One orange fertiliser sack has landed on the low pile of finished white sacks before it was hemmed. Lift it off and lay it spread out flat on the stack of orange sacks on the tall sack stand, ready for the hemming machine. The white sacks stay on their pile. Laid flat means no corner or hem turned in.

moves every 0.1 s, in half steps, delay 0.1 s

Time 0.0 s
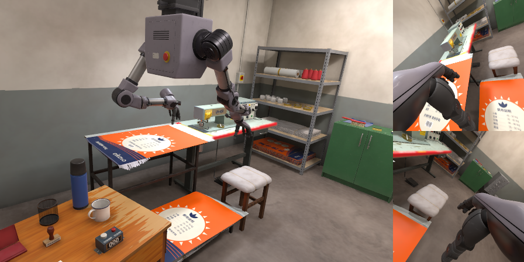C517 R586631663500600500575500566096t515488623i526605624m505606625r484606622l460602603e545549575 L471611665508600504476506403096t515512623i526395624m505394625r484394622l460398603e405561579

hold
B500501494
B500504479
B500508461
B500511451
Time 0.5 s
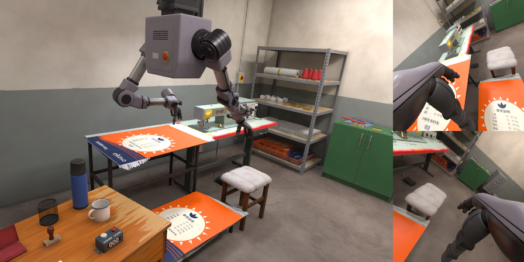C517 R592631658500600500579500561096t515488623i526605624m505606625r484606622l460602603e545549572 L477611666508600504470506405096t515512623i526395624m505394625r484394622l460398603e406561585

B499510453
B499508464
B500503483
hold
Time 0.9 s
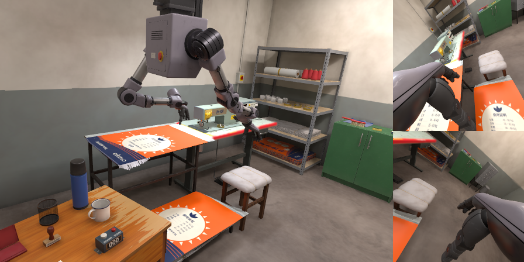C517 R600631647500600500585500553096t515488623i526605624m505606625r484606622l460602603e544549567 L487611668508600503460506408096t515512623i526395624m505394625r484394622l460398603e407561595

hold
hold
hold
hold
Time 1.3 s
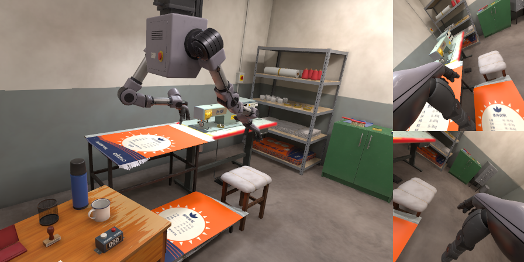C517 R600631647500600500585500553096t515488623i526605624m505606625r484606622l460602603e544549567 L486611668509600503461506408096t515512623i526395624m505394625r484394622l460398603e407561594

R507500494 L499514494495496497500t500499500i500501500m500501500r500501500l500501501
R514502488500502498500 L497528488488490495500t500496501i500504501m500505500r500505500l501503502
R524504480500504498500 L494542483482482492500t500492501i499507501m500508500r501508500l501506503
R531506474500504498500 L493552479477478489500t500490501i499510501m500510500r501510500l502507504
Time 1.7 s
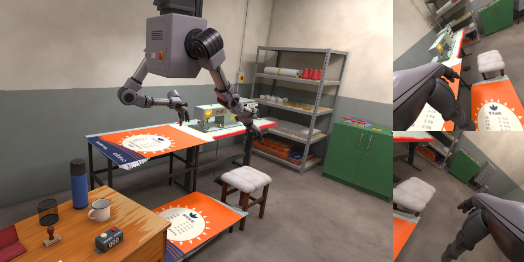C517 R603631645501600500586499552096t515488623i526605624m505606625r484606622l460602603e545550566 L486616665512599496468500405094t515508624i525399625m505398625r484399622l461401605e408561594

R534504471499506496500 L490556476475474490500t500489500i499511500m500511500r501510500l502508504
R532504471499506496500 L487554474475474490500t500489500i499510500m500511500r501511500l502508503
R532504471499504496500 L488552476475474490500t500489500i499510500m500511500r501511500l502509502
R534504471499504496500 L487552474475472492500t500493500i500502500m500502500r501506500l501504501
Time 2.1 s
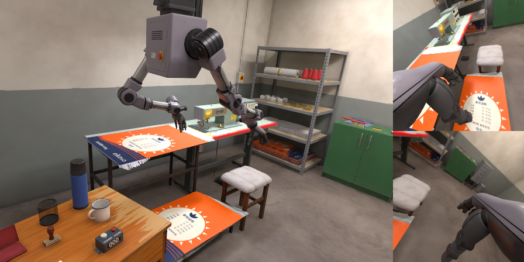C517 R610632638504600499587497548096t515488623i526605624m505606625r484606622l460602603e548550563 L484628659523595480486483402067t515494624i524413626m505412625r486412622l464414610e407561593

R532504471499506496500 L486548475478472493500t501480499i499509500m500505500r500504500l501502499
R532504470499506496500 L483548473476472494500t500498500i500501500m500502500l499498499
R530504470499504496500 L483548473476472494500t500497500i500502500l500500499
R532504470499504496500 L484548475478472495500t499508500m500501500
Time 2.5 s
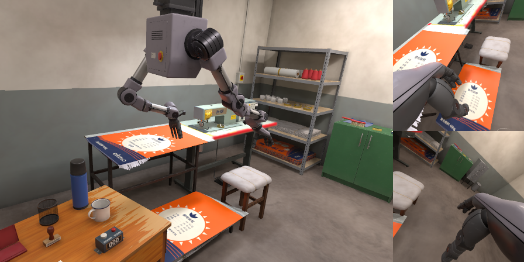C517 R617633632506600498589495545096t515488623i526605624m505606625r484606622l460602603e551551559 L481639653533589470506466406054t515485624i524417626m505416625r486416622l464416610e408561593

R532502470501506496500 L481546474479470497500
R530502470501506496500 L479544474479470497500
R529504468499506496500 L477542473479470497500
R529502468 L477540473481470497500
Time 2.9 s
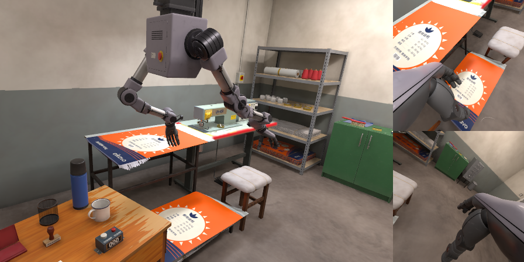C517 R624634625509600498591493541096t515488623i526605624m505606625r484606622l460602603e553552556 L477648647544583464525451417058t515489624i524417626m505416625r486416622l464417610e408561592

R531500468501504496500 L477540473481468498500
R527502467501506496500 L477540473482468500500
R527502469501506498500 L475538473482470500500
R529502466499506496500 L473536474482468500500
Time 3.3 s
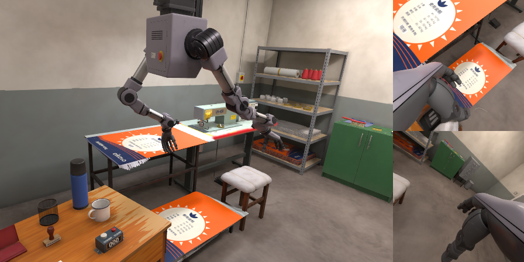C517 R631634618511599498592490538096t515488623i526605624m505606625r484606622l460602603e555553552 L472657641553577465543440433058t515490624i524417626m505416625r486416622l464417610e408561591

R529502466499506496500 L472536472482468500500
R527502467501506496500 L470536472482468502500
R529500466503504495500 L470534470483468504500
R525500467501504496500 L470532470483468504500
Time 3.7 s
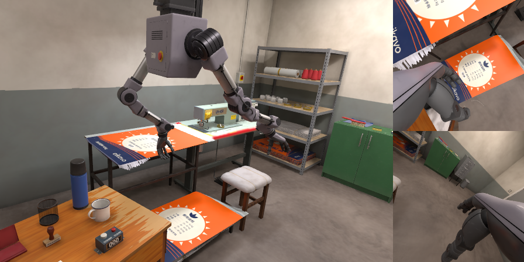C517 R637634611515599498593487534096t515488623i526605624m505606625r484606622l460602603e557553548 L466665634561573469558432454058t515490624i524417626m505416625r486416622l464417610e408561590

R526500465501506496500 L470532470483466504500
R524502465501506496500 L470530472484466504500
R524502463501506496500 L470530470485468506500
R524500465503506495500 L466528469485468506500
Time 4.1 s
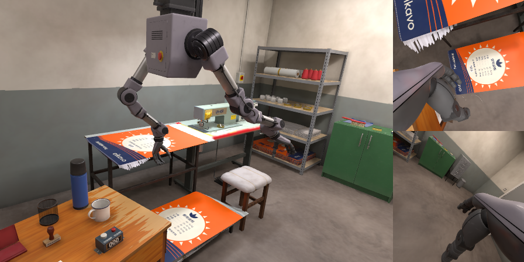C517 R643635603518598498594484530096t515488623i526605624m505606625r484606622l460602603e559554544 L460672628566571476568430479058t515490624i524417626m505416625r486416622l464417610e409561590

R526500463503504495500 L466528469485466506500
R524500463503504495500 L466526469485466508500
R524500463503506495500 L465526467486466510500
R521500462503506495500 L464524470486468510500
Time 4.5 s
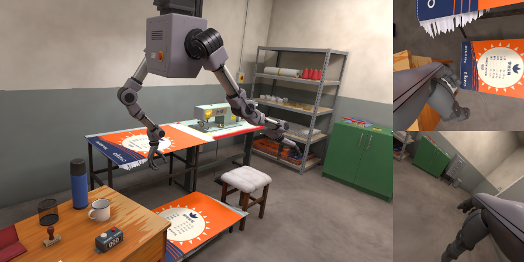C517 R648635595521598500595480526096t515488623i526605624m505606625r484606622l460602603e560555540 L452677622567573486574433506058t515490624i524417626m505416625r486416622l464417610e409560589

R521502460503506495500 L463524468486468510500
R519502460505506495500 L463522468488466509500
R521500462505506495500 L463520466488466509500
R521500460505504495500 L460520464488468511500
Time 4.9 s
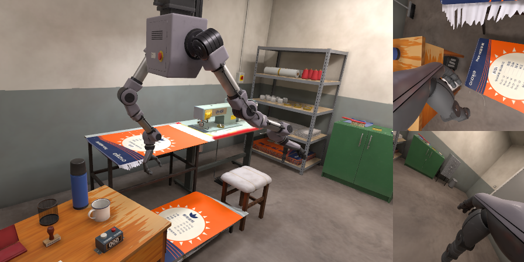C517 R653635587525597502595475521096t515488623i526605624m505606625r484606622l460602603e561556535 L444683615565576495573440531058t515490624i524417626m505416625r486416622l464417610e409560588

R519500460505504495500 L461518466488468511500
R517500461505506495500 L463516466488468511500
R513498468 L467512473490474511500
R511498477503502497500 L476510479492480508500
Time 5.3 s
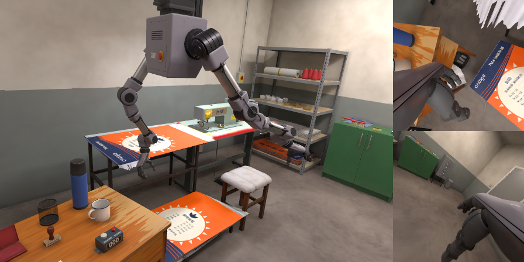C517 R657635579528596504594472517096t515488623i526605624m505606625r484606622l460602603e561557529 L436686608558581503568449552058t515490624i524417626m505416625r486416622l464417610e409560588

L489506490
R501500498
L500498502500500500500
hold
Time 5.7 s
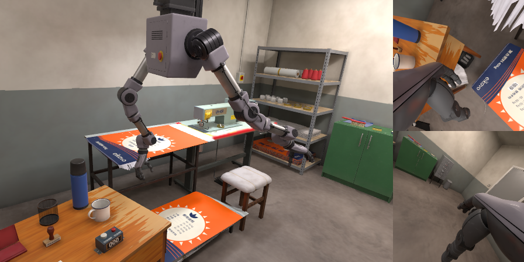C517 R658634577529596505594471516096t515488623i526605624m505606625r484606622l460602603e561557528 L435687607557582504567451556058t515490624i524417626m505416625r486416622l464417610e409560588

L500500498
R500504500 L500504500
R500510500e498510500 L500510500e500510500
R500516500e498522499 L500518502e500518498
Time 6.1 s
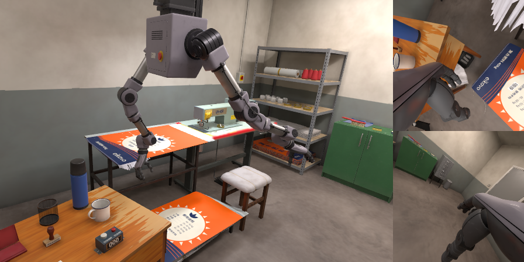C517 R658635577529596505594471516096t515488623i526605624m505606625r484606622l460602603e562557529 L435688607557582504567451556058t515490624i524417626m505416625r486416622l464417610e410561588

R498526500e498528499 L500524500e498526499
R500532500e500532500 L500530500e500530498
R500536500e500538500 L500536500e500538498
R500542500e500538502 L500542500e502542501
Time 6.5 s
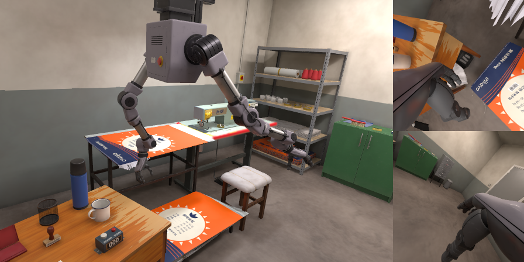C517 R658642577529596505594471516096t515488623i526605624m505606625r484606622l460602603e561564528 L434695607557582504567451556058t515490624i524417626m505416625r486416622l464417610e409568588

R500550500e506536507 L500550500e507546504
R500548502e506536507 L500550500e507546502
R502542500e503538503 L500544500e502542501
R500542500e502538501 L500542500e502542500
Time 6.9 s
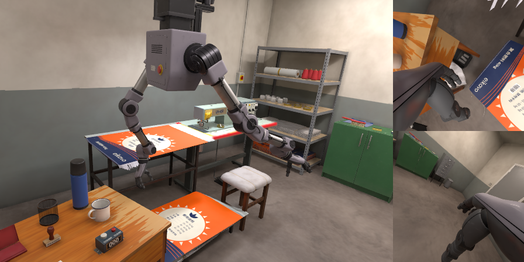C517 R658653577529596505594471516096t515488623i526605624m505606625r484606622l460602603e562573529 L434705607557582504567451556058t515490624i524417626m505416625r486416622l464417610e411578589

R500542500e500540502 L500542500e502542500
R500542500e500540502 L500540500e500540500
R500540498e498542499 L500538498e498538499
R500540500e498542500 L500540498e500540498
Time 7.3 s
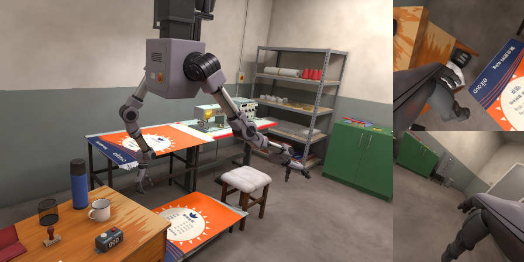C517 R658662577529596505594471516096t515488623i526605624m505606625r484606622l460602603e563581530 L435714607557582504567451556058t515490624i524417626m505416625r486416622l464417610e411587589

R500544500e500542502 L500544500e500542500
R500540500e498542500 L500540502e498540499
R500536500e498544499 L500536500e498538499
R500542500e500540500 L498540499e500540500
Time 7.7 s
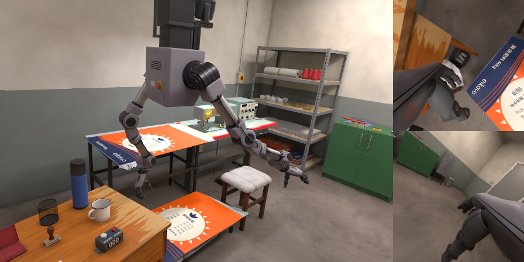C517 R658671577529596505594471516096t515488623i526605624m505606625r484606622l460602603e562591529 L435723607557582504567451556058t515490624i524417626m505416625r486416622l464417610e411596589

R500542500e500540502 L500542500e500542500
R500538500e498544499 L502540501e500540500
R500540500e500540500 L500542500e502540500
R500542500e500538502 L498542499e500540500
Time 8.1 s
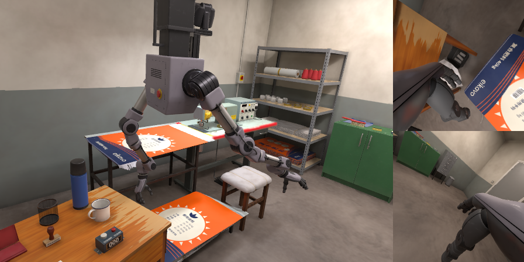C517 R658680577529596505594471516096t515488623i526605624m505606625r484606622l460602603e562600529 L434732607557582504567451556058t515490624i524417626m505416625r486416622l464417610e411605589

R500540502e500542500 L500540502e500540498
R500538500e498542499 L500536502e498538499
R500544498e500540500 L500542500e502542500
R500540500e500540500 L500540498e500540500
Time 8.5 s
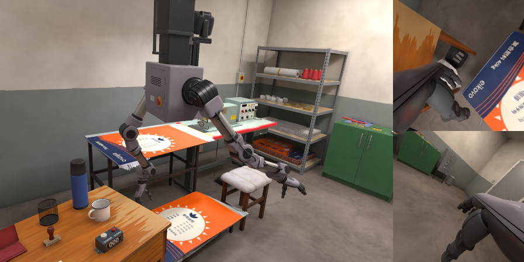C517 R658689577529596505594471516096t515488623i526605624m505606625r484606622l460602603e563609530 L434741607557582504567451556058t515490624i524417626m505416625r486416622l464417610e411614589

R500540500e500540502 L502542500e502542500
R500538500e500540500 L500540500e500538500
R500542500e500540502 L500540500e500540500
R500538500e498542499 L498536500e497538497
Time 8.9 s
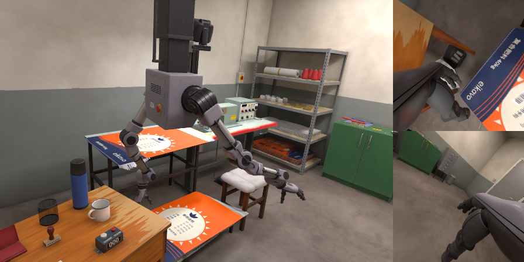C517 R658698577529596505594471516096t515488623i526605624m505606625r484606622l460602603e563617530 L435750607557582504567451556058t515490624i524417626m505416625r486416622l464417610e411623589

R500538500e498542499 L500538500e498538499
R500542500e500540502 L500542500e502542500
R500544500e500540502 L500544500e502544501
R500538500e498542500 L500540500e500540498
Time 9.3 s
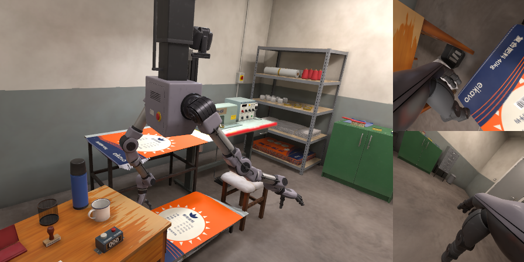C517 R658707577529596505594471516096t515488623i526605624m505606625r484606622l460602603e563626530 L435759607557582504567451556058t515490624i524417626m505416625r486416622l464417610e411632589

R500538500e498542499 L500538500e498538499
R500540500e500542500 L500538500e500540498
R500542500e500540500 L500542500e500542500
R500542500e500542500 L500542500e502542500
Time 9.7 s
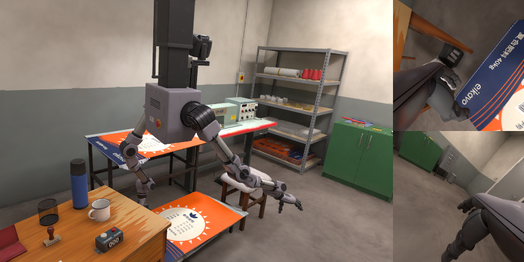C517 R658716577529596505594471516096t515488623i526605624m505606625r484606622l460602603e562636529 L434768607557582504567451556058t515490624i524417626m505416625r486416622l464417610e411641589

R500536500e498542499 L500538500e498538499
R500532500e495544495 L500532500e495534495
R500526500e492544494 L500526500e490530494
R500518500e495530497 L500518500e495520495
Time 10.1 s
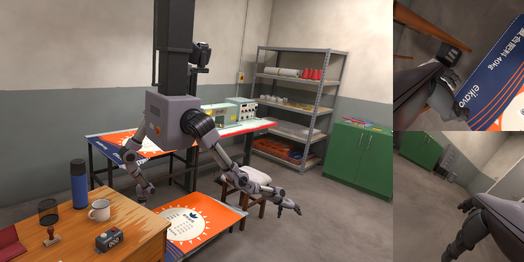C517 R658723577529596505594471516096t515488623i526605624m505606625r484606622l460602603e561645528 L434775607557582504567451556058t515490624i524417626m505416625r486416622l464417610e409649588

R500512500e498514500 L500512500e500512500
hold
hold
hold
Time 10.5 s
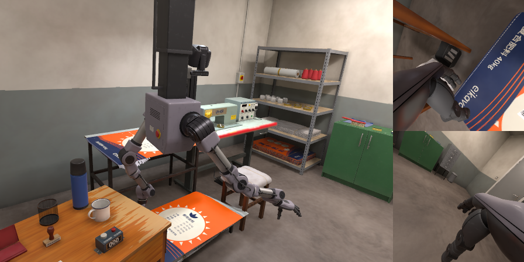C517 R658724577529596505594471516096t515488623i526605624m505606625r484606622l460602603e561647528 L434777607557582504567451556058t515490624i524417626m505416625r486416622l464417610e409650588

hold
R500506500 L500504500
R500516500e500516500 L500516500e500516500
R500528500e498534499 L502530501e500532498
R500544498e500540502 L500542500e502542500
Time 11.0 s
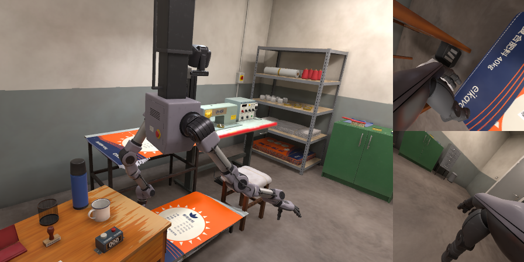C517 R658727577529596505594471516096t515488623i526605624m505606625r484606622l460602603e561650528 L435779607557582504567451556058t515490624i524417626m505416625r486416622l464417610e410654588

R500552500e508534508 L498552499e509548504
R500550502e506534509 L500552500e509548504
R502542501e501540504 L502544501e502544501
R500540500e498542499 L500538500e498540499
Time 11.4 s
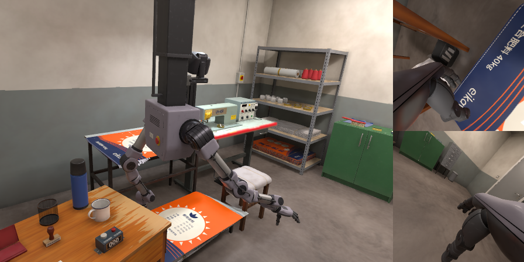C517 R658737577529596505594471516096t515488623i526605624m505606625r484606622l460602603e563658530 L435790607557582504567451556058t515490624i524417626m505416625r486416622l464417610e411664589

R498544499e498542500 L498540499e500540498
R498542499e500540500 L498542500e500540500
R500540500e500540500 L500542502e502540500
R502538500e500542500 L502538501e500540498
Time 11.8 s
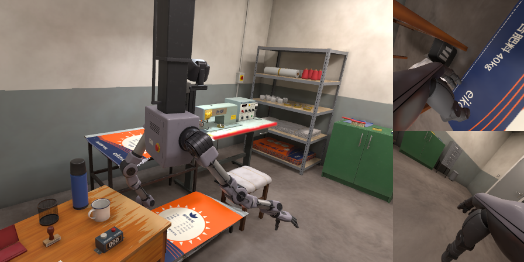C517 R657746577529596505594471516096t515488623i526605624m505606625r484606622l460602603e562667529 L434799607557582504567451556058t515490624i524417626m505416625r486416622l464417610e411673589

R502536500e498542499 L500536498e497538497
R500530500e492548494 L500530498e490534494
R498516500e492534494 L500516500e490520494
hold
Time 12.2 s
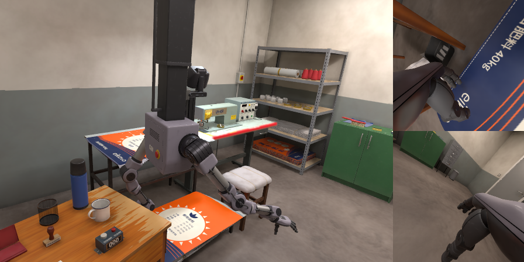C517 R658753577529596505594471516096t515488623i526605624m505606625r484606622l460602603e561676528 L435806607557582504567451556058t515490624i524417626m505416625r486416622l464417610e409680588

hold
R502502500
hold
hold
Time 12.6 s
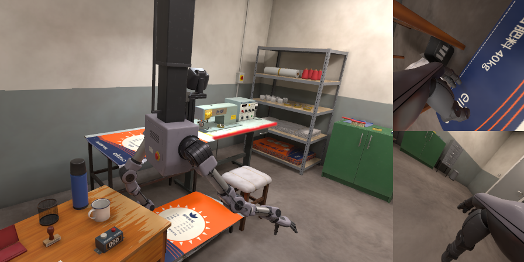C517 R658753577529596505594471516096t515488623i526605624m505606625r484606622l460602603e562676528 L435806607557582504567451556058t515490624i524417626m505416625r486416622l464417610e409679588

L493504496500500498500
L484510494499500494500
L471518491500500490500
L456524490501498487500
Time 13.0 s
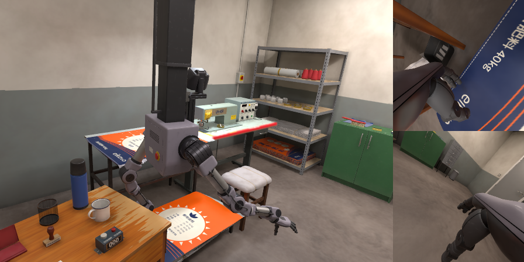C517 R658753577529596505594471516096t515488623i526605624m505606625r484606622l460602603e562676528 L432807606559580504565449556058t515490624i524417626m505416625r486416622l464417610e409680590

L447524493503498489500
L444522499504498493500
L446522505507496496500
L450522508508496498500
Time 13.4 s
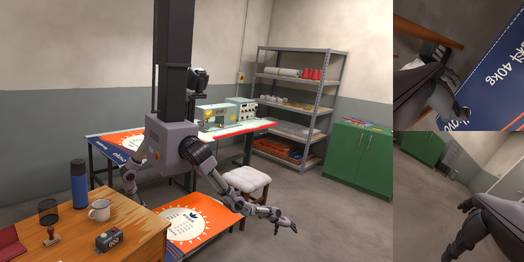C517 R658754577529596505594471516096t515488623i526605624m505606625r484606622l460602603e562676528 L421812605565575508560443556058t515490624i524417626m505416625r486416622l464417610e409682596

L461526508505498503500
L481534505499500506500
L509534504498500507500
L536530505494500508500
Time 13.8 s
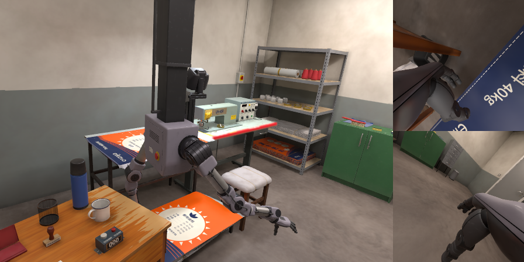C517 R657754577529596505594471516096t515488623i526605624m505606625r484606622l460602603e561676528 L414819606564576511560442555058t515490624i524417626m505416625r486416622l464417610e420688605

L540524504494500510500e568524524
L534516512498500509500e538512505
L516508508e518506500
R496502499 L505504505500500502500e508502500
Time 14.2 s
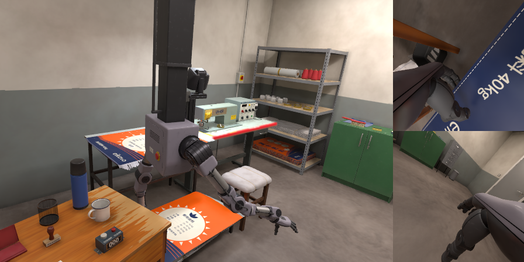C517 R658753577529596505594471516096t515488623i526605624m505606625r484606622l460602603e561676528 L422823608560580509563446556058t515490624i524417626m505416625r486416622l464417610e430691609

Le504500499
hold
Lt500499500i500499500l500499500
Lt500495500i500503500m500504500r500504500l500502500
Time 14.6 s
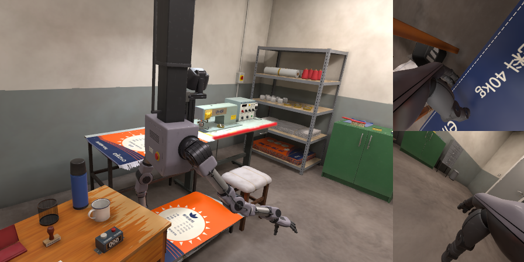C517 R658753577529596505594471516096t515488623i526605624m505606625r484606622l460602603e561676528 L422823609559580509563447556058t515490624i524417626m505416625r486416622l464417610e430691609

Lt500494500i500504500m500505500r500505500l501504500
Lm500505500r500505500
Lt500496500i500505500m500505500r500505500l501503500
Lt500496500i499505500m500505500r500505500l501503500
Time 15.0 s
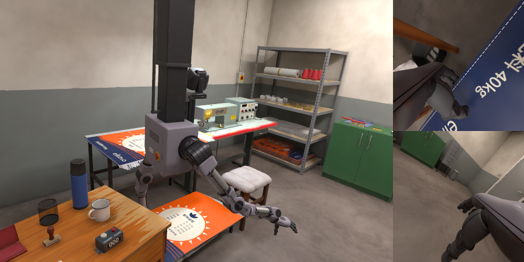C517 R658754577529596505594471516096t515488623i526605624m505606625r484606622l460602603e561676528 L422823609559580509563447556049t515484624i523420626m505421625r486421622l465420610e430691609

Li499505500m500505500r500505500
Lt500497500i499506500m500505500r500505500l501503500
Lt500497500i499507500m500505500r500505500l501503500
Lt500496500i499507500m500505500r500505500l501503500
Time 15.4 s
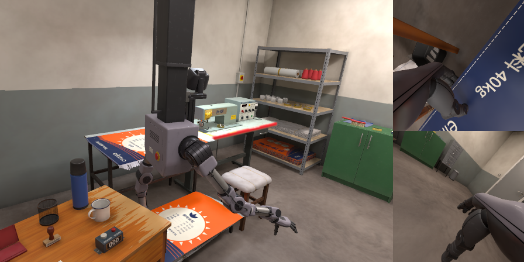C517 R658753577529596505594471516096t515488623i526605624m505606625r484606622l460602603e561676528 L422823608559580509563447556038t515480624i523427626m505428625r487427622l466424610e430691609

Lt500496500i499507499m500505500r500505500l501503500
Lt500496500i499507499m500505500r500505500l501503500
Lt500496500i499506500m500505500r500505500l501503500
Lt500496500m500505500r500505500l501504500
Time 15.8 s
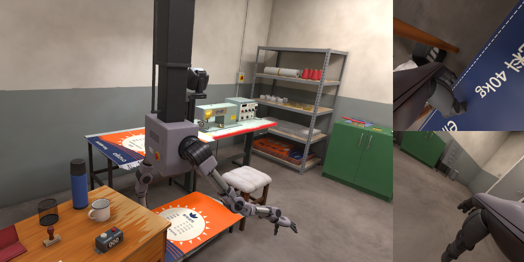C517 R658753577529596505594471516096t515488623i526605624m505606625r484606622l460602603e561676528 L422823608559580509563447556026t515476624i522436625m505434625r487433622l467428610e430691609

Lt500496500i500504500m500505500r500505500l501504500
Lt500496500i499506500m500505500r500505500l501505500
Lt500496500i499506500m500505500r501506500l501506500
L500500500t500496500i499506500m500505500r501506500l501506500
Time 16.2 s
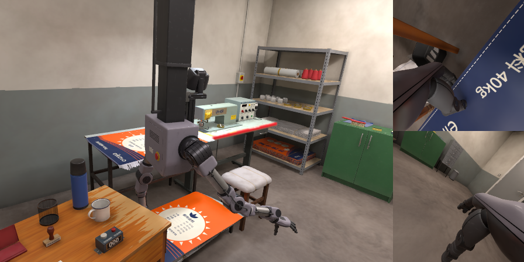C517 R658754577529596505594471516096t515488623i526605624m505606625r484606622l460602603e561676528 L422823608559580509563447556015t515471624i521442626m505440626r488439622l468433610e430691609

Lt500495500i499506500m500506500r501506500l501507499
Lt500495500i499506500m500506500r501506499l501507499
Lt500495500i499507499m500506500r501506499l501506500
Lt500495500m500506499r501506500l501504500
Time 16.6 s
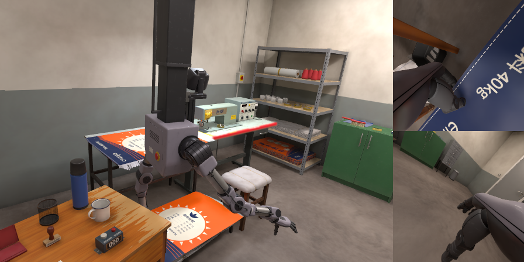C517 R658753577529596505594471516096t515488623i526605624m505606625r484606622l460602603e561676528 L422823608559580509563447556003t515466624i521449626m505447626r489446622l469441609e430691609

Lt500495500m500506500l501504500
Lt500493500r500504500l501505500
Lt501488496i500506498m500503498l501507500
Lt503471488i499515494m500509495l501506500
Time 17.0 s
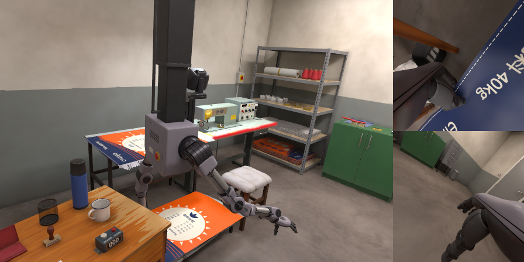C517 R658754577529596505594471516096t515488623i526605624m505606625r484606622l460602603e561676528 L422823609559580509563447556000t515466626i521451625m505451627r489451622l471446609e430691609

Lt506457477i498523488m500513492
Lt507455475i498524487m500514492
hold
hold
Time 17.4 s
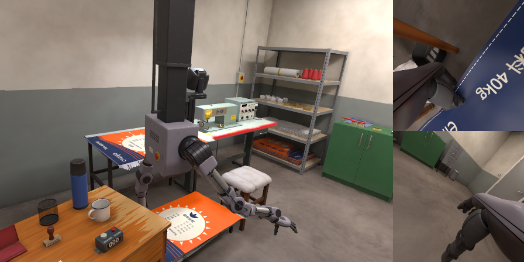C517 R658754577529596505594471516096t515488623i526605624m505606625r484606622l460602603e561676528 L422823609559580510563446556000t515464625i521452625m505451626r489452622l472451609e430691609

hold
hold
hold
hold
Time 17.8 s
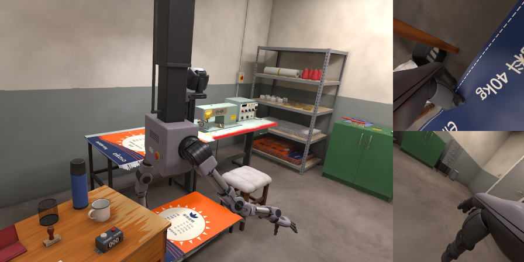C517 R658754577529596505594471516096t515488623i526605624m505606625r484606622l460602603e561676528 L422823609559580510563446556000t515464625i521451625m505451626r489452622l472451609e430691609

hold
hold
hold
L500496498
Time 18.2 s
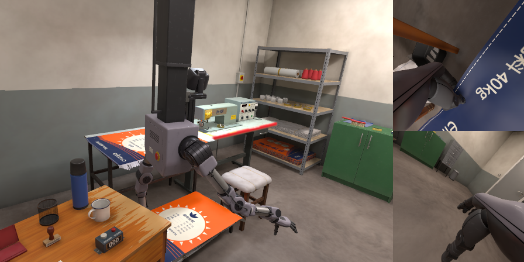C517 R658754577529596505594471516096t515488623i526605624m505606625r484606622l460602603e561676528 L422823609559580510563446556000t515464625i521451625m505451626r489452622l472451609e430691609

L498492499500500498500
L498488499499500496500
L499480504499500494500
L503468505
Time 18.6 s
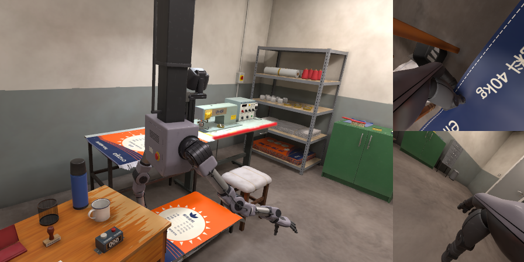C517 R658754577529596505594471516096t515488623i526605624m505606625r484606622l460602603e561676528 L422821608561579509562446557000t515464625i521451625m505451626r489452622l472451609e421688603

L508460506499500496500
L516454506497500497500
L526446512497500497500
L535438518497500497500
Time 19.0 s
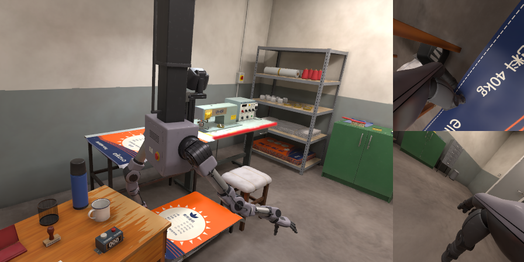C517 R658754577529596505594471516096t515488623i526605624m505606625r484606622l460602603e561676528 L424812610562578507561446558000t515464625i521451625m505451626r489452622l472451609e408681595

L542430521496500499500
L548426519494500499500
L553426516494502501500
L559424512
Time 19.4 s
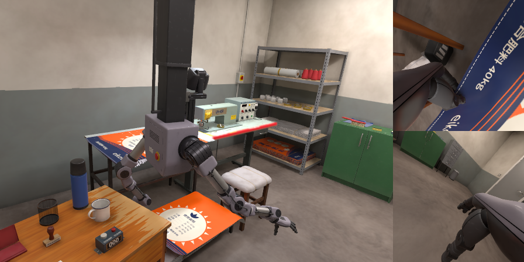C517 R658754577529596505594471516096t515488623i526605624m505606625r484606622l460602603e561676528 L433796614562579504562448559000t515464625i521451625m505451626r489452622l472451609e399673591

L564420507498502499500
L566422500499504496500
L567422498503504495500
L572420499504504493500
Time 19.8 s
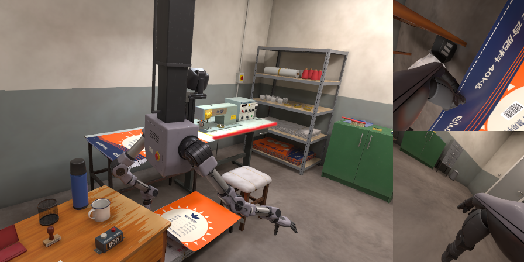C517 R658754577529596505594471516096t515488623i526605624m505606625r484606622l460602603e561676528 L447779615561579503563449558000t515464625i520452625m505451626r489452622l472451609e396669585

L572424499505504488500
L571426505509502487500
L571426511509502487500
L573430519509502487500
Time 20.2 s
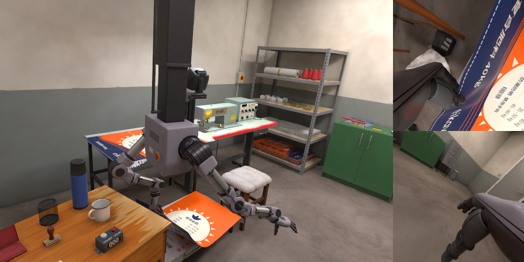C517 R658754577529596505594471516096t515488623i526605624m505606625r484606622l460602603e561676528 L462762617567574506561441554000t515464625i520452625m505451626r489451622l472451609e399667576

L575432527509502485500
L578438534509504485500
L576444539509504487500
L578446542507504488500
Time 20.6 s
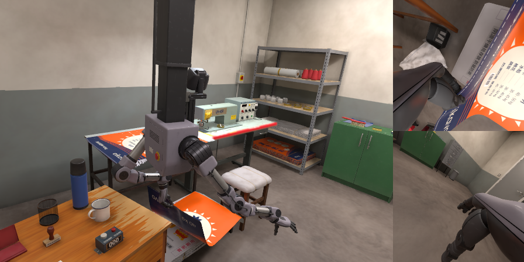C517 R658754577529596505594471516096t515488623i526605624m505606625r484606622l460602603e561676528 L478747623573567510556432548000t514464625i520452625m505451626r489451622l472451609e407672574

L579450546507506488500
L578452549507506488500
L576452549509504487500
L576452549509504487500
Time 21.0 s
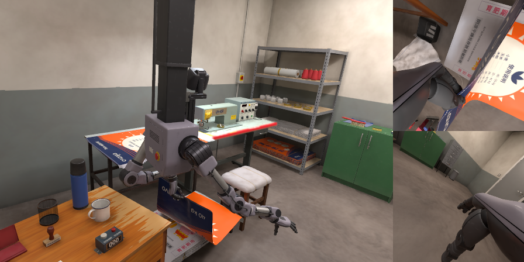C517 R658753577529596505594471516096t515488623i526605624m505606625r484606622l460602603e561676528 L496735634579560511551425541000t514464625i520452625m505451626r489451622l472451609e418681580

L576450547509506487500
L572444548509506487500
L570442549511504487500
L566440550512502489500
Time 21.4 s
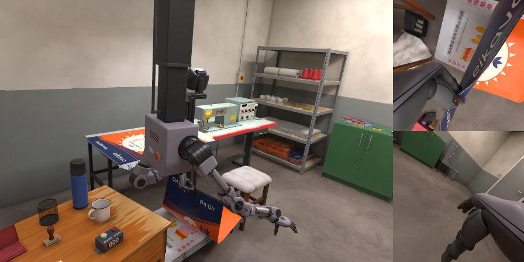C517 R658753577529596505594471516096t515488623i526605624m505606625r484606622l460602603e561676528 L512723645585551512545418534000t514464625i520452625m505451626r489451623l472451609e430689589

L566438550512502489500
L563436548514502488500
L563430548513502486500
L558430543512500489500
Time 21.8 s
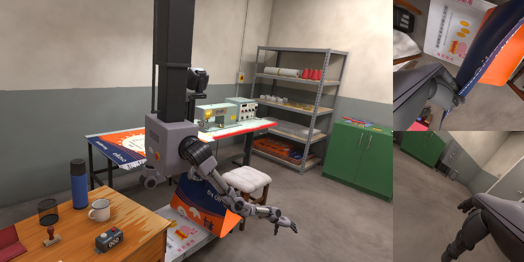C517 R658753577529596505594471516096t515488623i526605624m505606625r484606622l460602603e561676528 L526709656589543515539411525000t514464625i521452625m505451626r489451623l472451609e444693599

L556426544514498488500
L556426542514498488500
L553424540512498489500
L553418540512496489500t507457476
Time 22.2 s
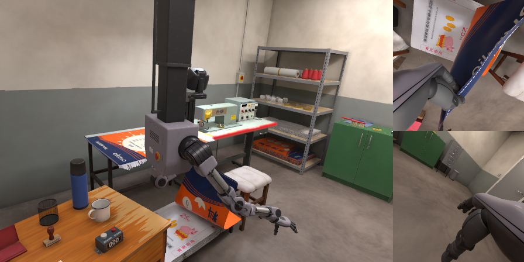C517 R658754577529596505594471516096t515488623i526605624m505606625r484606622l460602603e561676528 L539692665592534519531406516000t514464625i521451625m505451626r489451622l472451609e460694608

L551418539512496489500
L550416535512496489500
L547416534510494489500
L549414531510494489500
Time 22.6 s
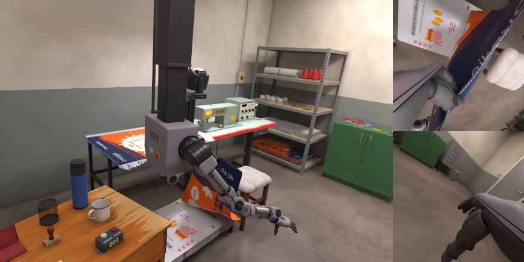C517 R658753577529596505594471516096t515488623i526605624m505606625r484606622l460602603e561676528 L550674674594524524523403509000t514463625i521451625m505450627r489451622l472451609e478690616

L549412531510494491500
L546414530508496492500
L549410531508496492500
L549414531507496494500
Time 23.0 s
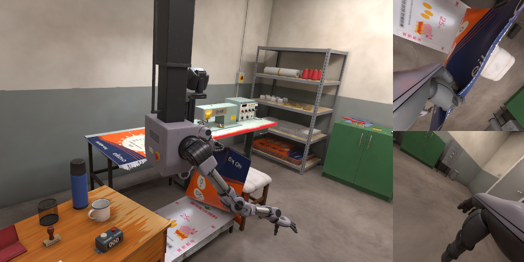C517 R658753577529596505594471516096t515488623i526605624m505606625r484606622l460602603e561676528 L561654681594517529517401503000t514463625i521451625m505450627r489451623l472451609e495681624

L548414529507498494500
L549412531507498496500
L549412531508498498500
L549414533506498499500
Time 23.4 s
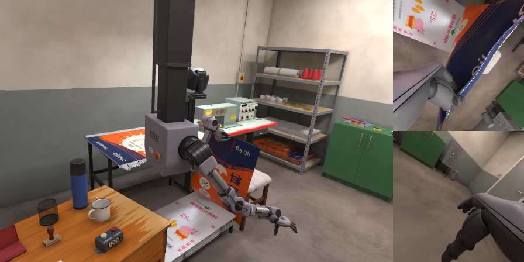C517 R658754577529596505594471516096t515488623i526605624m505606625r484606622l460602603e561676528 L571635688594513532514401498000t514463625i521451625m505450627r489451623l472451609e509668632

L550412535506500499500
L546412536506500499500
L542412535504500501500
L540410536504500501500
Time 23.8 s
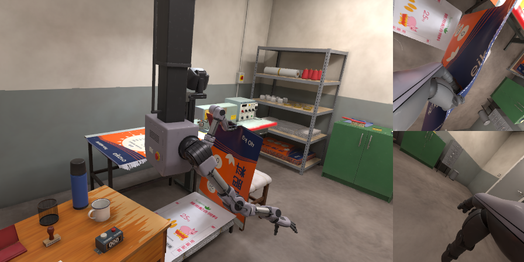C517 R658753577529596505594471516096t515488623i526605624m505606625r484606622l460602603e561676528 L582616696594511532514401494000t514463625i521451625m505450627r489451623l472451609e520650642

L536408536504500501500
L531404536502502501500
L525402533500502502500
L520400530500500502500
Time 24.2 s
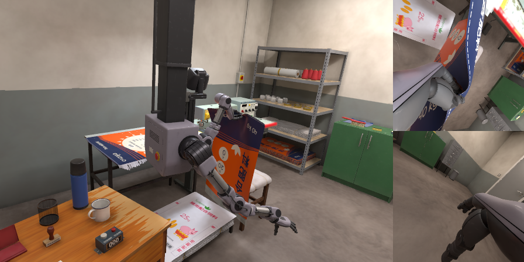C517 R658753577529596505594471516096t515488623i526605624m505606625r484606622l460602603e561676528 L589596703594512532516402492000t514463625i521450626m505450627r489451622l472451609e525629651

L515398527500500502500
L507398521499502502500
L499396515496502501500
L492396510496502501500
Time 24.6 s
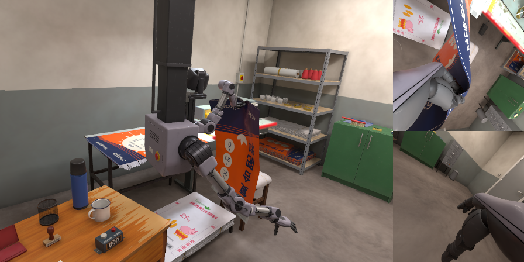C517 R658753577529596505594471516096t515488623i526605624m505606625r484606622l460602603e561676528 L592573709594515530518402494000t514462625i521450626m505450627r489452622l472451609e525604655

L485396506496504501500
L477398499496504501500
L471396493494504499500
L464402488492504500500
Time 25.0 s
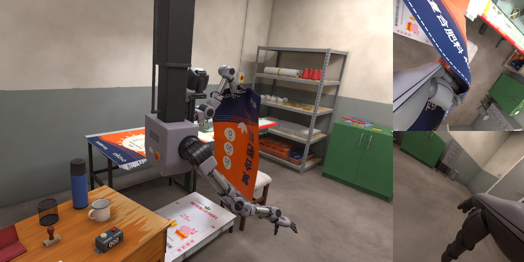C517 R658754577529596505594471516096t515488623i526605624m505606625r484606622l460602603e561676528 L589551709595517527518402497000t514462625i521449626m505450627r489452622l472451609e520579655

L459406483492504500500
L463426482495504497500
L472448486496504499500r501507497
L486474493
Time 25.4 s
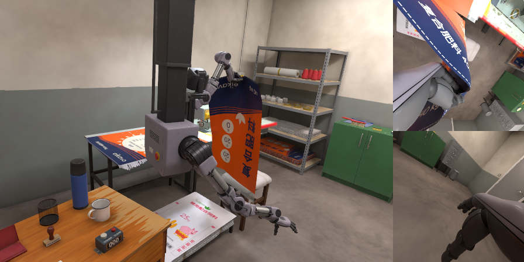C517 R658754577529596505594471516096t515488623i526605624m505606625r484606622l460602603e561676528 L581533706596518523518402502000t514462624i521449626m505449627r489451622l472452609e511560652

hold
hold
hold
hold
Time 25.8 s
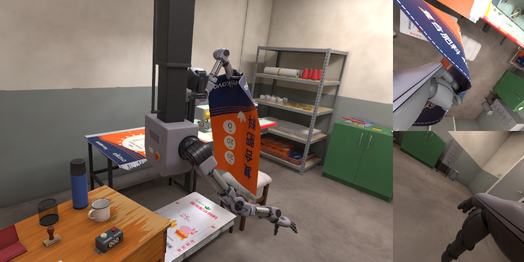C517 R658753577529596505594471516096t515488623i526605624m505606625r484606622l460602603e561676528 L579531705596518523518402502000t514462624i521449626m505449627r489453622l472452609e510559651

L500500500
hold
hold
R500496500 L500496500
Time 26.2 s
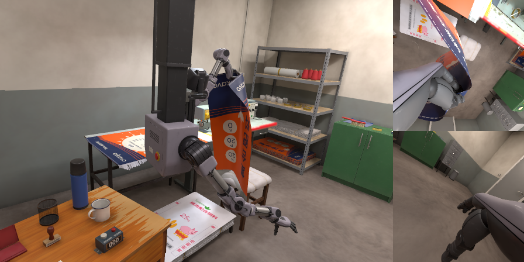C517 R658754577529596505594471516096t515488623i526605624m505606625r484606622l460602603e561676528 L579531705596518523518402502000t514462624i521449626m505449627r489453622l472452609e510559651

R500490500e500490502 L500490500e502492501
R500484500e503478503 L500482500e505488503
R502476501e501472504 L500476500e502480501
R500472502e500470502 L500472502e500472502
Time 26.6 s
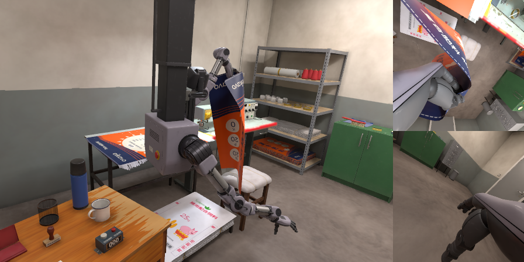C517 R658751577529596505594471516096t515488623i526605624m505606625r484606622l460602603e561673528 L579528705596518523518402502000t514461624i521449626m505449627r489453622l472452609e510556651

R500464500e500464500 L500464500e500464500
R500458500e498462499 L500456500e498454499
R500452500e495464495 L502450500e490442494
R500448500e492464494 L500448500e485436491
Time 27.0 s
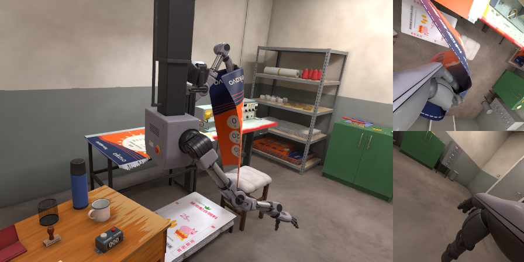C517 R658742577529596505594471516096t515488623i526605624m505606625r484606622l460602603e561665528 L579520705596518523518402502000t514461624i521449626m505449627r489453622l472451609e509545651

R500454500e497464497 L500452500e490444494
R500460500e500460500 L500458500e498458500
R502460500e500458502 L500458500e502462501
R502458500e500458500 L500460502e500462502
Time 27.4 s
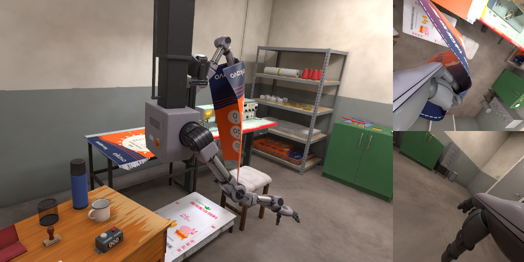C517 R657732577529596505594471516096t515488623i526605624m505606625r484606622l460602603e560656527 L579509705596518523518402502000t514461624i521449626m505449627r489453622l472451609e508535650

R500458500e500460500 L500458500e500458500
R498458500e498460500 L500456500e498456499
R500460502e500458502 L500458500e502462501
R500462502e501458504 L500462500e505468503
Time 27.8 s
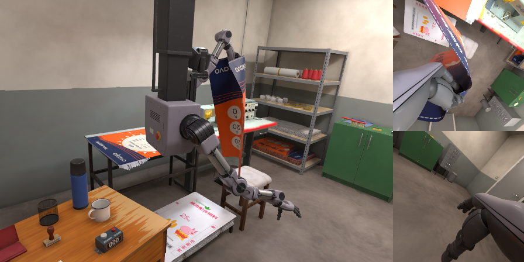C517 R657723577529596505594471516096t515488623i526605624m505606625r484606622l460602603e560647527 L579500705596518523518402502000t514461624i521449626m505449627r489453622l472452609e508525650

R500458500e500460500 L500460502e500460500
R500458500e500458500 L500458500e500458500
R500458500e500460500 L500456500e498456499
R500458500e500460500 L502458500e500458500
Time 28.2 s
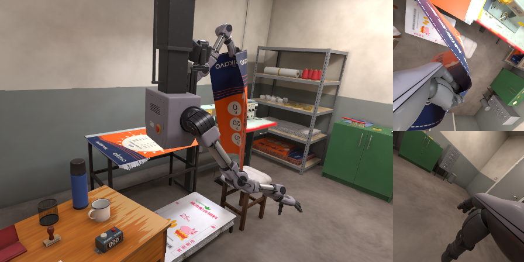C517 R658714577529596505594471516096t515488623i526605624m505606625r484606622l460602603e560638527 L579492705596518523518402502000t514461624i521449626m505449627r489453622l472451609e508516650

R500462500e500458502 L500460500e503464503
R500458500e500458500 L500458500e500458500
R502458501e500458502 L500458500e500460500
R500462500e500458502 L500460500e502464501
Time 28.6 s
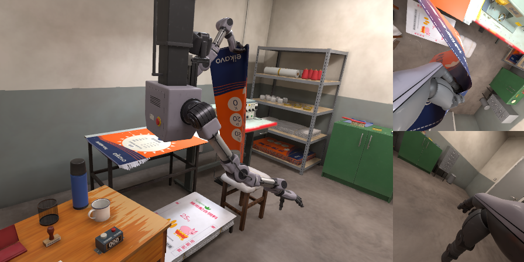C517 R658705577529596505594471516096t515488623i526605624m505606625r484606622l460602603e561629527 L579482705596518523518402502000t514461624i521449626m505449627r489453622l472452609e508507650

R500458500e498460500 L500458500e498458500
R500458500e500460500 L500458500e500458500
R500460500e500460500 L500458500e498458499
R500460500e500460500 L500460500e500460502
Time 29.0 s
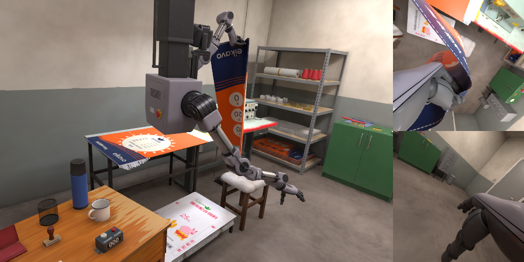C517 R658696577529596505594471516096t515488623i526605624m505606625r484606622l460602603e560620527 L579473705596518523518402502000t514461624i521449626m505449627r489453622l472451609e508498650

R500460500e500460500 L500458500e500460500
R500458500e500460500 L500460502e498458500
R500456500e500458500 L500456500e498458500
R500460500e500458502 L500460500e503464503
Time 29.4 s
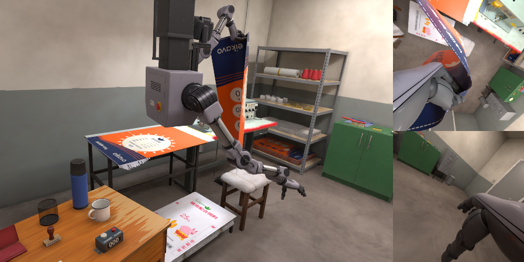C517 R658687577529596505594471516096t515488623i526605624m505606625r484606622l460602603e560611527 L579464705596518523518402502000t514461624i521449626m505449627r489453622l472452609e508489650

R500458500e500458502 L500458500e500458500
R500458502e500460502 L500458500e498456499
R500458500e500458502 L500456500e498458500
R500458500e500456502 L500458500e502460501
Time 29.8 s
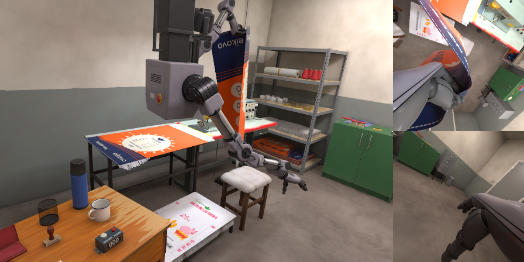C517 R657678577529596505594471516096t515488623i526605624m505606625r484606622l460602603e560602527 L579455705596518523518402502000t514461624i521449626m505449627r489453622l472452609e508480650

R502460500e500458502 L500458500e500460502
R500460500e500458502 L500458500e500460502
R500462500e500458502 L500462500e505468505
R500466500e503456505 L500466500e510476508
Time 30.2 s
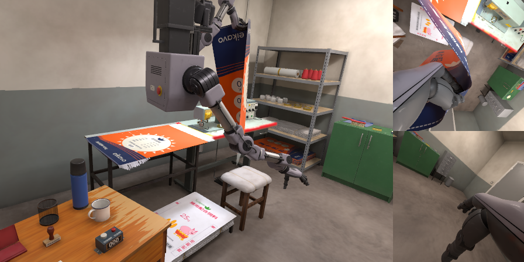C517 R658669577529596505594471516096t515488623i526605624m505606625r484606622l460602603e561592527 L579446705596518523518402502000t514461624i521449626m505449627r489453622l472452609e508472650

R500472502e506456507 L500472500e513484509
R500478502e503470505 L500480502e508486506
R500488500e500484502 L500486500e500488502
R500494498e498496500 Le498492500
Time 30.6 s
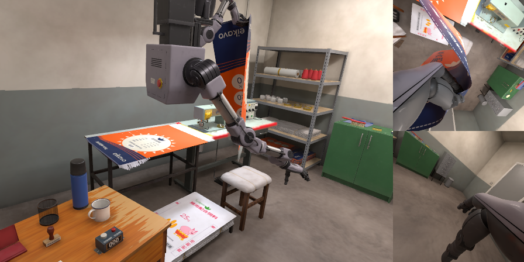C517 R658663577529596505594471516096t515488623i526605624m505606625r484606622l460602603e562585529 L579441705596518523518402502000t514461624i521449626m505449627r489453622l472452609e510469652

L500496500
R500498500
hold
hold
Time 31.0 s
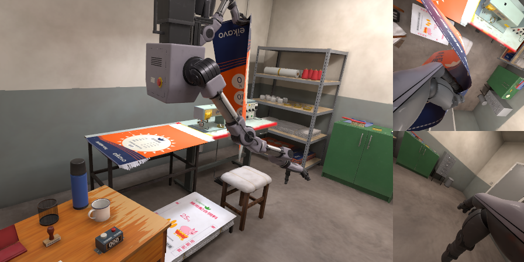C517 R658663577529596505594471516096t515488623i526605624m505606625r484606622l460602603e561585528 L579440705596518523518402502000t514461624i521449626m505449627r489453622l472452609e510468651

hold
hold
hold
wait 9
B499503507
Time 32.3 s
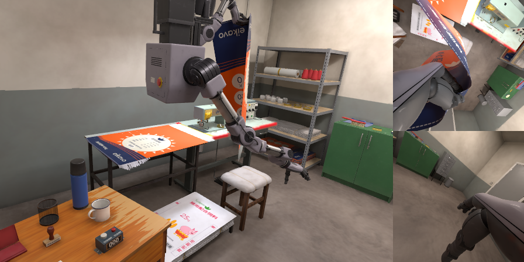C517 R658663577529596505594471516096t515488623i526605624m505606625r484606622l460602603e561585528 L579440705596518523518402502000t514461624i521449626m505449627r489453622l472452609e510468651

B498510520
B496518536
B494525550
B493530560
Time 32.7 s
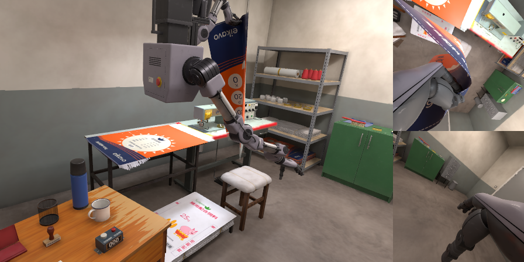C517 R650663601528596508592471526096t515488623i526605624m505606625r484606622l460602603e559585542 L559440720593518532518402504000t514461624i521448626m505450627r489455621l472452609e495468660

B492533565
B492533567
B492531564
B493528558
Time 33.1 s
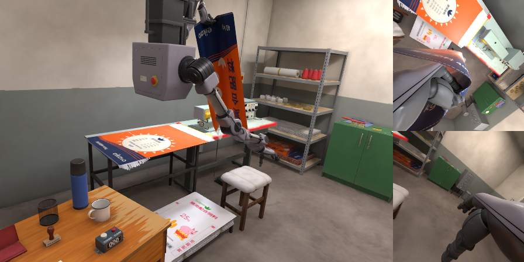C517 R626663645526596513585471543096t515488623i526605624m505606625r484606622l460602603e549585570 L514440744585518550516402508000t514461624i521448626m505450627r489454621l472452609e463468672

B494524549
B496517534
B498509519
B501504509
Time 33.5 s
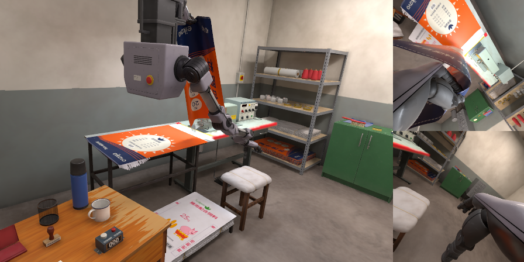C517 R609663668524596516580471553096t515488623i526605624m505606625r484606622l460602603e541585584 L486440753579518559516402509000t514461624i521448626m505449627r489453622l472452609e444468676

B505506515
B510512531
B515519547
B518525558
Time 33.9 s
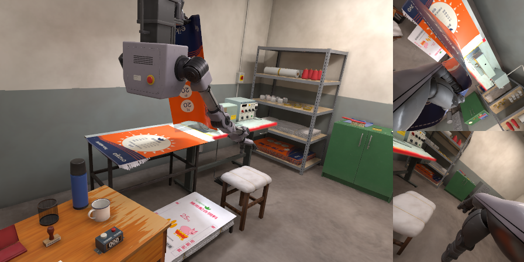C517 R599663687523596518575471559096t515488623i526605624m505606625r484606622l460602603e538585598 L469440762573518566515402511000t514461624i521447626m505450627r489455621l472452609e434468681

B520528565
B520529568
B520528567
B518525559
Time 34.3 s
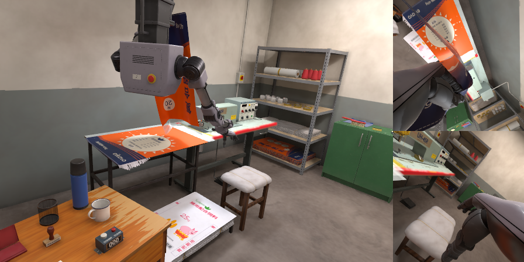C517 R567663730519596523561471573096t515488623i526605624m505606625r484606622l460602603e526585630 L425440776558518579512402513000t514461624i521448626m505449627r489455621l472452609e407468690

B514521549
B510515536
B505508519
hold
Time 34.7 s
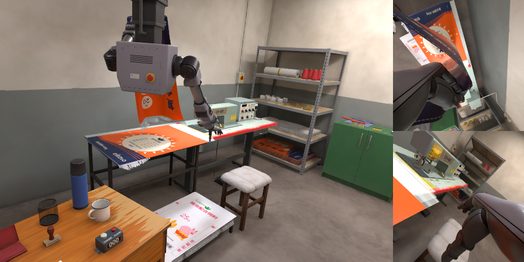C517 R546663750516596524553471580096t515488623i526605624m505606625r484606622l460602603e516585646 L399440780549518585511402515000t514461624i521448626m505449627r489454622l472452609e391468692

hold
hold
hold
hold
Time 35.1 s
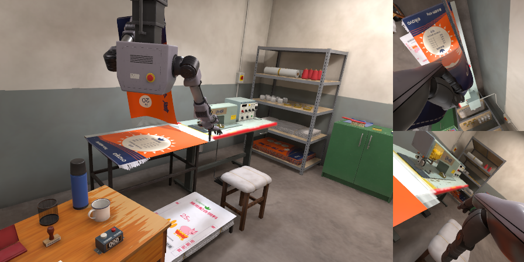C517 R547663749516596525553471580096t515488623i526605624m505606625r484606622l460602603e516585645 L400440780549518585511402515000t514461624i521448626m505449627r489454621l472452609e392468692

hold
hold
hold
hold
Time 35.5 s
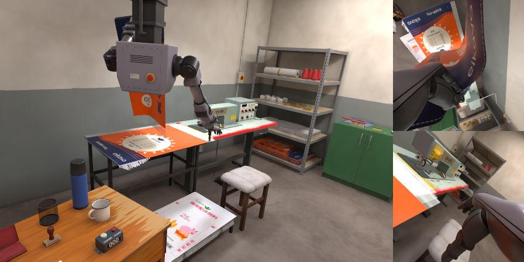C517 R547663749516596525553471580096t515488623i526605624m505606625r484606622l460602603e516585645 L400440780549518585511402515000t514461624i521448626m505449627r489454621l472452609e391468692

hold
hold
hold
hold
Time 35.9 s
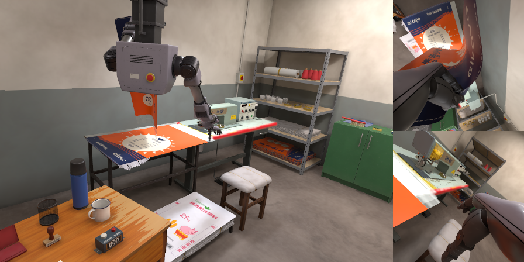C517 R547663749516596525553471580096t515488623i526605624m505606625r484606622l460602603e516585645 L400440780549518585511402515000t514461624i521448626m505449627r489455621l472452609e391468692

hold
hold
hold
hold
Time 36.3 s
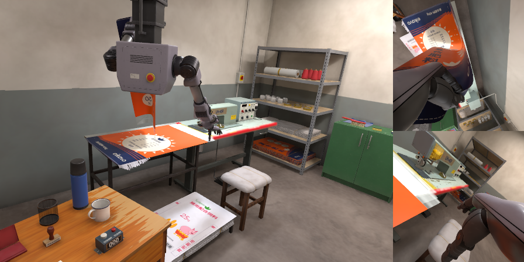C517 R547663749516596525553471580096t515488623i526605624m505606625r484606622l460602603e516585645 L400440780549518585511402515000t514461624i521448626m505449627r489454621l472452609e391468692

hold
hold
hold
hold
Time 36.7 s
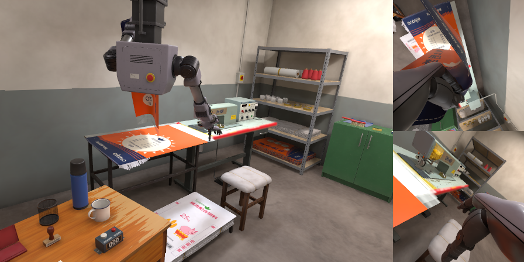C517 R547663749516596525553471580096t515488623i526605624m505606625r484606622l460602603e516585645 L400440780549518585511402515000t514461624i521448626m505449627r489454621l472452609e391468692

hold
hold
hold
hold
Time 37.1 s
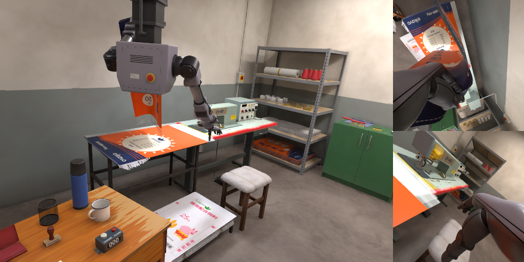C517 R547663749516596525553471580096t515488623i526605624m505606625r484606622l460602603e516585645 L400440780549518585511402515000t514461624i521448626m505449627r489454621l472452609e391468692

hold
hold
hold
hold
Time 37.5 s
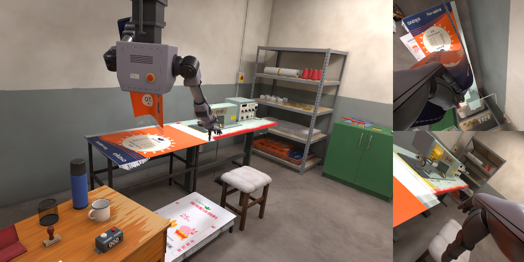C517 R547663749516596525553471580096t515488623i526605624m505606625r484606622l460602603e516585645 L400440780549518585511402515000t514461624i521448626m505449627r489454621l472452609e391468692

hold
hold
hold
hold
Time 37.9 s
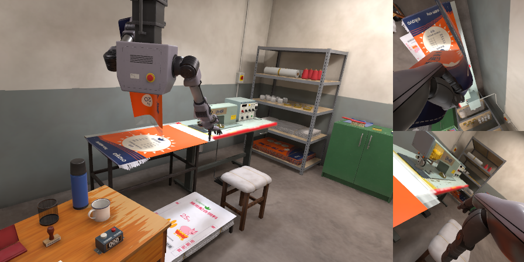C517 R547663749516596525553471580096t515488623i526605624m505606625r484606622l460602603e516585645 L400440780549518585511402515000t514461624i521448626m505449627r489454621l472452609e391468692

hold
hold
hold
hold
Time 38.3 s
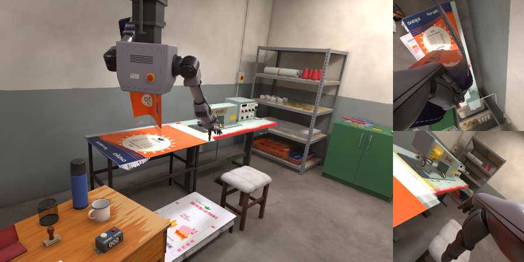C517 R547663749516596525553471580096t515488623i526605624m505606625r484606622l460602603e516585645 L400440780549518585511402515000t514461624i521448626m505449627r489454621l472452609e391468692

hold
hold
hold
hold
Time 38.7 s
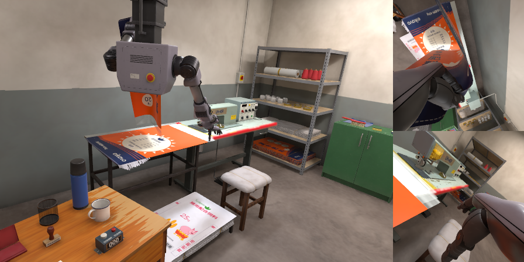C517 R547663749516596525553471580096t515488623i526605624m505606625r484606622l460602603e516585645 L400440780549518585511402515000t514461624i521448626m505449627r489454621l472452609e391468692

hold
hold
hold
hold
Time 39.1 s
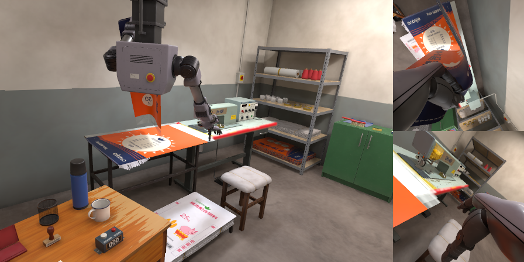C517 R547663749516596525553471580096t515488623i526605624m505606625r484606622l460602603e516585645 L400440780549518585511402515000t514461624i521448626m505449627r489454621l472452609e391468692

hold
hold
hold
hold
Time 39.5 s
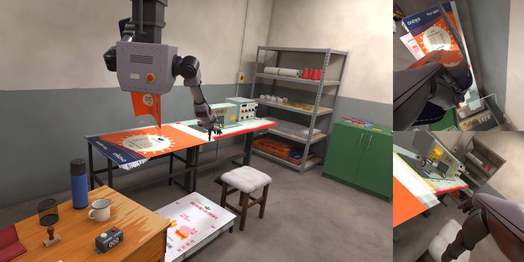C517 R547663749516596525553471580096t515488623i526605624m505606625r484606622l460602603e516585645 L400440780549518585511402515000t514461624i521448626m505449627r489454621l472452609e391468692

hold
hold
hold
hold
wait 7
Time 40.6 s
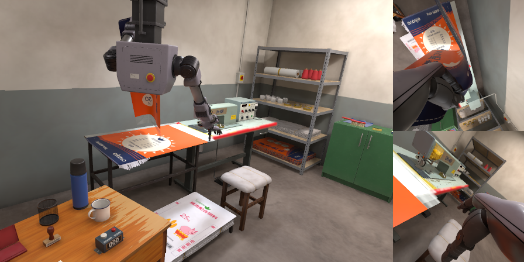C517 R547663749516596525553471580096t515488623i526605624m505606625r484606622l460602603e516585645 L400440780549518585511402515000t514461624i521448626m505449627r489454621l472452609e391468692

hold
hold
hold
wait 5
L517502510503506497500
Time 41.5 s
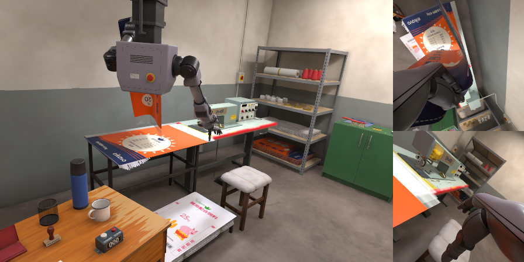C517 R547663749516596525553471580096t515488623i526605624m505606625r484606622l460602603e516585645 L400440780549518585511402515000t514461624i521448626m505449627r489454621l472452609e391468692

L536504522509512494500
L556504534516518490500
L571502538519524487500
L575500535521524485500
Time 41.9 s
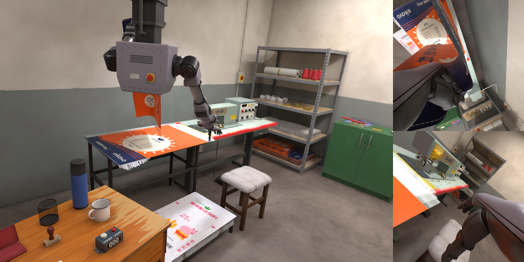C517 R547663749516596525553471580096t515488623i526605624m505606625r484606622l460602603e516585645 L412441786561506579505400504000t514461624i521448626m505449627r489454622l472452609e393471694

L571498530520524483500
L568496524520526483500
L559502521520526483500
L543528514515530486500
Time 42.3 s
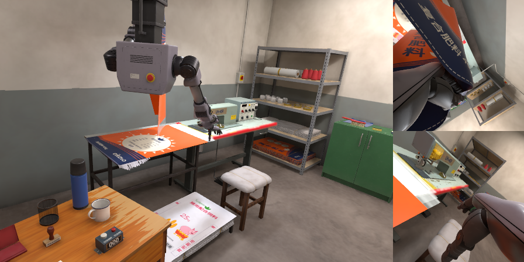C517 R547663749516596525553471580096t515488623i526605624m505606625r484606622l460602603e516585645 L427440791574487566492401489000t514460624i521448626m505449627r489454621l472452609e395477697

L520556505510532491500
L485572489503530497500
L455576470499528502500
L437564454499524504500
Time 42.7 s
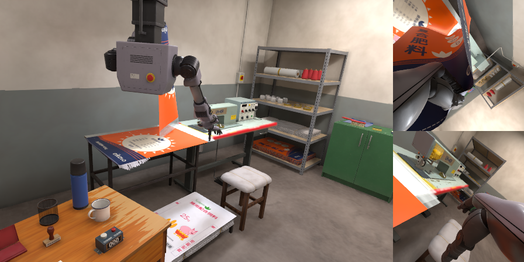C517 R547663749516596525553471580096t515488623i526605624m505606625r484606622l460602603e516585645 L426454788586483548487402489000t514460624i521447626m505449627r489454621l472452609e389496705

L428552444501520504500
L425542438501516504500
L422540435501514504500
L425542436500510502500
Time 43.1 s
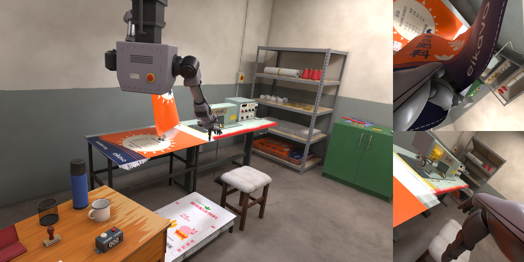C517 R547663749516596525553471580096t515488623i526605624m505606625r484606622l460602603e516585645 L411464775591485538488401489000t514460624i521447626m505449627r489454621l472452609e374513708

L425546436500508502500
L429548437499508502500
L429552437499508504500
L431554439498506507500
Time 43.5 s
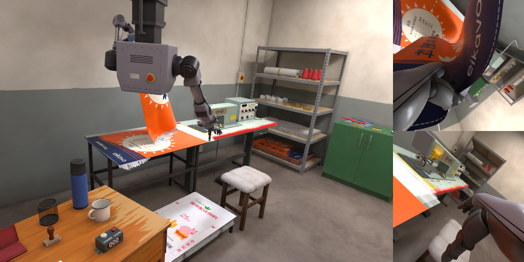C517 R547663749516596525553471580096t515488623i526605624m505606625r484606622l460602603e516585645 L395475761593486534489401490000t514460624i521448626m505449627r489454621l472452609e353528702

L432556443494506508500
L430560443492506510500
L434562442491504513500
L439564443487504515500
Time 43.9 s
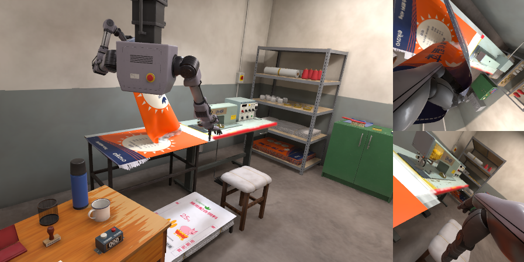C517 R547663749516596525553471580096t515488623i526605624m505606625r484606622l460602603e516585645 L381488748595494532496400495000t514461624i521447626m505449627r489454621l472451609e329534688

L441568445482504521500
L442572448479502524500
L449574453478500526500
L456576457476500529500
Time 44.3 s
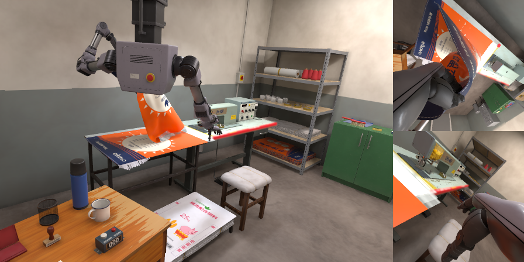C517 R547663749516596525553471580096t515488623i526605624m505606625r484606622l460602603e516585645 L369504737594514530512401509000t515461624i521447626m505450627r489454621l472452609e313533672

L462582462474500529500
L471590474476498527500
L481598480478498526500
L490598486481498521500
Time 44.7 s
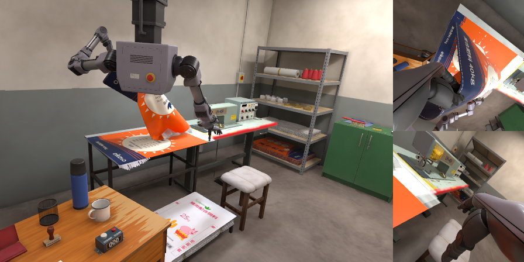C517 R547663749516596525553471580096t515488623i526605624m505606625r484606622l460602603e516585645 L363524730589537527531409527000t515461624i521447626m505450627r489454621l472452609e307533663

L493600489482498521500
L493600489482498519500
L493602487484498518500
L486602485484498520500
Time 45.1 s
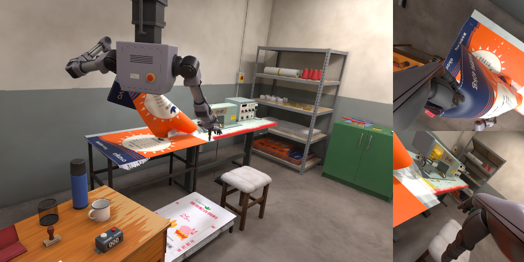C517 R547663749516596525553471580096t515488623i526605624m505606625r484606622l460602603e516585645 L361547727582552522542418539000t515461624i521447626m505450627r489455621l472452609e306538658

L481596480484498520500
L475594475484500520500
L472590472484500520500
L475572473486500518500
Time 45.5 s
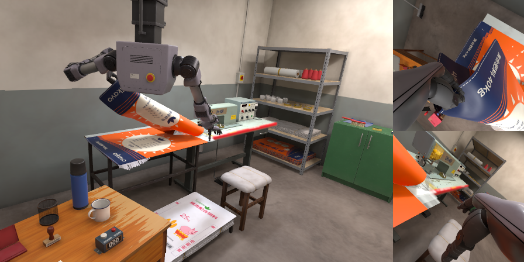C517 R547663749516596525553471580096t515488623i526605624m505606625r484606622l460602603e516585645 L355568722574565515552429548000t515461624i521448626m505449627r489456621l472452609e306543653

L483550480491500513500
L491524490496498507500
hold
L498500499
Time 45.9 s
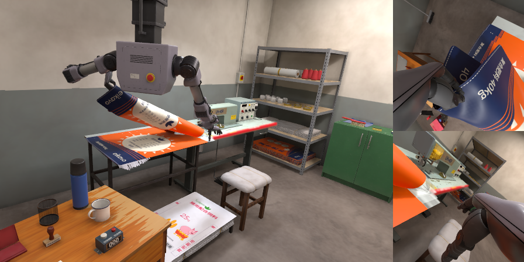C517 R547663749516596525553471580096t515488623i526605624m505606625r484606622l460602603e516585645 L353575719570570512556435551000t515461624i521448626m505449627r489455621l472452609e305545651

hold
L500500500
hold
hold
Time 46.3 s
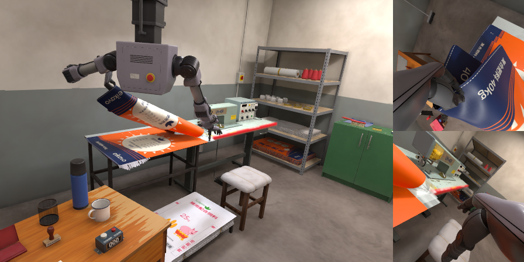C517 R547663749516596525553471580096t515488623i526605624m505606625r484606622l460602603e516585645 L353576719570570512556435551000t515461624i521448626m505449627r489455621l472452609e305545651

hold
hold
hold
hold
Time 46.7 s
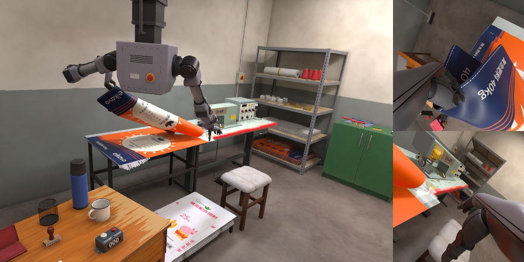C517 R547663749516596525553471580096t515488623i526605624m505606625r484606622l460602603e516585645 L353576719570570512556435551000t515461624i521448626m505449627r489455621l472452609e305545651

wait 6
L506482509503500497500
L513460518506500492500
L519436528511498487500
L523420534517498484500
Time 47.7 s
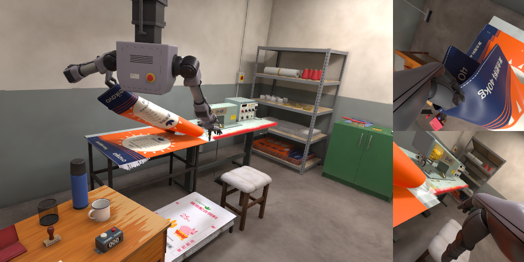C517 R547663749516596525553471580096t515488623i526605624m505606625r484606622l460602603e516585645 L356567723574565516552429548000t515461624i521448626m505449627r489455621l472452609e306544654

L522412532518500481500
L520408530516502480500
L514406525516502482500
L512404524518500481500
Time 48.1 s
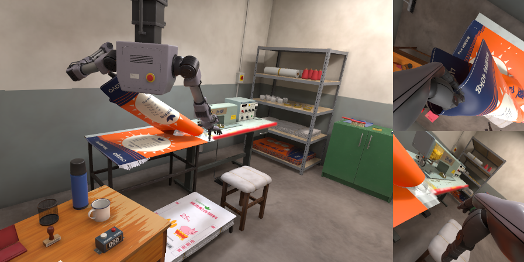C517 R547663749516596525553471580096t515488623i526605624m505606625r484606622l460602603e516585645 L360547730582552523542417537000t514461624i521448626m505448628r489456621l472452609e308541661

L507404519518500481500r500503498
L505400519518500479500
L505400519518500479500
L505406519518500479500
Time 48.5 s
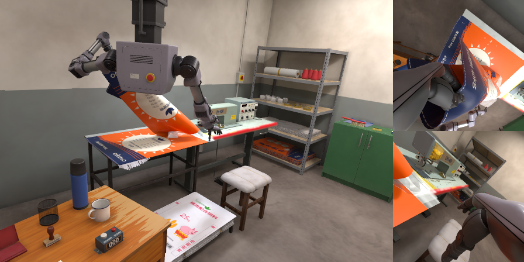C517 R547663749516596525553471580096t515488623i526605624m505606625r484606622l460602603e516585645 L362524734588537529530408526000t514461624i521448626m505448628r490457620l472452609e310536666

L510406522519500477500
L517408527521500476500
L524410531521500476500
L529414534521500476500
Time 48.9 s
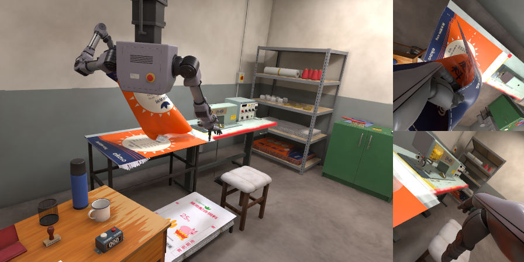C517 R547663749516596525553471580096t515488623i526605624m505606625r484606622l460602603e516585645 L365503740593517533514402512000t514461624i521448626m505447628r490458619l472452609e316533676

L536418538521500476500
L543418541519500479500
L548422544518498481500
L551426547516498482500
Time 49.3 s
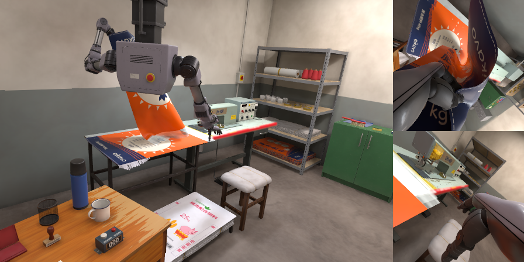C517 R547663749516596525553471580096t515488623i526605624m505606625r484606622l460602603e516585645 L374485749594498534499400497000t514461624i521448626m505447628r490458619l472452609e329530689

L555432548512496483500
L558432550511492485500
L560434551507490488500
L562438551506488490500
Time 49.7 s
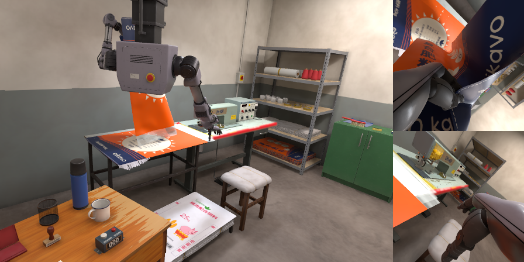C517 R547663749516596525553471580096t515488623i526605624m505606625r484606622l460602603e516585645 L386469760592486537489401490000t513461624i521448626m505447628r490458619l472452609e348523701

L566440550502484493500
L567442547499482496500
L570442542497482497500
L576442541496480499500
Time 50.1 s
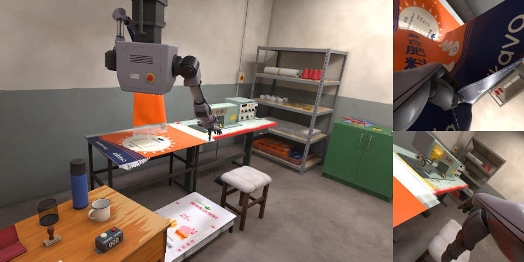C517 R547663749516596525553471580096t515488623i526605624m505606625r484606622l460602603e516585645 L401456770587483547487402488000t513461624i521448626m505447628r490458619l472452609e369511707

L578446541492478502500
L581448538492478502500
L583452535492478502500
L585458537494476501500
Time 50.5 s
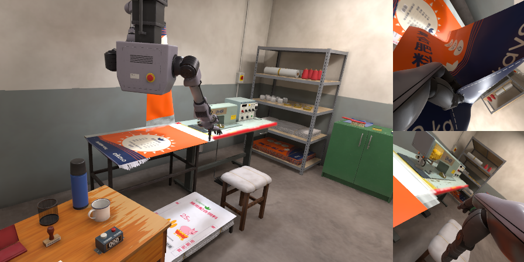C517 R547663749516596525553471580096t515488623i526605624m505606625r484606622l460602603e516585645 L419445779579488560491401492000t513461624i521449626m505447628r490458619l472452609e389493704

L590464538497476503500
L587470534498476507500
L570480524502478508500
L549490517503484505500
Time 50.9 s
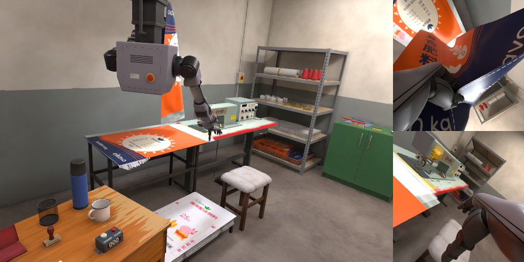C517 R547663749516596525553471580096t515488623i526605624m505606625r484606622l460602603e516585645 L437438786569493572497400493000t513461624i521448626m505447628r490458619l472452609e403476695

L525496510503490503500
hold
hold
L499502502500500498500
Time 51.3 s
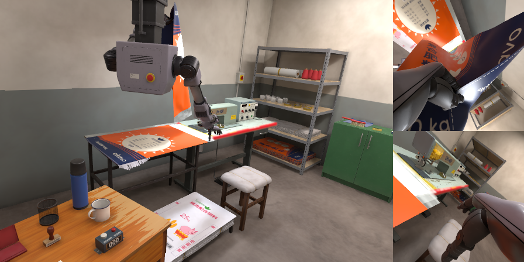C517 R547663749516596525553471580096t515488623i526605624m505606625r484606622l460602603e516585645 L440438788566493575499400492000t513461624i521448626m505447628r490458619l472452609e406474692

hold
hold
hold
hold
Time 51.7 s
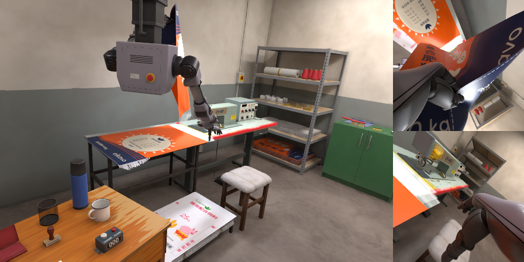C517 R547663749516596525553471580096t515488623i526605624m505606625r484606622l460602603e516585645 L440438788566493575499400492000t513461624i521448626m505447628r490458619l472452609e405474693

hold
hold
hold
hold
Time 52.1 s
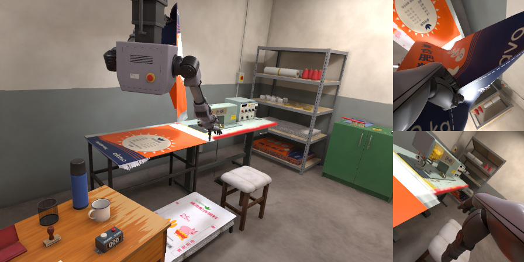C517 R547663749516596525553471580096t515488623i526605624m505606625r484606622l460602603e516585645 L440438788566493575499400492000t513461624i521448626m505447628r490458619l472452609e405474693

L500498500501500498500
hold
hold
hold
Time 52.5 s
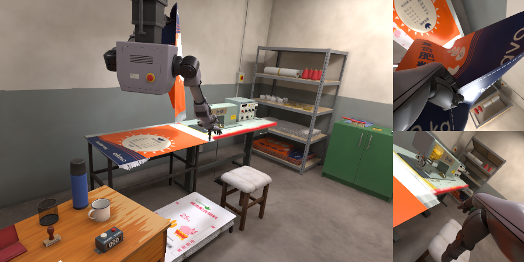C517 R547663749516596525553471580096t515488623i526605624m505606625r484606622l460602603e516585645 L440438788566492575498400492000t513461624i521448626m505447628r490458619l472452609e405475693

hold
hold
hold
hold
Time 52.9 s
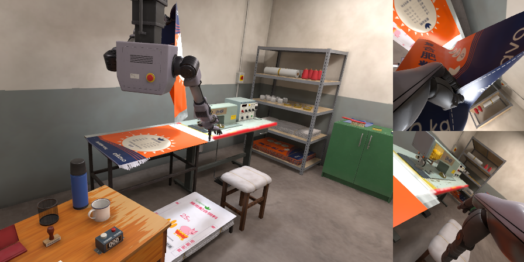C517 R547663749516596525553471580096t515488623i526605624m505606625r484606622l460602603e516585645 L440438788566492575498400492000t513461624i521448626m505447628r490458619l472452609e405475693

hold
hold
hold
hold
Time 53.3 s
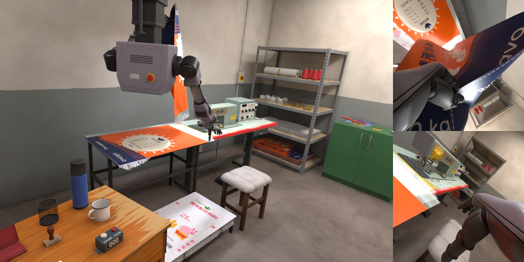C517 R547663749516596525553471580096t515488623i526605624m505606625r484606622l460602603e516585645 L440438788566492575498400492000t513461624i521448626m505447628r490458619l472452609e405475693

hold
hold
hold
hold
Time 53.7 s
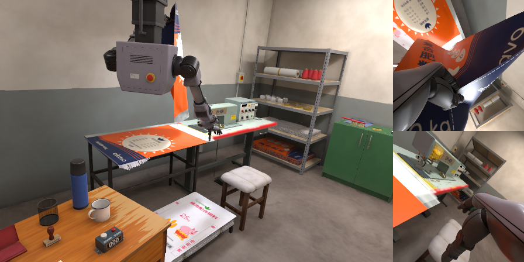C517 R547663749516596525553471580096t515488623i526605624m505606625r484606622l460602603e516585645 L440438788566492575498400492000t513461624i521448626m505447628r490458619l472452609e405475693

hold
hold
hold
hold
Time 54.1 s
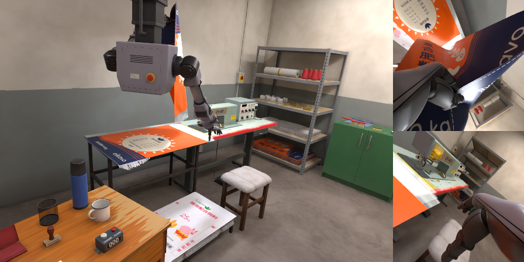C517 R547663749516596525553471580096t515488623i526605624m505606625r484606622l460602603e516585645 L440438788566492575498400492000t513461624i521448626m505447628r490458619l472452609e405475693

hold
hold
hold
hold
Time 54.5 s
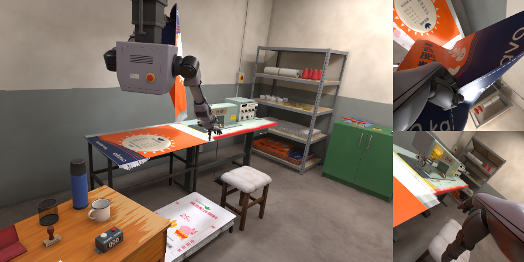C517 R547663749516596525553471580096t515488623i526605624m505606625r484606622l460602603e516585645 L440438788566492575498400492000t513461624i521448626m505447628r490458619l472452609e405475693

hold
hold
hold
hold
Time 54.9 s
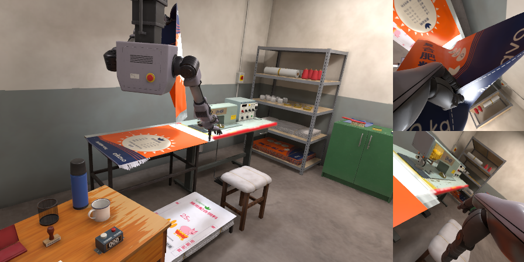C517 R547663749516596525553471580096t515488623i526605624m505606625r484606622l460602603e516585645 L440438788566492575498400492000t513461624i521448626m505447628r490458619l472452609e405475693

hold
hold
hold
hold
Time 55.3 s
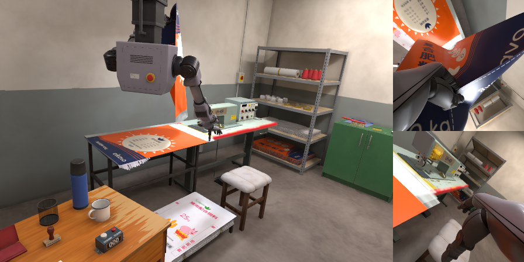C517 R547663749516596525553471580096t515488623i526605624m505606625r484606622l460602603e516585645 L440438788566492575498400492000t513461624i521448626m505447628r490458619l472452609e406475693

hold
hold
hold
hold
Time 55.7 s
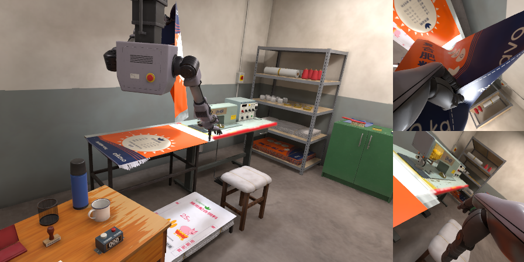C517 R547663749516596525553471580096t515488623i526605624m505606625r484606622l460602603e516585645 L440438788566492575498400492000t513461624i521448626m505447628r490458619l472452609e406475693

hold
hold
hold
hold
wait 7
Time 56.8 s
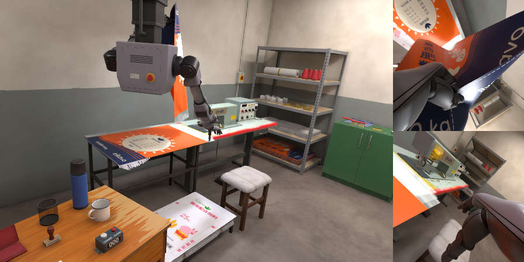C517 R547663749516596525553471580096t515488623i526605624m505606625r484606622l460602603e516585645 L440438788566492575498400492000t513461624i521448626m505447628r490458619l472452609e405475693

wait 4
Lt509460477i498524488r500495501l499497500
Lr499492501l499494500
Lr499492501l499493501
Lr499492500l498491501
Lr499492500l498489501
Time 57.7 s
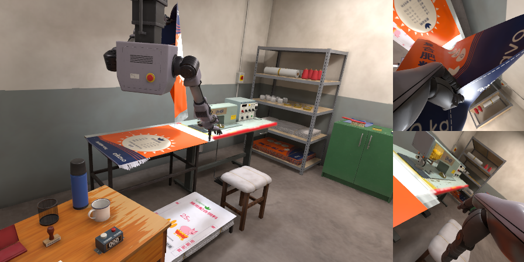C517 R547663749516596525553471580096t515488623i526605624m505606625r484606622l460602603e516585645 L440438788566492575498400492000t514461624i521448626m505447628r489451620l470445610e405475693

Lr499491501l498490501
Lr499489501l498489500
Lr499489502l498489500
Lr499488501l498489499
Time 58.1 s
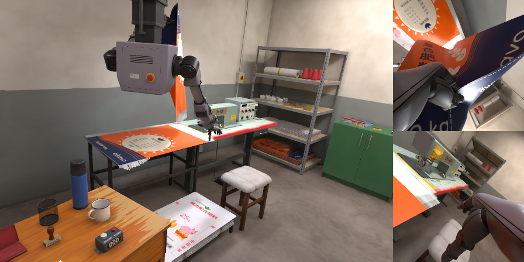C517 R547663749516596525553471580096t515488623i526605624m505606625r484606622l460602603e516585645 L440438788566492575498400492000t514461624i521448626m505447628r488439621l468432611e405475693

Lr499488501l498489499
Lr499488500
Lr499490500
hold
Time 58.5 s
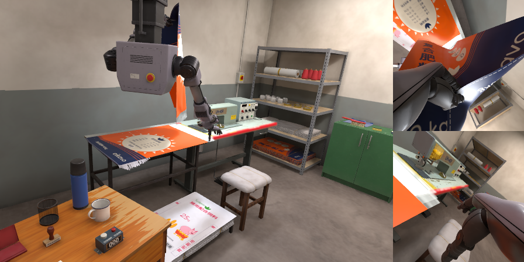C517 R547663749516596525553471580096t515488623i526605624m505606625r484606622l460602603e516585645 L440438788566492575498400492000t514461624i521448626m505447628r487424622l465420610e405475693

hold
hold
hold
hold
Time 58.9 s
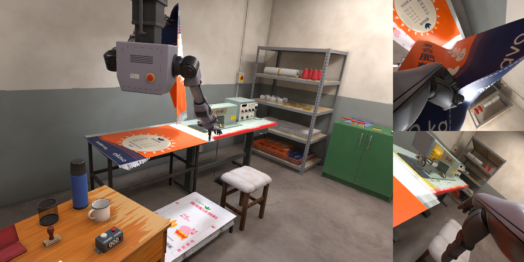C517 R547663749516596525553471580096t515488623i526605624m505606625r484606622l460602603e516585645 L440438788566492575498400492000t514461624i521448626m505447628r486420622l465419610e405475693

hold
hold
hold
hold
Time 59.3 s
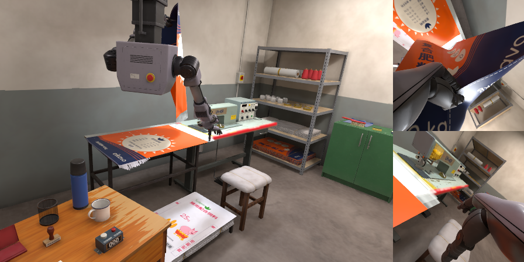C517 R547663749516596525553471580096t515488623i526605624m505606625r484606622l460602603e516585645 L440438788566492575498400492000t514461624i521448626m505447628r486420622l465419610e406475693

hold
hold
hold
hold
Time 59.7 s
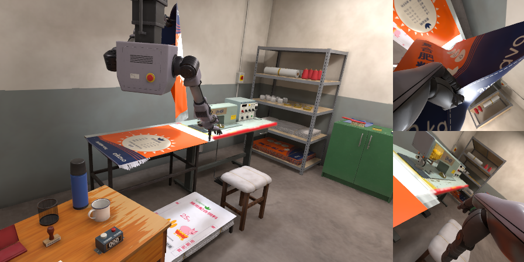C517 R547663749516596525553471580096t515488623i526605624m505606625r484606622l460602603e516585645 L440438788566492575498400492000t514461624i521448626m505447628r486420622l465419610e406475693

hold
hold
hold
hold
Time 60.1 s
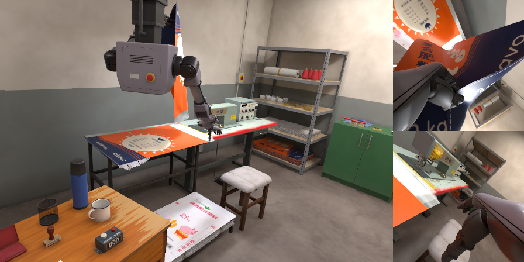C517 R547663749516596525553471580096t515488623i526605624m505606625r484606622l460602603e516585645 L440438788566492575498400492000t514461624i521448626m505447628r486420622l465419610e405475693

hold
hold
hold
hold
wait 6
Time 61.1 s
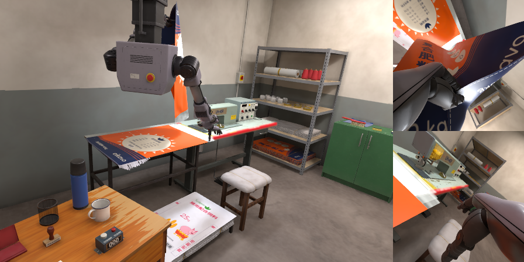C517 R547663749516596525553471580096t515488623i526605624m505606625r484606622l460602603e516585645 L440438788566492575498400492000t514461624i521448626m505447628r486420622l465419610e405475693

hold
hold
hold
hold
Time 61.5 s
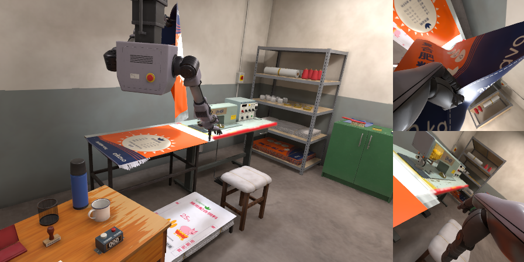C517 R547663749516596525553471580096t515488623i526605624m505606625r484606622l460602603e516585645 L440438788566492575498400492000t514461624i521448626m505447628r486420622l465419610e406475693

hold
hold
hold
hold
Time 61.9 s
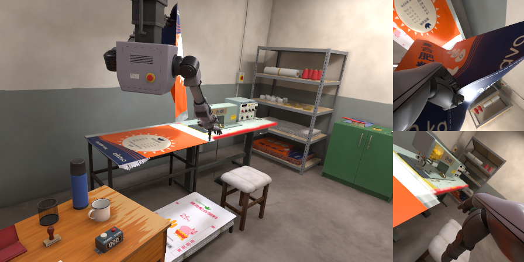C517 R547663749516596525553471580096t515488623i526605624m505606625r484606622l460602603e516585645 L440438788566492575498400492000t514461624i521448626m505447628r486420622l465419610e406475693

hold
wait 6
L495512505500500502500
L490528509501500506500
L482546513502498510500
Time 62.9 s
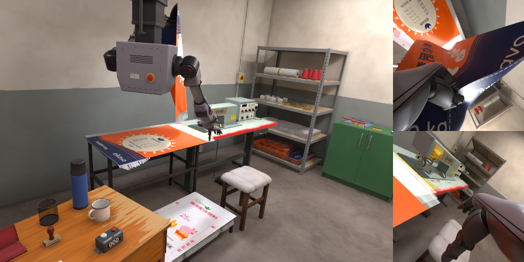C517 R547663749516596525553471580096t515488623i526605624m505606625r484606622l460602603e516585645 L439440788566493575499400492000t514460624i521448626m505447628r486420622l465419610e406478695

L474556513503498512500i498525488
L466558513502498510500
L459556510502500508500
L454550505504502507500
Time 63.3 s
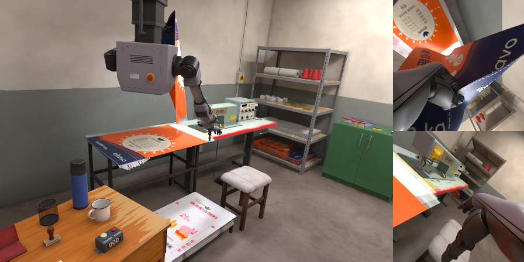C517 R547663749516596525553471580096t515488623i526605624m505606625r484606622l460602603e516585645 L432452791566497575507401490000t514460624i521448626m505447628r486420622l465419610e405493701

L447546503505502505500
L440540500505502503500
L440532498505504503500
L439528496507504502500
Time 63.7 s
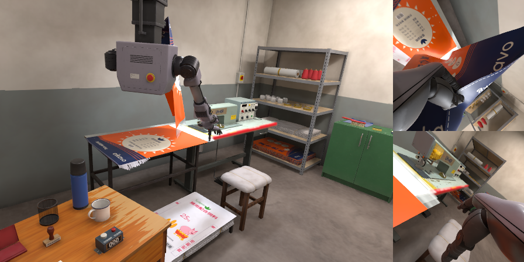C517 R547663749516596525553471580096t515488623i526605624m505606625r484606622l460602603e516585645 L420462791567497574511402487000t514460624i521448626m505447628r486420622l465419610e398505706

L435528493506504501500
L434524490506506499500
L431522488504506499500
L433520486504506499500
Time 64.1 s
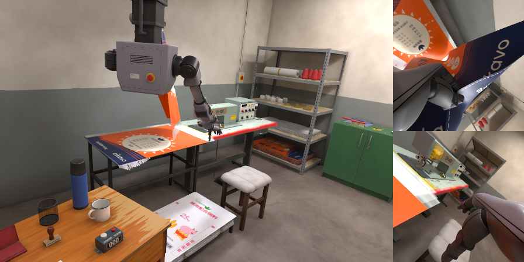C517 R547663749516596525553471580096t515488623i526605624m505606625r484606622l460602603e516585645 L406468789570495572511402482000t514460624i521448626m505446628r486420622l465419610e387515708

L434520483503508497500
L433520479503508497500
L435520479501506498500
L438522476500508498500
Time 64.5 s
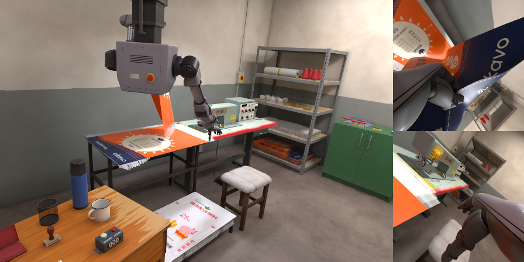C517 R547663749516596525553471580096t515488623i526605624m505606625r484606622l460602603e516585645 L392472785573492568509403479000t514460624i521448626m505446628r486420622l465419610e372522707

L438522472500508498500
L439522470500508500500
L440524467498508500500
L446524466496508499500
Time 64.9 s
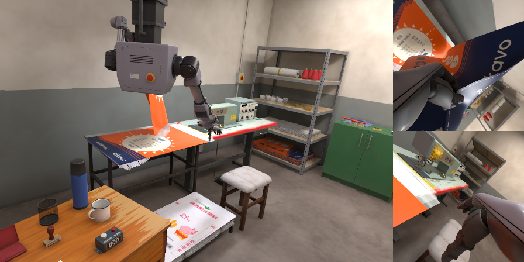C517 R547663749516596525553471580096t515488623i526605624m505606625r484606622l460602603e516585645 L379477778576493564508402480000t514460624i521448626m505446628r486420622l465419610e355528703

L448524463496508499500
L459518467496508501500
L471514474496506501500
L487508489
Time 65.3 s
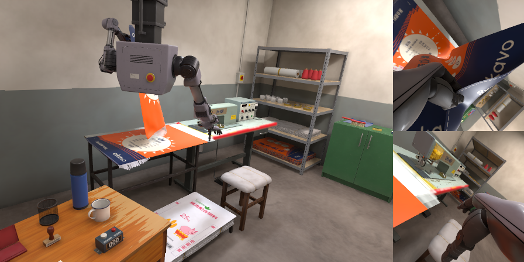C517 R547663749516596525553471580096t515488623i526605624m505606625r484606622l460602603e516585645 L369482771580495560507402483000t514460624i521448626m505446628r486420622l465419610e341531697

L495502497500502500500
hold
hold
hold
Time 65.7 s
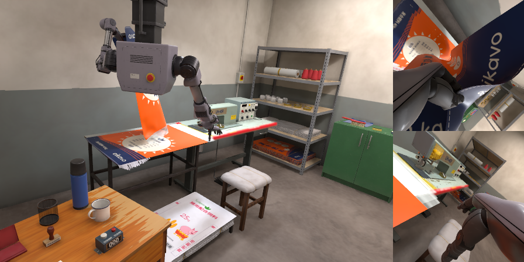C517 R547663749516596525553471580096t515488623i526605624m505606625r484606622l460602603e516585645 L368483770580496560507402483000t514460624i521448626m505446628r486420622l465419610e340531696

hold
hold
hold
hold
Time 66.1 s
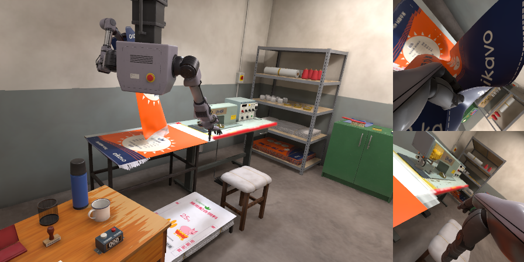C517 R547663749516596525553471580096t515488623i526605624m505606625r484606622l460602603e516585645 L368483770580496559507402483000t514460624i521448626m505446628r486420622l465419610e341531696

hold
hold
hold
hold
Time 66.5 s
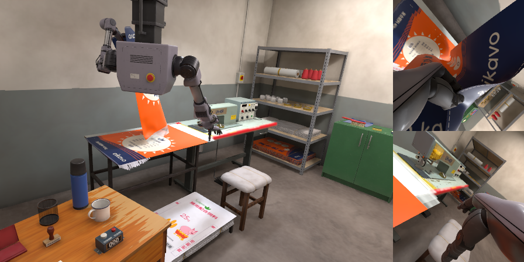C517 R547663749516596525553471580096t515488623i526605624m505606625r484606622l460602603e516585645 L368483770580496559507402483000t514460624i521448626m505446628r486420622l465419610e341531696

hold
hold
hold
hold
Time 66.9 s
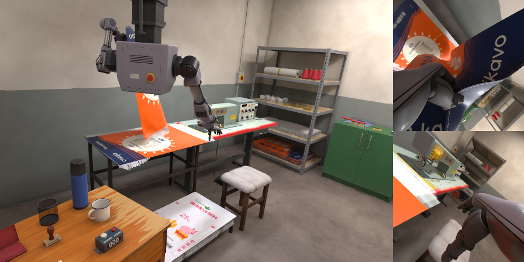C517 R547663749516596525553471580096t515488623i526605624m505606625r484606622l460602603e516585645 L368483770580496559507402483000t514460624i521448626m505446628r486420622l465419610e341531696

hold
hold
hold
hold
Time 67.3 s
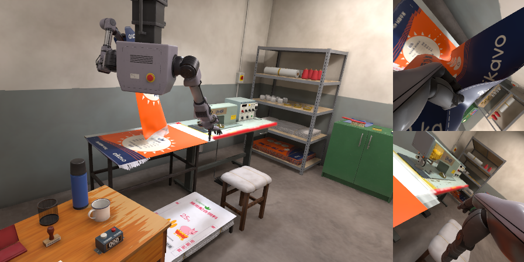C517 R547663749516596525553471580096t515488623i526605624m505606625r484606622l460602603e516585645 L368483770580496559507402483000t514460624i521448626m505446628r486420622l465419610e341531696

hold
hold
hold
hold
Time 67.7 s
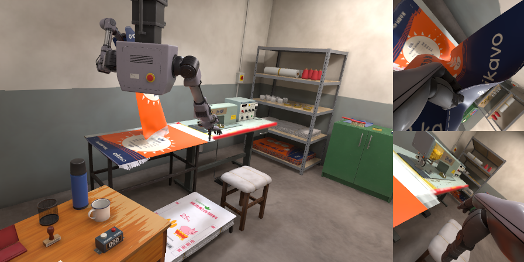C517 R547663749516596525553471580096t515488623i526605624m505606625r484606622l460602603e516585645 L368483770580496560507402483000t514460624i521448626m505446628r486420622l465419610e341531696

hold
hold
hold
hold
hold
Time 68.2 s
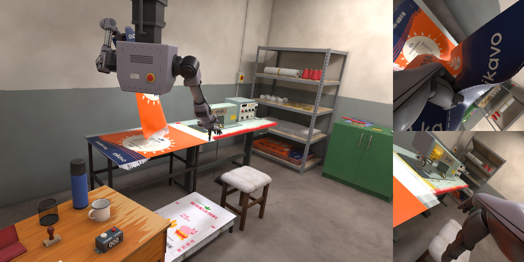C517 R547663749516596525553471580096t515488623i526605624m505606625r484606622l460602603e516585645 L368483770580496560507402483000t514460624i521448626m505446628r486420622l465419610e341531696

hold
hold
hold
hold
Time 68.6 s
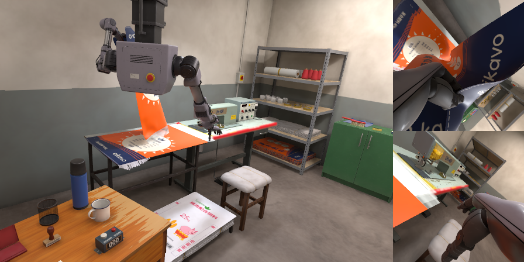C517 R547663749516596525553471580096t515488623i526605624m505606625r484606622l460602603e516585645 L368483770580496559507402483000t514460624i521448626m505446628r486420622l465419610e341531696

hold
hold
hold
hold
L488510493498502500500
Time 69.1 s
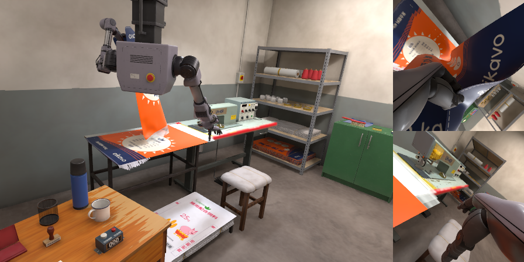C517 R547663749516596525553471580096t515488623i526605624m505606625r484606622l460602603e516585645 L368483770580496560507402483000t514460624i521448626m505446628r486420622l465419610e341531696

L475520481495502503500
L462532470491504504500
L454540462489506507500
L452546456485508508500
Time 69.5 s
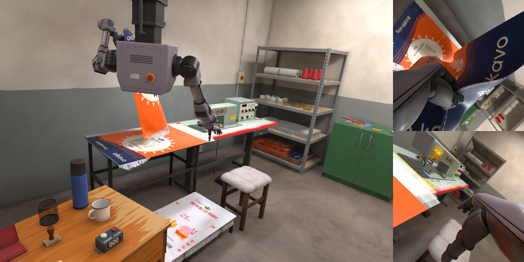C517 R547663749516596525553471580096t515488623i526605624m505606625r484606622l460602603e516585645 L362488765582501558509401488000t514460624i521448626m505446628r486420622l465419610e330533689

L456548455484508510500
L460552454484508512500
L465554457482508513500
L469560458481508513500
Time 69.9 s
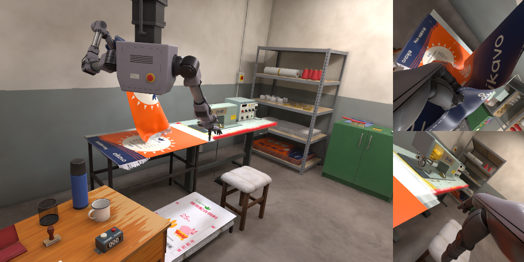C517 R547663749516596525553471580096t515488623i526605624m505606625r484606622l460602603e516585645 L352500755584514553517401498000t514460624i521448626m505447628r486420622l465419610e317533677

L474564463481506515500
L479568466481506515500
L485570471481508515500
L488574476481508513500
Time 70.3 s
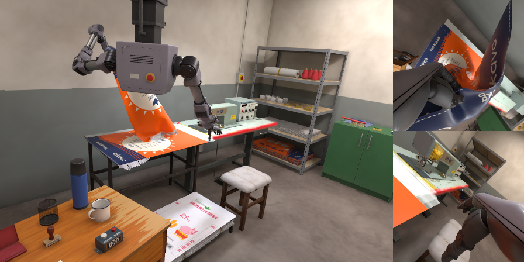C517 R547663749516596525553471580096t515488623i526605624m505606625r484606622l460602603e516585645 L347514746584529546527404511000t514460624i521447626m505448628r486420622l465419610e310533667

L493574479481506513500
L497576480481506513500
L500576484482508511500
L502576485484506510500
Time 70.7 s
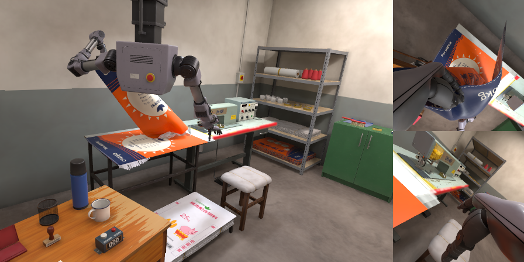C517 R547663749516596525553471580096t515488623i526605624m505606625r484606622l460602603e516585645 L346531741583542536536410523000t514460624i521448626m505447628r486420622l465419610e308536662

L502576485486506510500
L503560487487506507500
L501542489491504504500
L501522496
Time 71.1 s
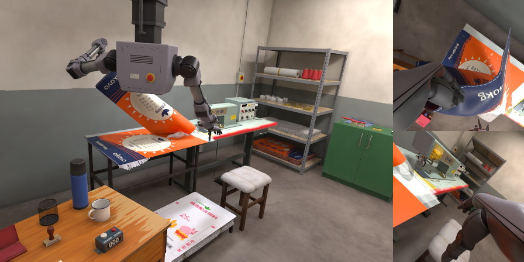C517 R547663749516596525553471580096t515488623i526605624m505606625r484606622l460602603e516585645 L346546738582550527542414530000t514460624i521448626m505447628r486420622l465419610e307539660

L500506498498500500500
hold
hold
hold
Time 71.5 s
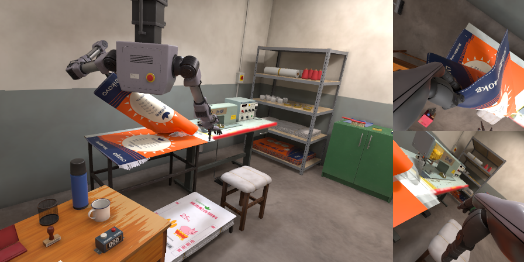C517 R547663749516596525553471580096t515488623i526605624m505606625r484606622l460602603e516585645 L346548738582551527543415531000t514460624i521448626m505447628r486420622l465419610e307539660

hold
hold
hold
hold
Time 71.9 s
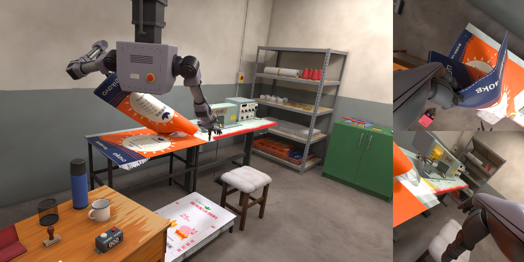C517 R547663749516596525553471580096t515488623i526605624m505606625r484606622l460602603e516585645 L346548738582551527543415531000t514460624i521448626m505447628r486420622l465419610e307539660

hold
hold
hold
hold
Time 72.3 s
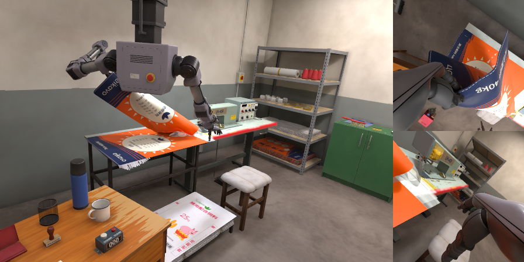C517 R547663749516596525553471580096t515488623i526605624m505606625r484606622l460602603e516585645 L346548738582551527543415531000t514460624i521448626m505447628r486420622l465419610e307539660

hold
hold
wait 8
L507480504503500495500
L515458509506498490500
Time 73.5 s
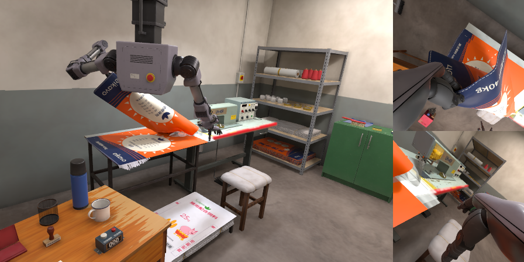C517 R547663749516596525553471580096t515488623i526605624m505606625r484606622l460602603e516585645 L347546738583549527541414530000t514460624i521448626m505447628r486420622l465419610e308539660

L519434512509496485500
L526414512512496481500
L529406509514498480500
L529408509514500480500
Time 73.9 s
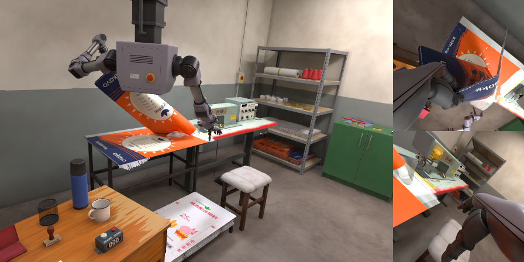C517 R547663749516596525553471580096t515488623i526605624m505606625r484606622l460602603e516585645 L352529741587537533530408524000t514460624i521448626m505447628r486420622l465419610e310537665

L529408509513500478500
L531406511515500478500
L534408514518500479500
L539412517518502479500
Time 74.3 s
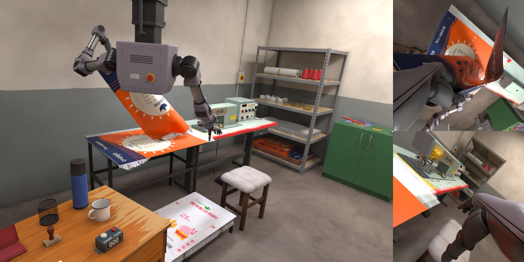C517 R547663749516596525553471580096t515488623i526605624m505606625r484606622l460602603e516585645 L360507743591519536515402513000t514460624i521447626m505447628r486420622l465419610e315534674

L543416522516502480500
L546418528518500481500
L551422531518500481500
L556424534516500482500
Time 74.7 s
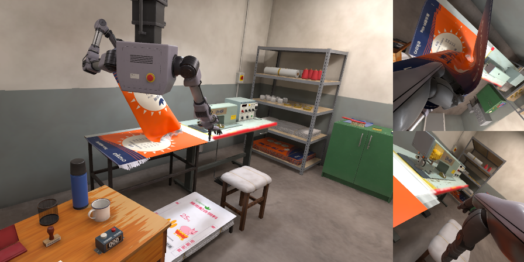C517 R547663749516596525553471580096t515488623i526605624m505606625r484606622l460602603e516585645 L370489749593501536501400501000t514460624i521447626m505447628r486420622l465419610e326531686

L559428539515500484500
L562434542513498486500
L566436541511496487500
L566438541509494487500
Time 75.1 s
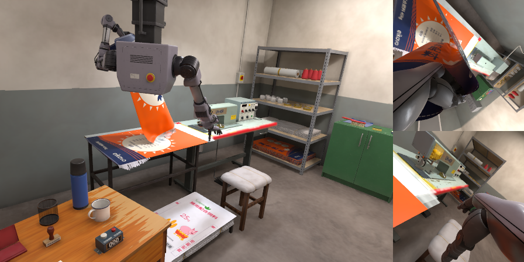C517 R547663749516596525553471580096t515488623i526605624m505606625r484606622l460602603e516585645 L383473758592488537491401491000t514460624i521447626m505448628r486420622l465419610e343525699

L568440543506492490500
L572440542504490493500
L573442538503488495500
L577442537499486496500
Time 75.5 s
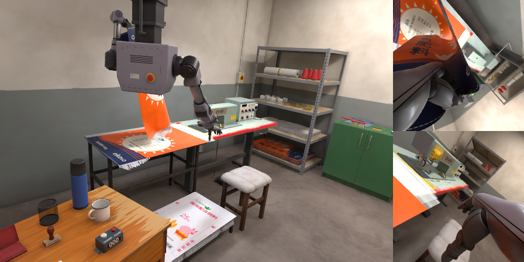C517 R547663749516596525553471580096t515488623i526605624m505606625r484606622l460602603e516585645 L399460767589482542486402487000t514461624i521447626m505448627r486420622l465419610e363516706

L578446534496484499500
L584448533494484499500
L586452530494484501500
L587454528494482501500
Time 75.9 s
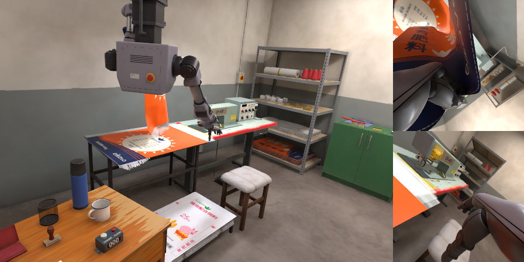C517 R547663749516596525553471580096t515488623i526605624m505606625r484606622l460602603e516585645 L417449775584484551488401490000t514461624i521448626m505448627r486420622l465419610e384501707

L587460528494480501500
L590466531497480503500
L593472533499478504500
L592478531501478506500
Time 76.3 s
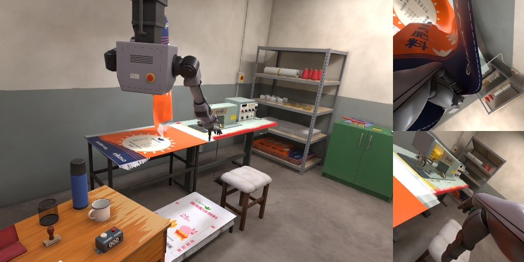C517 R547663749516596525553471580096t515488623i526605624m505606625r484606622l460602603e516585645 L436441782577488563491401491000t514461624i521448626m505448627r486419622l465419610e401487700

L576488523504482507500
L555494515504486507500
L527498508
hold
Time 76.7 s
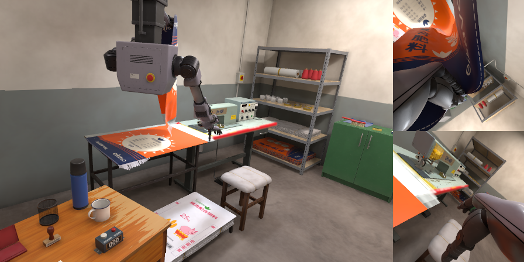C517 R547663749516596525553471580096t515488623i526605624m505606625r484606622l460602603e516585645 L449439785571490570497401489000t514461624i521448626m505448627r486419622l465419610e409479694

L500500502
L500500502
hold
hold
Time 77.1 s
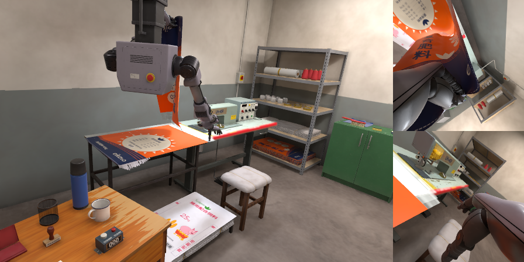C517 R547663749516596525553471580096t515488623i526605624m505606625r484606622l460602603e516585645 L449439785571490570497401489000t514461624i521448626m505448627r486419622l465419610e409478694

hold
hold
hold
hold
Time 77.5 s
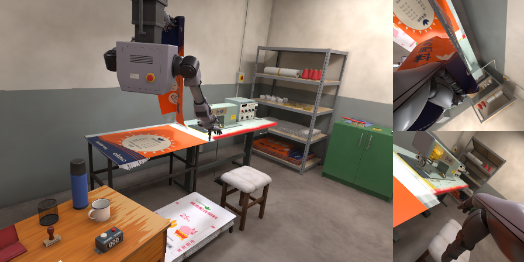C517 R547663749516596525553471580096t515488623i526605624m505606625r484606622l460602603e516585645 L449439785571490570497401489000t514461624i521448626m505448627r486419622l465419610e409479694

hold
hold
hold
hold
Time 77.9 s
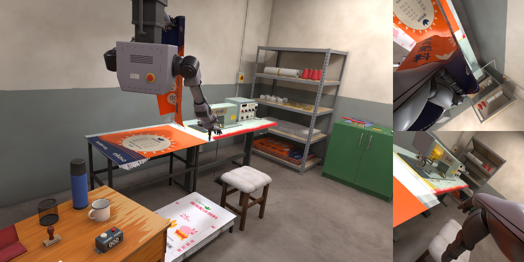C517 R547663749516596525553471580096t515488623i526605624m505606625r484606622l460602603e516585645 L449439785571490570497401489000t514461624i521448626m505448627r486419622l465419610e409479694

hold
hold
hold
hold
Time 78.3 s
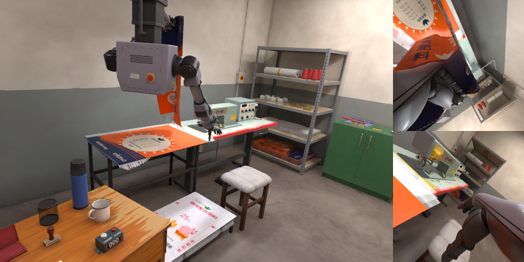C517 R547663749516596525553471580096t515488623i526605624m505606625r484606622l460602603e516585645 L449439785571490570497401489000t514461624i521448626m505448627r486419622l465419610e409479694

hold
hold
hold
hold
hold
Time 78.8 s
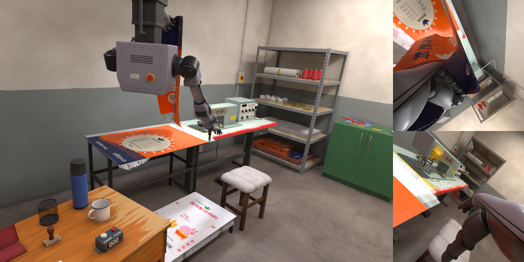C517 R547663749516596525553471580096t515488623i526605624m505606625r484606622l460602603e516585645 L449439785571490570497401489000t514461624i521448626m505448627r486419622l465419610e409479694

hold
hold
hold
hold
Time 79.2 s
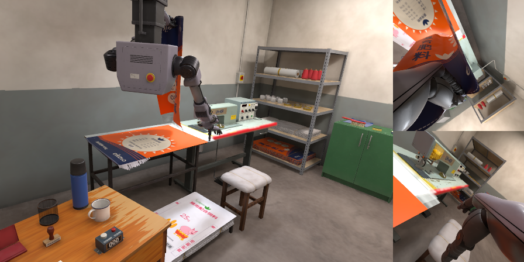C517 R547663749516596525553471580096t515488623i526605624m505606625r484606622l460602603e516585645 L449439785571490570497401489000t514461624i521448626m505448627r486419622l465419610e409479694

hold
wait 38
L491508496500504500500
L481520488502508500500
L469536481502514501500
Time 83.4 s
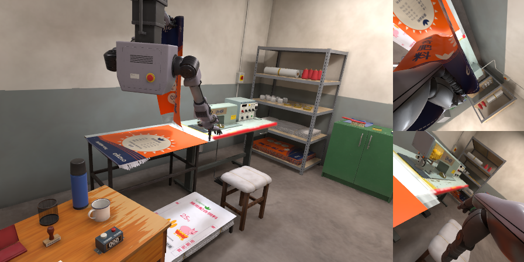C517 R547663749516596525553471580096t515488623i526605624m505606625r484606622l460602603e516585645 L447440785572490569496401489000t514461624i521448626m505448627r486419622l465419610e409484697

L456548474504518501500
L447550468506520501500
L444546466508518498500
L440540465510516498500
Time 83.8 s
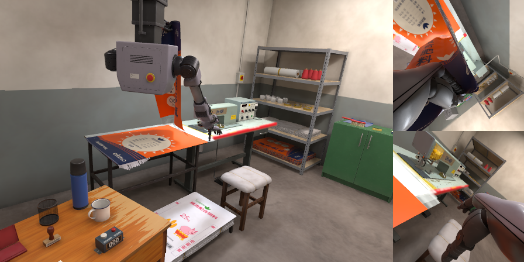C517 R547663749516596525553471580096t515488623i526605624m505606625r484606622l460602603e516585645 L438450778580487559495401485000t514460624i521448626m505448628r486419622l465419610e402503704

L438536464509516496500
L437532460509516496500
L436528458510516498500
L440526457511516501500
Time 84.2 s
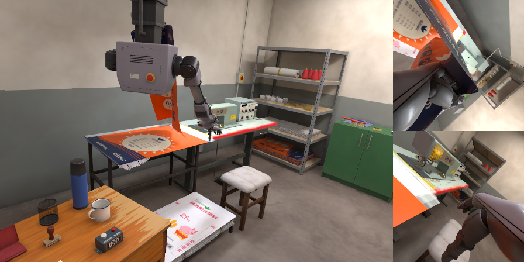C517 R547663749516596525553471580096t515488623i526605624m505606625r484606622l460602603e516585645 L425457769585481549490403479000t514461624i521448626m505448627r486419622l465419610e388517708

L440526455509514504500
L440526455508514506500
L440526455508512508500
L438526458507512511500
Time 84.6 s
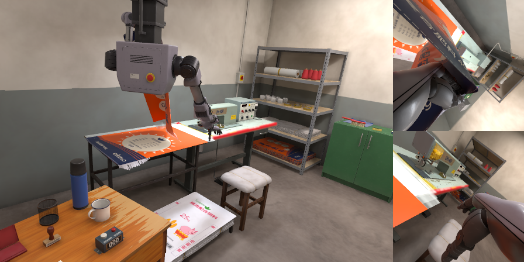C517 R547663749516596525553471580096t515488623i526605624m505606625r484606622l460602603e516585645 L412463759590481539491404474000t514461624i521448626m505448627r486419622l465419610e370526707

L436528458505510511500
L437528462503508512500
L437530462501506512500
L437532462500504510500
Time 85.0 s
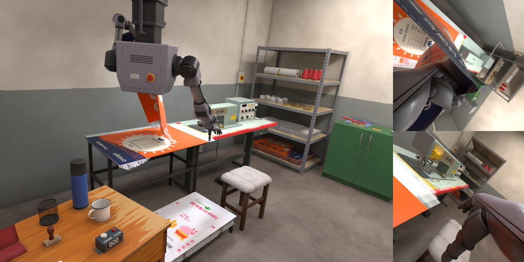C517 R547663749516596525553471580096t515488623i526605624m505606625r484606622l460602603e516585645 L399470750593488534498404472000t514460624i521448626m505448627r486419622l465419610e350530701

L437534462498502509500
L439536461498500507500
L443536462496500507500
L456530465496500507500
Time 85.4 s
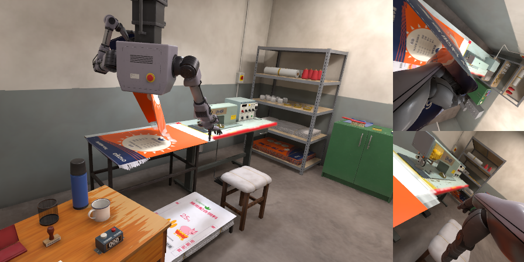C517 R547663749516596525553471580096t515488623i526605624m505606625r484606622l460602603e516585645 L386478741594494534503404473000t514460624i521448626m505448628r486419622l465419610e328532687

L473520474495500505500
L486512485
hold
hold
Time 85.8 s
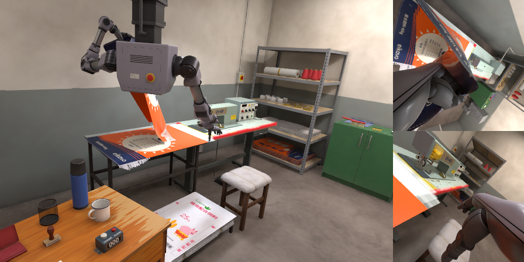C517 R547663749516596525553471580096t515488623i526605624m505606625r484606622l460602603e516585645 L380482736594498534506403476000t514460624i521448626m505448628r486419622l465419610e320531680

hold
hold
hold
hold
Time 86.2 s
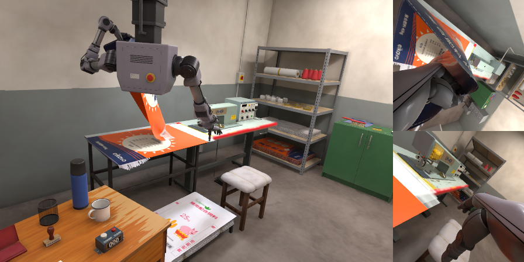C517 R547663749516596525553471580096t515488623i526605624m505606625r484606622l460602603e516585645 L381482736594498534506403476000t514460624i521448626m505448628r486419622l465419610e320531681

hold
hold
hold
hold
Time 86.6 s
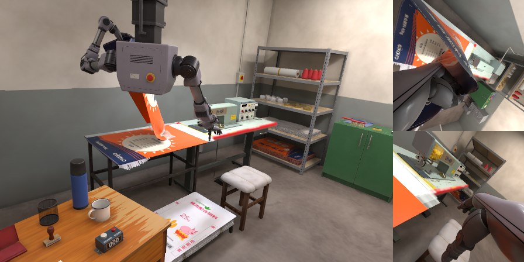C517 R547663749516596525553471580096t515488623i526605624m505606625r484606622l460602603e516585645 L380482736594498534506403476000t514460624i521448626m505448628r486419622l465419610e320531681

hold
hold
hold
hold
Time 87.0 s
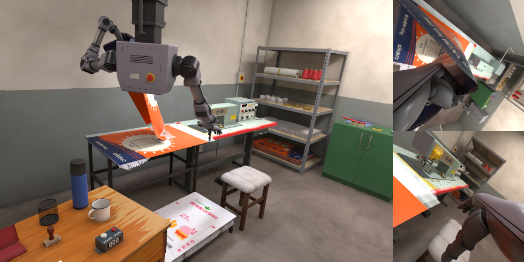C517 R547663749516596525553471580096t515488623i526605624m505606625r484606622l460602603e516585645 L380482736594498534506403476000t514460624i521448626m505448628r486419622l465419610e320531681

hold
hold
hold
hold
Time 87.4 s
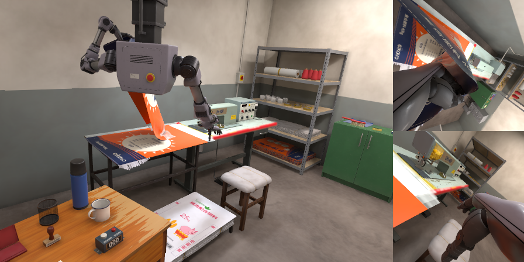C517 R547663749516596525553471580096t515488623i526605624m505606625r484606622l460602603e516585645 L381482736594498534506403476000t514460624i521448626m505448628r486419622l465419610e320531681

hold
hold
hold
hold
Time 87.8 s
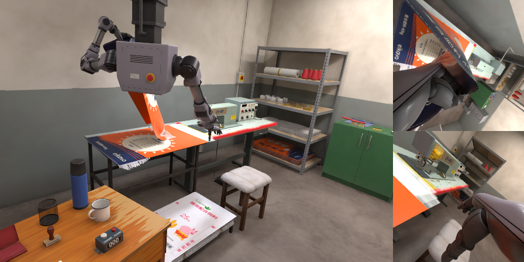C517 R547663749516596525553471580096t515488623i526605624m505606625r484606622l460602603e516585645 L381482736594498534506403476000t514460624i521448626m505448628r486419622l465419610e320531681

hold
hold
hold
hold
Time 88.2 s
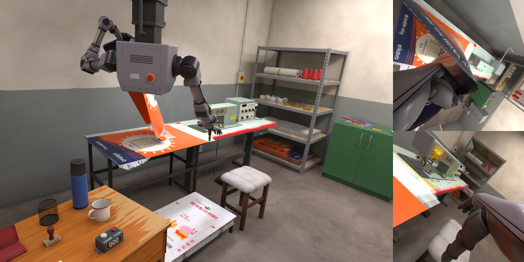C517 R547663749516596525553471580096t515488623i526605624m505606625r484606622l460602603e516585645 L380482736594498534506403476000t514460624i521448626m505448628r486419622l465419610e320531681

hold
hold
hold
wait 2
L503500503 B498501500
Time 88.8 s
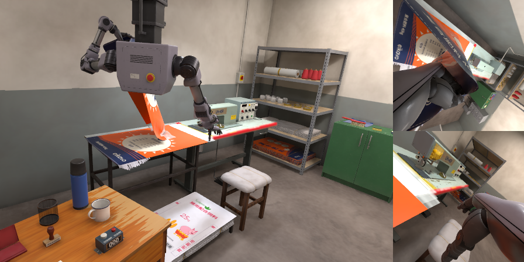C517 R547663749516596525553471580096t515488623i526605624m505606625r484606622l460602603e516585645 L380482736594498534506403476000t514460624i521448626m505448628r486419622l465419610e320531681

L506500507 B497502500
L508500508 B495503500
L513498511 B493505500
L515498513 B492506500
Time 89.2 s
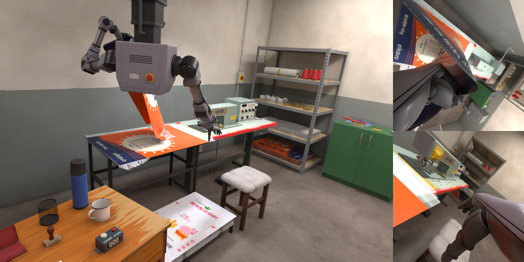C517 R545663748516596525553471580096t515488623i526605624m505606625r484606622l460602603e514585644 L381482737594498534506403476000t514460624i521448626m505448628r486419622l465419610e322532682

L516500515 B491507500
L521500518 B490508500
L523500517 B489508500
L521500519 B488509500
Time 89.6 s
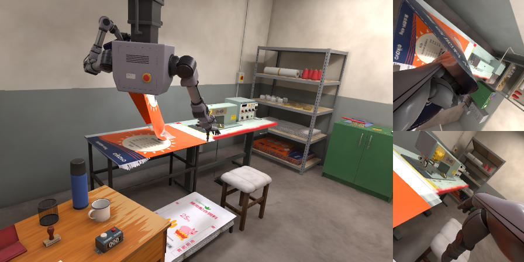C517 R541663744516596525553471580096t515488623i526605624m505606625r484606622l460602603e510585640 L381482737594498533506403476000t514460624i521448626m505448628r486419622l465419610e326534685

L524500521 B487509500
L524500521 B487509500
L524500521 B488509500
L524498521 B488510500
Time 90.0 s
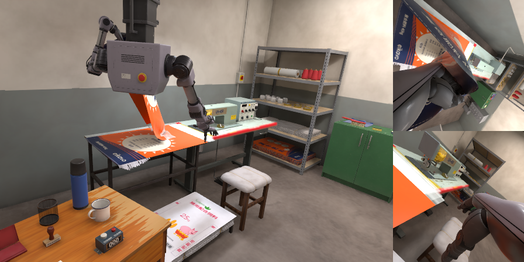C517 R536663739516596524553471580096t515488623i526605624m505606625r484606622l460602603e505585635 L381482736594498533506403476000t514460624i521448626m505448628r486419622l465419610e330535686

L524498521 B488509500
L521500518 B489508500
L520502516 B490507500
L518500514 B491507499
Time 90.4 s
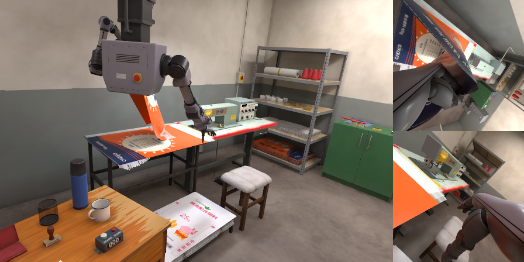C517 R532663735516596524553471580096t515488623i526605624m505606625r484606622l460602603e501585631 L381482736594498533506403476000t514460624i521448626m505448628r486419622l465419610e333535686

L515498513 B492506500
L511498512 B494505500
L508500508 B495504500
L505500505
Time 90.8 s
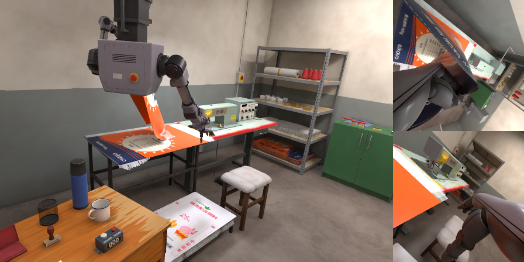C517 R529663733516596525553471580096t515488623i526605624m505606625r484606622l460602603e498585629 L381481737594498533506403476000t514460624i521448626m505448628r486419622l465419610e335535685

L502500501 B499501500
hold
hold
L500500500
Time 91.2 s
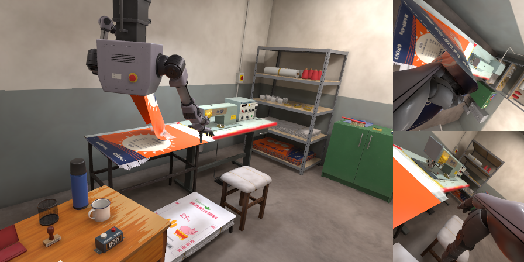C517 R528663732516596525553471580096t515488623i526605624m505606625r484606622l460602603e498585629 L381481737594498533506403476000t514460624i521448626m505448628r486419622l465419610e336535685

hold
hold
hold
hold
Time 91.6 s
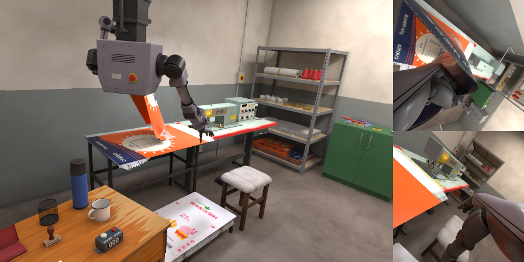C517 R528663732516596525553471580096t515488623i526605624m505606625r484606622l460602603e498585629 L381482737594498534506403476000t514460624i521448626m505448628r486419622l465419610e336535685

hold
hold
hold
hold
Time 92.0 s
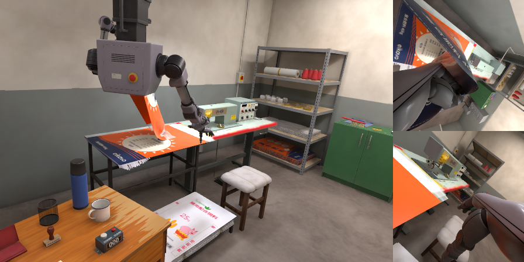C517 R528663732516596525553471580096t515488623i526605624m505606625r484606622l460602603e498585629 L381482737594498533506403476000t514460624i521448626m505448628r486419622l465419610e336535685

hold
hold
hold
hold
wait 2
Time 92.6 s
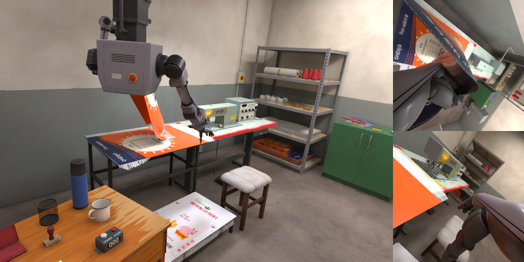C517 R528663732516596525553471580096t515488623i526605624m505606625r484606622l460602603e498585629 L381482737594498533506403476000t514460624i521448626m505448628r486419622l465419610e336535685

hold
hold
hold
B499500500
B493501500
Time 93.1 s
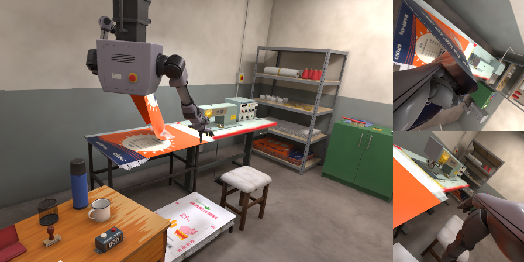C517 R528663732516596525553471580096t515488623i526605624m505606625r484606622l460602603e498585629 L381482737594498533506403476000t514460624i521448626m505448628r486419622l465419610e336535685

B482503500
B469506500
B457508500
B448510500
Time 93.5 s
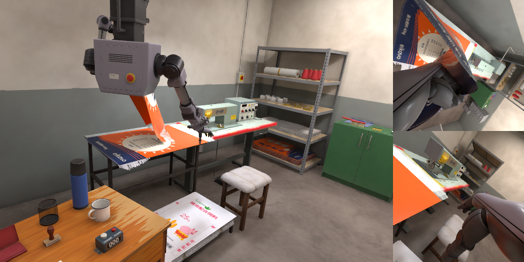C517 R525662724516596525553471580096t515488623i526605624m505606625r484606622l460602603e493585617 L377481728594498533506403476000t514460624i521448626m505447628r486419622l465419610e331535673

B443511500
B440511500
B439511500
B440511500
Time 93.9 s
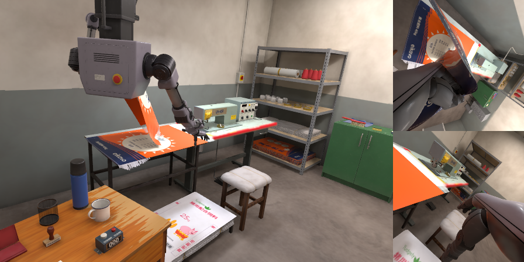C517 R515663699516596525553471580096t515488623i526605624m505606625r484606622l460602603e483585592 L367481704594498533506403476000t514460624i521448626m505447628r486419622l465419610e321535649

B444511500
B451509501
B460507500
B471506500
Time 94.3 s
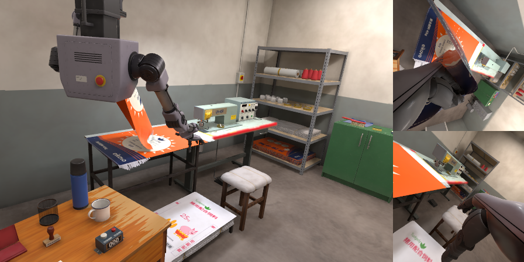C517 R505663677516596524553471580096t515488623i526605624m505606625r484606622l460602603e475585572 L358482681594498534506403476000t514460624i521448626m505447628r486419622l465419610e313535628

B483504500
hold
hold
hold
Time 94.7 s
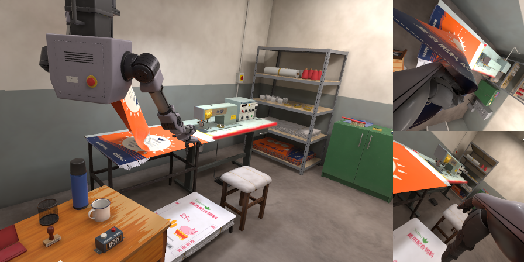C517 R503663671516596525553471580096t515488623i526605624m505606625r484606622l460602603e473585568 L356482675594498534506403476000t514460624i521448626m505447628r486419622l465419610e311535624

hold
hold
hold
hold
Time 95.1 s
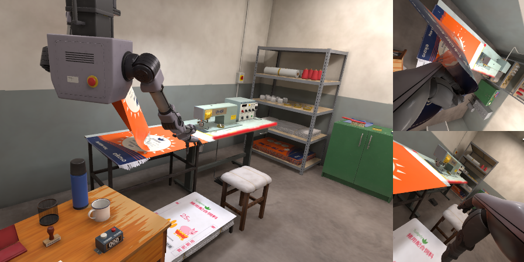C517 R503663671516596525553471580096t515488623i526605624m505606625r484606622l460602603e473585568 L356482676594498534506403476000t514460624i521448626m505447628r486419622l465419610e311535624

hold
hold
hold
hold
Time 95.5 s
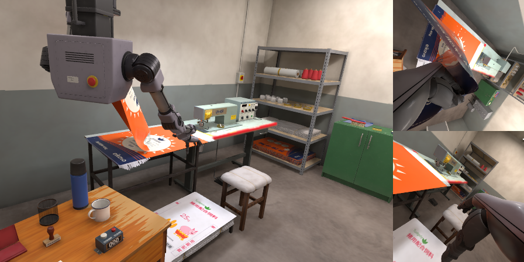C517 R503663671516596525553471580096t515488623i526605624m505606625r484606622l460602603e473585568 L356482675594498534506403476000t514460624i521448626m505447628r486419622l465419610e311535624

hold
hold
hold
hold
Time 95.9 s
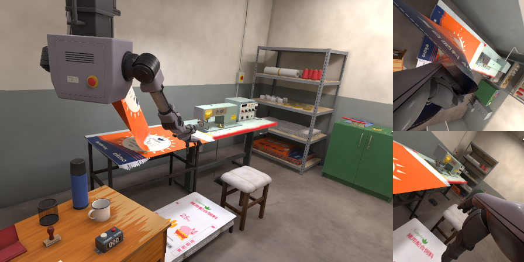C517 R503663671516596525553471580096t515488623i526605624m505606625r484606622l460602603e473585568 L356482675594498534506403476000t514460624i521448626m505447628r486419622l465419610e311535624

hold
hold
hold
hold
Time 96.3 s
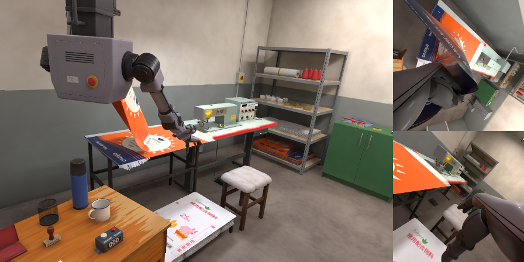C517 R503663671516596525553471580096t515488623i526605624m505606625r484606622l460602603e473585568 L356482675594498534506403476000t514460624i521448626m505447628r486419622l465419610e311535624

hold
hold
hold
hold
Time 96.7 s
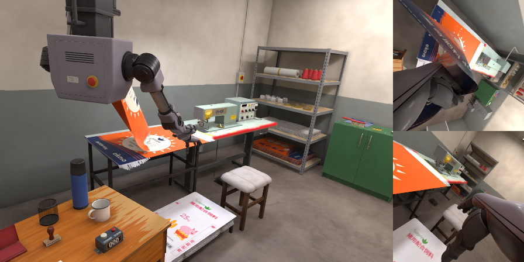C517 R503663671516596525553471580096t515488623i526605624m505606625r484606622l460602603e473585568 L356482675594498534506403476000t514460624i521448626m505447628r486419622l465419610e311535624

hold
hold
hold
hold
hold
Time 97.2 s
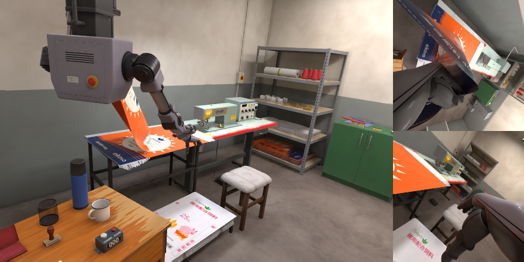C517 R503663671516596525553471580096t515488623i526605624m505606625r484606622l460602603e473585568 L356482675594498534506403476000t514460624i521448626m505447628r486419622l465419610e311535624

hold
hold
hold
hold
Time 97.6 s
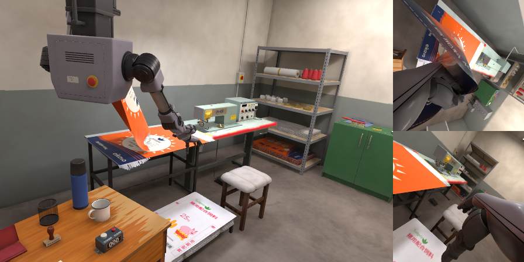C517 R503663671516596525553471580096t515488623i526605624m505606625r484606622l460602603e473585568 L356482675594498534506403476000t514460624i521448626m505447628r486419622l465419610e311535624

hold
hold
hold
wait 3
L489508488
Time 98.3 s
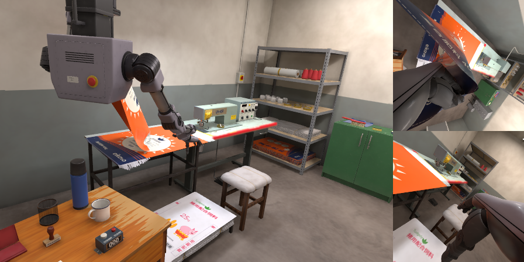C517 R503663671516596525553471580096t515488623i526605624m505606625r484606622l460602603e473585568 L356482675594498534506403476000t514460624i521448626m505447628r486419622l465419610e311535624

L476518477499502502500
L460530464495504505500
L452540456494504508500
L452550456490502511500
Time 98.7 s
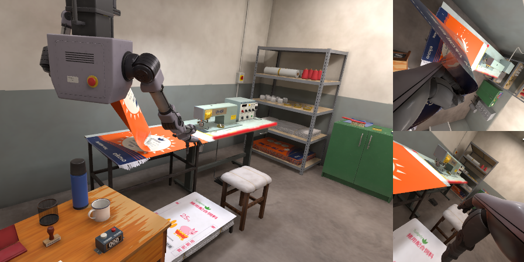C517 R503663671516596525553471580096t515488623i526605624m505606625r484606622l460602603e473585568 L348488668595502532509403479000t514460624i521448626m505447628r486419622l465419610e296538616

L454556462487502514500
L453558466485500516500
L452558471484498518500
L452560473482498519500
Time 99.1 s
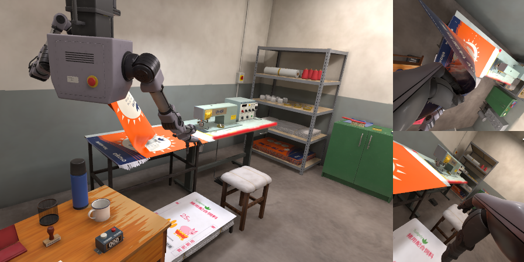C517 R503663671516596525553471580096t515488623i526605624m505606625r484606622l460602603e473585568 L338501660593516532520403489000t514460624i521448626m505447628r486419622l465419610e279538603

L452560473482498519500
L450558471482498521500
L452552471482500521500
L461542477483500516500
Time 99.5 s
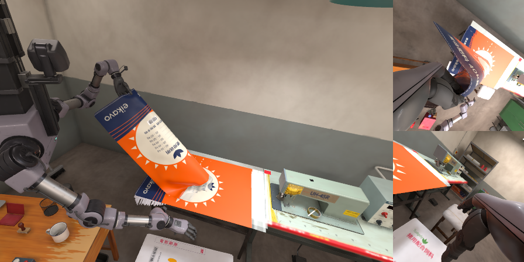C530 R510767409529596500596471498096t515488623i526605624m505606625r484606622l460602603e407690379 L401618548573533441520406472000t514461624i521449626m505447628r486419622l465419610e316639564

L470530515504498518500
L483516507
hold
hold
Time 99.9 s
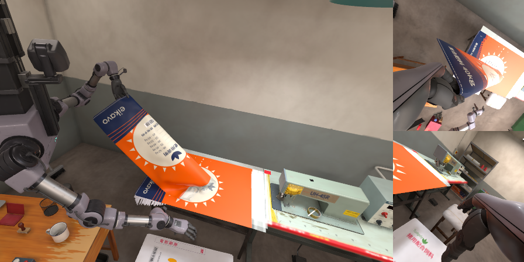C530 R510767409529596500596471498096t515488623i526605624m505606625r484606622l460602603e407690379 L397623550571540442528409471000t514461624i521449626m505447628r486419622l465419610e311637564

hold
hold
hold
hold
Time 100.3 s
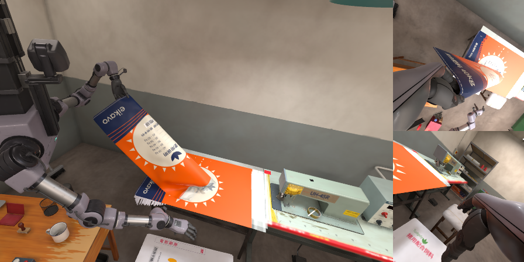C530 R510767409529596500596471498096t515488623i526605624m505606625r484606622l460602603e407690379 L397623550571540442528409471000t514461624i521449626m505447628r486419622l465419610e311637564

hold
hold
hold
hold
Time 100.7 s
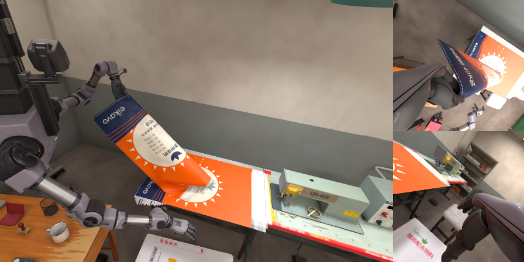C530 R510767409529596500596471498096t515488623i526605624m505606625r484606622l460602603e407690379 L397623550571540442528409471000t514461624i521449626m505447628r486419622l465419610e311637564

hold
hold
hold
hold
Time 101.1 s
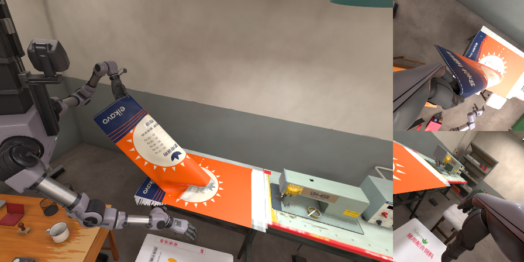C530 R510767409529596500596471498096t515488623i526605624m505606625r484606622l460602603e407690379 L397623550571540442528409471000t514461624i521449626m505447628r486419622l465419610e311637564

hold
hold
hold
hold
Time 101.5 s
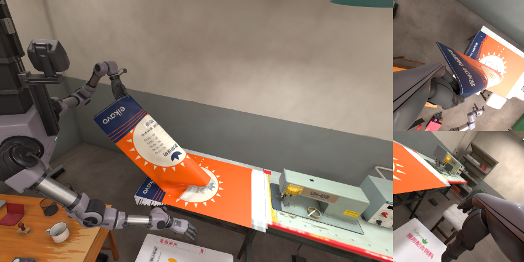C530 R510767409529596500596471498096t515488623i526605624m505606625r484606622l460602603e407690379 L397623550571540442528409471000t514461624i521449626m505447628r486419622l465419610e311637564

hold
hold
hold
hold
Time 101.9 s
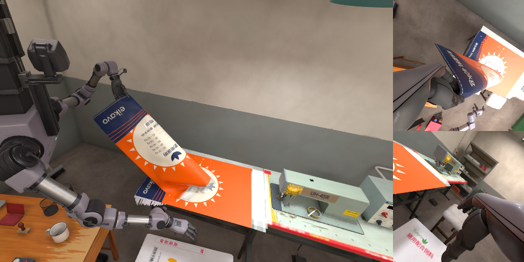C530 R510767409529596500596471498096t515488623i526605624m505606625r484606622l460602603e407690379 L397623550571540442528409471000t514461624i521449626m505447628r486419622l465419610e311637564

hold
hold
hold
hold
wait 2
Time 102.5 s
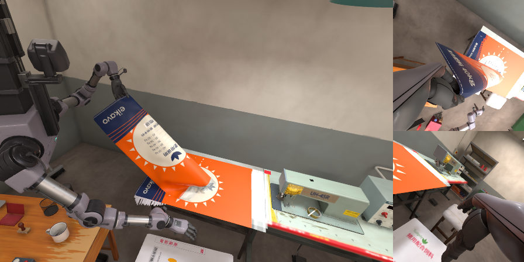C530 R510767409529596500596471498096t515488623i526605624m505606625r484606622l460602603e407690379 L397623550571540442528409471000t514461624i521449626m505447628r486419622l465419610e311637564

hold
B501506500
B502518500
L499498504 B502534500
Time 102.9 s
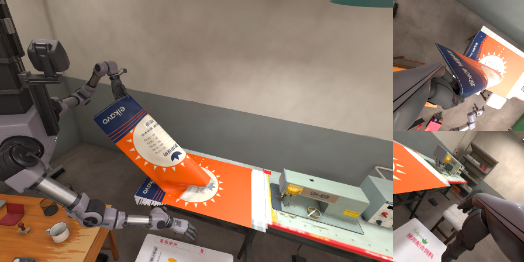C530 R510767410529596499596471498096t515488623i526605624m505606625r484606622l460602603e406690382 L397623551571540442528409471000t514461624i521449626m505447628r486419622l465419610e311637568

B502546500
L497498503499502502500 B503553500
B503553500
B503548500
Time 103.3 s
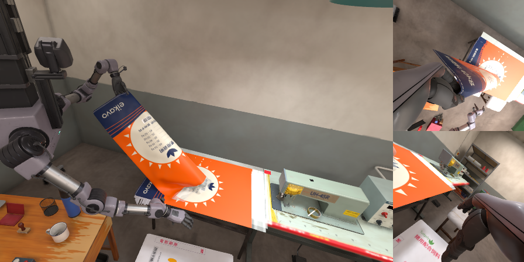C530 R504767430529596500596471498096t515488623i526605624m505606625r484606622l460602603e399690403 L390623571570540442528409471000t514460624i521448626m505447628r486419622l465419610e304638588

L500500500 B502537500
B502522500
hold
L501502496
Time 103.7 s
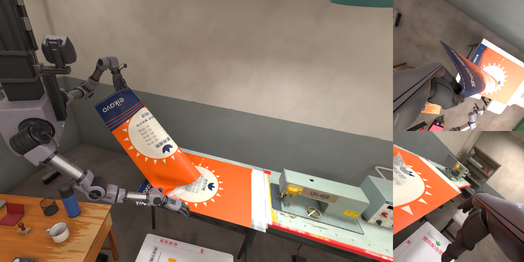C530 R499767444529596500596471498096t515488623i526605624m505606625r484606622l460602603e396690413 L386623585570541442528409471000t514460624i521448626m505447628r486419622l465419610e302638599

hold
hold
hold
hold
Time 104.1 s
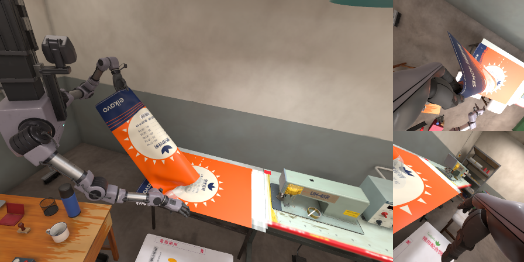C530 R500767443529596500596471498096t515488623i526605624m505606625r484606622l460602603e396690413 L386623584570541442528409471000t514460624i521448626m505447628r486419622l465419610e302638598

hold
hold
hold
hold
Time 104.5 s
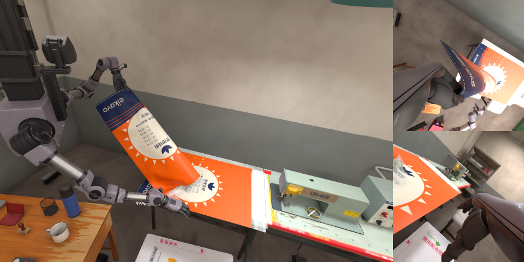C530 R500767443529596500596471498096t515488623i526605624m505606625r484606622l460602603e396690413 L386623584570541442528409471000t514460624i521448626m505447628r486419622l465419610e302638598

hold
hold
hold
hold
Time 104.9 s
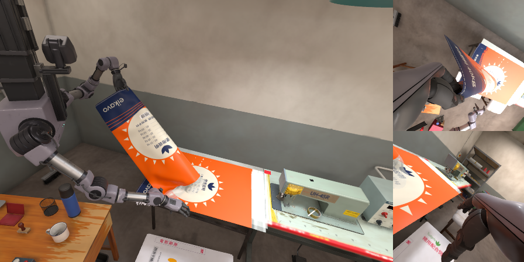C530 R500767443529596500596471498096t515488623i526605624m505606625r484606622l460602603e396690413 L386623584570541442528409471000t514460624i521448626m505447628r486419622l465419610e302638598

hold
hold
hold
hold
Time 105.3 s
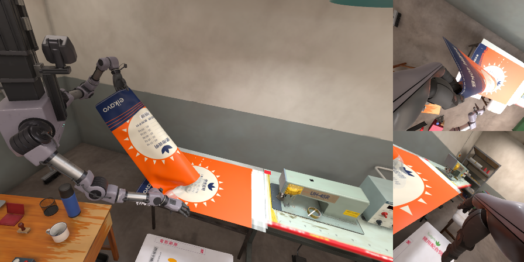C530 R500767443529596500596471498096t515488623i526605624m505606625r484606622l460602603e396690413 L386623584570541442528409471000t514460624i521448626m505447628r486419622l465419610e302638598

hold
hold
hold
hold
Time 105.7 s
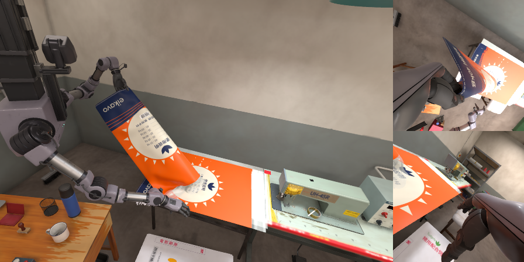C530 R500767443529596500596471498096t515488623i526605624m505606625r484606622l460602603e396690413 L386623584570541442528409471000t514460624i521448626m505447628r486419622l465419610e302638598

hold
hold
hold
hold
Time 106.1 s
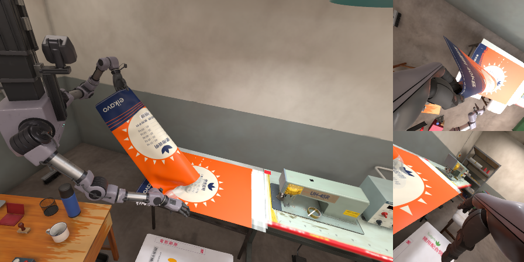C530 R500767443529596500596471498096t515488623i526605624m505606625r484606622l460602603e396690413 L386623584570541442528409471000t514460624i521448626m505447628r486419622l465419610e302638598

hold
hold
hold
R497500501503500499500t500501500i500499500m500499500r500499500l500499500 L513484500498500493500
R494500504508502496500t500504501i500496501m500495500r500496500l501497502 L525466500496498486500
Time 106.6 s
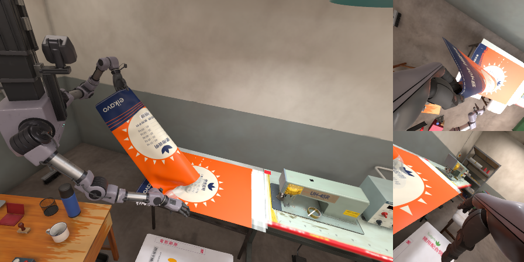C530 R500767443529596500596471498096t515488623i526605624m505606625r484606622l460602603e396690413 L387622584571540442528408471000t514460624i521448626m505447628r486419622l465419610e303638598

R491502508511502493500t500507501i499493501m500492500r501492500l501495503 L539446498494496479500
R485502512513502492500t500510501i499491501m500490500r501490500l502493504 L549432498493496472500
R480502514518502491500t500511500i499490500m500490500r501490500l501493503 L554426495491496470500
R478500514520502490500t500510500i499490500m500490500r501490500l502493503 L553426493491496472500
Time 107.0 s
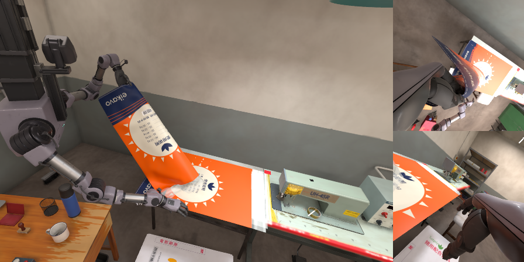C530 R497767445534594508594466494084t515497624i525596626m505597625r485597622l462595607e391693411 L396609584577525442512404476000t514460624i521447626m505447628r486419622l465419610e317640597

R476498515522502491500t500510501i500496500m500497500r500495500 L555424487490498473500
R473496516525502489500t500502500i500501500r500499500l501496502 L556426485492498474500
R466496518527502488500t500501500i500499500m500498500r500499500 L556430483491496476500
R458494519529500489500t500511499i500494500m500496500 L560432480491496478500
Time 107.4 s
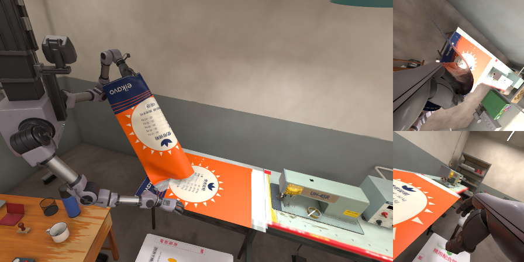C530 R492766449542588524591461486070t515506625i525591626m505592625r485590622l463589609e382698408 L408592581581505442493402482000t514459624i521446627m505447628r486419622l465419610e337638592

R455490521531500489500t499500500i500500499m500499500r500499500 L558436477492496480500
R453486520533500490500t500499500i500501500m500499500r500499500 L558440473494494481500
R449484521535498491500t500494500i500501500 L556444472492494485500
R447482520534496493500 L556446470492494487500
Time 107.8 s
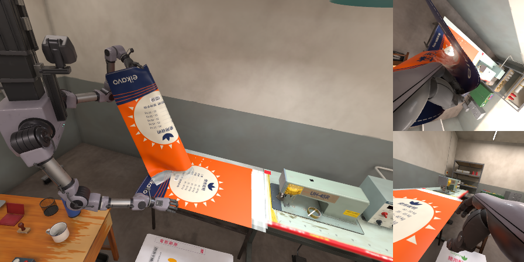C530 R482763454548577543588459476066t515508625i524589625m505589625r485589622l463588609e370703405 L421578576583491444481403487000t514459624i521446627m505448628r486419622l465419610e354634582

R445478519534496493500 L555448468493494489500
R446474518534496493500 L554450465492494491500
R441474518535496495500 L553452463492494493500
R440472516535494495500 L554452459493492496500
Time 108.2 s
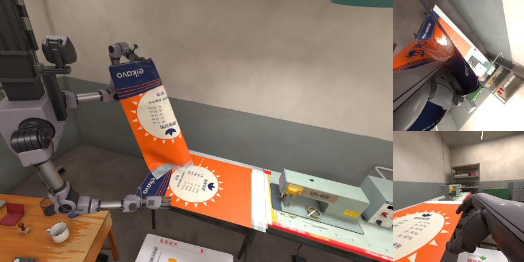C530 R470757459550561562587461468067t515506624i524588626m505588625r485589622l463588609e358706401 L433566569583482448474404492000t514460624i521446627m505448627r486419622l465419610e369626570

R438468515535492497500 L555452455492492497500
R436466514535492497500 L555452449494492500500
R436466514534492499500 L555454445495490503500
R437464511532490500500 L555454436496490505500
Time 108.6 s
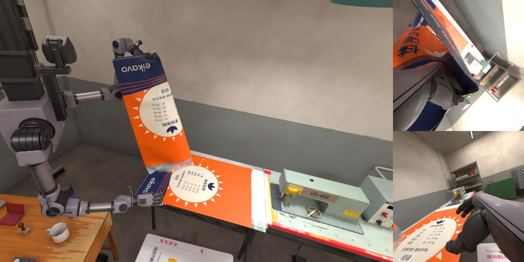C530 R456749463548541578587469463067t515506624i524588626m505588625r485589622l463588609e346706397 L445556559586479453474403495000t514460624i521447626m505448627r486419622l465419610e379616555

R445464507528490499500 L555454432497488508500
R454468506525492500500 L551458429501486511500
R460474506521494501500 L546462425505484516500
R465480503517494499500 L541466421509484518500
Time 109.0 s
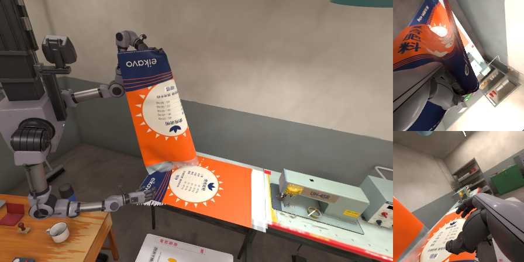C530 R444741465543524587590476463067t515506624i524588626m505588625r485589622l463588609e337706394 L457547544591486461482402494000t514460624i521447627m505448627r486419622l465419610e384600536

R476484502513494500500 L529476432509486516500
R487490500508496501500 L519486449509488511500
R493494502 L509492473
L503498492501498503500
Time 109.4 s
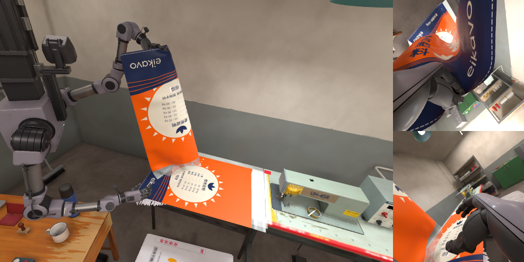C530 R439738465540517590591480464067t515506624i524588626m505588625r485589622l463588609e334705393 L463543531595498469493401486000t514460624i521447626m505448628r486419622l465419610e384590524

hold
hold
hold
hold
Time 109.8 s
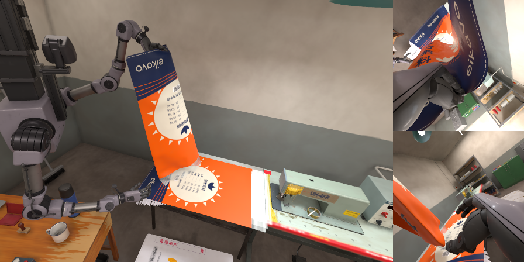C530 R439738466540517590591480464067t515506624i524588626m505588625r485589622l463588609e334705393 L463543531595499469494401486000t514460624i521447626m505448628r486419622l465419610e383590524

hold
hold
hold
hold
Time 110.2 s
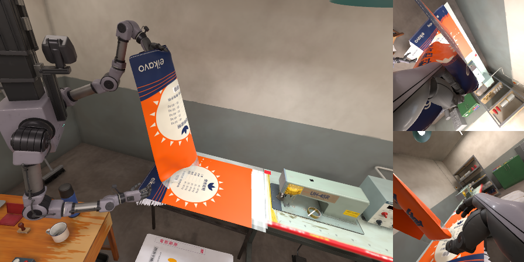C530 R439738466540517590591480464067t515506624i524588626m505588625r485589622l463588609e334705393 L463543531595499469494401486000t514460624i521447626m505448628r486419622l465419610e383590524

hold
hold
hold
hold
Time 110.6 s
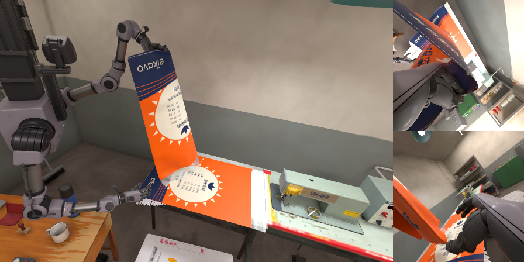C530 R439738466540517590591480464067t515506624i524588626m505588625r485589622l463588609e334705393 L463543531595499469494401486000t514460624i521447626m505448628r486419622l465419610e383590524

hold
hold
hold
hold
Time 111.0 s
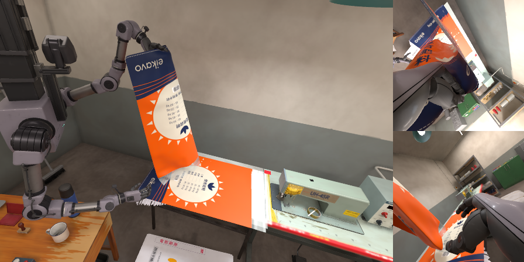C530 R439738466540517590591480464067t515506624i524588626m505588625r485589622l463588609e334705393 L463543531595499469494401486000t514460624i521447626m505448628r486419622l465419610e383590524

hold
hold
hold
hold
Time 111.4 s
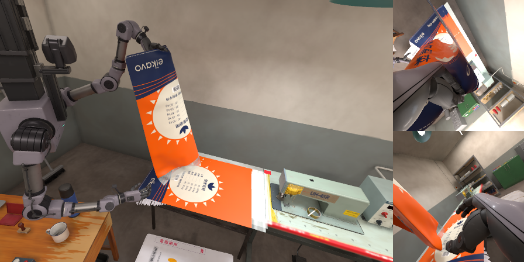C530 R439738466540517590591480464067t515506624i524588626m505588625r485589622l463588609e334705393 L463543531595499469494401486000t514460624i521447626m505448628r486419622l465419610e383590524

hold
hold
hold
hold
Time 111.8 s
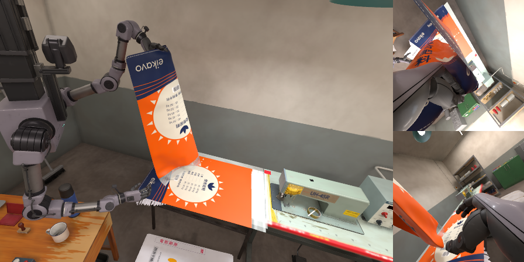C530 R439738466540517590591480464067t515506624i524588626m505588625r485589622l463588609e334705393 L463543531595499469494401486000t514460624i521447626m505448628r486419622l465419610e383590524

hold
hold
hold
hold
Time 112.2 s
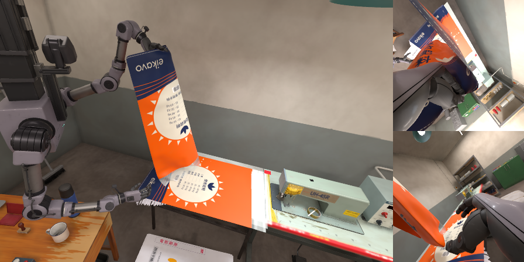C530 R439738466540517590591480464067t515506624i524588626m505588625r485589622l463588609e334705393 L463543531595499469494401486000t514460624i521447626m505448628r486419622l465419610e383590524

hold
hold
hold
hold
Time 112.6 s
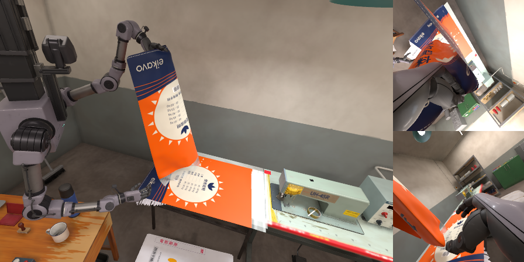C530 R439738466540517590591480464067t515506624i524588626m505588625r485589622l463588609e334705393 L463543531595499469494401486000t514460624i521447626m505448628r486419622l465419610e383590524

hold
hold
hold
hold
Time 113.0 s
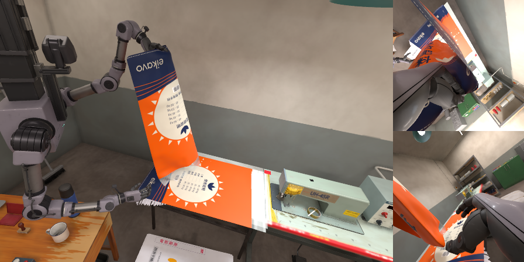C530 R439738466540517590591480464067t515506624i524588626m505588625r485589622l463588609e334705393 L463543531595499469494401486000t514460624i521447626m505448628r486419622l465419610e383590524

hold
hold
hold
hold
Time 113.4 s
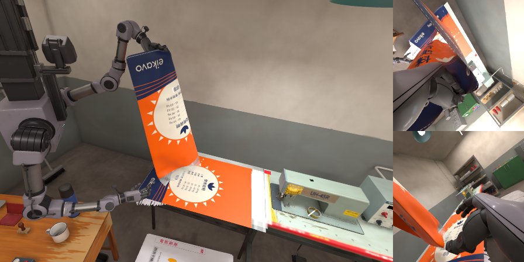C530 R439738466540517590591480464067t515506624i524588626m505588625r485589622l463588609e334705393 L463543531595499469494401486000t514460624i521447626m505448628r486419622l465419610e383590524

hold
hold
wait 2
R506504515504500501500t500503500i500497500m500497500r500497500l501497500
R512508534506500500500t500505500i500496500m500495500r500495500l501495500
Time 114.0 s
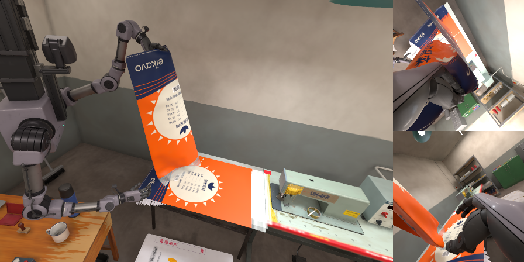C530 R439738466540517590591480464067t515506624i524588626m505588625r485589622l463588609e334706395 L463543531595499469494401486000t514460624i521447626m505448628r486419622l465419610e383590524

R519510555510500501500i500496500m500495500l501495500
R522512566512500502500t500505500i500495500m500495500r500495500l501496500
R524512573512498502500i500498500m500499500
R524512573510494501500t501516498i499492499m500496499r500497500
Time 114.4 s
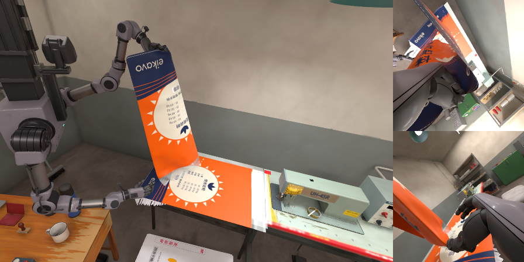C530 R443740478540510591591484462056t515512624i524582626m505582625r486583622l465582609e341707407 L463543531595499469494401486000t514460624i521447626m505448628r486419622l465419610e383590524

R523514571508492501500t500501500i500498500m500498500
R524516567505492497500t500508500i500494500m500496500
R523516565503492497500t499493501i500502501m500500501
R522514560503492499500i500502500m500501500
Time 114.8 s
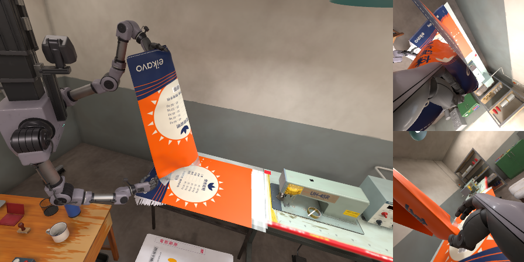C530 R448743494535504594593485466044t515519624i523577625m505579625r486581622l465581610e353706419 L463543531595499469494401486000t514460624i521447626m505448628r486419622l465419610e384590524

R519512555501492498500
R518508548501492496500
R514504539501492498500
R510500527
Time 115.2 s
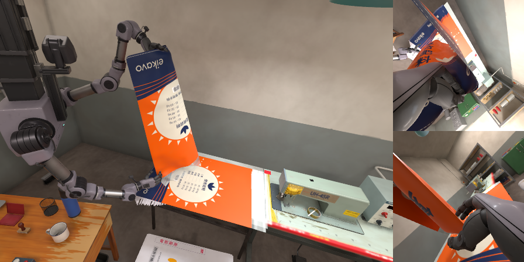C530 R452745506529502596594483472052t515514625i523580625m505581625r486581622l465581610e366703427 L463543531595499469494401486000t514460624i521447626m505448628r486419622l465419610e384590524

R502502513498498499500
hold
hold
hold
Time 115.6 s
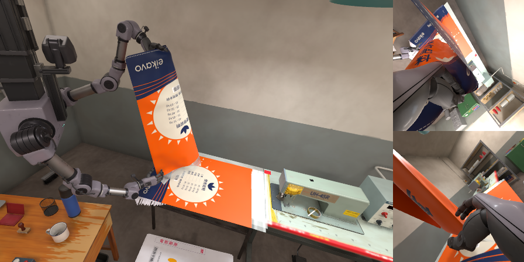C530 R452745508528502596595483473052t515514625i523580625m505581625r486581622l465581610e368702428 L463543531595499469494401486000t514460624i521447626m505448628r486419622l465419610e383590524

hold
hold
hold
hold
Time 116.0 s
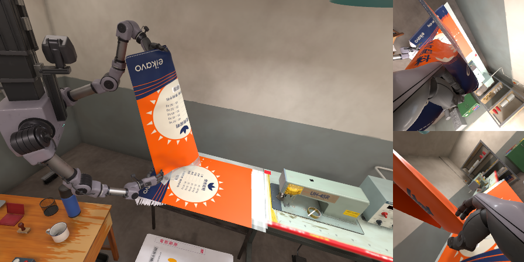C530 R452745508528502596595483473052t515514625i523580625m505581625r486581622l465581610e367702428 L463543531595499469494401486000t514460624i521447626m505448628r486419622l465419610e383590524

hold
hold
hold
hold
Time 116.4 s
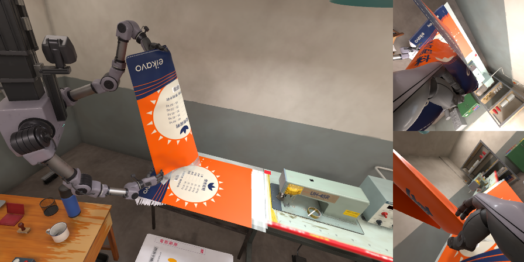C530 R452745508528502596595483473052t515514625i523580625m505581625r486581622l465581610e367702428 L463543531595499469494401486000t514460624i521447626m505448628r486419622l465419610e383590524

hold
hold
hold
hold
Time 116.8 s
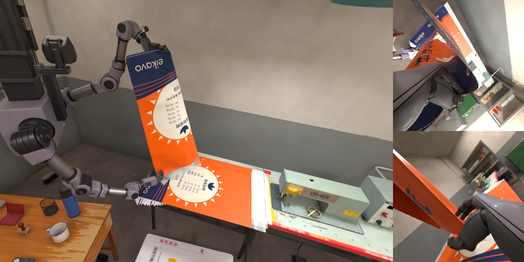C530 R452745508528502596595483473052t515514625i523580625m505581625r486581622l465581610e367702428 L463543531595499469494401486000t514460624i521447626m505448628r486419622l465419610e383590524

hold
hold
hold
hold
hold
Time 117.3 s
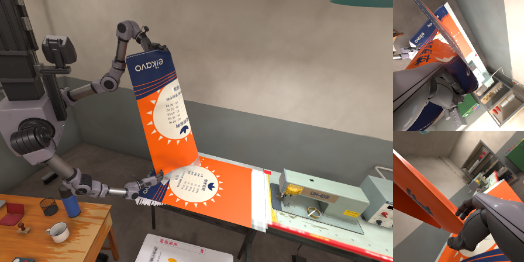C530 R452745508528502596595483473052t515514625i523580625m505581625r486581622l465581610e367702428 L463543531595499469494401486000t514460624i521447626m505448628r486419622l465419610e383590524

hold
hold
hold
hold
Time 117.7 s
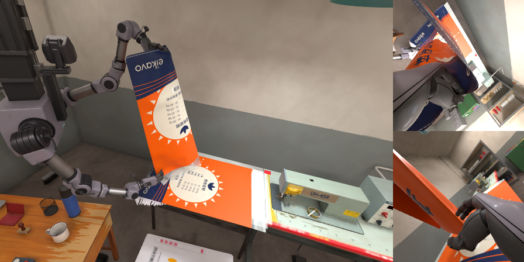C530 R452745508528502596595483473052t515514625i523580625m505581625r486581622l465581610e367702428 L463543531595499469494401486000t514460624i521447626m505448628r486419622l465419610e383590524

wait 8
Rt500504500i500497500m500497500r500497500l501498500
Rt500505500i500495500m500495500r500495500l501496500
Rt500505500m500495500r500495500l501496500
Rt500505500i500495500m500495500r500495500l501496500
Rt500504500i500495500m500495500r500495500l501496500
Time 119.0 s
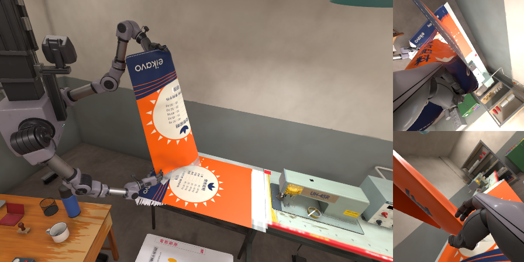C530 R452745508528502596595483473041t515519625i523575625m505575625r487575622l466576610e367702428 L463543531595499469494401486000t514460624i521447626m505448628r486419622l465419610e383590524

Rt500504500i500495500m500495500r500495500l501496500
Rt500505500i500495500m500495500r500495500l501496500
Rt500505500i500495500m500495500r500495500l501496500
Rt500505500i500495500m500495500r500495500l501495500
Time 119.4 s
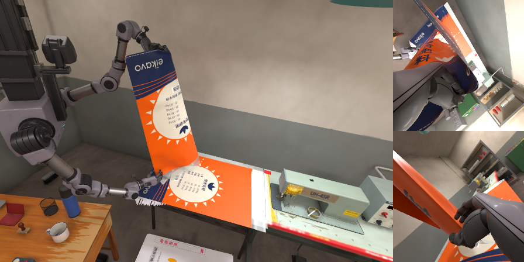C530 R452745508528502596595483473029t515524625i522569625m505569625r487569622l467571610e367702428 L463543531595499469494401486000t514460624i521447626m505448628r486419622l465419610e383590524

Rt500505500i500495500m500495500r500495500l501495500
Rt500506500i500495500m500495500r500495500l501495500
Rt500505500i500495500m500495500r500495500l501495500
Rt500505500i499495500m500495500r500495500l501495500
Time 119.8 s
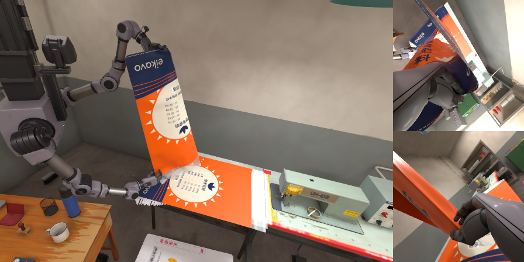C530 R452745508528502596595483473017t515531625i522562625m505562625r488563622l468565610e367702428 L463543531595499469494401486000t514460624i521447626m505448628r486419622l465419610e383590524

Rt500506500i499495500m500495500r500495500l501494500
Rt500506500i499494500m500495500r500494500l501494500
Rt500506500i499494500m500495500r501494500l501494500
Rt500506500i499494500m500495500r501494500l501494500
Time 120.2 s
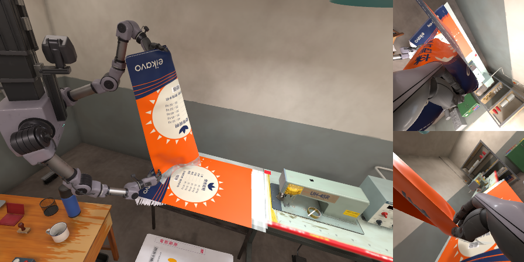C530 R452745508528502596595483473004t515537625i521556626m505556625r488556622l470558610e367702428 L463543531595499469494401486000t514460624i521447626m505448628r486419622l465419610e383590524

Rt500506500i499493500m500495500r501494500l501494500
Rt500508500i499493499m500495500r501494499l501494500
Rt500508499i499493498m500495500r501494499l501494500
Rt501505498i500495498m500494499
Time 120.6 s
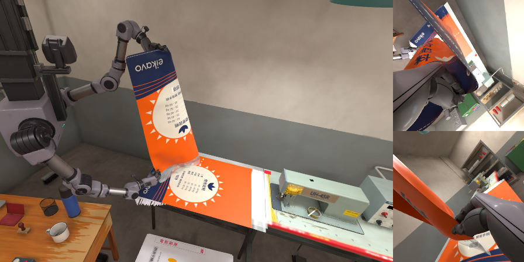C530 R452745508528502596595483473000t514538627i521553627m505552626r489550622l471551610e367702428 L463543531595499469494401486000t514460624i521447626m505448628r486419622l465419610e383590524

Rt502523492i499487495m500495497
Rt505539483i498479491m500492495
Rt508551473i498473487m500489493
hold
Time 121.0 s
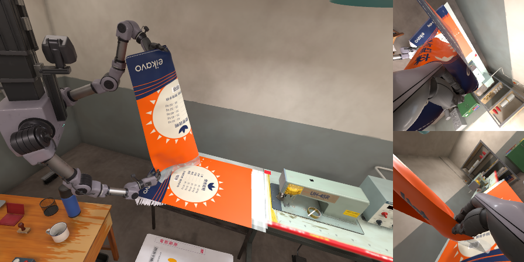C530 R452745508528502596595483473000t514539626i521553626m505551626r489549622l472548610e367702428 L463543531595499469494401486000t514460624i521447626m505448628r486419622l465419610e383590524

Ri498472486
hold
hold
hold
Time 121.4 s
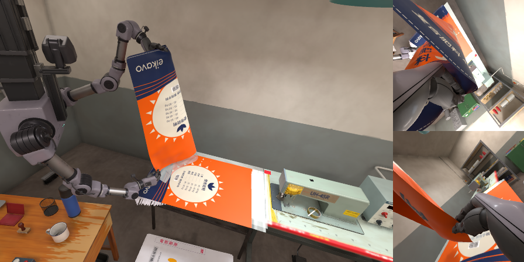C530 R452745508528502596595483473000t514540626i521553626m505552626r489548622l472548610e367702428 L463543531595499469494401486000t514460624i521447626m505448628r486419622l465419610e383590524

hold
hold
hold
hold
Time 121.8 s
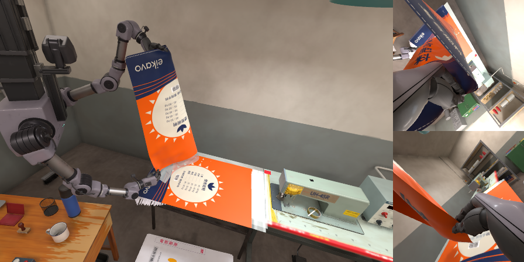C530 R452745508528502596595483473000t514540626i521553626m505552626r489548622l472548610e367702428 L463543531595499469494401486000t514460624i521447626m505448628r486419622l465419610e383590524

hold
hold
hold
R519498487496498494500 L498498506499502497500
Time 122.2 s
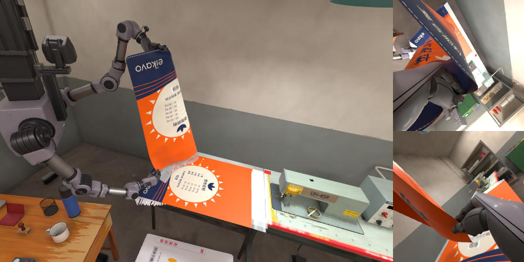C530 R452745508528502596595483473000t514540626i521553626m505552626r489548622l472548610e367702428 L463543531595499469494401486000t514460624i521447626m505448628r486419622l465419610e383590524

R539494471489496490500 L496500511495506496500
R562488455482496485500 L494500517493510496500
R572484444479494482500 L491502520493510496500
R581478436475496481500 L490502524493510496500
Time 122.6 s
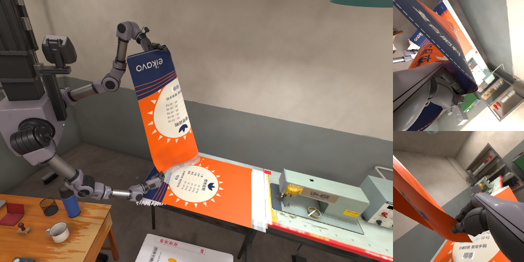C530 R464743499525511596593470480000t514540626i521553626m505552626r489548622l472548610e376700422 L462543534593495464491401491000t514460624i521447626m505448628r486419622l465419610e384592529

R579474436477498482500 L490502522494512494500
R576472437477498482500 L490504524496510494500
R576468437478498484500 L489504526495510496500
R573462440480500485500 L487506525495510496500
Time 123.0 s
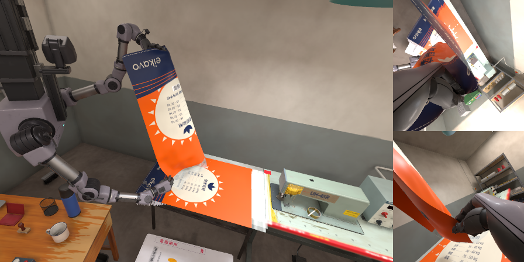C530 R481738485525524594588455488000t514540626i521553627m505552626r489548622l472548610e386696415 L460543539590489457486401496000t514460624i521447626m505448628r486419622l465419610e383595536

R571458440480502485500t508548473 L487506527495508496500
R569454439482502485500 L487508527494506498500
R569450441482502485500 L489508528496506499500
R566446442484502484500 L489508528497506497500
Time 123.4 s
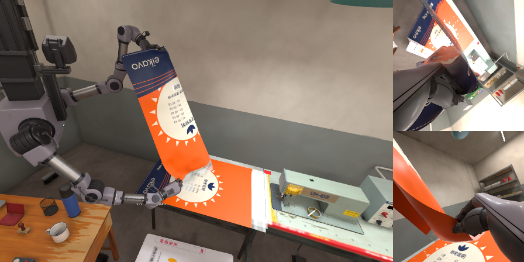C530 R497728472529534589582443495000t514540626i521553627m505552626r489549622l472548610e395691408 L457545545587486453485401500000t514460624i521447626m505447628r486419622l465419610e382599543

R562444443486502485500r501493497 L487508527497506497500
R560442442484502486500 L486510529496504499500
R556440445484504486500 L485510531496504499500
R556436447486504487500 L485512531496506499500
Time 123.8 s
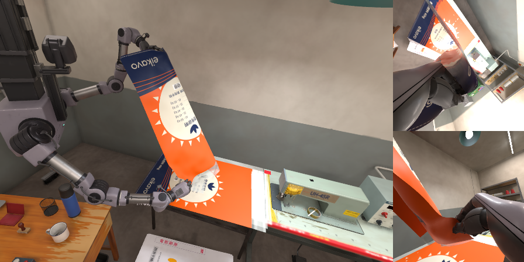C530 R510716459535541584575434501000t513540626i521553627m505552626r489549622l472548610e402684403 L453547551585483451483402504000t514460624i521447626m505448628r486419622l465419610e380602549

R554432446486504487500 L485514533
R551428448486504487500 L483514532499504497500
R549426449486504487500 L480514533497504497500
R545426454486502487500 L482516536499504497500
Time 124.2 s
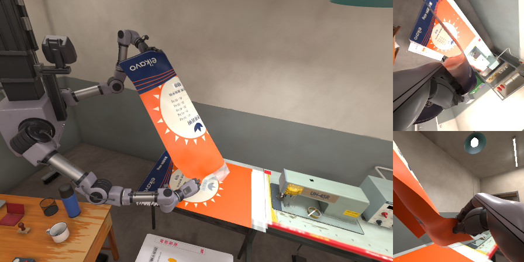C530 R522700447541547578568427507000t513540626i521553627m505552626r489549622l472548610e409677398 L449550558583481448482402507000t514460624i521447626m505448628r486419622l465419610e377606556

R543422455486502487500 L481518538499504497500
R540416457484502484500 L478520541498504499500
R539412460484502484500r501493497 L475524544500504500500
R536410468484502486500 L470526545501504498500
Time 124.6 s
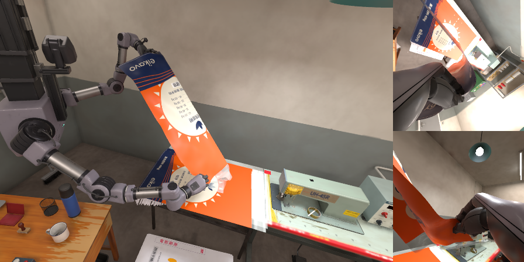C530 R531682438547550572560421515000t513540626i521553626m505552626r489548622l472548610e415668395 L444554567582480446481402508000t514460624i521447627m505448628r486419622l465419610e372610564

R533410477482502485500 L469530547501506496500
R530404485480500485500 L465536554503506497500
R528402493477498486500 L462540557504506499500
R525398502477498486500 L459550558506506500500
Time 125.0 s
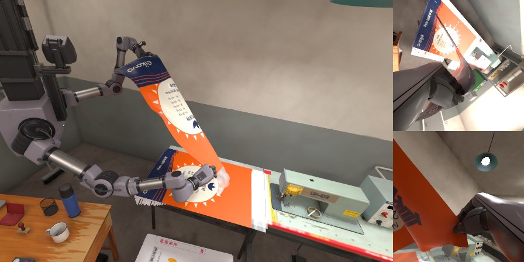C530 R538662434553555565551419528000t512541626i521553626m505553627r489546622l472548610e421658396 L437562578579479443480402507000t514459624i521446627m505448628r486419622l465419610e365617574

R520400511477500486500 L461558559506506500500
R517400518477500486500 L461564559506506502500
R515402524477500486500 L462568555508506503500
R514402528477502486500 L466576552507506504500
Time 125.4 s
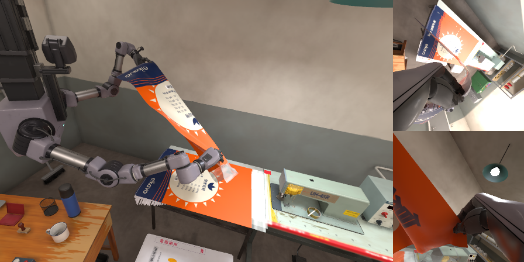C530 R542640437558560555542420542000t512541626i521553626m505553627r489546622l472548610e426647401 L428576590577483438481402504000t514459624i521446627m505447628r486419622l465419610e353625584

R511402531479504487500 L466582550506506506500
R507408534481504487500 L468584544506506506500
R506410534481506487500 L471586541506506508500
R504410537481506487500 L474590540505506510500
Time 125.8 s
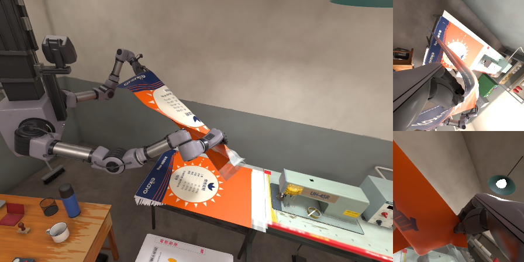C530 R544620443566561544536423553000t511541625i521553626m505553627r489546622l472548610e429635410 L421595600574490434486401500000t514459624i521447627m505447628r486419622l465419610e342634590

R501412540483506488500 L475592536503508509500
R499420542483506488500 L477592530504508508500
R496424543483508488500 L480594527506508508500
R495432545484508490500 L484594522506508508500
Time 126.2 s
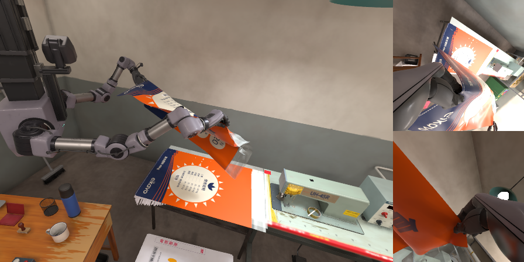C530 R544602452573560533532428561000t511541625i521553626m505553627r489547622l472548610e430624419 L416616607571496430493400498000t514460624i521447626m505447628r486419622l465419610e334642592

R494436549484508490500 L487600519505508510500
R492446550486508491500 L491600514503508509500
R491450552486508491500 L493600508504508508500
R488456553486506491500 L492600504506508508500
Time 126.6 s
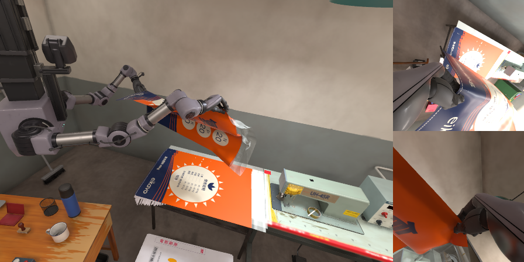C530 R542589463578558522531432567000t511541625i521553626m505554627r489547622l472548610e428614429 L413638610567503425499400495000t514460624i521448626m505447628r486419622l465419610e329649591

R487460557484506490500 L493600502505508510500
R485464556484506490500 L492600499503508509500
R483464556486506491500 L491596495504510508500
R486474542488504492500t511546474 L491578495503508505500
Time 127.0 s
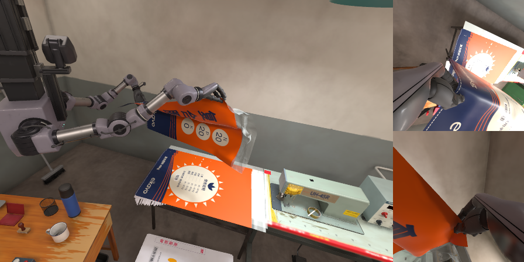C530 R539581474583555513530438573000t511542625i521553626m505554627r489547622l472548610e424608438 L411660610561509421504400493000t514460624i521448626m505448628r486419622l465419610e328657589

R489480532492502493500 L493558496503506505500
R495490515 L496528499
R498494506 L498508499
hold
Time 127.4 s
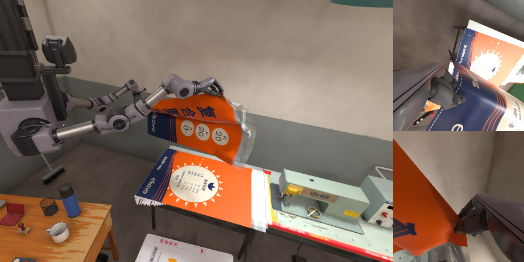C530 R538578478584553510529440575000t510542625i521552626m505554627r489547622l472548610e423605441 L410668609559510420506401492000t514460624i521448626m505447628r486419622l465419610e327659587

hold
hold
hold
hold
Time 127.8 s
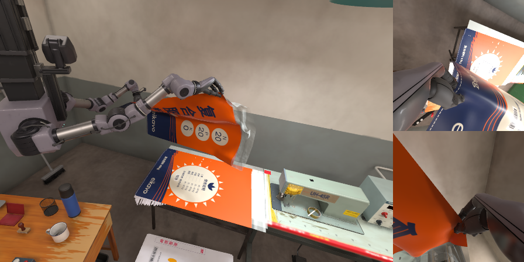C530 R538578478584553510529440575000t510542625i521552626m505554627r489547622l472548610e423606441 L410668609559511420506401492000t514460624i521448626m505447628r486419622l465419610e327659587

R500500500
hold
hold
hold
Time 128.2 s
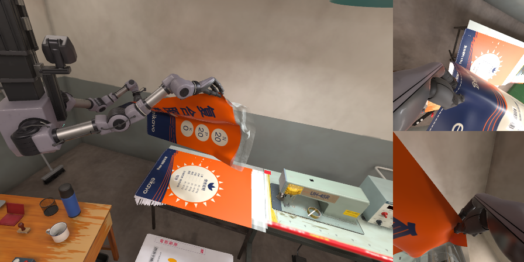C530 R538578478584553510529440575000t510542625i521552626m505554627r489547622l472548610e423606441 L410668609559511420506401492000t514460624i521448626m505447628r486419622l465419610e327659587

hold
hold
hold
hold
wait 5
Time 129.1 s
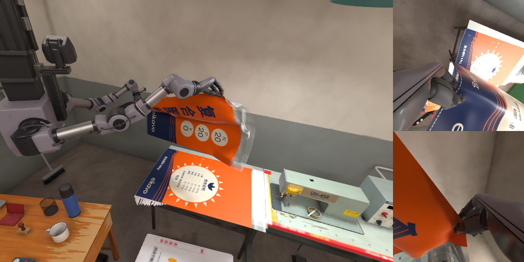C530 R538578478584553510529440575000t510542625i521552626m505554627r489547622l472548610e423606441 L410667609559511420506401492000t514460624i521448626m505447628r486419622l465419610e327659587

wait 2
Rt511546474
hold
B502497502
B507492506
B514485511
B520478516
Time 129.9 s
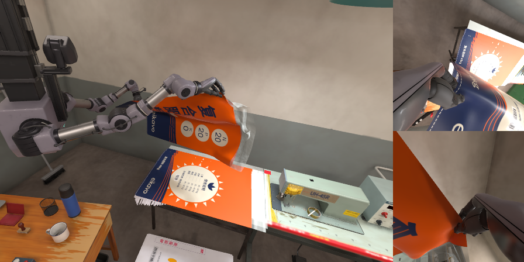C530 R541579480584553512527440575000t510542625i521552626m505554627r489547622l472548610e427606441 L411668609560511421507401492000t514460624i521448626m505447628r486419622l465419610e329659586

B526471521
B531466525
B536461529
B540457533
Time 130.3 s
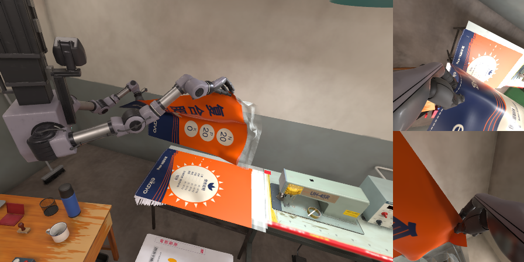C530 R557579489583553518522440577000t510542625i521551626m505554627r489547622l472548610e446606441 L417668607566511426507401492000t514460624i521448626m505447628r486419622l465419610e337659578

B542455534
B545452536
B547450538
B547451537
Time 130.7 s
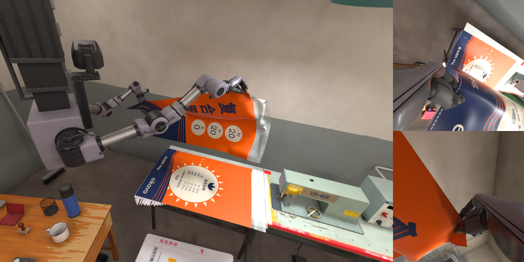C530 R578578503581553527513440579000t510542625i521551626m505554627r489547622l472548610e473606443 L427668605574510434508401493000t514460624i521448626m505447628r486419622l465419610e350659567

B545452536
B544453536
B541457533
B537461529
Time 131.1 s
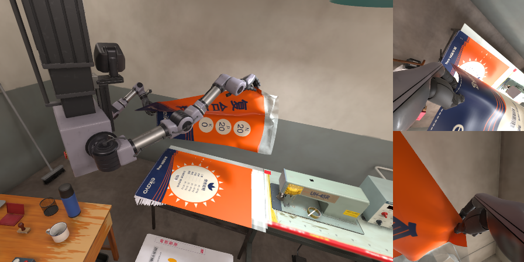C530 R598578520577553535504440580000t510542625i521551626m505554627r489547622l472548610e500606449 L436668605581510442508401494000t514460624i521448626m505447628r486419622l465419610e363659559

B532465526
B528469523
B522475519
B516482514
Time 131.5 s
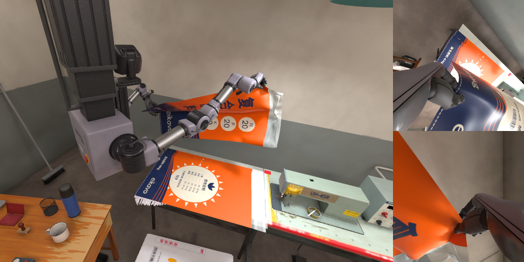C530 R609578532574553541499440580000t510542625i521551626m505554627r489547622l472548610e516606454 L442667605585510448509401495000t514460624i521448626m505447628r486419622l465419610e373659554

B510489508
hold
hold
hold
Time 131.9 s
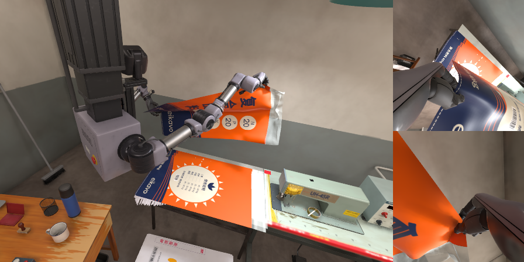C530 R611578535574553542497440580000t510542625i521551626m505554627r489547622l472548610e520606455 L443667605585511449509401495000t514460624i521448626m505447628r486419622l465419610e375659553

hold
hold
hold
hold
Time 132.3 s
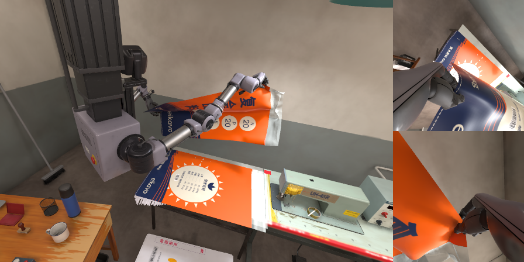C530 R611578534574553542497440580000t510542625i521551626m505554627r489547622l472548610e520606455 L443667605585511449509401495000t514460624i521448626m505447628r486419622l465419610e375659553

hold
hold
hold
R500504500 L500504500
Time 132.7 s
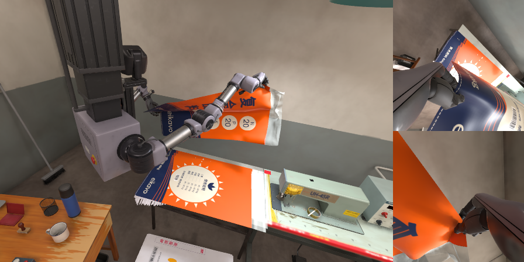C530 R611578534574553542497440580000t510542625i521551626m505554627r489547622l472548610e520606455 L443667605585511449509401495000t514460624i521448626m505447628r486419622l465419610e375659553

R500514500e500514500 L500514500e500514500
R500526500e500524500 L500526500e500528500
R500536500e500538500 L500538500e500538500
R500546500e502552501 L500546500e501542498
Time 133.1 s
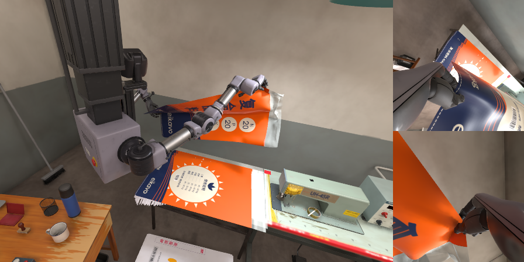C530 R611584535574553542497440580000t510542625i521551626m505554627r489547622l472548610e520611455 L443673605585511449509401495000t514460624i521448626m505447628r486419622l465419610e375665553

R500550500e501556503 L500550500e499544497
R500544500e502546501 L500544500e500542500
R500542500e500542500 L500540500e500542500
R500538500e500538500 L500538500e500540500
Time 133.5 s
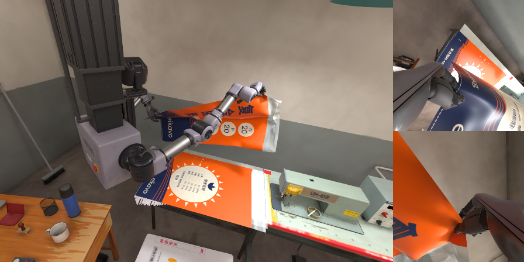C530 R611594535574553542497440580000t510542625i521551626m505554627r489547622l472548610e520622456 L443683605585510449509401495000t514460624i521448626m505447628r486419622l465419610e375674553

R500540500e500540500 L499542502e500540500
R500538500e500540500 L500540500e500540500
R500540500e500540500 L500540500e500540500
R500538500e500538500 L498536499e500538500
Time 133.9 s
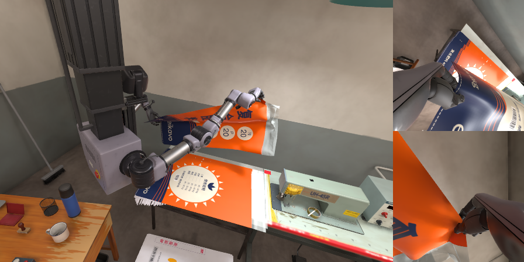C530 R611603535574553542497440580000t510542625i521551626m505554627r489547622l472548610e520631456 L443692605585510449509401495000t514460624i521448626m505447628r486419622l465419610e375683553

R500538500e500538500 L499538502e500540500
R500542500e500542500 L500542500e500542500
R500542500e500542500 L500542500e500542500
R500534500e498532499 L500534500e499538502
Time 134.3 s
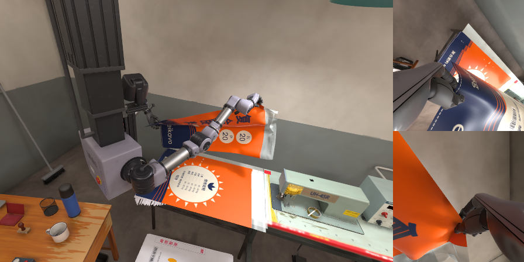C530 R611612534574553542497440580000t510542625i521551626m505554627r489547622l472548610e520640456 L443701605585510449509401495000t514460624i521448626m505447628r486419622l465419610e375692553

R500522500e499520497 L500524500e499532502
R500510500e499506497 L500510500e499516502
hold
hold
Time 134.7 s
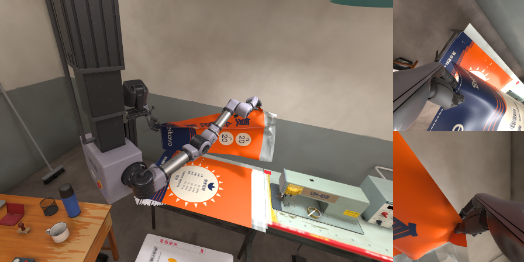C530 R611615535574553542497440580000t510542625i521551626m505554627r489547622l472548610e520642455 L443704605585511449509401495000t514460624i521448626m505447628r486419622l465419610e375697553

hold
hold
hold
hold
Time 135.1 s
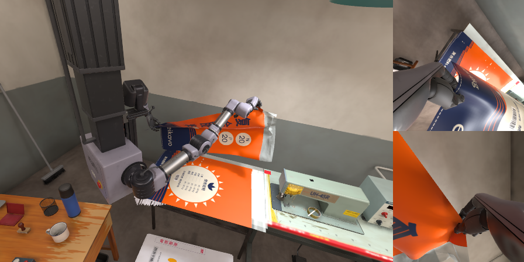C530 R611615535574553542497440580000t510542625i521551626m505554627r489547622l472548610e520643455 L443704605585511449509401495000t514460624i521448626m505447628r486419622l465419610e375696553

hold
hold
hold
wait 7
R498500468506494502500 L493498470501496503500
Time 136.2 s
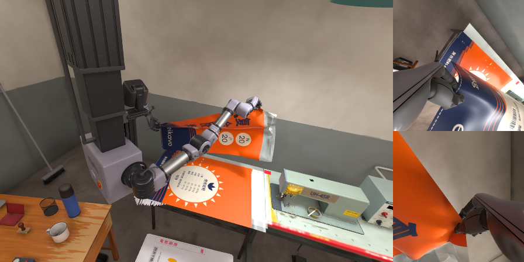C530 R611615535574553542497440580000t510542625i521551626m505554627r489547622l472548610e520643455 L443704605585511449509401495000t514460624i521448626m505447628r486419622l465419610e375696553

R493504432508488503500 L484498434504494508500
R482512391503488503500 L474498390502502518500
R475510367498492506500 L469490367500512525500
R473508343493498508500 L465484347501518536500
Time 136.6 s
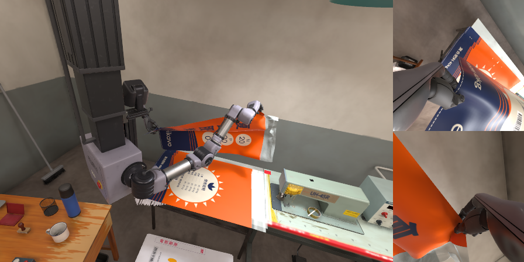C530 R608617514569553548494438578000t510542625i521551626m505554627r489547622l472548610e528663447 L438703585583521449520402493000t514460624i521448626m505447628r486419622l465419610e352697548

R470510325490502509500 L461480327502522545500
R470510332490506509500 L462478331502522545500
R476506359491508508500 L468478358501520536500
R493498415493504508500 L483474418498516518500
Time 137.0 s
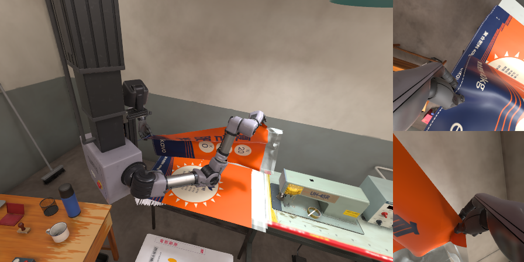C530 R602619479568560542500442582000t510542625i521551626m505554627r489547622l472548610e538675427 L431700550566544439546412487000t514461624i521449626m505447628r486419622l465419610e339685546

R510492472496498507500 L498470476495510503500
R530486555506488502500 L519470561491502482500
R549482629516482497500 L539472640489492463500
R554488660521486494500 L547482668493486458500
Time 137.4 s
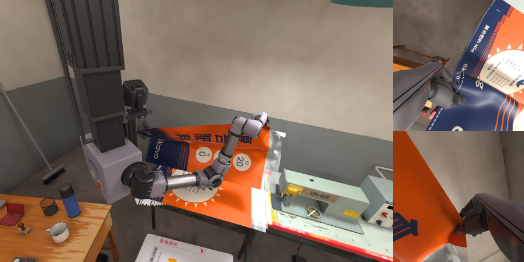C530 R608616489564560549495439579000t510542625i521551626m505554627r489547622l472548610e537667431 L434693561570533436535407491000t514460624i521448626m505448628r486419622l465419610e347690549

R546498651522494491500i498475487 L542496656498482461500
R539506635523500489500 L539504640499480466500
R536516632525504487500 L537514633501480473500
R532540629528512486500 L538536631506478481500
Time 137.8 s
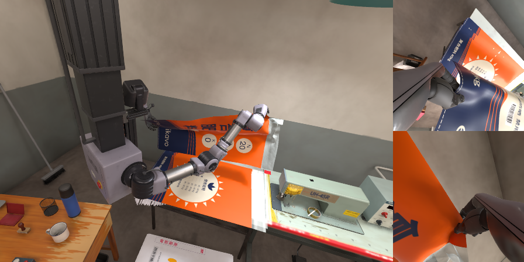C530 R617617521566546559490428568000t510542625i521550626m505554627r489547622l472548610e530656445 L444693593583512445511401496000t514460624i521448626m505448628r486419622l465419610e368696553

R527564613528520486500 L533558615510476491500
R516612558510510495500 L515600556506488506500
R505648491489494507500 L498638489504506525500
R495658433480488510500 L483648433501516530500
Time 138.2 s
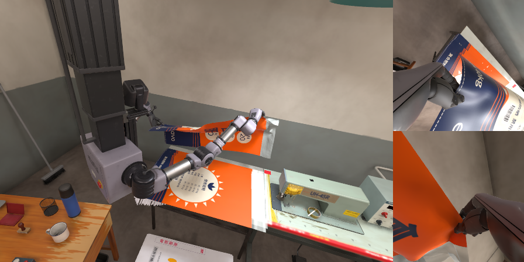C530 R621639533569542559492424564000t510542625i521550626m505554627r489547622l472548610e527666449 L447713606585517450516402492000t514460624i521448626m505447628r486419622l465419610e380700552

R483642408480490510500 L475634405499516529500
R476638397480492510500 L469628397499516529500
R471634385483496507500 L468624388500514525500
R466640368487502506500 L464626374501508523500
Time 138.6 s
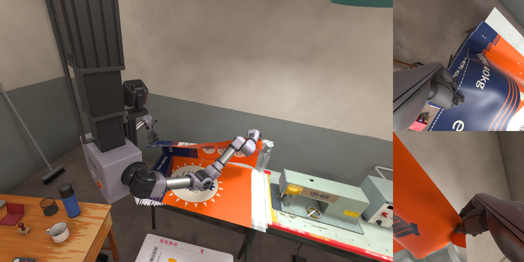C530 R616669511564554555492433574000t510542625i521550626m505554627r489547622l472548610e527697432 L441742583574533441534406490000t514461624i521448626m505448628r486419622l465419610e370716539

R463624371492506506500 L464610376504502520500
R468598390494506504500 L467584396506500515500
R474568413499504502500 L478558423506498508500
R480544434502502501500 L483536444504498506500
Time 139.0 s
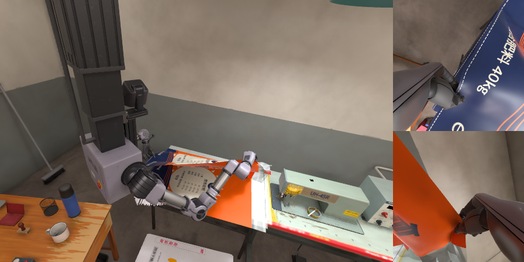C530 R609691487565557550497436577000t509542625i521550626m505554627r489547622l472548610e521717405 L434762560570543443544411488000t514461625i521448626m505448628r486419622l465419610e356727522

R487528451504500501500 L488522460503498503500
R491514470506500500500 L494510475504496501500
R496504486 L498502489
R499500496502500501500
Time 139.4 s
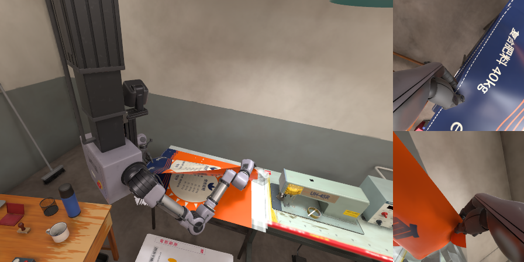C530 R607695480565555552497433575000t510542625i521550626m505554627r489547622l472548610e519720394 L432765554570546446546412486000t514461624i521448626m505448628r486419622l465419610e351728517

hold
R500500500
hold
hold
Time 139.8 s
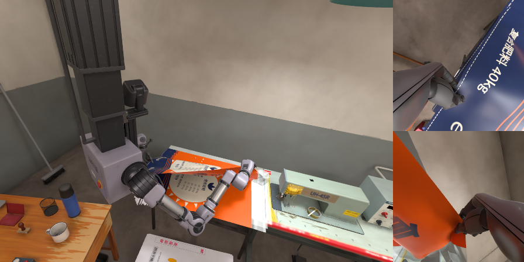C530 R607695479565555552497433574000t510542625i521550626m505554627r489547622l472548610e519720393 L432765554570546445546412486000t514461624i521448626m505448628r486419622l465419610e351728517

hold
hold
hold
hold
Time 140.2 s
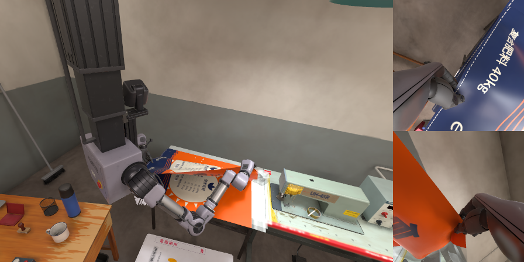C530 R607695480565555552497433574000t510542625i521550626m505554627r489547622l472548610e519720393 L432765554570546445546412486000t514461624i521448626m505448628r486419622l465419610e351728517

hold
hold
hold
hold
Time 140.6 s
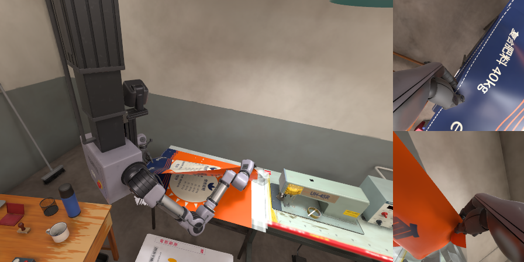C530 R607695480565555552497433574000t510542625i521550626m505554627r489547622l472548610e519720393 L432765554570546445546412486000t514461624i521448626m505448628r486419622l465419610e351728517

hold
hold
hold
hold
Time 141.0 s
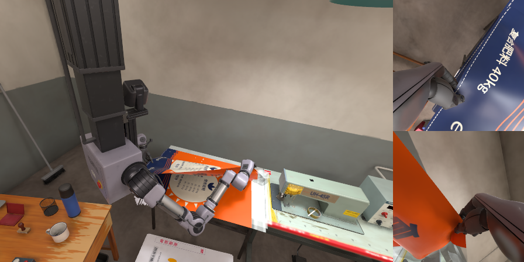C530 R607695480565555552497433574000t510542625i521550626m505554627r489547622l472548610e519720393 L432765554570546445546412486000t514461624i521448626m505448628r486419622l465419610e351728517

hold
hold
hold
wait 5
R501516484500496500500 L500504500
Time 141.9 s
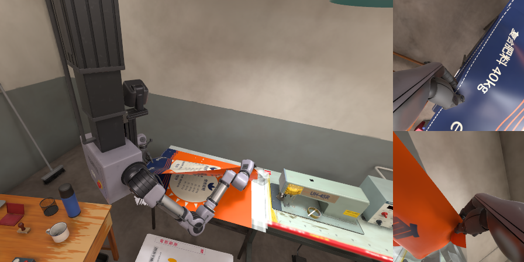C530 R607695480565555552497433574000t510542625i521550626m505554627r489547622l472548610e519720393 L432765554570546445546412486000t514461624i521448626m505448628r486419622l465419610e351728517

R499534466500494500500 L500508500501502503500
R496550444499492502500 L501514496501502504500
R492560430501490504500 L501516496501502504500
R490566425500490506500 L502518494501502504500
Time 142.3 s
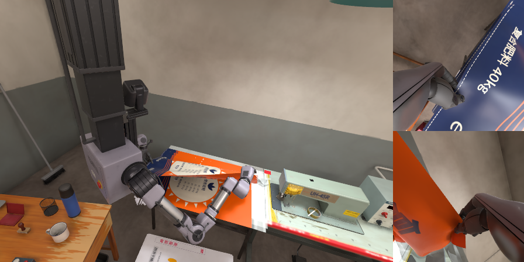C530 R606706469561556556494433574000t509542625i521550626m505554627r489547622l472548610e518717376 L432768554569547445548413486000t514461624i521448626m505448628r486419622l465419610e354730516

R489570427499492510500 L500520494500502506500
R491574434497496514500 L501518496
R493578439497500516500 L503516499499502504500
R496582444497502516500 L500516500499502504500
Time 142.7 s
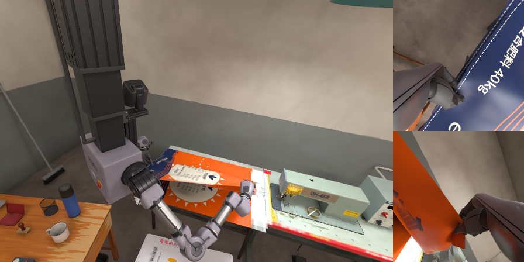C530 R604722454555562556498434575000t510542625i521550626m505554627r489546622l472548610e517710357 L433772552566549443551415486000t514461624i521448626m505448628r486419622l465419610e358733513

R496584450497502516500 L500516500
R495588452496504518500 L499516502499502502500
R492588455498506518500 L499514502
R489590456499506516500 L499514502
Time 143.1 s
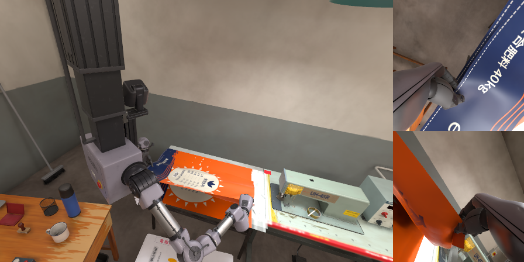C530 R602741444549569554508435576000t510542625i521550626m505554627r489546622l472548610e514708352 L433775552565549442551415485000t514461624i521448626m505448628r486419622l465419610e361734512

R487588458497506516500 L499514502501500503500
R489568465497504514500 L499510502
R492550474499504510500 L499506502
R496526486 L500504500500500500500
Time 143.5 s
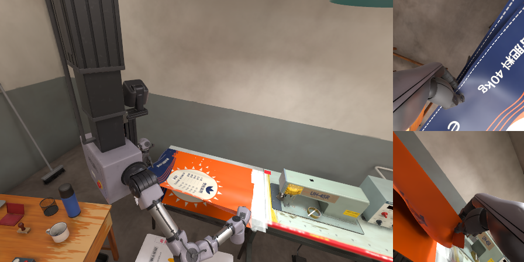C530 R600757436544574551517437576000t510543625i521551626m505555627r489546622l472548610e511711351 L433778553564550442552416485000t514460624i521448626m505448628r486419622l465419610e363735512

L498502499
hold
hold
hold
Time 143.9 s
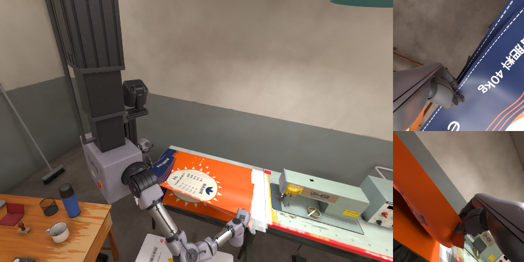C530 R599758435544574551517437576000t510543625i521551626m505555627r489546622l472548610e511711351 L433778552564550442552416485000t514460624i521448626m505448628r486419622l465419610e363735511

hold
hold
L499500502
hold
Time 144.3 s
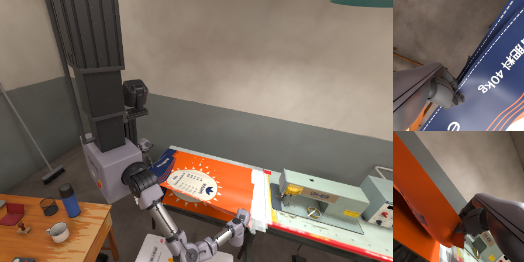C530 R599758435544574551517438576000t510543625i521551626m505555627r489546622l472548610e511711351 L433778553564550442552416485000t514460624i521448626m505448628r486419622l465419610e363735511

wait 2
R499502497
R495512490499498502500 L498502499
R489526482
R483544469501496503500 L498506499499500502500
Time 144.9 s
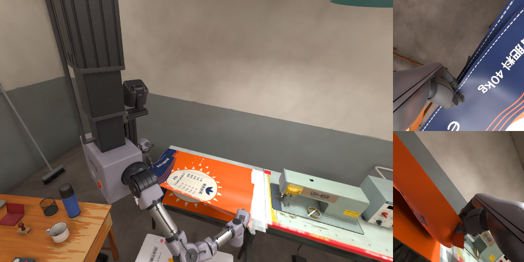C530 R598760434543574551517438576000t510543625i521551626m505555627r489546622l472548610e511711351 L433778552564550442552416485000t514460624i521448626m505448628r486419622l465419610e363735511

R480556459503496503500 L497508501
R484560461508500501500 L499508504
R487566470510502495500 L499510508500500500500
R496566492511504493500 L501510517
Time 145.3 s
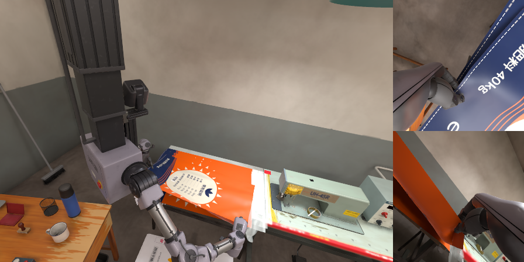C530 R595771427543572555516434574000t510543625i521551626m505555627r489546622l472548610e509714353 L433780552564550441553416485000t514460624i521448626m505448628r486419622l465419610e364735511

R508558520511506493500 L502506524
R520538541510506495500 L503502528502498501500
R526522547508504496500 L505502529
R530510548503502497500 L504500527502498501500
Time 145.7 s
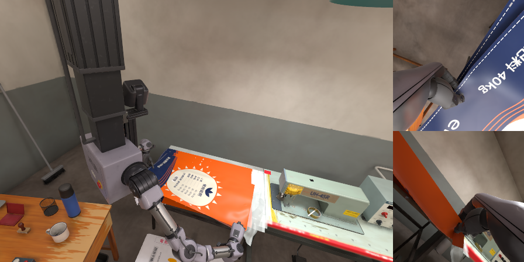C530 R597781432548565559515427567000t510543625i521551626m505555627r489546621l472548610e511721368 L434782557564550442553416485000t514460624i521448626m505448628r486419622l465419610e368735514

R530504548503502499500 L504500525
R530502548 L502500526
R530500548500502500500 L499498527502498501500
R527502551497502501500 L499498529
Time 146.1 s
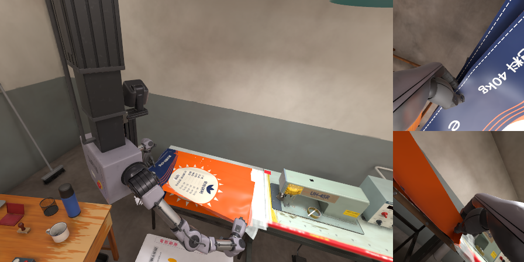C530 R603781441549563560515426566000t510542625i521550626m505554627r489546622l472548610e516721380 L436782560564550442552416486000t514461624i521448626m505448628r486419622l465419610e372734516

R527504558497502503500 L499496535
R521504551499500504500 L497494535504500501500
R514502541499500502500 L495494528
R506504527499500502500
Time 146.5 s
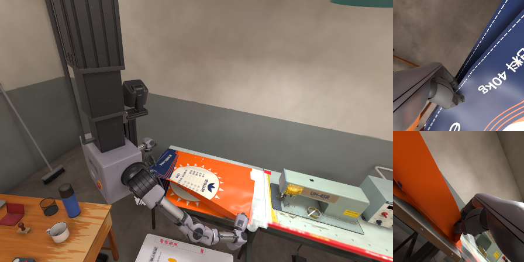C530 R607781449548565558517428567000t509543625i521552626m505556627r489546622l472548610e521718389 L437782564565550443552416485000t514461624i521448626m505448628r486419622l465419610e374733518

hold
L493500502
Rm500482491
hold
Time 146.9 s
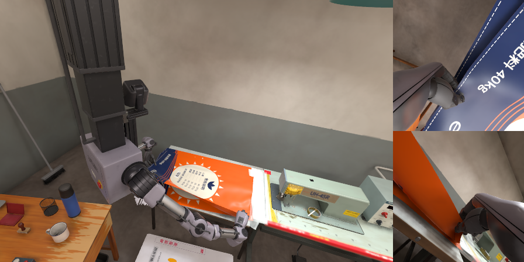C530 R608781452548566558518428567000t509544625i521552626m505556627r489546622l472548610e522718391 L437782566565551443553416485000t514461624i521448626m505448628r486419622l465419610e374733519

L497498503
hold
hold
hold
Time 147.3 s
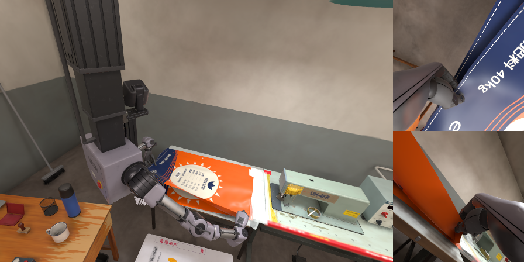C530 R607781452548566558518428567000t509544625i521552626m505556627r489546622l472548610e522717391 L437782566565551443553416485000t514461624i521448626m505448628r486419622l465419610e374733518

hold
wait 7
R498504493
R494504487
R490504480
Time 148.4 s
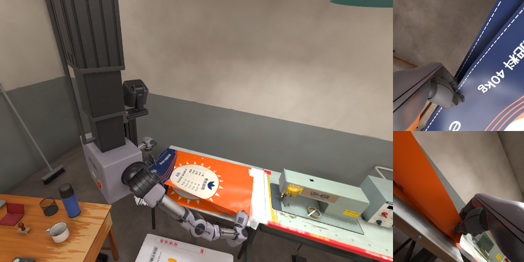C530 R607781451548565558518428567000t509544625i521552626m505556627r489546622l472548610e521718389 L437782566565551443553416485000t514461624i521448626m505448628r486419622l465419610e374733518

R486504474
R481504470
R481504470
R482504471
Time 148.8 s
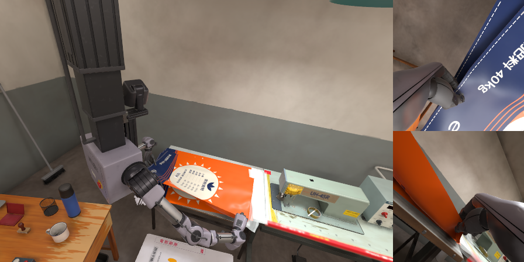C530 R603782446548566558518428567000t509544625i521553626m505556627r489545621l472548610e516722380 L437782566565551443553416485000t514461624i521448626m505448628r486419622l465419610e374733518

R483504475
R487502481
R492502487
hold
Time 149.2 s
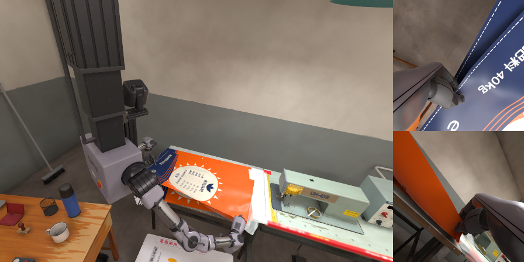C530 R601782442548566558518428567000t509544625i521553626m505556627r489545621l472548610e513722375 L436782566565551443553416485000t514460624i521448626m505448628r486419622l465419610e374733519

hold
R501504496
hold
hold
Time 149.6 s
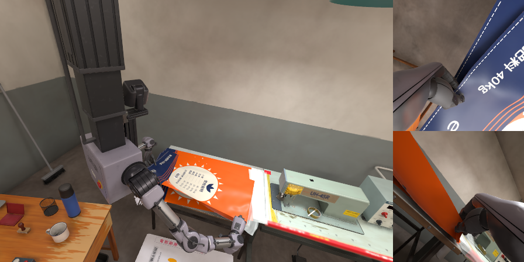C530 R601782442548565558518428567000t509544625i521553626m505556627r489545621l472548610e513722375 L436782566565551443553416485000t514460624i521448626m505448628r486419622l465419610e374733518

hold
hold
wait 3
R499500497500500500500
R497488495504496499500
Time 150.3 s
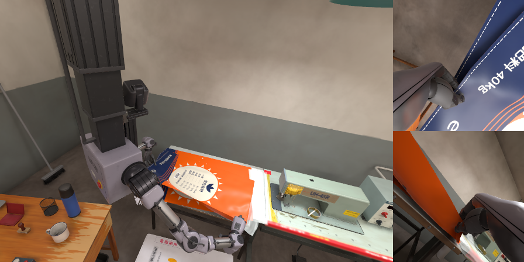C530 R600782442548565558518427567000t509544625i521553626m505556627r489545621l472548610e513722375 L437782566565551443553416485000t514460624i521448626m505448628r486419622l465419610e374733518

R497474495510492495500
R499456497516492491500 L497498501
R501444503520492490500 L499498504500500500500
R511450518522498491500 L499498504
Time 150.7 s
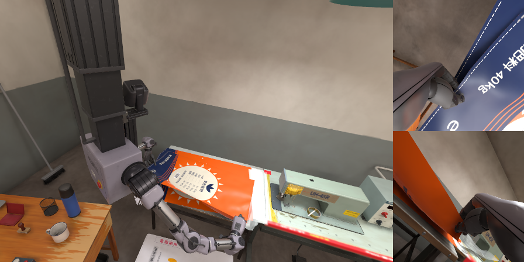C530 R600775442548558566511421560000t509544625i521552626m505556627r489545621l472548610e514721373 L436782566565551443553416485000t514460624i521448626m505448628r486419622l465419610e374733519

R523462537519504494500 L501498504
R528478549513508498500
R528492549506510500500 L501498504
R526504547501512503500 L499500502
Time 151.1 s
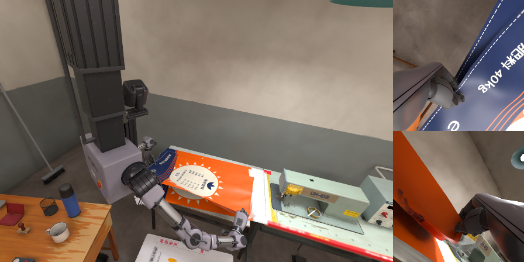C530 R605768450553548570510414551000t509544625i521552626m505556627r489545621l472548610e517720382 L436782567565551443553416485000t514461624i521448626m505448628r486419622l465419610e374733519

R527508545498512506500 L499500502
R527510545494510506500
R526512542489508507500 L501500504
R525516538487508506500
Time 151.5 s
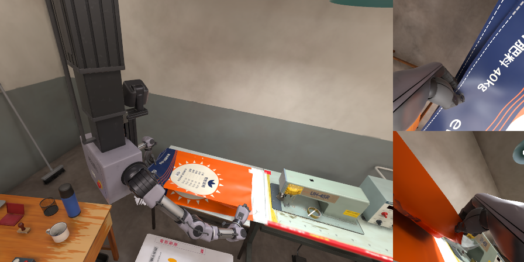C530 R610770459556552564517416552000t509544625i521552626m505556627r489545621l472548610e521719392 L436782567565551443553416485000t514461624i521448626m505448628r486419622l465419610e374733519

R523518533487506506500 L501500503
R517514525487504506500
R513510519490504505500 L499500502
R506508508 L497500501
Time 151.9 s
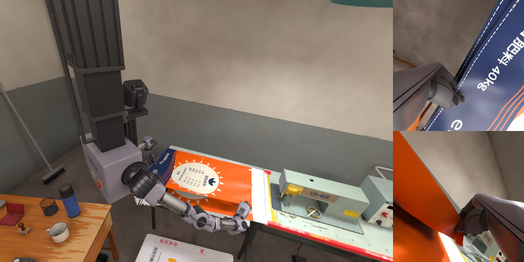C530 R615773466556560557523422559000t509544625i521552626m505556627r489546622l472548610e524715400 L437782568565551443553416485000t514461625i521448626m505448628r486419622l465419610e375732520

hold
hold
hold
hold
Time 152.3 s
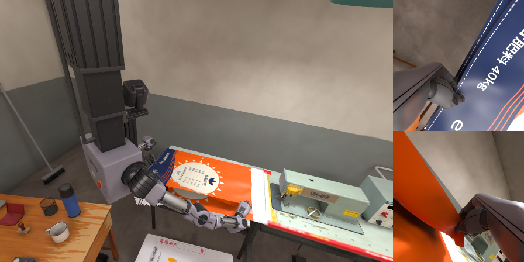C530 R615774466556561556524423559000t509544625i521552626m505556627r489546622l472548610e525714402 L436782568565551443553416485000t514461625i521448626m505448628r486419622l465419610e375732520

hold
hold
hold
hold
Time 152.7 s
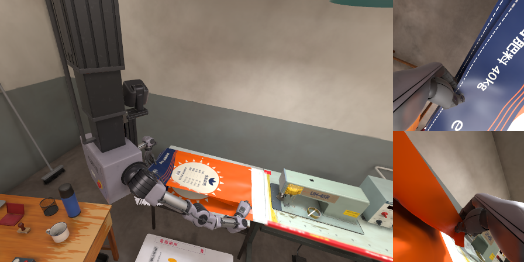C530 R615774466556561556524423559000t509544625i521552626m505556627r489546622l472548610e525714402 L436782568565551443553416485000t514461625i521448626m505448628r486419622l465419610e375732520

hold
hold
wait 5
R499504497499500502500
R498508493498500506500
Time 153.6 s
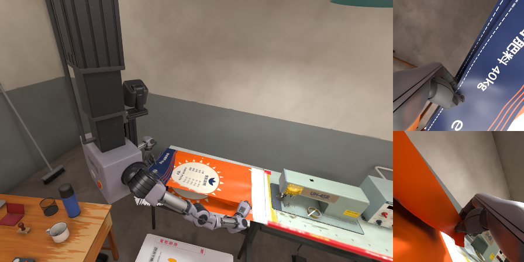C530 R615774466556561556524423559000t509544625i521552626m505556627r489546622l472548610e525714402 L436782568565551443553416485000t514461625i521448626m505448628r486419622l465419610e375732520

R494512487497500509500
R493514483497498509500
R492516480496498511500
R493514483496500511500
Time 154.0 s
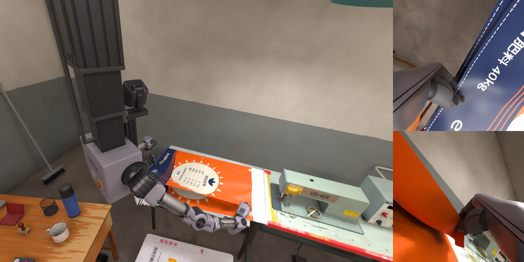C530 R613777464551566555528426561000t509544625i521552626m505556627r489546622l472548610e522717397 L436782568565551443553416485000t514461625i521448626m505448628r486419622l465419610e375732520

R492512485497500509500
R494508487500500506500
hold
hold
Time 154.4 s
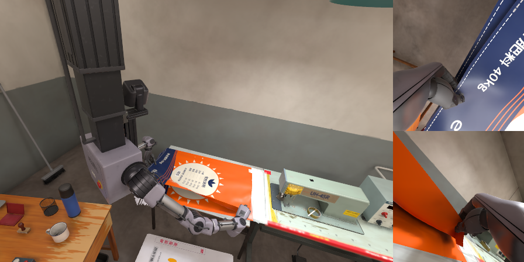C530 R612779461547569555533429562000t509544625i521552626m505556627r489546622l472548610e520719394 L436782568565551443553416485000t514461625i521448626m505448628r486419622l465419610e375732520

hold
hold
hold
hold
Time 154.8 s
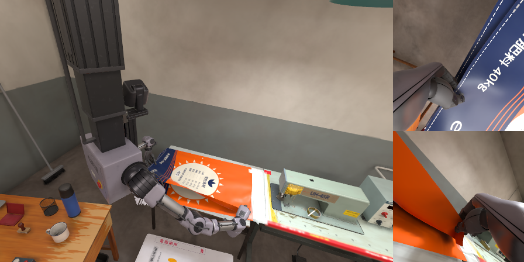C530 R612779461547569555533429562000t509544625i521552626m505556627r489546622l472548610e520719394 L436782568565551443553416485000t514461625i521448626m505448628r486419622l465419610e375732520

hold
Rt511539479i498477489m500485493r500498498l500502500
Rt507518492i499492496m500496496r499507499l497513502
Rt506490499i501511500m500508498r498517501l497515500
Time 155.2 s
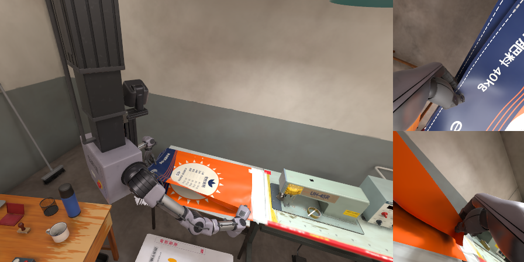C530 R612779461547569555533429562000t510544625i521552626m505557627r489547622l471549610e520719394 L436782568565551443553416485000t514461625i521448626m505448628r486419622l465419610e375732520

Rt505480500i502516500m500512498r498520502l497517499
Rt506478500i502519500m500512499r499512500
Rt502485500i501510499m500507500r499508499
Rt500496500i500503499m500501500l499503500
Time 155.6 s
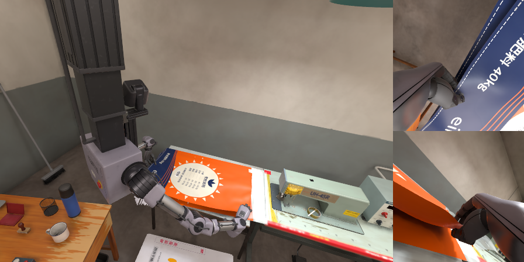C530 R612779460547569554533429562028t515526624i522569626m505569625r488565622l468568609e520719394 L436782568565551443553416485000t514461625i521448626m505448628r486419622l465419610e375732520

Rt499501500
R497500495498500499500i500499500
R496502488497500497500
R489502475496500494500
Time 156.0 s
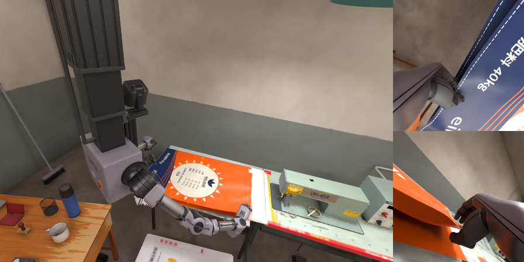C530 R612779460548570554532429563029t515525624i522569625m505569625r487569621l467570609e519720392 L436782568565551443553416485000t514461625i521448626m505448628r486419622l465419610e375732520

R481502464494500492500
R472500452495502490500
R466496444498502489500
R460488436500498494500
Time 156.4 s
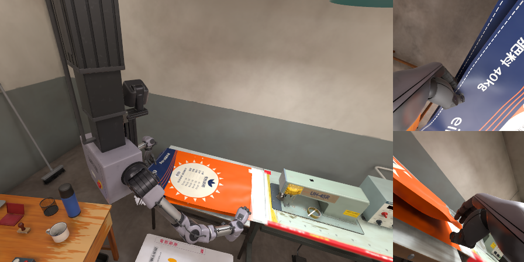C530 R607779451553568551528430565029t515525624i522569625m505569625r487569621l467570609e512724378 L436782568565551443553416485000t514461625i521448626m505448628r486419622l465419610e375732520

R460482432502494501500
R459476429503488505500
R457468433502482507500
R457460439501476511500
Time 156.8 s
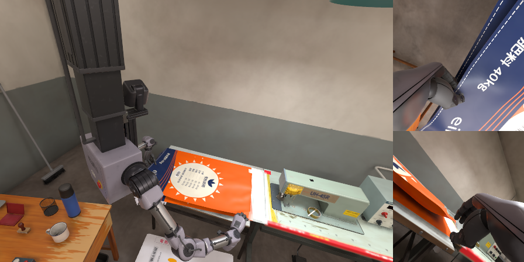C530 R598775436549568554525430566029t515525624i522569625m505568625r487569621l467570609e507719358 L436782568565551443553416485000t514461625i521448626m505448628r486419622l465419610e375732520

R458454448498472512500
R460450455496470513500
R463448460494470513500
R465450467493470515500
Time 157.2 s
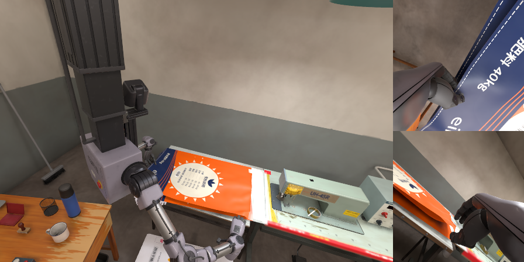C530 R588765425531573560517433573029t515525624i522569625m505568625r487569621l467570609e510705344 L436782568565551443553416485000t514461625i521448626m505448628r486419622l465419610e375732520

R465452471490470516500
R472460478489474513500
R478472484490480509500
R487484489496488507500
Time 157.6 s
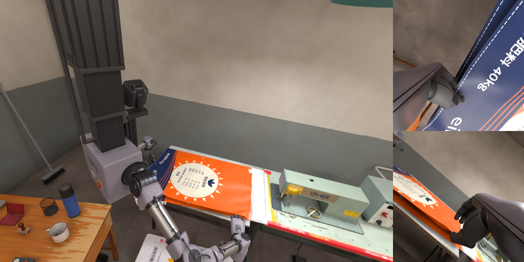C530 R580756420512580559508440580029t515525624i522569625m505568625r487569621l467570609e514692339 L436782568565551443553416485000t514461625i521448626m505448628r486419622l465419610e375732520

hold
R500498500499500502500
hold
hold
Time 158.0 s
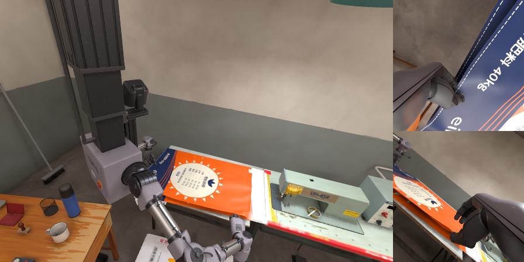C530 R579755419508581558507442581029t515525624i522569625m505568625r487569621l467570609e515691338 L436782568565551443553416485000t514461625i521448626m505448628r486419622l465419610e375732520

hold
hold
hold
hold
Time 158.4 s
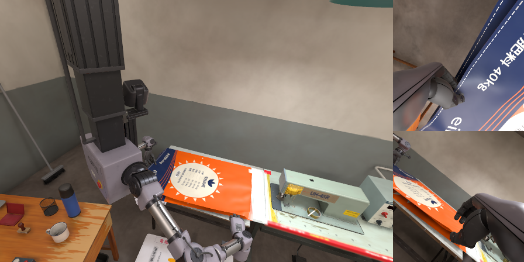C530 R579755419508581558507442581029t515525624i522569625m505568625r487569621l467570609e515691338 L436782568565551443553416485000t514461625i521448626m505448628r486419622l465419610e375732520

hold
hold
hold
hold
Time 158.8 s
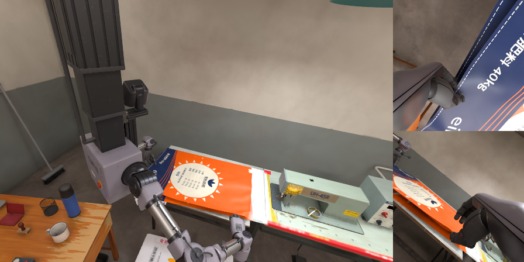C530 R579755419508581558507442581029t515525624i522569625m505568625r487569621l467570609e515691338 L436782568565551443553416485000t514461625i521448626m505448628r486419622l465419610e375732520

hold
hold
hold
hold
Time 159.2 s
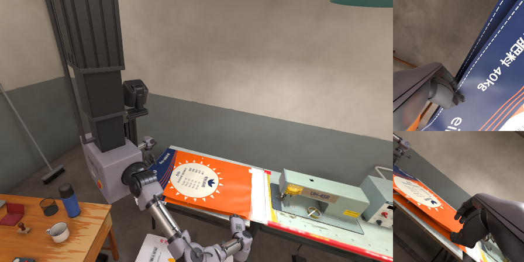C530 R579755419508581558507442581029t515525624i522569625m505568625r487569621l467570609e515691338 L436782568565551443553416485000t514461625i521448626m505448628r486419622l465419610e375732520

hold
hold
hold
hold
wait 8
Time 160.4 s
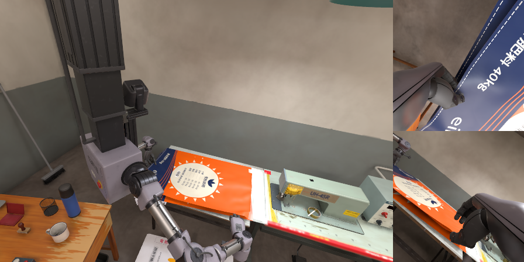C530 R579755419508581558507442581029t515525624i522569625m505568625r487569621l467570609e515691338 L436782568565551443553416485000t514461625i521448626m505448628r486419622l465419610e375732520

hold
hold
hold
hold
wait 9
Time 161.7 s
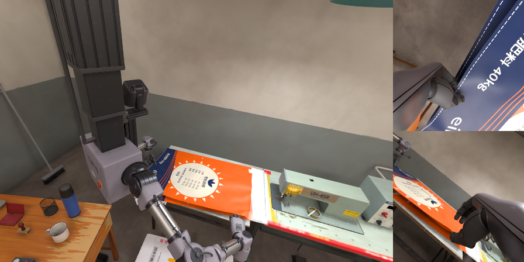C530 R579755419508581558507442581029t515525624i522569625m505568625r487569621l467570609e515691338 L436782568565551443553416485000t514461625i521448626m505448628r486419622l465419610e375732520

hold
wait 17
L500500500498500499500t501498500i500502498m500498497r502523501l505525500
Lt501503500i501493499m500494497r502523500l504520500
Lt501507500i501488497m500490496r501515499l503513499
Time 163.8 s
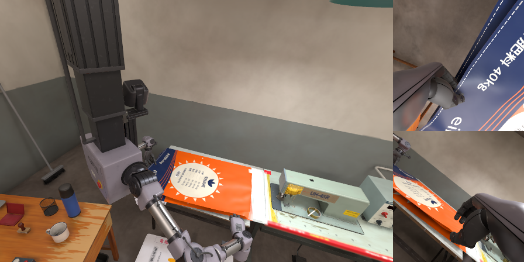C530 R579755419508581558507442581029t515525624i522569625m505568625r487569621l467570609e515691338 L436782568565550443552416486000t514461625i521447626m505446627r487430623l468432611e375732520

Lt501511499i502483497m500487497r500499499l499498499
Lt500512500i501487500m500489500r499492500l499493500
Lt500511500i501491502m500491502r499490500l498492500
Lt500510500i501493502m500492502r499490500l498490500
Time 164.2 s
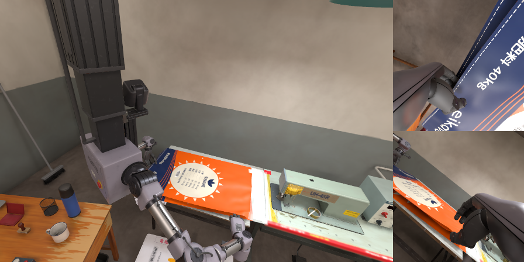C530 R579755419508581558507442581029t515525624i522569625m505568625r487569621l467570609e515691338 L436782568565550443552416486026t515472624i523431624m505432624r488434622l468434610e375732520

Lt500510500i501492501m500491501r499489500l498489500
Lt500511500i501490500m500489500r499489500l498490500
Lt500512500i501490500m500489500r499489500l498490500
Li501492500m500492500l499494500
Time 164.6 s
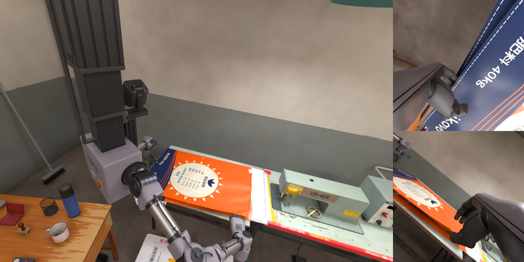C530 R579755419508581558507442581029t515525624i522569625m505568625r487569621l467570609e515691338 L436782568565550443552416486049t515485624i523421625m505421625r486420622l465421610e375732520

Ll499496500
Li501494500l499497500
hold
Li501493500l500499500
hold
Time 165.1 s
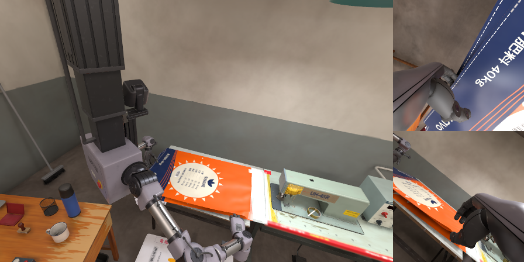C530 R579755419508581558507442581029t515525624i522569625m505568625r487569621l467570609e515691338 L436781568565550443552416485060t515492624i524418625m505415625r486415622l464414610e375732520

L497502501i501492500
L496502501i501491500
L489500502
L475500506i501491500
R498500499 L461498510i501491500
L449490514501500503500
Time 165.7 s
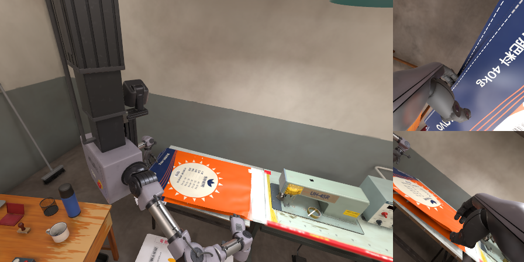C530 R579755419508581558507442581029t515525624i522569625m505568625r487569621l467570609e515691338 L433781569565550443552416486063t515492624i524413626m505415625r486415622l464414610e370731521

L443478519503500505500
R500500500 L446466518502500507500i500504500
L453456516503502509500i499506500
L460450512502502513500
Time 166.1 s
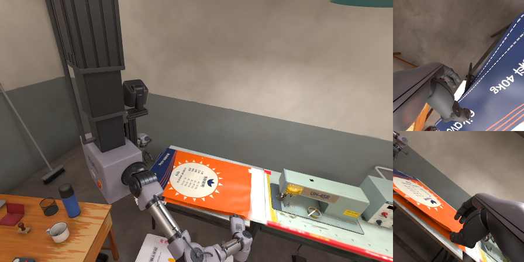C530 R579755419508581558507442581029t515525624i522569625m505568625r487569621l467570609e515691338 L421776572562554444556419484064t515492624i524410626m505415625r486415622l464414610e359726525

L465444509503500516500i500503500
L465440511503500516500
L469448511502500513500
L476460509503500509500
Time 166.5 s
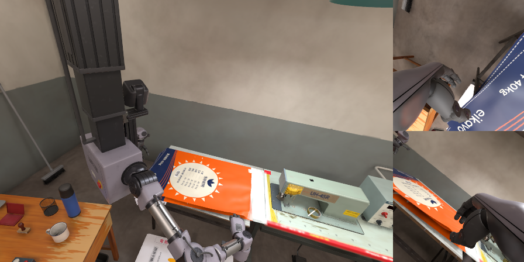C530 R579755418508581558507442581029t515525624i522569625m505568625r487569621l467570609e515691338 L413764575556562445565426482062t515492624i524414626m505415625r486415622l464414610e352719530

L486474504502500507500
L494488500
hold
hold
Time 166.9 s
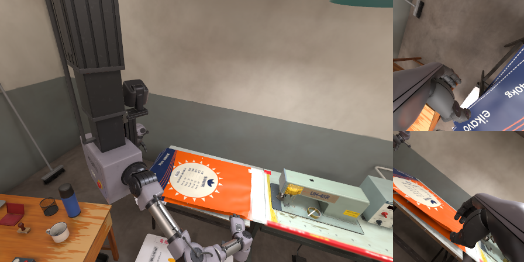C530 R579755419508581558507442581029t515525624i522569625m505568625r487569621l467570609e515691338 L410759575553565446568429481062t515492624i524414626m505415625r486415622l464414610e351717531

hold
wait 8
Rt512505501i501510501m500504502r500501500
Rt538523493i503534498m500516504r499511502l499503500
Rt550542479i506557486m500550500r497534501l497516498
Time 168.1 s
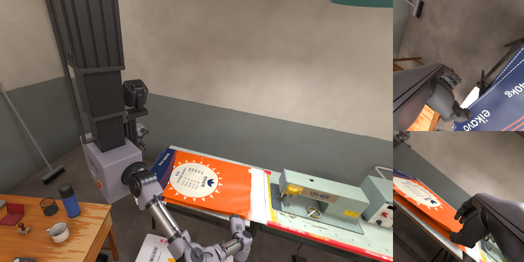C530 R579755419508581558507442581031t522527625i523575626m505571626r487570622l467570609e515691338 L410759575553565446568429481062t515492624i524414626m505415625r486415622l464414610e351717531

Rt538557462i506560473m500567487r494561487l493533491
Rt504559457i504537478m500558479r494559477l491541483
Rt488540470i502516487m500537475r496536480l492535479
Rt486519486i501506493m500516485r499513489
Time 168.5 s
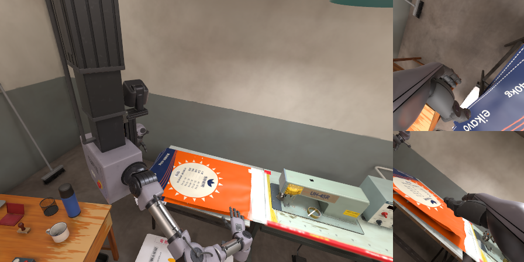C530 R579755419508581558507442581033t568592582i530638603m505642613r481634608l459608598e515691338 L410759575553565446568429481062t515492624i524414626m505415625r486415622l464414610e351717531

Rt493506497m500508492r499507493l498508492
Rt497502499i500503497l499503497
R500508500t498501499e500510500 L500508500e500508500
R500524500t497501499e500524500 L500524500e500522500
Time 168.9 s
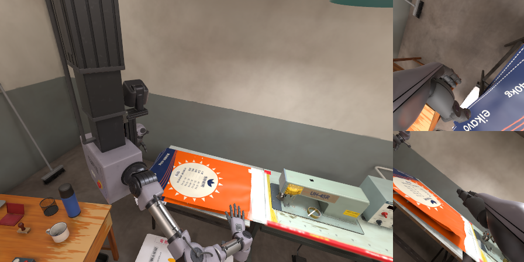C530 R579755418508581558507442581030t556603575i530644597m505654602r480644598l456622586e515691338 L410759575553565446568429481062t515492624i524414626m505415625r486415622l464414610e351718531

R500540500t500500499l500501498e499540502 L500540500e501538498
R500550500t501500500e499552504 L500550500e503546497
R500548500e499550504 L500548500e503544499
R500544500l500501499e499544502 L500544500e500542500
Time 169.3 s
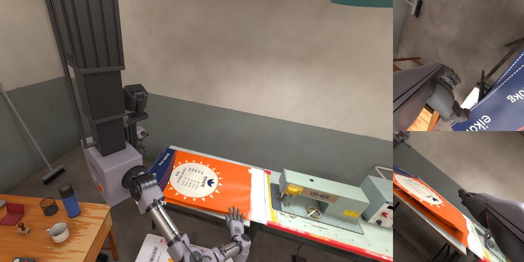C530 R579764419508581558507442581030t556604574i530643597m505654602r480645598l456621586e514702339 L410769575553565446568429481062t515492624i524414626m505415625r486415622l464414610e351727530

R500540500e500540500 L499540502e498540499
R500534500l500502498e503532497 L499534502e497536503
R500518500l500502498e504516495 L500518500e494524504
hold
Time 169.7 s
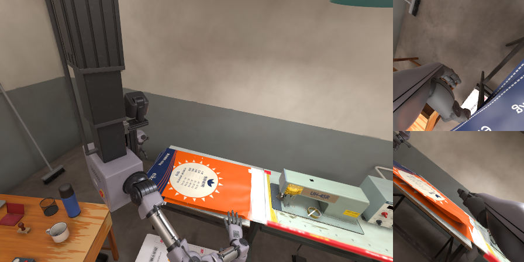C530 R579772419508581558507442581030t556604574i530643597m505654602r480645598l456623585e515708338 L410777575553565446568429481062t515492624i524414626m505415625r486415622l464414610e351735531

hold
hold
hold
R513502511497508501500
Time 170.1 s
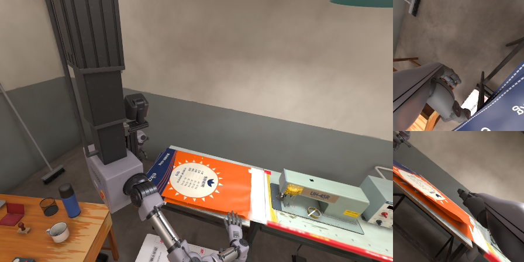C530 R579772419508581558507442581030t556604574i530643597m505654602r480645598l456623585e515708338 L410777575553565446568429481062t515492624i524414626m505415625r486415622l464414610e351735531

R530502525495516503500
R546502539494524504500
R557502544492530504500
R562500548492534504500
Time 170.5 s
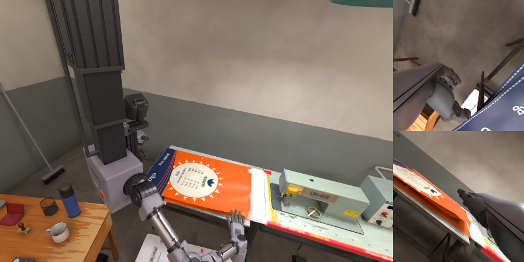C530 R586773424513584553519445581030t556604574i530643597m505654602r480645598l456623585e514715342 L410777575553565446568429481062t515492624i524414626m505415625r486415622l464414610e351735531

R560498548493534502500
R559498550493534502500
R561500550493534502500
R562504548493534502500
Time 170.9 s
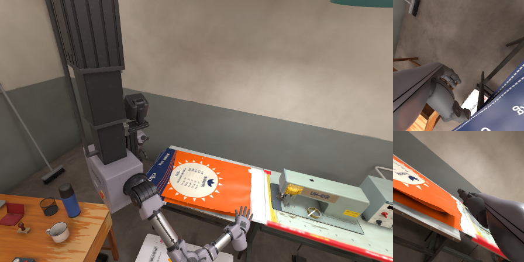C530 R600773435522587544541451577030t556604574i530643597m505654602r480645598l456623585e512731356 L410777575553565446568429481062t515492624i524414626m505415625r486415622l464414610e351735531

R564514549493534502500
R559534545493530502500
R547556537493524502500
R533574526493516502500
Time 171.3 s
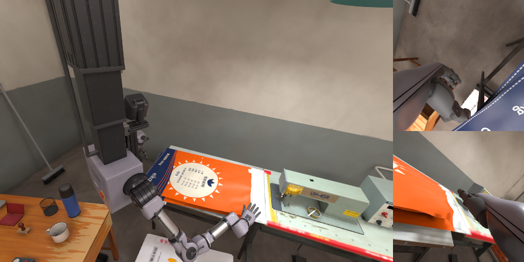C530 R613777444528589535559455567030t556604574i530643597m505654602r480645598l456623585e513741379 L410777576553565446568429481062t515492624i524414626m505415625r486415622l464414610e351735531

R522584516
R515574507
R508550503498502499500
R504528501
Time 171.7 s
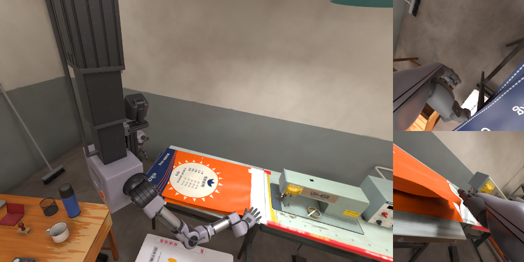C530 R618793448529590531562457565030t556604574i530643597m505654602r480645598l456623585e516741391 L410777575553565446568429481062t515492624i524414626m505415625r486415622l464414610e351735531

hold
Ri500500499
hold
hold
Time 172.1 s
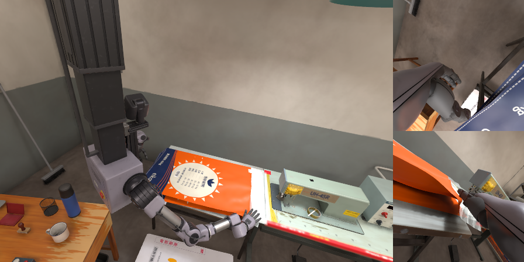C530 R618795448529590531563457565029t556604574i530643598m505654602r480645598l456623585e516740392 L410777575553565446568429481062t515492624i524414626m505415625r486415622l464414610e351735531

Ri500499500
Ri500500499
Ri500500498
Ri501505492
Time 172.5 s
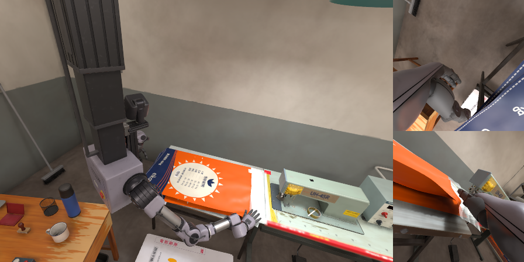C530 R618795448529591531563457565028t556604574i530639602m505654602r480645598l456623585e516740392 L410777575553565446568429481062t515492624i524414626m505415625r486415622l464414610e351735531

Ri501505491
R500506500i501505491
R500510500i500502496
R500510500i500499502
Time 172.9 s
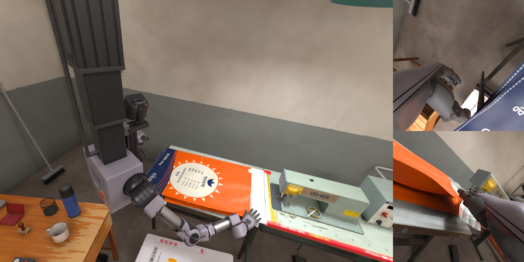C530 R618796448529591531563458565030t556604574i530644594m505654602r480645598l456623585e516740392 L410777575553565446568429481062t515492624i524414626m505415625r486415622l464414610e351735531

R501510498i500500502
R501512498i500498503
R500512500497500501500i500498502
R500512500i500498503
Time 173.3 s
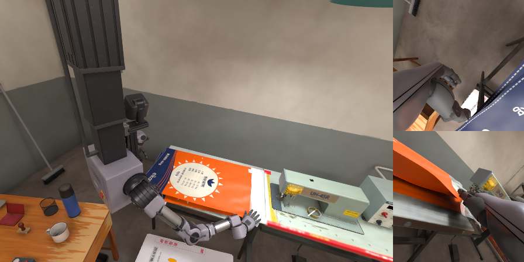C530 R618798447529591531563458565030t556604574i530644595m505654602r480645598l456623585e517740393 L410777575553565446568429481062t515492624i524414626m505415625r486415622l464414610e351735531

R500514500
R500512500
R498512499i500498502
R497514501500502500500
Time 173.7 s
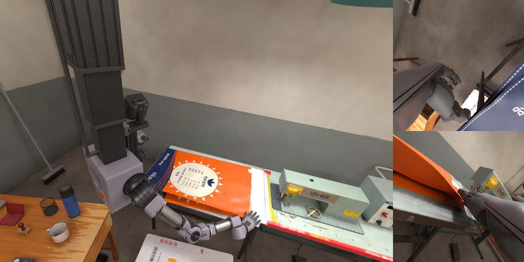C530 R618800447529591530563458565029t556604574i530643597m505654602r480645598l456623585e517739394 L410777575553565446568429481062t515492624i524414626m505415625r486415622l464414610e351735531

R498516499
R498516499i500500499
R498516499
R499516502i500501499
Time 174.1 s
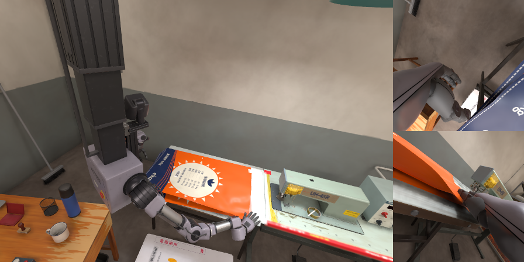C530 R618803447529591531563458565029t555604574i530642598m505654602r480645597l456623585e518739396 L410777575553565446568429481062t515492624i524414626m505415625r486415622l464414610e351735531

R499516502
R497516501
Rr500499501
Rm500499501
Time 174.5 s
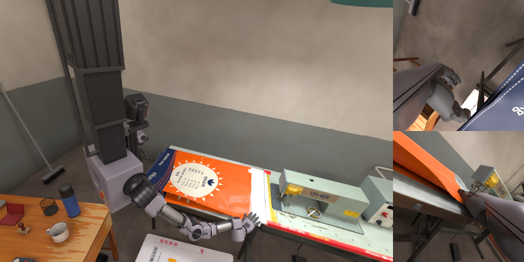C530 R618805447530590531563457565030t555604574i530644596m505655601r480645597l456623585e519738397 L410777575553565446568429481062t515492624i524414626m505415625r486415622l464414610e351735531

Rm500498502
R498502499i500498502
R498498499m500497503
R498494499i500498502
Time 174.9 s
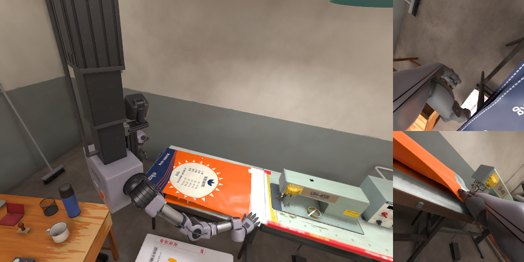C530 R618805447530590531563457565030t556604574i530644596m505654601r480645597l456623585e519738397 L410777575553565446568429481062t515492624i524414626m505415625r486415622l464414610e351735531

R498492499
R500490500i500499502m500499502
R500488500m500501500
R500488500i500500501m500501499
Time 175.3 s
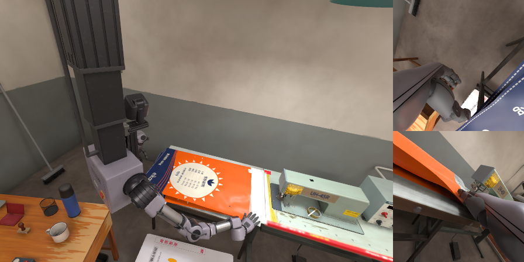C530 R618803447529591530564458565029t556604574i530643598m505652603r480645598l456623585e518739395 L410777575553565446568429481062t515492624i524414626m505415625r486415622l464414610e351735531

R500488500i500500499
R500488500
R500488500
R500490500i500499500
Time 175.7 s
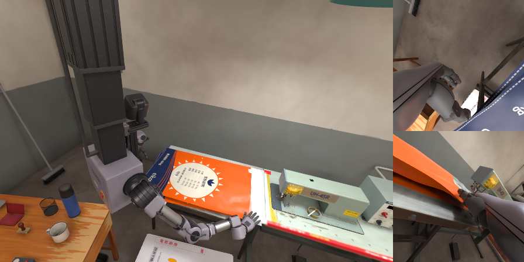C530 R618800447529591530563458565028t556604574i530641600m505653602r480645598l456623585e517740394 L410777575553565446568429481062t515492624i524414626m505415625r486415622l464414610e351735531

R499490502i500499500
R499488502i500503496
R500488500
R501490498
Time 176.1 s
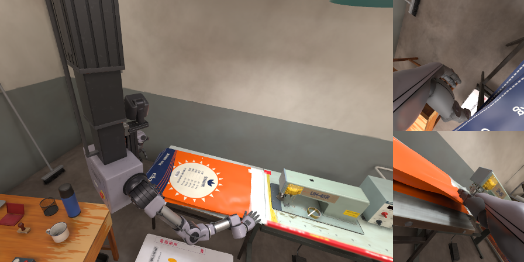C530 R618798448529591530564458565027t556604574i530639602m505653602r480645598l456623585e516740393 L410777575553565446568429481062t515492624i524414626m505415625r486415622l464414610e351735531

R500490500
R500488500
R500488500
R500490500
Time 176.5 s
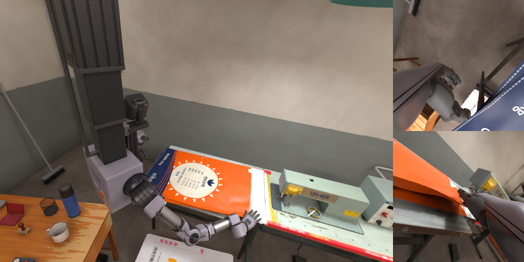C530 R618795447529591530564458565028t556604574i530640601m505653602r480645598l456623585e515741392 L410777575553565446568429481062t515492624i524414626m505415625r486415622l464414610e351735531

R502488501
R502488501
R500488500
R498490499
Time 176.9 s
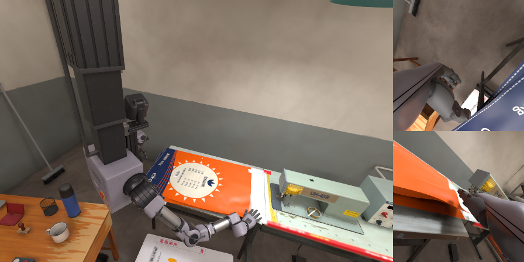C530 R618793448529591530563458565028t556604574i530640601m505653602r480645598l456623585e515741391 L410777575553565446568429481062t515492624i524414626m505415625r486415622l464414610e351735531

R500490500
R500490500
R500488500
R499488497
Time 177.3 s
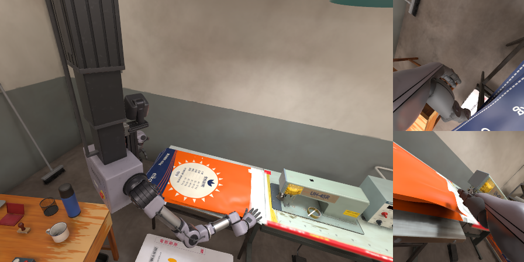C530 R618790447529591530564458565028t556604574i530640601m505653602r480645598l456623585e515741389 L410777575553565446568429481062t515492624i524414626m505415625r486415622l464414610e351735531

R499488497500498500500
R499490497
R497490497
R497490497
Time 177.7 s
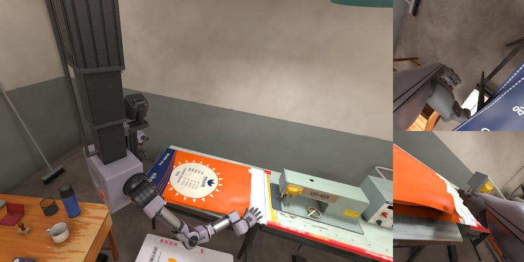C530 R618788447529591530563458566028t556604574i530640601m505653602r480645598l456623585e515741388 L410777575553565446568429481062t515492624i524414626m505415625r486415622l464414610e351735531

R497490497501500498500
R497490497
R497490497
R496488499
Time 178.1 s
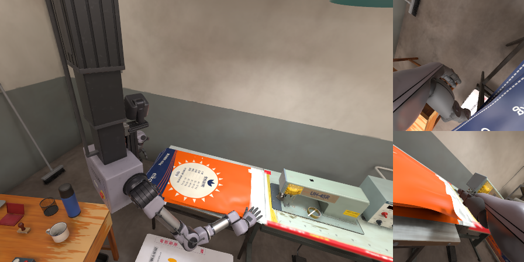C530 R617786446530590530562457565028t556604574i530640601m505653602r480645598l456623585e514741385 L410777575553565446568429481062t515492624i524414626m505415625r486415622l464414610e351735531

R497490497502498501500
R497490497
R499490497
R498490499
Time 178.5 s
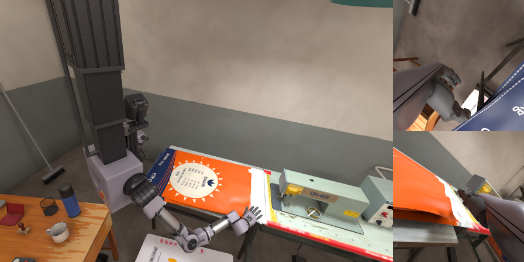C530 R616783446529590531562457566028t556604574i530640601m505653602r480645598l456623585e514741383 L410777575553565446568429481062t515492624i524414626m505415625r486415622l464414610e351735531

R496488499
R497488497
R497490495
R497490497501498498500
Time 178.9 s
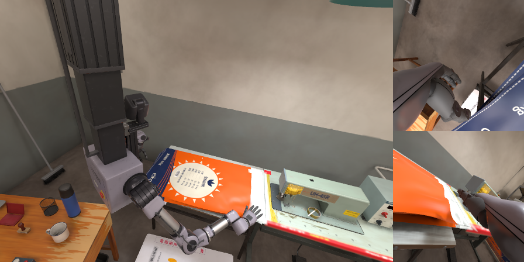C530 R616781445529590531562457566028t556604574i530640601m505653602r480645598l456623585e513741381 L410777575553565446568429481062t515492624i524414626m505415625r486415622l464414610e351735531

R495492496
R495492496
R493492496
R494494494
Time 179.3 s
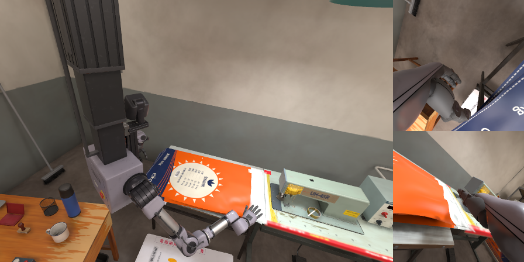C530 R615779444530590532561456566028t556604574i530640601m505653602r480645598l456623585e513741379 L410777575553565446568429481062t515492624i524414626m505415625r486415622l464414610e351735531

R494494494
R494492494
R494492494
R493492496
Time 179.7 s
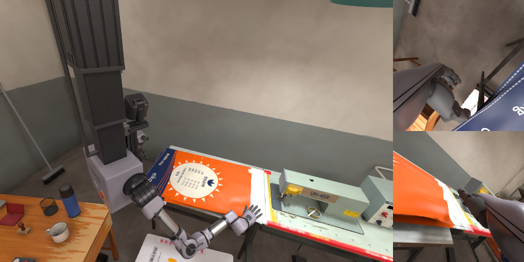C530 R613777443530590532561456566028t556604574i530640601m505653602r480645598l456623585e512741376 L410777575553565446568429481062t515492624i524414626m505415625r486415622l464414610e351735531

R493494496
R493492496503498499500
R494492494
R494492494
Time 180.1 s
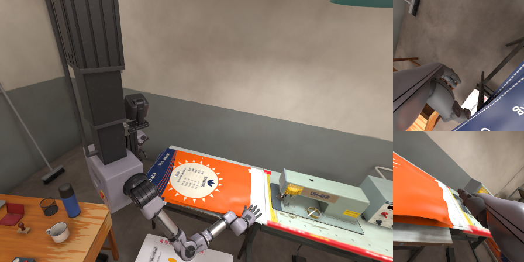C530 R612776442530590533560455566028t556604574i530640601m505653602r480645598l456623585e511740373 L410777575553565446568429481062t515492624i524414626m505415625r486415622l464414610e351735531

R493492496
R493494496
R494494494
R494492494
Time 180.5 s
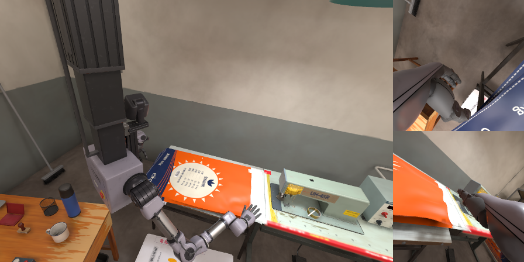C530 R610774441530589533560455566028t556604574i530640601m505653602r480645598l456623585e510740370 L410777575553565446568429481062t515492624i524414626m505415625r486415622l464414610e351735531

R494492494
R493494496500498500500
R494494494
R492494493
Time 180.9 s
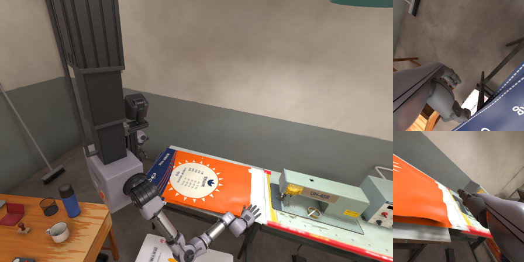C530 R609773439530589533560455566028t556604574i530640601m505653602r480645598l456623585e510739367 L410777575553565446568429481062t515492624i524414626m505415625r486415622l464414610e351735531

R492496493
R492498493500498500500
R492496493
R492494493
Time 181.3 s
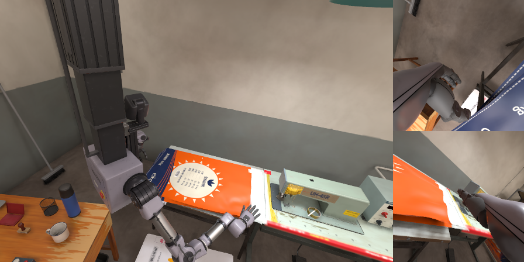C530 R607772438530589533559455567028t556604574i530640601m505653602r480645598l456623585e509738363 L410777575553565446568429481062t515492624i524414626m505415625r486415622l464414610e351735531

R492496493
R494496494
R494494494500498500500
R492494493
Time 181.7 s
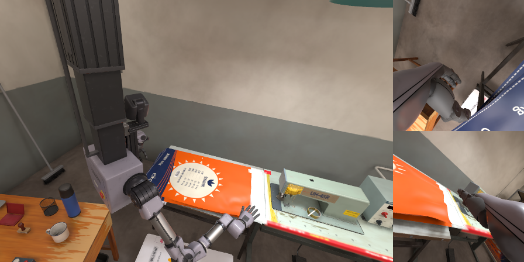C530 R606771436530589533559455567028t556604574i530640601m505653602r480645598l456623585e509736360 L410777575553565446568429481062t515492624i524414626m505415625r486415622l464414610e351735531

R492496493
R492496493
R492496493500498500500
R492496493
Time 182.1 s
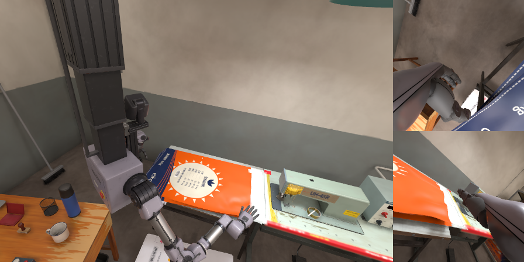C530 R604769435530589534558455568028t556604574i530640601m505653602r480645598l456623585e508735357 L410777575553565446568429481062t515492624i524414626m505415625r486415622l464414610e351735531

R494496494
R492496493
R492494493500498500500
R492496493
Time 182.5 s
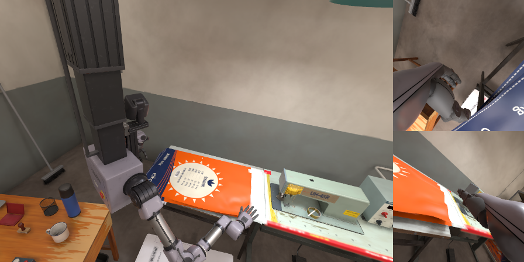C530 R602769433529589534558455568028t556604574i530640601m505653602r480645598l456623585e508732353 L410777575553565446568429481062t515492624i524414626m505415625r486415622l464414610e351735531

R494496494
R492496493
R492498493503498499500
R492498493
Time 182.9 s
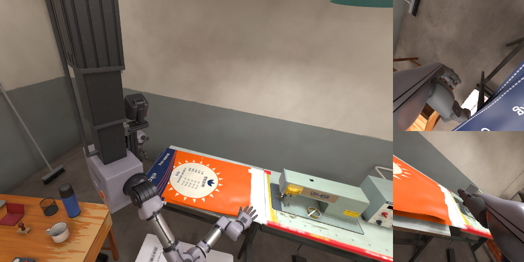C530 R600768432529589534557455568028t556604574i530640601m505653602r480645598l456623585e507730350 L410777575553565446568429481062t515492624i524414626m505415625r486415622l464414610e351735531

R490498492
R490498492
R492498493
R492498493500498500500
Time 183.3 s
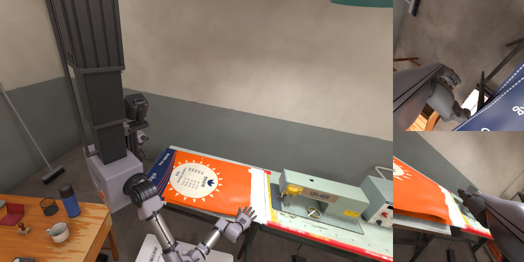C530 R598767430529589535557454568028t556604574i530640601m505653602r480645598l456623585e507728346 L410777575553565446568429481062t515492624i524414626m505415625r486415622l464414610e351735531

R492498493
R494498494
R496498499
hold
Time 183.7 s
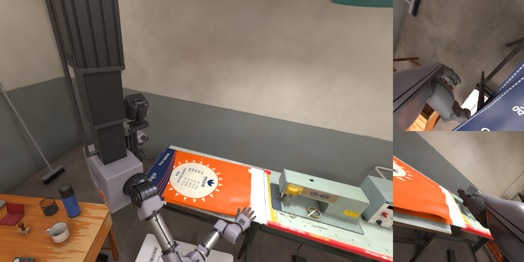C530 R597767429529589536556454569028t556604574i530640601m505653602r480645598l456623585e507726344 L410777575553565446568429481062t515492624i524414626m505415625r486415622l464414610e351735531

hold
hold
B500500503
B500500515
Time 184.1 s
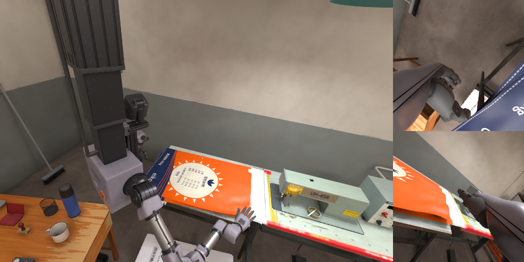C530 R597767430529589536556454569028t556604574i530640601m505653602r480645598l456623585e507726344 L410777575553565446568429481062t515492624i524414626m505415625r486415622l464414610e350735531

B500500531
B500500547
B500500559
B500500566
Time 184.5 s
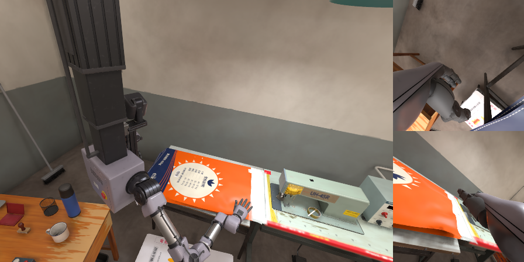C530 R595767454524589539546454576028t556604574i530640601m505653602r480645598l456623585e517726357 L391777574560565454570429491062t515492624i524414626m505415625r486415622l464414610e338735522

B500500565
R501500498503500499500 B500500561
B500500551
B500500539
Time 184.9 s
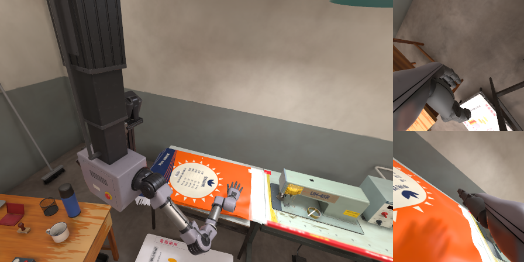C530 R588767486517588544532453583028t556604574i530640601m505653602r480645598l456623585e528726377 L364777567567565465570429503062t515492624i524414626m505415625r486415622l464414610e322735506

B500500522
hold
hold
hold
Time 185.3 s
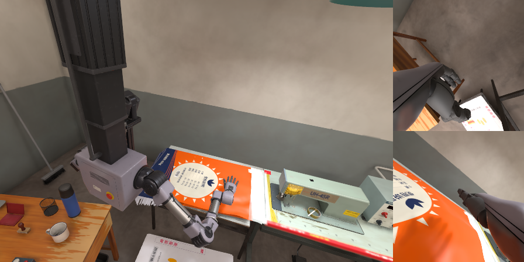C530 R585767493515588544528453584028t556604574i530640601m505653602r480645598l456623585e530726382 L359777565569565468570429506062t515492624i524414626m505415625r486415622l464414610e319735503

hold
hold
R500504500 L500504500
R500516500e500516500 L500516500e500516500
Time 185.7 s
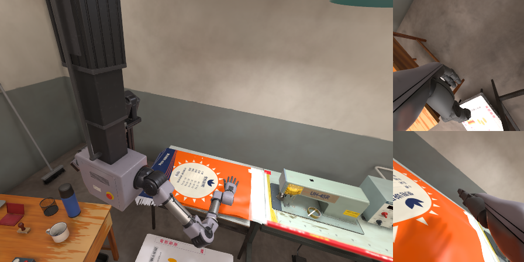C530 R585767493515588544528453584028t556604574i530640601m505653602r480645598l456623585e530726382 L359777565569565468570429506062t515492624i524414626m505415625r486415622l464414610e319735503

R500532500e500532500 L500532500e498532499
R500546500e499544502 L500546500e501544498
R500548500e497546503 L500548500e503546499
R500548500e497548501 L500548500e503546499
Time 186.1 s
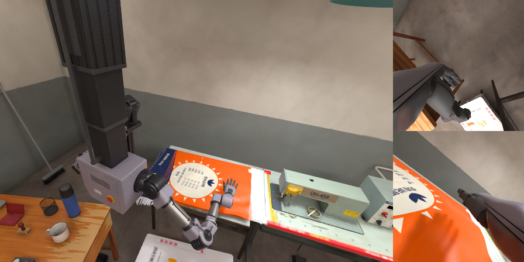C530 R585776493515588544528453584028t556604574i530640601m505653602r480645598l456623585e530735382 L359786565569565468570429506062t515492624i524414626m505415625r486415622l464414610e320744503

R500538500e501540498 L500538500e497540501
R500524500e506526496 L500524500e493528502
hold
hold
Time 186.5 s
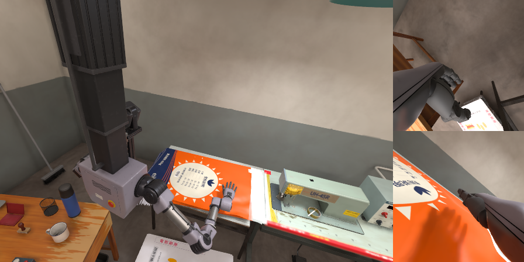C530 R585782493515588544528453584028t556604574i530640601m505653602r480644598l456623585e530741382 L359792565569565468570429506062t515492624i524414626m505415625r486415622l464414610e319750503

hold
hold
hold
R518498489497504501500
R539496477495510503500
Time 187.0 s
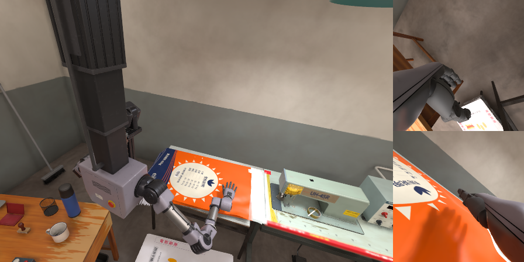C530 R586782493515588544529453584028t556604574i530640601m505653602r480644598l456623585e531740382 L359792565569565468570429506062t515492624i524414626m505415625r486415622l464414610e319750503

R562494466495514503500
R575496458492516504500
R580494455490518505500
R580494455490520505500
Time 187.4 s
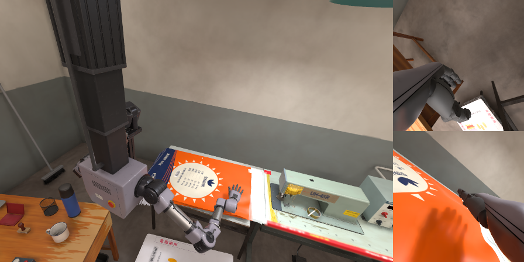C530 R600781484517591538539459582028t556604574i530640601m505653602r480644598l456623585e536733382 L359792565569565468570429506062t515492624i524414626m505415625r486415622l464414610e319750503

R580494455492520504500
R580496455492518504500
R580508457491516501500
R572522461493514502500
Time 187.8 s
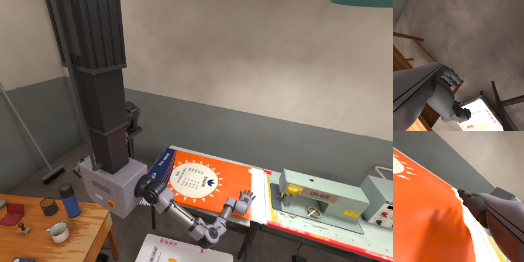C530 R618780475518594530551465578028t556604574i530640601m505653602r480644598l456623585e539731386 L359792565569565468570429506062t515492624i524414626m505415625r486415622l464414610e319750503

R549532472
R527538484
R513552494
R503562499
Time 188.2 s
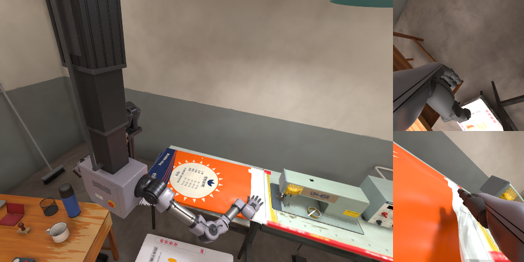C530 R627787469519594527556467576028t556604574i530640601m505653602r480644598l456623585e538736394 L359792565569565468570429506062t515492624i524414626m505415625r486415622l464414610e319750503

R499558502
R500550500
R500536500
R500528500
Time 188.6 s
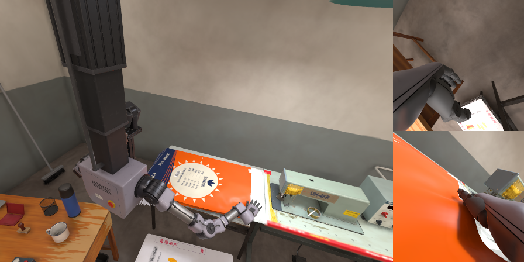C530 R627799469519594527555467576028t556604574i530641600m505653602r480645598l456623585e537741401 L359792565569565468570429506062t515492624i524414626m505415625r486415622l464414610e319750503

R498524499i500500499
R498520499i500500499
Ri500500498r500499501
R496508499i500501497
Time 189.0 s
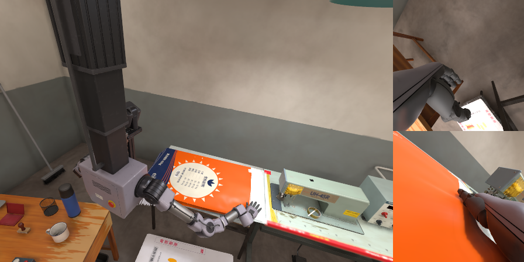C530 R628802469520594528555465576029t556604574i530641600m505655600r480646596l455624583e536742402 L360792565569565468570429506062t515492624i524414626m505415625r486415622l464414610e319750503

R496494499i500501497m500498502r500498502l500499500
R497474497i500501496m500498503l500499500
R499444497i500502495l500499499
R501424504497502501500i500503495m500500501l500500499
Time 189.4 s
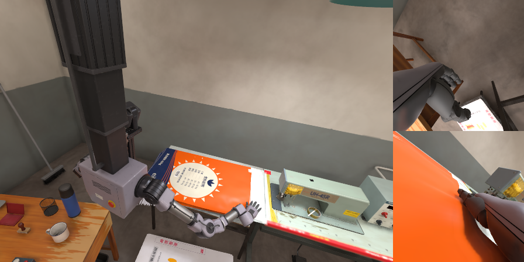C530 R627798469519594527555467576029t556604574i530641599m505653602r480644598l456621586e537740398 L359792565569565468570429506062t515492624i524414626m505415625r486415622l464414610e319750503

R501428528497504501500i500501499m500500499r500501500
R499446552500508500500i500500501
R498468575502510501500i500499502
R497484583500512500500m500499500
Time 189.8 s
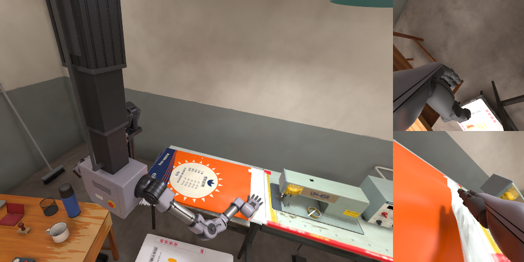C530 R628784477520595525559467574028t556604574i530643596m505651605r480645597l456620588e537740402 L360792565569565468570429506062t515492624i524414626m505415625r486415622l464414610e319750503

R498496586500512500500m500499500
R500506589501512498500m500504495
R499516584499512497500
R499524578498512499500
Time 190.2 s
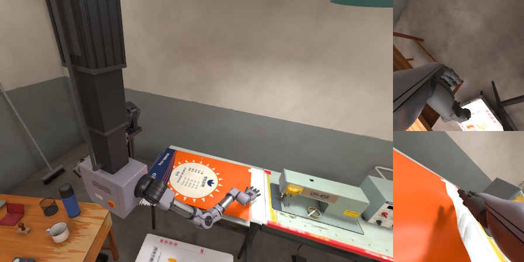C530 R627784495522595524566467568027t556604574i530643597m505649607r480645598l456620588e533746425 L360792565569565468570429506062t515492624i524414626m505415625r486415622l464414610e319750503

R499542546
R499560516m500499500
R499560497
R499550497m500503496
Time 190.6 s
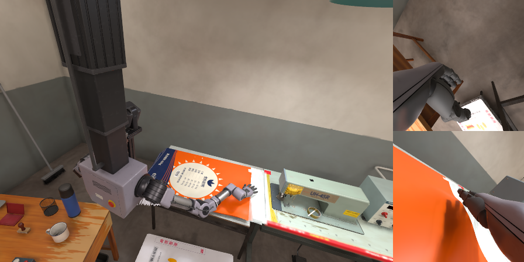C530 R627794504523595522568468566027t556604574i530643597m505649608r480645598l456620588e531745436 L359792565569565468570429506062t515492624i524414626m505415625r486415622l464414610e319750503

R500538500
R500528500m500506493
R500522500
R501516498m500503496
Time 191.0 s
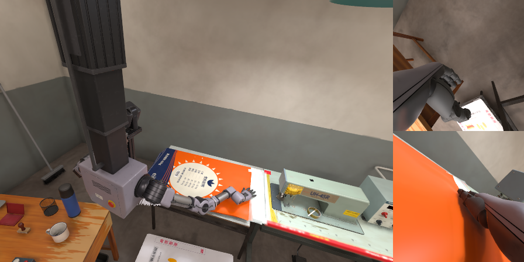C530 R627801504524594523568467566029t556604574i530643597m505652604r480645598l456620588e531744440 L359792565569565468570429506062t515492624i524414626m505415625r486415622l464414610e319750503

R498512499m500500499
R498506499m500500499l499503496
R497490497m500500498
R497470497m500500498l499503495
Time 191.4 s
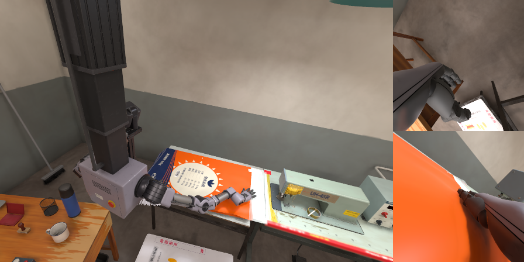C530 R627802504524594523568466565029t556604574i530643597m505653603r480645598l456621587e530744439 L360792565569565468570429506062t515492624i524414626m505415625r486415622l464414610e319750503

R501442498m500500498l500502497
R502424501m500499500
R497428501m500499500
R489444501m500499500l500502498 L500500500
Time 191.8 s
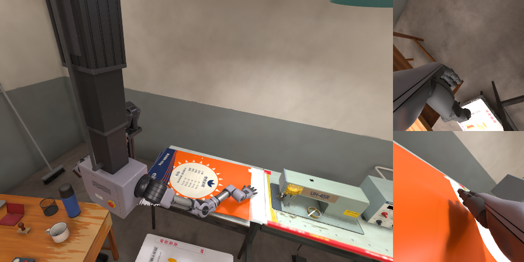C530 R627789504524595522568468566027t556604574i530643597m505649607r480645598l456621587e531746433 L359792565569565468570429506062t515492624i524414626m505415625r486415622l464414610e319750503

R478440501m500505494
R468428502502498501500
R456430500502496501500l500501498
R442440497500494500500
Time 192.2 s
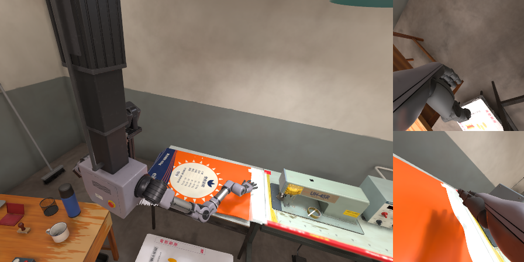C530 R621775504524594523568467566028t556604574i530643597m505650606r480645598l456623585e532748424 L359792565569565468570429506062t515492624i524414626m505415625r486415622l464414610e319750503

R429454497501492498500
R421462497503492499500m500499500l500501499
R419468496502490501500m500503496
R419468496502490501500l500502498
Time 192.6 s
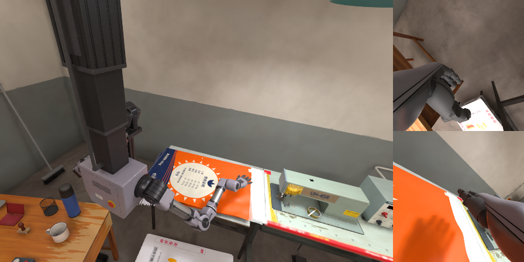C530 R606765503524594525564465569027t556604574i530643597m505649608r480645598l456621587e530750410 L359792565569565468570429506062t515492624i524414626m505415625r486415622l464414610e319750503

R422468495502490501500l500502498
R423470495502490501500
R438476496m500499500
R456484498502494501500m500503496
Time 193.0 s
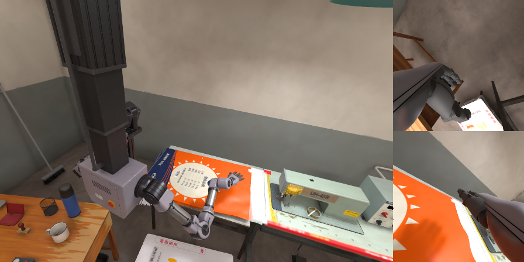C530 R589758502523593528559464572028t556604574i530643597m505650606r480645598l456623585e530749401 L359792565569565468570429506062t515492624i524414626m505415625r486415622l464414610e319750503

R478492501
R496496501499498502500
hold
hold
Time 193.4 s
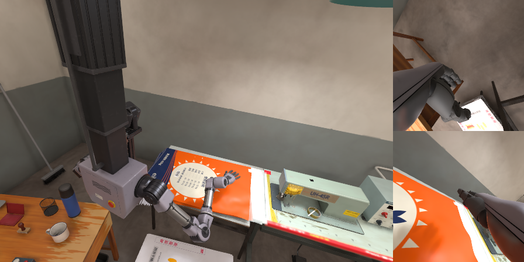C530 R585756502522593528558464573028t556604574i530643597m505650606r480645598l456623585e530749399 L359792565569565468570429506062t515492624i524414626m505415625r486415622l464414610e319750503

Rm500499500
Rm500503496
Rm500504495
hold
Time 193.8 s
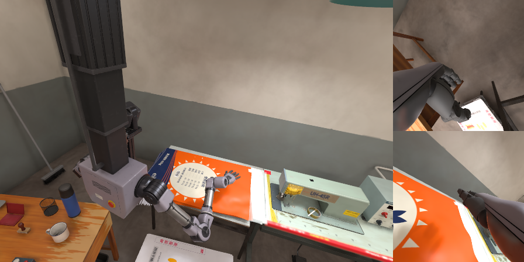C530 R585757502522593528558464574027t556604574i530643597m505649608r480645598l456623585e530748399 L359792565569565468570429506062t515492624i524414626m505415625r486415622l464414610e319750503

hold
hold
hold
Rm500499500
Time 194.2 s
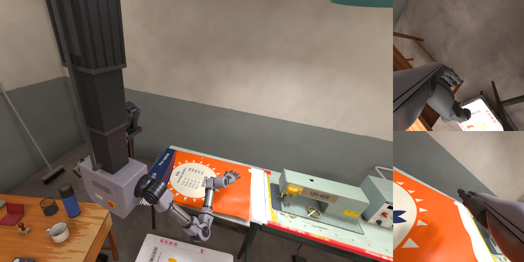C530 R585756502522593528558464574028t556604574i530643597m505650606r480645598l456623585e530748399 L359792565569565468570429506062t515492624i524414626m505415625r486415622l464414610e319750503

R500498500m500503496 L500498500
R500490500e497492501 L500488500e500488500
R500476500e497478501 L500476500e500476500
R499464502e498466499 L500464500e500464500
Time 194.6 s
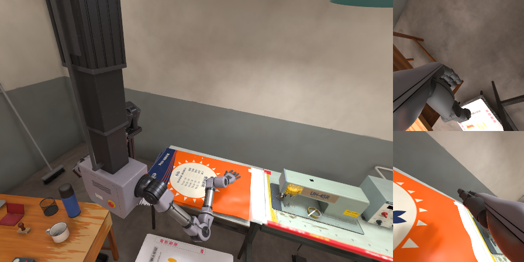C530 R585755502522593528558464574028t556604574i530643597m505650607r480645598l456623585e530746399 L359790565569565468570429506062t515492624i524414626m505415625r486415622l464414610e319747503

R500454500e502458501 L500456500e497458501
R500448500m500499500e504454499 L500448500e495452503
R500454500m500503496e502456501 L500452500e497454501
R500458500m500504495e500458500 L499458502e500458500
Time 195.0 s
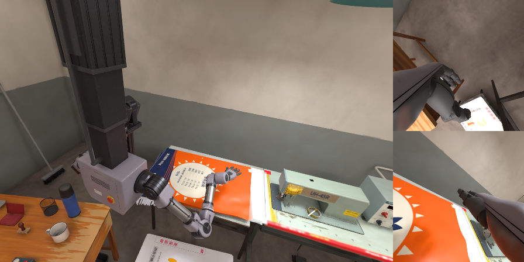C530 R585744502522593528557464574027t556604574i530643597m505648608r480645598l456623585e531736400 L359779565569565468570429506062t515492624i524414626m505415625r486415622l464414610e318737503

R500458500e500458500 L498458499e500458500
R500460500e500460500 L500460500e498458499
R500460500e500460500 L500460500e500460500
R500460500e498460499 L500460500e500460500
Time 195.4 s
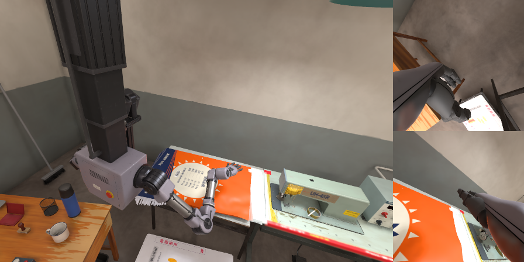C530 R585735502522593528558464574028t556604574i530643597m505650606r480645598l456623585e531727400 L359770565569565468570429506062t515492624i524414626m505415625r486415622l464414610e318728503

R500460500m500499500e498460499 L500460500e500458500
R500462500m500503496e498462499 L500462500e500460500
R500460500e500460500 L500460500e500460500
R500460500e498460499 L500462500e500460500
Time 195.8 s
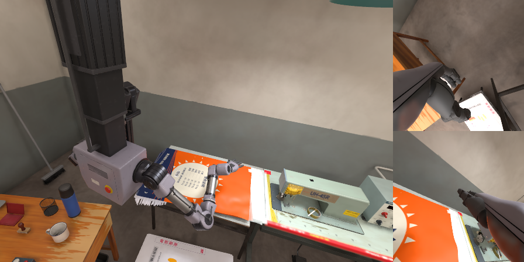C530 R585726502522593528558464574027t556604574i530643597m505649608r480645598l456623585e531718400 L359762565569565468570429506062t515492624i524414626m505415625r486415622l464414610e318719503

R500464500e498462499 L500464500e503462499
R500472500e494466500 L500472500e505466497
R500484500m500499500e494478500 L500482500e505478497
Rm500503496
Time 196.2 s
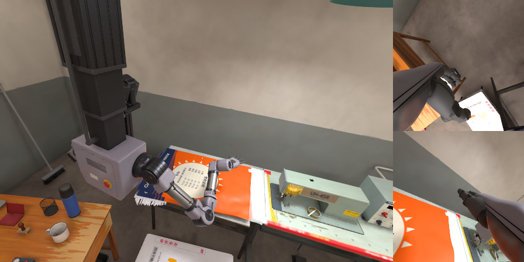C530 R585719502522593528558464574028t556604574i530643597m505650606r480645598l456623585e530711400 L359755565569565468570429506062t515492624i524414626m505415625r486415622l464414610e319712503

Rm500504495
L500500500
hold
hold
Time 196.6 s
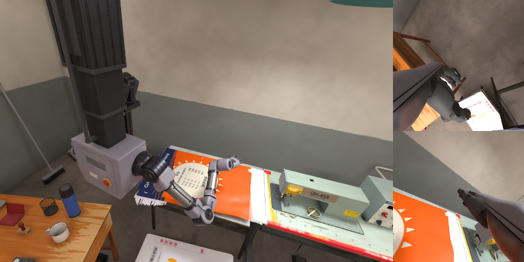C530 R585719502522593528558464574028t556604574i530643597m505650606r480645598l456623585e530711400 L359754565569565468570429506062t515492624i524414626m505415625r486415622l464414610e319712503

hold
Rm500499500
Rm500503496
hold
hold
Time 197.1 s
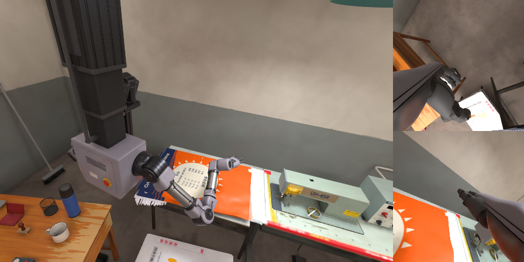C530 R585719502522593528558464574027t556604574i530643597m505649607r480645598l456623585e530711400 L359754565569565468570429506062t515492624i524414626m505415625r486415622l464414610e319712503

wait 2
Rm500499500
Rm500503496
Rm500504495
hold
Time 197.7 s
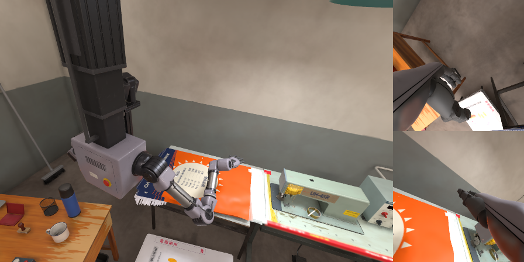C530 R585719502522593528558464574027t556604574i530643597m505649608r480645598l456623585e530711400 L359754565569565468570429506062t515492624i524414626m505415625r486415622l464414610e319712503

hold
hold
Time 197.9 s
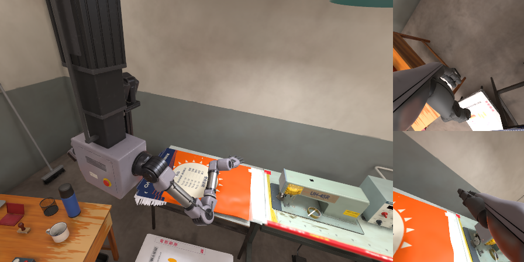C530 R585719502522593528558464574028t556604574i530643597m505650606r480645598l456623585e530711400 L359754565569565468570429506062t515492624i524414626m505415625r486415622l464414610e319712503

hold
Rm500499500
Rm500503496
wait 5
Rm500499500
Rm500503496
Rm500504495
hold
hold
hold
hold
Rm500499500
Rm500503496
done
